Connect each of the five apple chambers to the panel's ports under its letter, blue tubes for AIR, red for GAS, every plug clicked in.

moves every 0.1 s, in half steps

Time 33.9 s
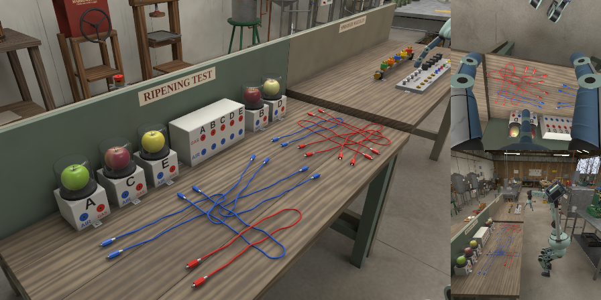C531 R666581508500600501411500455142t500418647i571541647m429541647e698530427

Rt500501500i499499500m501499500
Rt500505500i493496501m507496501
Rt500524506i476486506m524486506
Rt500540507i473484506m527484506
Rt500541504i473484503m527484503
Rt500545495i473484499m527484499
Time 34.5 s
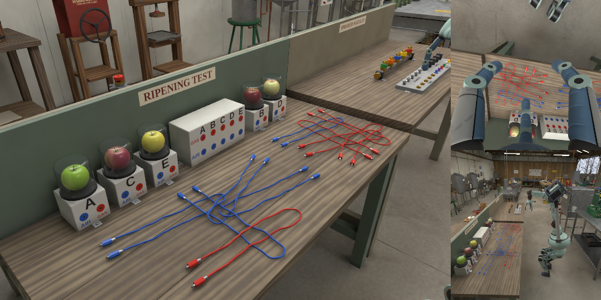C531 R666581508500600501411500455082t500455654i545525653m455525653e698530427

Rt500545485i477487497m523487497
Rt500543477i482490495m518490495
Rt500537468i489494495m511494495
Rt500529468i494497497m506497497
Rt500519476
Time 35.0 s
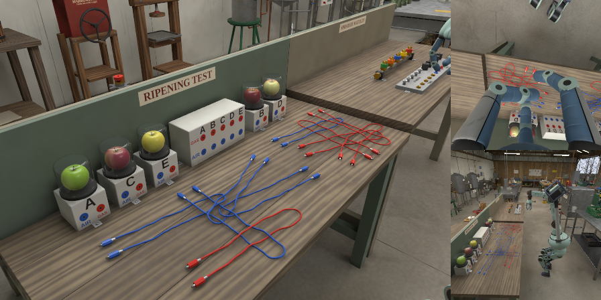C531 R666581508500600501411500455026t500519619i519511647m481511647e698530427

Rt500510486
Rt500503491
hold
R500504500t500500496
R500516500e500516500
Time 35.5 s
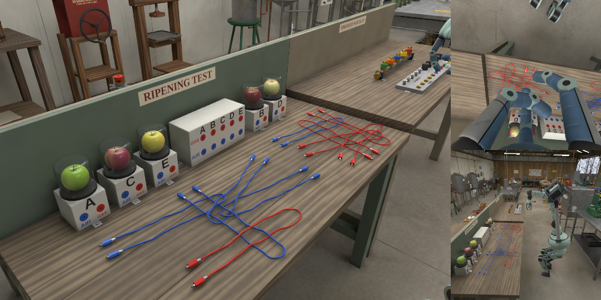C531 R666581508500600501411500455031t500528602i518511647m482511647e698530427

R500532502e498534502
R500546502e498544502
R498554502e498544500
R498554500e498544500
R498548500t500500501e498544500
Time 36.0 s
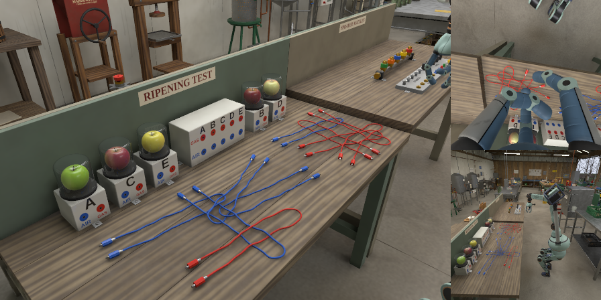C531 R666594508500600501411500455031t500528601i518511647m482511647e698541428

R500540500e498544502
R500538500t500500501e498544500
R500540500e498544500
R502538500e498544500
R502534498e498542498
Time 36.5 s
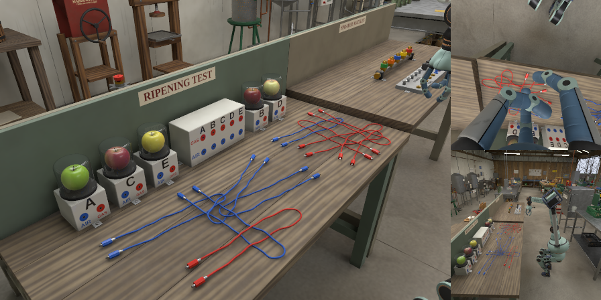C531 R666605508500600500411500455031t500529602i518511647m482511647e698553428

R502526498e498540498
R500512498e500524500
R500502498
hold
hold
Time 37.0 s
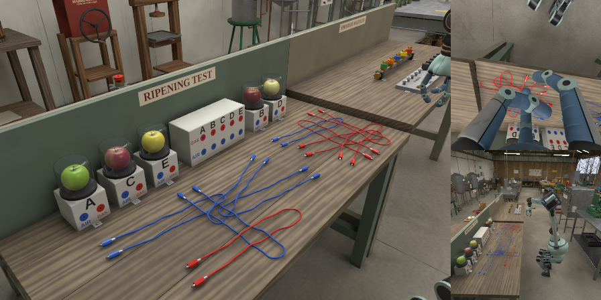C531 R666608508500600501411500455031t500529602i518511647m482511647e698558427

hold
hold
B501501500
B502503501
B503506503
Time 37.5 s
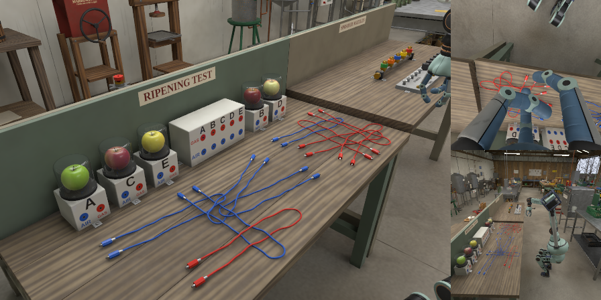C531 R665608508500600501411500455031t500528602i518511647m482511647e697558427

B504510504
B505513505
B507515506
B508517507
B509520508
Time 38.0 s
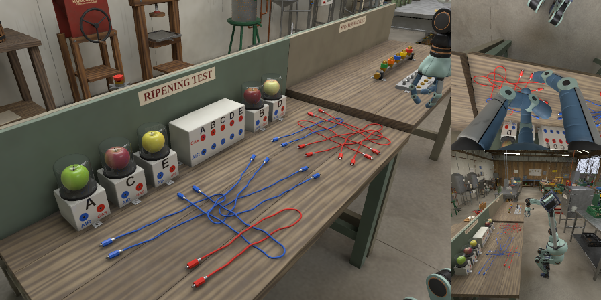C531 R656608507500600501412500453031t500528602i518511647m482511647e689558427

B510523509
B511525510
B512527511
B513529512
B514531513
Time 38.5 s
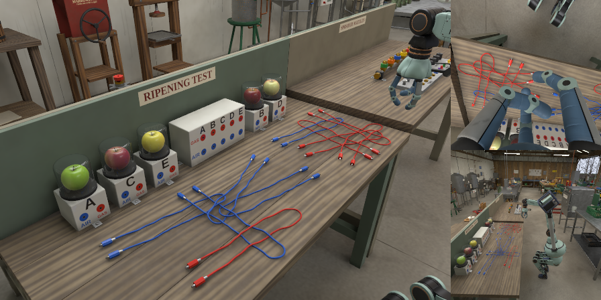C531 R637608503500600501414500449031t500528602i518511647m482511647e673558425

B515532514
B516534514
B516536514
B516537515
B517538516
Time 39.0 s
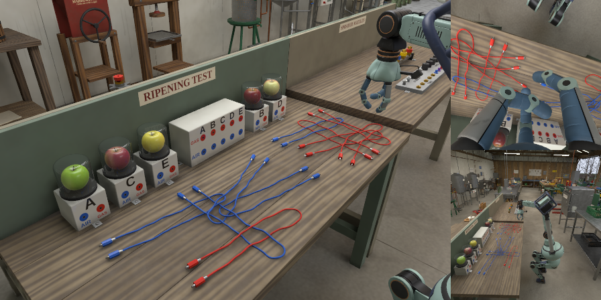C531 R611608498500600501417500445031t500529602i518511647m482511647e652558422

B517539516
B518540516
B518540516
B518540516
B517539516
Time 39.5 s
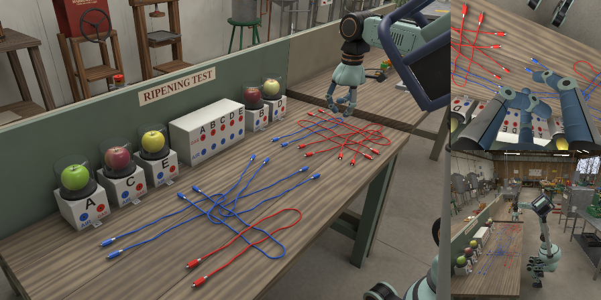C531 R582608491500600500420500440031t500528602i518511647m482511647e628558417

B517539516
B517539516
B518539516
B517538515
B517537515
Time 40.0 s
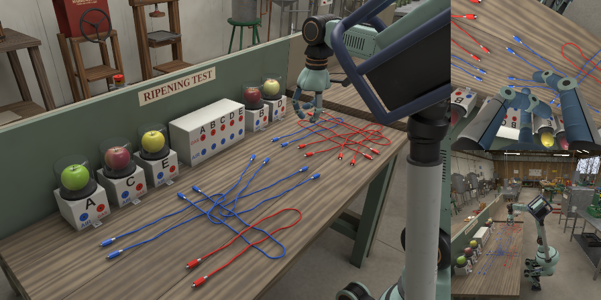C531 R555608482500600500424500435031t500528602i518511647m482511647e605558411

B516536515
B515534514
B514532513
B514531512
B513529512
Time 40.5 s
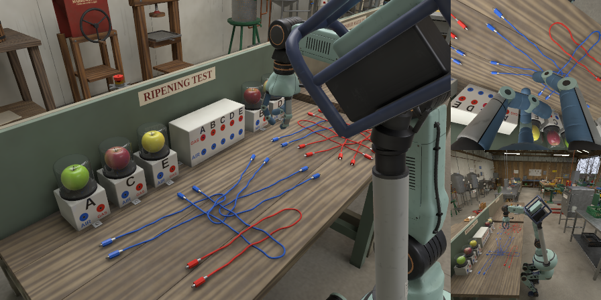C531 R532608472500600500427500431031t500529602i518511647m482511647e585558404

B512526511
B511524510
B510522509
B509520508
B508517507
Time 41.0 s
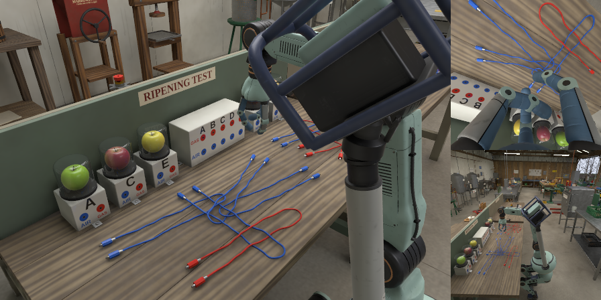C531 R515608465500600501430500429031t500528602i518511647m482511647e571558399

B507514506
B505511504
B504509503
B503506502
hold
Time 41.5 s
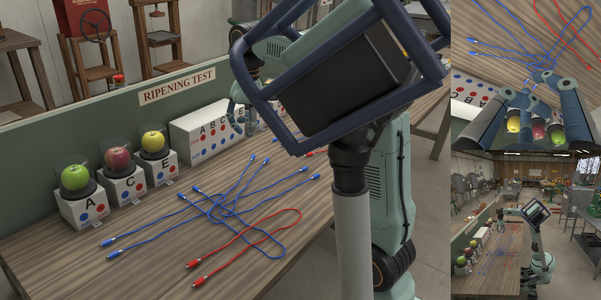C531 R508608462500600501431500428031t500528602i518511647m482511647e565558397

hold
hold
hold
hold
hold
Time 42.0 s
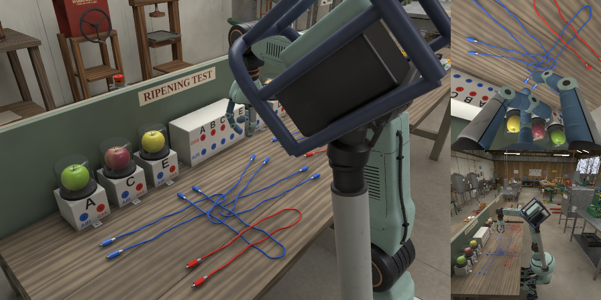C531 R508608462500600500431500428031t500528602i518511647m482511647e565558397

R490514503496512504500
R476530506492526507500
R465546509491542513500
R457556509489556519500
R453562510490564523500
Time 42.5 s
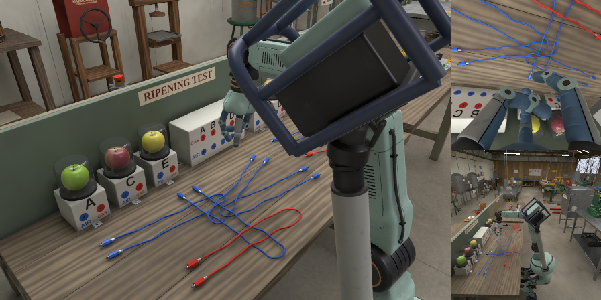C531 R500619463488599495411487457031t500529602i518511647m482511647e563559399

R447568510490568525500
R446570508494568527500
R446570508498568528500
R448568506502568528500
R446570504504570528500
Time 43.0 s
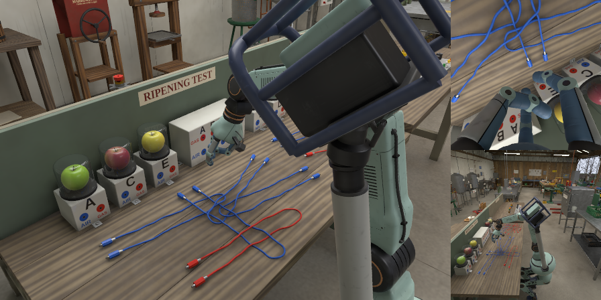C531 R484638466464593507409463518031t500528602i518511647m482511647e563559399

R450570504508566527500
R456568503512562523500
R464558501511552519500
R470548498511542515500
R480538498509530511500
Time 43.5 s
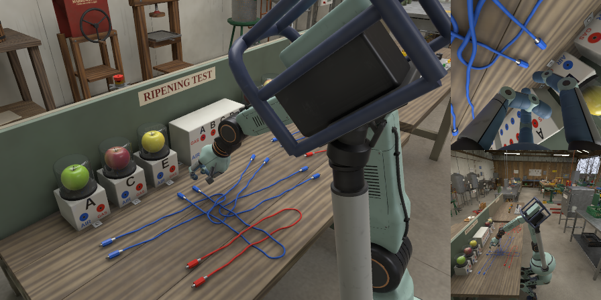C531 R474654468458584535435445553031t500528602i518511647m482511647e562559400

R486534497507522510500
R492530499504516506500
R496524498502508504500
R498514500
R500504500500502500500
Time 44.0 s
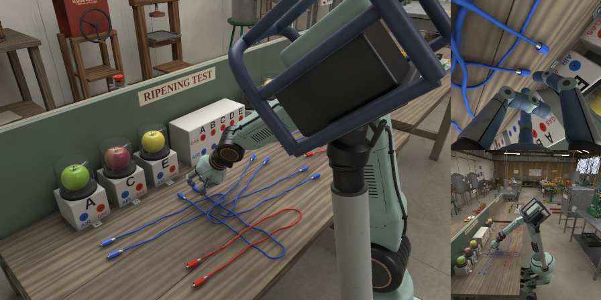C531 R472660467458581541443441557031t500529602i518511647m482511647e559560402

hold
hold
R504516494500502500500
R507530489500504502500
R505536492
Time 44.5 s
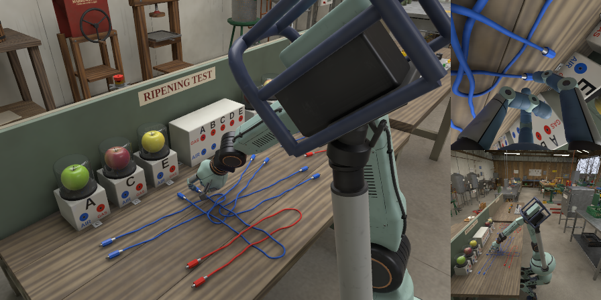C531 R473664466459581543444441558031t500529602i518511647m482511647e558561402

R502532496
R500520498
hold
hold
hold
Ri492495500m508495500
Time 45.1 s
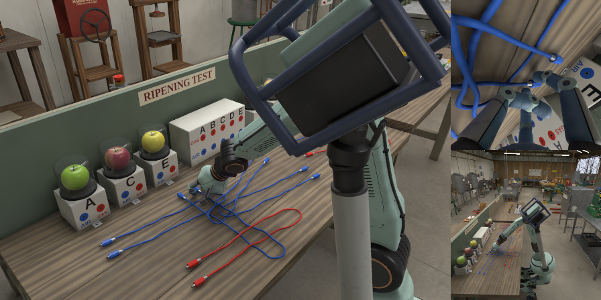C531 R473667466459581542444441559031t500528602i518511647m482510647e556561403

Ri481489491m519489491
Ri480488490m520488490
Ri484491490m516491490
Ri479491485m521491485
Ri478493484m522493484
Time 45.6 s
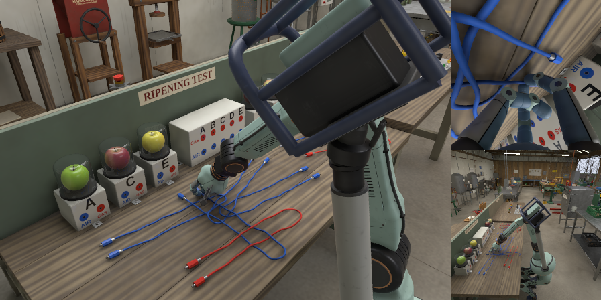C531 R473667466459581543444441558014t500528602i508500643m492500643e556561403

Ri478494485m522494485
Ri479496486m521496486
hold
hold
hold
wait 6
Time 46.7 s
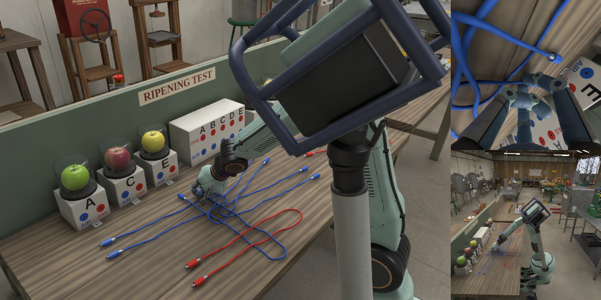C531 R473667466459581543444441558014t500528602i508499642m492499642e556561403

hold
hold
hold
hold
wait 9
R502482504
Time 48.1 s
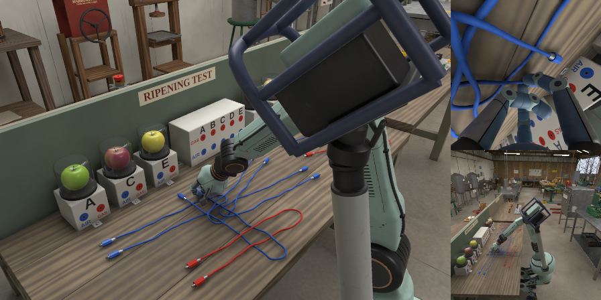C531 R473667466459581542444441559014t500528602i508499642m492499642e556561403

R505460508
R516446523500500498500
R529446542
R545460561498498498500
R556474576498496498500
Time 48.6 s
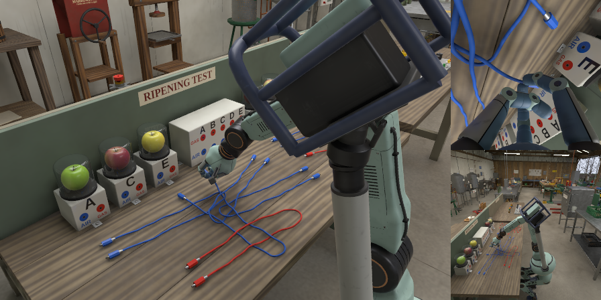C531 R481655476460582541443443559014t500528602i508498642m492498642e562559400

R563486587498496498500
R567496593
R569500595500498496500
R569502595500496496500
R564504601498496496500
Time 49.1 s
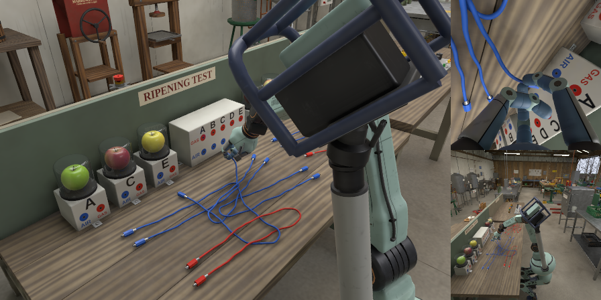C531 R499654502460583538440445558014t500528602i508498642m492498642e559562407

R552508604
R530516602500498498500
R505522594500498498500
R485522569
R477518542
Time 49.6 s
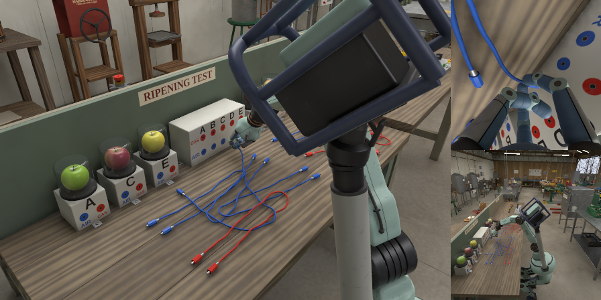C531 R502659525461585536438447558014t500528602i508498642m492498642e554571426

R483508519502500500500
hold
R498500500
hold
R498500500500500498500
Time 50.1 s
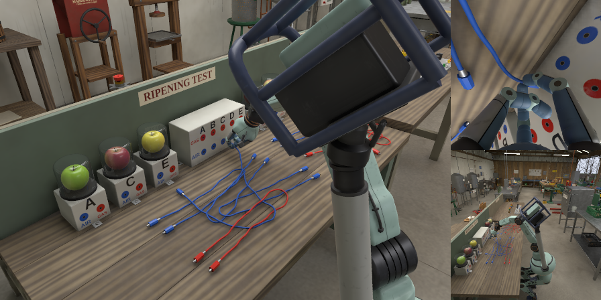C531 R501659527461585536438447557014t500528602i508498642m492498642e553572428

R490498507493494492500
R485496511487490487500
R483498515489492487500
R483498515493496492500
R483498515
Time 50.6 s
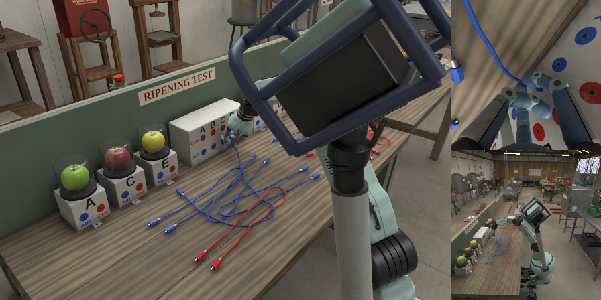C531 R497659529467590527430457558015t500528602i508496641m492496641e550577434

R481498517
R479500518
R477502520
R476502522
R474502522
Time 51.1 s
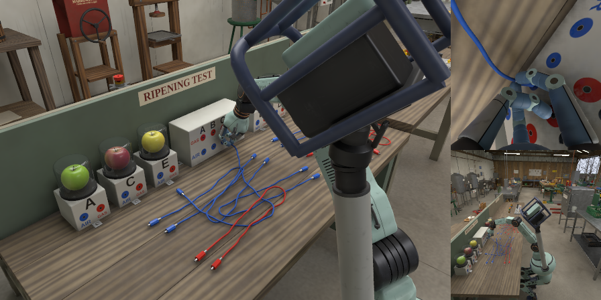C531 R494658532467591527430458558024t500528602i509486637m492486637e548581438

R477502520
Rt500500501
Rt500500498
Rt500500496
Rt500500494
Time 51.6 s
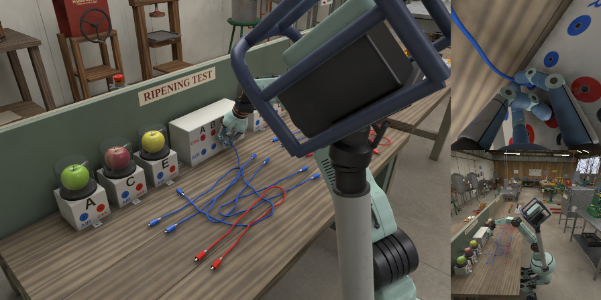C531 R493658533467590527430457558025t500527599i509485636m493484636e548582439

hold
Rt500500501
R489502511t500501504
R496502504t500501505
R504502496t500500504
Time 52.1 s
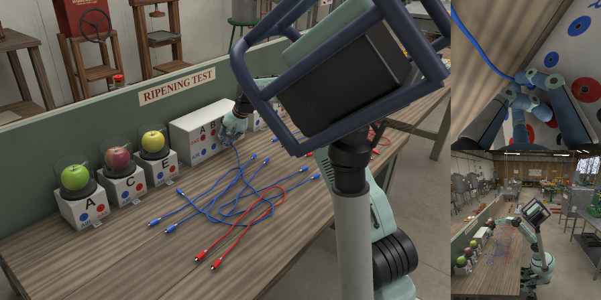C531 R494658532467590527430457558024t500528599i509487637m493486637e548581438

R509502491t500499503
R511502489t500500503i478506490m521507490
R508502493
hold
hold
hold
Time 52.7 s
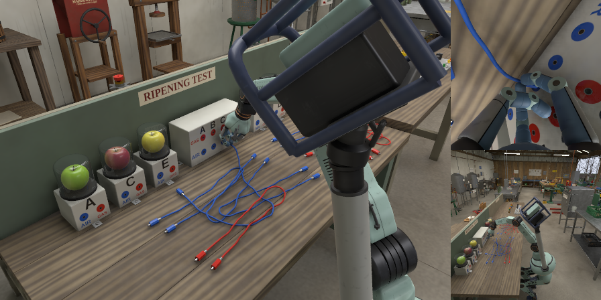C531 R496659531467590527430457557015t500528603i508495641m492494641e549579436

Rt500500499i501503502m498503502
Ri514508502m486508502
Ri512507500m488507500
Ri512506498m487506499
Ri509509503m492508503
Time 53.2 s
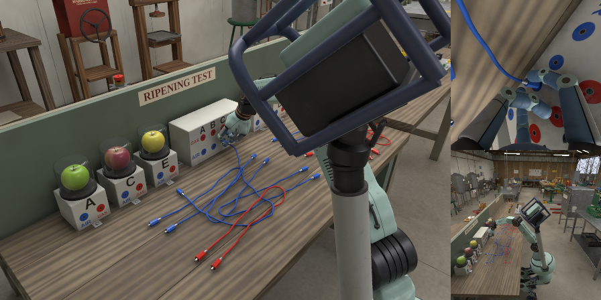C531 R496659531467590527430457557028t500528602i519501641m481501641e549579436

Ri503508505m498508505
Ri498506505m502507505
Ri496503502m504504502
Ri496501501m504502501
hold
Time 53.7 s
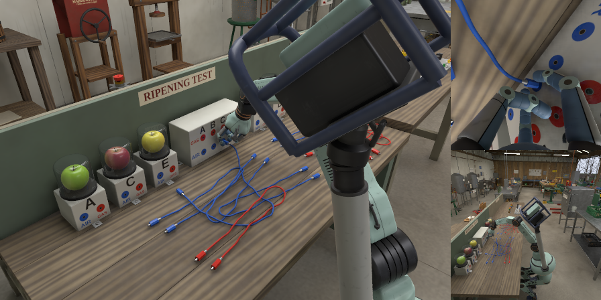C531 R496659531467590527430457557032t500528602i520510646m480510646e549579436

hold
R507480489
R512460475
R502452446502504502500
R482456419504508504500
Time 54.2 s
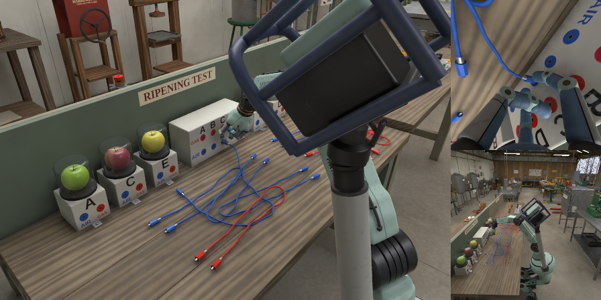C531 R497652525466590529431456558030t500528602i518510647m482510647e551574429

R459472403504510506500
R442488398504508506500
R434500399504508506500
R432506399504510506500
R430508399504510506500
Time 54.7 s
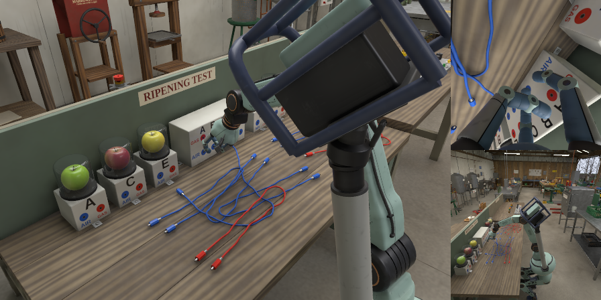C531 R482649498465586536439449561030t500528602i518510647m482510647e554564411

R430508401504510506500
R432510401504510506500
R432514401504508506500
R437524407504508506500
R444534418504508504500
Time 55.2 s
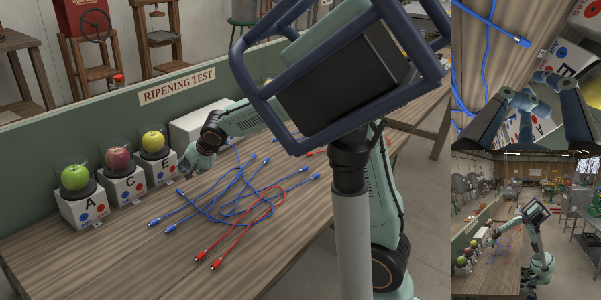C531 R464652471464582544447443563030t500528602i518510647m482510647e554562404

R462540447502506504500
R482540475
R495526492500502502500
R500510498
hold
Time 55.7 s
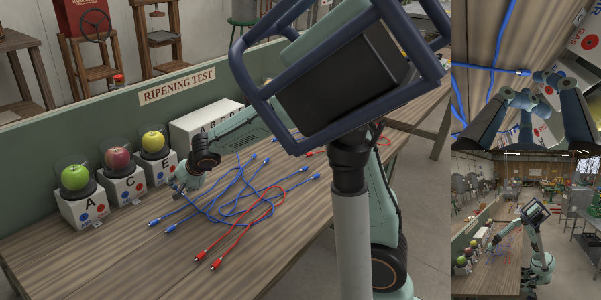C531 R459660464464581547451441564030t500528602i518510647m482510647e549564405

hold
hold
hold
R504514494
R507528489
R505532492
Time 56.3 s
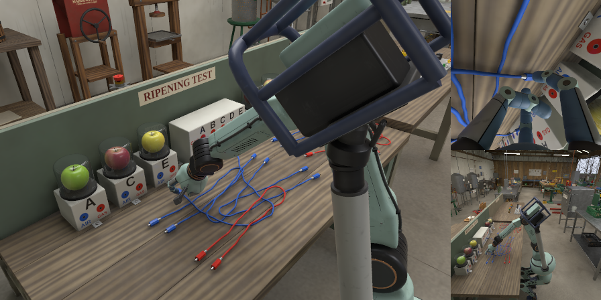C531 R460664462464581547451441564030t500528602i518510647m482510647e549564405

R504530494
R502518498
hold
R500500500
hold
Ri492496500m508495500
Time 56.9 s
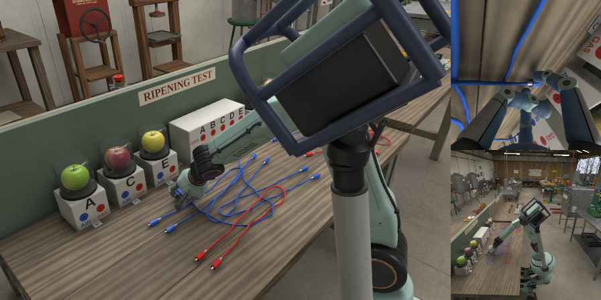C531 R460667462464581547451441564030t500528602i518510647m482510647e547565406

Ri481489492m519489492
Ri480489490m520489490
Ri485492491m515492491
Ri478491485m522491485
Ri477493484m523493484
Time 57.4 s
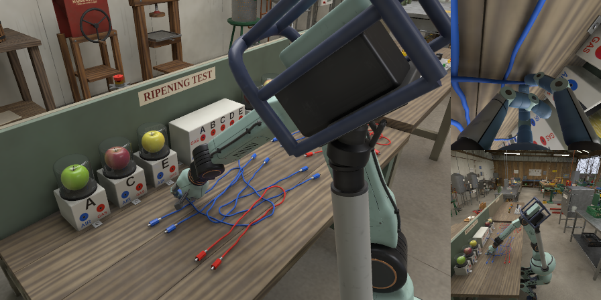C531 R460667462464581547451441564014t500528602i509500643m492500643e547565406

Ri478495485m522494485
Rm522496486
Ri478497486
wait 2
R500486502500492500500
R502472502500484500500
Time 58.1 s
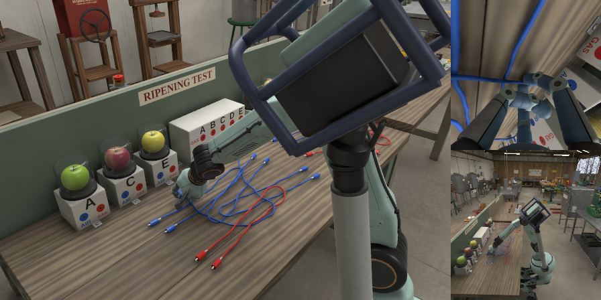C531 R460666462463581546449441563014t500528602i509499643m492499643e548565405

R502466500498474500500
R502472500498468500500
R498474498500466500500
R498478496500466500500
R498482494500468500500
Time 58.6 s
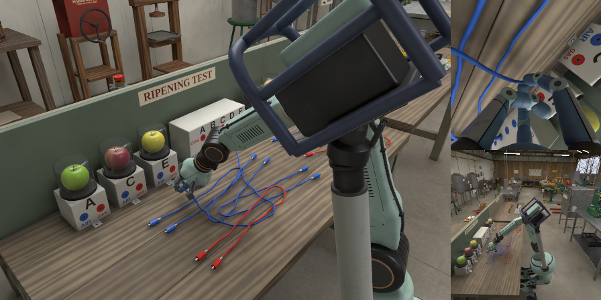C531 R460658461452581533434442547014t500528602i509499643m492499643e554562404

R495484492500468500500
R493484490500464500500
R491484487500458500500
R487484481500448500500
R480484473500436502500
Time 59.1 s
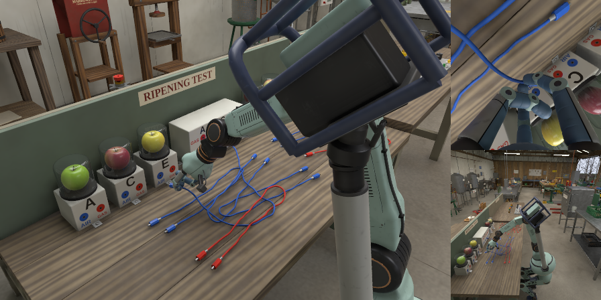C531 R457654457444582514421442520014t500528602i509499643m492499643e555562404

R473484468498424502500
R469486462498418502500
R460488447500424502500
R453490429500440500500
R441492414500466500500
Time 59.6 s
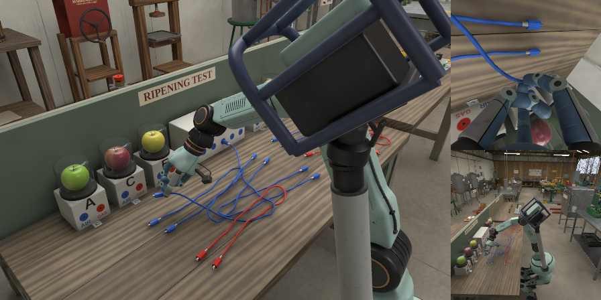C531 R448650443447581476426441467014t500528602i509499643m492499643e547567411

R433492407
R433494415
R441496434500504500500
R464502477500522500500
R487506513500542498500
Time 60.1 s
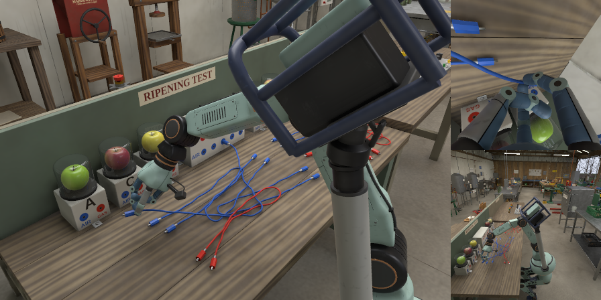C531 R433650425447581477425442468014t500528602i509499643m492499643e541568408

R506508532500558498500
R513512533502564496500
R512512529502560496500
R506512526500552498500
R500510524500548498500
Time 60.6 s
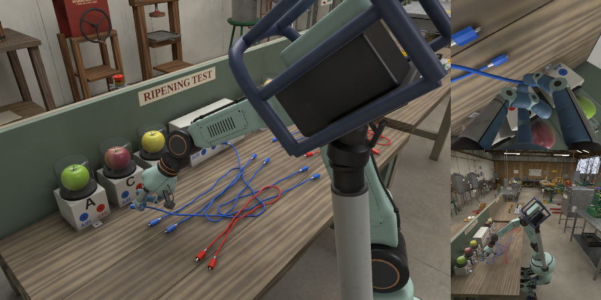C531 R434653434445583506418444510014t500528602i509499643m492499643e545566405

R496512522500546498500
R490514521500546496500
R484514523500548496500
R476514526500552498500
R472516526500550498500
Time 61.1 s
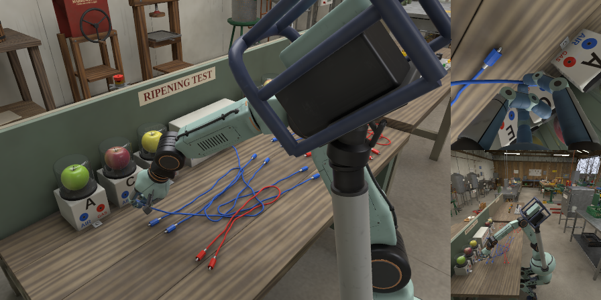C531 R431656440455585528429447545014t500528602i509498642m492499643e538569404

R472516526500534498500
R476514524
R485508515
R494502504500500502500
R500500500
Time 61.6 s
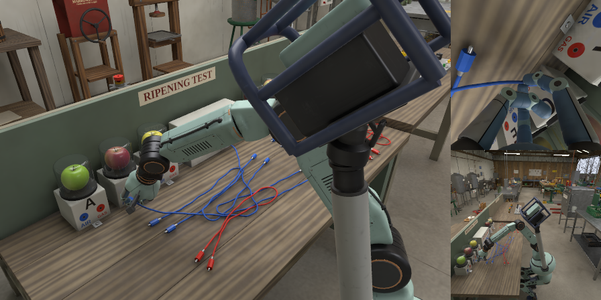C531 R426659445460585534436447556014t500528602i509498642m492499643e530574406

hold
hold
R492498505502504502500
R485496511504508504500
R481498513
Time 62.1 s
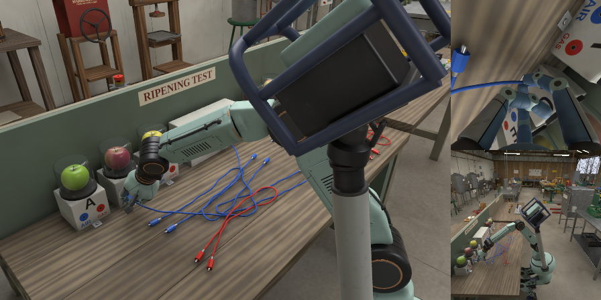C531 R425659447460584537438445557014t500528602i509498642m492499643e529574406

R483500513
R483500515500502502500
R483500517
R479500520
R478500522
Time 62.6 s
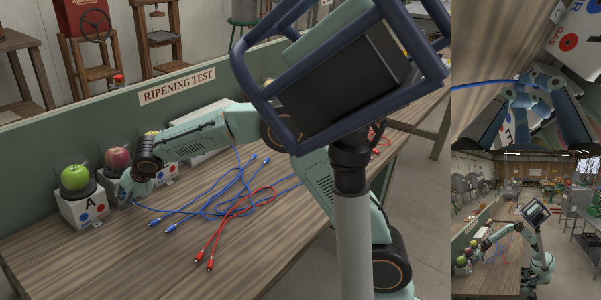C531 R421658450460584538439445557019t500528602i509491639m492491640e526577407

R476502524
R476502526
R480502522
hold
R496504504
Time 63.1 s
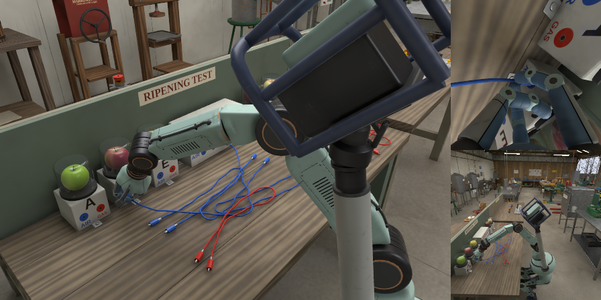C531 R419658452460584537439445558026t500528602i509485636m492484636e524579408

R506506496
R513504489
R515504487
R509502491
hold
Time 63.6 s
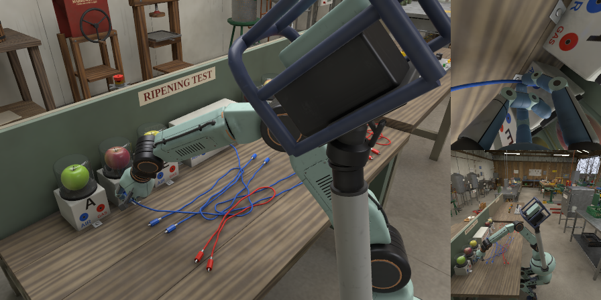C531 R421659449459583538440445557014t500528602i509496642m492496642e527576407

R502500500
hold
Ri499503500m500502500
Ri512507500m488507500
Ri511506499m489506499
Ri512505498m488505498
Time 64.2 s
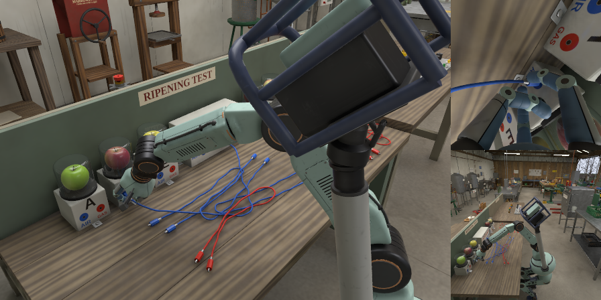C531 R422659449459583538440445557025t500528602i517502641m484502641e527576407

Ri509507503m491507503
Ri502507505m497507505
Ri498506505m501506505
Rm503503503
Ri497501501m503501501
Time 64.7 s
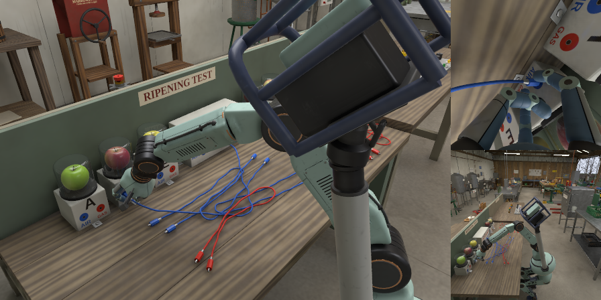C531 R422659449459583538440445557032t500528602i520510646m480510646e527576407

hold
hold
R509480491500498500500i499500500
R519462483500490500500
R527458480500472500500
R531468484500452500500
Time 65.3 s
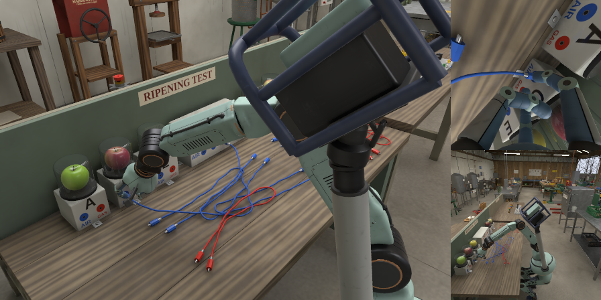C531 R425652446456583534434444551031t500528602i519510646m481510646e533572406

R533476485500446500500
R531484486500448500500
R527492486500448500500
R527496488500450502500
R529500488500448502500
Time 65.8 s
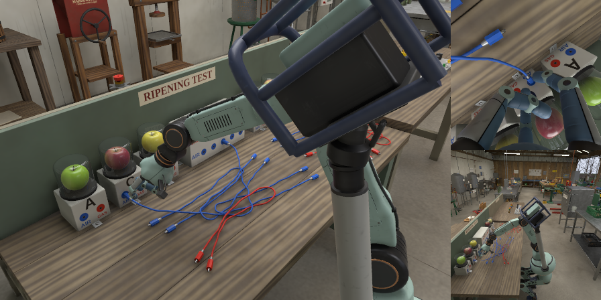C531 R433649442444583509419444514030t500528602i518510646m482510646e544566406

R531506486500444500500
R533510483498434500500
R535516481498426502500
R529528486498424504500
R521538488498426502500
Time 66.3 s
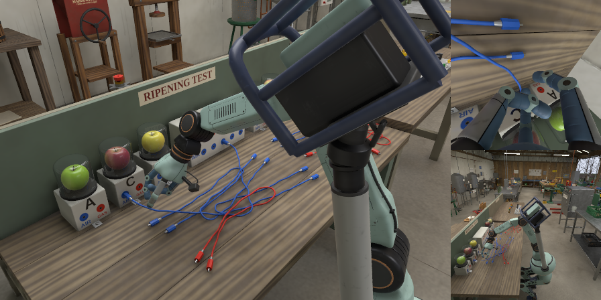C531 R442652436448582475426442465030t500528602i518510646m482510646e544568410

R514540495498444500500
R506536498500466500500
R502522498500484502500
hold
hold
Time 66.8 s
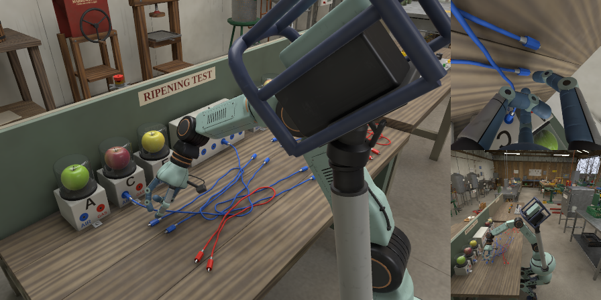C531 R444660435457581460440441445030t500528602i518510646m482510646e537573416

hold
R504510504500502498500
R506522506500504498500
R506528504
R504528502500502500500
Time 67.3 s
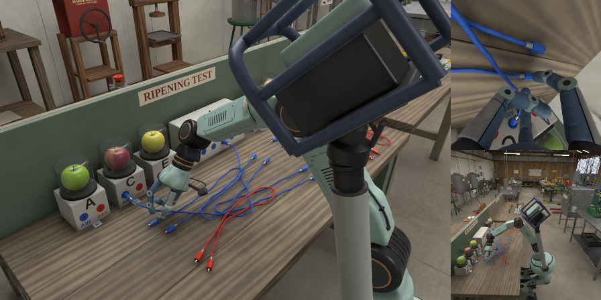C531 R445664436457581461439442447030t500528602i518510646m482510646e537574417

R506522506
R509516507
R506508506
hold
hold
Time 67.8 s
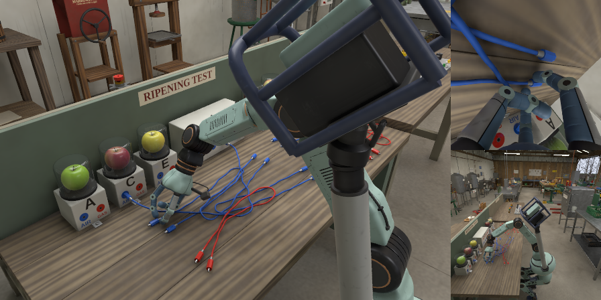C531 R446667437456581461439442447031t500528602i518510646m482510646e536574418

Ri492496500m508496500
Ri481489492m519489492
Ri480489491m520489491
Ri485491491m515491491
Ri479491485m521491485
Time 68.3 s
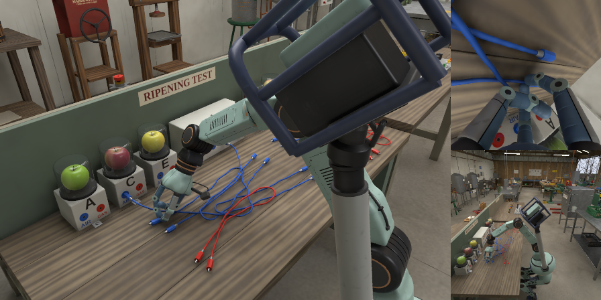C531 R446667437456581461439442447014t500528602i508501643m491501643e536574418

R500502500
Ri479495486m521495486
Ri480497487m520496487
hold
hold
R500482500500508500500
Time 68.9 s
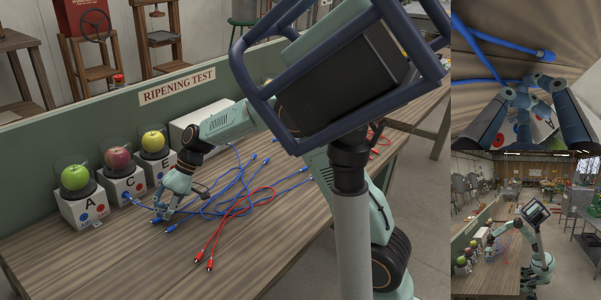C531 R446667437456581461439442447013t500528602i508499642m492499642e536574418

R498460496500518500500
R487442483502536500500
R474438470502552498500
R461446459502560498500
R455462457502558498500
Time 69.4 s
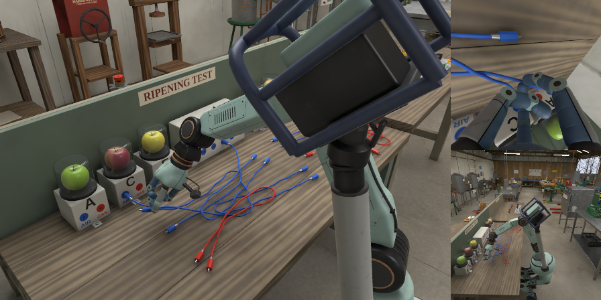C531 R441654432446582480423443472013t500528602i508498642m492498642e545566408

R455474457500552498500
R457480459500546498500
R459486463500540498500
R459488467500538498500
R458492469498538500500
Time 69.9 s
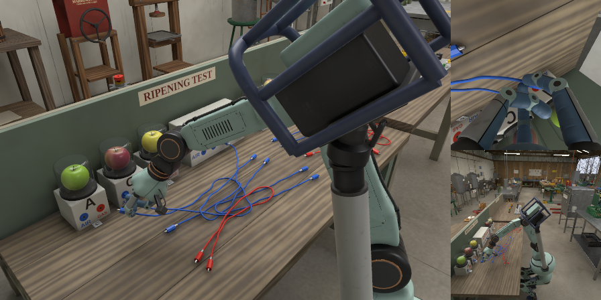C531 R429649422445584504417445505013t500528602i508498642m492498642e544566403

R456492469498540500500
R445494468500546498500
R434496473500552498500
R425504488500556498500
R424510504500554500500
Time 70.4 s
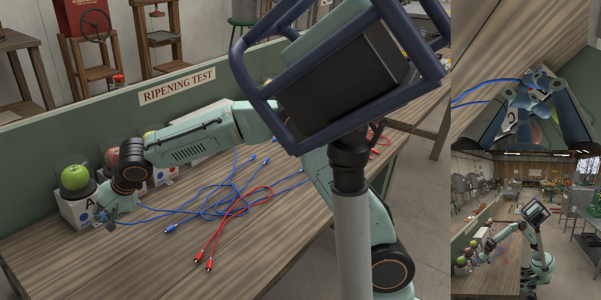C531 R414647416453585526426447541013t500528602i508498642m492498642e528573398

R439514517500536500500
R461514521500516500500
R483508517
hold
R500500500500500502500
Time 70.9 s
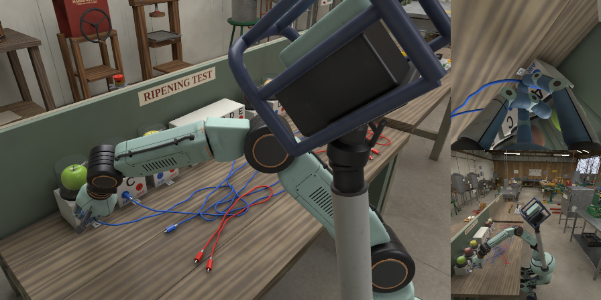C531 R404650419459585534434447553013t500528602i508498642m493498642e516582397

hold
hold
R498510500500502498500
R498518502498502498500
R496522502498502498500
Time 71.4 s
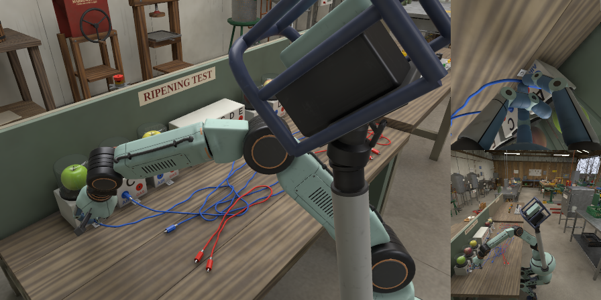C531 R404652420459585533434447554013t500528602i508498642m493498642e515583397

R498522502498504496500
R496524502496504496500
R496524502496504496500
R498522502
R496520504498504498500
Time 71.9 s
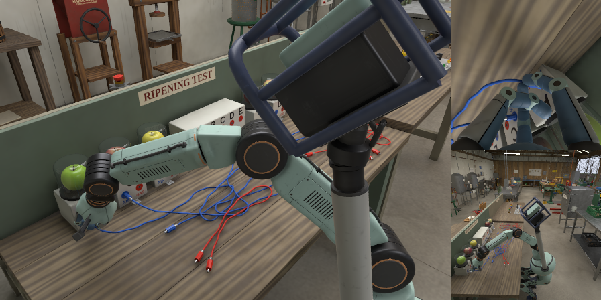C531 R403658420463587532435451557013t500528602i508498642m493498642e512587397

R491512509498504496500
R487506513
R485502513498502498500
R485498513
R489498509
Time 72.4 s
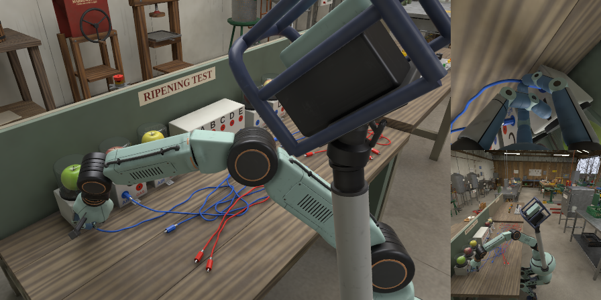C531 R400660423466589531435454560013t500528602i508497642m493497642e508592398

hold
R498494504
R494492504
R489492511
R483496515
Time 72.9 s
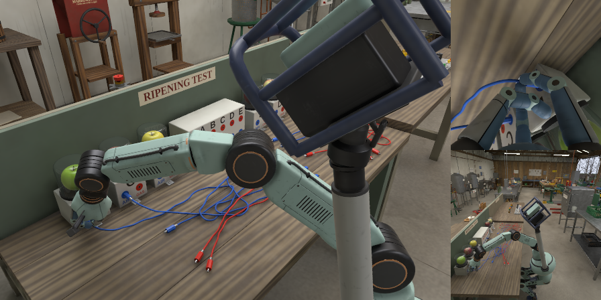C531 R400659424466589531435454560017t500528602i508492640m492493640e507593398

R479498520
R476498524
R474500526
R472500526
R476500524
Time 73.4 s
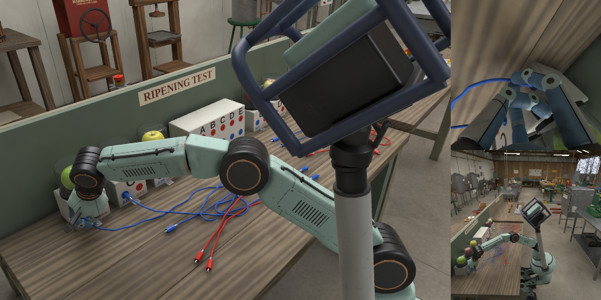C531 R397659426467589531434455560030t500528602i506480634m491483635e503598399

R481500519502500504500
R491500511
R498500502
R506502496
R509500491
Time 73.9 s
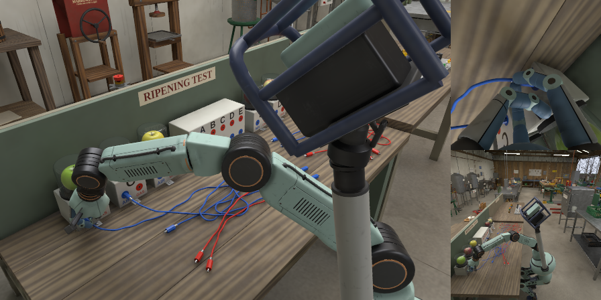C531 R398659425466589531435454560024t500528602i507484636m492487638e506595399

hold
R498498500i480507490m521503489
Ri479504488m520498487
Ri479504489m517493487
Ri486505493m513495490
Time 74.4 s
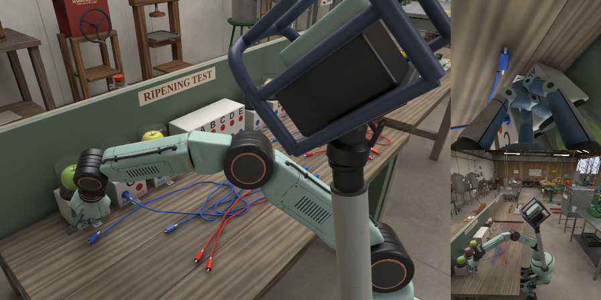C531 R398659425465588532435453560014t500528602i491488628m503499637e506593399

hold
hold
R492500507
R485500515t500500501
R481502517
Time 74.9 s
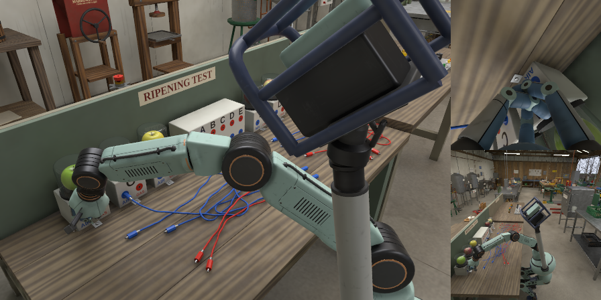C531 R397658426465588532435453560016t500528602i489489627m504501637e505595399

R483502517
R481500517
R477498520t500501499
R479498518t500503497
R485498515t500505494m510495491
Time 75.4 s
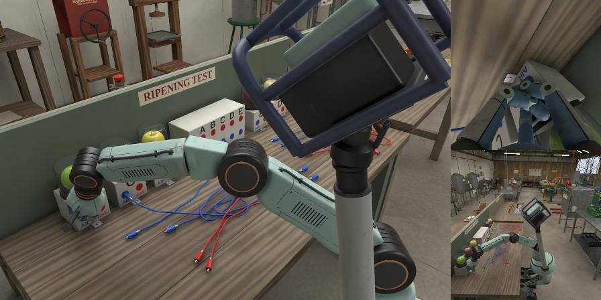C531 R394659428464587533436451559015t500525597i489487625m503496637e503599399

R500502504t500504490
R513502491t500501492
R523502480t500499498
R526502476t500499509
R519500485t500500512
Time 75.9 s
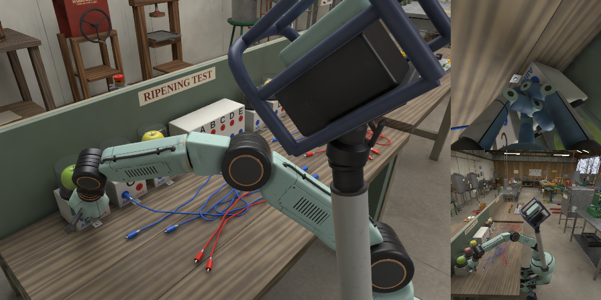C531 R398659425465588532435452560017t500528591i487489626m505499637e506594399

Rt500500510m509495491
R500500500t500500506
Rt500500504
Ri508508509m490504508
Ri519514517m481509508
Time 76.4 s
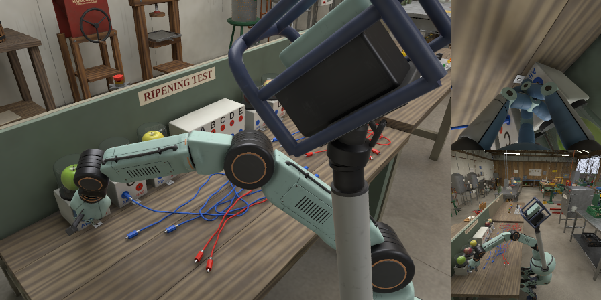C531 R399659425465588532435453560016t500529600i488490627m504501638e507593398

Ri519514517m481508507
Ri520513513m485506503
Ri518512508m492503502
hold
hold
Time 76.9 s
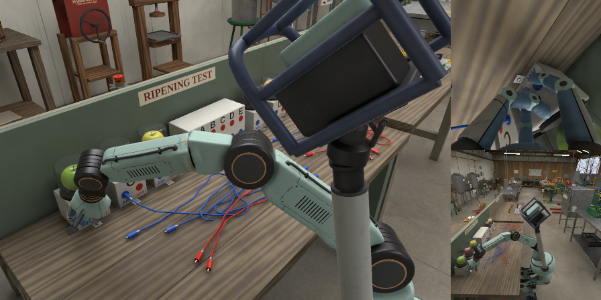C531 R399659425465588532435453560028t500529602i515509646m483510647e507593398

Ri503502501m499500500
hold
hold
R509482491500498500500
R521464484500492500500
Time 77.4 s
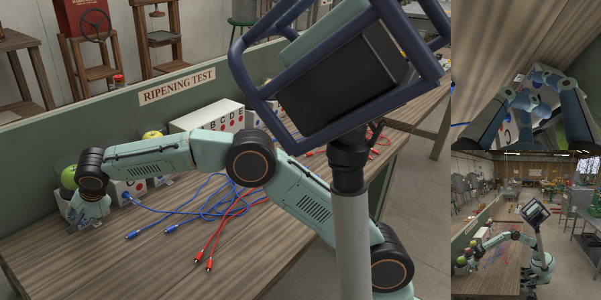C531 R400656424465588531434453559031t500529602i518510647m482510647e508592398

R535456483502470502500
R547460486502444504500
R556472494502432506500
R558484500500432506500
R552496502500438504500
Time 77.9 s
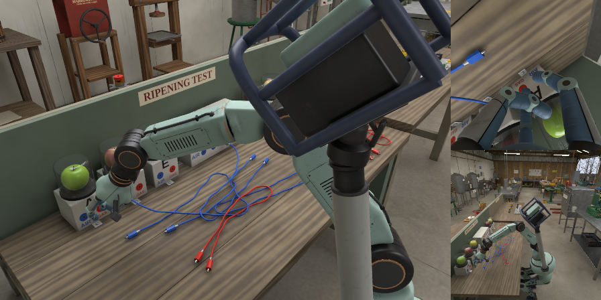C531 R413649421450586510416448517031t500528602i518510647m482510647e526575402

R546500504500442504500
R543504507498446504500
R543508509498446504500
R543514507498444504500
R541516507498442506500
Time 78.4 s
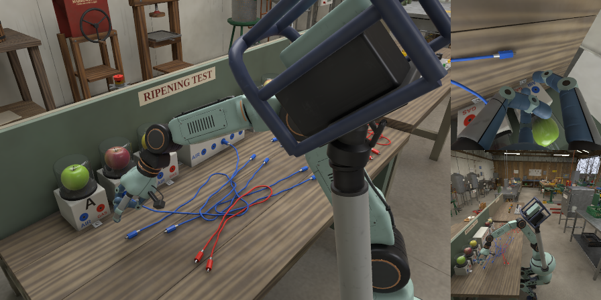C531 R425651422448583483421445475031t500529602i518510647m482510647e536570407

R537526507498438506500
R531534506496438504500
R518538505496452504500
R508534503498472502500
R504522500500486500500
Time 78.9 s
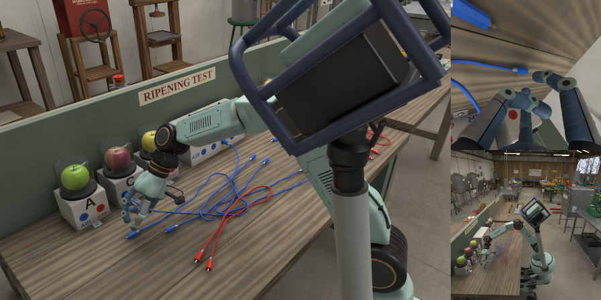C531 R431659423456581461439441446031t500529602i518510647m482510647e532575413

R500508500500496500500
hold
hold
R511514507500504500500
R517528513500508500500
R515534511
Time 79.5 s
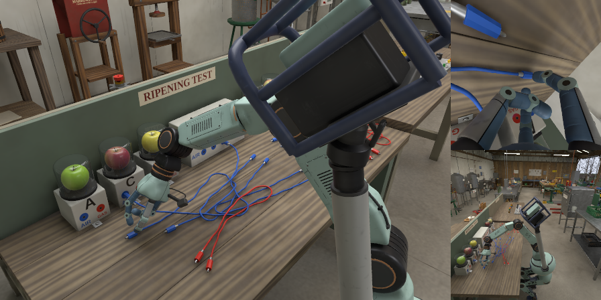C531 R432663424455581462438441448031t500528602i518510647m482510647e532575414

R506534506502502500500
R502522502
R502508500500502500500
hold
hold
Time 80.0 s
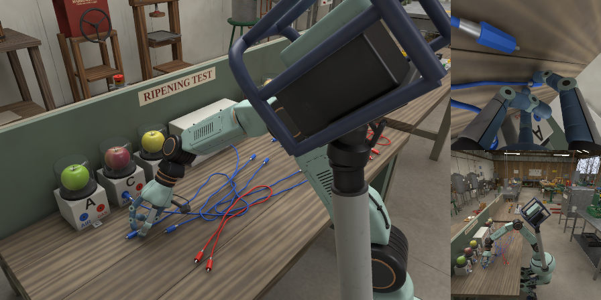C531 R433667425454581463437441449031t500528602i518510647m482510647e531576414

Ri492495500m509495500
Ri480489491m519489491
Ri480488490m520489490
Ri484491490m514492491
Ri478491484m521491485
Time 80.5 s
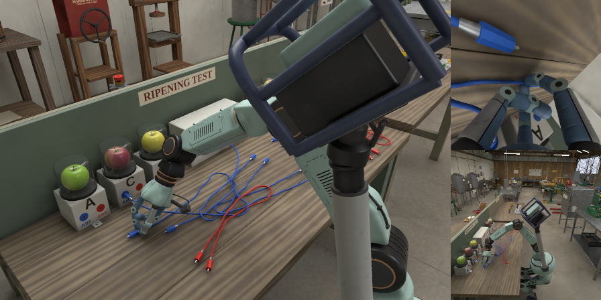C531 R433667425454581463437441449015t500529602i509502644m491501643e531576414

Ri477492483m522493485
hold
Ri478495485m522496486
Ri478496485
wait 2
R500484500500508500500
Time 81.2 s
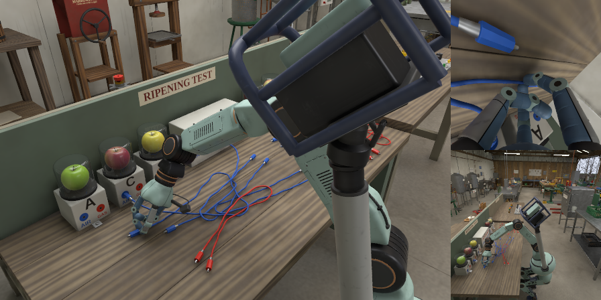C531 R433667425454581463437441449014t500529602i508499642m491499642e531576414

R500464498500518498500
R495450490502538498500
R489450485502554498500
R480460479502556498500
R474472478502554498500
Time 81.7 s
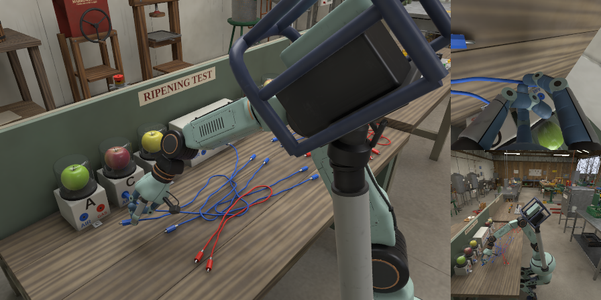C531 R430655422445582485421443478014t500528602i508498642m492498642e540569407

R470484476500548498500
R468490476500542498500
R468496478500540498500
R470500478500540498500
R468502480500540498500
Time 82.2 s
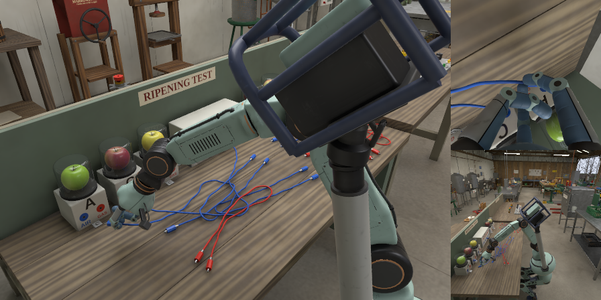C531 R422654416445583507417445510014t500529602i508498642m492498642e537569402

R463504483500544498500
R453506490500552498500
R447512494500560498500
R444516506500562498500
R443518516500560500500
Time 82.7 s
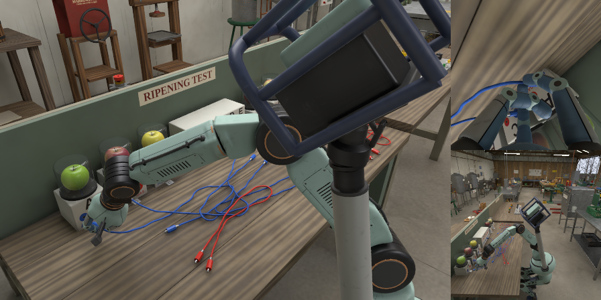C531 R409656416457585532431447550014t500528602i508498642m492498642e522578397

R454520522500540500500
R468516523500516500500
R485508517
hold
R500500500500500502500
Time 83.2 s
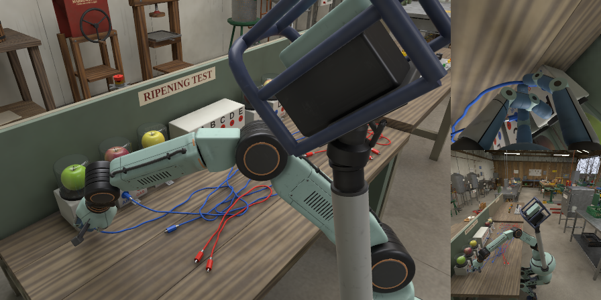C531 R403659420462585537438447558014t500529602i508498642m492498642e512587396

hold
hold
R492498507
R487496513500500502500
R483498515
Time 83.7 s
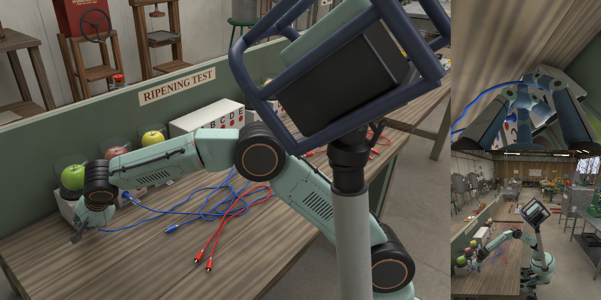C531 R401659422461584537439446558014t500528602i508498642m492498642e511587397

R483498515
R483500517
R481498519
R479500520
R478502522
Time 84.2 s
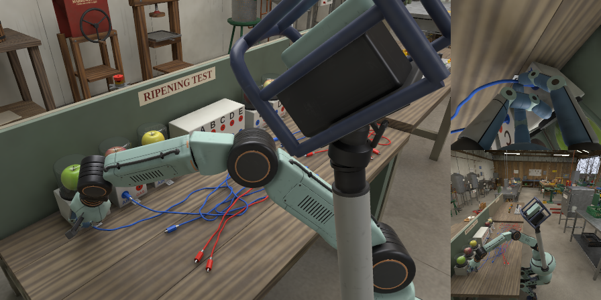C531 R398658425461585536439447558020t500529602i508490639m492489639e508592398

R476502524
R476502526
R481504519
hold
R494506506
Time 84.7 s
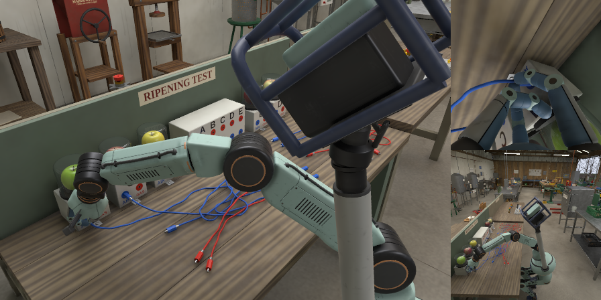C531 R396658427461585536439447558026t500528602i507485636m491484636e506595398

R504506498502500502500
R511504491
R513504489
R509502491
R504502496
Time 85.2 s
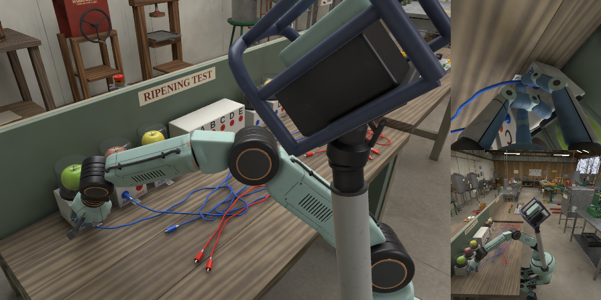C531 R398659425461584537439446558015t500529602i508496641m492495641e509590398

hold
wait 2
Ri500503499m500503500
Ri512507500m488507500
Ri511506499m489506499
Ri512505499m488506498
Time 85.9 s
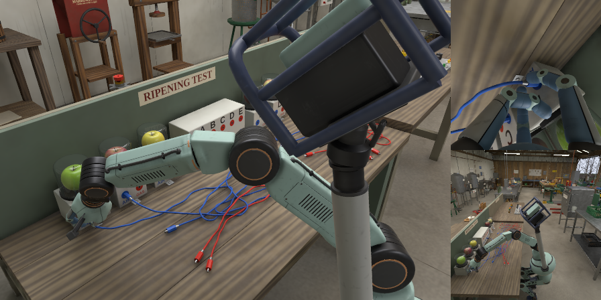C531 R398659424461584537439446558025t500529602i517501641m483501640e509590397

Ri508507503m491508503
Ri502507505m497507505
Ri499506505m502506505
Ri497503503m504503503
Ri497502502m503502502
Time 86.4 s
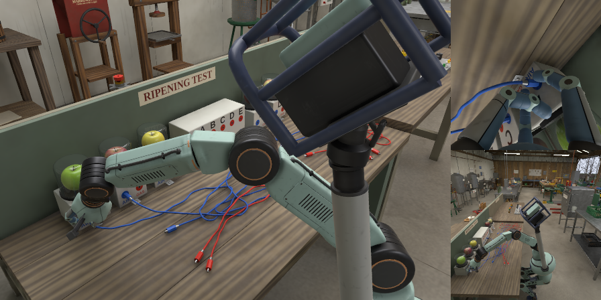C531 R398659424461584537439446558032t500529602i520510646m480510646e509590397

Rm502501501
hold
hold
R510482493500498500500
R523464486500492500500
R549454484500476500500
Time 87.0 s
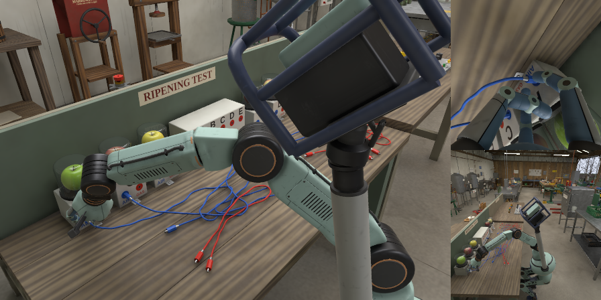C531 R401655423459584536438446556031t500529602i518511647m482510646e512587397

R573458490500458502500
R590470499500446502500
R597484505500442502500
R585496510500446500500
R575500512500452500500
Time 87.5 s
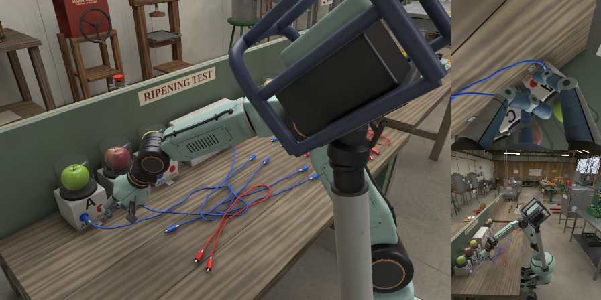C531 R423648422446583515420444521031t500529602i518511647m482510646e538568402

R563504511500458500500
R561504511500460500500
R559506512500460500500
R561508511498460500500
R565512513498456500500
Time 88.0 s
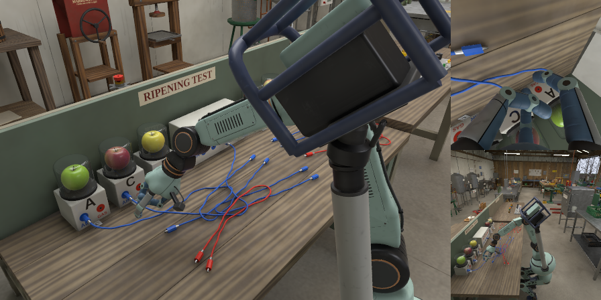C531 R440650425443582493418443491031t500528602i518511647m482510646e550563403

R569514513500452502500
R571522513500448502500
R567532513498448502500
R545538509498462500500
R522536504500478500500
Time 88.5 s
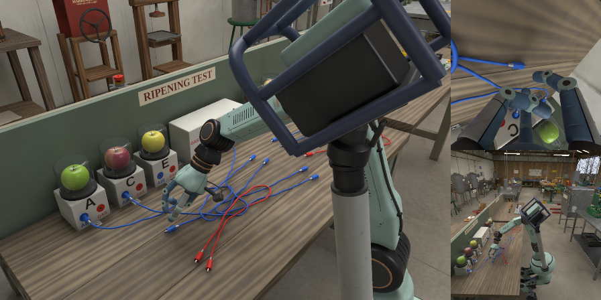C531 R457656428450581469431441458031t500528602i518511647m482510646e552563406

R508524501500490500500
hold
R500502500
hold
R500502500
R506514506502498498500
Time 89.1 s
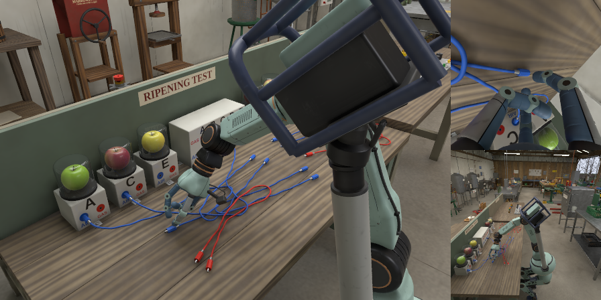C531 R458660428451581467433441455031t500528602i518511647m482510646e551564407

R513528509
R513536509
R506534506
R502522502
hold
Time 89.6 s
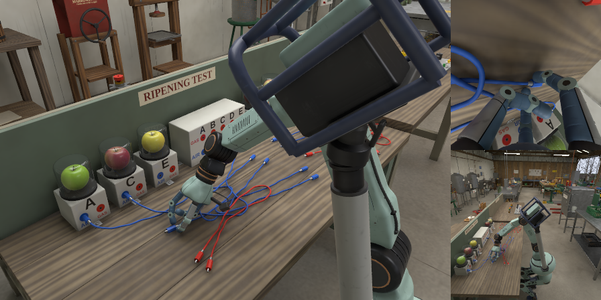C531 R460668429452581467433442454031t500529602i518511647m482510646e548566409

hold
hold
Ri492495500m509495500
Ri481489491m519489492
Ri480488490m520489491
Ri480488487m518489488
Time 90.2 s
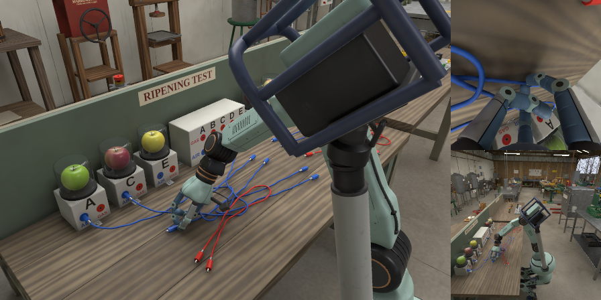C531 R460667429452581467433442454015t500529602i509503644m491502644e548566409

Ri478490483m522490483
Ri478492484
Ri479495485m522495485
hold
hold
R502480500500504500500
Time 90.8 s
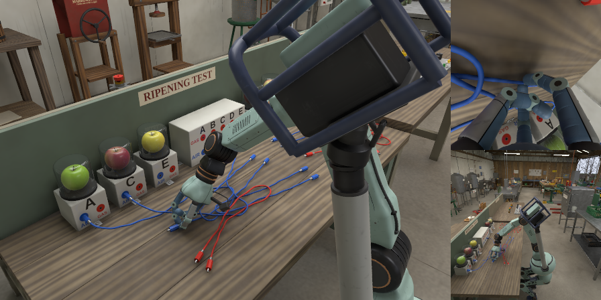C531 R460667429452581467433442454014t500529602i508499642m492499642e548565409

R504458506500510500500
R516444527500526500500
R530444554502538498500
R542458577502546498500
R549478591500550498500
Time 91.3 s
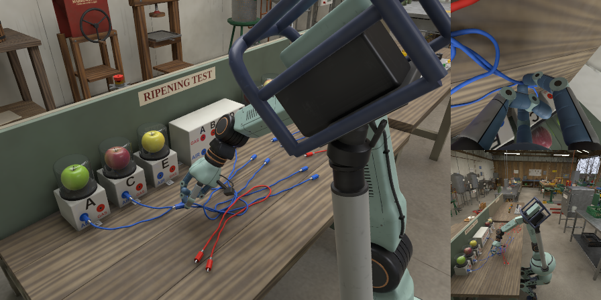C531 R466655440446582481423442473014t500528602i508498642m492498642e558561403

R551492596500552496500
R551498596502552496500
R550500599502552496500
R550502599502552498500
R548502599502552498500
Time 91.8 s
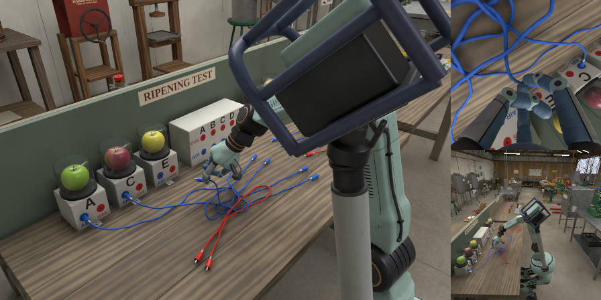C531 R479654468445583508418444513014t500529602i509498642m492498642e561560402

R546502599500552496500
R538506601500552496500
R528510604502552496500
R505516598502548498500
R487520589500540498500
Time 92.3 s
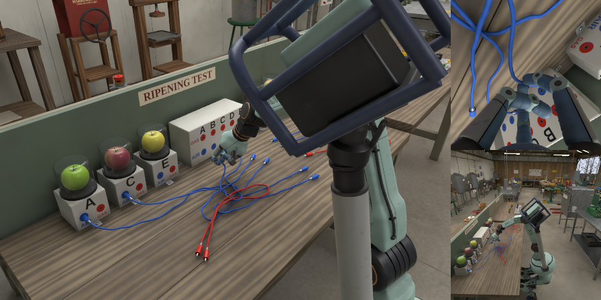C531 R488656496457584532432446550014t500528602i509498642m492498642e556563410

R475522564500526498500
R473518540502514500500
R483508519
hold
R500500500
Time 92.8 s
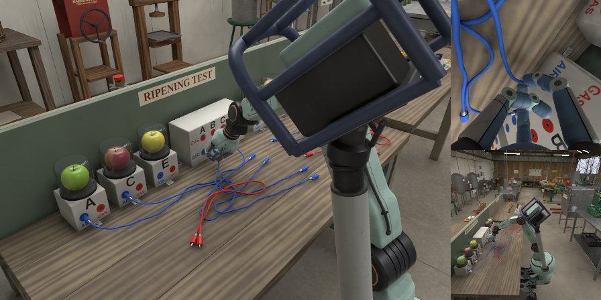C531 R483659506462585537439447558014t500529602i509498642m492498642e551568418

hold
hold
R495498508500494502500
R489496517502490504500
R487498519502492502500
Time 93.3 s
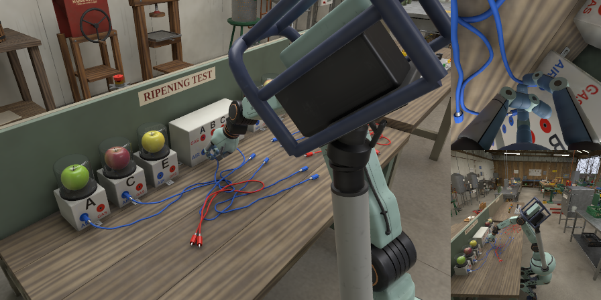C531 R482659508459584536437446556014t500528602i509498642m492498642e550569419

R483498517502494502500
R481500517
R481500519
R479500520
R477500520
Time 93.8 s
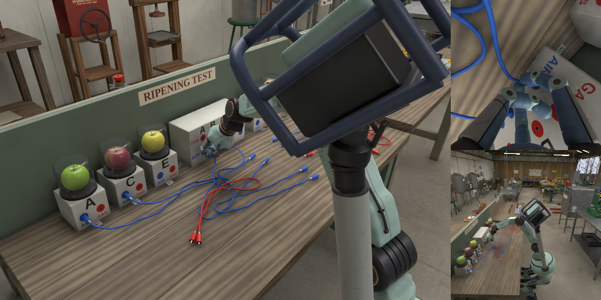C531 R478659512458583535436445554019t500529602i509492639m492491639e548571423

R476502524
R474502526
hold
hold
R494504504
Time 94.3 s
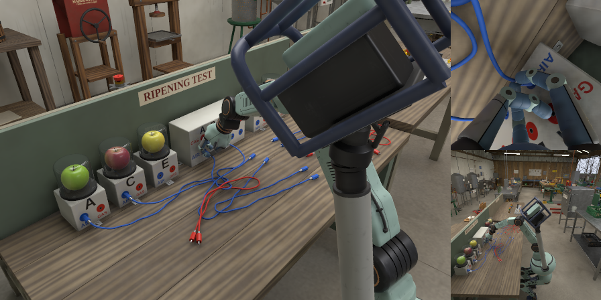C531 R476658514458584535436445554026t500528602i510485636m493484635e546573425

R504504496
R511504489
R513504487i478505490m521506490
R509504491
R504502496
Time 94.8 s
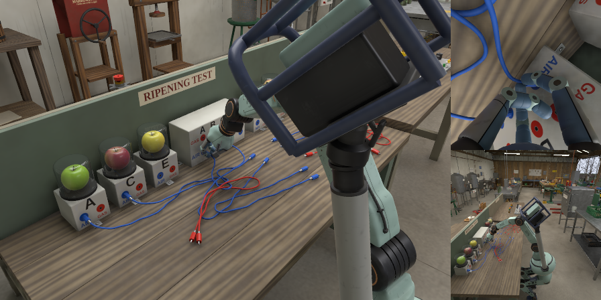C531 R478659511457583536436444553015t500529602i509496641m492495641e548571422

hold
hold
Ri513508501m485508503
Ri511506499m487507502
Ri511506498m487507500
Ri512508503m487510503
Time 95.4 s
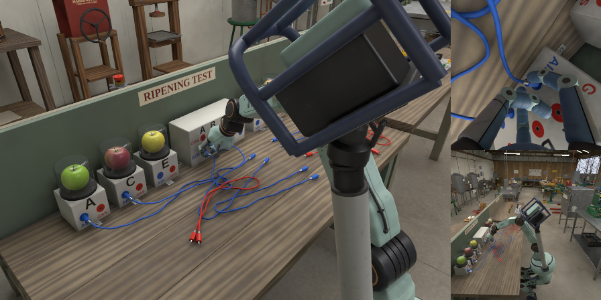C531 R478659511458583536436445553027t500528602i517502640m481501642e548571422

Ri504507505m496508504
Ri500506506m501506504
Ri496503503m505503502
Ri496502502m505501501
hold
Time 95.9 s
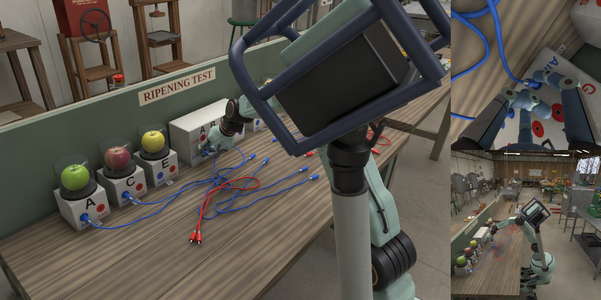C531 R478659511458583536436445553033t500529602i520510646m480510646e548571422

hold
hold
R509482491500502500500
R519464485500506500500
R529458482500522500500
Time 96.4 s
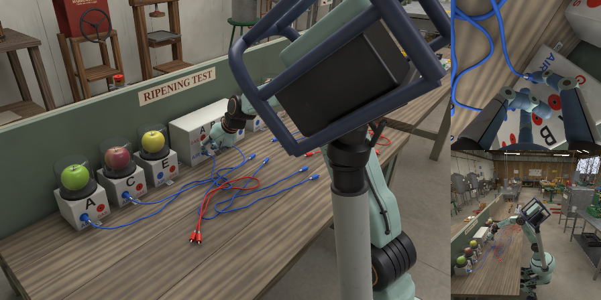C531 R481654509459583537439444556031t500529602i519511647m482510647e550569419

R535466485500538500500
R535476491500548500500
R540484499500552500500
R542490505500554500500
R545496509502558500500
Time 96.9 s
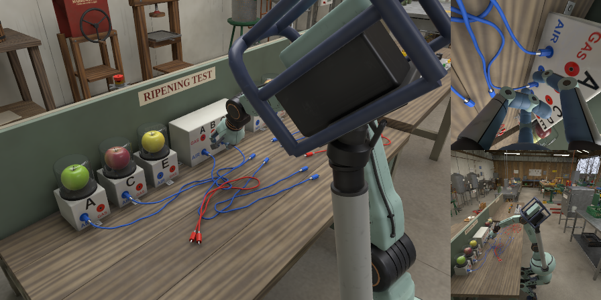C531 R493649509480583552470444577031t500528602i519511647m482510647e554564411

R551502512502564500500
R555506516502570500500
R558512522502578498500
R558518524502580498500
R554528522504576498500
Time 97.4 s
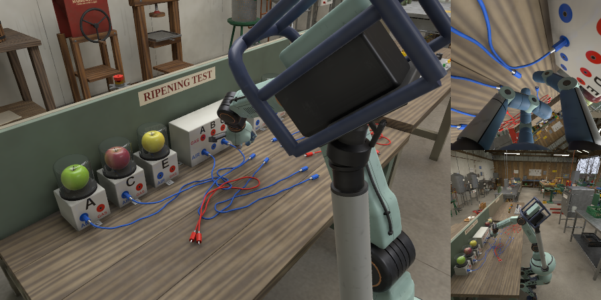C531 R509652514518582555525443578031t500529602i519511647m482510647e550567416

R546534519504570498500
R527538514502550498500
R511538507500528498500
R504524502500514500500
hold
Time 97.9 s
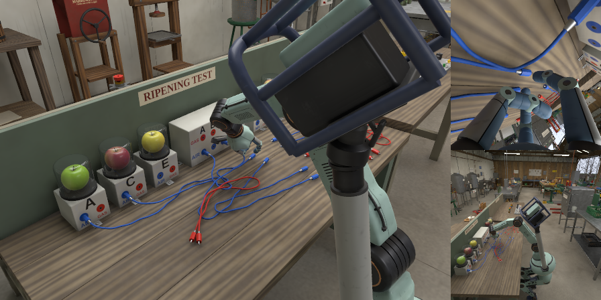C531 R515660516536581546549442565031t500529602i519511647m482510647e543574425

hold
hold
R498512500
R496524500
R496528500
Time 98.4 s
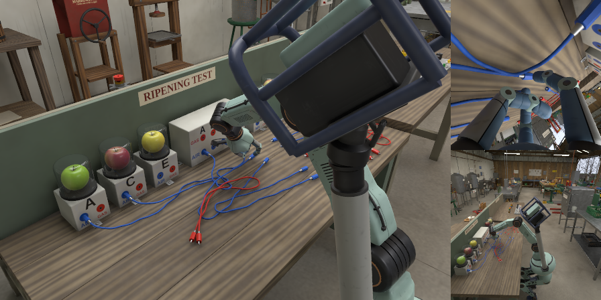C531 R514663516535581546549442565031t500528602i519511647m482510647e542575425

R498526500
R496522494502498500500
R493516490
R495508492
hold
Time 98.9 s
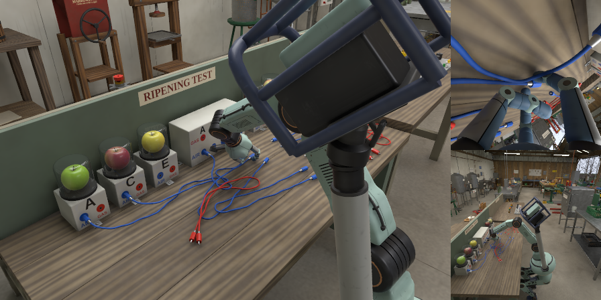C531 R513667515535581548548441565031t500528602i519511647m482510647e541576426

R500500500
hold
Ri495497500m505498500
hold
hold
hold
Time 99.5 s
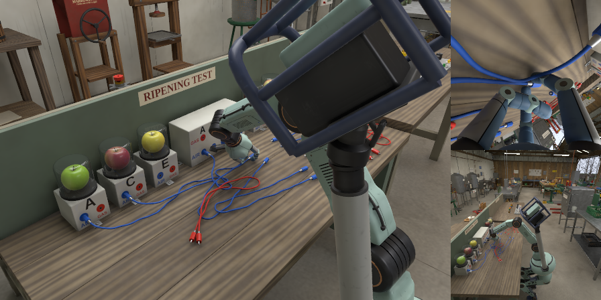C531 R513667515535581547548441565025t500529602i515508647m486508647e541576426

hold
hold
hold
hold
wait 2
Ri483490490m517490490
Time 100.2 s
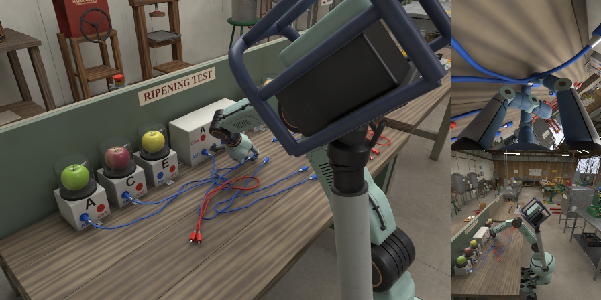C531 R513667515535581547548441565024t500529602i514508647m486508647e541576426

hold
Ri483490489m517490489
Ri478491485m522492485
Ri480494487m520494487
Rm519496488
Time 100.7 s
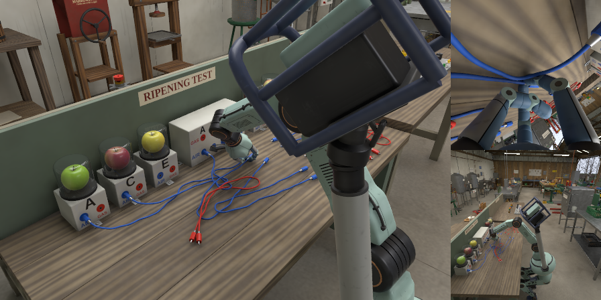C531 R513667515535581548548441565014t500528602i509500643m491500643e541576426

Ri481496488m519497489
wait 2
R487500483
R473492466500498500500
R473464462498486500500
R484438471498470502500
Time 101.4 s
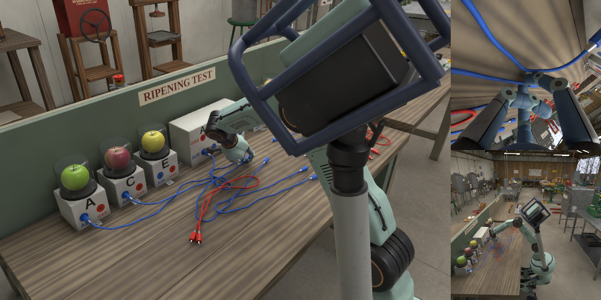C531 R509664510533581549545441567015t500529602i509500643m491499643e542574422

R510440503498448502500
R533458534496432502500
R542478547496432502500
R540490545496440502500
R535496541498448500500
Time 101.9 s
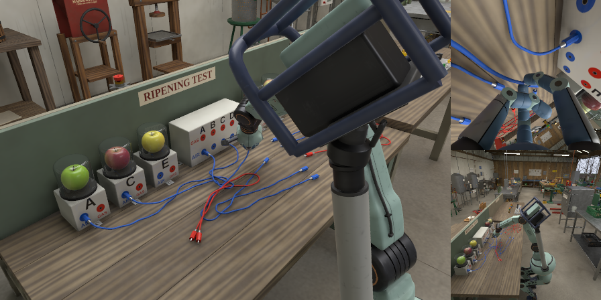C531 R515654517502583556504444583015t500528602i509499643m492499643e554565414

R529498538500456500500
R527500532500460498500
R523500532498462498500
R521502533498464500500
R519504537500462500500
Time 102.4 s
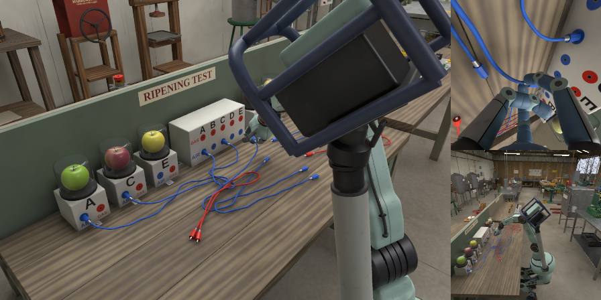C531 R521654526482584552473445579015t500529602i509499643m492499643e557566418

R517506543500456498500
R512510551498450498500
R499516560498442500500
R487520563498440500500
R478520554500458500500
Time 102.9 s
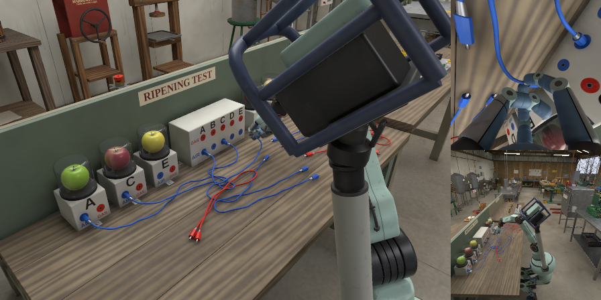C531 R522658540461585536439447559015t500528602i509500643m492499643e559575436

R477516536502480500500
R483508517
hold
R498500500
hold
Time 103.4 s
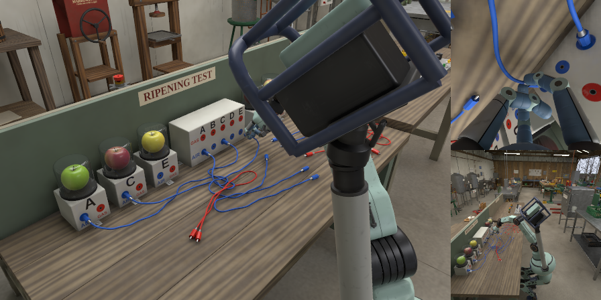C531 R519660545458585533434447553015t500529602i509500643m492499643e558580442

hold
R494498506500502500500
R487494513500504498500
R483496517500504498500
R483498517
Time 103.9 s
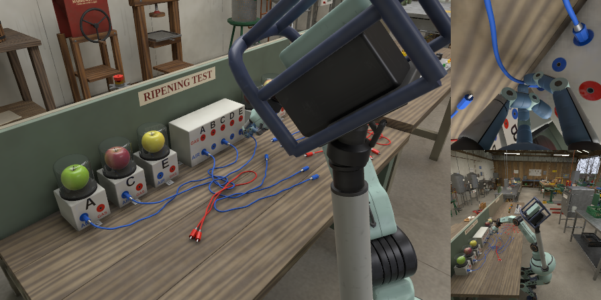C531 R516659547460585534435447554015t500528602i509500643m492499643e557582443

R485500515
R481500515
R479500518
R477502520
R474502524
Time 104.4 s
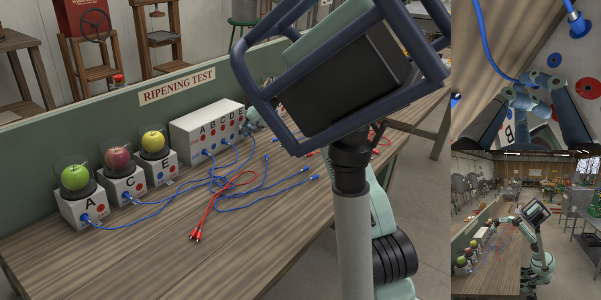C531 R513659550460585534435448555021t500529602i510490639m492490639e556585446

R472504524
R479506518
R485504513
R494504504
R506504496
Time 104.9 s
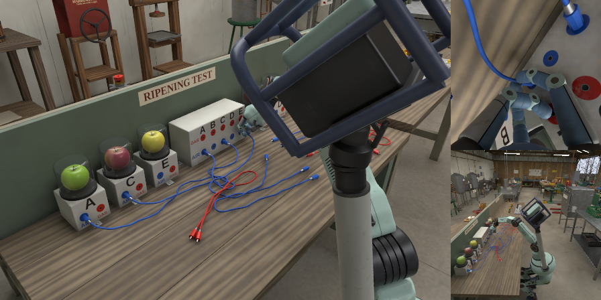C531 R512658552460585534435448555025t500528602i510487637m493486637e555587448

R511504489
R513504487
R509502491
hold
hold
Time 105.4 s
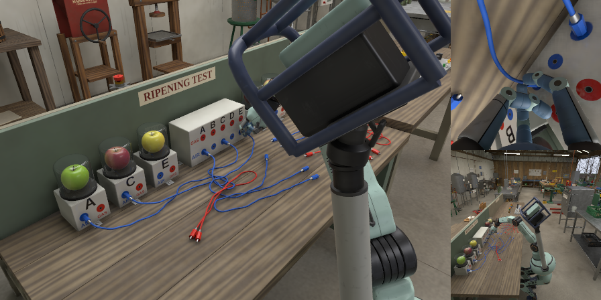C531 R514659549460585534435447554015t500529602i509498642m492497642e556584445

hold
hold
hold
R502500498
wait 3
Ri512507500m488507500
Ri511506499m489506499
Ri511506498m489506498
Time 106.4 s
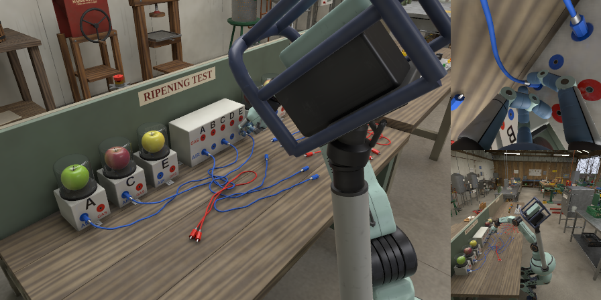C531 R514659549460585534435447555025t500529602i516503641m484503641e556584445

Ri511508502m489508502
Ri503506504m496506504
Ri499504505m500505505
Ri496501503m503502503
Rm503501502
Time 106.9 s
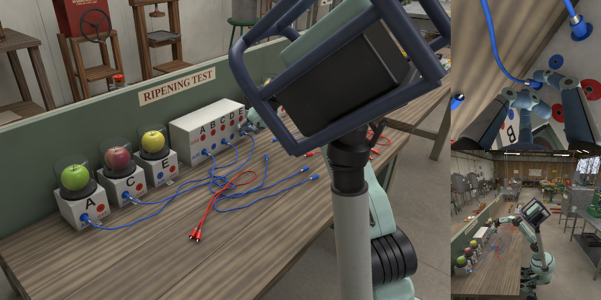C531 R514659549460585534435447555033t500528602i520510646m480510646e556584445

Ri498500501m502500501
hold
Rm501500500
hold
R502498500
R509482491500502500500
R518464479500506500500
R529454456500526502500
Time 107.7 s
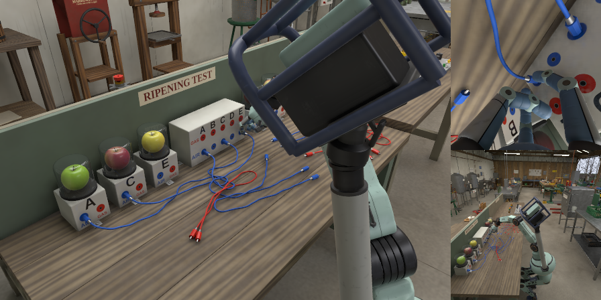C531 R516655547460585535436447556031t500529602i519510647m481510647e557581442

R535458435502548502500
R536472419504560502500
R532490413504562502500
R528504422502556500500
R523510432502550500500
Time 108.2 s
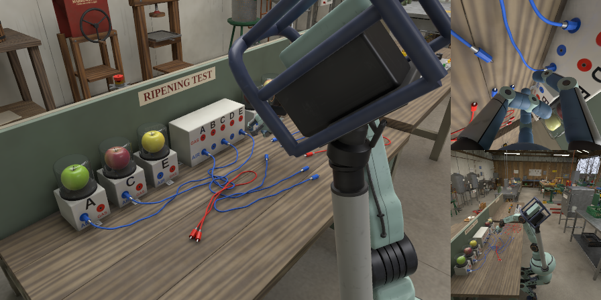C531 R526649527481583553472444578031t500528602i519510647m481510647e559565416

R518516442502542500500
R512520451502538500500
R511526461502536500500
R510532469502532500500
R506534479500522500500
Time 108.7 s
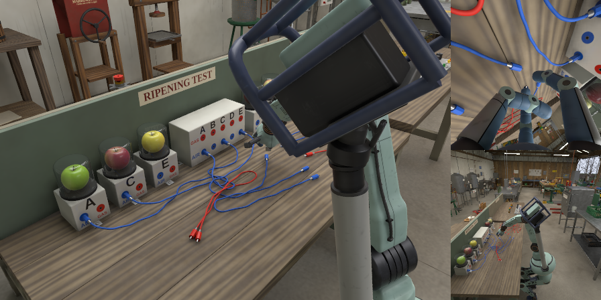C531 R530655515500581559500441581031t500529602i519510647m481510647e559562408

R501532490500514500500
R500520498
hold
hold
hold
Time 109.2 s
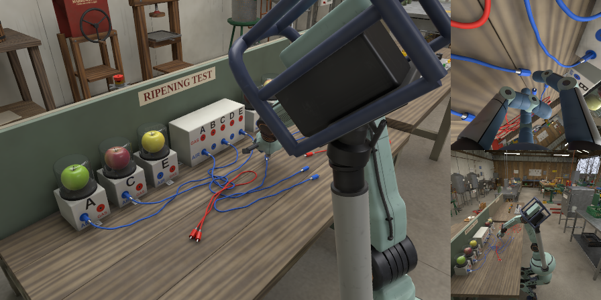C531 R531660514504581559505441581031t500529602i519510647m481510647e558563410

R497516492500502500500
R497530486
R497534488
R500532494
R500520498
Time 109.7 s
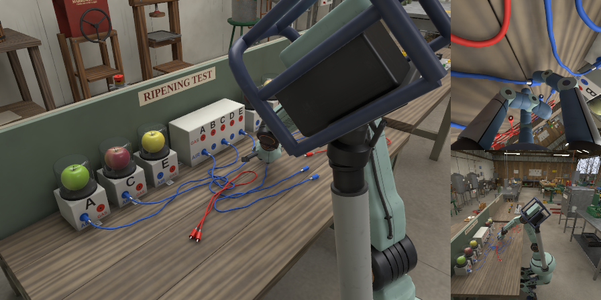C531 R530667512504581559506441581031t500528602i519510647m481510647e557564412

hold
R500500500
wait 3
Ri483491495m517491495
Ri480489491m519489492
Ri481489491m519489491
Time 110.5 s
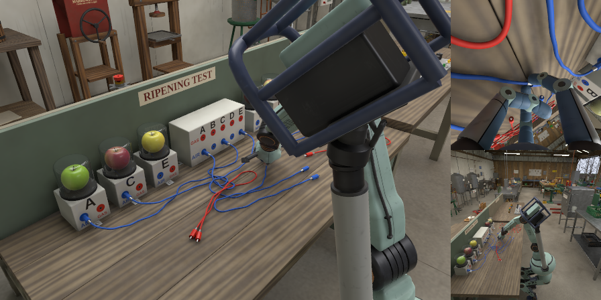C531 R530667512504581559506441581016t500528602i509504644m491504644e557564412

Ri482491488m518491488
Ri478492484m521492485
Ri478493485m521493486
Ri479495486m521495487
hold
hold
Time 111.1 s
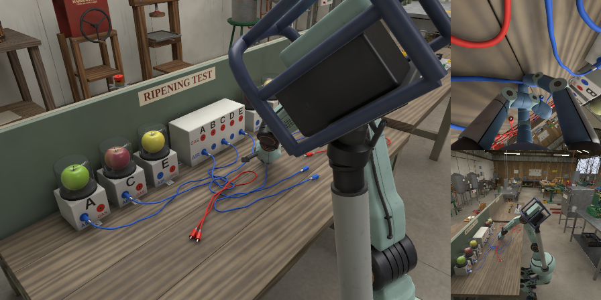C531 R530667512504581559506441581014t500528602i508499643m492499643e557564412

R500482500500498500500
R496460496500494500500
R474444480498486500500
R449444464498480500500
R428458449498474500500
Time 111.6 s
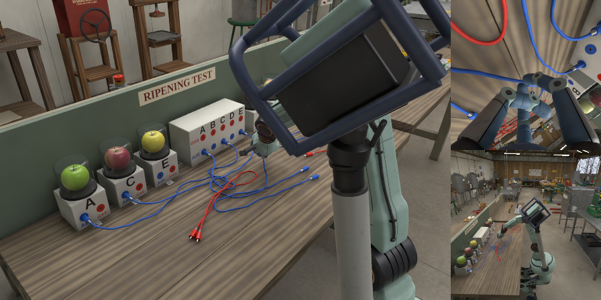C531 R525657508499581558498442581014t500529602i508498642m492498642e560561405

R415476440498470500500
R413490436498470500500
R411498435496470500500
R407502435496470500500
R407502435496470500500
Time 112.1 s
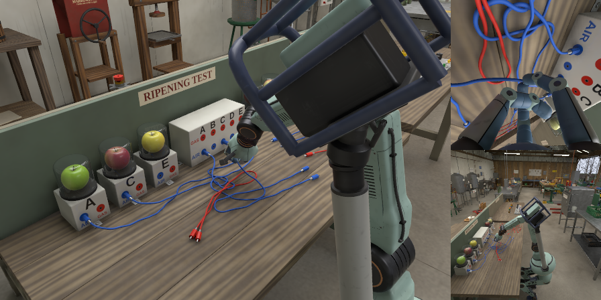C531 R501653490484582554476443579014t500528602i508498642m492498642e562559400

R409502435498470500500
R409502437498470500500
R407502437496468500500
R407502439496468500500
R404506445498470500500
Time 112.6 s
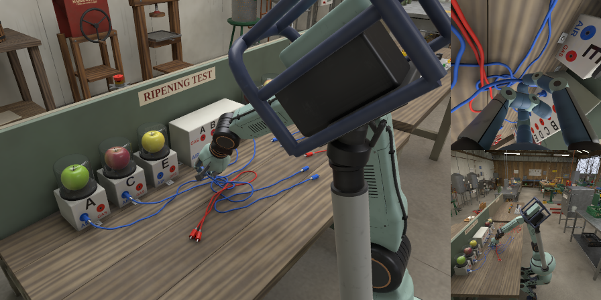C531 R475654473470584546454445570014t500529602i508498642m492498642e558560402

R400510457498472500500
R402518479496474500500
R412522501498476500500
R433522517498484500500
R458516523
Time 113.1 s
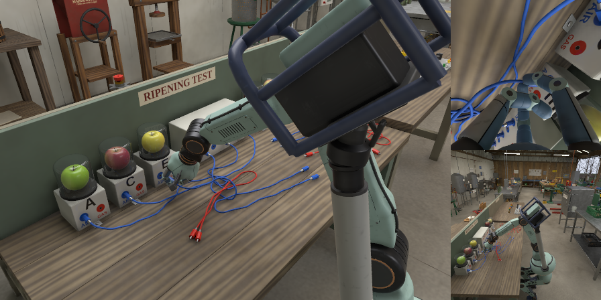C531 R451658468462585537439447559014t500528602i508498642m492498642e544567408

R481508517500498502500
hold
R500500500
hold
hold
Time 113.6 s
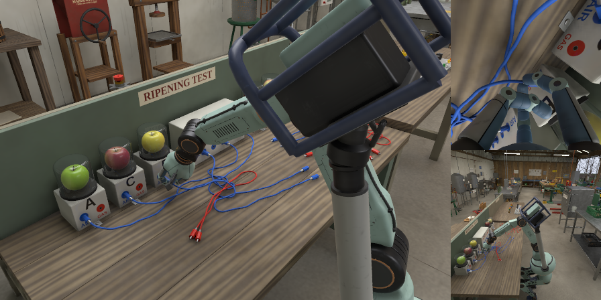C531 R449659470462585537439447559014t500529602i508498642m492498642e542568410

R495498508498498496500
R487494515493496492500
R483496517494496494500
R483498515496498496500
R483500515
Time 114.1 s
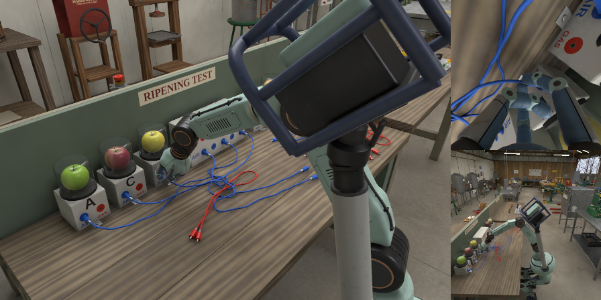C531 R446659473464588532435452559015t500528602i508496642m492496642e538571413

R481500517
R477500520
R477500520
R476502522
R474500524
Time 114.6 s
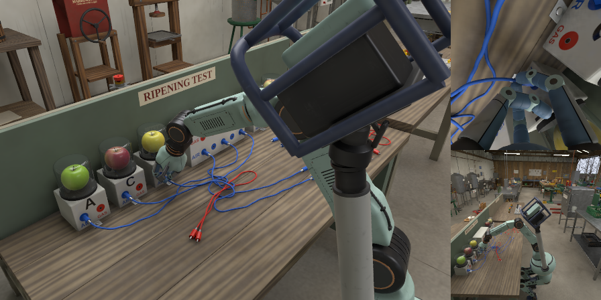C531 R442658476465588532435453559023t500529602i508487638m492487638e535574415

R479502520
R485504513
R494504504
R506504496
R511504489
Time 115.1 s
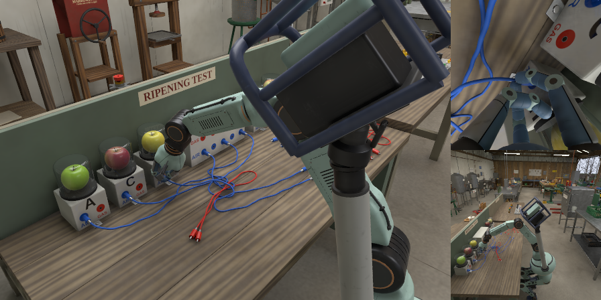C531 R442658476465588532435452559023t500528602i509488638m493487638e535574415

R513504489
R510504493
hold
hold
hold
Ri514508501m486508502
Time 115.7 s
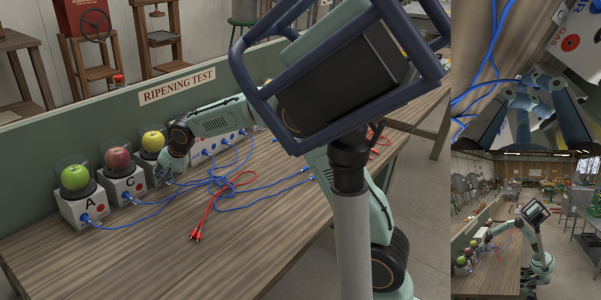C531 R444659475465588532435452559015t500528602i509496642m493496642e537572414

Ri511506499m489506499
R500500500i511506499m489506499
Ri513509502m488508502
Ri505508505m495508505
Ri500506505m499507505
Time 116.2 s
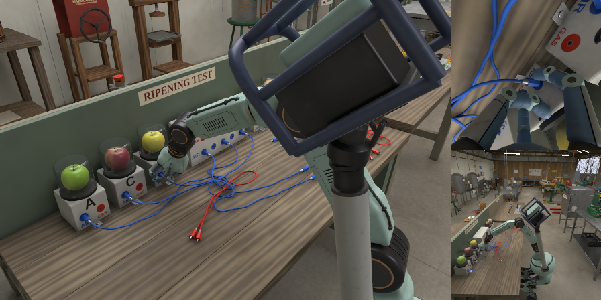C531 R444659474464588532435452559035t500529602i524508644m478508644e537572414

Ri495503503m503504503
hold
Ri497501501m503501501
hold
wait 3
R498500500
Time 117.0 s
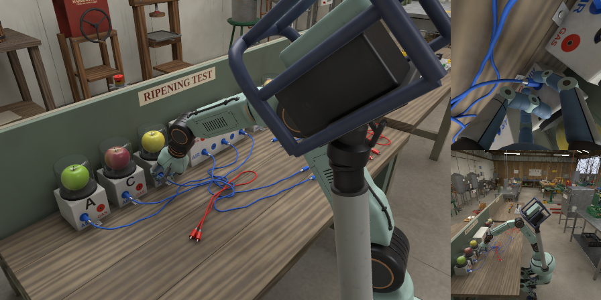C531 R444659474464588532435452559031t500529602i519510647m482511647e537572414

hold
hold
hold
hold
R509482491500496500500
R521462480500490500500
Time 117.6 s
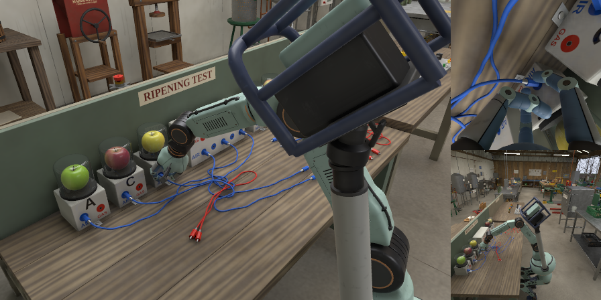C531 R445657474464588532435452558031t500529602i519510647m482511647e538571413

R530458468502472502500
R535466459502454502500
R535476457502446504500
R533484455500442504500
R532492451500438502500
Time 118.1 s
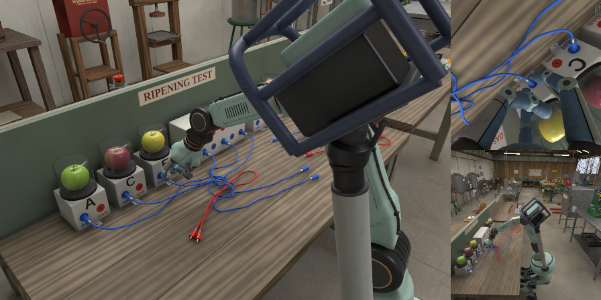C531 R453649463452586516418449527031t500528602i519510647m482511647e551564407

R532496447500434502500
R534500441500428504500
R535504437498422504500
R533506433496418504500
R531510431496416504500
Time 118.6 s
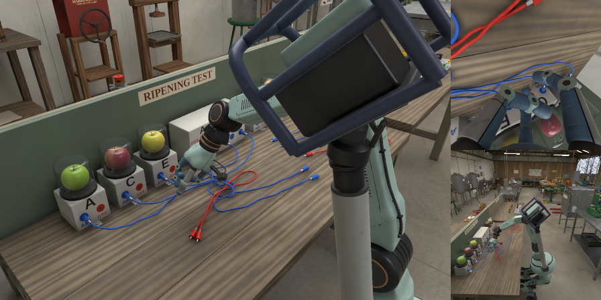C531 R462649446449584482421446471031t500528602i519510647m482511647e555562405

R531514431496416504500
R529518434496418502500
R525526438496420502500
R522534444496428500500
R513538463496448500500
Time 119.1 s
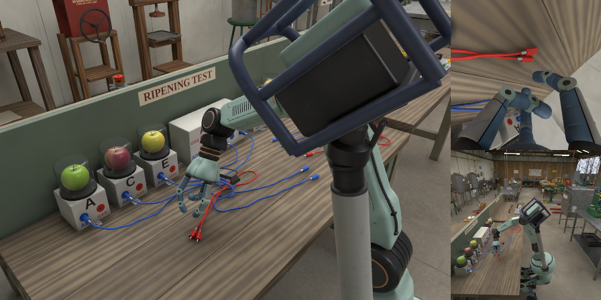C531 R471655427473582450462443427031t500529602i519510647m482511647e549566410

R507538481496470500500
R504524494498486500500
R502508498
hold
hold
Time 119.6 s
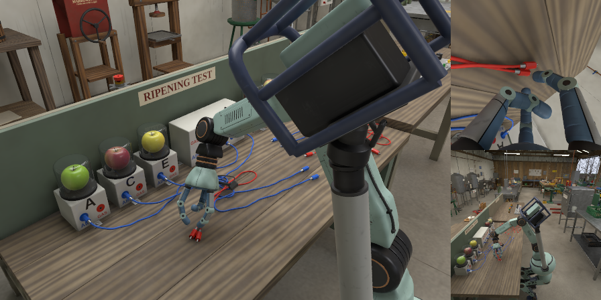C531 R472660425480581445473441424031t500528602i519510647m482511647e545568413

R493504488
R486508477
R484510473
R484510473
R486510473500502498500
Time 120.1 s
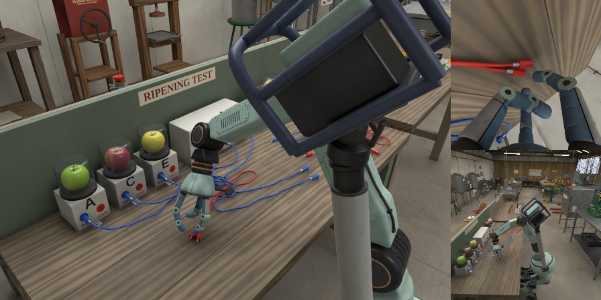C531 R468662419480581445473441424031t500528602i519510647m482511647e544568412

R486512475
R491520483
R496526494
R503522508
R507512517
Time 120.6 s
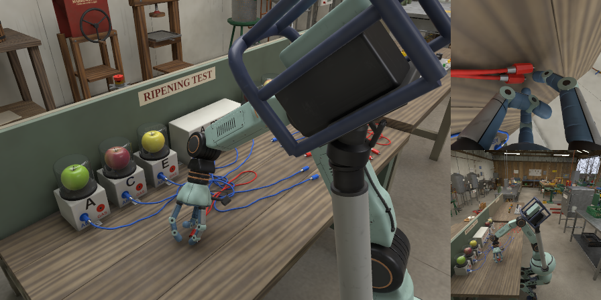C531 R467667416480581445472442424031t500529602i519510647m482511647e542569412

R515506511
R518502501
R516500499
R512498505
R505498514
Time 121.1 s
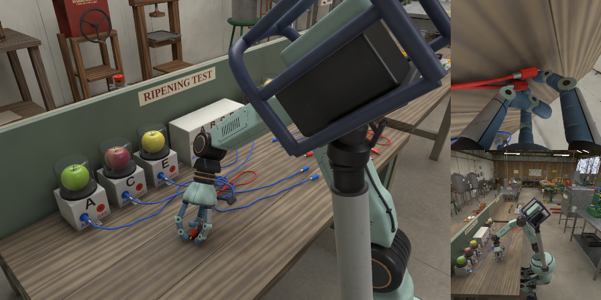C531 R471668418480581445472442424031t500529602i518510647m482511647e543569412

R497500518
R498502522
R504500522
R507500519
R508500521
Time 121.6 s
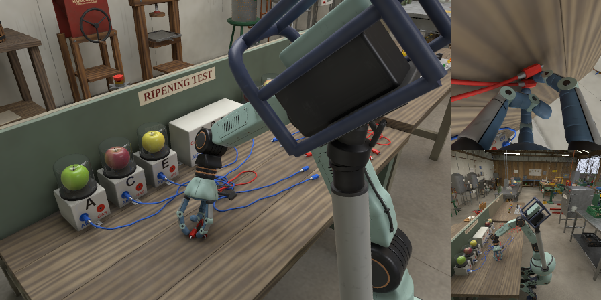C531 R471668423480581445472441424031t500528602i518511647m482511647e542570414

R508500521
R507500517
R505500510
hold
hold
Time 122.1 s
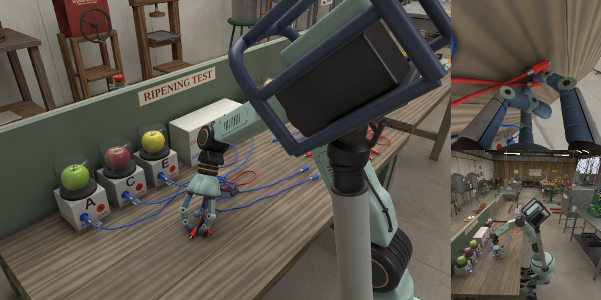C531 R473668427480581445472442424031t500528602i518511647m482511647e542570416

hold
Ri495497500m505497500
hold
hold
hold
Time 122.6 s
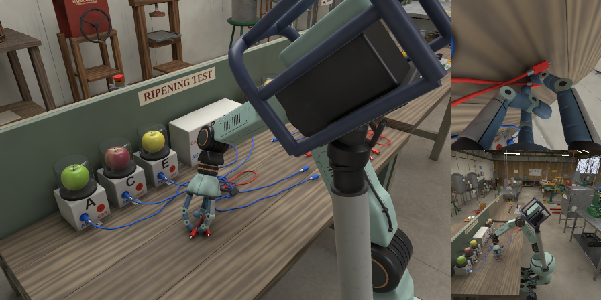C531 R473668427480581445472442424025t500529602i514508647m486508647e542570415

hold
hold
hold
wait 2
Ri483490490m518489489
hold
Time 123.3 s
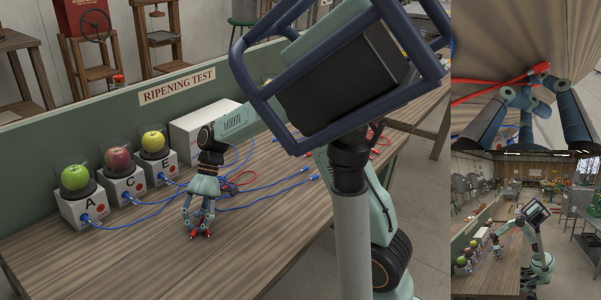C531 R473668427480581445472442424020t500529602i511506646m489506646e542570415

Ri478488485m522487484
R500502502i477491484m522490484
Rm522492484
Ri477494485m522494485
hold
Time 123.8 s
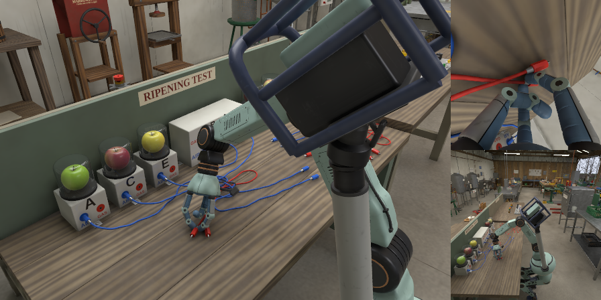C531 R472667427480581445472441424017t500528602i511501644m490501644e543570415

hold
hold
R500482500500508500500
R496460500500522500500
R480448496502542500500
R457448491502562498500
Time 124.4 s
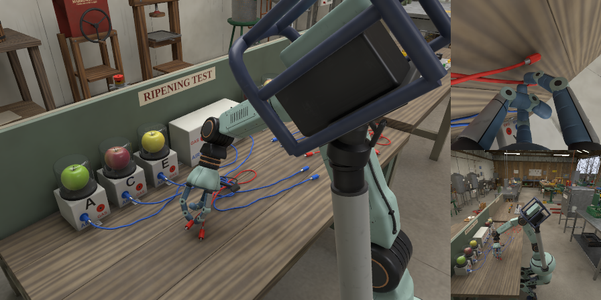C531 R469659427469582451455442432017t500529602i511499644m489499644e548566411

R435460489502574498500
R423476488502578498500
R417488486502578498500
R421494488504574498500
R427500488502566500500
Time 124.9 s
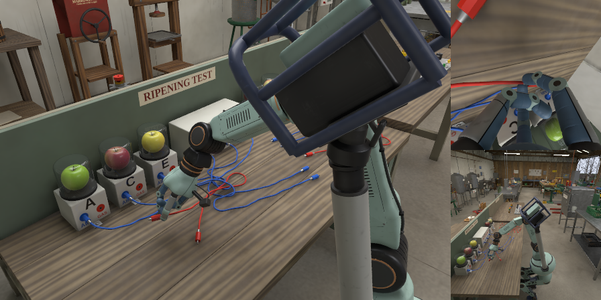C531 R448654424447583484420445476015t500529602i508497642m491498642e553562404

R435500489502558500500
R443502492502550500500
R445502494500544500500
R450502496500542500500
R450504498500542500500
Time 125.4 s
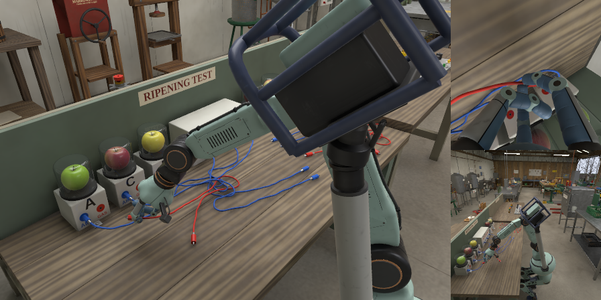C531 R433654423446584508417446512015t500529602i508497642m491498642e545565403

R446506500500546500500
R442508504500550498500
R435512513500556498500
R429518521500558500500
R440520527500542500500
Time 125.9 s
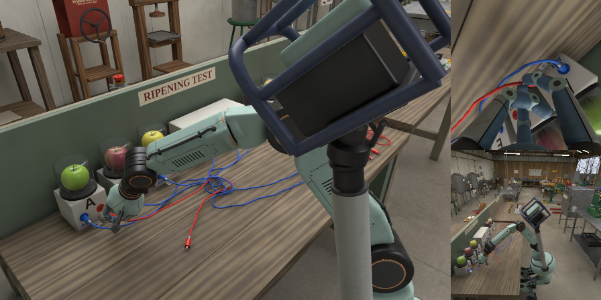C531 R416658427457585531431447549015t500529602i508497642m491498642e527574401

R460516527500520500500
R481508517500506502500
R494504506500502502500
hold
hold
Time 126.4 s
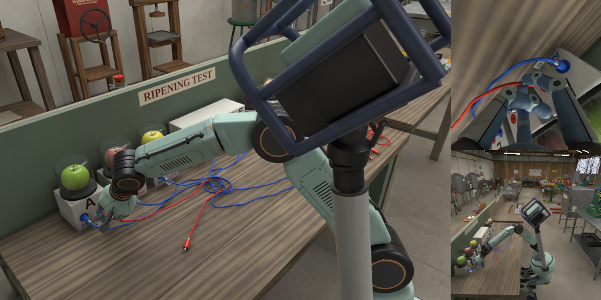C531 R412660430458585533434447553015t500529602i508497642m491498642e521579401

R492496505500514500500
R485492507500526498500
R479496510500522498500
R481498515500514500500
R483500517
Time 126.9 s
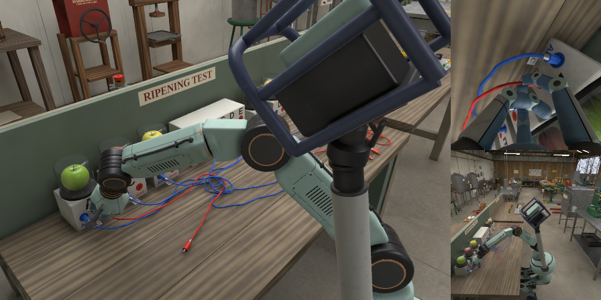C531 R409658433465585539443448563015t500529602i508496641m491497642e515584401

R481500517
R479500520
R478502522
R476502524
R474504526
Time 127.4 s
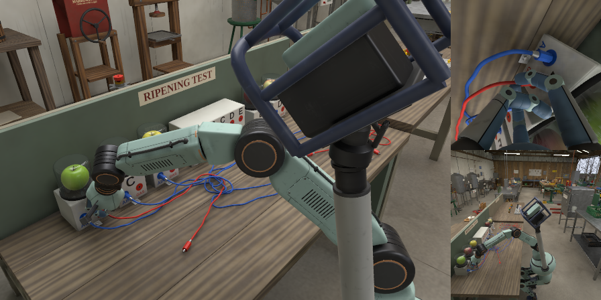C531 R405658435465585539442448563026t500529602i507485636m490485637e512588402

hold
R485506517
R498504504
R506504496
R513504489
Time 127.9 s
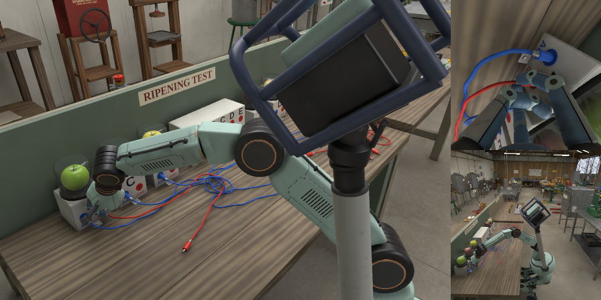C531 R406658435465585539443448563021t500529602i507489638m490490640e512588402

R515502487i480506491m522505489
R509500491i479502488m522500487
hold
hold
Ri515508503m487508501
Ri513507502m489507499
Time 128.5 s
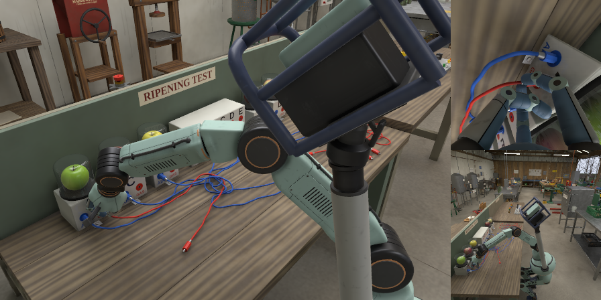C531 R407658434465585539443447563018t500528602i511497641m488498641e514586401

Ri513507500m489506498
Ri514510503m488509502
Ri504508504m496507505
Ri499507504m501506505
Ri495503502m504503503
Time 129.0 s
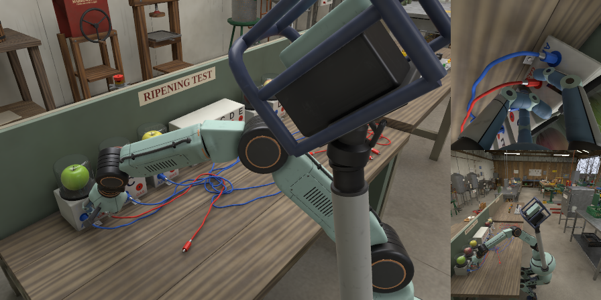C531 R407658434465585539443447563035t500529602i522509646m478509645e514586401

Rm504501502
Ri497501500m503501501
Ri498501501
hold
hold
R511480491500502500500
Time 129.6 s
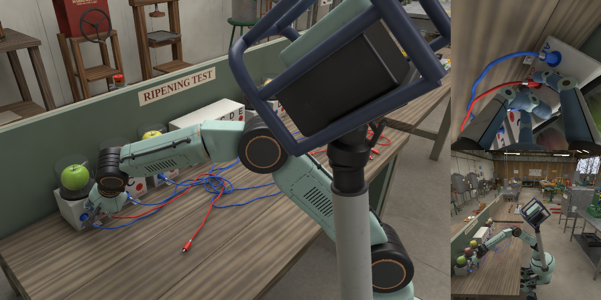C531 R408658434465585539443447563031t500529602i518511647m482511646e514586401

R525460486500506500500
R554450492500514500500
R581456504500522500500
R598468519502528500500
R605484532502532500500
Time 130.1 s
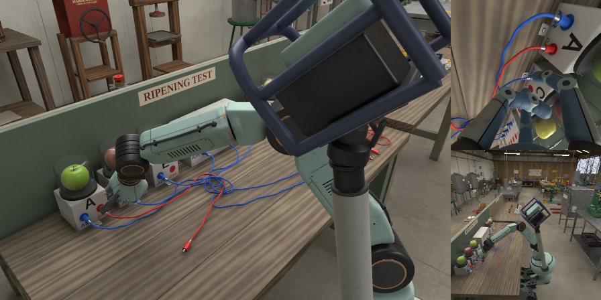C531 R427647435471584546456446572031t500528602i518511647m482511646e527574400

R607496540500534498500
R608502544500536498500
R608504546502536500500
R608504546502536500500
R606502546502536498500
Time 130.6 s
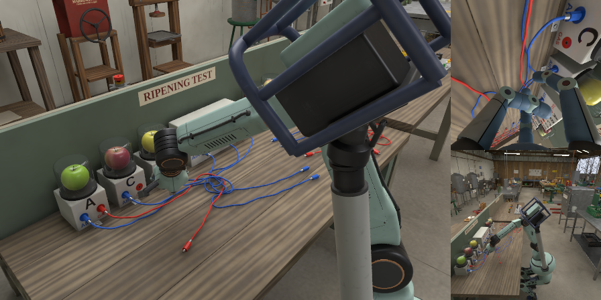C531 R456648447487584553481445582031t500529602i518511647m482511646e544565401

R606504548502536498500
R604504546502536498500
R606504546502536498500
R606504548502536498500
R604502548502534498500
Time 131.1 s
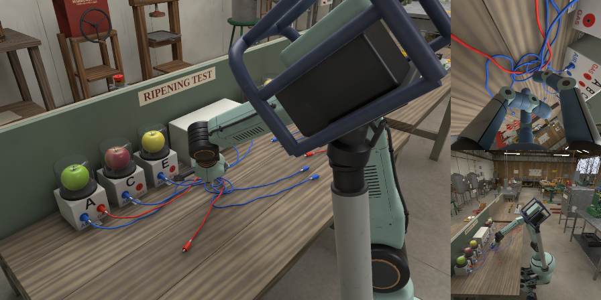C531 R485649461505583555508444583031t500529602i518511647m482511646e556561401

R606502548502534498500
R606502548502536498500
R604504546502536498500
R604504546502534498500
R604502548502534498500
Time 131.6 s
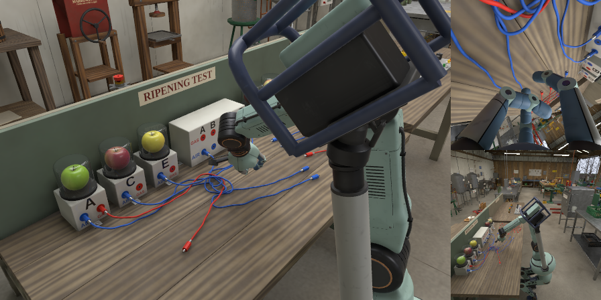C531 R514649474523582552533443575031t500528602i518511647m482511646e564559398

R604502550502534498500
R604504550502534498500
R604504548502534498500
R604504550502536498500
R602508550502534498500
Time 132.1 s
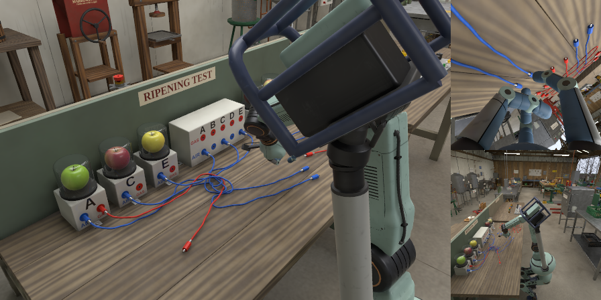C531 R543650487539582543555442560031t500528602i518511647m482511646e564558397

R596520547502530498500
R587530541502528498500
R558538530502520498500
R531540516500512498500
R510526505
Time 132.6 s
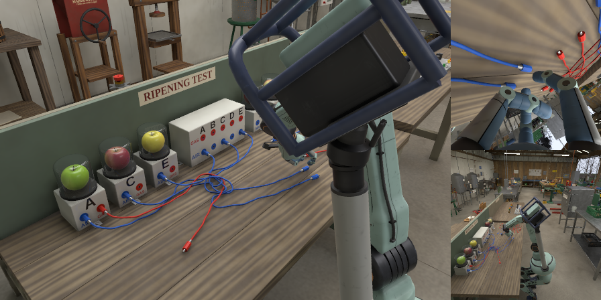C531 R560659494547581535565442549031t500529602i518511647m482511646e560561405

hold
hold
hold
R490516505502504500500
R485532507502506500500
R486538507
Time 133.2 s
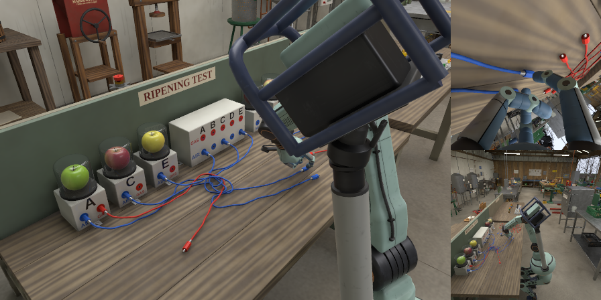C531 R558663495548581534565441547031t500529602i518511647m482511646e558562409

R494534502500502500500
R498522500
hold
hold
hold
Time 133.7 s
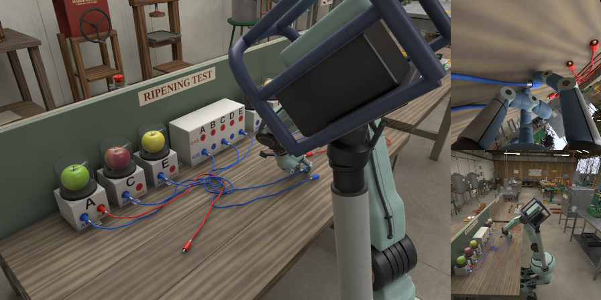C531 R557667496549581534566441546031t500528602i518511647m482511646e557564412

Ri483490494m517490494
Ri480488491m519489492
Ri481489490m519489491
Ri483491488m519490488
Ri479491485m521492487
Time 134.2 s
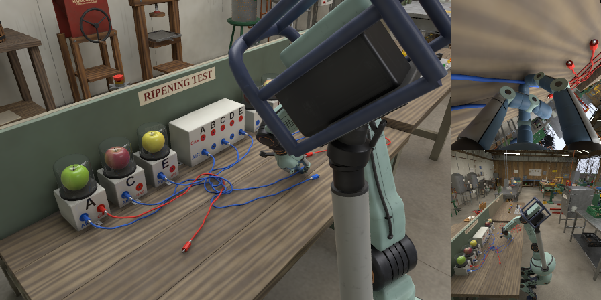C531 R557667496549581534566441546014t500529602i509501643m492500643e557564412

Rm520494487
Ri478494486m519496488
hold
Ri479495487
hold
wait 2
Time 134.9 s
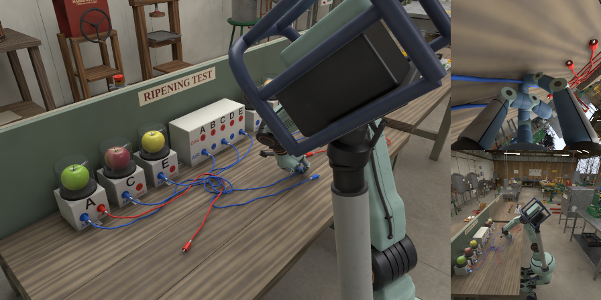C531 R557667496548581534566441546014t500529602i508500643m492499643e557564412

hold
hold
R489490509500494500500
R475476520500484502500
R460466527500464502500
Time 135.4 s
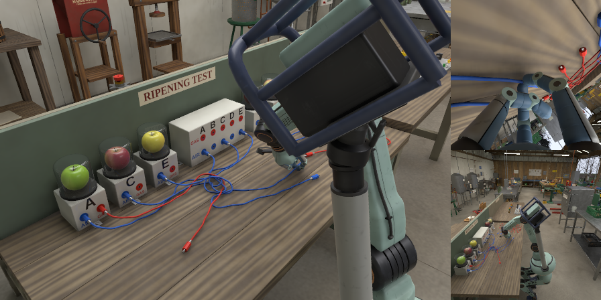C531 R554664499545581538562441552014t500528602i508498643m492498643e557563411

R448460530498444502500
R436464525498434502500
R427470522498430502500
R421478514498428502500
R423484510498428502500
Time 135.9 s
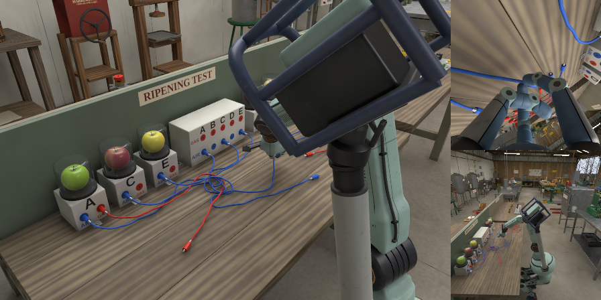C531 R534656505514582555520443580014t500529602i508498643m492498643e560560404

R422490506498430502500
R426492506498434500500
R434496505498442500500
R440500507498448502500
R447500510498452502500
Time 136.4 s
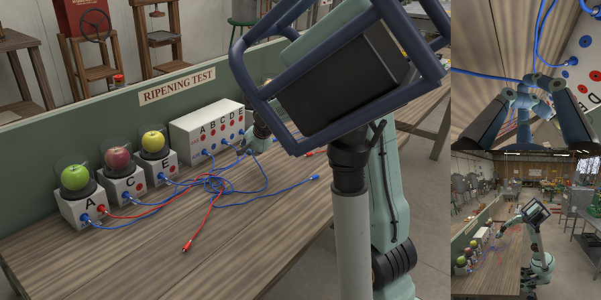C531 R515654506483583553474445579014t500528602i508498643m492498643e560561404

R449502512498452500500
R445506516498450498500
R443508520498450498500
R440510527500448500500
R440514533500450500500
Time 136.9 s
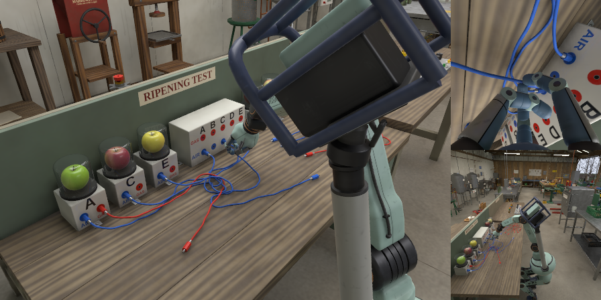C531 R499656511463584539441446560014t500529602i508498643m492498643e556565414

R450516534500466500500
R464516529500484500500
R483508515500494502500
hold
R500500500
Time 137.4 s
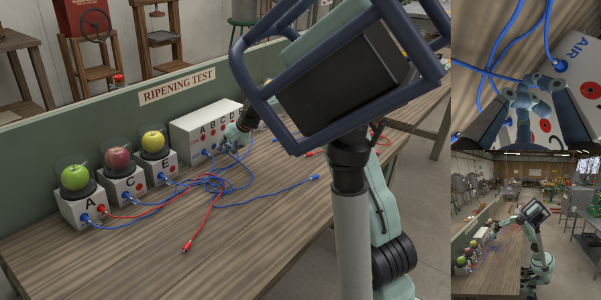C531 R492659516458584533434446553014t500528602i508498643m492498643e552570423

hold
R498500500498500498500
R490498507493504490500
R483498515489506485500
R481498519489506487500
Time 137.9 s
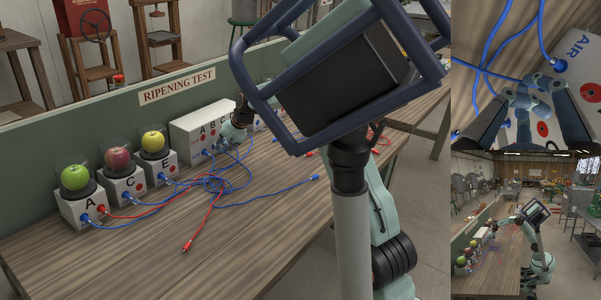C531 R490659518465589530432454557014t500529602i508498643m492498643e550572426

R483498519493504492500
R483500517
R481500517
R477500520
R476500522
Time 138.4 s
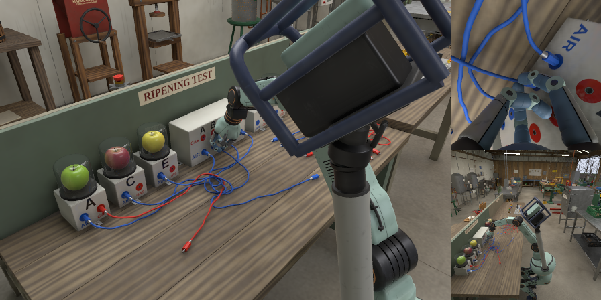C531 R486659522468591528432458560020t500528602i507489639m491489639e547577431

R474500524
R476502524
R479502520
R483502515t500500496
R492504507t500499493
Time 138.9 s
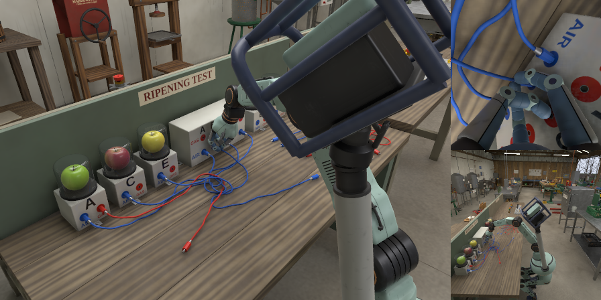C531 R485658523468590528432457559025t500527600i508485637m492485637e545578433

R502504498t500499492
R509504491t500500499
R513504489t500502506i480506491m520508492
R510502493t500502507i479502488m521503489
hold
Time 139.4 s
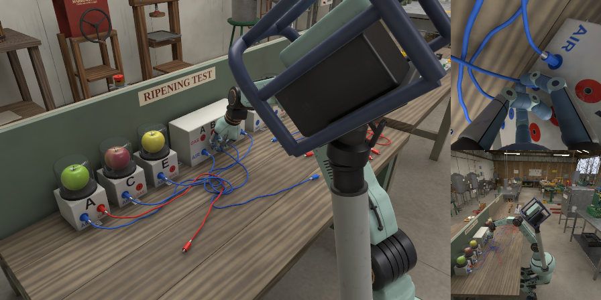C531 R487659521467590528432457559015t500528601i507495641m492494641e547576430

R502502498
hold
Ri500502500m499502500
Ri513507501m487507501
Ri512505499m489506499
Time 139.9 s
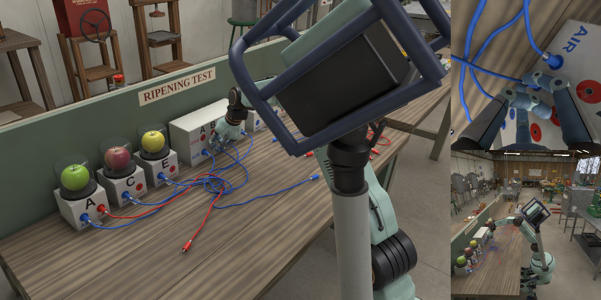C531 R487659521468590528432457559020t500528602i512498642m486498642e547576430

Ri512505498m488505498
Ri508508503m492508503
Ri502509505m498508505
Ri499507505m502507505
Ri497504503m504504503
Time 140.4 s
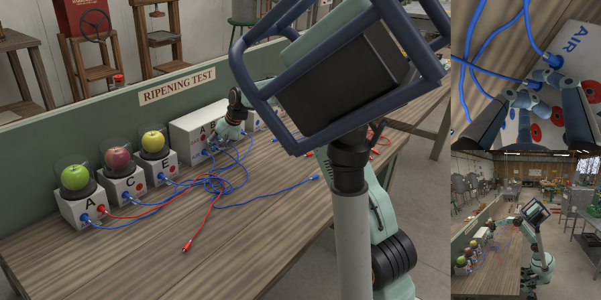C531 R487659521467590528432457559032t500528602i520509646m479509645e547576430

hold
Rm502501501
Ri499501500
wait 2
R509480491500498500500
R516460477500492500500
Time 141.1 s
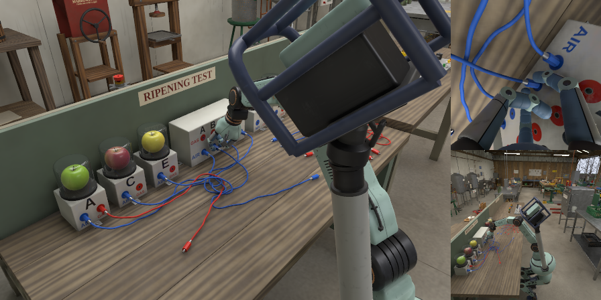C531 R488657520467590528432457559031t500528602i518511646m482510647e548575429

R516452449502478502500
R510456423502464504500
R499468404502452504500
R490484394500446504500
R482498391500442504500
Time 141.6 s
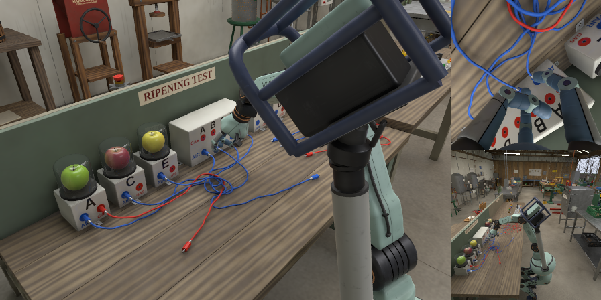C531 R489648499457589517417453531031t500528602i518511646m482510647e555565415

R476502392500442504500
R474504394498442506500
R474506392498442506500
R474506392498442504500
R472506392496442504500
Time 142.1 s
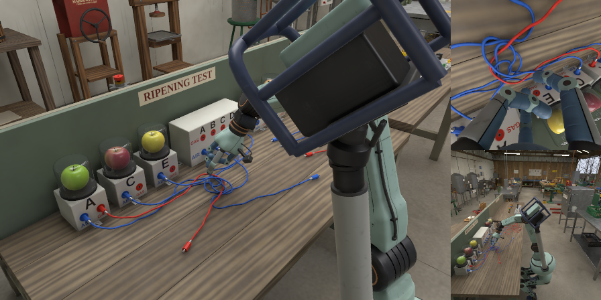C531 R482649469450586493415450485031t500528602i518511646m482510647e558562406

R472506394494442504500
R472506394496444506500
R470506392496442506500
R468506392494442504500
R468508394494444502500
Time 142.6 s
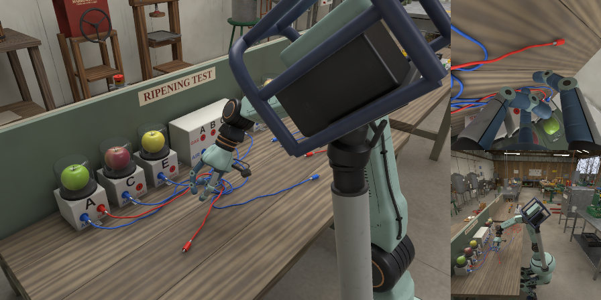C531 R475650439458584465436445446031t500528602i518511646m482510647e557561405

R470512394494444502500
R470520400494446502500
R473532412494452502500
R482540443496468502500
R492538471498482502500
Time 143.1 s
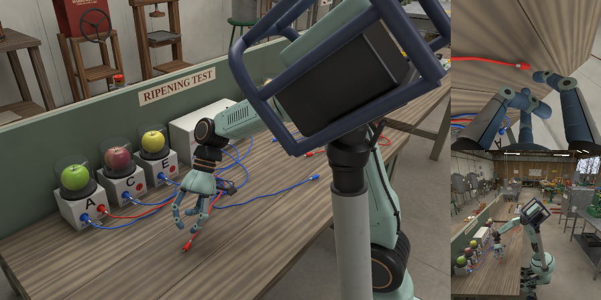C531 R469657415476581447466442426031t500528602i518511646m482510647e549565407

R497524490498492500500
hold
R500502500
R500500500
R500502502
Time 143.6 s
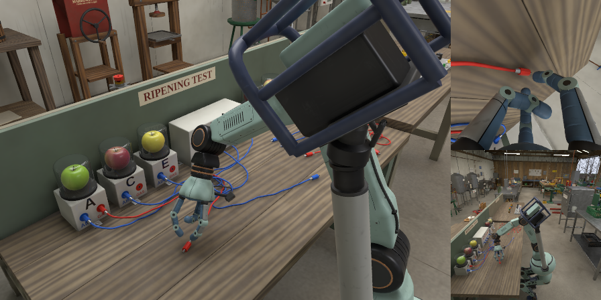C531 R468660413478581446468441425031t500528602i518511646m482510647e547566408

R505514508500502502500
R509528513500504502500
R509534511
R504532506
R502522502
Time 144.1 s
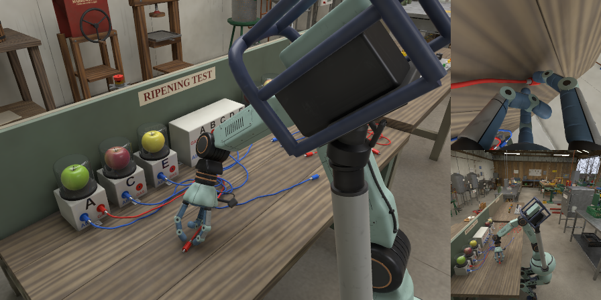C531 R470667415476581446468441426031t500528602i518511646m482510647e546567410

R500508500
hold
hold
Ri492495500m509495500
Ri481489492m520489491
Ri481489491m520489490
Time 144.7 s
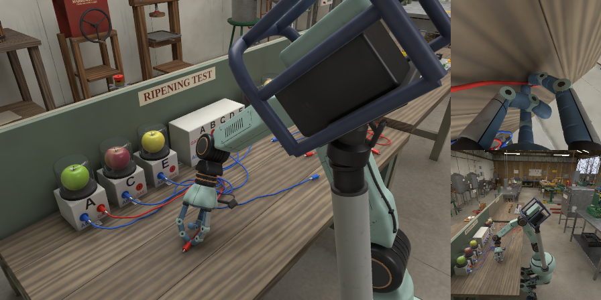C531 R470667415476581446468441426016t500528602i510505644m491504644e545567411

Ri485491491
Ri479491485m521491484
Ri478492485m523492483
hold
Ri479496487m522496485
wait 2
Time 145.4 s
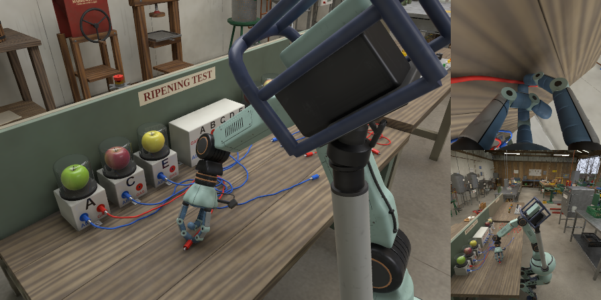C531 R470667415476581446468441426014t500528602i509499643m492499642e545567410

R502478502500508500500
R505454508500516500500
R514438529502532500500
R522436556502548498500
R530446580502558498500
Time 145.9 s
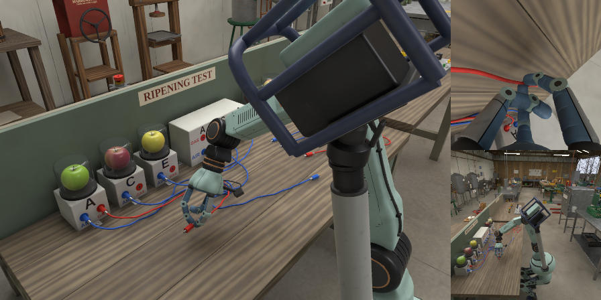C531 R472655422464581454451442435014t500528602i508499642m492499642e555562405

R531460592502560498500
R534470600502562498500
R534478602502564498500
R534482604502564498500
R532482602502564498500
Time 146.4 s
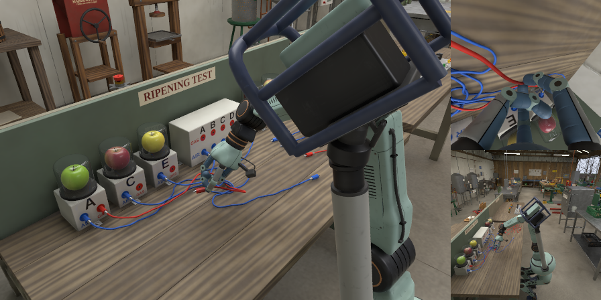C531 R480647450446582481422443473014t500528602i508499642m492499642e563559399

R532482602502564496500
R530482602502562496500
R528482602502564498500
R526482604502564498500
R518486603502564498500
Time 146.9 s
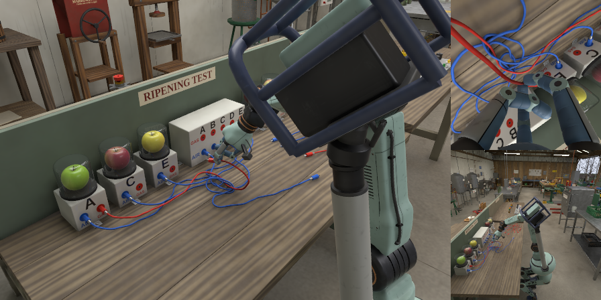C531 R489642479447584514419445522014t500528602i508499642m492499642e563559399

R508492606500562498500
R490502601500558498500
R475510594500552498500
R465516569502534498500
R465516545502516498500
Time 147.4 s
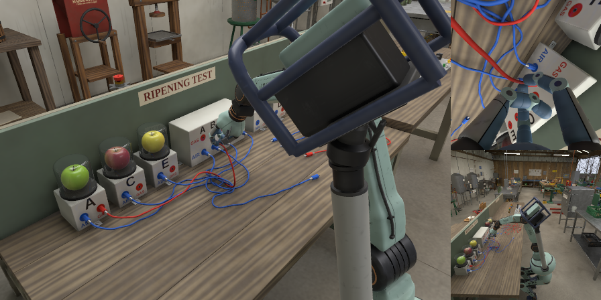C531 R486643504461585536438447558014t500528602i508499642m492499642e555564411

R477510520502506500500
R492504505
hold
hold
R492500507502492502500
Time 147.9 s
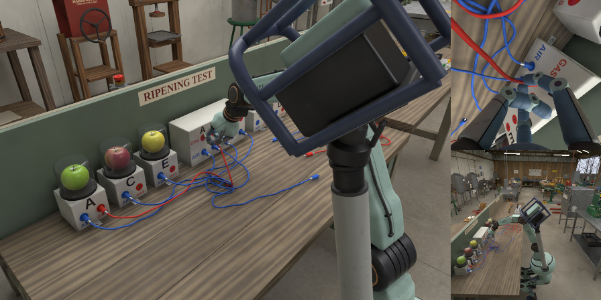C531 R483644507462585537439447559014t500528602i508499642m492499642e553565414

R487498513504488504500
R483500515502490504500
R483498515
R483500515
R481500517
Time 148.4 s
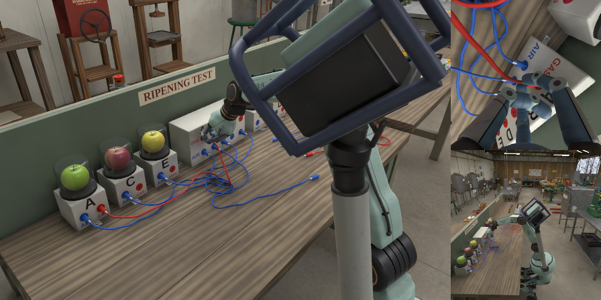C531 R480644510458583536437445554015t500528602i508496641m492495641e551567417

R479500520
R478500522
R476502522
R474502524
R477504520
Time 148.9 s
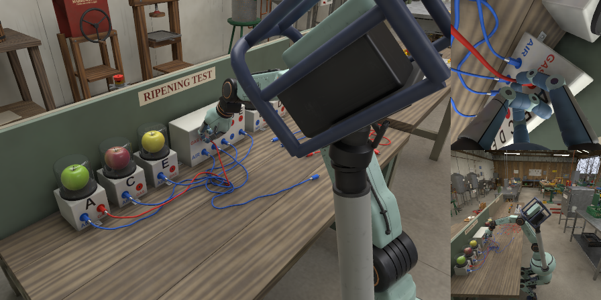C531 R476643513458584535436445554025t500528602i509486637m492486636e549570421

hold
R494506504
R504506496
R511506489
R513504487
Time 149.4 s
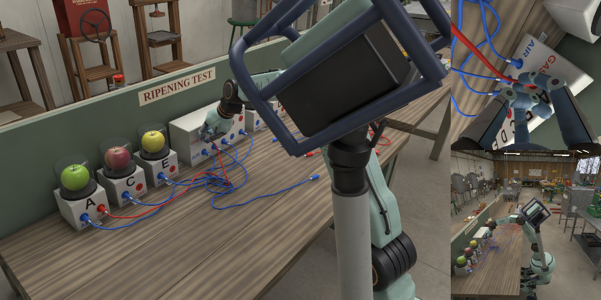C531 R478643512458583536437444554018t500528602i508492640m492492639e550569419

R509504491
hold
hold
hold
Ri500503500m501502500
Ri512507500m488507500
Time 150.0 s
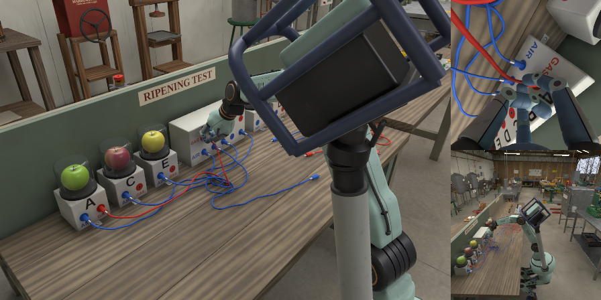C531 R479644511458583536437444554014t500528602i508498642m491497642e551568418

Ri511506499m489506499
Ri512505498m488505498
Ri509507503m491508503
Ri502506505m498507505
Ri498505505m502506505
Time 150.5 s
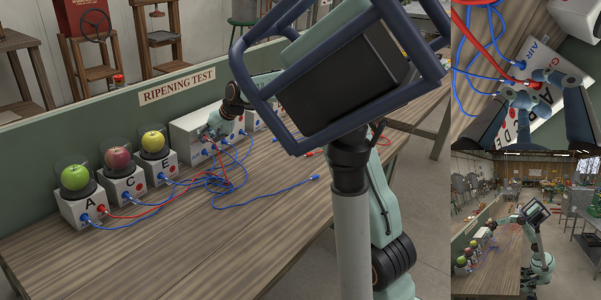C531 R479644511458583536437444554034t500528602i522508644m478507643e551568418

Rm504503503
Ri497501501
hold
hold
R509480491
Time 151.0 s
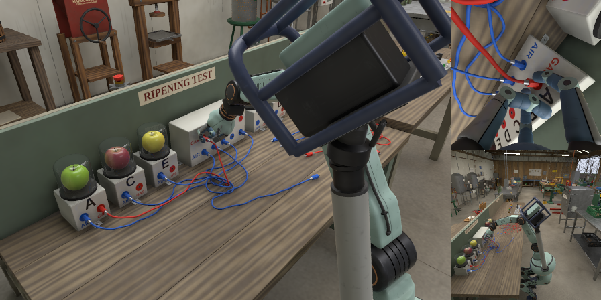C531 R479644511458583536437444554031t500528602i519510646m481510646e551568418

R523462480
R545456458
R562464441
R571480430
R573498432
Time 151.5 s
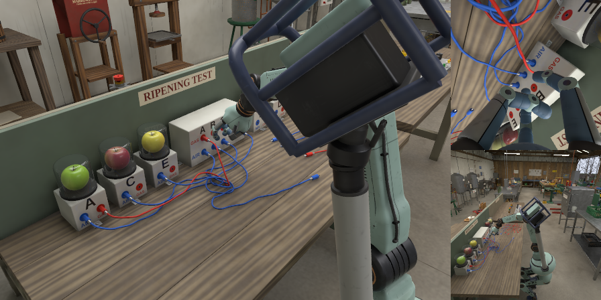C531 R494635497457583536437444554031t500528602i518510646m481510646e561560403

R558508447
R539510465
R519508483
hold
hold
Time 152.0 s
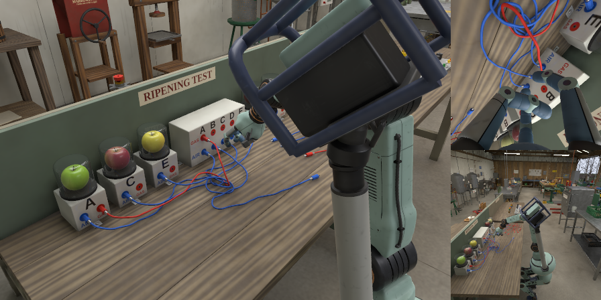C531 R501637490457583536437444554031t500528602i518510646m481510646e566558394

hold
hold
B500498500
B500494500
B500490500
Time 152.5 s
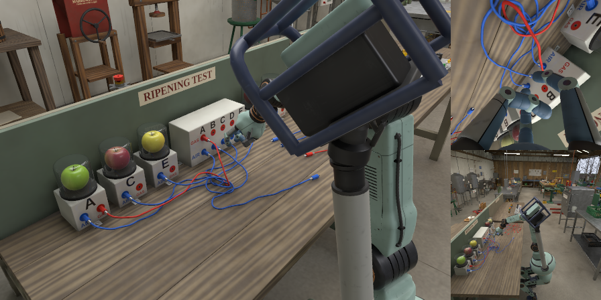C531 R502637492458583536437444554031t500528602i518510646m481510646e566558395

B500485500
B500481500
B500478500
B500475500
B500472500
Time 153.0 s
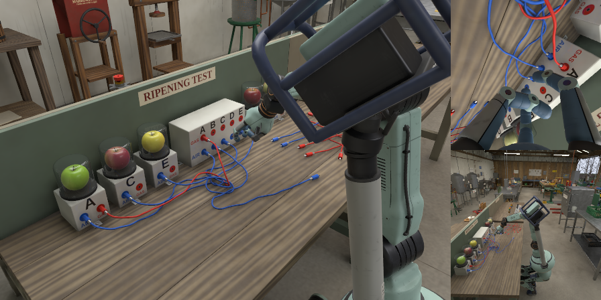C531 R510637500458583536437444554031t500528602i518510646m481510646e574558403

B500469500
B500467500
B500465500
B500463500
B500463500
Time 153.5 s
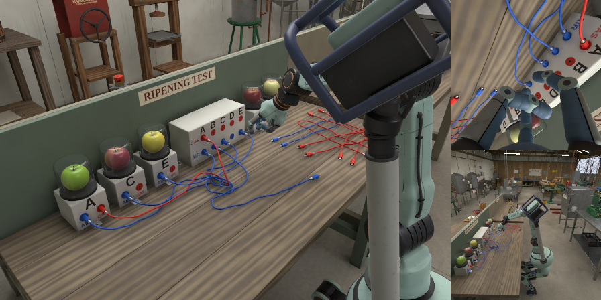C531 R523637514458583536437444554031t500528602i518510646m481510646e586558416

B500462500
B500462500
B500462500
B500463500
B500465500
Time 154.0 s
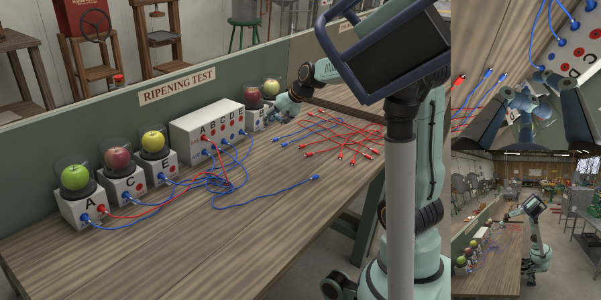C531 R537637529458583536437444554031t500528602i518510646m481510646e600558431

B500467500
B500469500
B500471500
B500474500
B500477500
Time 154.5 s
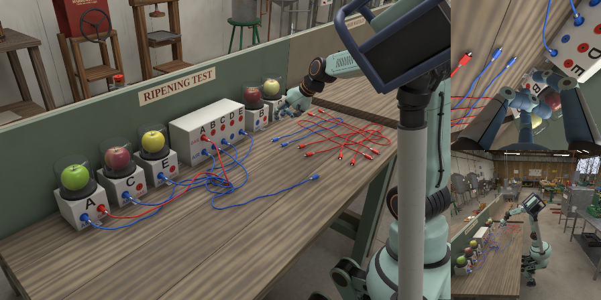C531 R548637540458583536437444554031t500528602i518510646m481510646e612558443

B500481500
B500485500
B500490500
B500494500
hold
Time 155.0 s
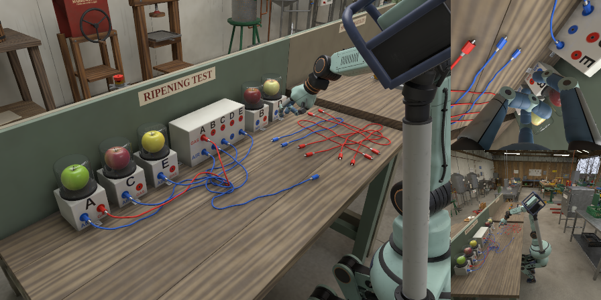C531 R552637545458583536437444554031t500528602i518510646m481510646e617558448

hold
hold
R498506504500490500500
R497514510500478500500
R495522516500462502500
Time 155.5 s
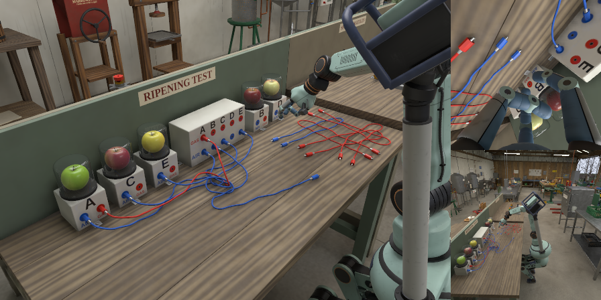C531 R551639546454583531431444546031t500528602i518510646m481510646e615558451

R494528521500446502500
R492536529500432502500
R488540533502422504500
R486544531500418504500
R488544527500418504500
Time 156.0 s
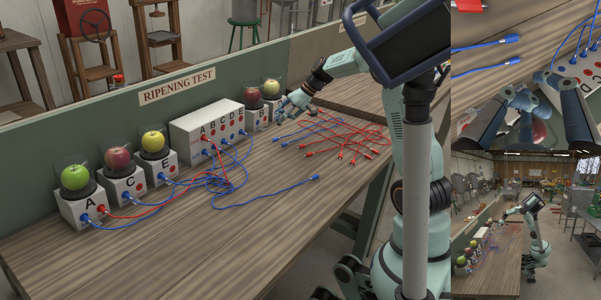C531 R548649552443582495418443493031t500528602i518510646m482510646e608567474

R490546523500422504500
R491544517500430502500
R495540510500450502500
R496534504500472502500
R498518500500488502500
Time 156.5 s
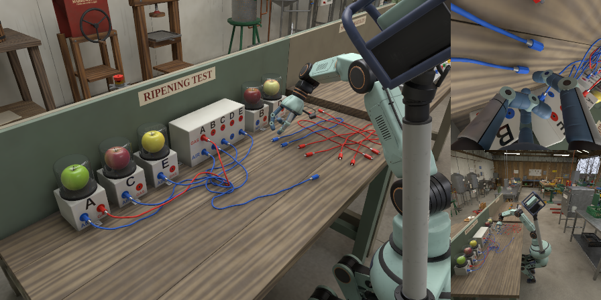C531 R547659555450581469432441457031t500528602i518510646m482510646e603581495

R500506500
hold
hold
R510514503500502498500
R519530507500504498500
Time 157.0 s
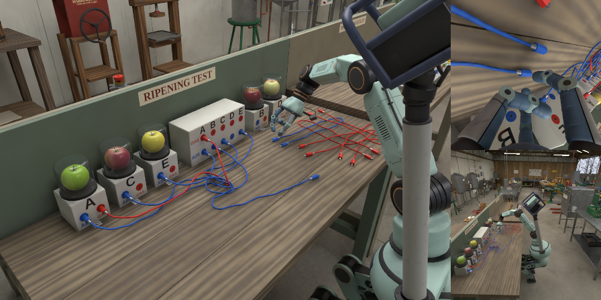C531 R548662555450581469431441457031t500528602i518510646m482510646e603582496

R517536507
R508534503500502500500
R502522500
hold
R500500500
hold
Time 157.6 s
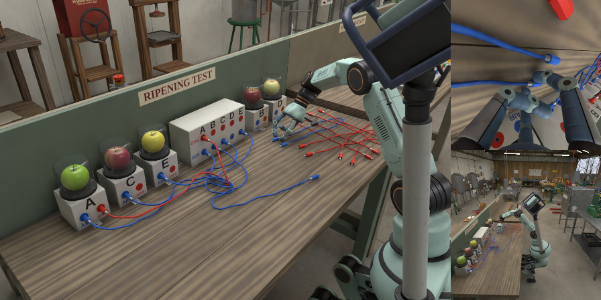C531 R550668556450581469431441458031t500528602i518510646m482510646e603584497

Ri491495500m508495500
Ri481489492m519489492
Ri480489491m519489491
Ri485492491m515492491
Ri479491485m521491486
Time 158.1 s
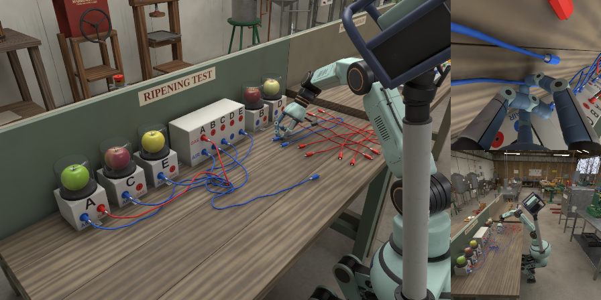C531 R550667556450581469431441458014t500528602i508501643m491502643e603584497

Ri478492485
Ri478494485m521494486
Ri479496486m521496487
hold
hold
R502480500500510500500
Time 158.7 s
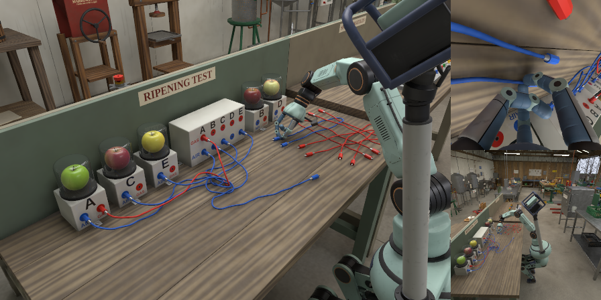C531 R550667556450581470430441459014t500528602i508499643m491499643e603584497

R506456504500522498500
R521442516502544498500
R537444533502564496500
R550460550502574496500
R555482562500578496500
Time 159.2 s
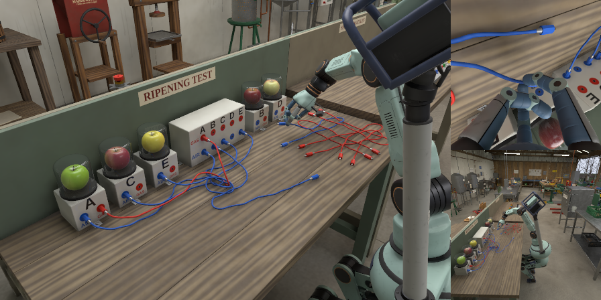C531 R558654565444583499417444498014t500528602i508499642m492499643e608573486

R554498572500582496500
R542506575500582494500
R518516575500576494500
R492522575500568496500
R474522560502544498500
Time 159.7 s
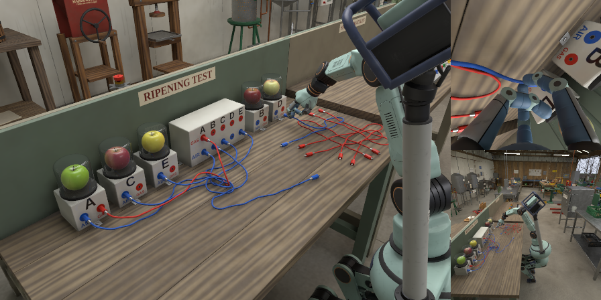C531 R564658586458585532434447553014t500528602i508498642m492499643e608573485

R469518538502520498500
R479512520
hold
R498500500
hold
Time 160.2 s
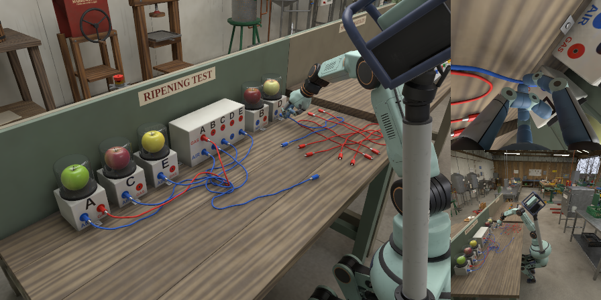C531 R560660590460585535436447556014t500528602i508498642m492499643e606576489

R498500500
R492498507500502500500
R487494511498506498500
R483496515
R483498517498502498500
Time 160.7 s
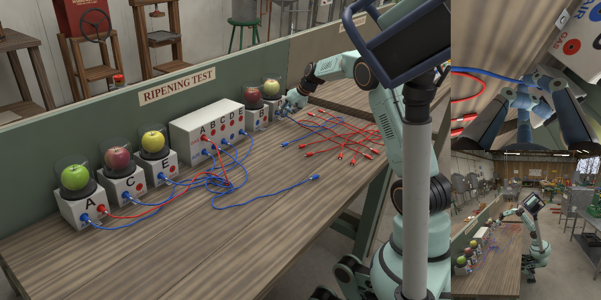C531 R558659592462586535437448558014t500528602i508498642m492498642e605577490

R483500517
R481498515
R477500518
R476500522
R474500524
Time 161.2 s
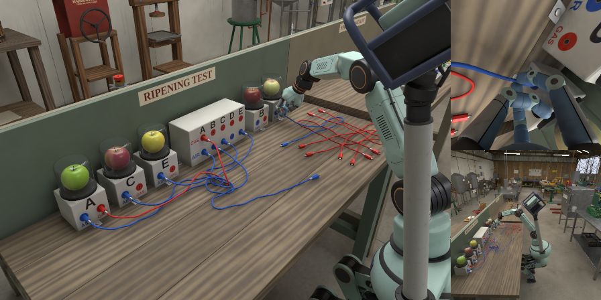C531 R554659596463586534437450559023t500528602i508487637m492487638e603581494

R474502524
R477502520
hold
R494504504
R504504496
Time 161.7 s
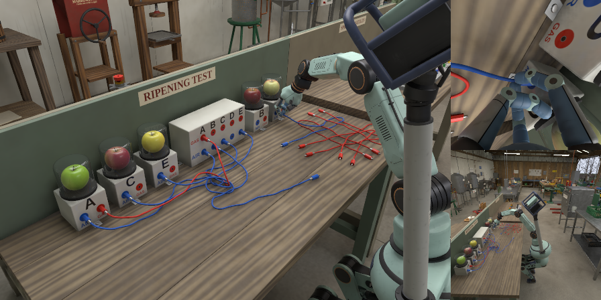C531 R553658596463586534437449558024t500528602i508486637m492486637e602582495

R511504489
R513504487
R507504489
hold
R500500498
hold
Ri501503501m500503500
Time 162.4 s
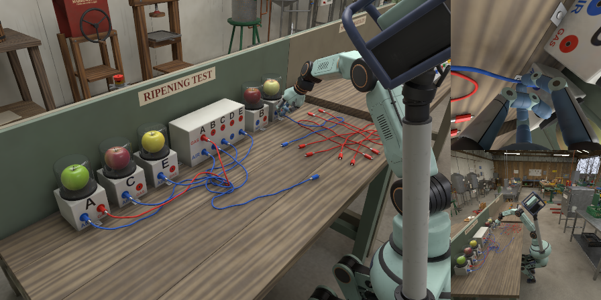C531 R556659594462586535437449558015t500528602i508496641m491496642e603579493

Ri512507500m488507500
Ri511506499m489506499
Ri512505498m488505498
Ri508508503m492508503
Ri503507505m498507505
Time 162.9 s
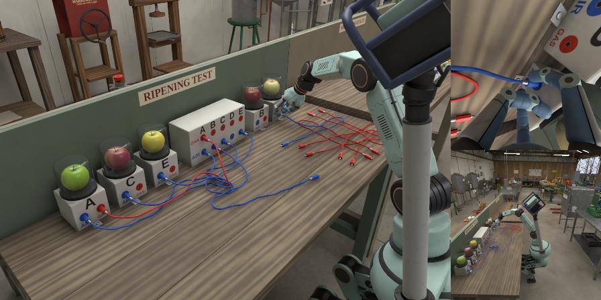C531 R556659594462586535437449558030t500528602i520503641m479503641e604579492

Ri499506505m502506505
Ri497503503m504503503
hold
hold
hold
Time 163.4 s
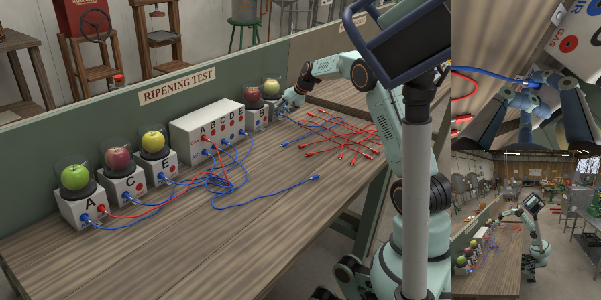C531 R556659594462586535437449558031t500528602i519510646m481510646e604579492

R508484493
R521466488
R545456491502504502500
R566458501502506504500
R586470520502506504500
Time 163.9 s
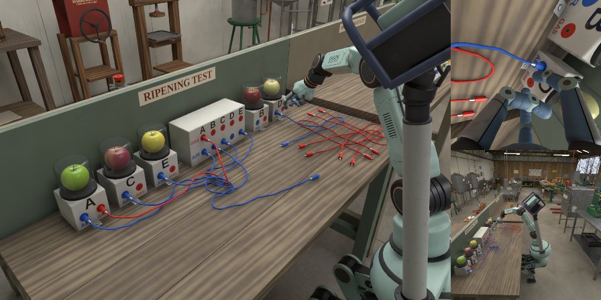C531 R567649593462585537440447559031t500528602i519510646m482510646e607575488

R597490535504508504500
R598508545504510504500
R594518549504510504500
R582530544504508504500
R569540535504508504500
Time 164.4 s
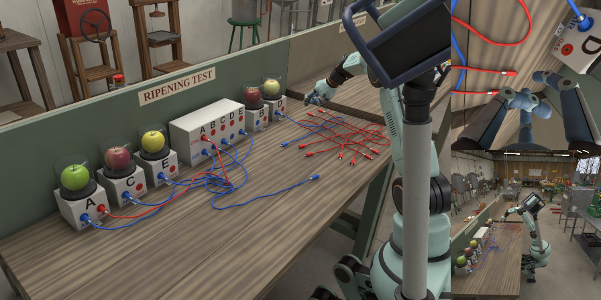C531 R591654605461582543447442562031t500528602i519510646m482510646e615577494

R542542521
R517538509502502500500
R504522502
hold
R500500500
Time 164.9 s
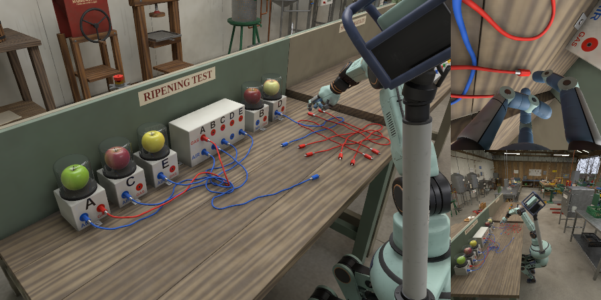C531 R595660607462581545448441562031t500528602i519510646m482510646e617579497

hold
R500502500
R506514494
R509528489500498500500
R507534491
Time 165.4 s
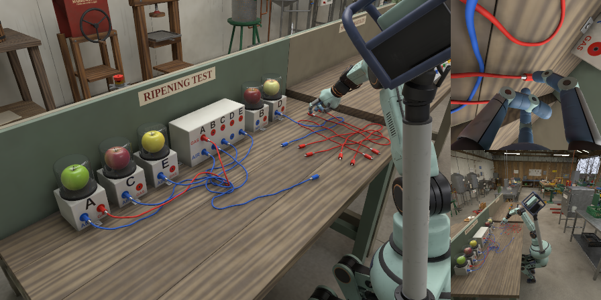C531 R596664606461581544447441561031t500528602i519510646m482510646e617580498

R504530496
R502520498500500498500
hold
hold
hold
Ri483491494m518491494
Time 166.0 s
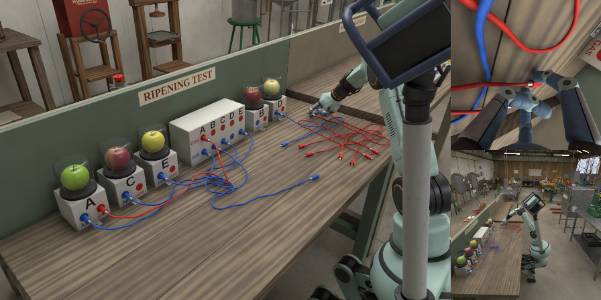C531 R597667606462581544447441561031t500528602i519510646m482510646e617580498

Ri481490492m519490491
Ri481490491m519490491
Ri482491490m517491490
Ri480493488m520492487
Ri481495489m520494488
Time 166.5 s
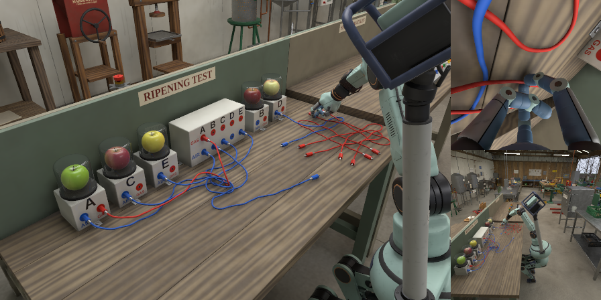C531 R597667606462581545447441561014t500528602i508500643m492500643e617580498

Rm520496488
hold
hold
R500482500500498500500
R496460498
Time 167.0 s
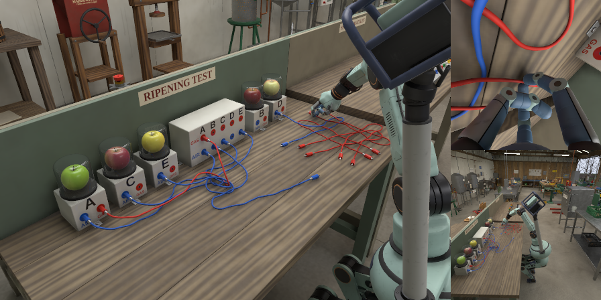C531 R597665606462581544446441561014t500528602i509499643m492499643e617580498

R481440483498494498500
R461436467496490496500
R436458451496488496500
R418490448496488496500
R412514475496488496500
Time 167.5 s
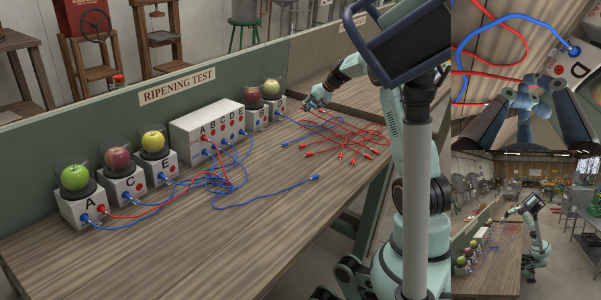C531 R581655595461584538439445557014t500528602i509499643m492499643e613574489

R416524506496490498500
R438526523498494498500
R462518525
R483508515
R494502506500500502500
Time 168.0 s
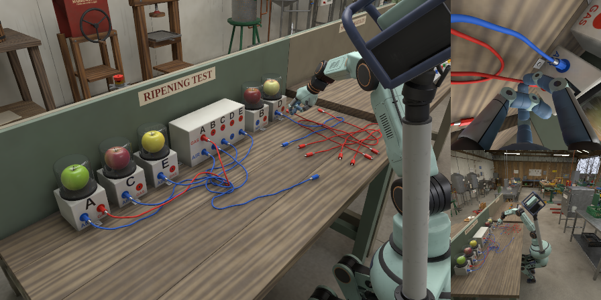C531 R569660599460585535436447556014t500528602i509499643m492499643e608580495

hold
hold
R494496506491502493500
R487492515485504485500
R483496519489504487500
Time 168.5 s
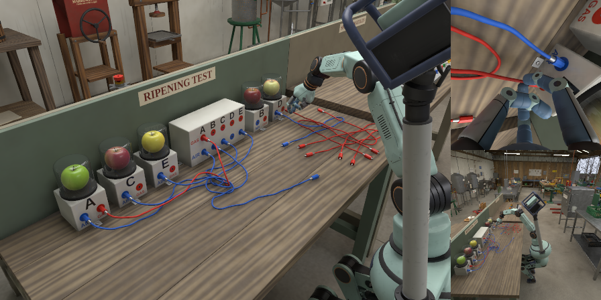C531 R568659601466589530434455560014t500528602i508498643m492499643e607583498

R483498517496504494500
R485498515
R483498515
R479500518
R477502520
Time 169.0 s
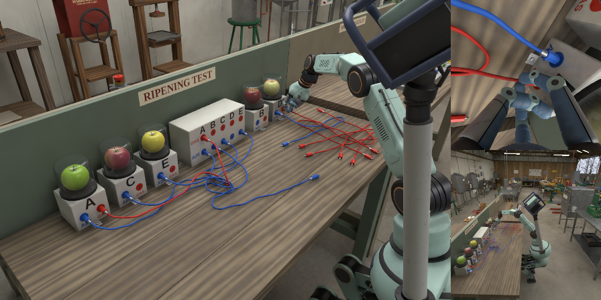C531 R565658605468590529434457562019t500528602i508490640m492491640e605588503

R475502520
R474502522
hold
hold
R496504502
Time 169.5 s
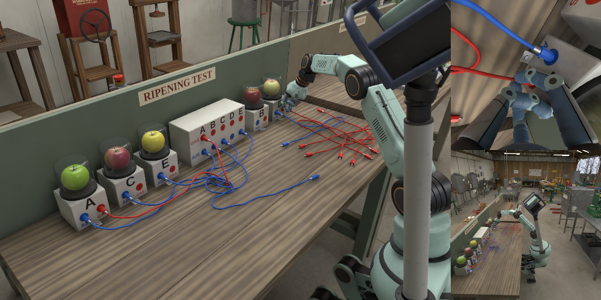C531 R563658606469590529434457562024t500528602i509485638m492486638e604591505

R506504494
R511504487
R513502485
R509502489
hold
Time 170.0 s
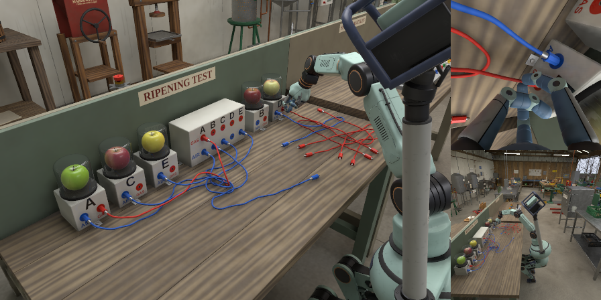C531 R565659604468590530435456562014t500528602i508497643m492498643e605587502

hold
hold
Ri514508501m488507500
Ri511506499m489506499
Ri512506499m488506499
Ri512508502m488508502
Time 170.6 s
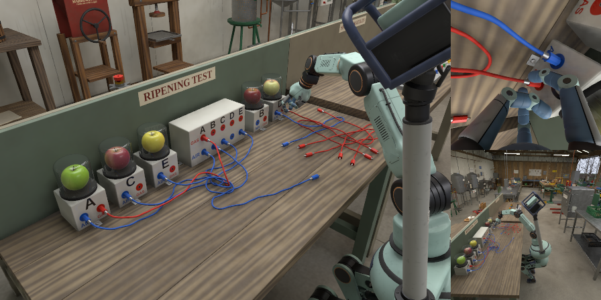C531 R565659603468590530435456562028t500528602i519503642m482504642e606587501

Ri504507504m496506504
Ri499505504m500505504
Ri496502503m503502503
Ri496501501m503501501
hold
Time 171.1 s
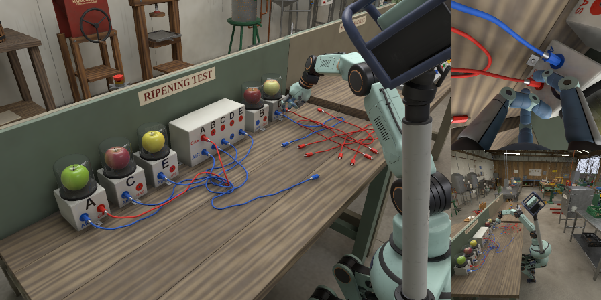C531 R565659603468590530435456561032t500528602i519510646m481510646e606587501

hold
R508482493500498500500
R517464481500494500500
R523456458502480502500
R525460436502464504500
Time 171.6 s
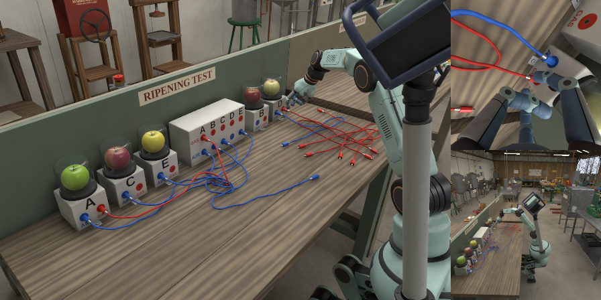C531 R569652597464589527429455554031t500528602i519511646m481510646e608582497

R522468416502452506500
R517482404502446506500
R509496401503442508500
R504504399501440508500
R504508399499442508500
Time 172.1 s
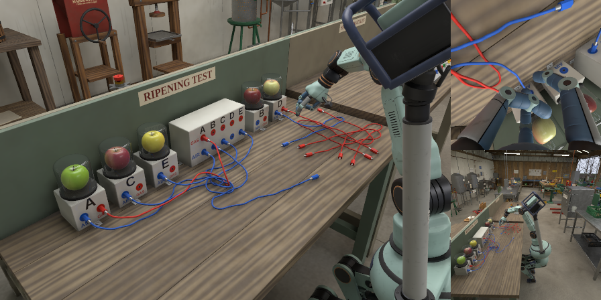C531 R572649571449586507415449511031t500528602i519511646m481510646e612571484

R502508400499442508500
R500512400499440508500
R499518404496442506500
R499528412494446506500
R498536426496452506500
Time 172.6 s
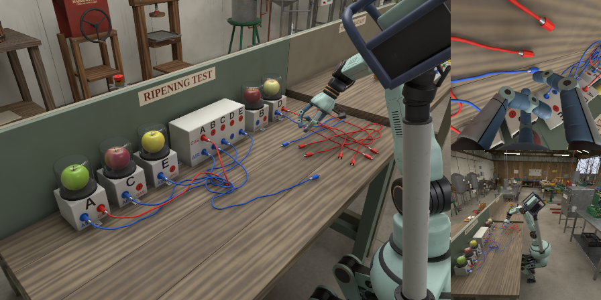C531 R572654545447582479424443470031t500528602i519511646m481510646e612568478

R499538454496466504500
R500536476496480500500
R501524492498492500500
hold
hold
hold
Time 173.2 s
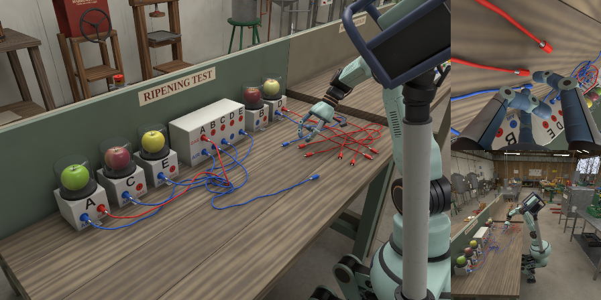C531 R572660540449581471429441461031t500528602i519511646m481510646e612569481

R506516506500502500500
R513532509500504500500
R511538507
R506532504
R502520502
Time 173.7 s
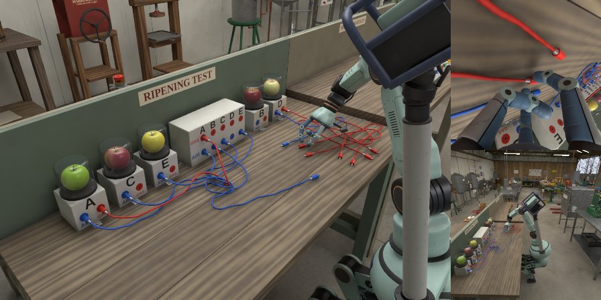C531 R574667541448581472429441462031t500528602i519511646m481510646e612571484

hold
hold
hold
Ri492495500m509495500
Ri481489492m519490492
Ri481489491m519489491
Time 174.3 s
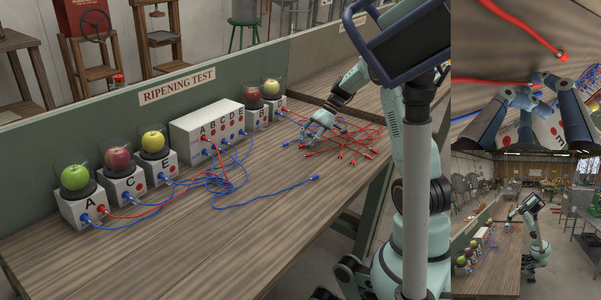C531 R574668541448581472429441462021t500528602i512507646m488507645e612571485

Ri485491491m515492491
Ri479491486m520491487
Ri479492486m521493487
Ri479494486
Ri479496487m520496488
hold
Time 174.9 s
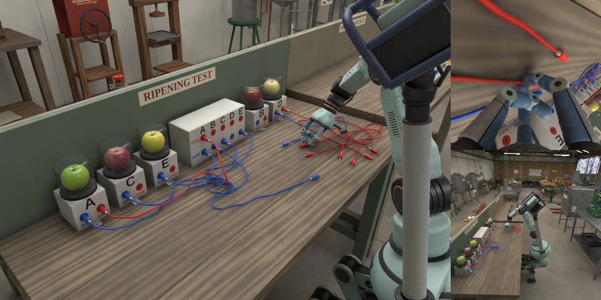C531 R574667541448581472429441462014t500528602i508500643m492500643e612571485

hold
R500484500502506498500
R500462502502516498500
R493446511502534498500
R482442523500552498500
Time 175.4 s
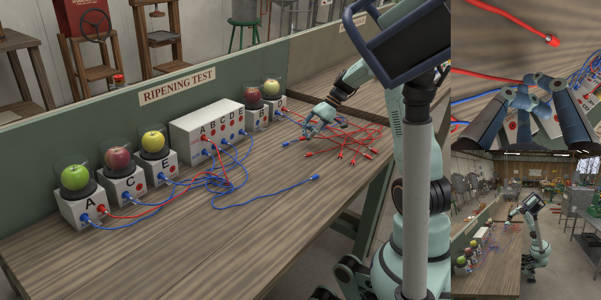C531 R573659543445582483422443475014t500528602i508499643m491499643e612568479

R467456543500562498500
R456474559502568496500
R451492566500570496500
R449500566500570496500
R447510564502568496500
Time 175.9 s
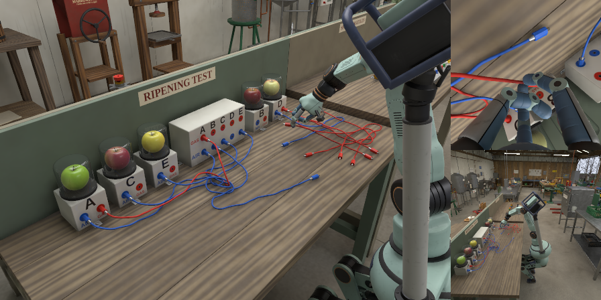C531 R561654560449584517421446527014t500528602i508499642m491499643e610565472

R442514561502566496500
R446516554500558498500
R451518546500546500500
R461518535502528500500
R468516529502512500500
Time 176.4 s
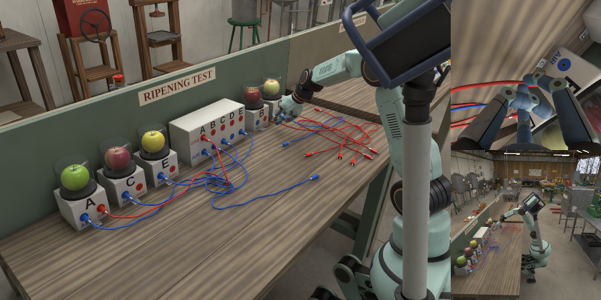C531 R548659573461585536437447557014t500528602i508499642m491499643e604569477

R483510515
R494504504
hold
hold
R492498507
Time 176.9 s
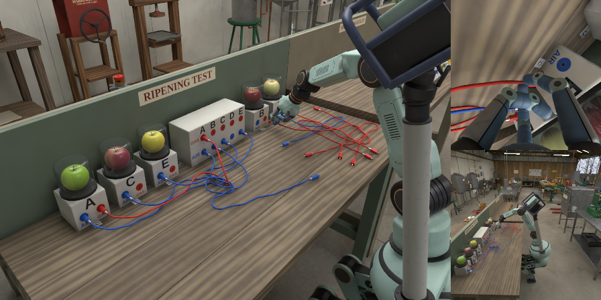C531 R547660575461585536438447557014t500528602i508499642m491499643e603571479

R485494513498502500500
R483496515
R481496515
R483498515
R481500517
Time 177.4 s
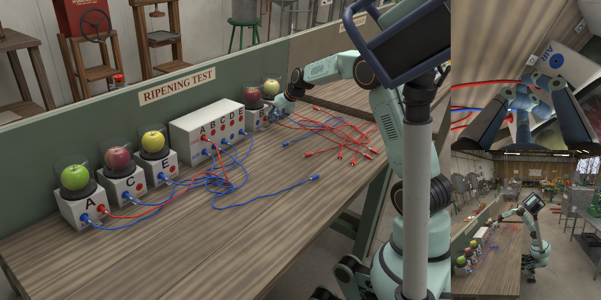C531 R542659578462585536438448558016t500528602i508495641m491495641e601573482

R479500520
R477502520
R476500522
R474500524
R479504520
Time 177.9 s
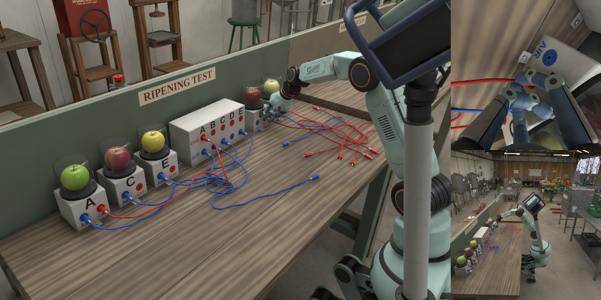C531 R539658581462585535438448559025t500528602i508485637m492485637e599576486

R485504513
R496506504
R506506496
R511504489
R513504487
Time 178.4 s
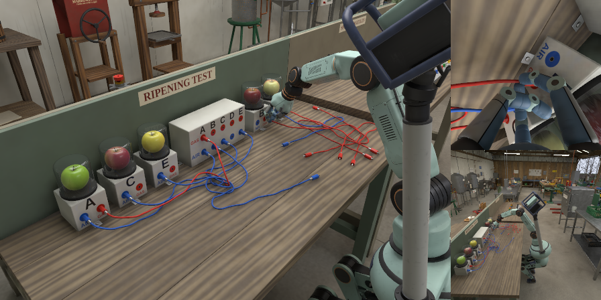C531 R541658580461585536438447558017t500528602i508493641m491494641e600575484

R509502491
hold
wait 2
Ri514508501m486508501
Ri511506499m489506499
Ri512505499m488505499
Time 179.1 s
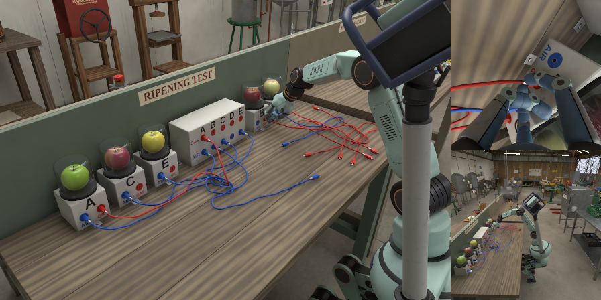C531 R542659579461585536438447558022t500528602i514501642m486501642e601574483

Ri514508502m488507502
Ri505507504m496507504
Ri499506505m501506505
Ri495503503m504503503
Rm504501501
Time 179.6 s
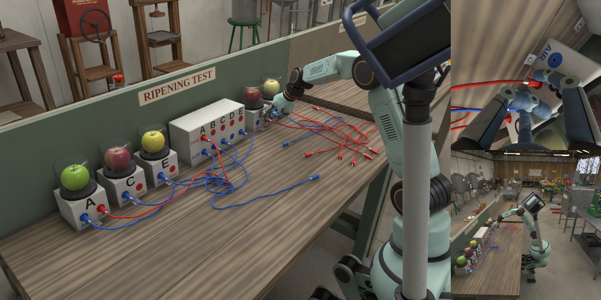C531 R542659579461585536438447558034t500528602i521510646m479510646e601574483

hold
hold
R507484491500498500500
R517468483500494500500
R526458472500478500500
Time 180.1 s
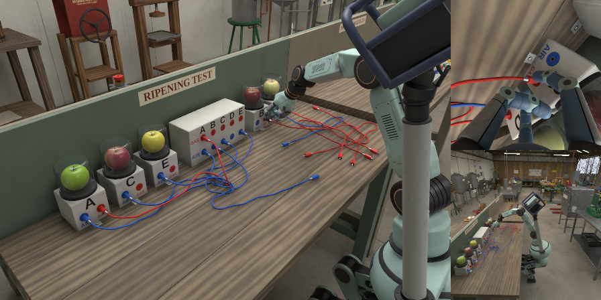C531 R544655577461585535437447557031t500528602i519510646m481510646e602572480

R529462464500456500500
R530472452502440502500
R528482444500430504500
R525494438500426504500
R523504436498424504500
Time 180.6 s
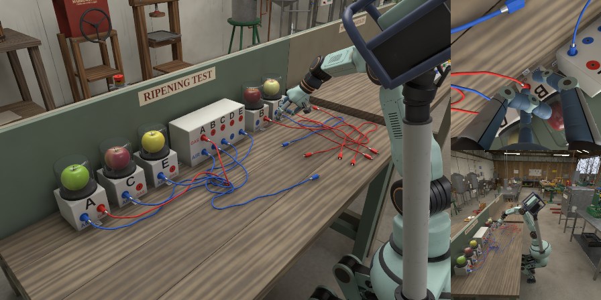C531 R551649563446584511418445515031t500528602i519510646m481510646e608568477

R521514432498422504500
R517520437498424504500
R514530445496430504500
R511538457496438502500
R506542475498456502500
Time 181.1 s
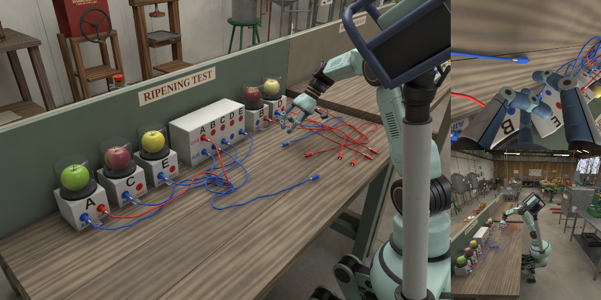C531 R556655546448582474428442463031t500528602i519510646m481510646e607572484

R501538490498476500500
R500522496498488500500
hold
hold
hold
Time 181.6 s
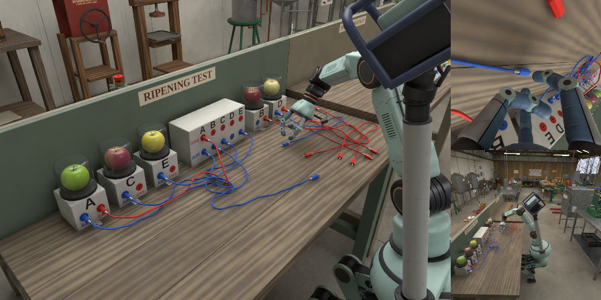C531 R556660545452581467433441455031t500528602i519510646m481510646e606575488

R508516505500502500500
R515530509
R513536507500502500500
R506534502
R502520500
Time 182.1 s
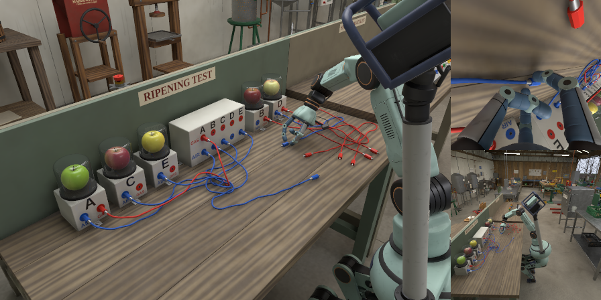C531 R558667546451581467432441456031t500528602i519510646m481510646e606577490

hold
R500500500
hold
Ri491496501m509496501
Ri481490492m519490492
Ri480489491m520489491
Ri485492491m515491491
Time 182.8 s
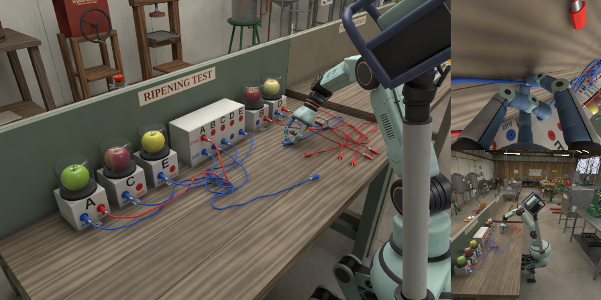C531 R558667546451581468432441455015t500528602i509502644m491502644e606577491

Ri478491485m522491485
Ri477493483m523492483
Ri477494484m523494484
Ri478496485m522495485
Ri478497486m522496486
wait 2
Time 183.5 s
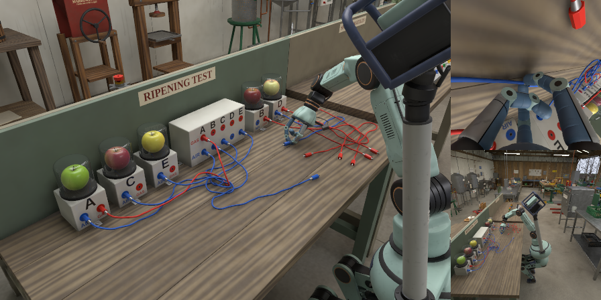C531 R558667546451581468432441455014t500528602i509499642m492499642e606577490

R500482500
R496460498500502500500
R479440482500506500500
R457434463500510500500
R434448445500512500500
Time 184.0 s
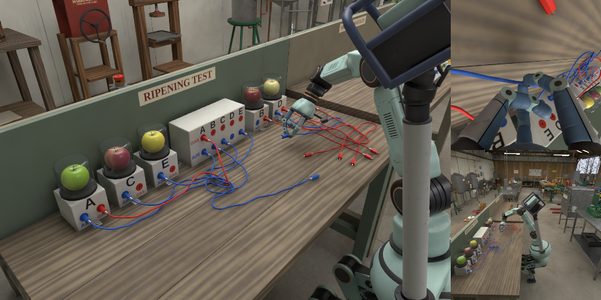C531 R554656542450581470430441458014t500528602i509499642m492499642e606572483

R419466436500512500500
R413480432500508500500
R412488430
R410492431
R413492432
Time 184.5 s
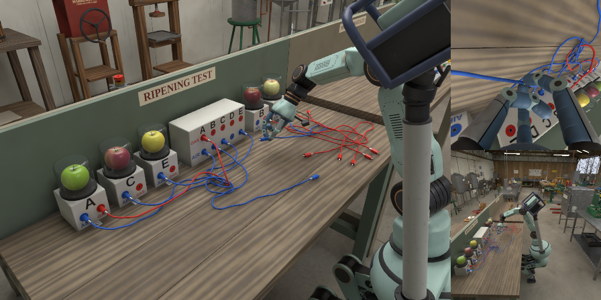C531 R530650524448581473428442462014t500528602i509499642m492499642e604567471

R421496442
R434498455498504500500
R461502487500524500500
R489506517502546500500
R508510531502564498500
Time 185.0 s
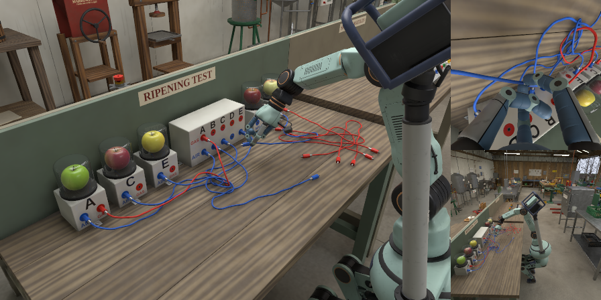C531 R516650517445582483422442476014t500528602i509499642m492499642e603565466

R515514535500572496500
R511516537500576496500
R505516536502574494500
R496516530502562496500
R488512525500552498500
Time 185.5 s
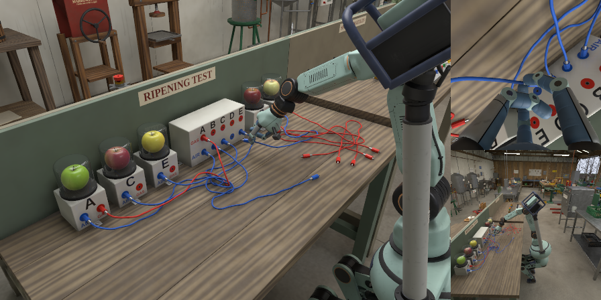C531 R518655527449584519421445529014t500528602i509499642m492499642e606563461

R483512519500546498500
R481510515500542498500
R481510515498538498500
R481512517498532498500
R478514522500520500500
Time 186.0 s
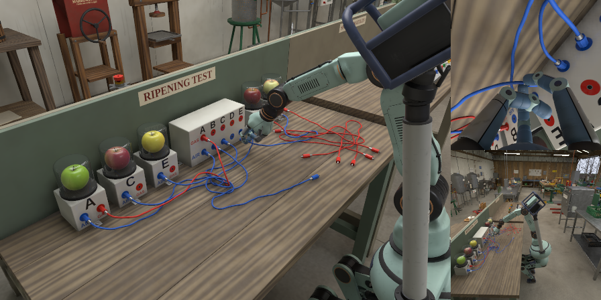C531 R513658532460585535436447556014t500528602i508499642m492499642e600565463

R476512524500510500500
R485508515500504500500
hold
hold
R500500500
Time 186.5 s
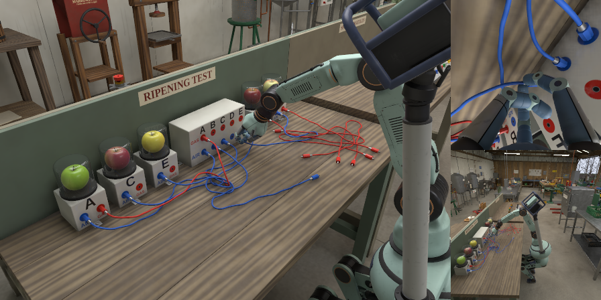C531 R510659535462585536439447559014t500528602i508499642m492499642e597567466

R498500502
R492498507
R487494511500502498500
R483496513
R483500515
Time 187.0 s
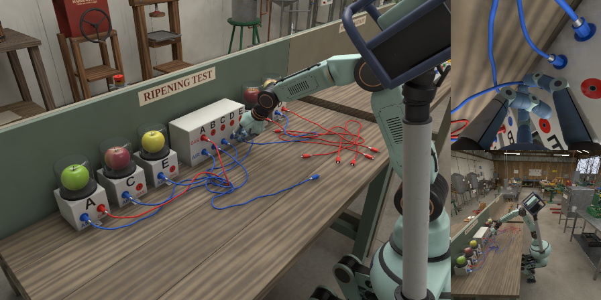C531 R508659537463585537438448559014t500528602i508499642m492499642e595569467

R483500515
R481498517
R479500520
R478500522
R476502524
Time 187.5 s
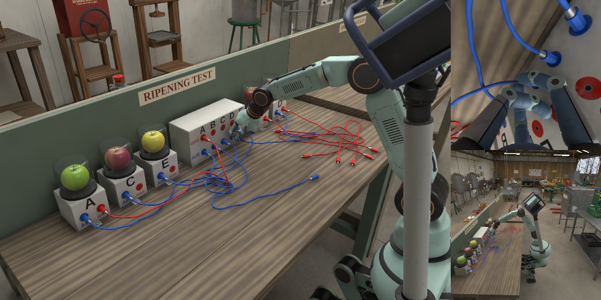C531 R504658541463586536438448559021t500528602i508489638m491489639e591571470

R474504524
R476504522
R485502513
R496504504
R506504496
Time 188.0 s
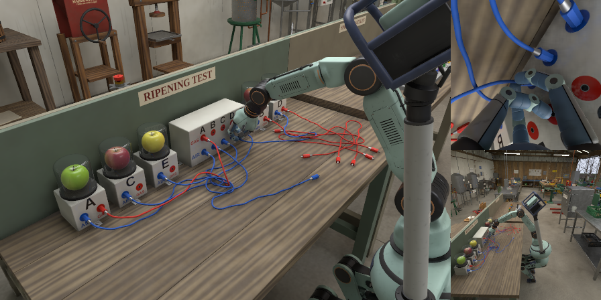C531 R503658542463586536438448559024t500528602i508486636m492486637e590572471

R511504489
R513504487
R509502491
hold
hold
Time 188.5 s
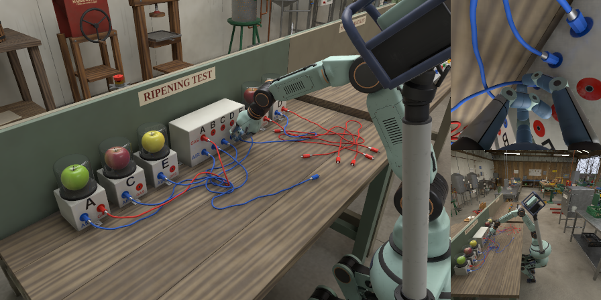C531 R505659540463585537439448559014t500528602i508497641m492497642e593570469

hold
Ri514508501m486508501
Ri511506499m489506499
Ri512505498m488506498
Ri513508502m488508502
Ri504507505m496506505
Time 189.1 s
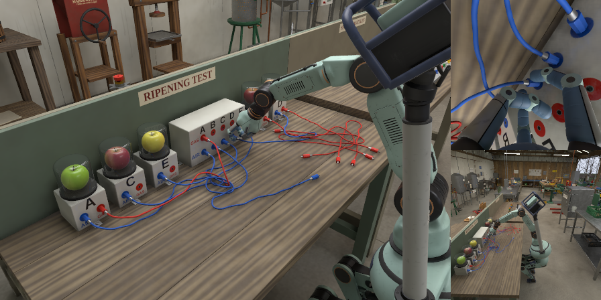C531 R505659539463585537439448559034t500528602i523506641m478506642e593570469

Ri499506505m501505505
Ri495503503m505502503
Ri496501502m504501501
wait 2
Ri499500500
hold
R502498500
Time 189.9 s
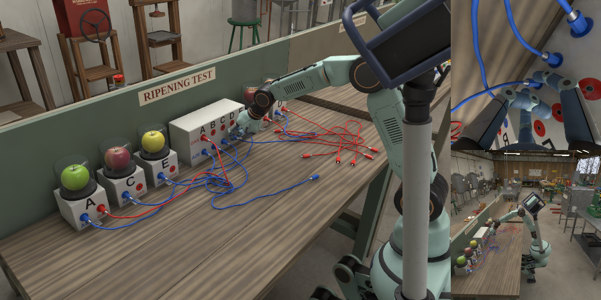C531 R505659539463585537439448559031t500528602i519510647m481510646e593570469

R510484493500498500500
R519466491500496500500
R540456499500488500500
R559456516500482502500
R571466533500478502500
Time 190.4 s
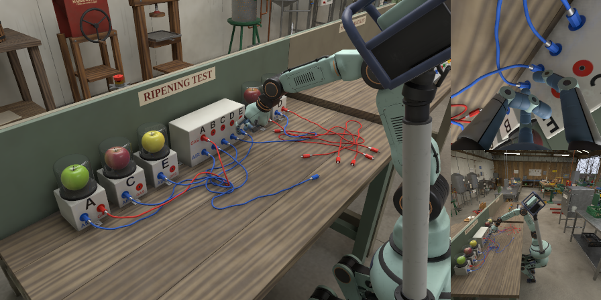C531 R514650540459585534434447554031t500528602i519510647m481510646e600566465

R574480547502476502500
R577492560502472504500
R579496566502472504500
R580500570502470502500
R580504574502470502500
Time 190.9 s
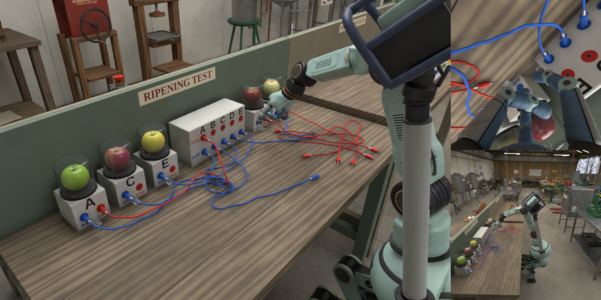C531 R534647555449583523425444535031t500528602i519510647m481510646e605565469

R580508576500470504500
R580512574500470504500
R573522567502472504500m501500500
R560532556502478502500
R537538533500488502500
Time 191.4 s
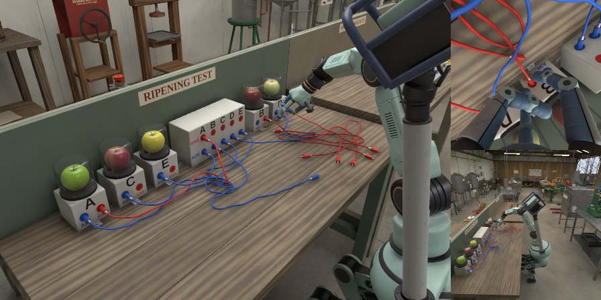C531 R554652574442581510420442514031t500528602i519510647m482510646e608574487

R517536515500494500500
R504522504
hold
hold
hold
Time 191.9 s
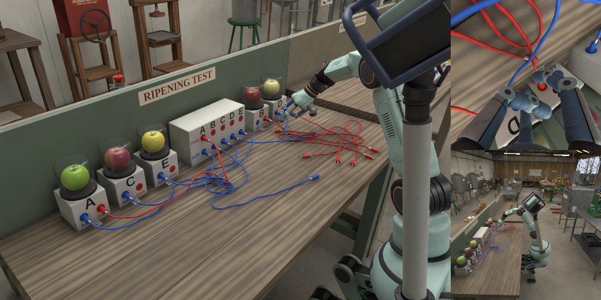C531 R556657576442581508420441512031t500528602i519510647m482510646e608576490

R500510498
R502520498502498500500
R502524500502494502500
R500524500
R500522494500498500500
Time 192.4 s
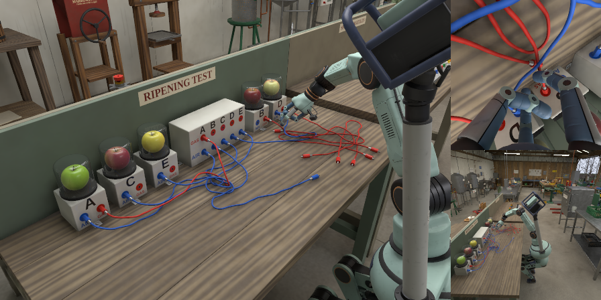C531 R556662575441581507420441510031t500528602i519510647m482510646e608577492

R499516488
R499508482
R496504478
R496500476
R496500478
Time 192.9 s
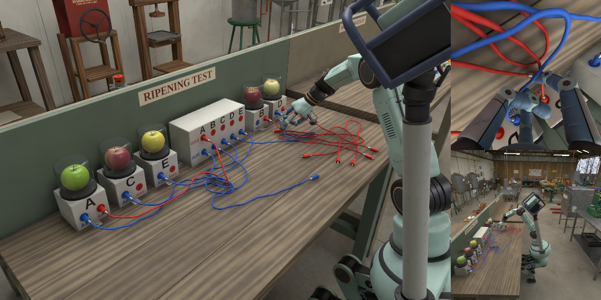C531 R556664571441581507420441509030t500528602i517511646m482510646e608575489

R499498486500498500500
R500500494
hold
hold
R496506498
R494512498498500498500
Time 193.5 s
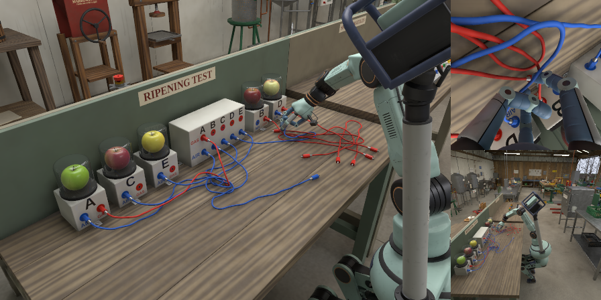C531 R555664569441581507420441509029t500528602i517510646m482510646e607575488

R496516500
R500516502500500500500
R500510500
hold
hold
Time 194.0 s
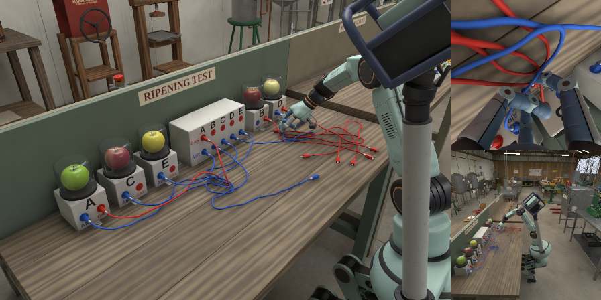C531 R555667569442581507420441509029t500528602i516511646m482510646e607576489

hold
Ri492494501m509495501
Ri482488492m519489492
Ri482488491m520489491
Ri484490489m517491488
Ri478490483m523491483
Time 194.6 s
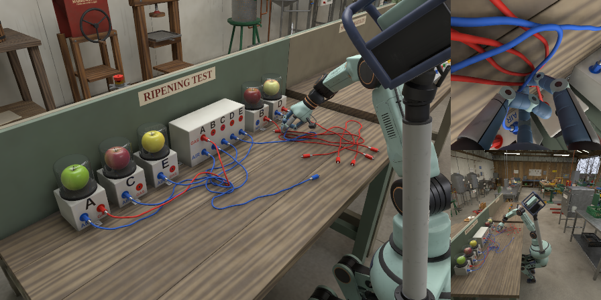C531 R555667569442581507420441509015t500528602i508501643m491501644e607576489

Ri477492484m523493484
Ri478494485m523495485
Rm522497486
Ri479496486
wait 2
R510500503500518500500
R520500504500534500500
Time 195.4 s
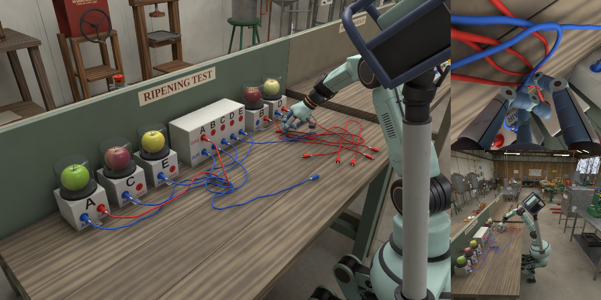C531 R556667569442581510420441513014t500528602i508499642m491499643e607575488

R522498504500542500500
R521496508500546498500
R517496511500546498500
R515494511500542500500
R511480507500526500500
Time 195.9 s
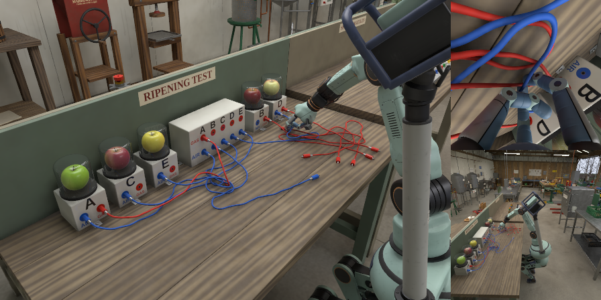C531 R561666572450581531432441544014t500528602i508499642m491499643e608570480

R504468500
R502460496
R502458494
R501456490
R499460486
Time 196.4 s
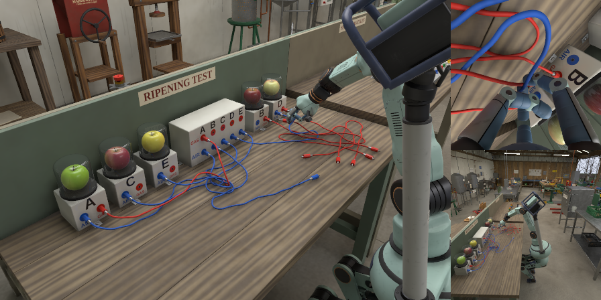C531 R562656571452581533433442546014t500528602i508499642m491498642e609566474

R488468477500492500500
R477480468500480500500
R469482456500460500500
R464480449500442500500
R458476447500430502500
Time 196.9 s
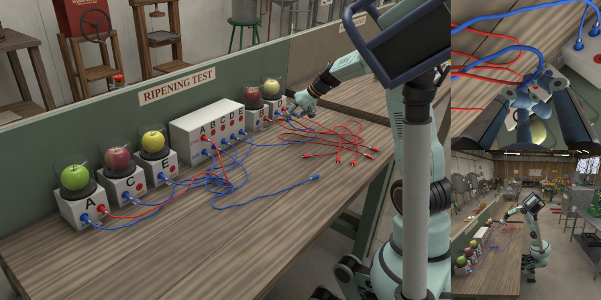C531 R555649561445581519423442526014t500528602i508499642m491498642e610565471

R454476445498424502500
R454476443498424500500
R451476442498426500500
R447482436498436502500
R442488428498448502500
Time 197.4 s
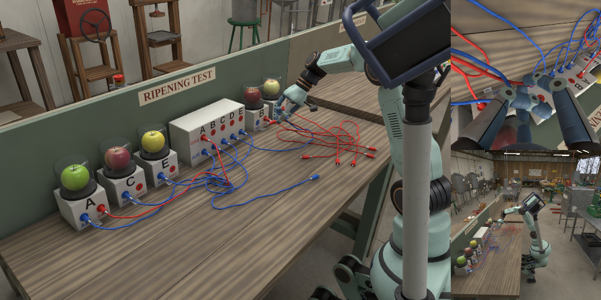C531 R542643543445581480424441473014t500528602i508498642m491498642e606569477

R440490418500470500500
R435492413
R431492411
R430494417
R433496433
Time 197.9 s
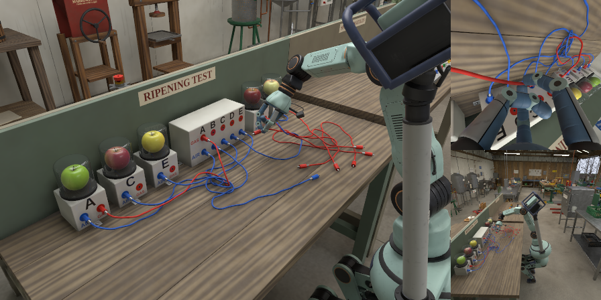C531 R525641520448581473428442463014t500528602i508498642m491498642e604565468

R440496450498504500500
R465500485500526500500
R489502517502550498500
R509502533502570496500
R515504541500582496500
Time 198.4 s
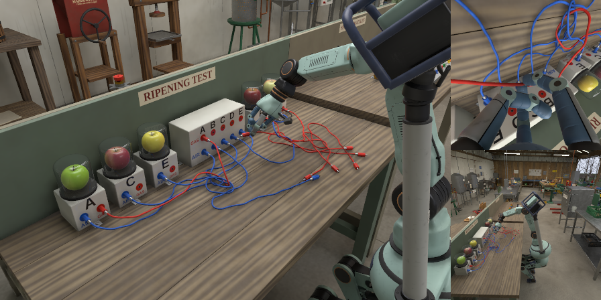C531 R517641519444582491419443488014t500528602i508498642m491498642e607563461

R509504539500582496500
R499504536502576496500
R488504533502568496500
R484506527500560496500
R478504524500552498500
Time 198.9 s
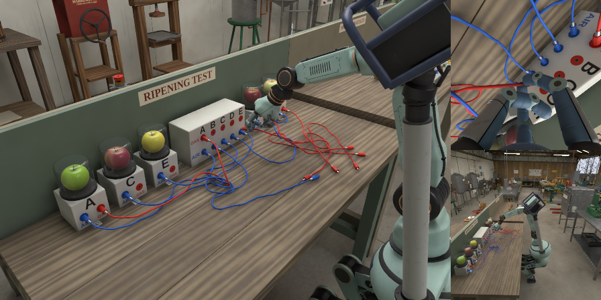C531 R516643529453584527427446542014t500528602i508498642m491498642e608561458

R474502522500546498500
R474506524498530498500
R474510526500516500500
R483508517
hold
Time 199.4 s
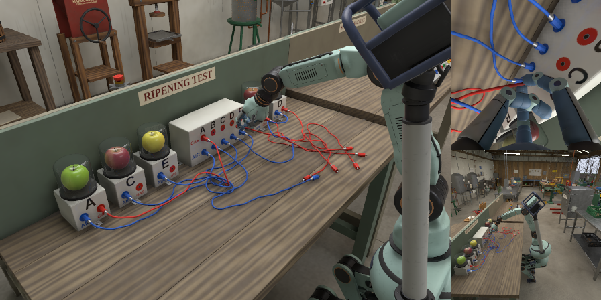C531 R510644535462585537439447559014t500528602i508498642m491498642e601565462

hold
hold
R494500506509500509500
R487500513517500519500
R483498513515500515500
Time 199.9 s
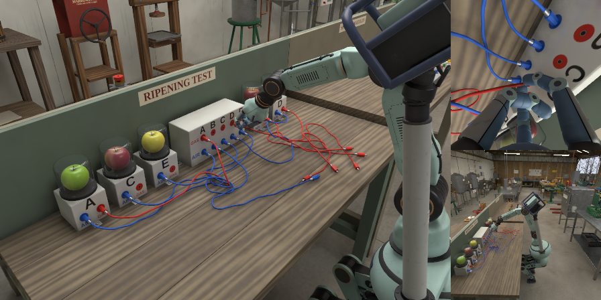C531 R509644537456579542443439555014t500528602i508498642m491498642e602564462

R481500515507498508500
R481502517
R481500519
R477500520
R474500522
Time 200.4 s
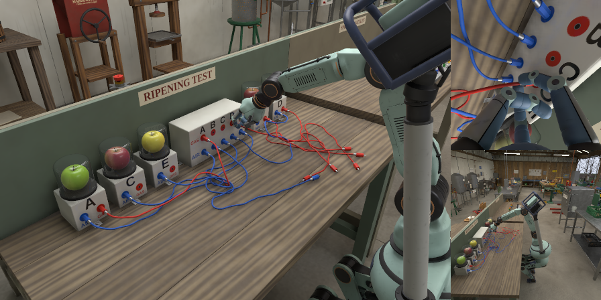C531 R505644540453577544444436553020t500528602i508490638m491490639e599566464

R472500526
R472500526
R474502522
R483504515
R492504507502500502500
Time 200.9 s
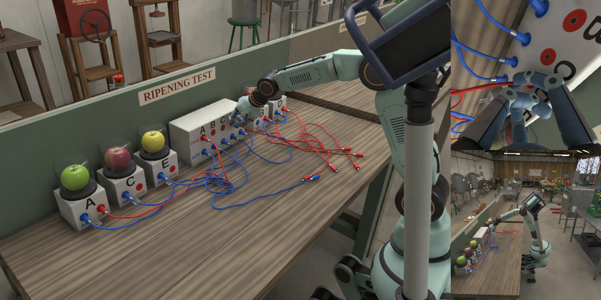C531 R502643542454577543444437553027t500528602i507483634m490484636e597567466

R502504498
R509504491
R511504489
R508502493
hold
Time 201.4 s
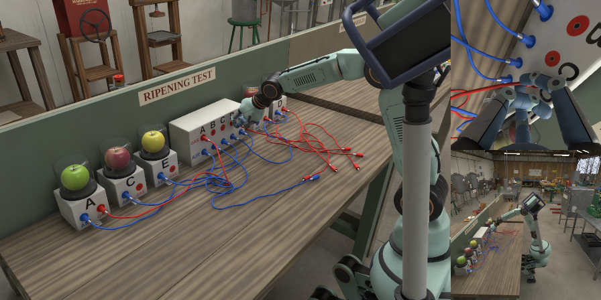C531 R505644540453577544444436553017t500528602i507494640m491494641e600565463

hold
hold
Ri502503502m501503500
Ri514508502m488507500
Ri512507501m489506499
Ri513507500m489506498
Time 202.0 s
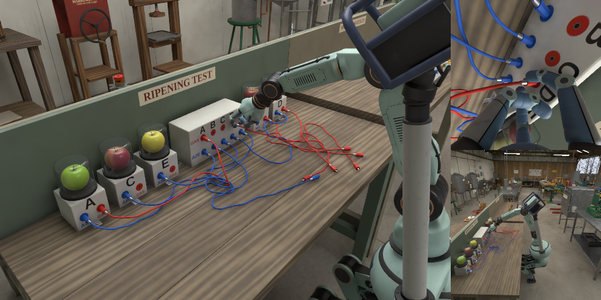C531 R505644540453577544444436553026t500528602i518500641m482500641e600565463

Ri508509503m491509503
Ri502508504m498508505
Ri498506505m502507506
Ri496503503m504504503
Ri497502501m504502501
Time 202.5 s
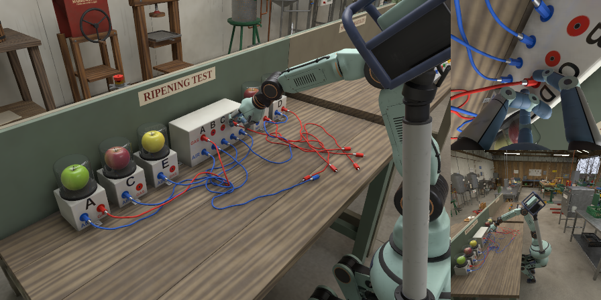C531 R505644540453577544444436553032t500528602i520509646m480510646e600565463

Ri498501500
hold
hold
R509482491500498500500i499500500
R521466482500492500500
R534462477500482498500
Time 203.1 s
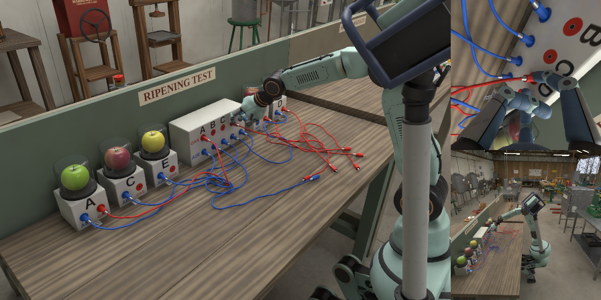C531 R507640538452577543443436551031t500528602i518510646m482510646e603564461

R543470479498472498500
R546480478498466498500
R551488480498462496500
R556498478498454496500
R562502475498448496500
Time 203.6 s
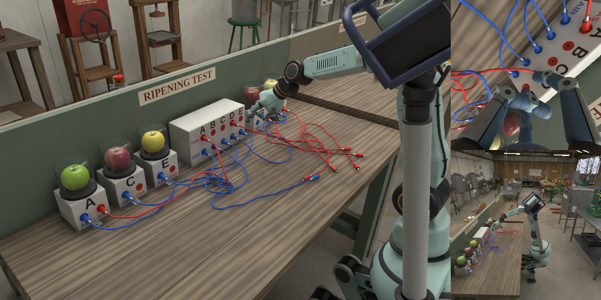C531 R520636532443578524428438531031t500528602i518510646m482510646e612560455

R570508473498440496500
R578512472500432494500
R582516472500428494500
R584520470500426494500
R584522468500426494500
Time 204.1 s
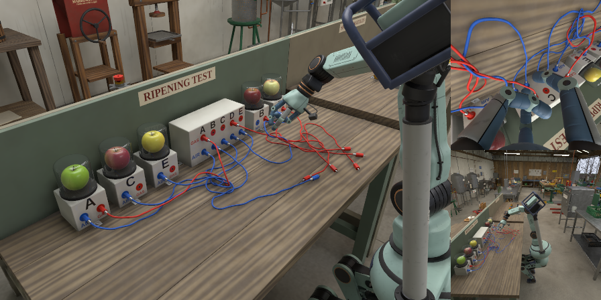C531 R541639523442581488421441483031t500528602i518510646m482510646e613560456

R584524468502424494500
R582524468502424494500
R582522468502424494500
R582524466504424494500
R581524464504424494500
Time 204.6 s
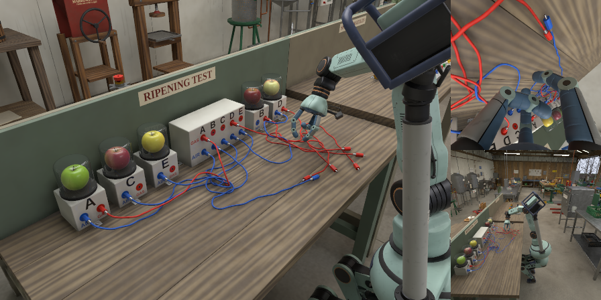C531 R564645513465583458449445434031t500528602i518510646m482510646e611562462

R579528462504424494500
R577532464506426494500
R572538466506428496500
R562544469504436496500
R541546479504454498500
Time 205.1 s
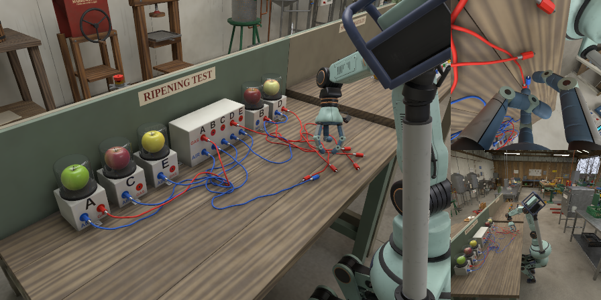C531 R584654504498586449499449414031t500528602i518510646m482510646e611562462

R519542491502472498500
R508526497
hold
R500500500502500500500
hold
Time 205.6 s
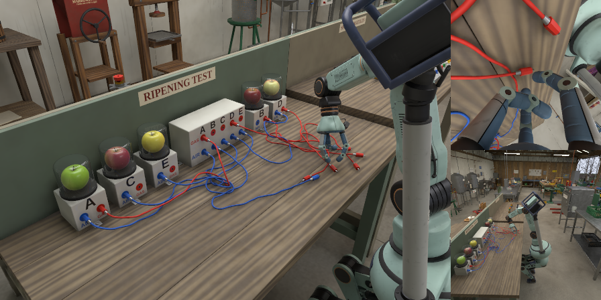C531 R587660502505587450509450414031t500528602i518510646m482510646e610562463

R500502500
R500514504500496500500
R501526508500492500500
R497530510500492500500
R495528512500494500500
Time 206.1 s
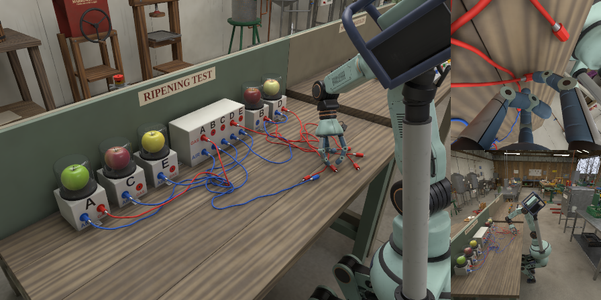C531 R587664504507587451513450414031t500528602i518510646m482510646e609563466

R492516521
R490506523
R496500506
R505500488
R507500485
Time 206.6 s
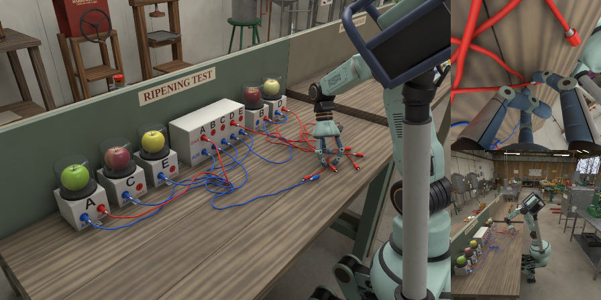C531 R586666506508587451514450415031t500528602i518510646m482510646e608565469

hold
hold
hold
Ri495498500m505497500
hold
Ri496498500
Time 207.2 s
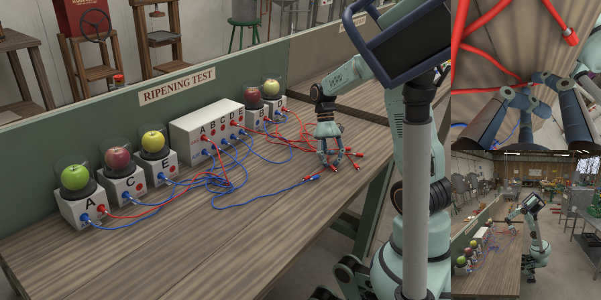C531 R586666505508587451514450414026t500528602i515509646m485509646e608564468

Rm502499500
hold
hold
hold
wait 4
Ri492495499m510494498
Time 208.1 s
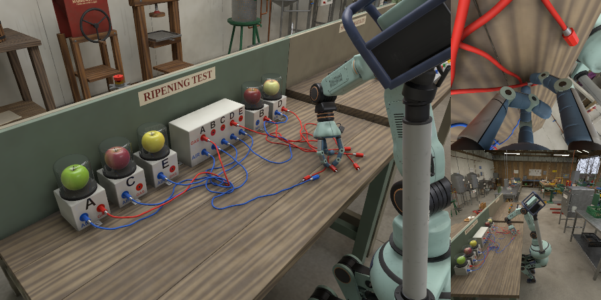C531 R586666505508587451514450414023t500528602i513508646m487508646e608564468

Ri483490491m517490491
hold
Ri479489484m520490484
Ri477492483m523492483
Ri476494484
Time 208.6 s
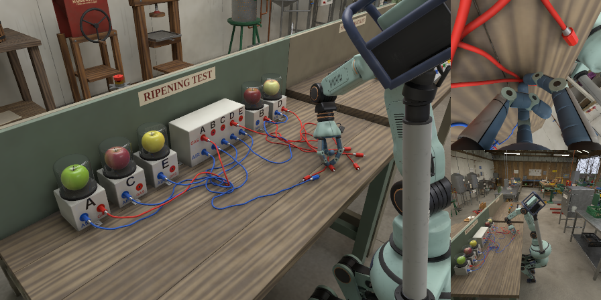C531 R586666505508587451514450415014t500528602i509499644m492499643e608564468

Ri476496484
Rm523495485
hold
hold
R501490488
R504480474
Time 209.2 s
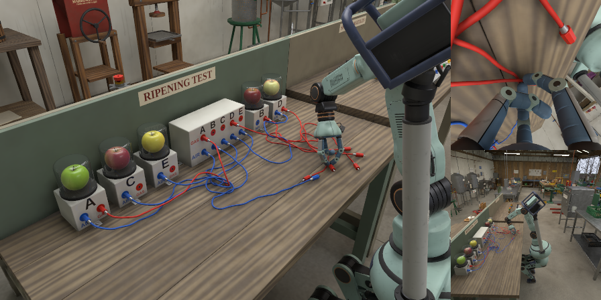C531 R586665504508587451514450414014t500528602i508498643m491498643e608564467

R507478457
R508480447
R508484447500498500500
R505488460500500500500
R491488491498510500500
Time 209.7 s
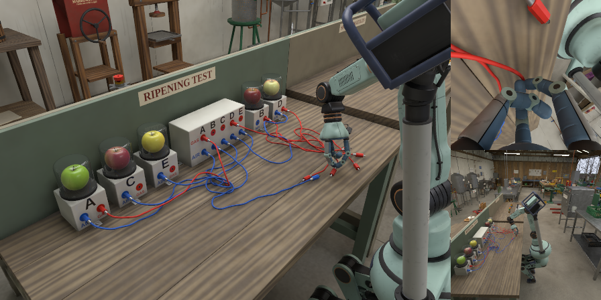C531 R588660492508587451513451414012t500528602i498503639m503490635e613560456

R475484520498524500500
R465480537498546500500
R459478543496564500500t500500501
R467480535496560500500
R483490517498532500500
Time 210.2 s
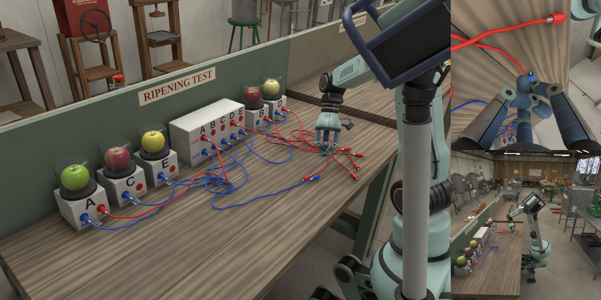C531 R579655501486586450476448418017t500529602i495502638m511489628e612561459

hold
R500500500
Ri515504509m488511513
R500500500i520506508m482515515
Ri520506507
Ri514504502m483513509
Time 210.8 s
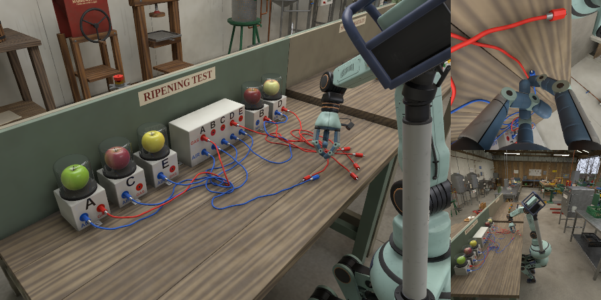C531 R578655501485586451475448418013t500529603i511508646m498500641e612561459

Rm484511506
hold
hold
hold
hold
Rm499500500
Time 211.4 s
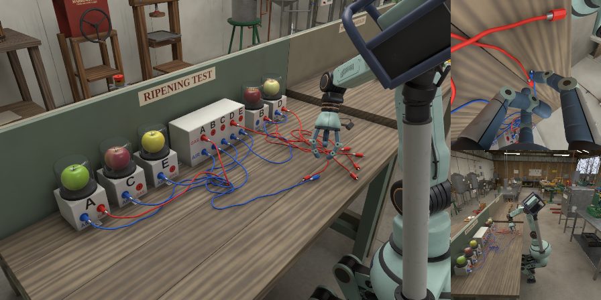C531 R578655501485586450475448418031t500529603i518511646m482511646e612561459

hold
hold
hold
B500499500
B500495500
B499488500
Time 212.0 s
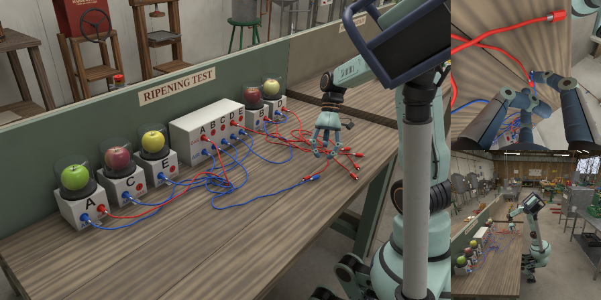C531 R579655501485586451475448418031t500529603i518511646m482510646e613561459

B499481500
B498475500
B498471501
B498468501
B498467500
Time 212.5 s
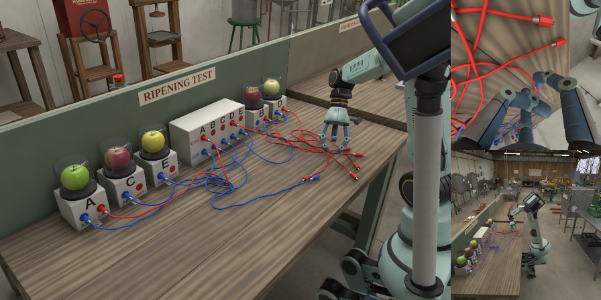C531 R590655512485586450476448418031t500528603i518511646m482510646e623560469

B498468500
B498471500
B499475501
B499481501
B499488500
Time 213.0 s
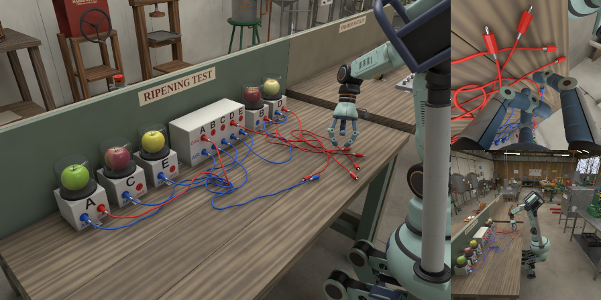C531 R600655521485586450476448418031t500529603i518511646m482510646e633561479

hold
hold
hold
hold
hold
hold
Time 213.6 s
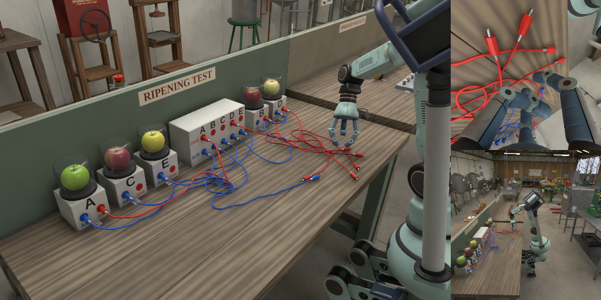C531 R600655521485586450476448418031t500529603i518511646m482510646e634561479

hold
hold
R499492488498492500500
R500484472498484500500
R500484448496472500500
R501490428494464500500
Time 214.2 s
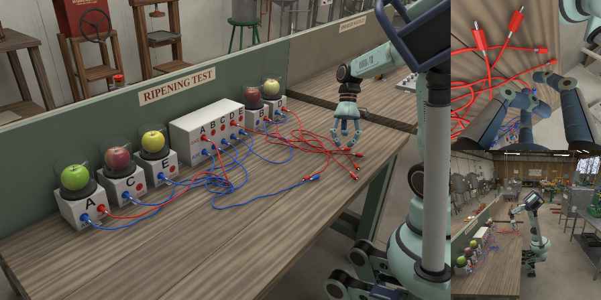C531 R601653515491585448486447416031t500529603i518511646m482510646e635560476

R499496414494456500500
R499502408492454501500
R498514416492458501500
R499528434494462500500
R499534462496476500500
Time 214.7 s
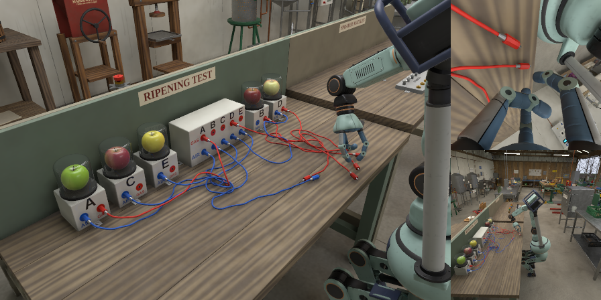C531 R601655493513582444518443420031t500528603i518511646m482510646e639558470

R501532484496488498500
R500520498
hold
hold
hold
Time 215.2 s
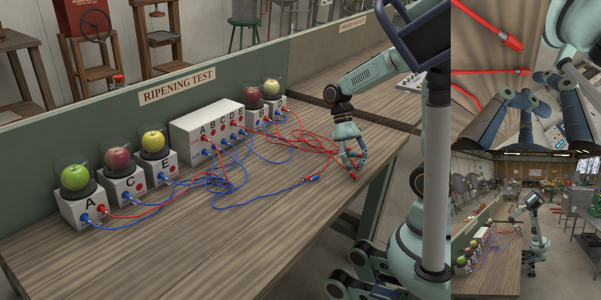C531 R601660491517581443522441422031t500528603i518511646m482510646e637559472

R500510504500498502500
R500522506500496502500
R500528506
R500526504502498500500
R499522508
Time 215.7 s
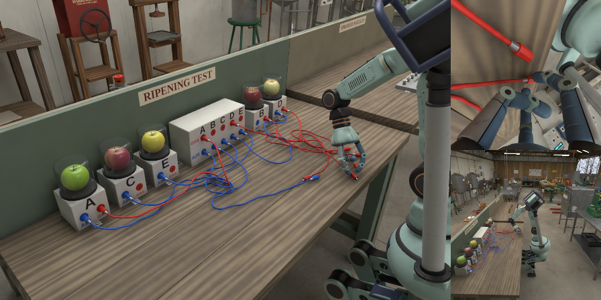C531 R601666492517581444524441423031t500529603i518511646m482510646e634560475

R497514510
R497508508
hold
hold
hold
Ri483490495m517490495
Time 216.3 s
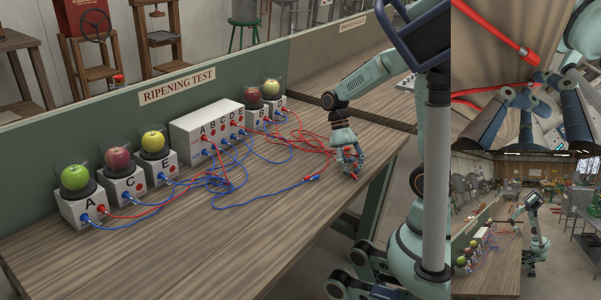C531 R601667493517581444524442422031t500529603i518511646m482510646e633560477

Ri481489492m519489492
Ri482489491m519489491
Ri483490489m518491489
Ri480491486m521492485
Rm521495486
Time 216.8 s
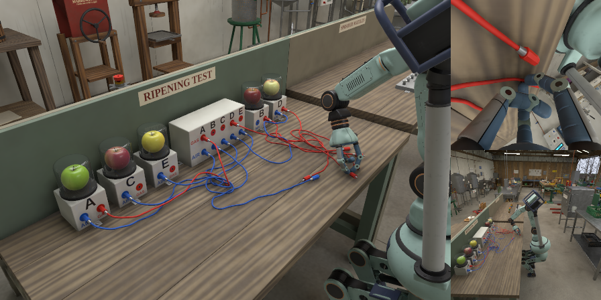C531 R601667493517581444524442423014t500528603i508501643m492498643e633560477

Ri480493487m520498488
Ri483492488m516504493
Ri484492488m517498489
Rt500500499
R500502500
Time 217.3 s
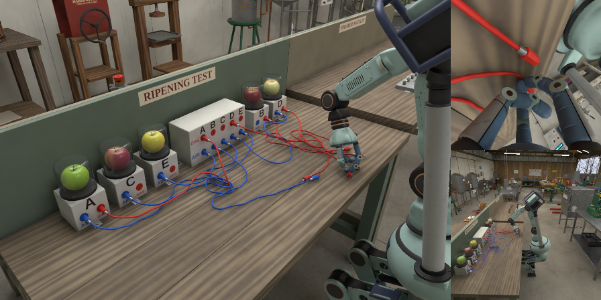C531 R601667493517581444524442423011t500528602i504501641m497493639e633560477

hold
hold
Rt500500501
hold
Rm516500489
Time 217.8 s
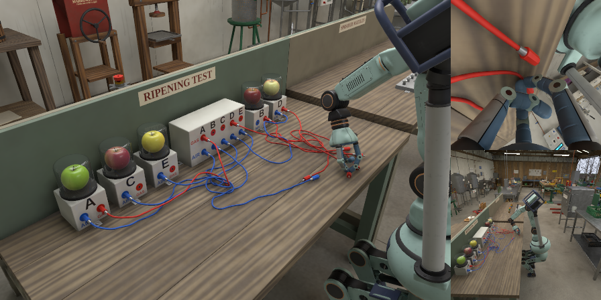C531 R601667494517581444524442423011t500529602i504500641m497492639e633560477

hold
hold
hold
Rt500500499
hold
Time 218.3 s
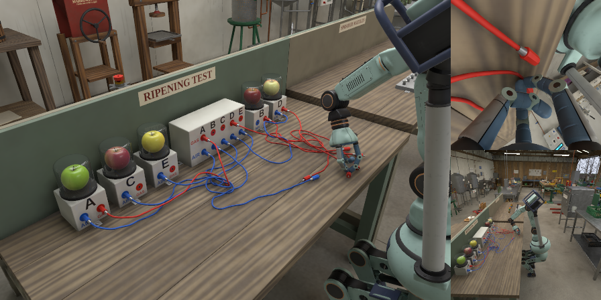C531 R601667494517581444524442422011t500528603i504500641m497492638e633560477

hold
hold
Rt500500501
hold
Ri509508504m490516507
Ri512509505m486518508
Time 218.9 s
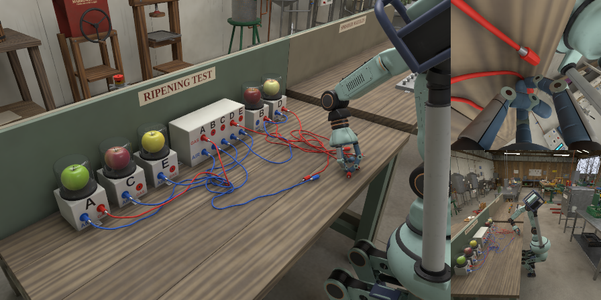C531 R601667494517581444524442422012t500528603i506504643m495497640e633560477

Ri513508505m485517508
Ri509505503
Rt500500499
Rm498502501
hold
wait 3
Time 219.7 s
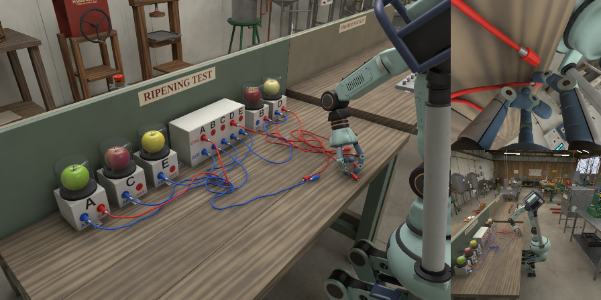C531 R601667494517581444524442422030t500528602i518510646m482510647e633560477

R502500496498498500500
R503500492
hold
hold
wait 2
Ri496497500m504497500
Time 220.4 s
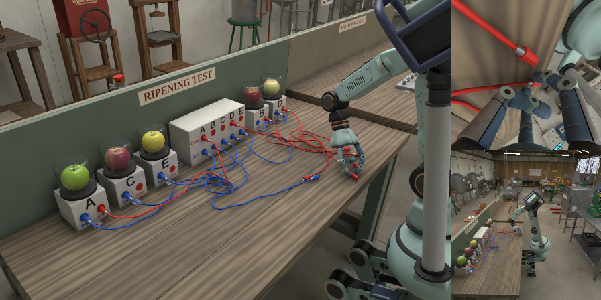C531 R601667492518581444525441423030t500528602i518510646m482510647e633560477

hold
hold
Ri498499500m502499500
hold
hold
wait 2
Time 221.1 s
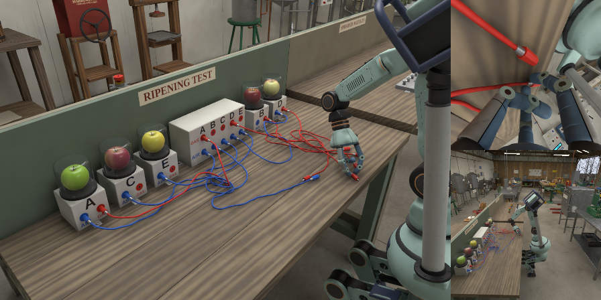C531 R601667492518581444525441423024t500528602i514508647m486508647e633560477

hold
hold
Ri483490490m517490490
hold
hold
Ri478491485m522492485
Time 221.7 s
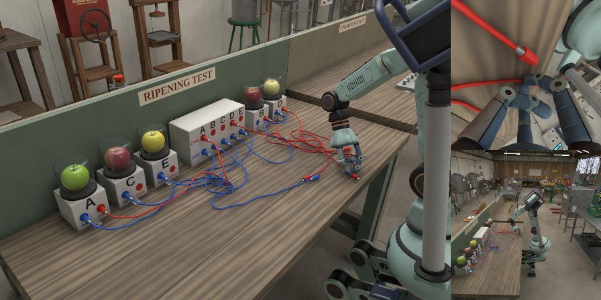C531 R601667492518581444525441423014t500528602i508500643m492500643e633560477

Ri479494486m522494485
hold
Ri479497487m521497487
hold
hold
R498486494500516500500
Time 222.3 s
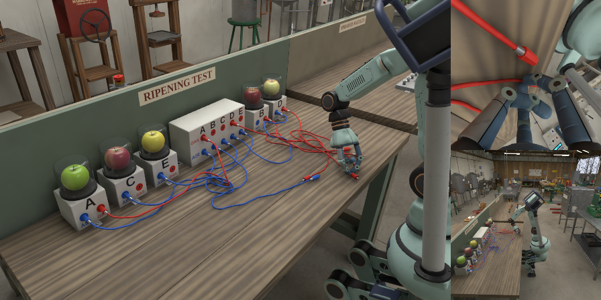C531 R601667492517581444524441423014t500528602i508498643m492498643e633560477

R495470488500534500500
R489462485502556500500
R481464483502572498500
R473468484500582500500
R467472488500586500500
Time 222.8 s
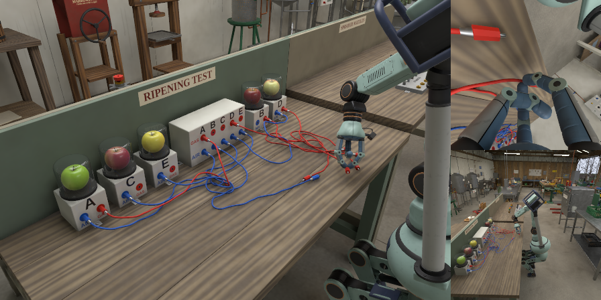C531 R595658488482581445475442423013t500528602i508498643m492498643e643557464

R463474495500588500500
R458474499502586500500
R450476508502586498500
R445476516500586498500
R438478529500584500500
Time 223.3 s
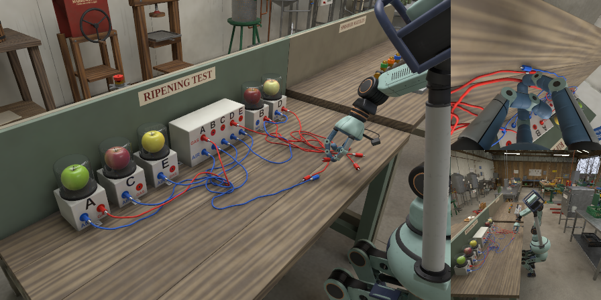C531 R581651491449582476425443465013t500528602i507498642m493498643e656557446

R435480539502580500500
R431480547502572498500
R430480549502562498500
R428482550502554500500
R428484552502548500500
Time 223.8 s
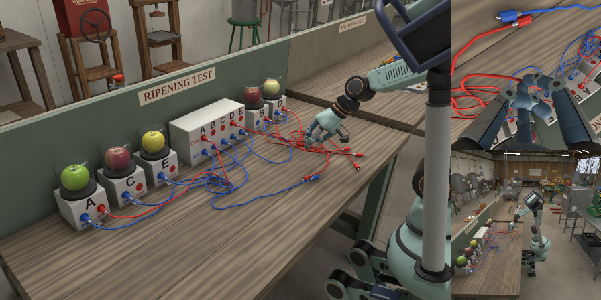C531 R562646504445583509418445514013t500528602i507498642m493498643e663557454

R424486560502544500500
R417486568502544500500
R411486575500542500500
R410486579500540498500
R410490585500536498500
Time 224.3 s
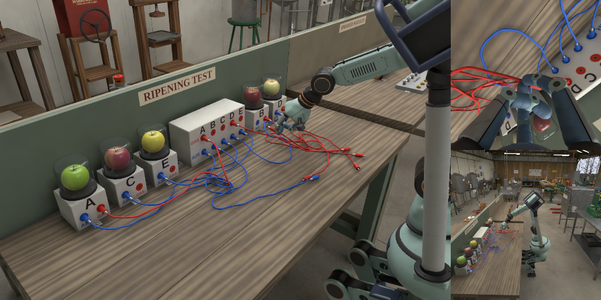C531 R540642524454584528428446545013t500528602i507498642m493498643e644557469

R410492587502530500500
R412500585502520500500
R420510576500512498500
R438516559500506498500
R459516539
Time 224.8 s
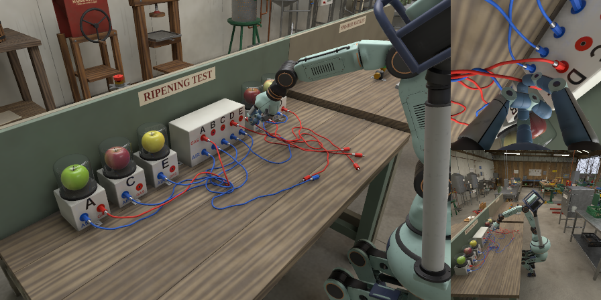C531 R520643543460585534435448555013t500528602i507498642m493498643e620565482

R479508520
hold
hold
hold
R515494487502496502500
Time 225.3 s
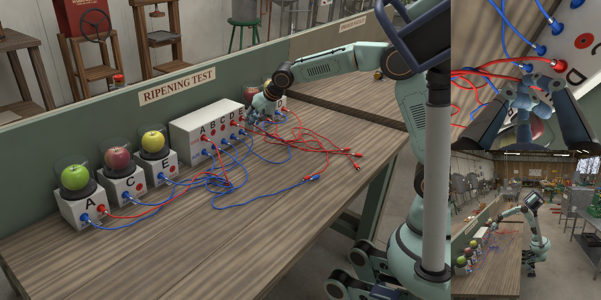C531 R518644544459585534435447554013t500528602i507498642m493498643e617567483

R532488470502490502500
R550486448500480500500
R557492435500468500500
R551502428500456500500
R542512425500446500500
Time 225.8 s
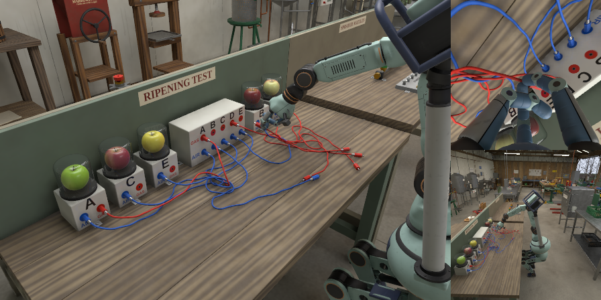C531 R531642528450584522423446532013t500528602i507498642m493498643e632560475

R532520423498440498500
R526524424498438498500
R524528422498438500500
R524534422498438500500
R520540426500440500500
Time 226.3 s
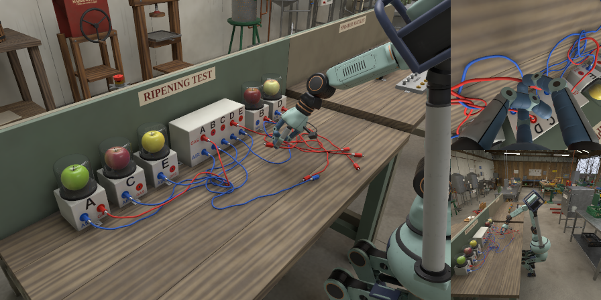C531 R538650506446584492417446486013t500528602i507498642m493498642e639558472

R519548430500440500500
R517556439498442500500
R514562451498448500500
R510556469498464500500
R505544486500482500500
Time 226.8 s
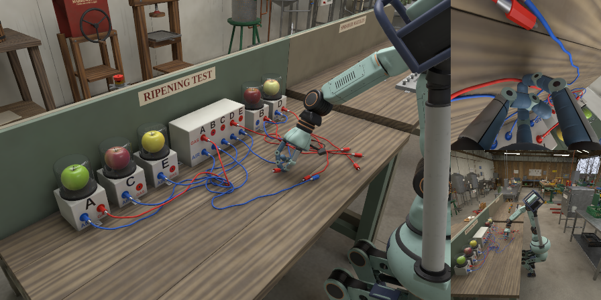C531 R542665493454584470431445453013t500528602i507498642m493497642e632560476

R502524496
hold
hold
hold
Ri514508502m486508502
Ri511506499m489506499
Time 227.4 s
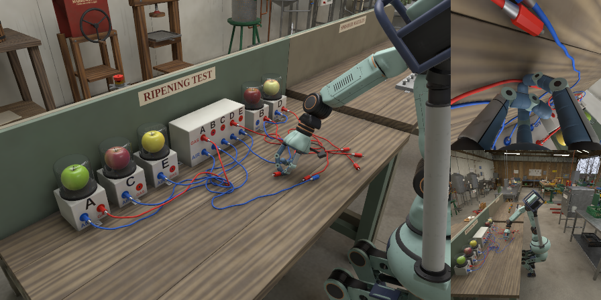C531 R542667493455584470431446452016t500528602i510500642m490500642e630561477

Ri511506499m489506499
Rt500500501i512508502m488508502
Ri505506504m495507504
Ri501505504m499505504
Ri497502503m503502503
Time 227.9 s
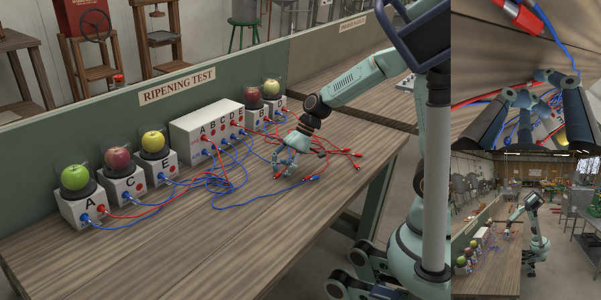C531 R542667493455584470431446452034t500528603i521510646m479510646e630561477

Rt500500499m503501501
hold
hold
R498502504494476502500m501500500
R497502508490456507500t500500501i499501500
R497502508492468505500
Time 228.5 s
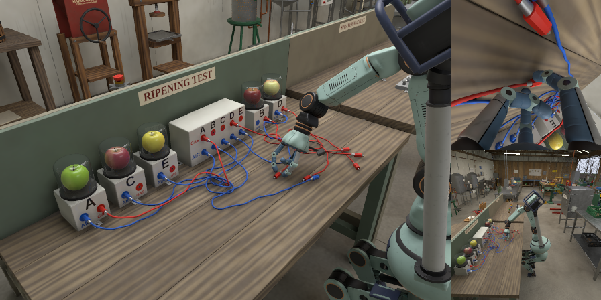C531 R542667493459582460441443443031t500529602i519510647m482510646e626563480

R500500502496488502500
hold
hold
Ri492495500m509495500
Ri481489492m519489492
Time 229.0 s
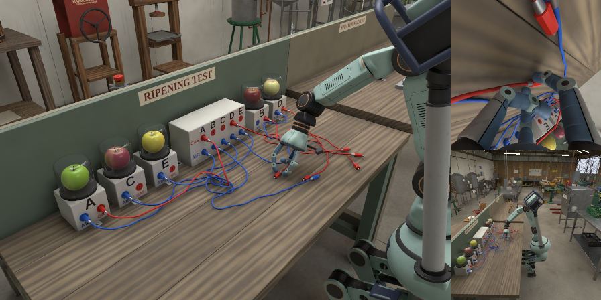C531 R542667494460581456445441441026t500529603i515509647m485508647e624564482

Ri480488491m520489491
Ri485491491m514492491
Ri478490484m522491485
Ri477492483m522493484
Ri478494484m522495485
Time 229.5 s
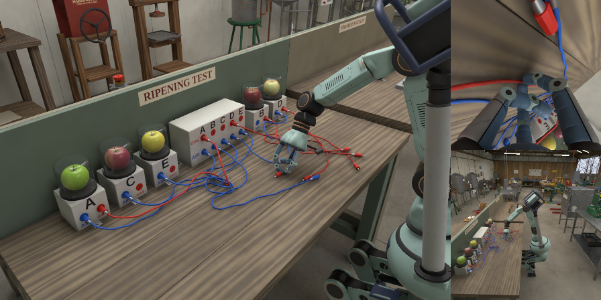C531 R542667494460581456445441441014t500528603i508498642m492497642e624564481

Ri478497486
Rm521498487
Rt500500499
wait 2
R500478500500506500500
R500454504500518500500
R496438520502536498500
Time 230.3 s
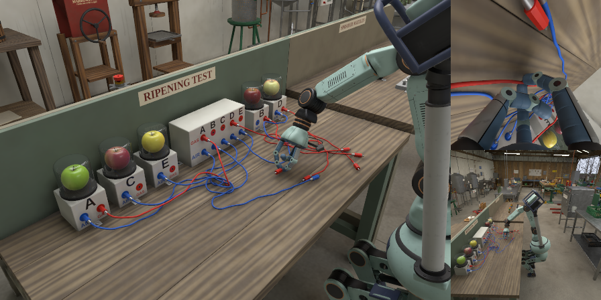C531 R542662494458581459441441445014t500528602i508498642m492497642e628562479

R489432541502554498500
R482438560502566498500
R480446574502570498500
R474458582502572498500
R472464586502572496500
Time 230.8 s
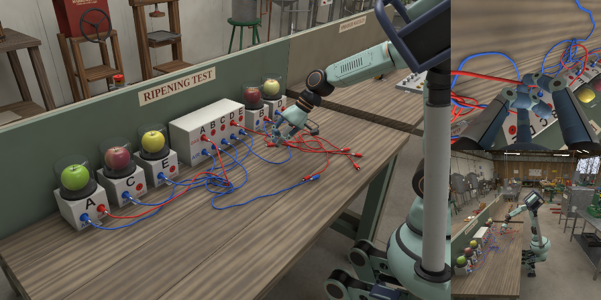C531 R537647511444582490419443487014t500528602i508498642m492497642e637559473

R470472582502568496500
R468478579502564498500
R463484573502560498500
R461490569500558498500
R455500566500556498500
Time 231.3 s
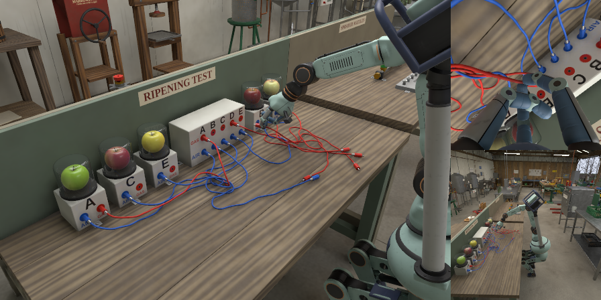C531 R528641533451584522423446534014t500528602i508498642m492497642e630561477

R452508560500550498500
R458514549500534498500
R467514535502516500500
R483510519
R494504506
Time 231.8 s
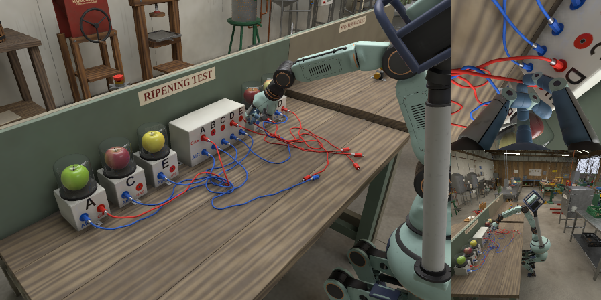C531 R518643545459585534434447553014t500528602i508498642m492497642e618567483

R500500500
hold
hold
hold
R492500507496504496500
R485498513493506492500
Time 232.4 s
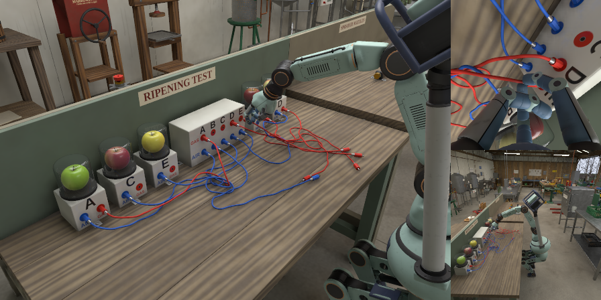C531 R518643546461586533434449555014t500528602i508498642m492497642e617567484

R483500517496506494500
R485500515
R485500515
R481500517
R479500520
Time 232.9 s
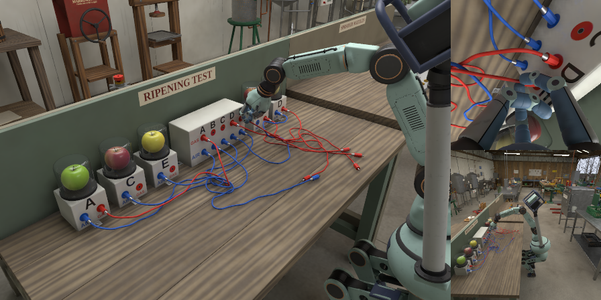C531 R514643549463587532434451557019t500528602i508492640m492491640e611571487

R477500520
R476502522
R476502524
R478504522
R487504513
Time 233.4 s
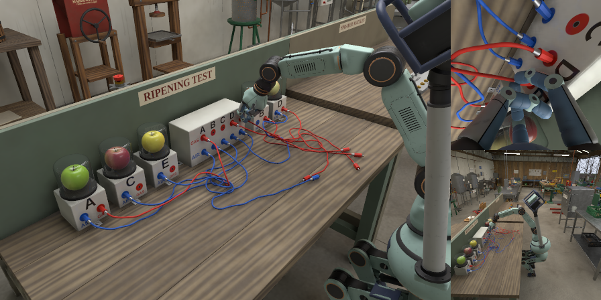C531 R511643551464587532434451557026t500529602i508485637m492484636e608574489

R496504504
R506504496
R513504489
R515502487
R509502491
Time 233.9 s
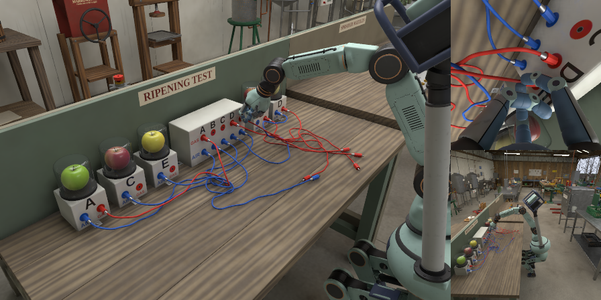C531 R514643549463587533435450557015t500528602i508496642m492496642e611571487

hold
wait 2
Ri514508502m486508502
Ri511506499m489506499
Ri512506499m489506499
Ri512508502m488508502
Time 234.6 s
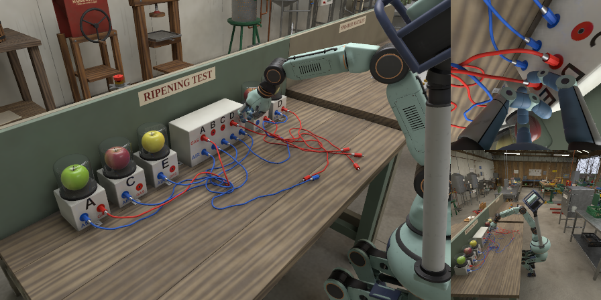C531 R514644549463587533435450557026t500528602i517502641m483502641e612571487

Ri504507504m496507504
Ri500506505m500506505
Ri496503503m504503503
hold
hold
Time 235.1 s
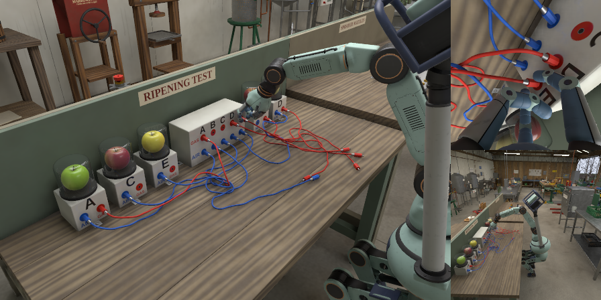C531 R514643549463587533435450557032t500528602i520510646m480510646e612571486

hold
R511480491500502500500i499500500m501501500
R525462480500510500500
R552458470500528500500
R574466464500546502500
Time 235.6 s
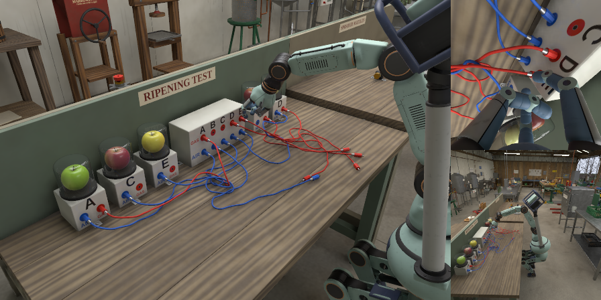C531 R520637545466587536441450563031t500529602i518510646m482511646e618567483

R592484465502560502500
R598502468504566500500
R600514472504568498500
R600520474504570500500
R601524478504570500500
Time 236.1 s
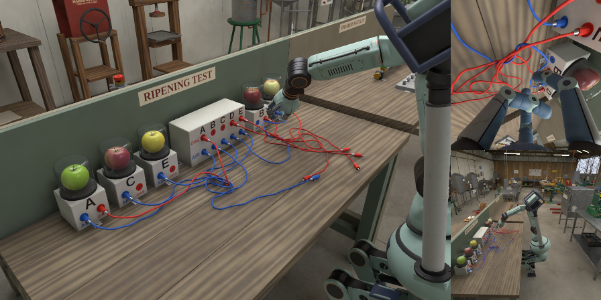C531 R547637538491585552487447584031t500528602i518510646m482511646e631560475

R601526480502570498500
R601526480502572496500
R599524480504570496500
R601524482504570496500
R601524482502572496500
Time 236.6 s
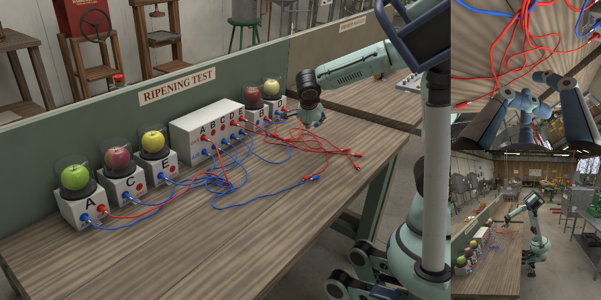C531 R575644533525583549539444573031t500529602i518510646m482511646e635559474

R601528482502572496500
R599532484502570496500
R591538487502566496500
R581546490500560496500
R554548494500542496500
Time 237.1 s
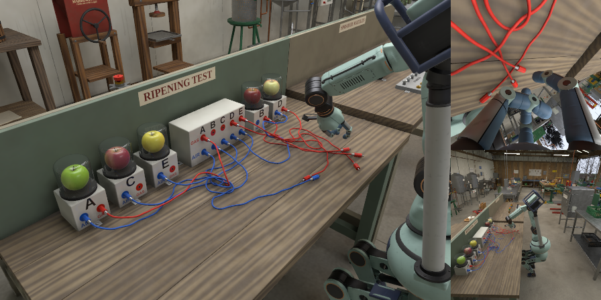C531 R601653528552582526573442537031t500528602i518510646m482511646e634559474

R526544498500524498500
R508526497500510498500
R502508500
R500500500
hold
R500502502
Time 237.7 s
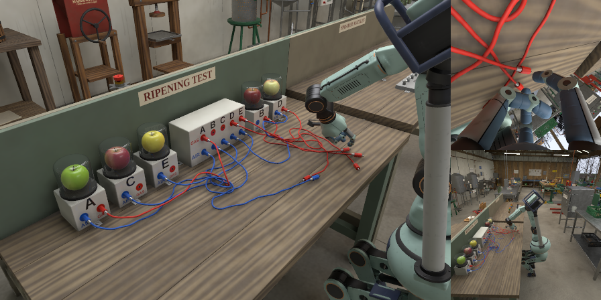C531 R605659528555581520576441528031t500528602i518510646m482511646e631561476

R505512508500502500500
R511524513500506500500
R509532511500508500500
R502534506500508502500
R486524497
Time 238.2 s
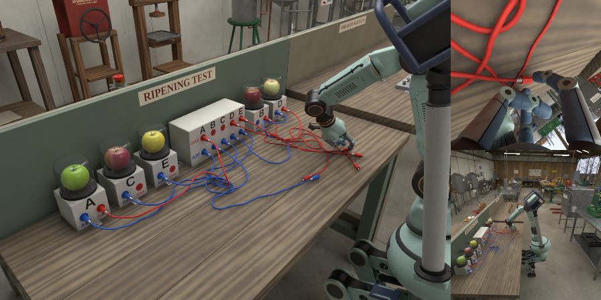C531 R606666530556581517577441525031t500528602i518510646m482511646e628562479

R473512492
R467504490502500500500
R471502492
R492500497500500500500
R512500503
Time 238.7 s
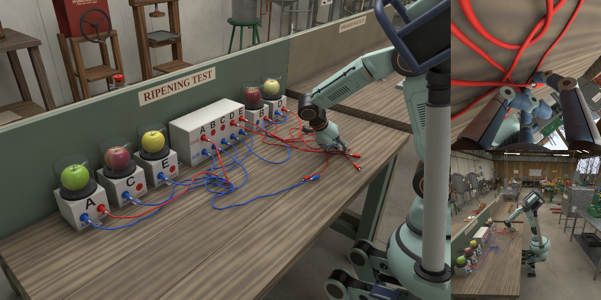C531 R600667528556581518577441524031t500529602i518511646m482511646e624564481

R514500503
R506500502
hold
hold
hold
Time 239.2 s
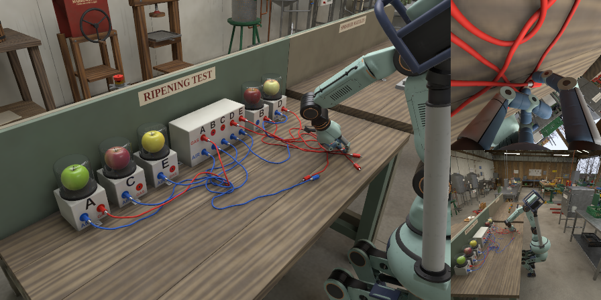C531 R602667529556581517577441524031t500529602i518510646m482511646e625563481

Ri495498500m505497500
hold
Ri496498500
hold
Rm501499500
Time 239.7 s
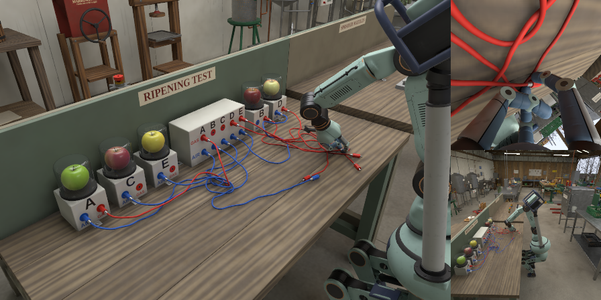C531 R602667529556581518577441524026t500528602i516510647m486509647e625563481

hold
hold
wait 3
Ri492495500m509495499
Ri481488489m518490490
Ri481489489
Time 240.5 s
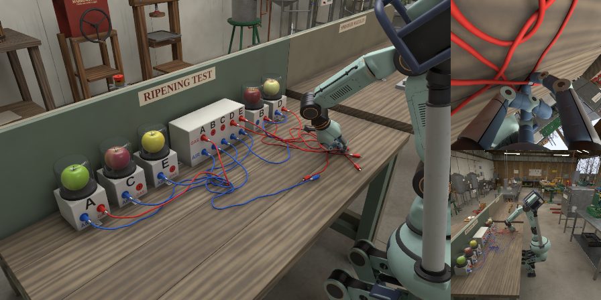C531 R602667529556581518577441524018t500528602i512507647m493504645e625563481

hold
Ri478488485m519491485
Ri477489484m522490482
Ri478489485m522492484
Rm520495486
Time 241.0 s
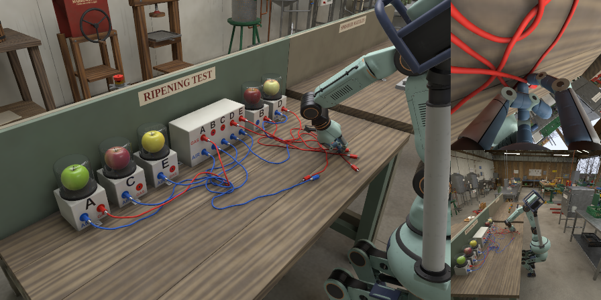C531 R602667529556581518577441524015t500528602i511505645m495497641e625563481

Rm518498489
hold
hold
hold
R504496504498490500500
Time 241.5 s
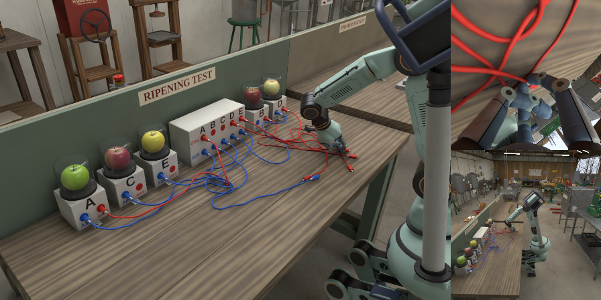C531 R602667529556581518577441524014t500528602i511504645m495497641e625563481

R513490509498478500500
R521492512500474500500
R523500510500474500500
R519508511500474500500
R515510509500478500500
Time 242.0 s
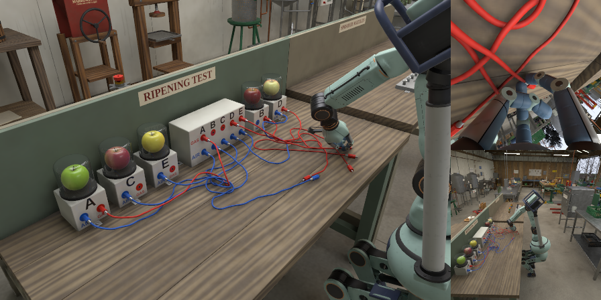C531 R607667532550581530569441542015t500528602i510502644m495494640e631561477

R508508505500488500500
hold
Rm517502491
R500502502500500500500
Ri497500497m494504505
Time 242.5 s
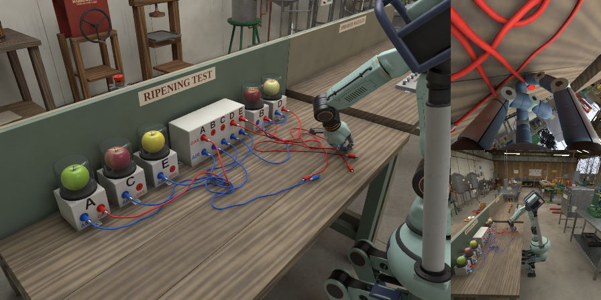C531 R607667533549581532568442545015t500528602i510502644m495494639e632560476

Ri511506499m484509505
Rm485508503
Ri511506498m486508502
Ri508504500m484508501
Ri502503502m493507503
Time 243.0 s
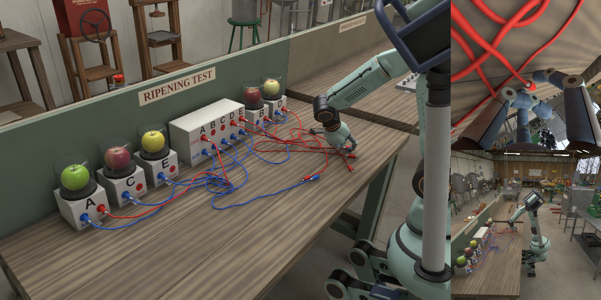C531 R607667533549581532568442545035t500528602i522509642m476505643e632560476

Ri498502504m501506504
Rm506503503
Ri496500502m507502501
hold
hold
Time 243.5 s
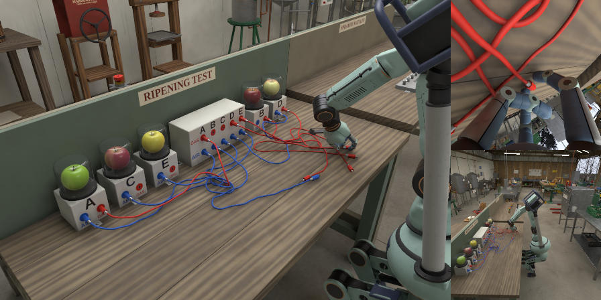C531 R607667533549581532568441545031t500529602i519510646m481510646e632560476

hold
hold
hold
R496500502500526500500
R490500507502552500500
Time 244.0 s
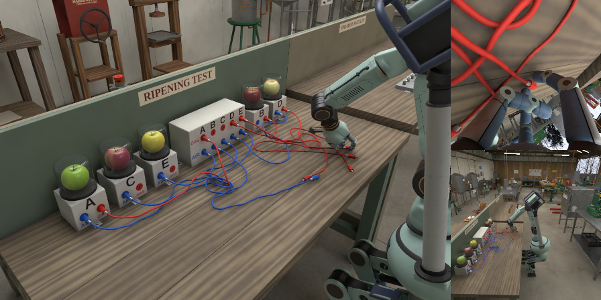C531 R607667533553581525573442535031t500528602i518510646m481510646e630561477

R487500509502564500500
R490500507500558500500
R494500504500536500500
hold
hold
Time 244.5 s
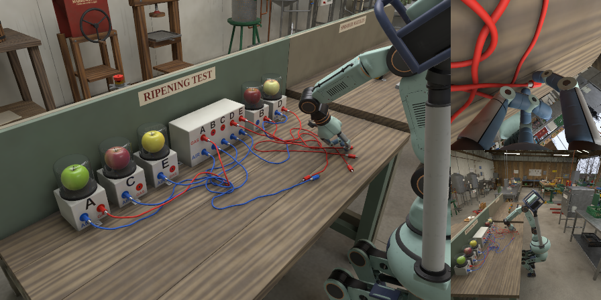C531 R605667534558581506581441508031t500529602i518510646m481510646e623565484

hold
R502500500
R504500498
hold
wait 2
Ri483490495m516491496
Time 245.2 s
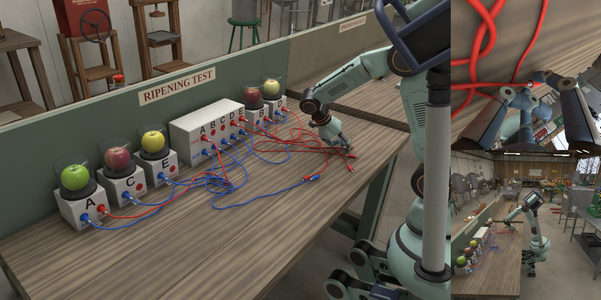C531 R606667533558581507581441509031t500529602i518510646m481510646e623565484

Ri481489492m519489492
Ri481490491m519489491
Ri482492489m519491488
Ri478493485m522492485
Rm522494486
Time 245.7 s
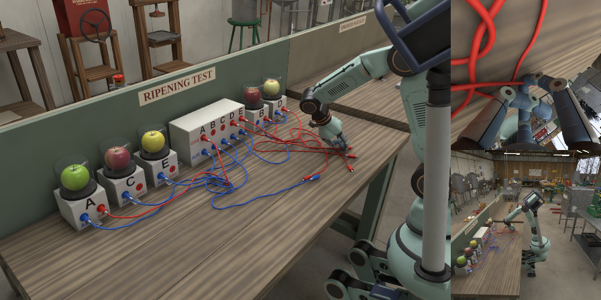C531 R606667533558581507581441509014t500528602i508499643m491500643e623565484

R500500500i479496486
Rm521496487
hold
hold
R500478504500488500500
R498456506500474500500
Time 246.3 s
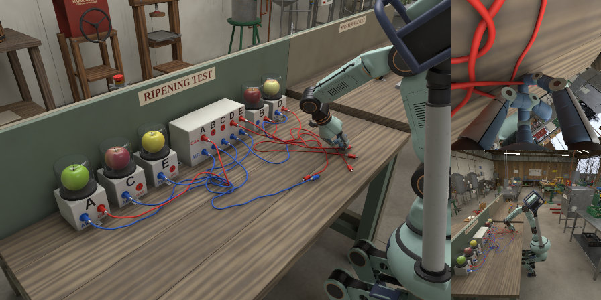C531 R606665534558581509580441511014t500528602i508498643m491499643e624564483

R488442507498452500500
R473438508498432500500
R460442507500420502500
R450448502500416502500
R435454493498418502500
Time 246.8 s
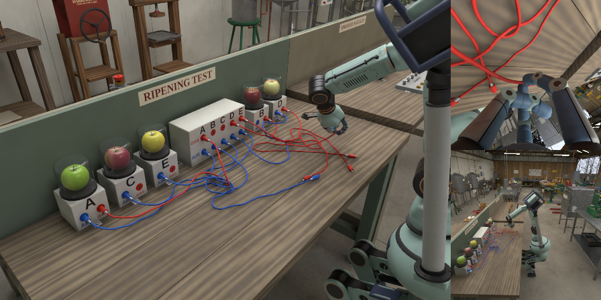C531 R597650536541582540559442557014t500528602i508498643m491499643e638558472

R423460484498420500500
R414468474498424500500
R405474469498428502500
R401478469498432502500
R399482468496434500500
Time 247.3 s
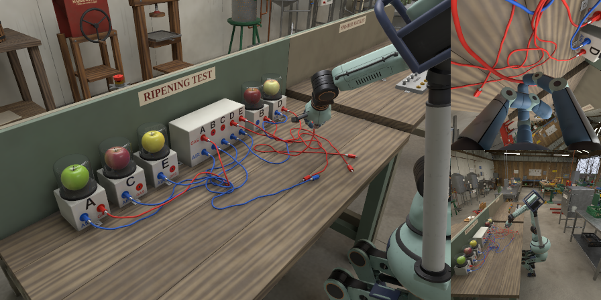C531 R573641530506582556508443582014t500528602i508498643m492499643e646557470

R395488464496436500500
R393492462496442502500
R389494462498446502500
R387498466498448502500
R385502469496452500500
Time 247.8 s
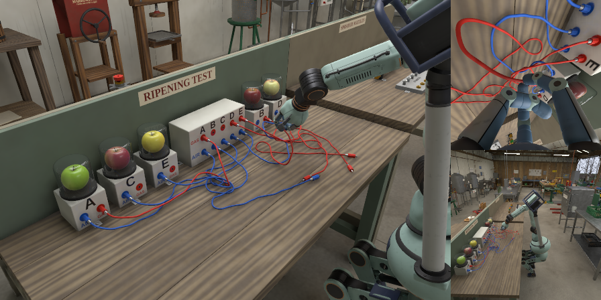C531 R542638519477583550464445575014t500528602i508498643m492499643e638558472

R384504473496458500500
R379508487498462500500
R380514505498466500500
R392522532498474500500
R412526553498482502500
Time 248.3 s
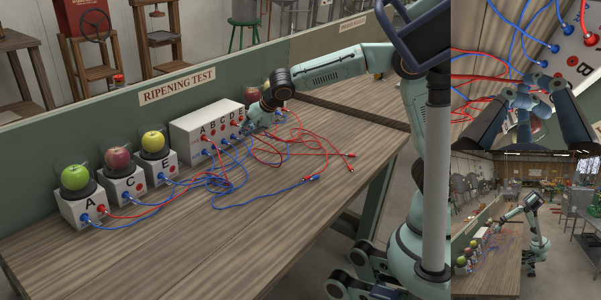C531 R511641517463585538440447559014t500528602i508498643m492499643e617565477

R436522555498490502500
R459516541
R480510524
hold
hold
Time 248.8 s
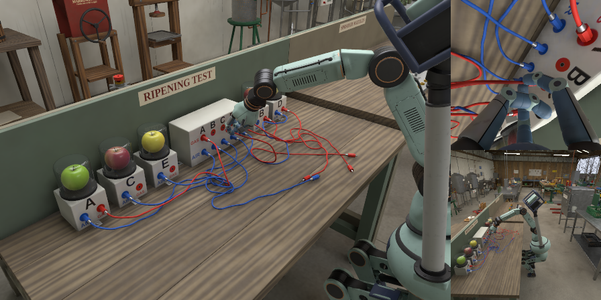C531 R501644526461585536437447557014t500528602i508498643m492499643e607571481

hold
R494498504502502504500
R487494511504504506500
R485496513504504504500
R485500515
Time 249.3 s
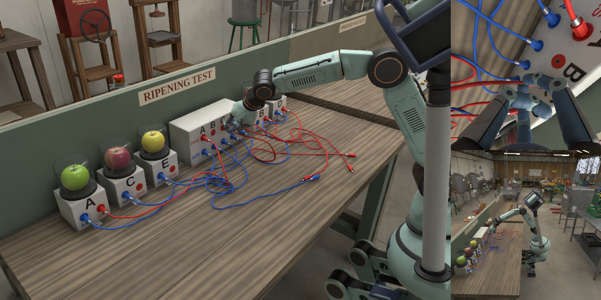C531 R499643528460583539440444557014t500528602i508498643m492499643e606572481

R485500515
R483500517
R481500519
R479502520500500502500
R478502522
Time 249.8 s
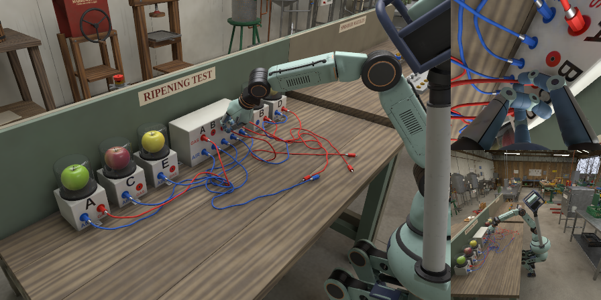C531 R496643531460583539440444557021t500528602i508489639m492490639e602575482

R476502524
hold
hold
R496504504
R506504496
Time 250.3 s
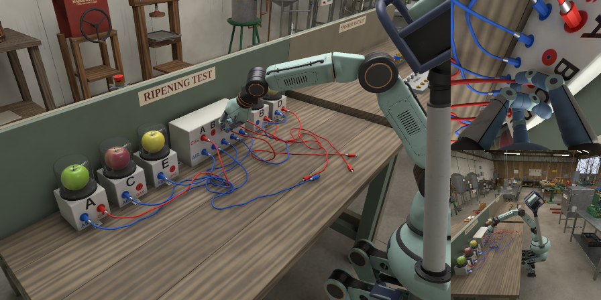C531 R494643532459583539440444557024t500528602i508487637m492487638e601576483

R511504489
R515504487
R511502491
hold
hold
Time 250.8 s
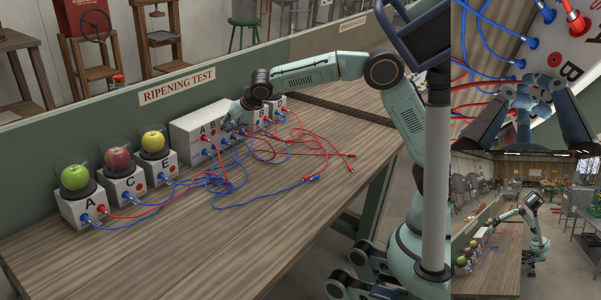C531 R497643530459582539441443557014t500528602i509497642m492498643e604573482

R502500500
Ri499502499m499503500
Ri511506499m488507500
Ri511506499m489506499
Ri512506498m488506498
Ri508508503m492507503
Ri502506505m498506505
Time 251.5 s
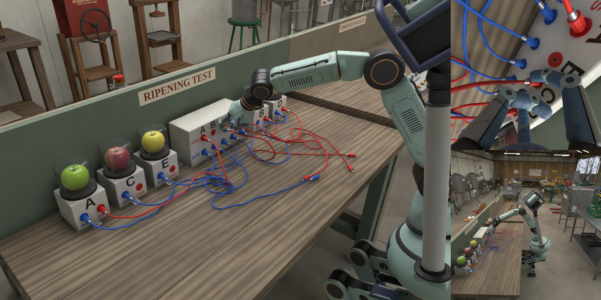C531 R497643530459583539441444557031t500528602i521505641m479506642e604573481

Ri498505505m501504505
Rm503502502
Ri497501501m503501500
hold
Rm501500500
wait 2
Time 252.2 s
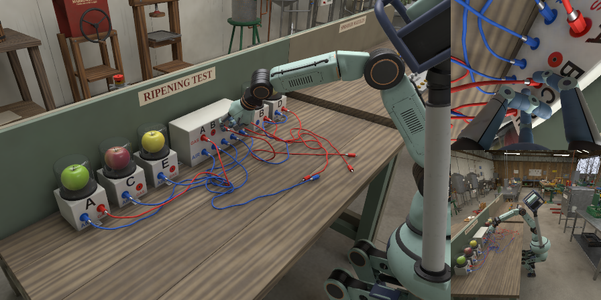C531 R497643530459582539441443557031t500528602i518510646m481511646e604573481

R509480489500504500500
R522462476500510500500
R547458458500528500500
R566470445500548498500
R577488436500562498500
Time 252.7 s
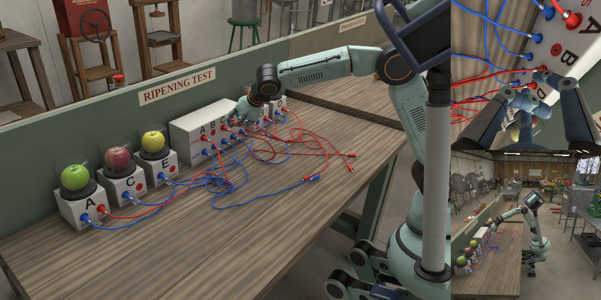C531 R507636522468583546453444568031t500529602i518510646m481510646e611568477

R583504434502568500500
R583516435502570498500
R584524437502572498500
R584528437502572498500
R584528439500572498500
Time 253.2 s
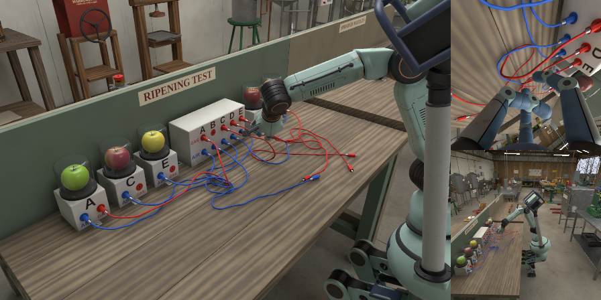C531 R530640505502582558504442582031t500528602i518510646m481510646e613566472

R586530439500572498500
R586530441500574496500
R586532441500574496500
R584536445500572496500
R580542450500568498500
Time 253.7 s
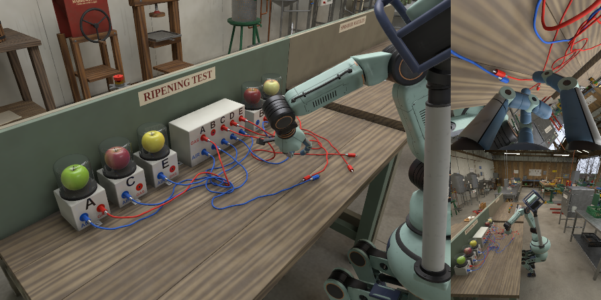C531 R554648489537581545553442562031t500528602i518510646m481510646e612567470

R567548457500562498500
R546550470500546498500
R523546486500526498500
R508528495498512498500
hold
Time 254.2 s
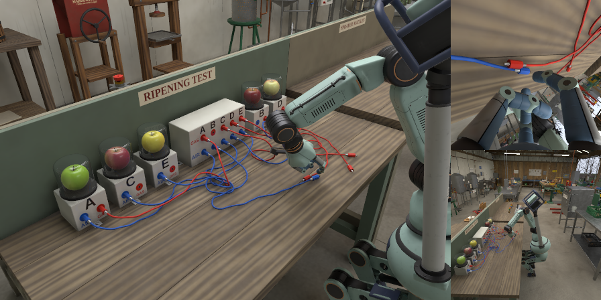C531 R565659482551581529570441540031t500529602i518510646m481510646e609568471

R500502500
hold
R500502498
R497504488
R494510476
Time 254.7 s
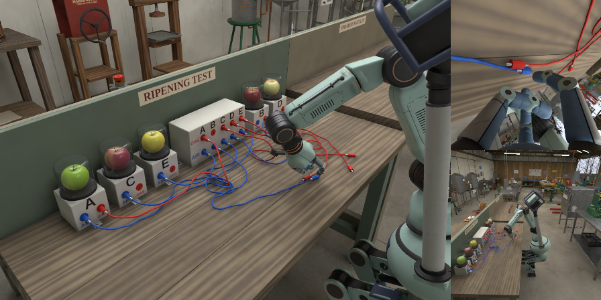C531 R565660481551581529570441540031t500528602i518510646m481510646e609568471

R494514470502498500500
R494516470
R494520476500498502500
R495524486
R494516502
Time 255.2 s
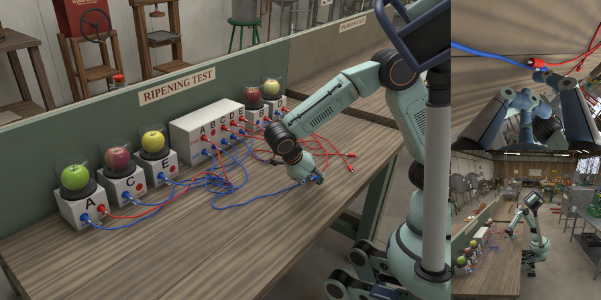C531 R563665475550581530570441541031t500528602i518510646m481510646e605570469

R491506517
R492504523
R494504521
R496506520
R498508520i501500501
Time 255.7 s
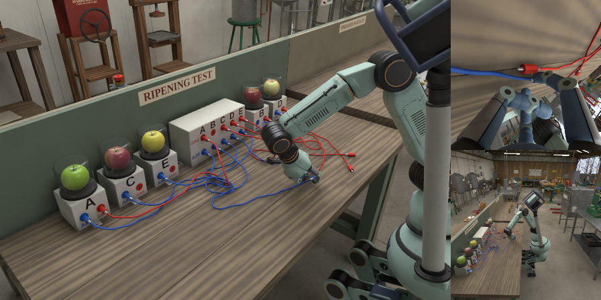C531 R561666480550581530570441541031t500528602i518511646m481510646e604571470

R505506514i501499501
R515504507
R512504503i501499501
R504502500
Ri500501500
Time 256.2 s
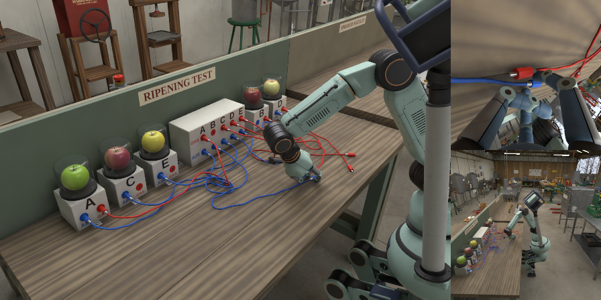C531 R563668482550581530570441541031t500529602i519510647m481510646e605570471

hold
hold
hold
hold
hold
R502500500
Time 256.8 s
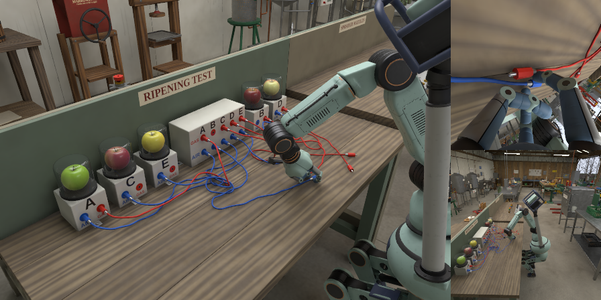C531 R563668482550581530570441541031t500528602i518511647m481510646e605570471

hold
hold
hold
Ri492495499m508495500
Ri480488491m519489492
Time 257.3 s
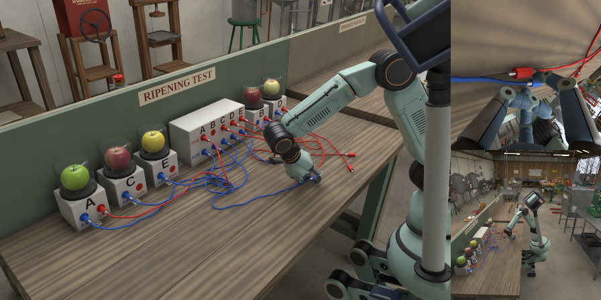C531 R563668482550581530570441541029t500528602i517510647m483510647e605570471

Ri480488490m520489491
Rm515492491
Ri478490484m522491485
Ri478492485
Rm522493486
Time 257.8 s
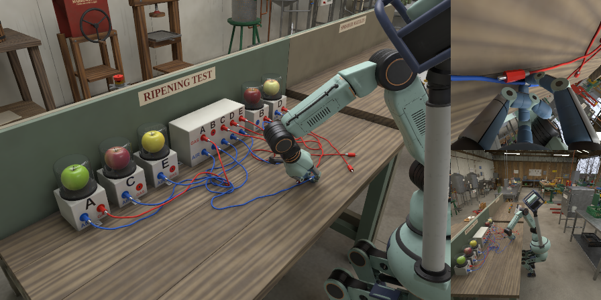C531 R563667482550581530570441541017t500528602i510501644m489501644e605570471

Rm522495487
hold
hold
R502486506500492500500
R507468510500482500500
R511460517498478500500
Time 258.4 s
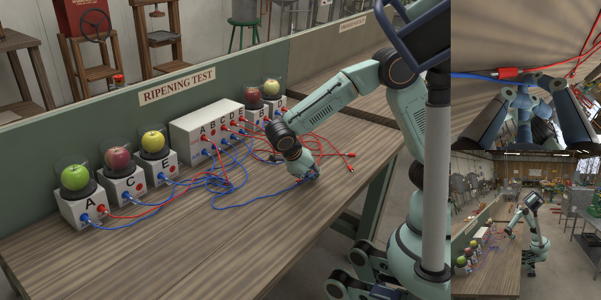C531 R564664483548581533567441545015t500528602i509498642m491499643e608569471

R511462519498480500500
R507476514500488498500
hold
hold
hold
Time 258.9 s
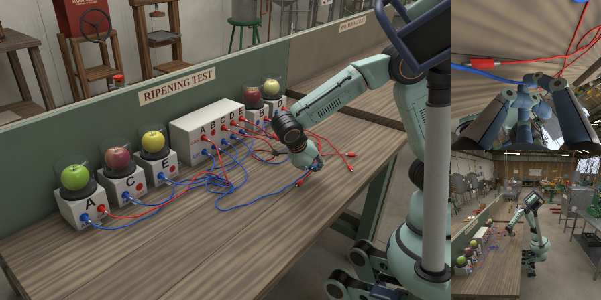C531 R565659486546581537562441552015t500528602i509498642m491499643e613566471

R507488517500494502500
R517476539500486502500
R525464564500478502500
R526458582500474500500
R521458595498474500500
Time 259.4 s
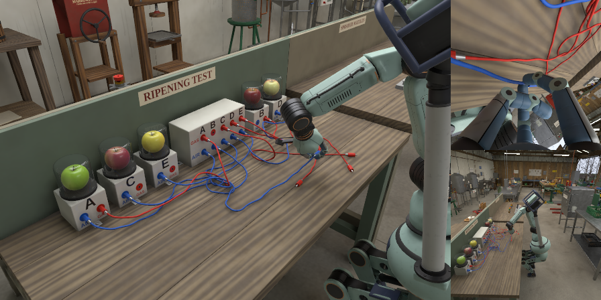C531 R570652499539582543555442560015t500528602i509498642m491499643e623562473

R518460601498476500500
R508466606500480502500
R500472608500482502500
R492478611500480502500
R486482609500478502500
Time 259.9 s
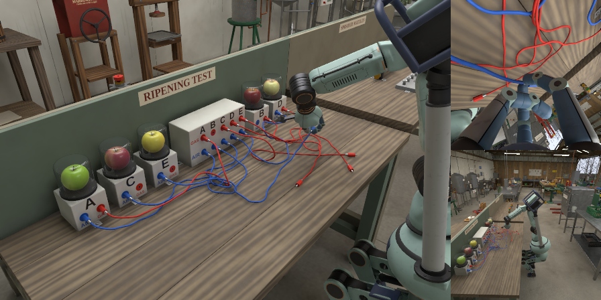C531 R571643527529583548543444571015t500528602i509498642m491499643e631560475

R480486610500476502500
R476490608500470502500
R463494599500458502500
R452496586500446502500
R448502558500432500500
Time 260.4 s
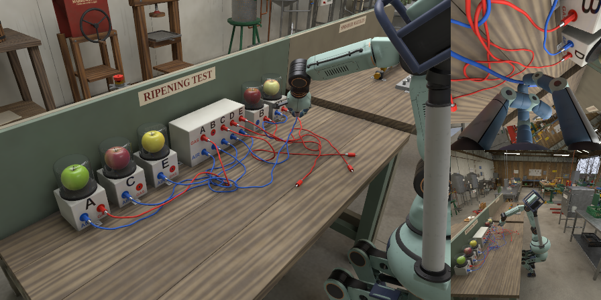C531 R562641555511584554517445582015t500529602i509498642m491499643e627562479

R450506534500420502500
R451506520500418502500
R451510518500422502500
R447518516500428502500
R447526516500436502500
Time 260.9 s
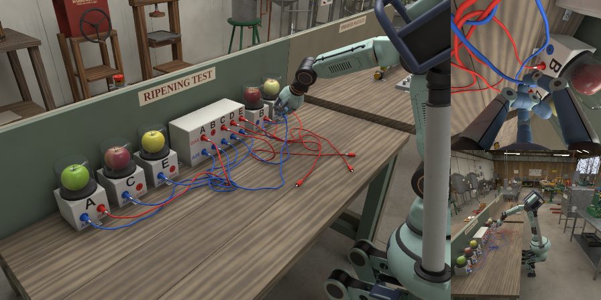C531 R548643561474584548459446573015t500528602i509498642m491499643e628562480

R447546518498452500500
R451564520498466500500
R467564513498482500500
R486550507
R496528502500498502500
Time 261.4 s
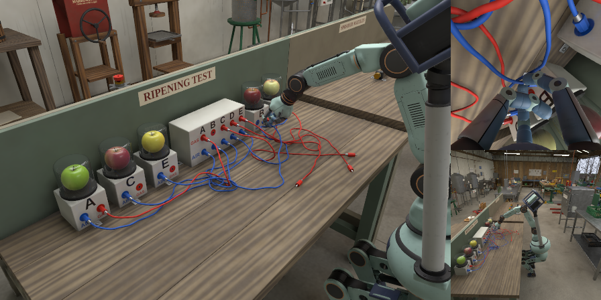C531 R538657565463585538441447560015t500528602i509498642m491499643e620568488

hold
hold
hold
R492502505
R485504511
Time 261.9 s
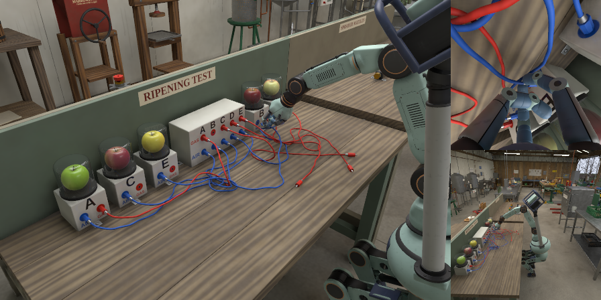C531 R537659565462584538441446560015t500528602i508498642m491499643e619568489

R481504515
R483502515502500500500
R483500515
R481500517500500500500
R479500520
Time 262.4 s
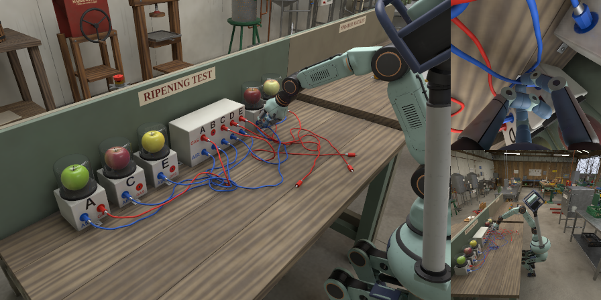C531 R533659569462584538440446560017t500528602i508494640m491494641e616571492

R478502522
R476502524
R476504524
R481504517
hold
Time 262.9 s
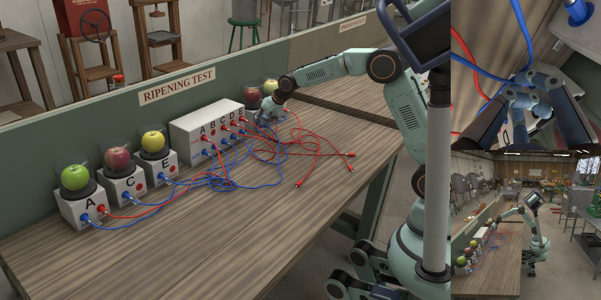C531 R530658572463585538440447560025t500528602i507485636m490486638e613573494

R494506504
R506506496
R511506489
R513506487i480505491m521505491
R509504491i480500488m522500488
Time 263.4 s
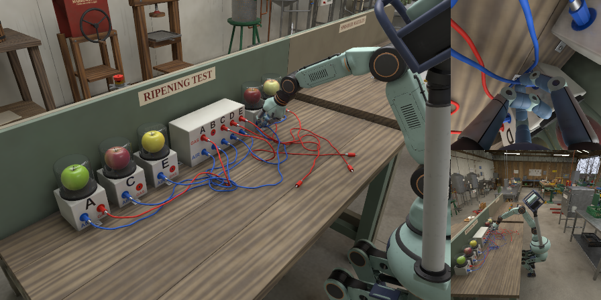C531 R532659570462584538440446560016t500528602i507495641m490496642e615571492

hold
hold
Ri501502500m502501498
Ri512507501m489506499
Ri511506499m489506499
Ri511506498m489506498
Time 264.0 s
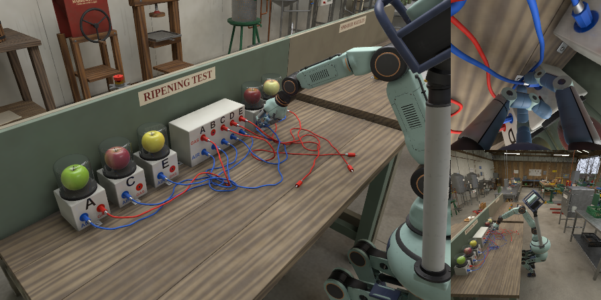C531 R533659569462584538440446560023t500528602i514500641m484501641e616571492

Ri510509504m492508503
Ri504508506m498507505
Ri500506506m502505505
Ri497503503m504503503
Ri497501501
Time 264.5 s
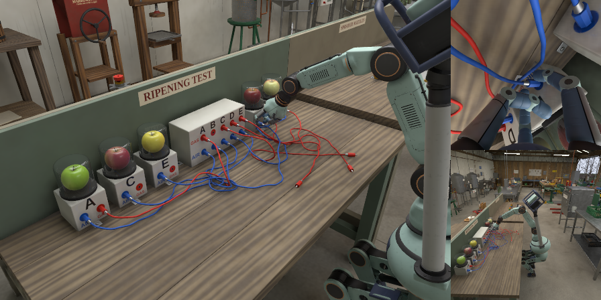C531 R533659569462584538440446560033t500529602i520510646m480510646e616571492

hold
hold
R509482491500498500500m501500500
R518464479500494500500
R527454456500480500500
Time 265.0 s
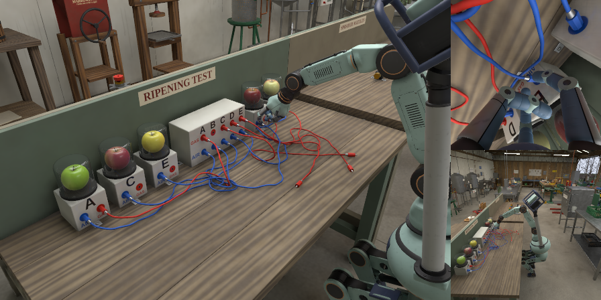C531 R535654566460584537438446557031t500529602i519510646m482510647e619569489

R533456435500464500500
R534468419500452502500
R531482407500444502500
R527494402500442502500
R524502400500442502500
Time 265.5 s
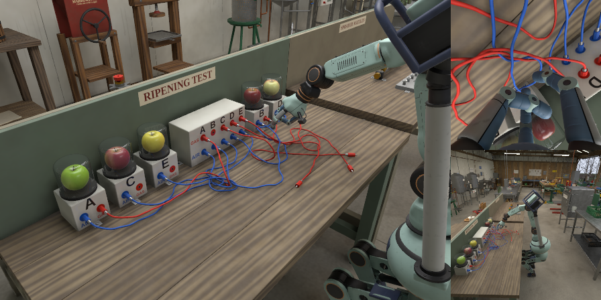C531 R544648542447583516420444522031t500529602i519510646m482510647e632560477

R522504398500440500500
R522506396498438500500
R520506396498438502500
R520506396498440502500
R520506396496440500500
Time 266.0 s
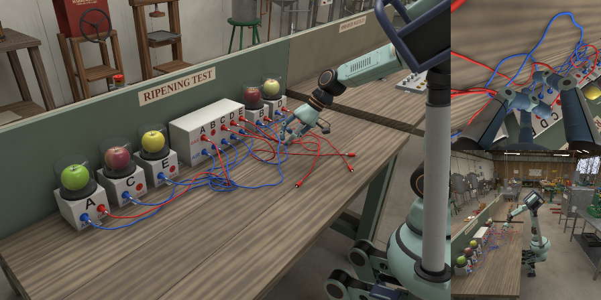C531 R550649513445582486421443477031t500528602i519510646m482510647e640558470

R518506394496438500500
R516508396498438502500
R516514396498440500500
R515524405496444500500
R514532419496450500500
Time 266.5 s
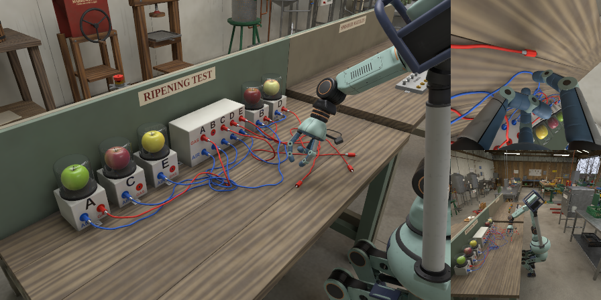C531 R555654486460581458444442441031t500528602i519510646m482510647e642557469

R508538445498464500500
R504538472498478500500
R501526492
hold
hold
R500500500
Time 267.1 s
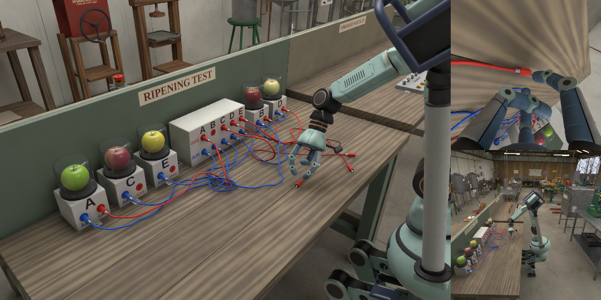C531 R556660480466581452453441434031t500529602i519510646m482510647e637559472

R502502500
R508514505500502500500
R513526511500504500500
R511534507500504500500
R506532504
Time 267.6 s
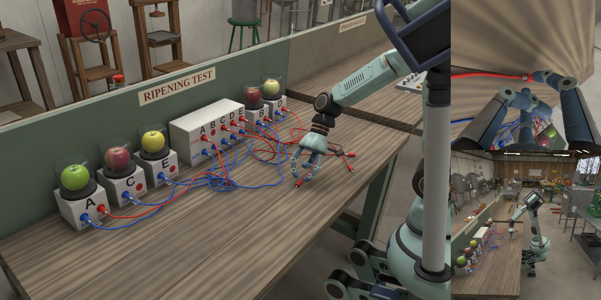C531 R558665481465581453452441435031t500528602i519510646m482510647e636559473

R502518502
R500506500
hold
hold
Ri491496501m509495500
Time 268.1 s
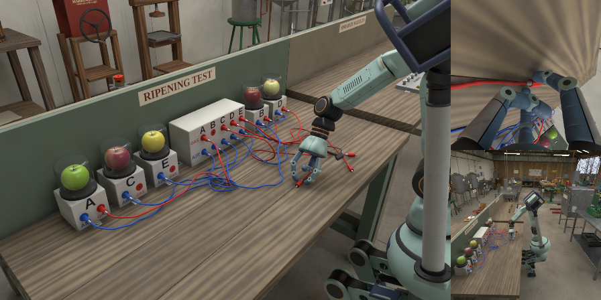C531 R558667482465581453451441435030t500528602i518510646m482510647e634559474

Ri481490492m520489491
Ri480489491m520489490
Ri484491490m517491489
Ri477491484m523491484
Ri476493484
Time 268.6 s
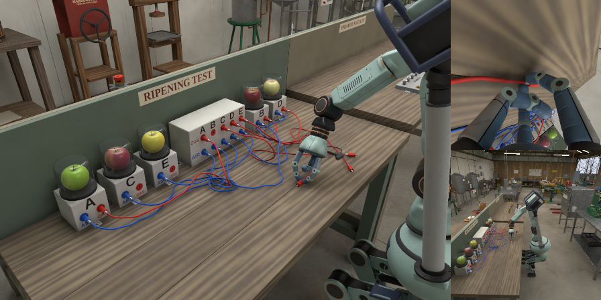C531 R558667482465581453451441435017t500528602i511501645m490500644e635559474

hold
Ri476495485m523495485
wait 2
R498488496500508500500
R494474494500516500500
R487466491500518500500
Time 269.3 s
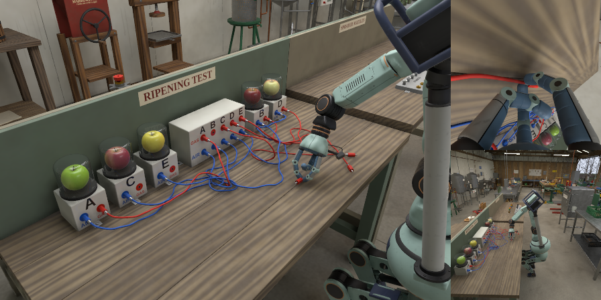C531 R557664481462581455448441438014t500528602i509500643m492498643e637558472

R483468491500518500500
R488480495
R496492498500504500500
hold
R500500500
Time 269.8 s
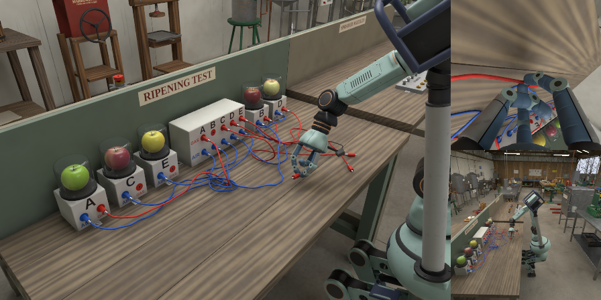C531 R554660480458581459443441443014t500528602i509500643m492498642e641558470

R498498500
R482490495500506500500
R463478489500514498500
R439464487502524498500
R421454490502530500500
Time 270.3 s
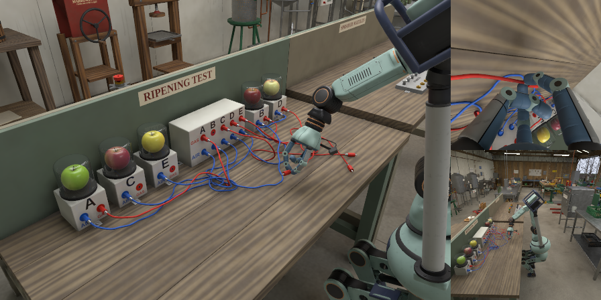C531 R544654478454582465435443450014t500528602i509500643m492498642e642558470

R410450497502534500500
R404452507502536498500
R403458517500536498500
R404460527500538500500
R415466541500544500500
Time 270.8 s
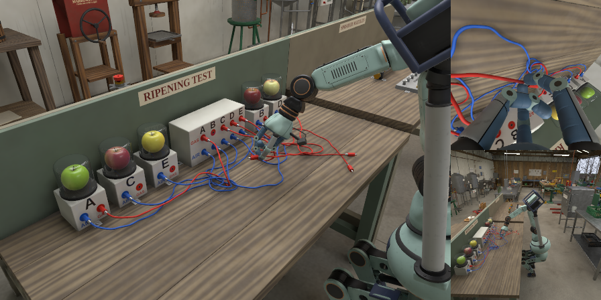C531 R519642482447583483421445474014t500528602i509499643m492498642e633560474

R426472550500554500500
R440480551500558500500
R451486544502558500500
R459492543502562500500
R463498543500564500500
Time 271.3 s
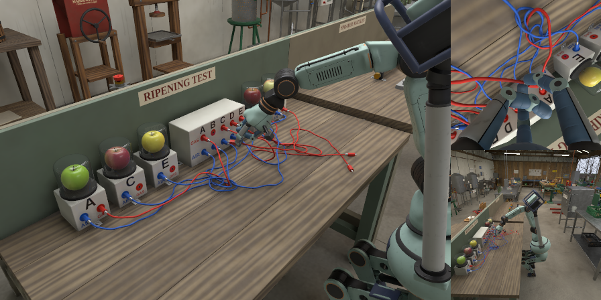C531 R504638496447584513418445519014t500529602i509499643m492498642e622563475

R472508548500568500500
R474514556500568498500
R467520565500548498500
R459526573500526498500
R463526561500506500500
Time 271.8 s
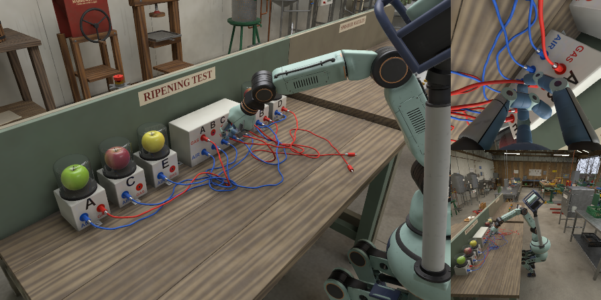C531 R495642513458585532432447551014t500528602i509499643m492498642e607571477

R471520540500496500500
R485508519
hold
hold
hold
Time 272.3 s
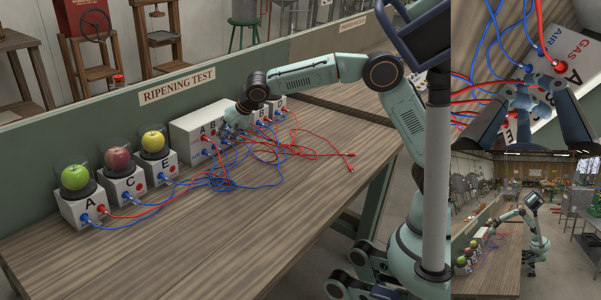C531 R492644516457585531431447550014t500528602i509499643m492498642e602574479

hold
hold
R492500507500504498500
R487498511498508498500
R483500513498506498500
R485500515
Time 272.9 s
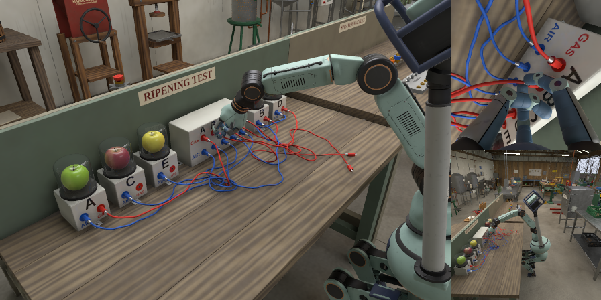C531 R489644519460586532433449553015t500528602i509499643m492497642e599576480

R483498515
R481500515
R481502519
R480502522
R476502522
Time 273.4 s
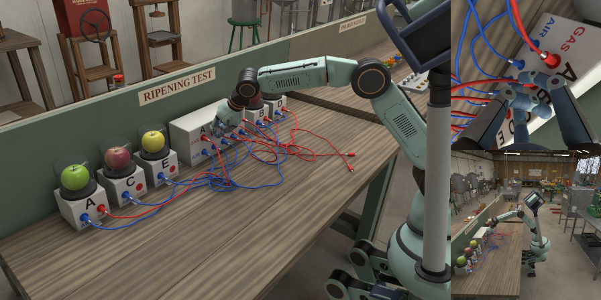C531 R486643521460586532432449553023t500528602i509489639m492487638e596579481

R476506524
R480506522
R487506513
R496504504
R506504496
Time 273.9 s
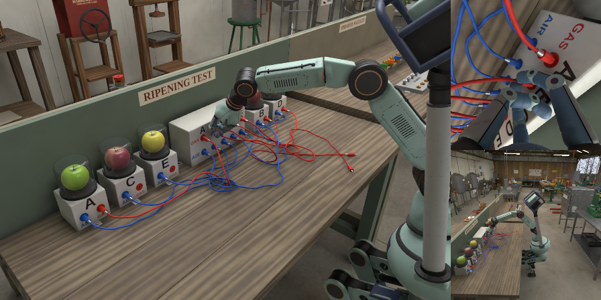C531 R486643522460586532432449553023t500528602i510488639m493486637e594581482

R513504489
R515504487i477504489m521506490
R509502491
R506502496
hold
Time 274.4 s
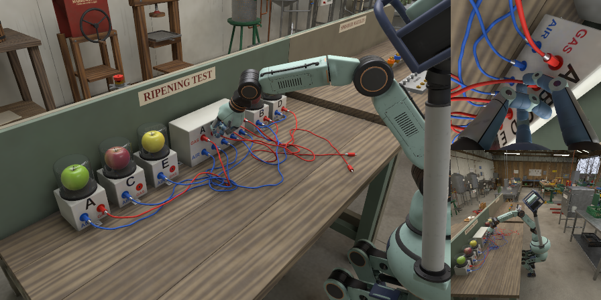C531 R488644520459585532433448553015t500528602i509498643m492496642e597578481

hold
Ri497501498m501502500
Ri511506499m488507500
Ri511506499m489506499
Ri512505498m488506498
Ri509507503m491508503
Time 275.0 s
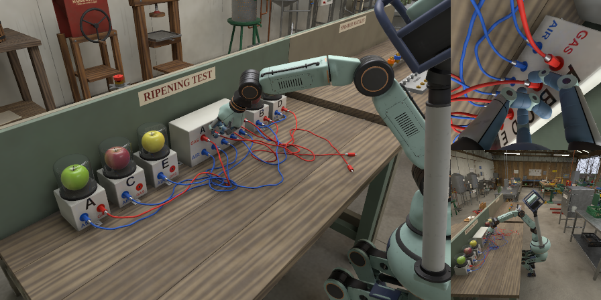C531 R488644520459586532433448553027t500528602i518504642m482502641e598578480

Ri502506504m497507505
Ri498505504m502505505
Rm504503503
Ri497501501
hold
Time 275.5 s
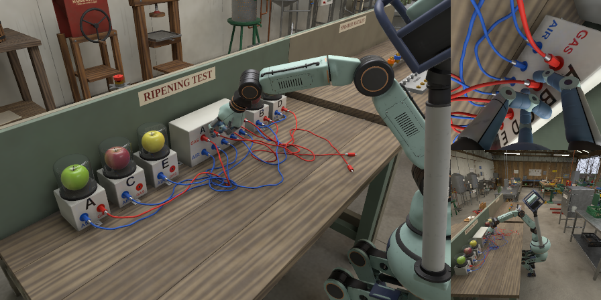C531 R488644520459586532433448553032t500529602i519510646m481510647e598578480

Ri499500501m501500500
hold
R502496498
R509480491500504500500
R525462484500512500500
R552458478500528500500
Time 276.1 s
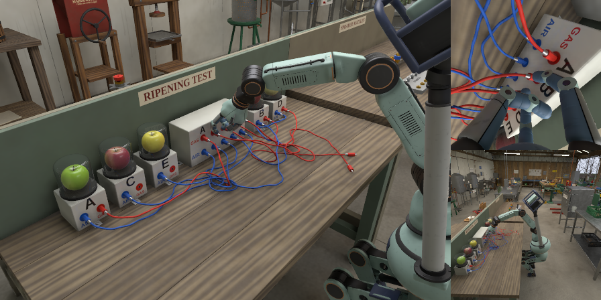C531 R492638518461585535436448557031t500528602i519510647m481510647e600575479

R580464476502544500500
R597480483502558500500
R604498490502564500500
R606510496502566500500
R606516498502568500500
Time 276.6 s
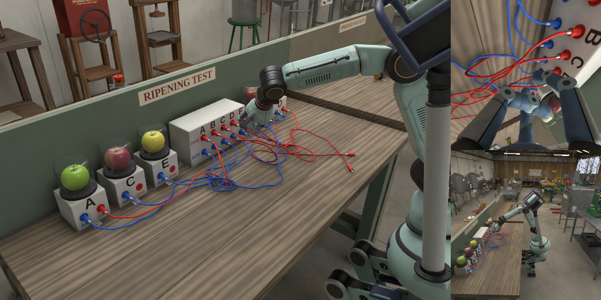C531 R519636515484584551477446581031t500529602i518510647m482510647e613566475

R604518500502568498500
R604520502502568498500
R605520504502568498500
R607520506502568496500
R605518506502568496500
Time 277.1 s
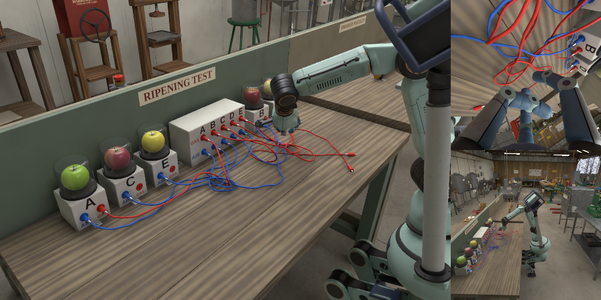C531 R549641516518583552528445579031t500528602i518510647m482510647e620564475

R605518506502568498500
R607520506502568498500
R607520508502570496500
R607518508500568496500
R605518510500568496500
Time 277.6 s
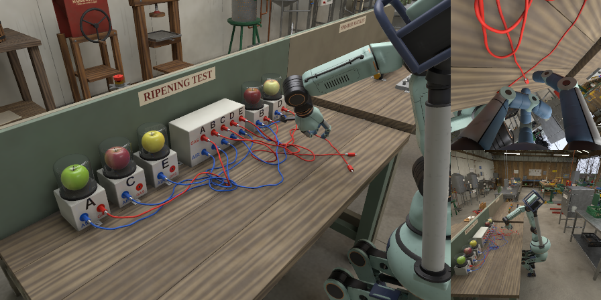C531 R578646518546582533568443547031t500528602i518510647m482510647e626562476

R607522510500566496500
R605526510500566496500
R597532509500562498500
R587540509500556498500
R559544506500540498500
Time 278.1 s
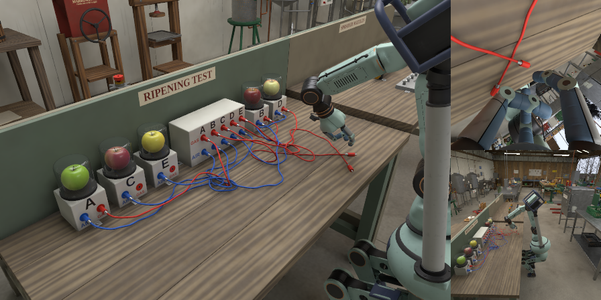C531 R604655520558581503581442504031t500528602i518510647m482510647e631561476

R530544504500524498500
R510528501500510498500
hold
hold
hold
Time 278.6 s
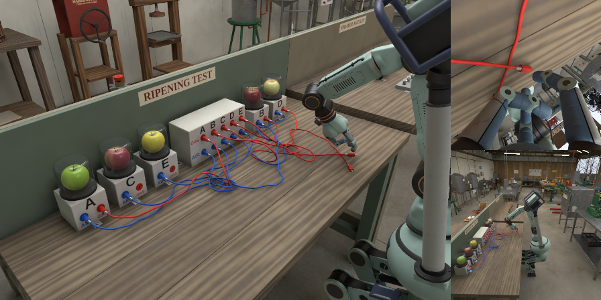C531 R606659520559581498581441498031t500529602i518510647m482510647e629562478

R492508505
R487516509500498500500
R485522509
R485522507502498500500
R488526505
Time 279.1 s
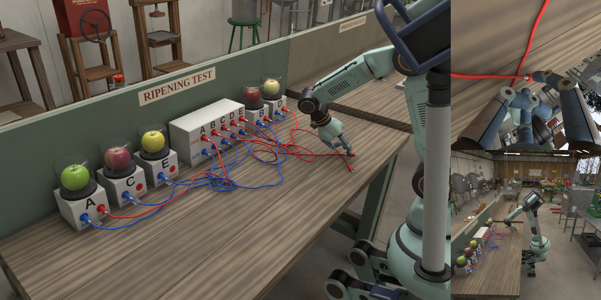C531 R603664522559581500581441499031t500528602i518510647m482510647e625563481

R492526503
R488518501
R482506499
R494500498
R512500499
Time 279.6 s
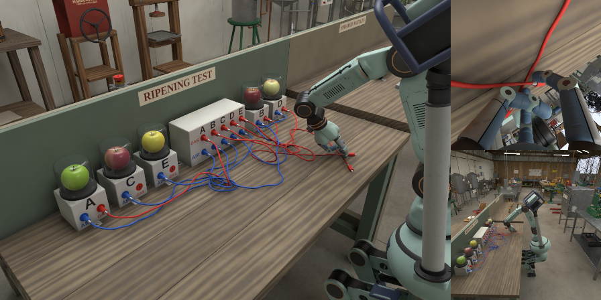C531 R601667522559581500581441499031t500528602i518510647m482510647e622565483

R520500500
R518500501
R510500499
R504500500
hold
hold
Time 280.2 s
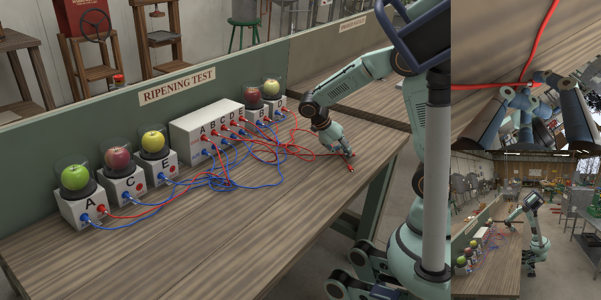C531 R604667522559581500581441499031t500528602i518510647m482510647e624564482

Ri492496500m508496500
Ri480489491m519489491
Ri480489490m520489490
Ri485492491m515491491
Ri479491485m521491487
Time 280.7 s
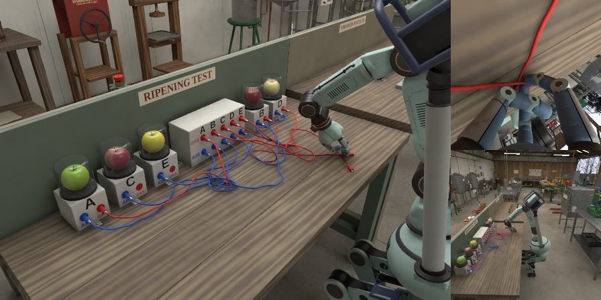C531 R604667522559581500581441499015t500528602i509501643m491501643e624564482

Ri477492484m522493486
Ri478494484m521495486
Ri478496485
Rm521497487
hold
hold
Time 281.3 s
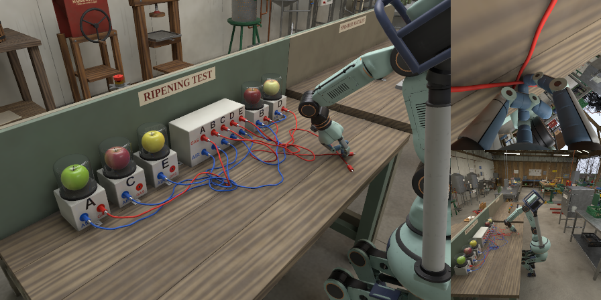C531 R604667522559581500581441499014t500528602i508499643m492499643e624564482

R506482500500490502500
R510460501500478502500
R506446500500456500500
R496444502500432500500
R492450503500420500500
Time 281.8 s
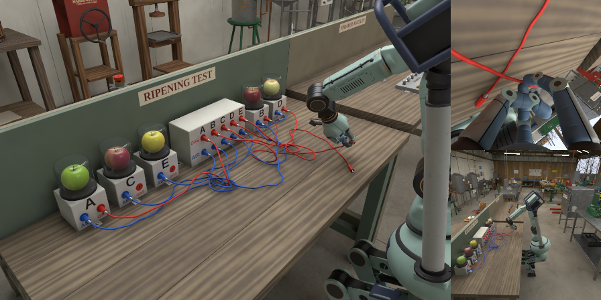C531 R604656523554581523575442531014t500528602i508499642m492499643e634560474

R490456503500414500500
R488462503500414500500
R484464499500414500500
R480470496500414500500
R477474494500414500500
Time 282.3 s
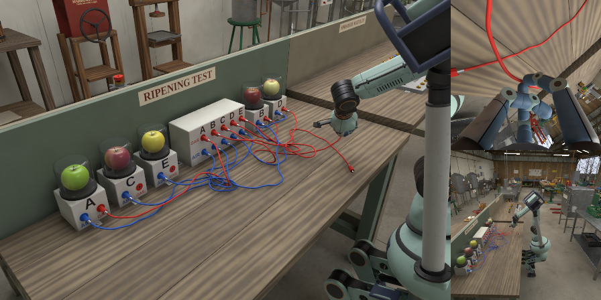C531 R599646524520581555529441576014t500528602i508499642m492499642e657556464

R479478494498412500500
R483482491498414500500
R483484489500418502500
R483488489500424502500
R485492491500436500500
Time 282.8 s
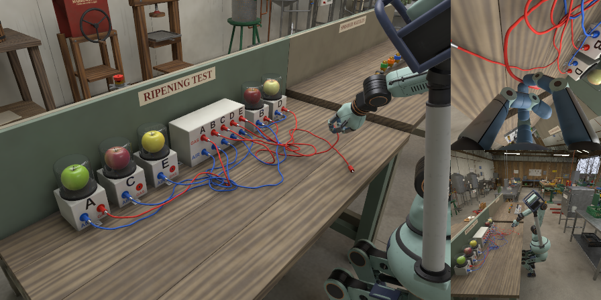C531 R593642521477581554469441575013t500528602i508499642m492499642e678560450

R487494493500448500500
R490494495500462500500
R494496496500474500500
hold
R500502500500496500500
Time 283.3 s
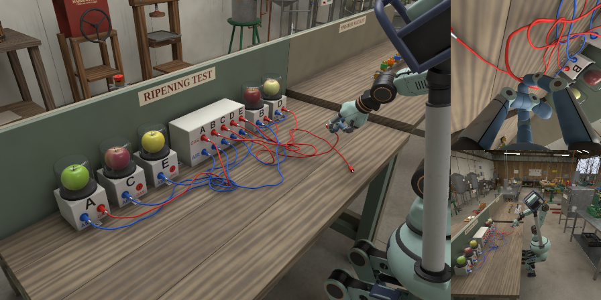C531 R591641520464581547452441565014t500528602i508499642m492499642e678561439

R500502500
hold
hold
hold
B500501500
B500505500
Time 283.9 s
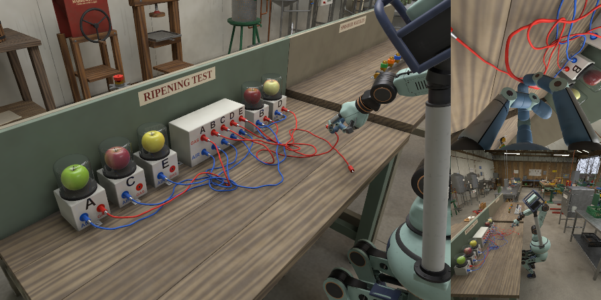C531 R591641520464581547452441565013t500528602i508499642m492499642e677561439

B500510500
B501515500
B501520500
B501525500
B501529500
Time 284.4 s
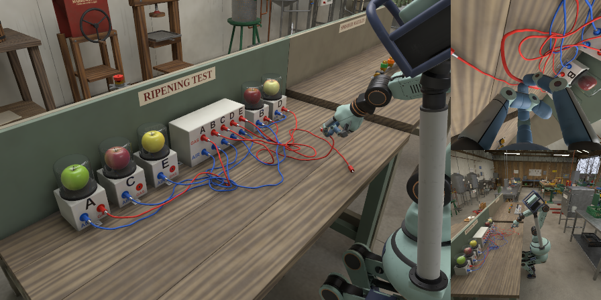C531 R584641513464581547452441565014t500528602i508499642m492499642e671561433

B502531501
B502533501
B501536500
B501537500
B502537500
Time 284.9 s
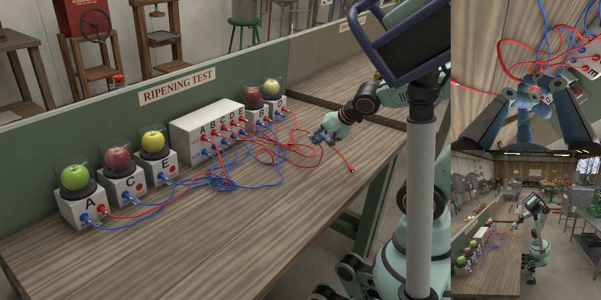C531 R570641499464581547451441565013t500528602i508499642m492499642e658561420

B502536500
B501535500
B501533501
B501530501
B501526500
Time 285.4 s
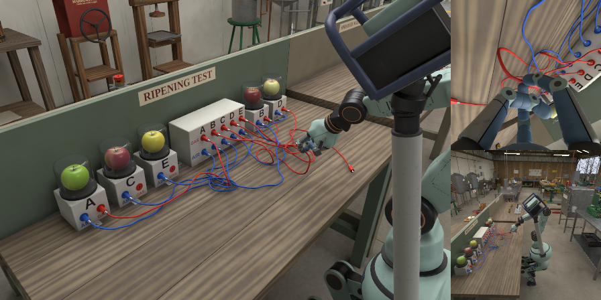C531 R557641487464581547451441564014t500528602i508499642m492499642e645561407

B501522500
B501518500
B501514500
B501509500
hold
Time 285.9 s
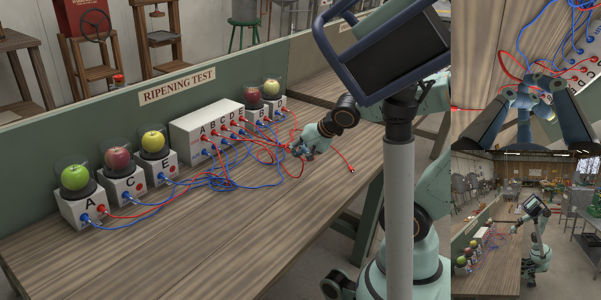C531 R551641481464581547451441564013t500528602i508499642m492499642e638561401

hold
hold
R496502496500490500500
R489502493500480500500
R485502489500472500500
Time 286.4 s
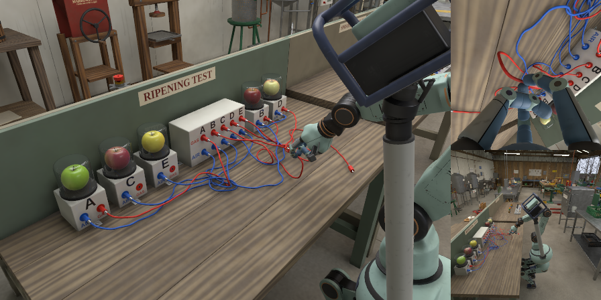C531 R550641480460581543445441559014t500528602i508499642m492499642e637561399

R481504487500466500500
R477504488500460500500
R473504486498454500500
R462504481498446500500
R450504476500438500500
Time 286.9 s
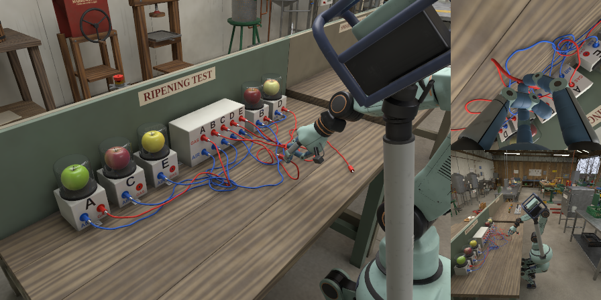C531 R542642475446581522425442532013t500528602i508499642m492499642e628559398

R433504469500432500500
R417506462500432500500
R404506457500436500500
R398504456500442500500
R394504456500452500500
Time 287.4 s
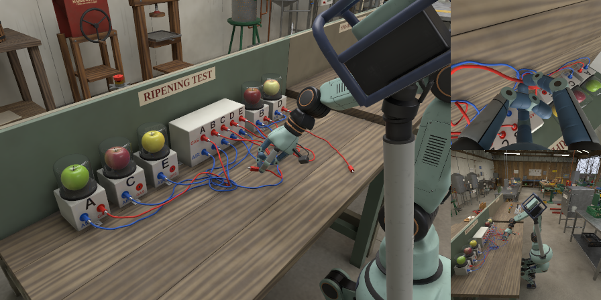C531 R518644464444582490419443486013t500528602i508499642m492499642e616556418

R392504456500462500500
R390502454500472498500
R390502454500484500500
R390502452500490500500
R392502452500492500500
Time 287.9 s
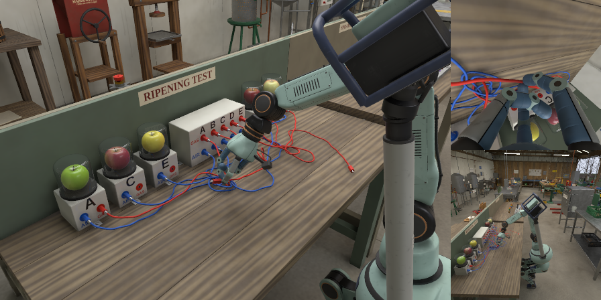C531 R489645451449583479422445470013t500528602i508499642m492499642e598558434

R390502454500494500500
R388502454500496500500
R388504456500500502500
R391506460500508502500
R397506462500524500500
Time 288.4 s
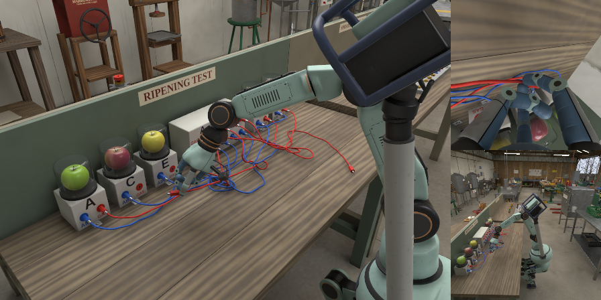C531 R459646439449584481421446472014t500529602i508498642m492498642e575566438

R409508465500540500500
R428508477500550502500
R445510494502556502500
R465512509500560502500
R481516519500564500500
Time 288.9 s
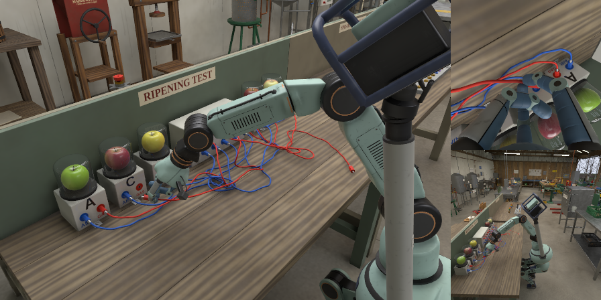C531 R443649437447584508417446513014t500528602i508498642m492498642e561573434

R492520529500570500500
R493526537500572500500
R482532552502566500500
R471536564502554500500
R468532559500532500500
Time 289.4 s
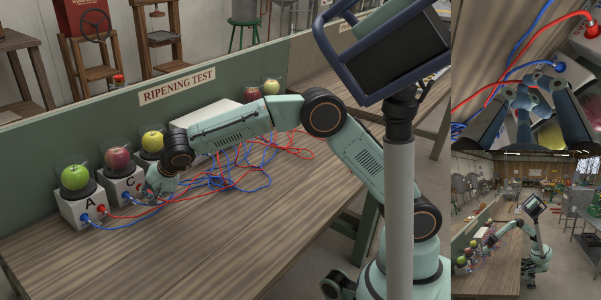C531 R438657451459584535436447555014t500528602i508498642m492498642e550582431

R473522544500516500500
R486510523
hold
R500500500
R500500500
hold
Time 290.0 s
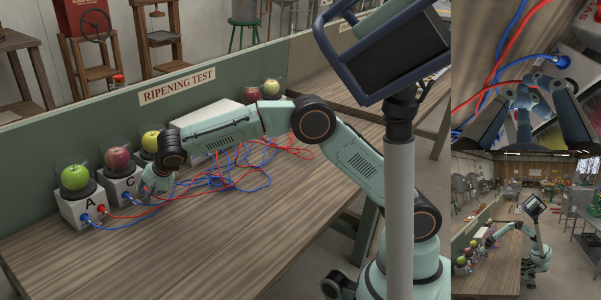C531 R436659455461584536438446558014t500528602i508498642m492498642e545587432

hold
hold
R498500498
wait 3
R490498507489506489500
R483498509483510481500
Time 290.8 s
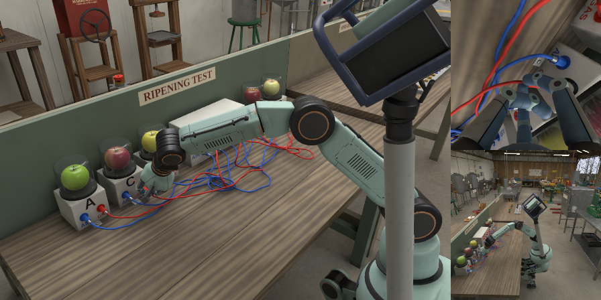C531 R435659455464587535438450560014t500528602i508498642m492498642e543589432

R483502509487508485500
R487500511
R485498513498500500500
R481496515
R479498520
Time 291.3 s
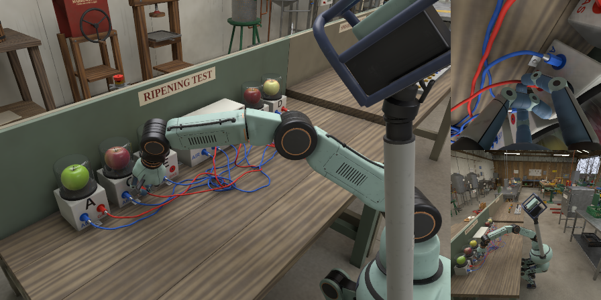C531 R431659458471591530436459565015t500528602i508495641m492495641e536599433

R478498522
R474500524
R474502526
R482504521
R487502517t500500501
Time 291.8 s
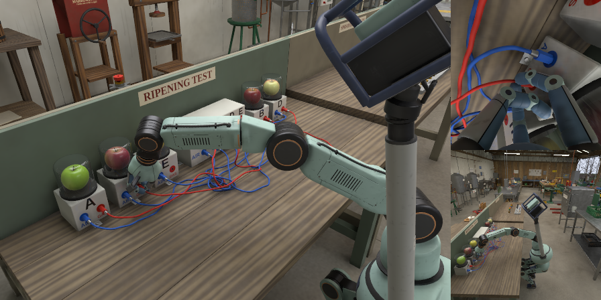C531 R428658460471591530436459565023t500527602i507486637m491486637e532606434

R496502506t500500493
R506502498t500499494
R513504491t500499493
R515502489t500500501i478506488m521506490
R509500491
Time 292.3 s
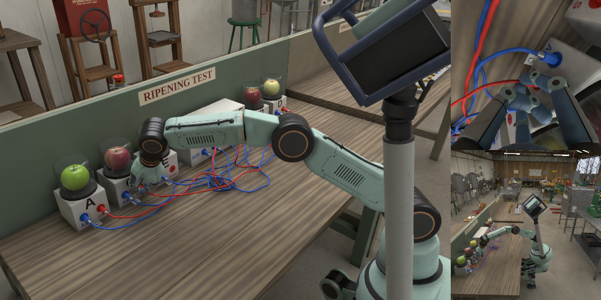C531 R430659459471591530437458565014t500527595i508495641m492495641e535600433

hold
R502500498
hold
Rt500501504i499502499m499502500
Ri513507500m488507500
Ri511506499m489506499
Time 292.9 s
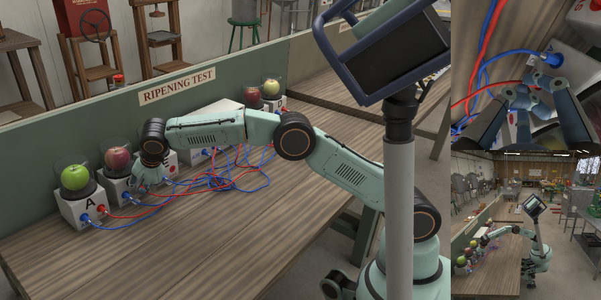C531 R431658458471591530437458565016t500528601i510499641m489499641e536599433

Ri512505498m488506498
Ri508508503m492508503
Ri502507505m498507505
Ri498506505m502505505
Ri497503503m503502503
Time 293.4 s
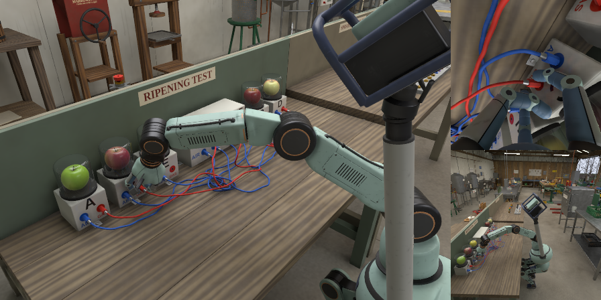C531 R431659458471591530437458565033t500528602i521509645m479510645e536599433

Rm503501502
Ri499500501
Ri499500501
hold
hold
R511480491500496500500
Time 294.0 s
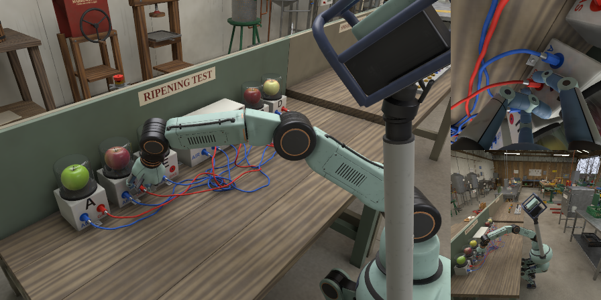C531 R431658458471591530436458565031t500528602i518510647m482511647e536599433

R527460484500492500500
R557450486500480502500
R586456491502466502500
R608466500502456502500
R615482507500450500500
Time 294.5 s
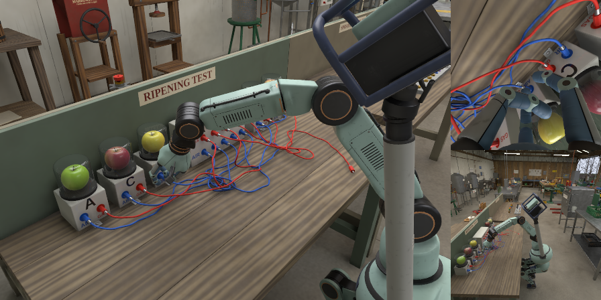C531 R451647456461590522422455543031t500528602i518510647m482511647e557577435

R617496513500450500500
R616502517500450502500
R614504517500450502500
R610504518500452500500
R606504518500452500500
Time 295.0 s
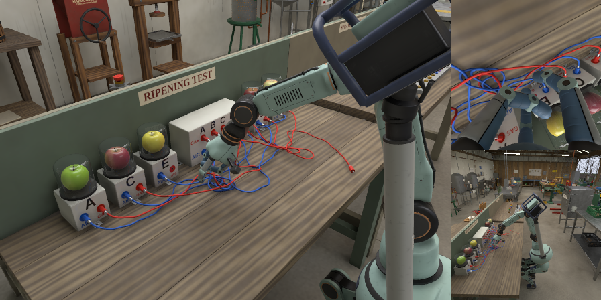C531 R481647460453588502412453504031t500528602i518510647m482511647e587562437

R602504518498454500500
R602504518498454500500
R604502518500450500500
R608502518500448500500
R612504518498446500500
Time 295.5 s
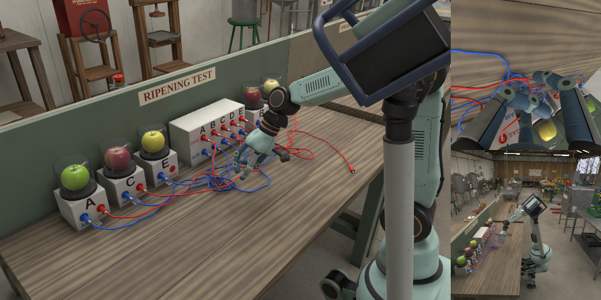C531 R510648465455587481420451465031t500528602i518510647m482511647e602557431

R610504518498446500500
R612504520498446500500
R612504518498446500500
R614504517496444500500
R612504518496444498500
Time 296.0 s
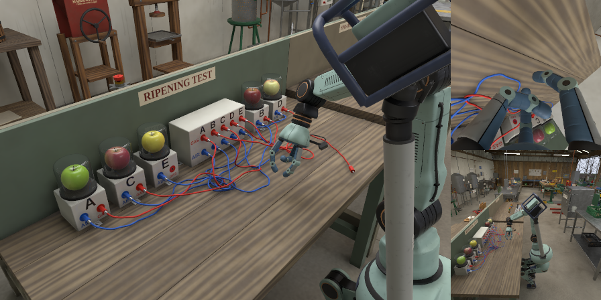C531 R541649469467585460448448432031t500528602i518510647m482511647e602557427

R612504520498444498500
R612504518498444498500
R612508518496444498500
R606518516496448496500
R595528515496452496500
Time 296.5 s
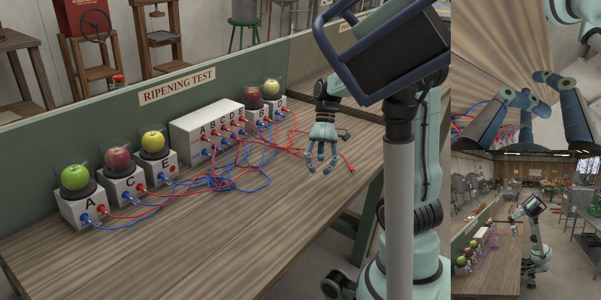C531 R570652473489584447486446417031t500528602i518510647m482511647e598558431

R565538509498466496500
R537542505500478496500
R514528503
R504508502500496498500
hold
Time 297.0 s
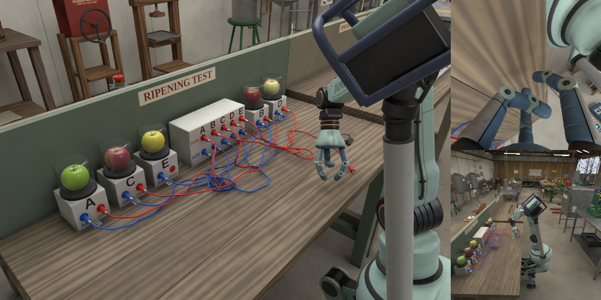C531 R577658474498584446497446416031t500528602i518510647m482511647e596559436

hold
hold
B500497500
B500491500
B499484500
B499478500
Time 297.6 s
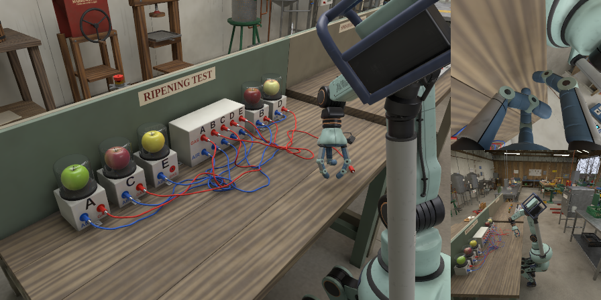C531 R581658477498584446497446416031t500528602i518510647m482511647e599559439

B499473500
B498469500
B498466500
B498465500
B499466500
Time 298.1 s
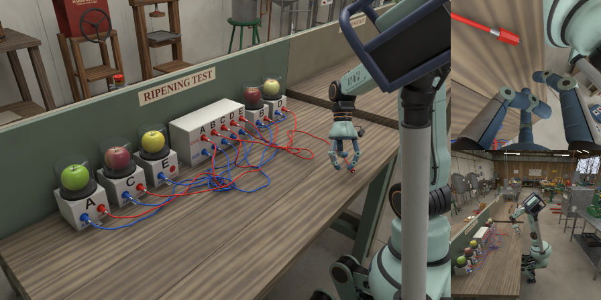C531 R593658490498584446497446416031t500528602i518510647m482511647e611559451

B499468499
B499472499
B498476500
B499482500
B499488500
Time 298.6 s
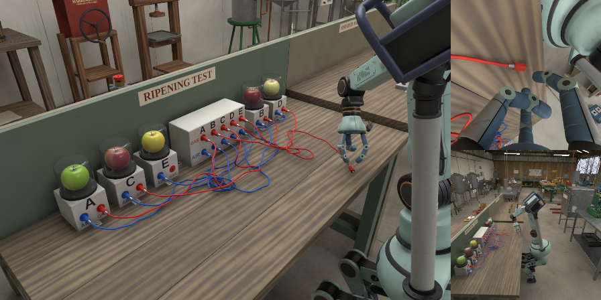C531 R603658499498584446496446416031t500528602i518510647m482511647e621559461

B500494500
hold
hold
hold
hold
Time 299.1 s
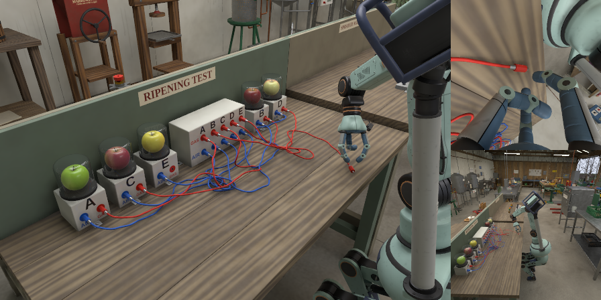C531 R603658500498584446496446416031t500528602i518510647m482511647e622559462

R503510510498500500500
R504522520494502500500
R504530524492502501500
R504532520494502500500
R503530512496502500500
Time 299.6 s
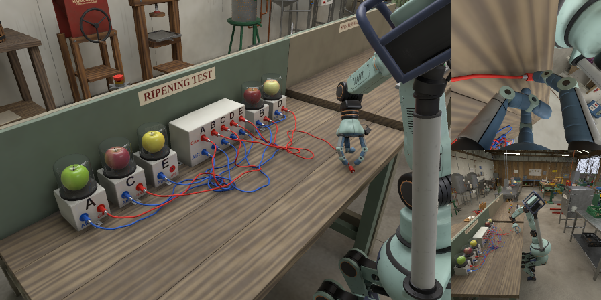C531 R604665504497581442495441419031t500528602i518510647m482511647e620562471

R502526504
R500516500
R500506500
hold
hold
Ri483490495m517490495
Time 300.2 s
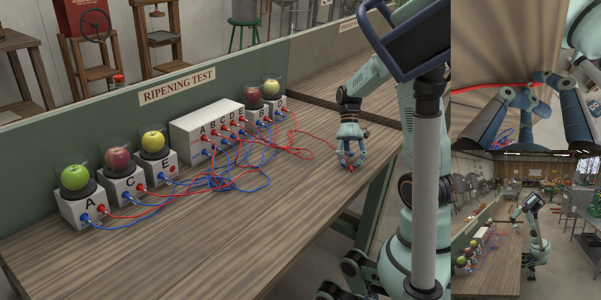C531 R604668504497581441495441419031t500528602i518510647m482511647e619563474

Ri480489491m520489491
Ri481489491m519489491
Ri481490487m519490487
Ri478491483m522491483
Ri478492484m522492484
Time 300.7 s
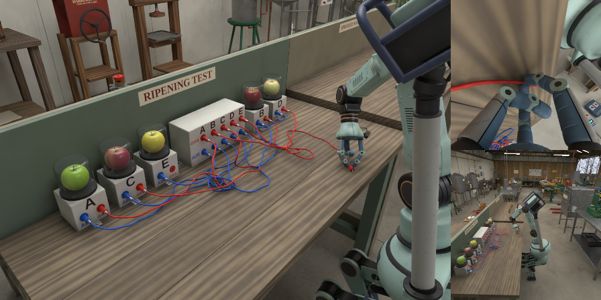C531 R604667504497581441495441419014t500528602i508500643m492500643e619563474

Ri479495485m521494485
Ri479496486m521496486
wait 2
R480500498
R460498495
R449496492
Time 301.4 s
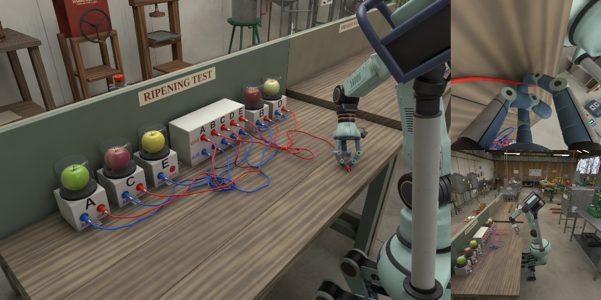C531 R600667504497581441495441419014t500528602i508498642m492498642e619563474

R449494492
R447494492
R447494492
R449494492
R447494494
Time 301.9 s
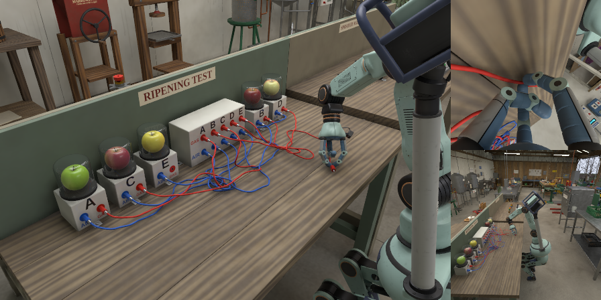C531 R586666501497581441495441419014t500528602i508498642m492498642e616564473

R447494494
R447494492
R449494492
R449494492
R447494492
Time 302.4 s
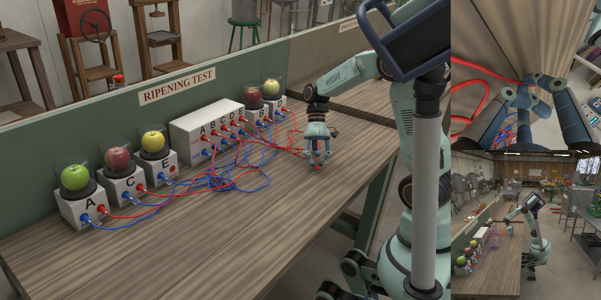C531 R572664499497581441495441419014t500528602i508498642m492498642e613565475

R447494494
R449494494
R449494492
R449494492
R447494492
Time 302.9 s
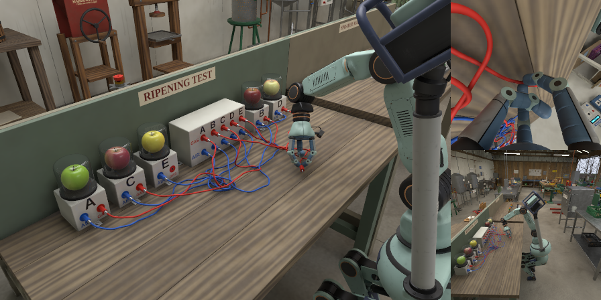C531 R558662497497581441495441419014t500528602i508498642m492498642e608567477

R447494492
R449494492
R449494494
R447494494
R447494492
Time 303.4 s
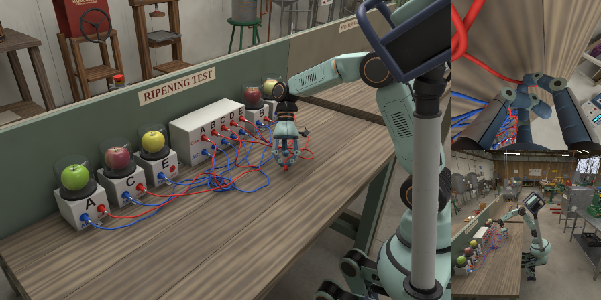C531 R543661495497581441495441419014t500528602i508498642m492498642e603571479

R447492490
R449494492
R449494494
R447494492
R447494492
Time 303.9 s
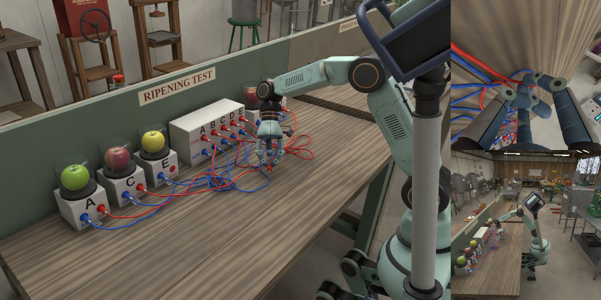C531 R529659492497581441495441419014t500528602i508498642m492498642e596575480

R447494492
R449494494
R447494492
R447496492
R447494492
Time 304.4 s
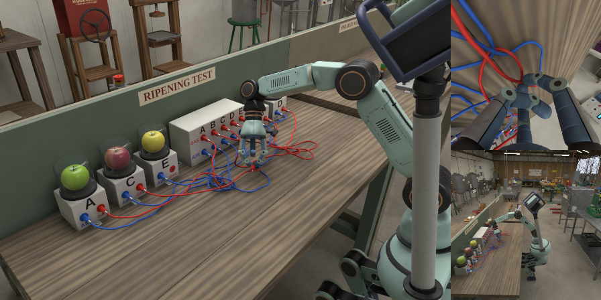C531 R515657490497581441495441419014t500528602i508498642m492498642e587582482

R447494492
R449494492
R447494492
R447494492
R447494492
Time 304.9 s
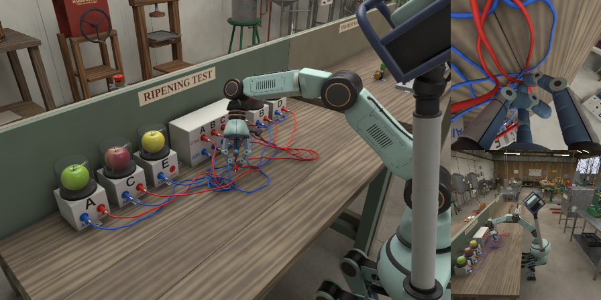C531 R501655488497581441495441419014t500528602i508498642m492498642e578590483

R447494494
R445494492
R447494492
R447494492
R451496494
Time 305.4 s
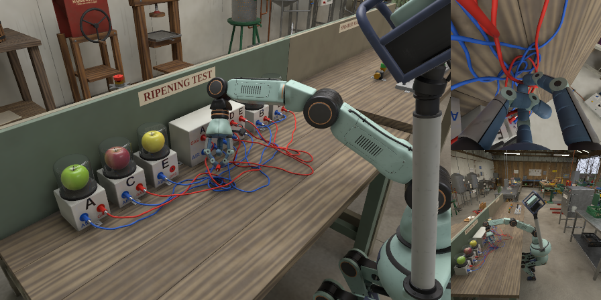C531 R486653485497581442495441419014t500528602i508498642m492498642e566606484

R460496495
R474498496e454610505
Re472572506
hold
hold
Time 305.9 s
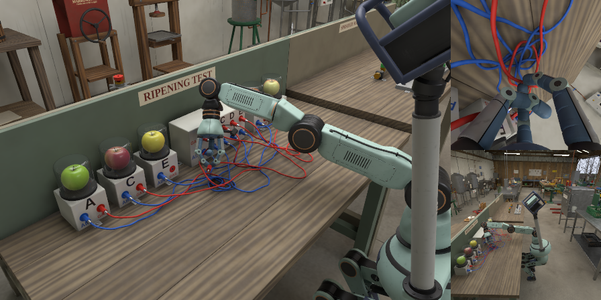C531 R481653485496581441495441419014t500528602i508498642m492498642e558626485

hold
hold
R502494498500502500500e514452497
R506488496500508500500
R513478491502520500500
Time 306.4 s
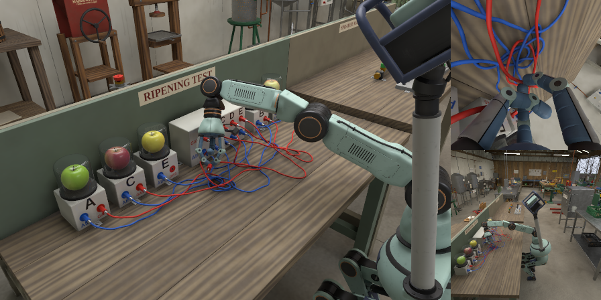C531 R481651484494581441491441420014t500528602i508498642m492498642e562615484

R517472487502534500500
R519468485502544500500
R517472483502562500500
R510478477502578498500
R504482470502586498500
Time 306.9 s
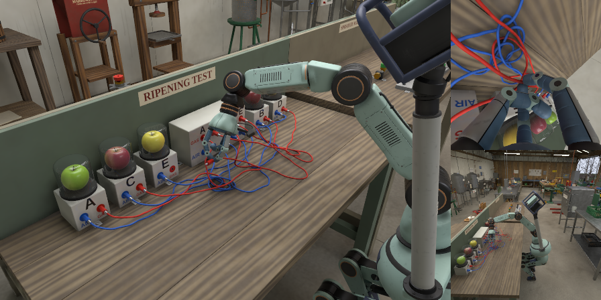C531 R484644479464581454449442436014t500528602i508498642m492498642e583582476

R493488464502586498500
R485494463502582498500
R479496463502578498500
R477500466502568498500
R473506468502560498500
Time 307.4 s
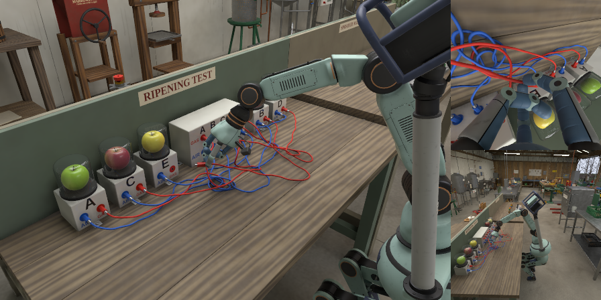C531 R478643470445583489419444484014t500528602i508498642m492498642e596569464

R470510470500554498500
R468514474500552500500
R468518480500552500500
R467524486500558498500
R468534502500566498500
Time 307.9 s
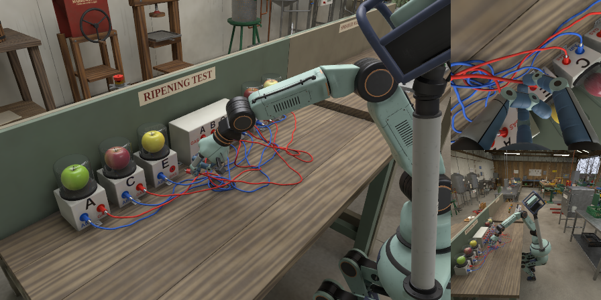C531 R470648466448584517421445526014t500528602i508498642m492498642e588573458

R468542523500570498500
R459546543500556498500
R454546556500536500500
R462536553498518500500
R473522538
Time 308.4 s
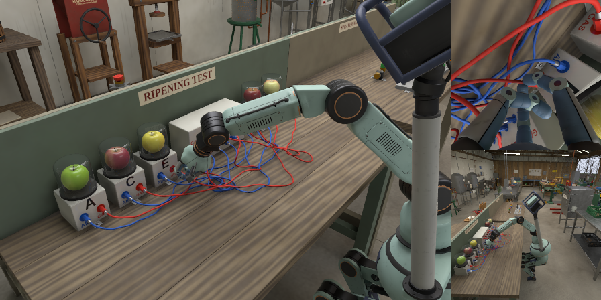C531 R460659478459585534435447554014t500528602i508498642m492498642e572586457

R485508519500502500500
R496502506
hold
hold
R490496505498504498500
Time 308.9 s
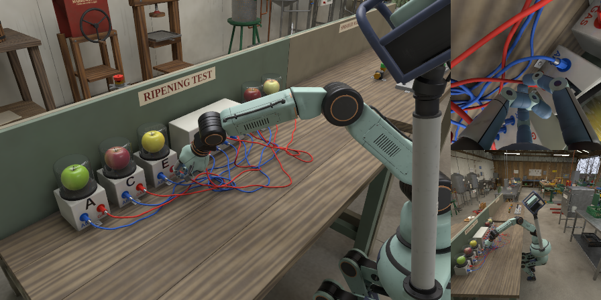C531 R459659480459585534435447555014t500528602i508498642m492498642e570589457

R483492509496506496500
R481496511498504496500
R483498513500502498500
R483500515
R483500517
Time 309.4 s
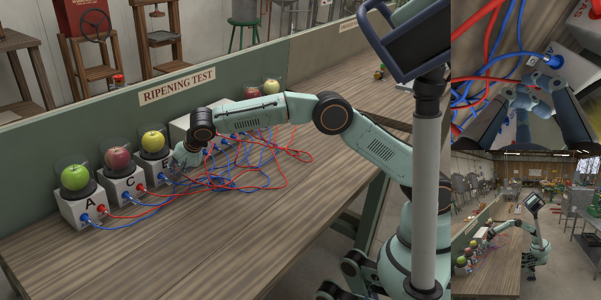C531 R454658482463586534436450558016t500528602i508495641m491495641e564595458

R479500520
R478500522
R476502524
R476504524
R480506522
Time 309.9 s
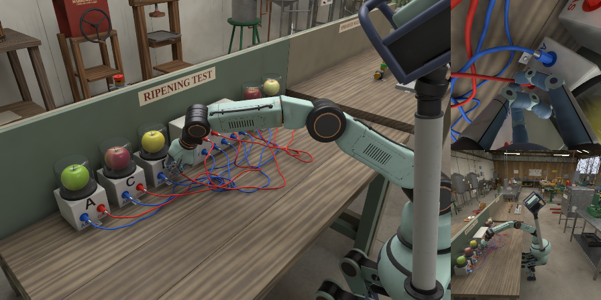C531 R451658485463587533435450558027t500528602i508485636m492484635e561601458

R485506517
R498506504
R508504495
R513504491i479508491
R515502489
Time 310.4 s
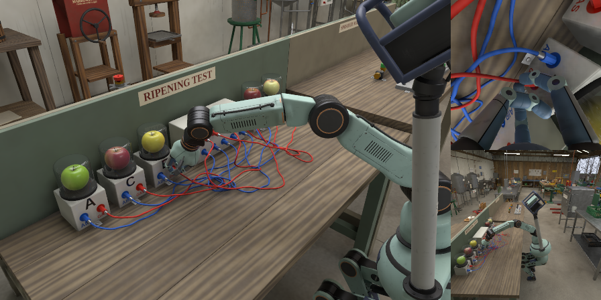C531 R453658484462586534436449558017t500528602i508494640m492493640e563598458

R511500491
hold
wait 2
Ri500502499m499503500
Ri512507500m487507500
Ri511506499m489506499
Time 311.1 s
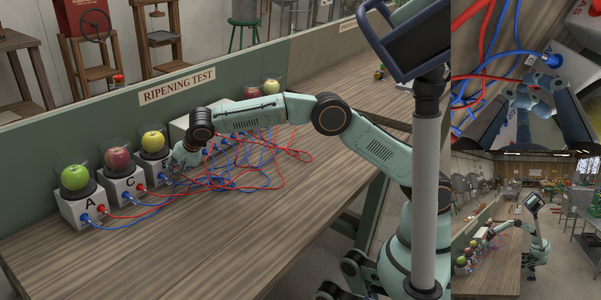C531 R454658483462586534436449558016t500528602i510499641m489499641e564596458

Ri512506499m488506499
Ri508508504m493508504
Ri502507505m498507505
Ri499505505m502505505
Ri497502502
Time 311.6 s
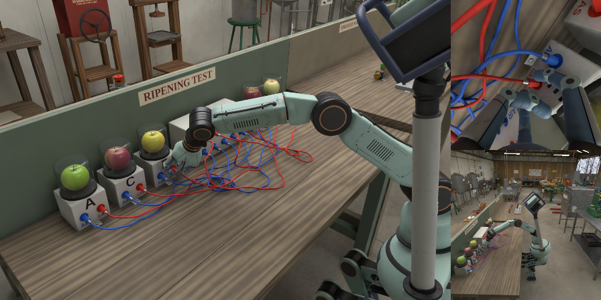C531 R454658483462586534436449557034t500528602i521510645m479509645e564596458

Ri497501501m503501501
hold
hold
R509482491
R521462482
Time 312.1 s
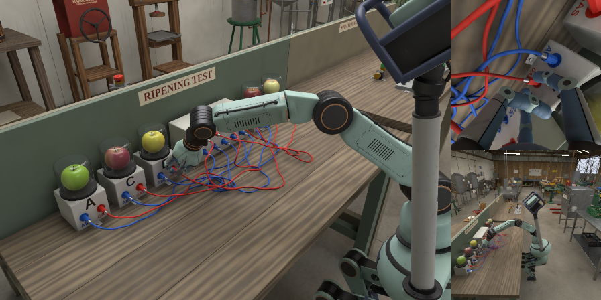C531 R455656482462586534436449557031t500528602i518511646m482510646e565595458

R540446473
R558438466
R575436460
R585440457
R591446457
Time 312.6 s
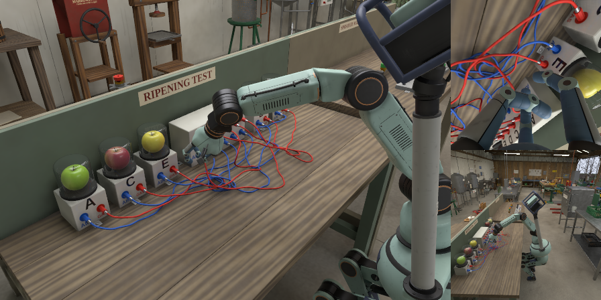C531 R474640472462586534436449557031t500528602i518511646m482510646e582577456

R595450459
R595454461
R595454459
R595454459
R595454459
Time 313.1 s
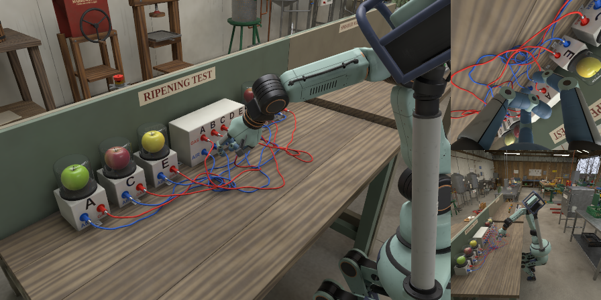C531 R500627461461586534436448557031t500528602i518511646m482510646e606563456

R591458461
R582462466
R562470473
R543480481
R521490490
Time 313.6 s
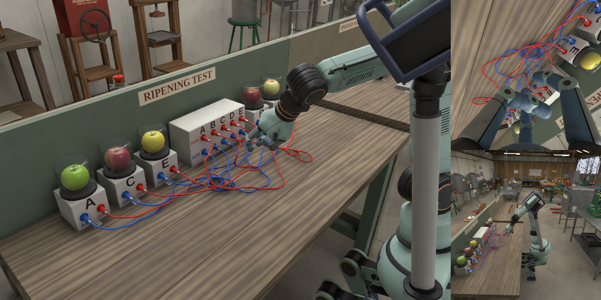C531 R517619454462586534436449557031t500528602i518511646m482510646e623559460

R506496498
hold
hold
hold
hold
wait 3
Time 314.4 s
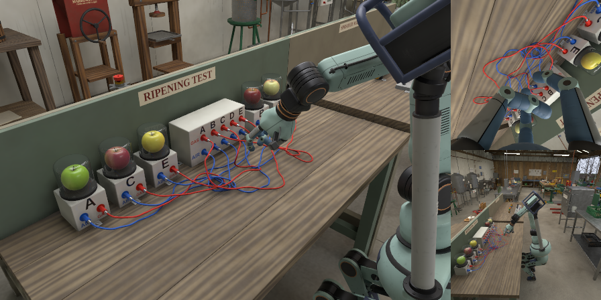C531 R517619454462586534436449558031t500528602i518511646m482510646e624559460

hold
hold
hold
hold
hold
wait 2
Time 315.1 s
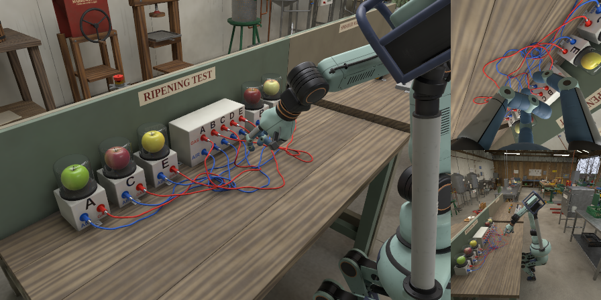C531 R517619454462586534436449558031t500528602i518511646m482510646e624559460

done
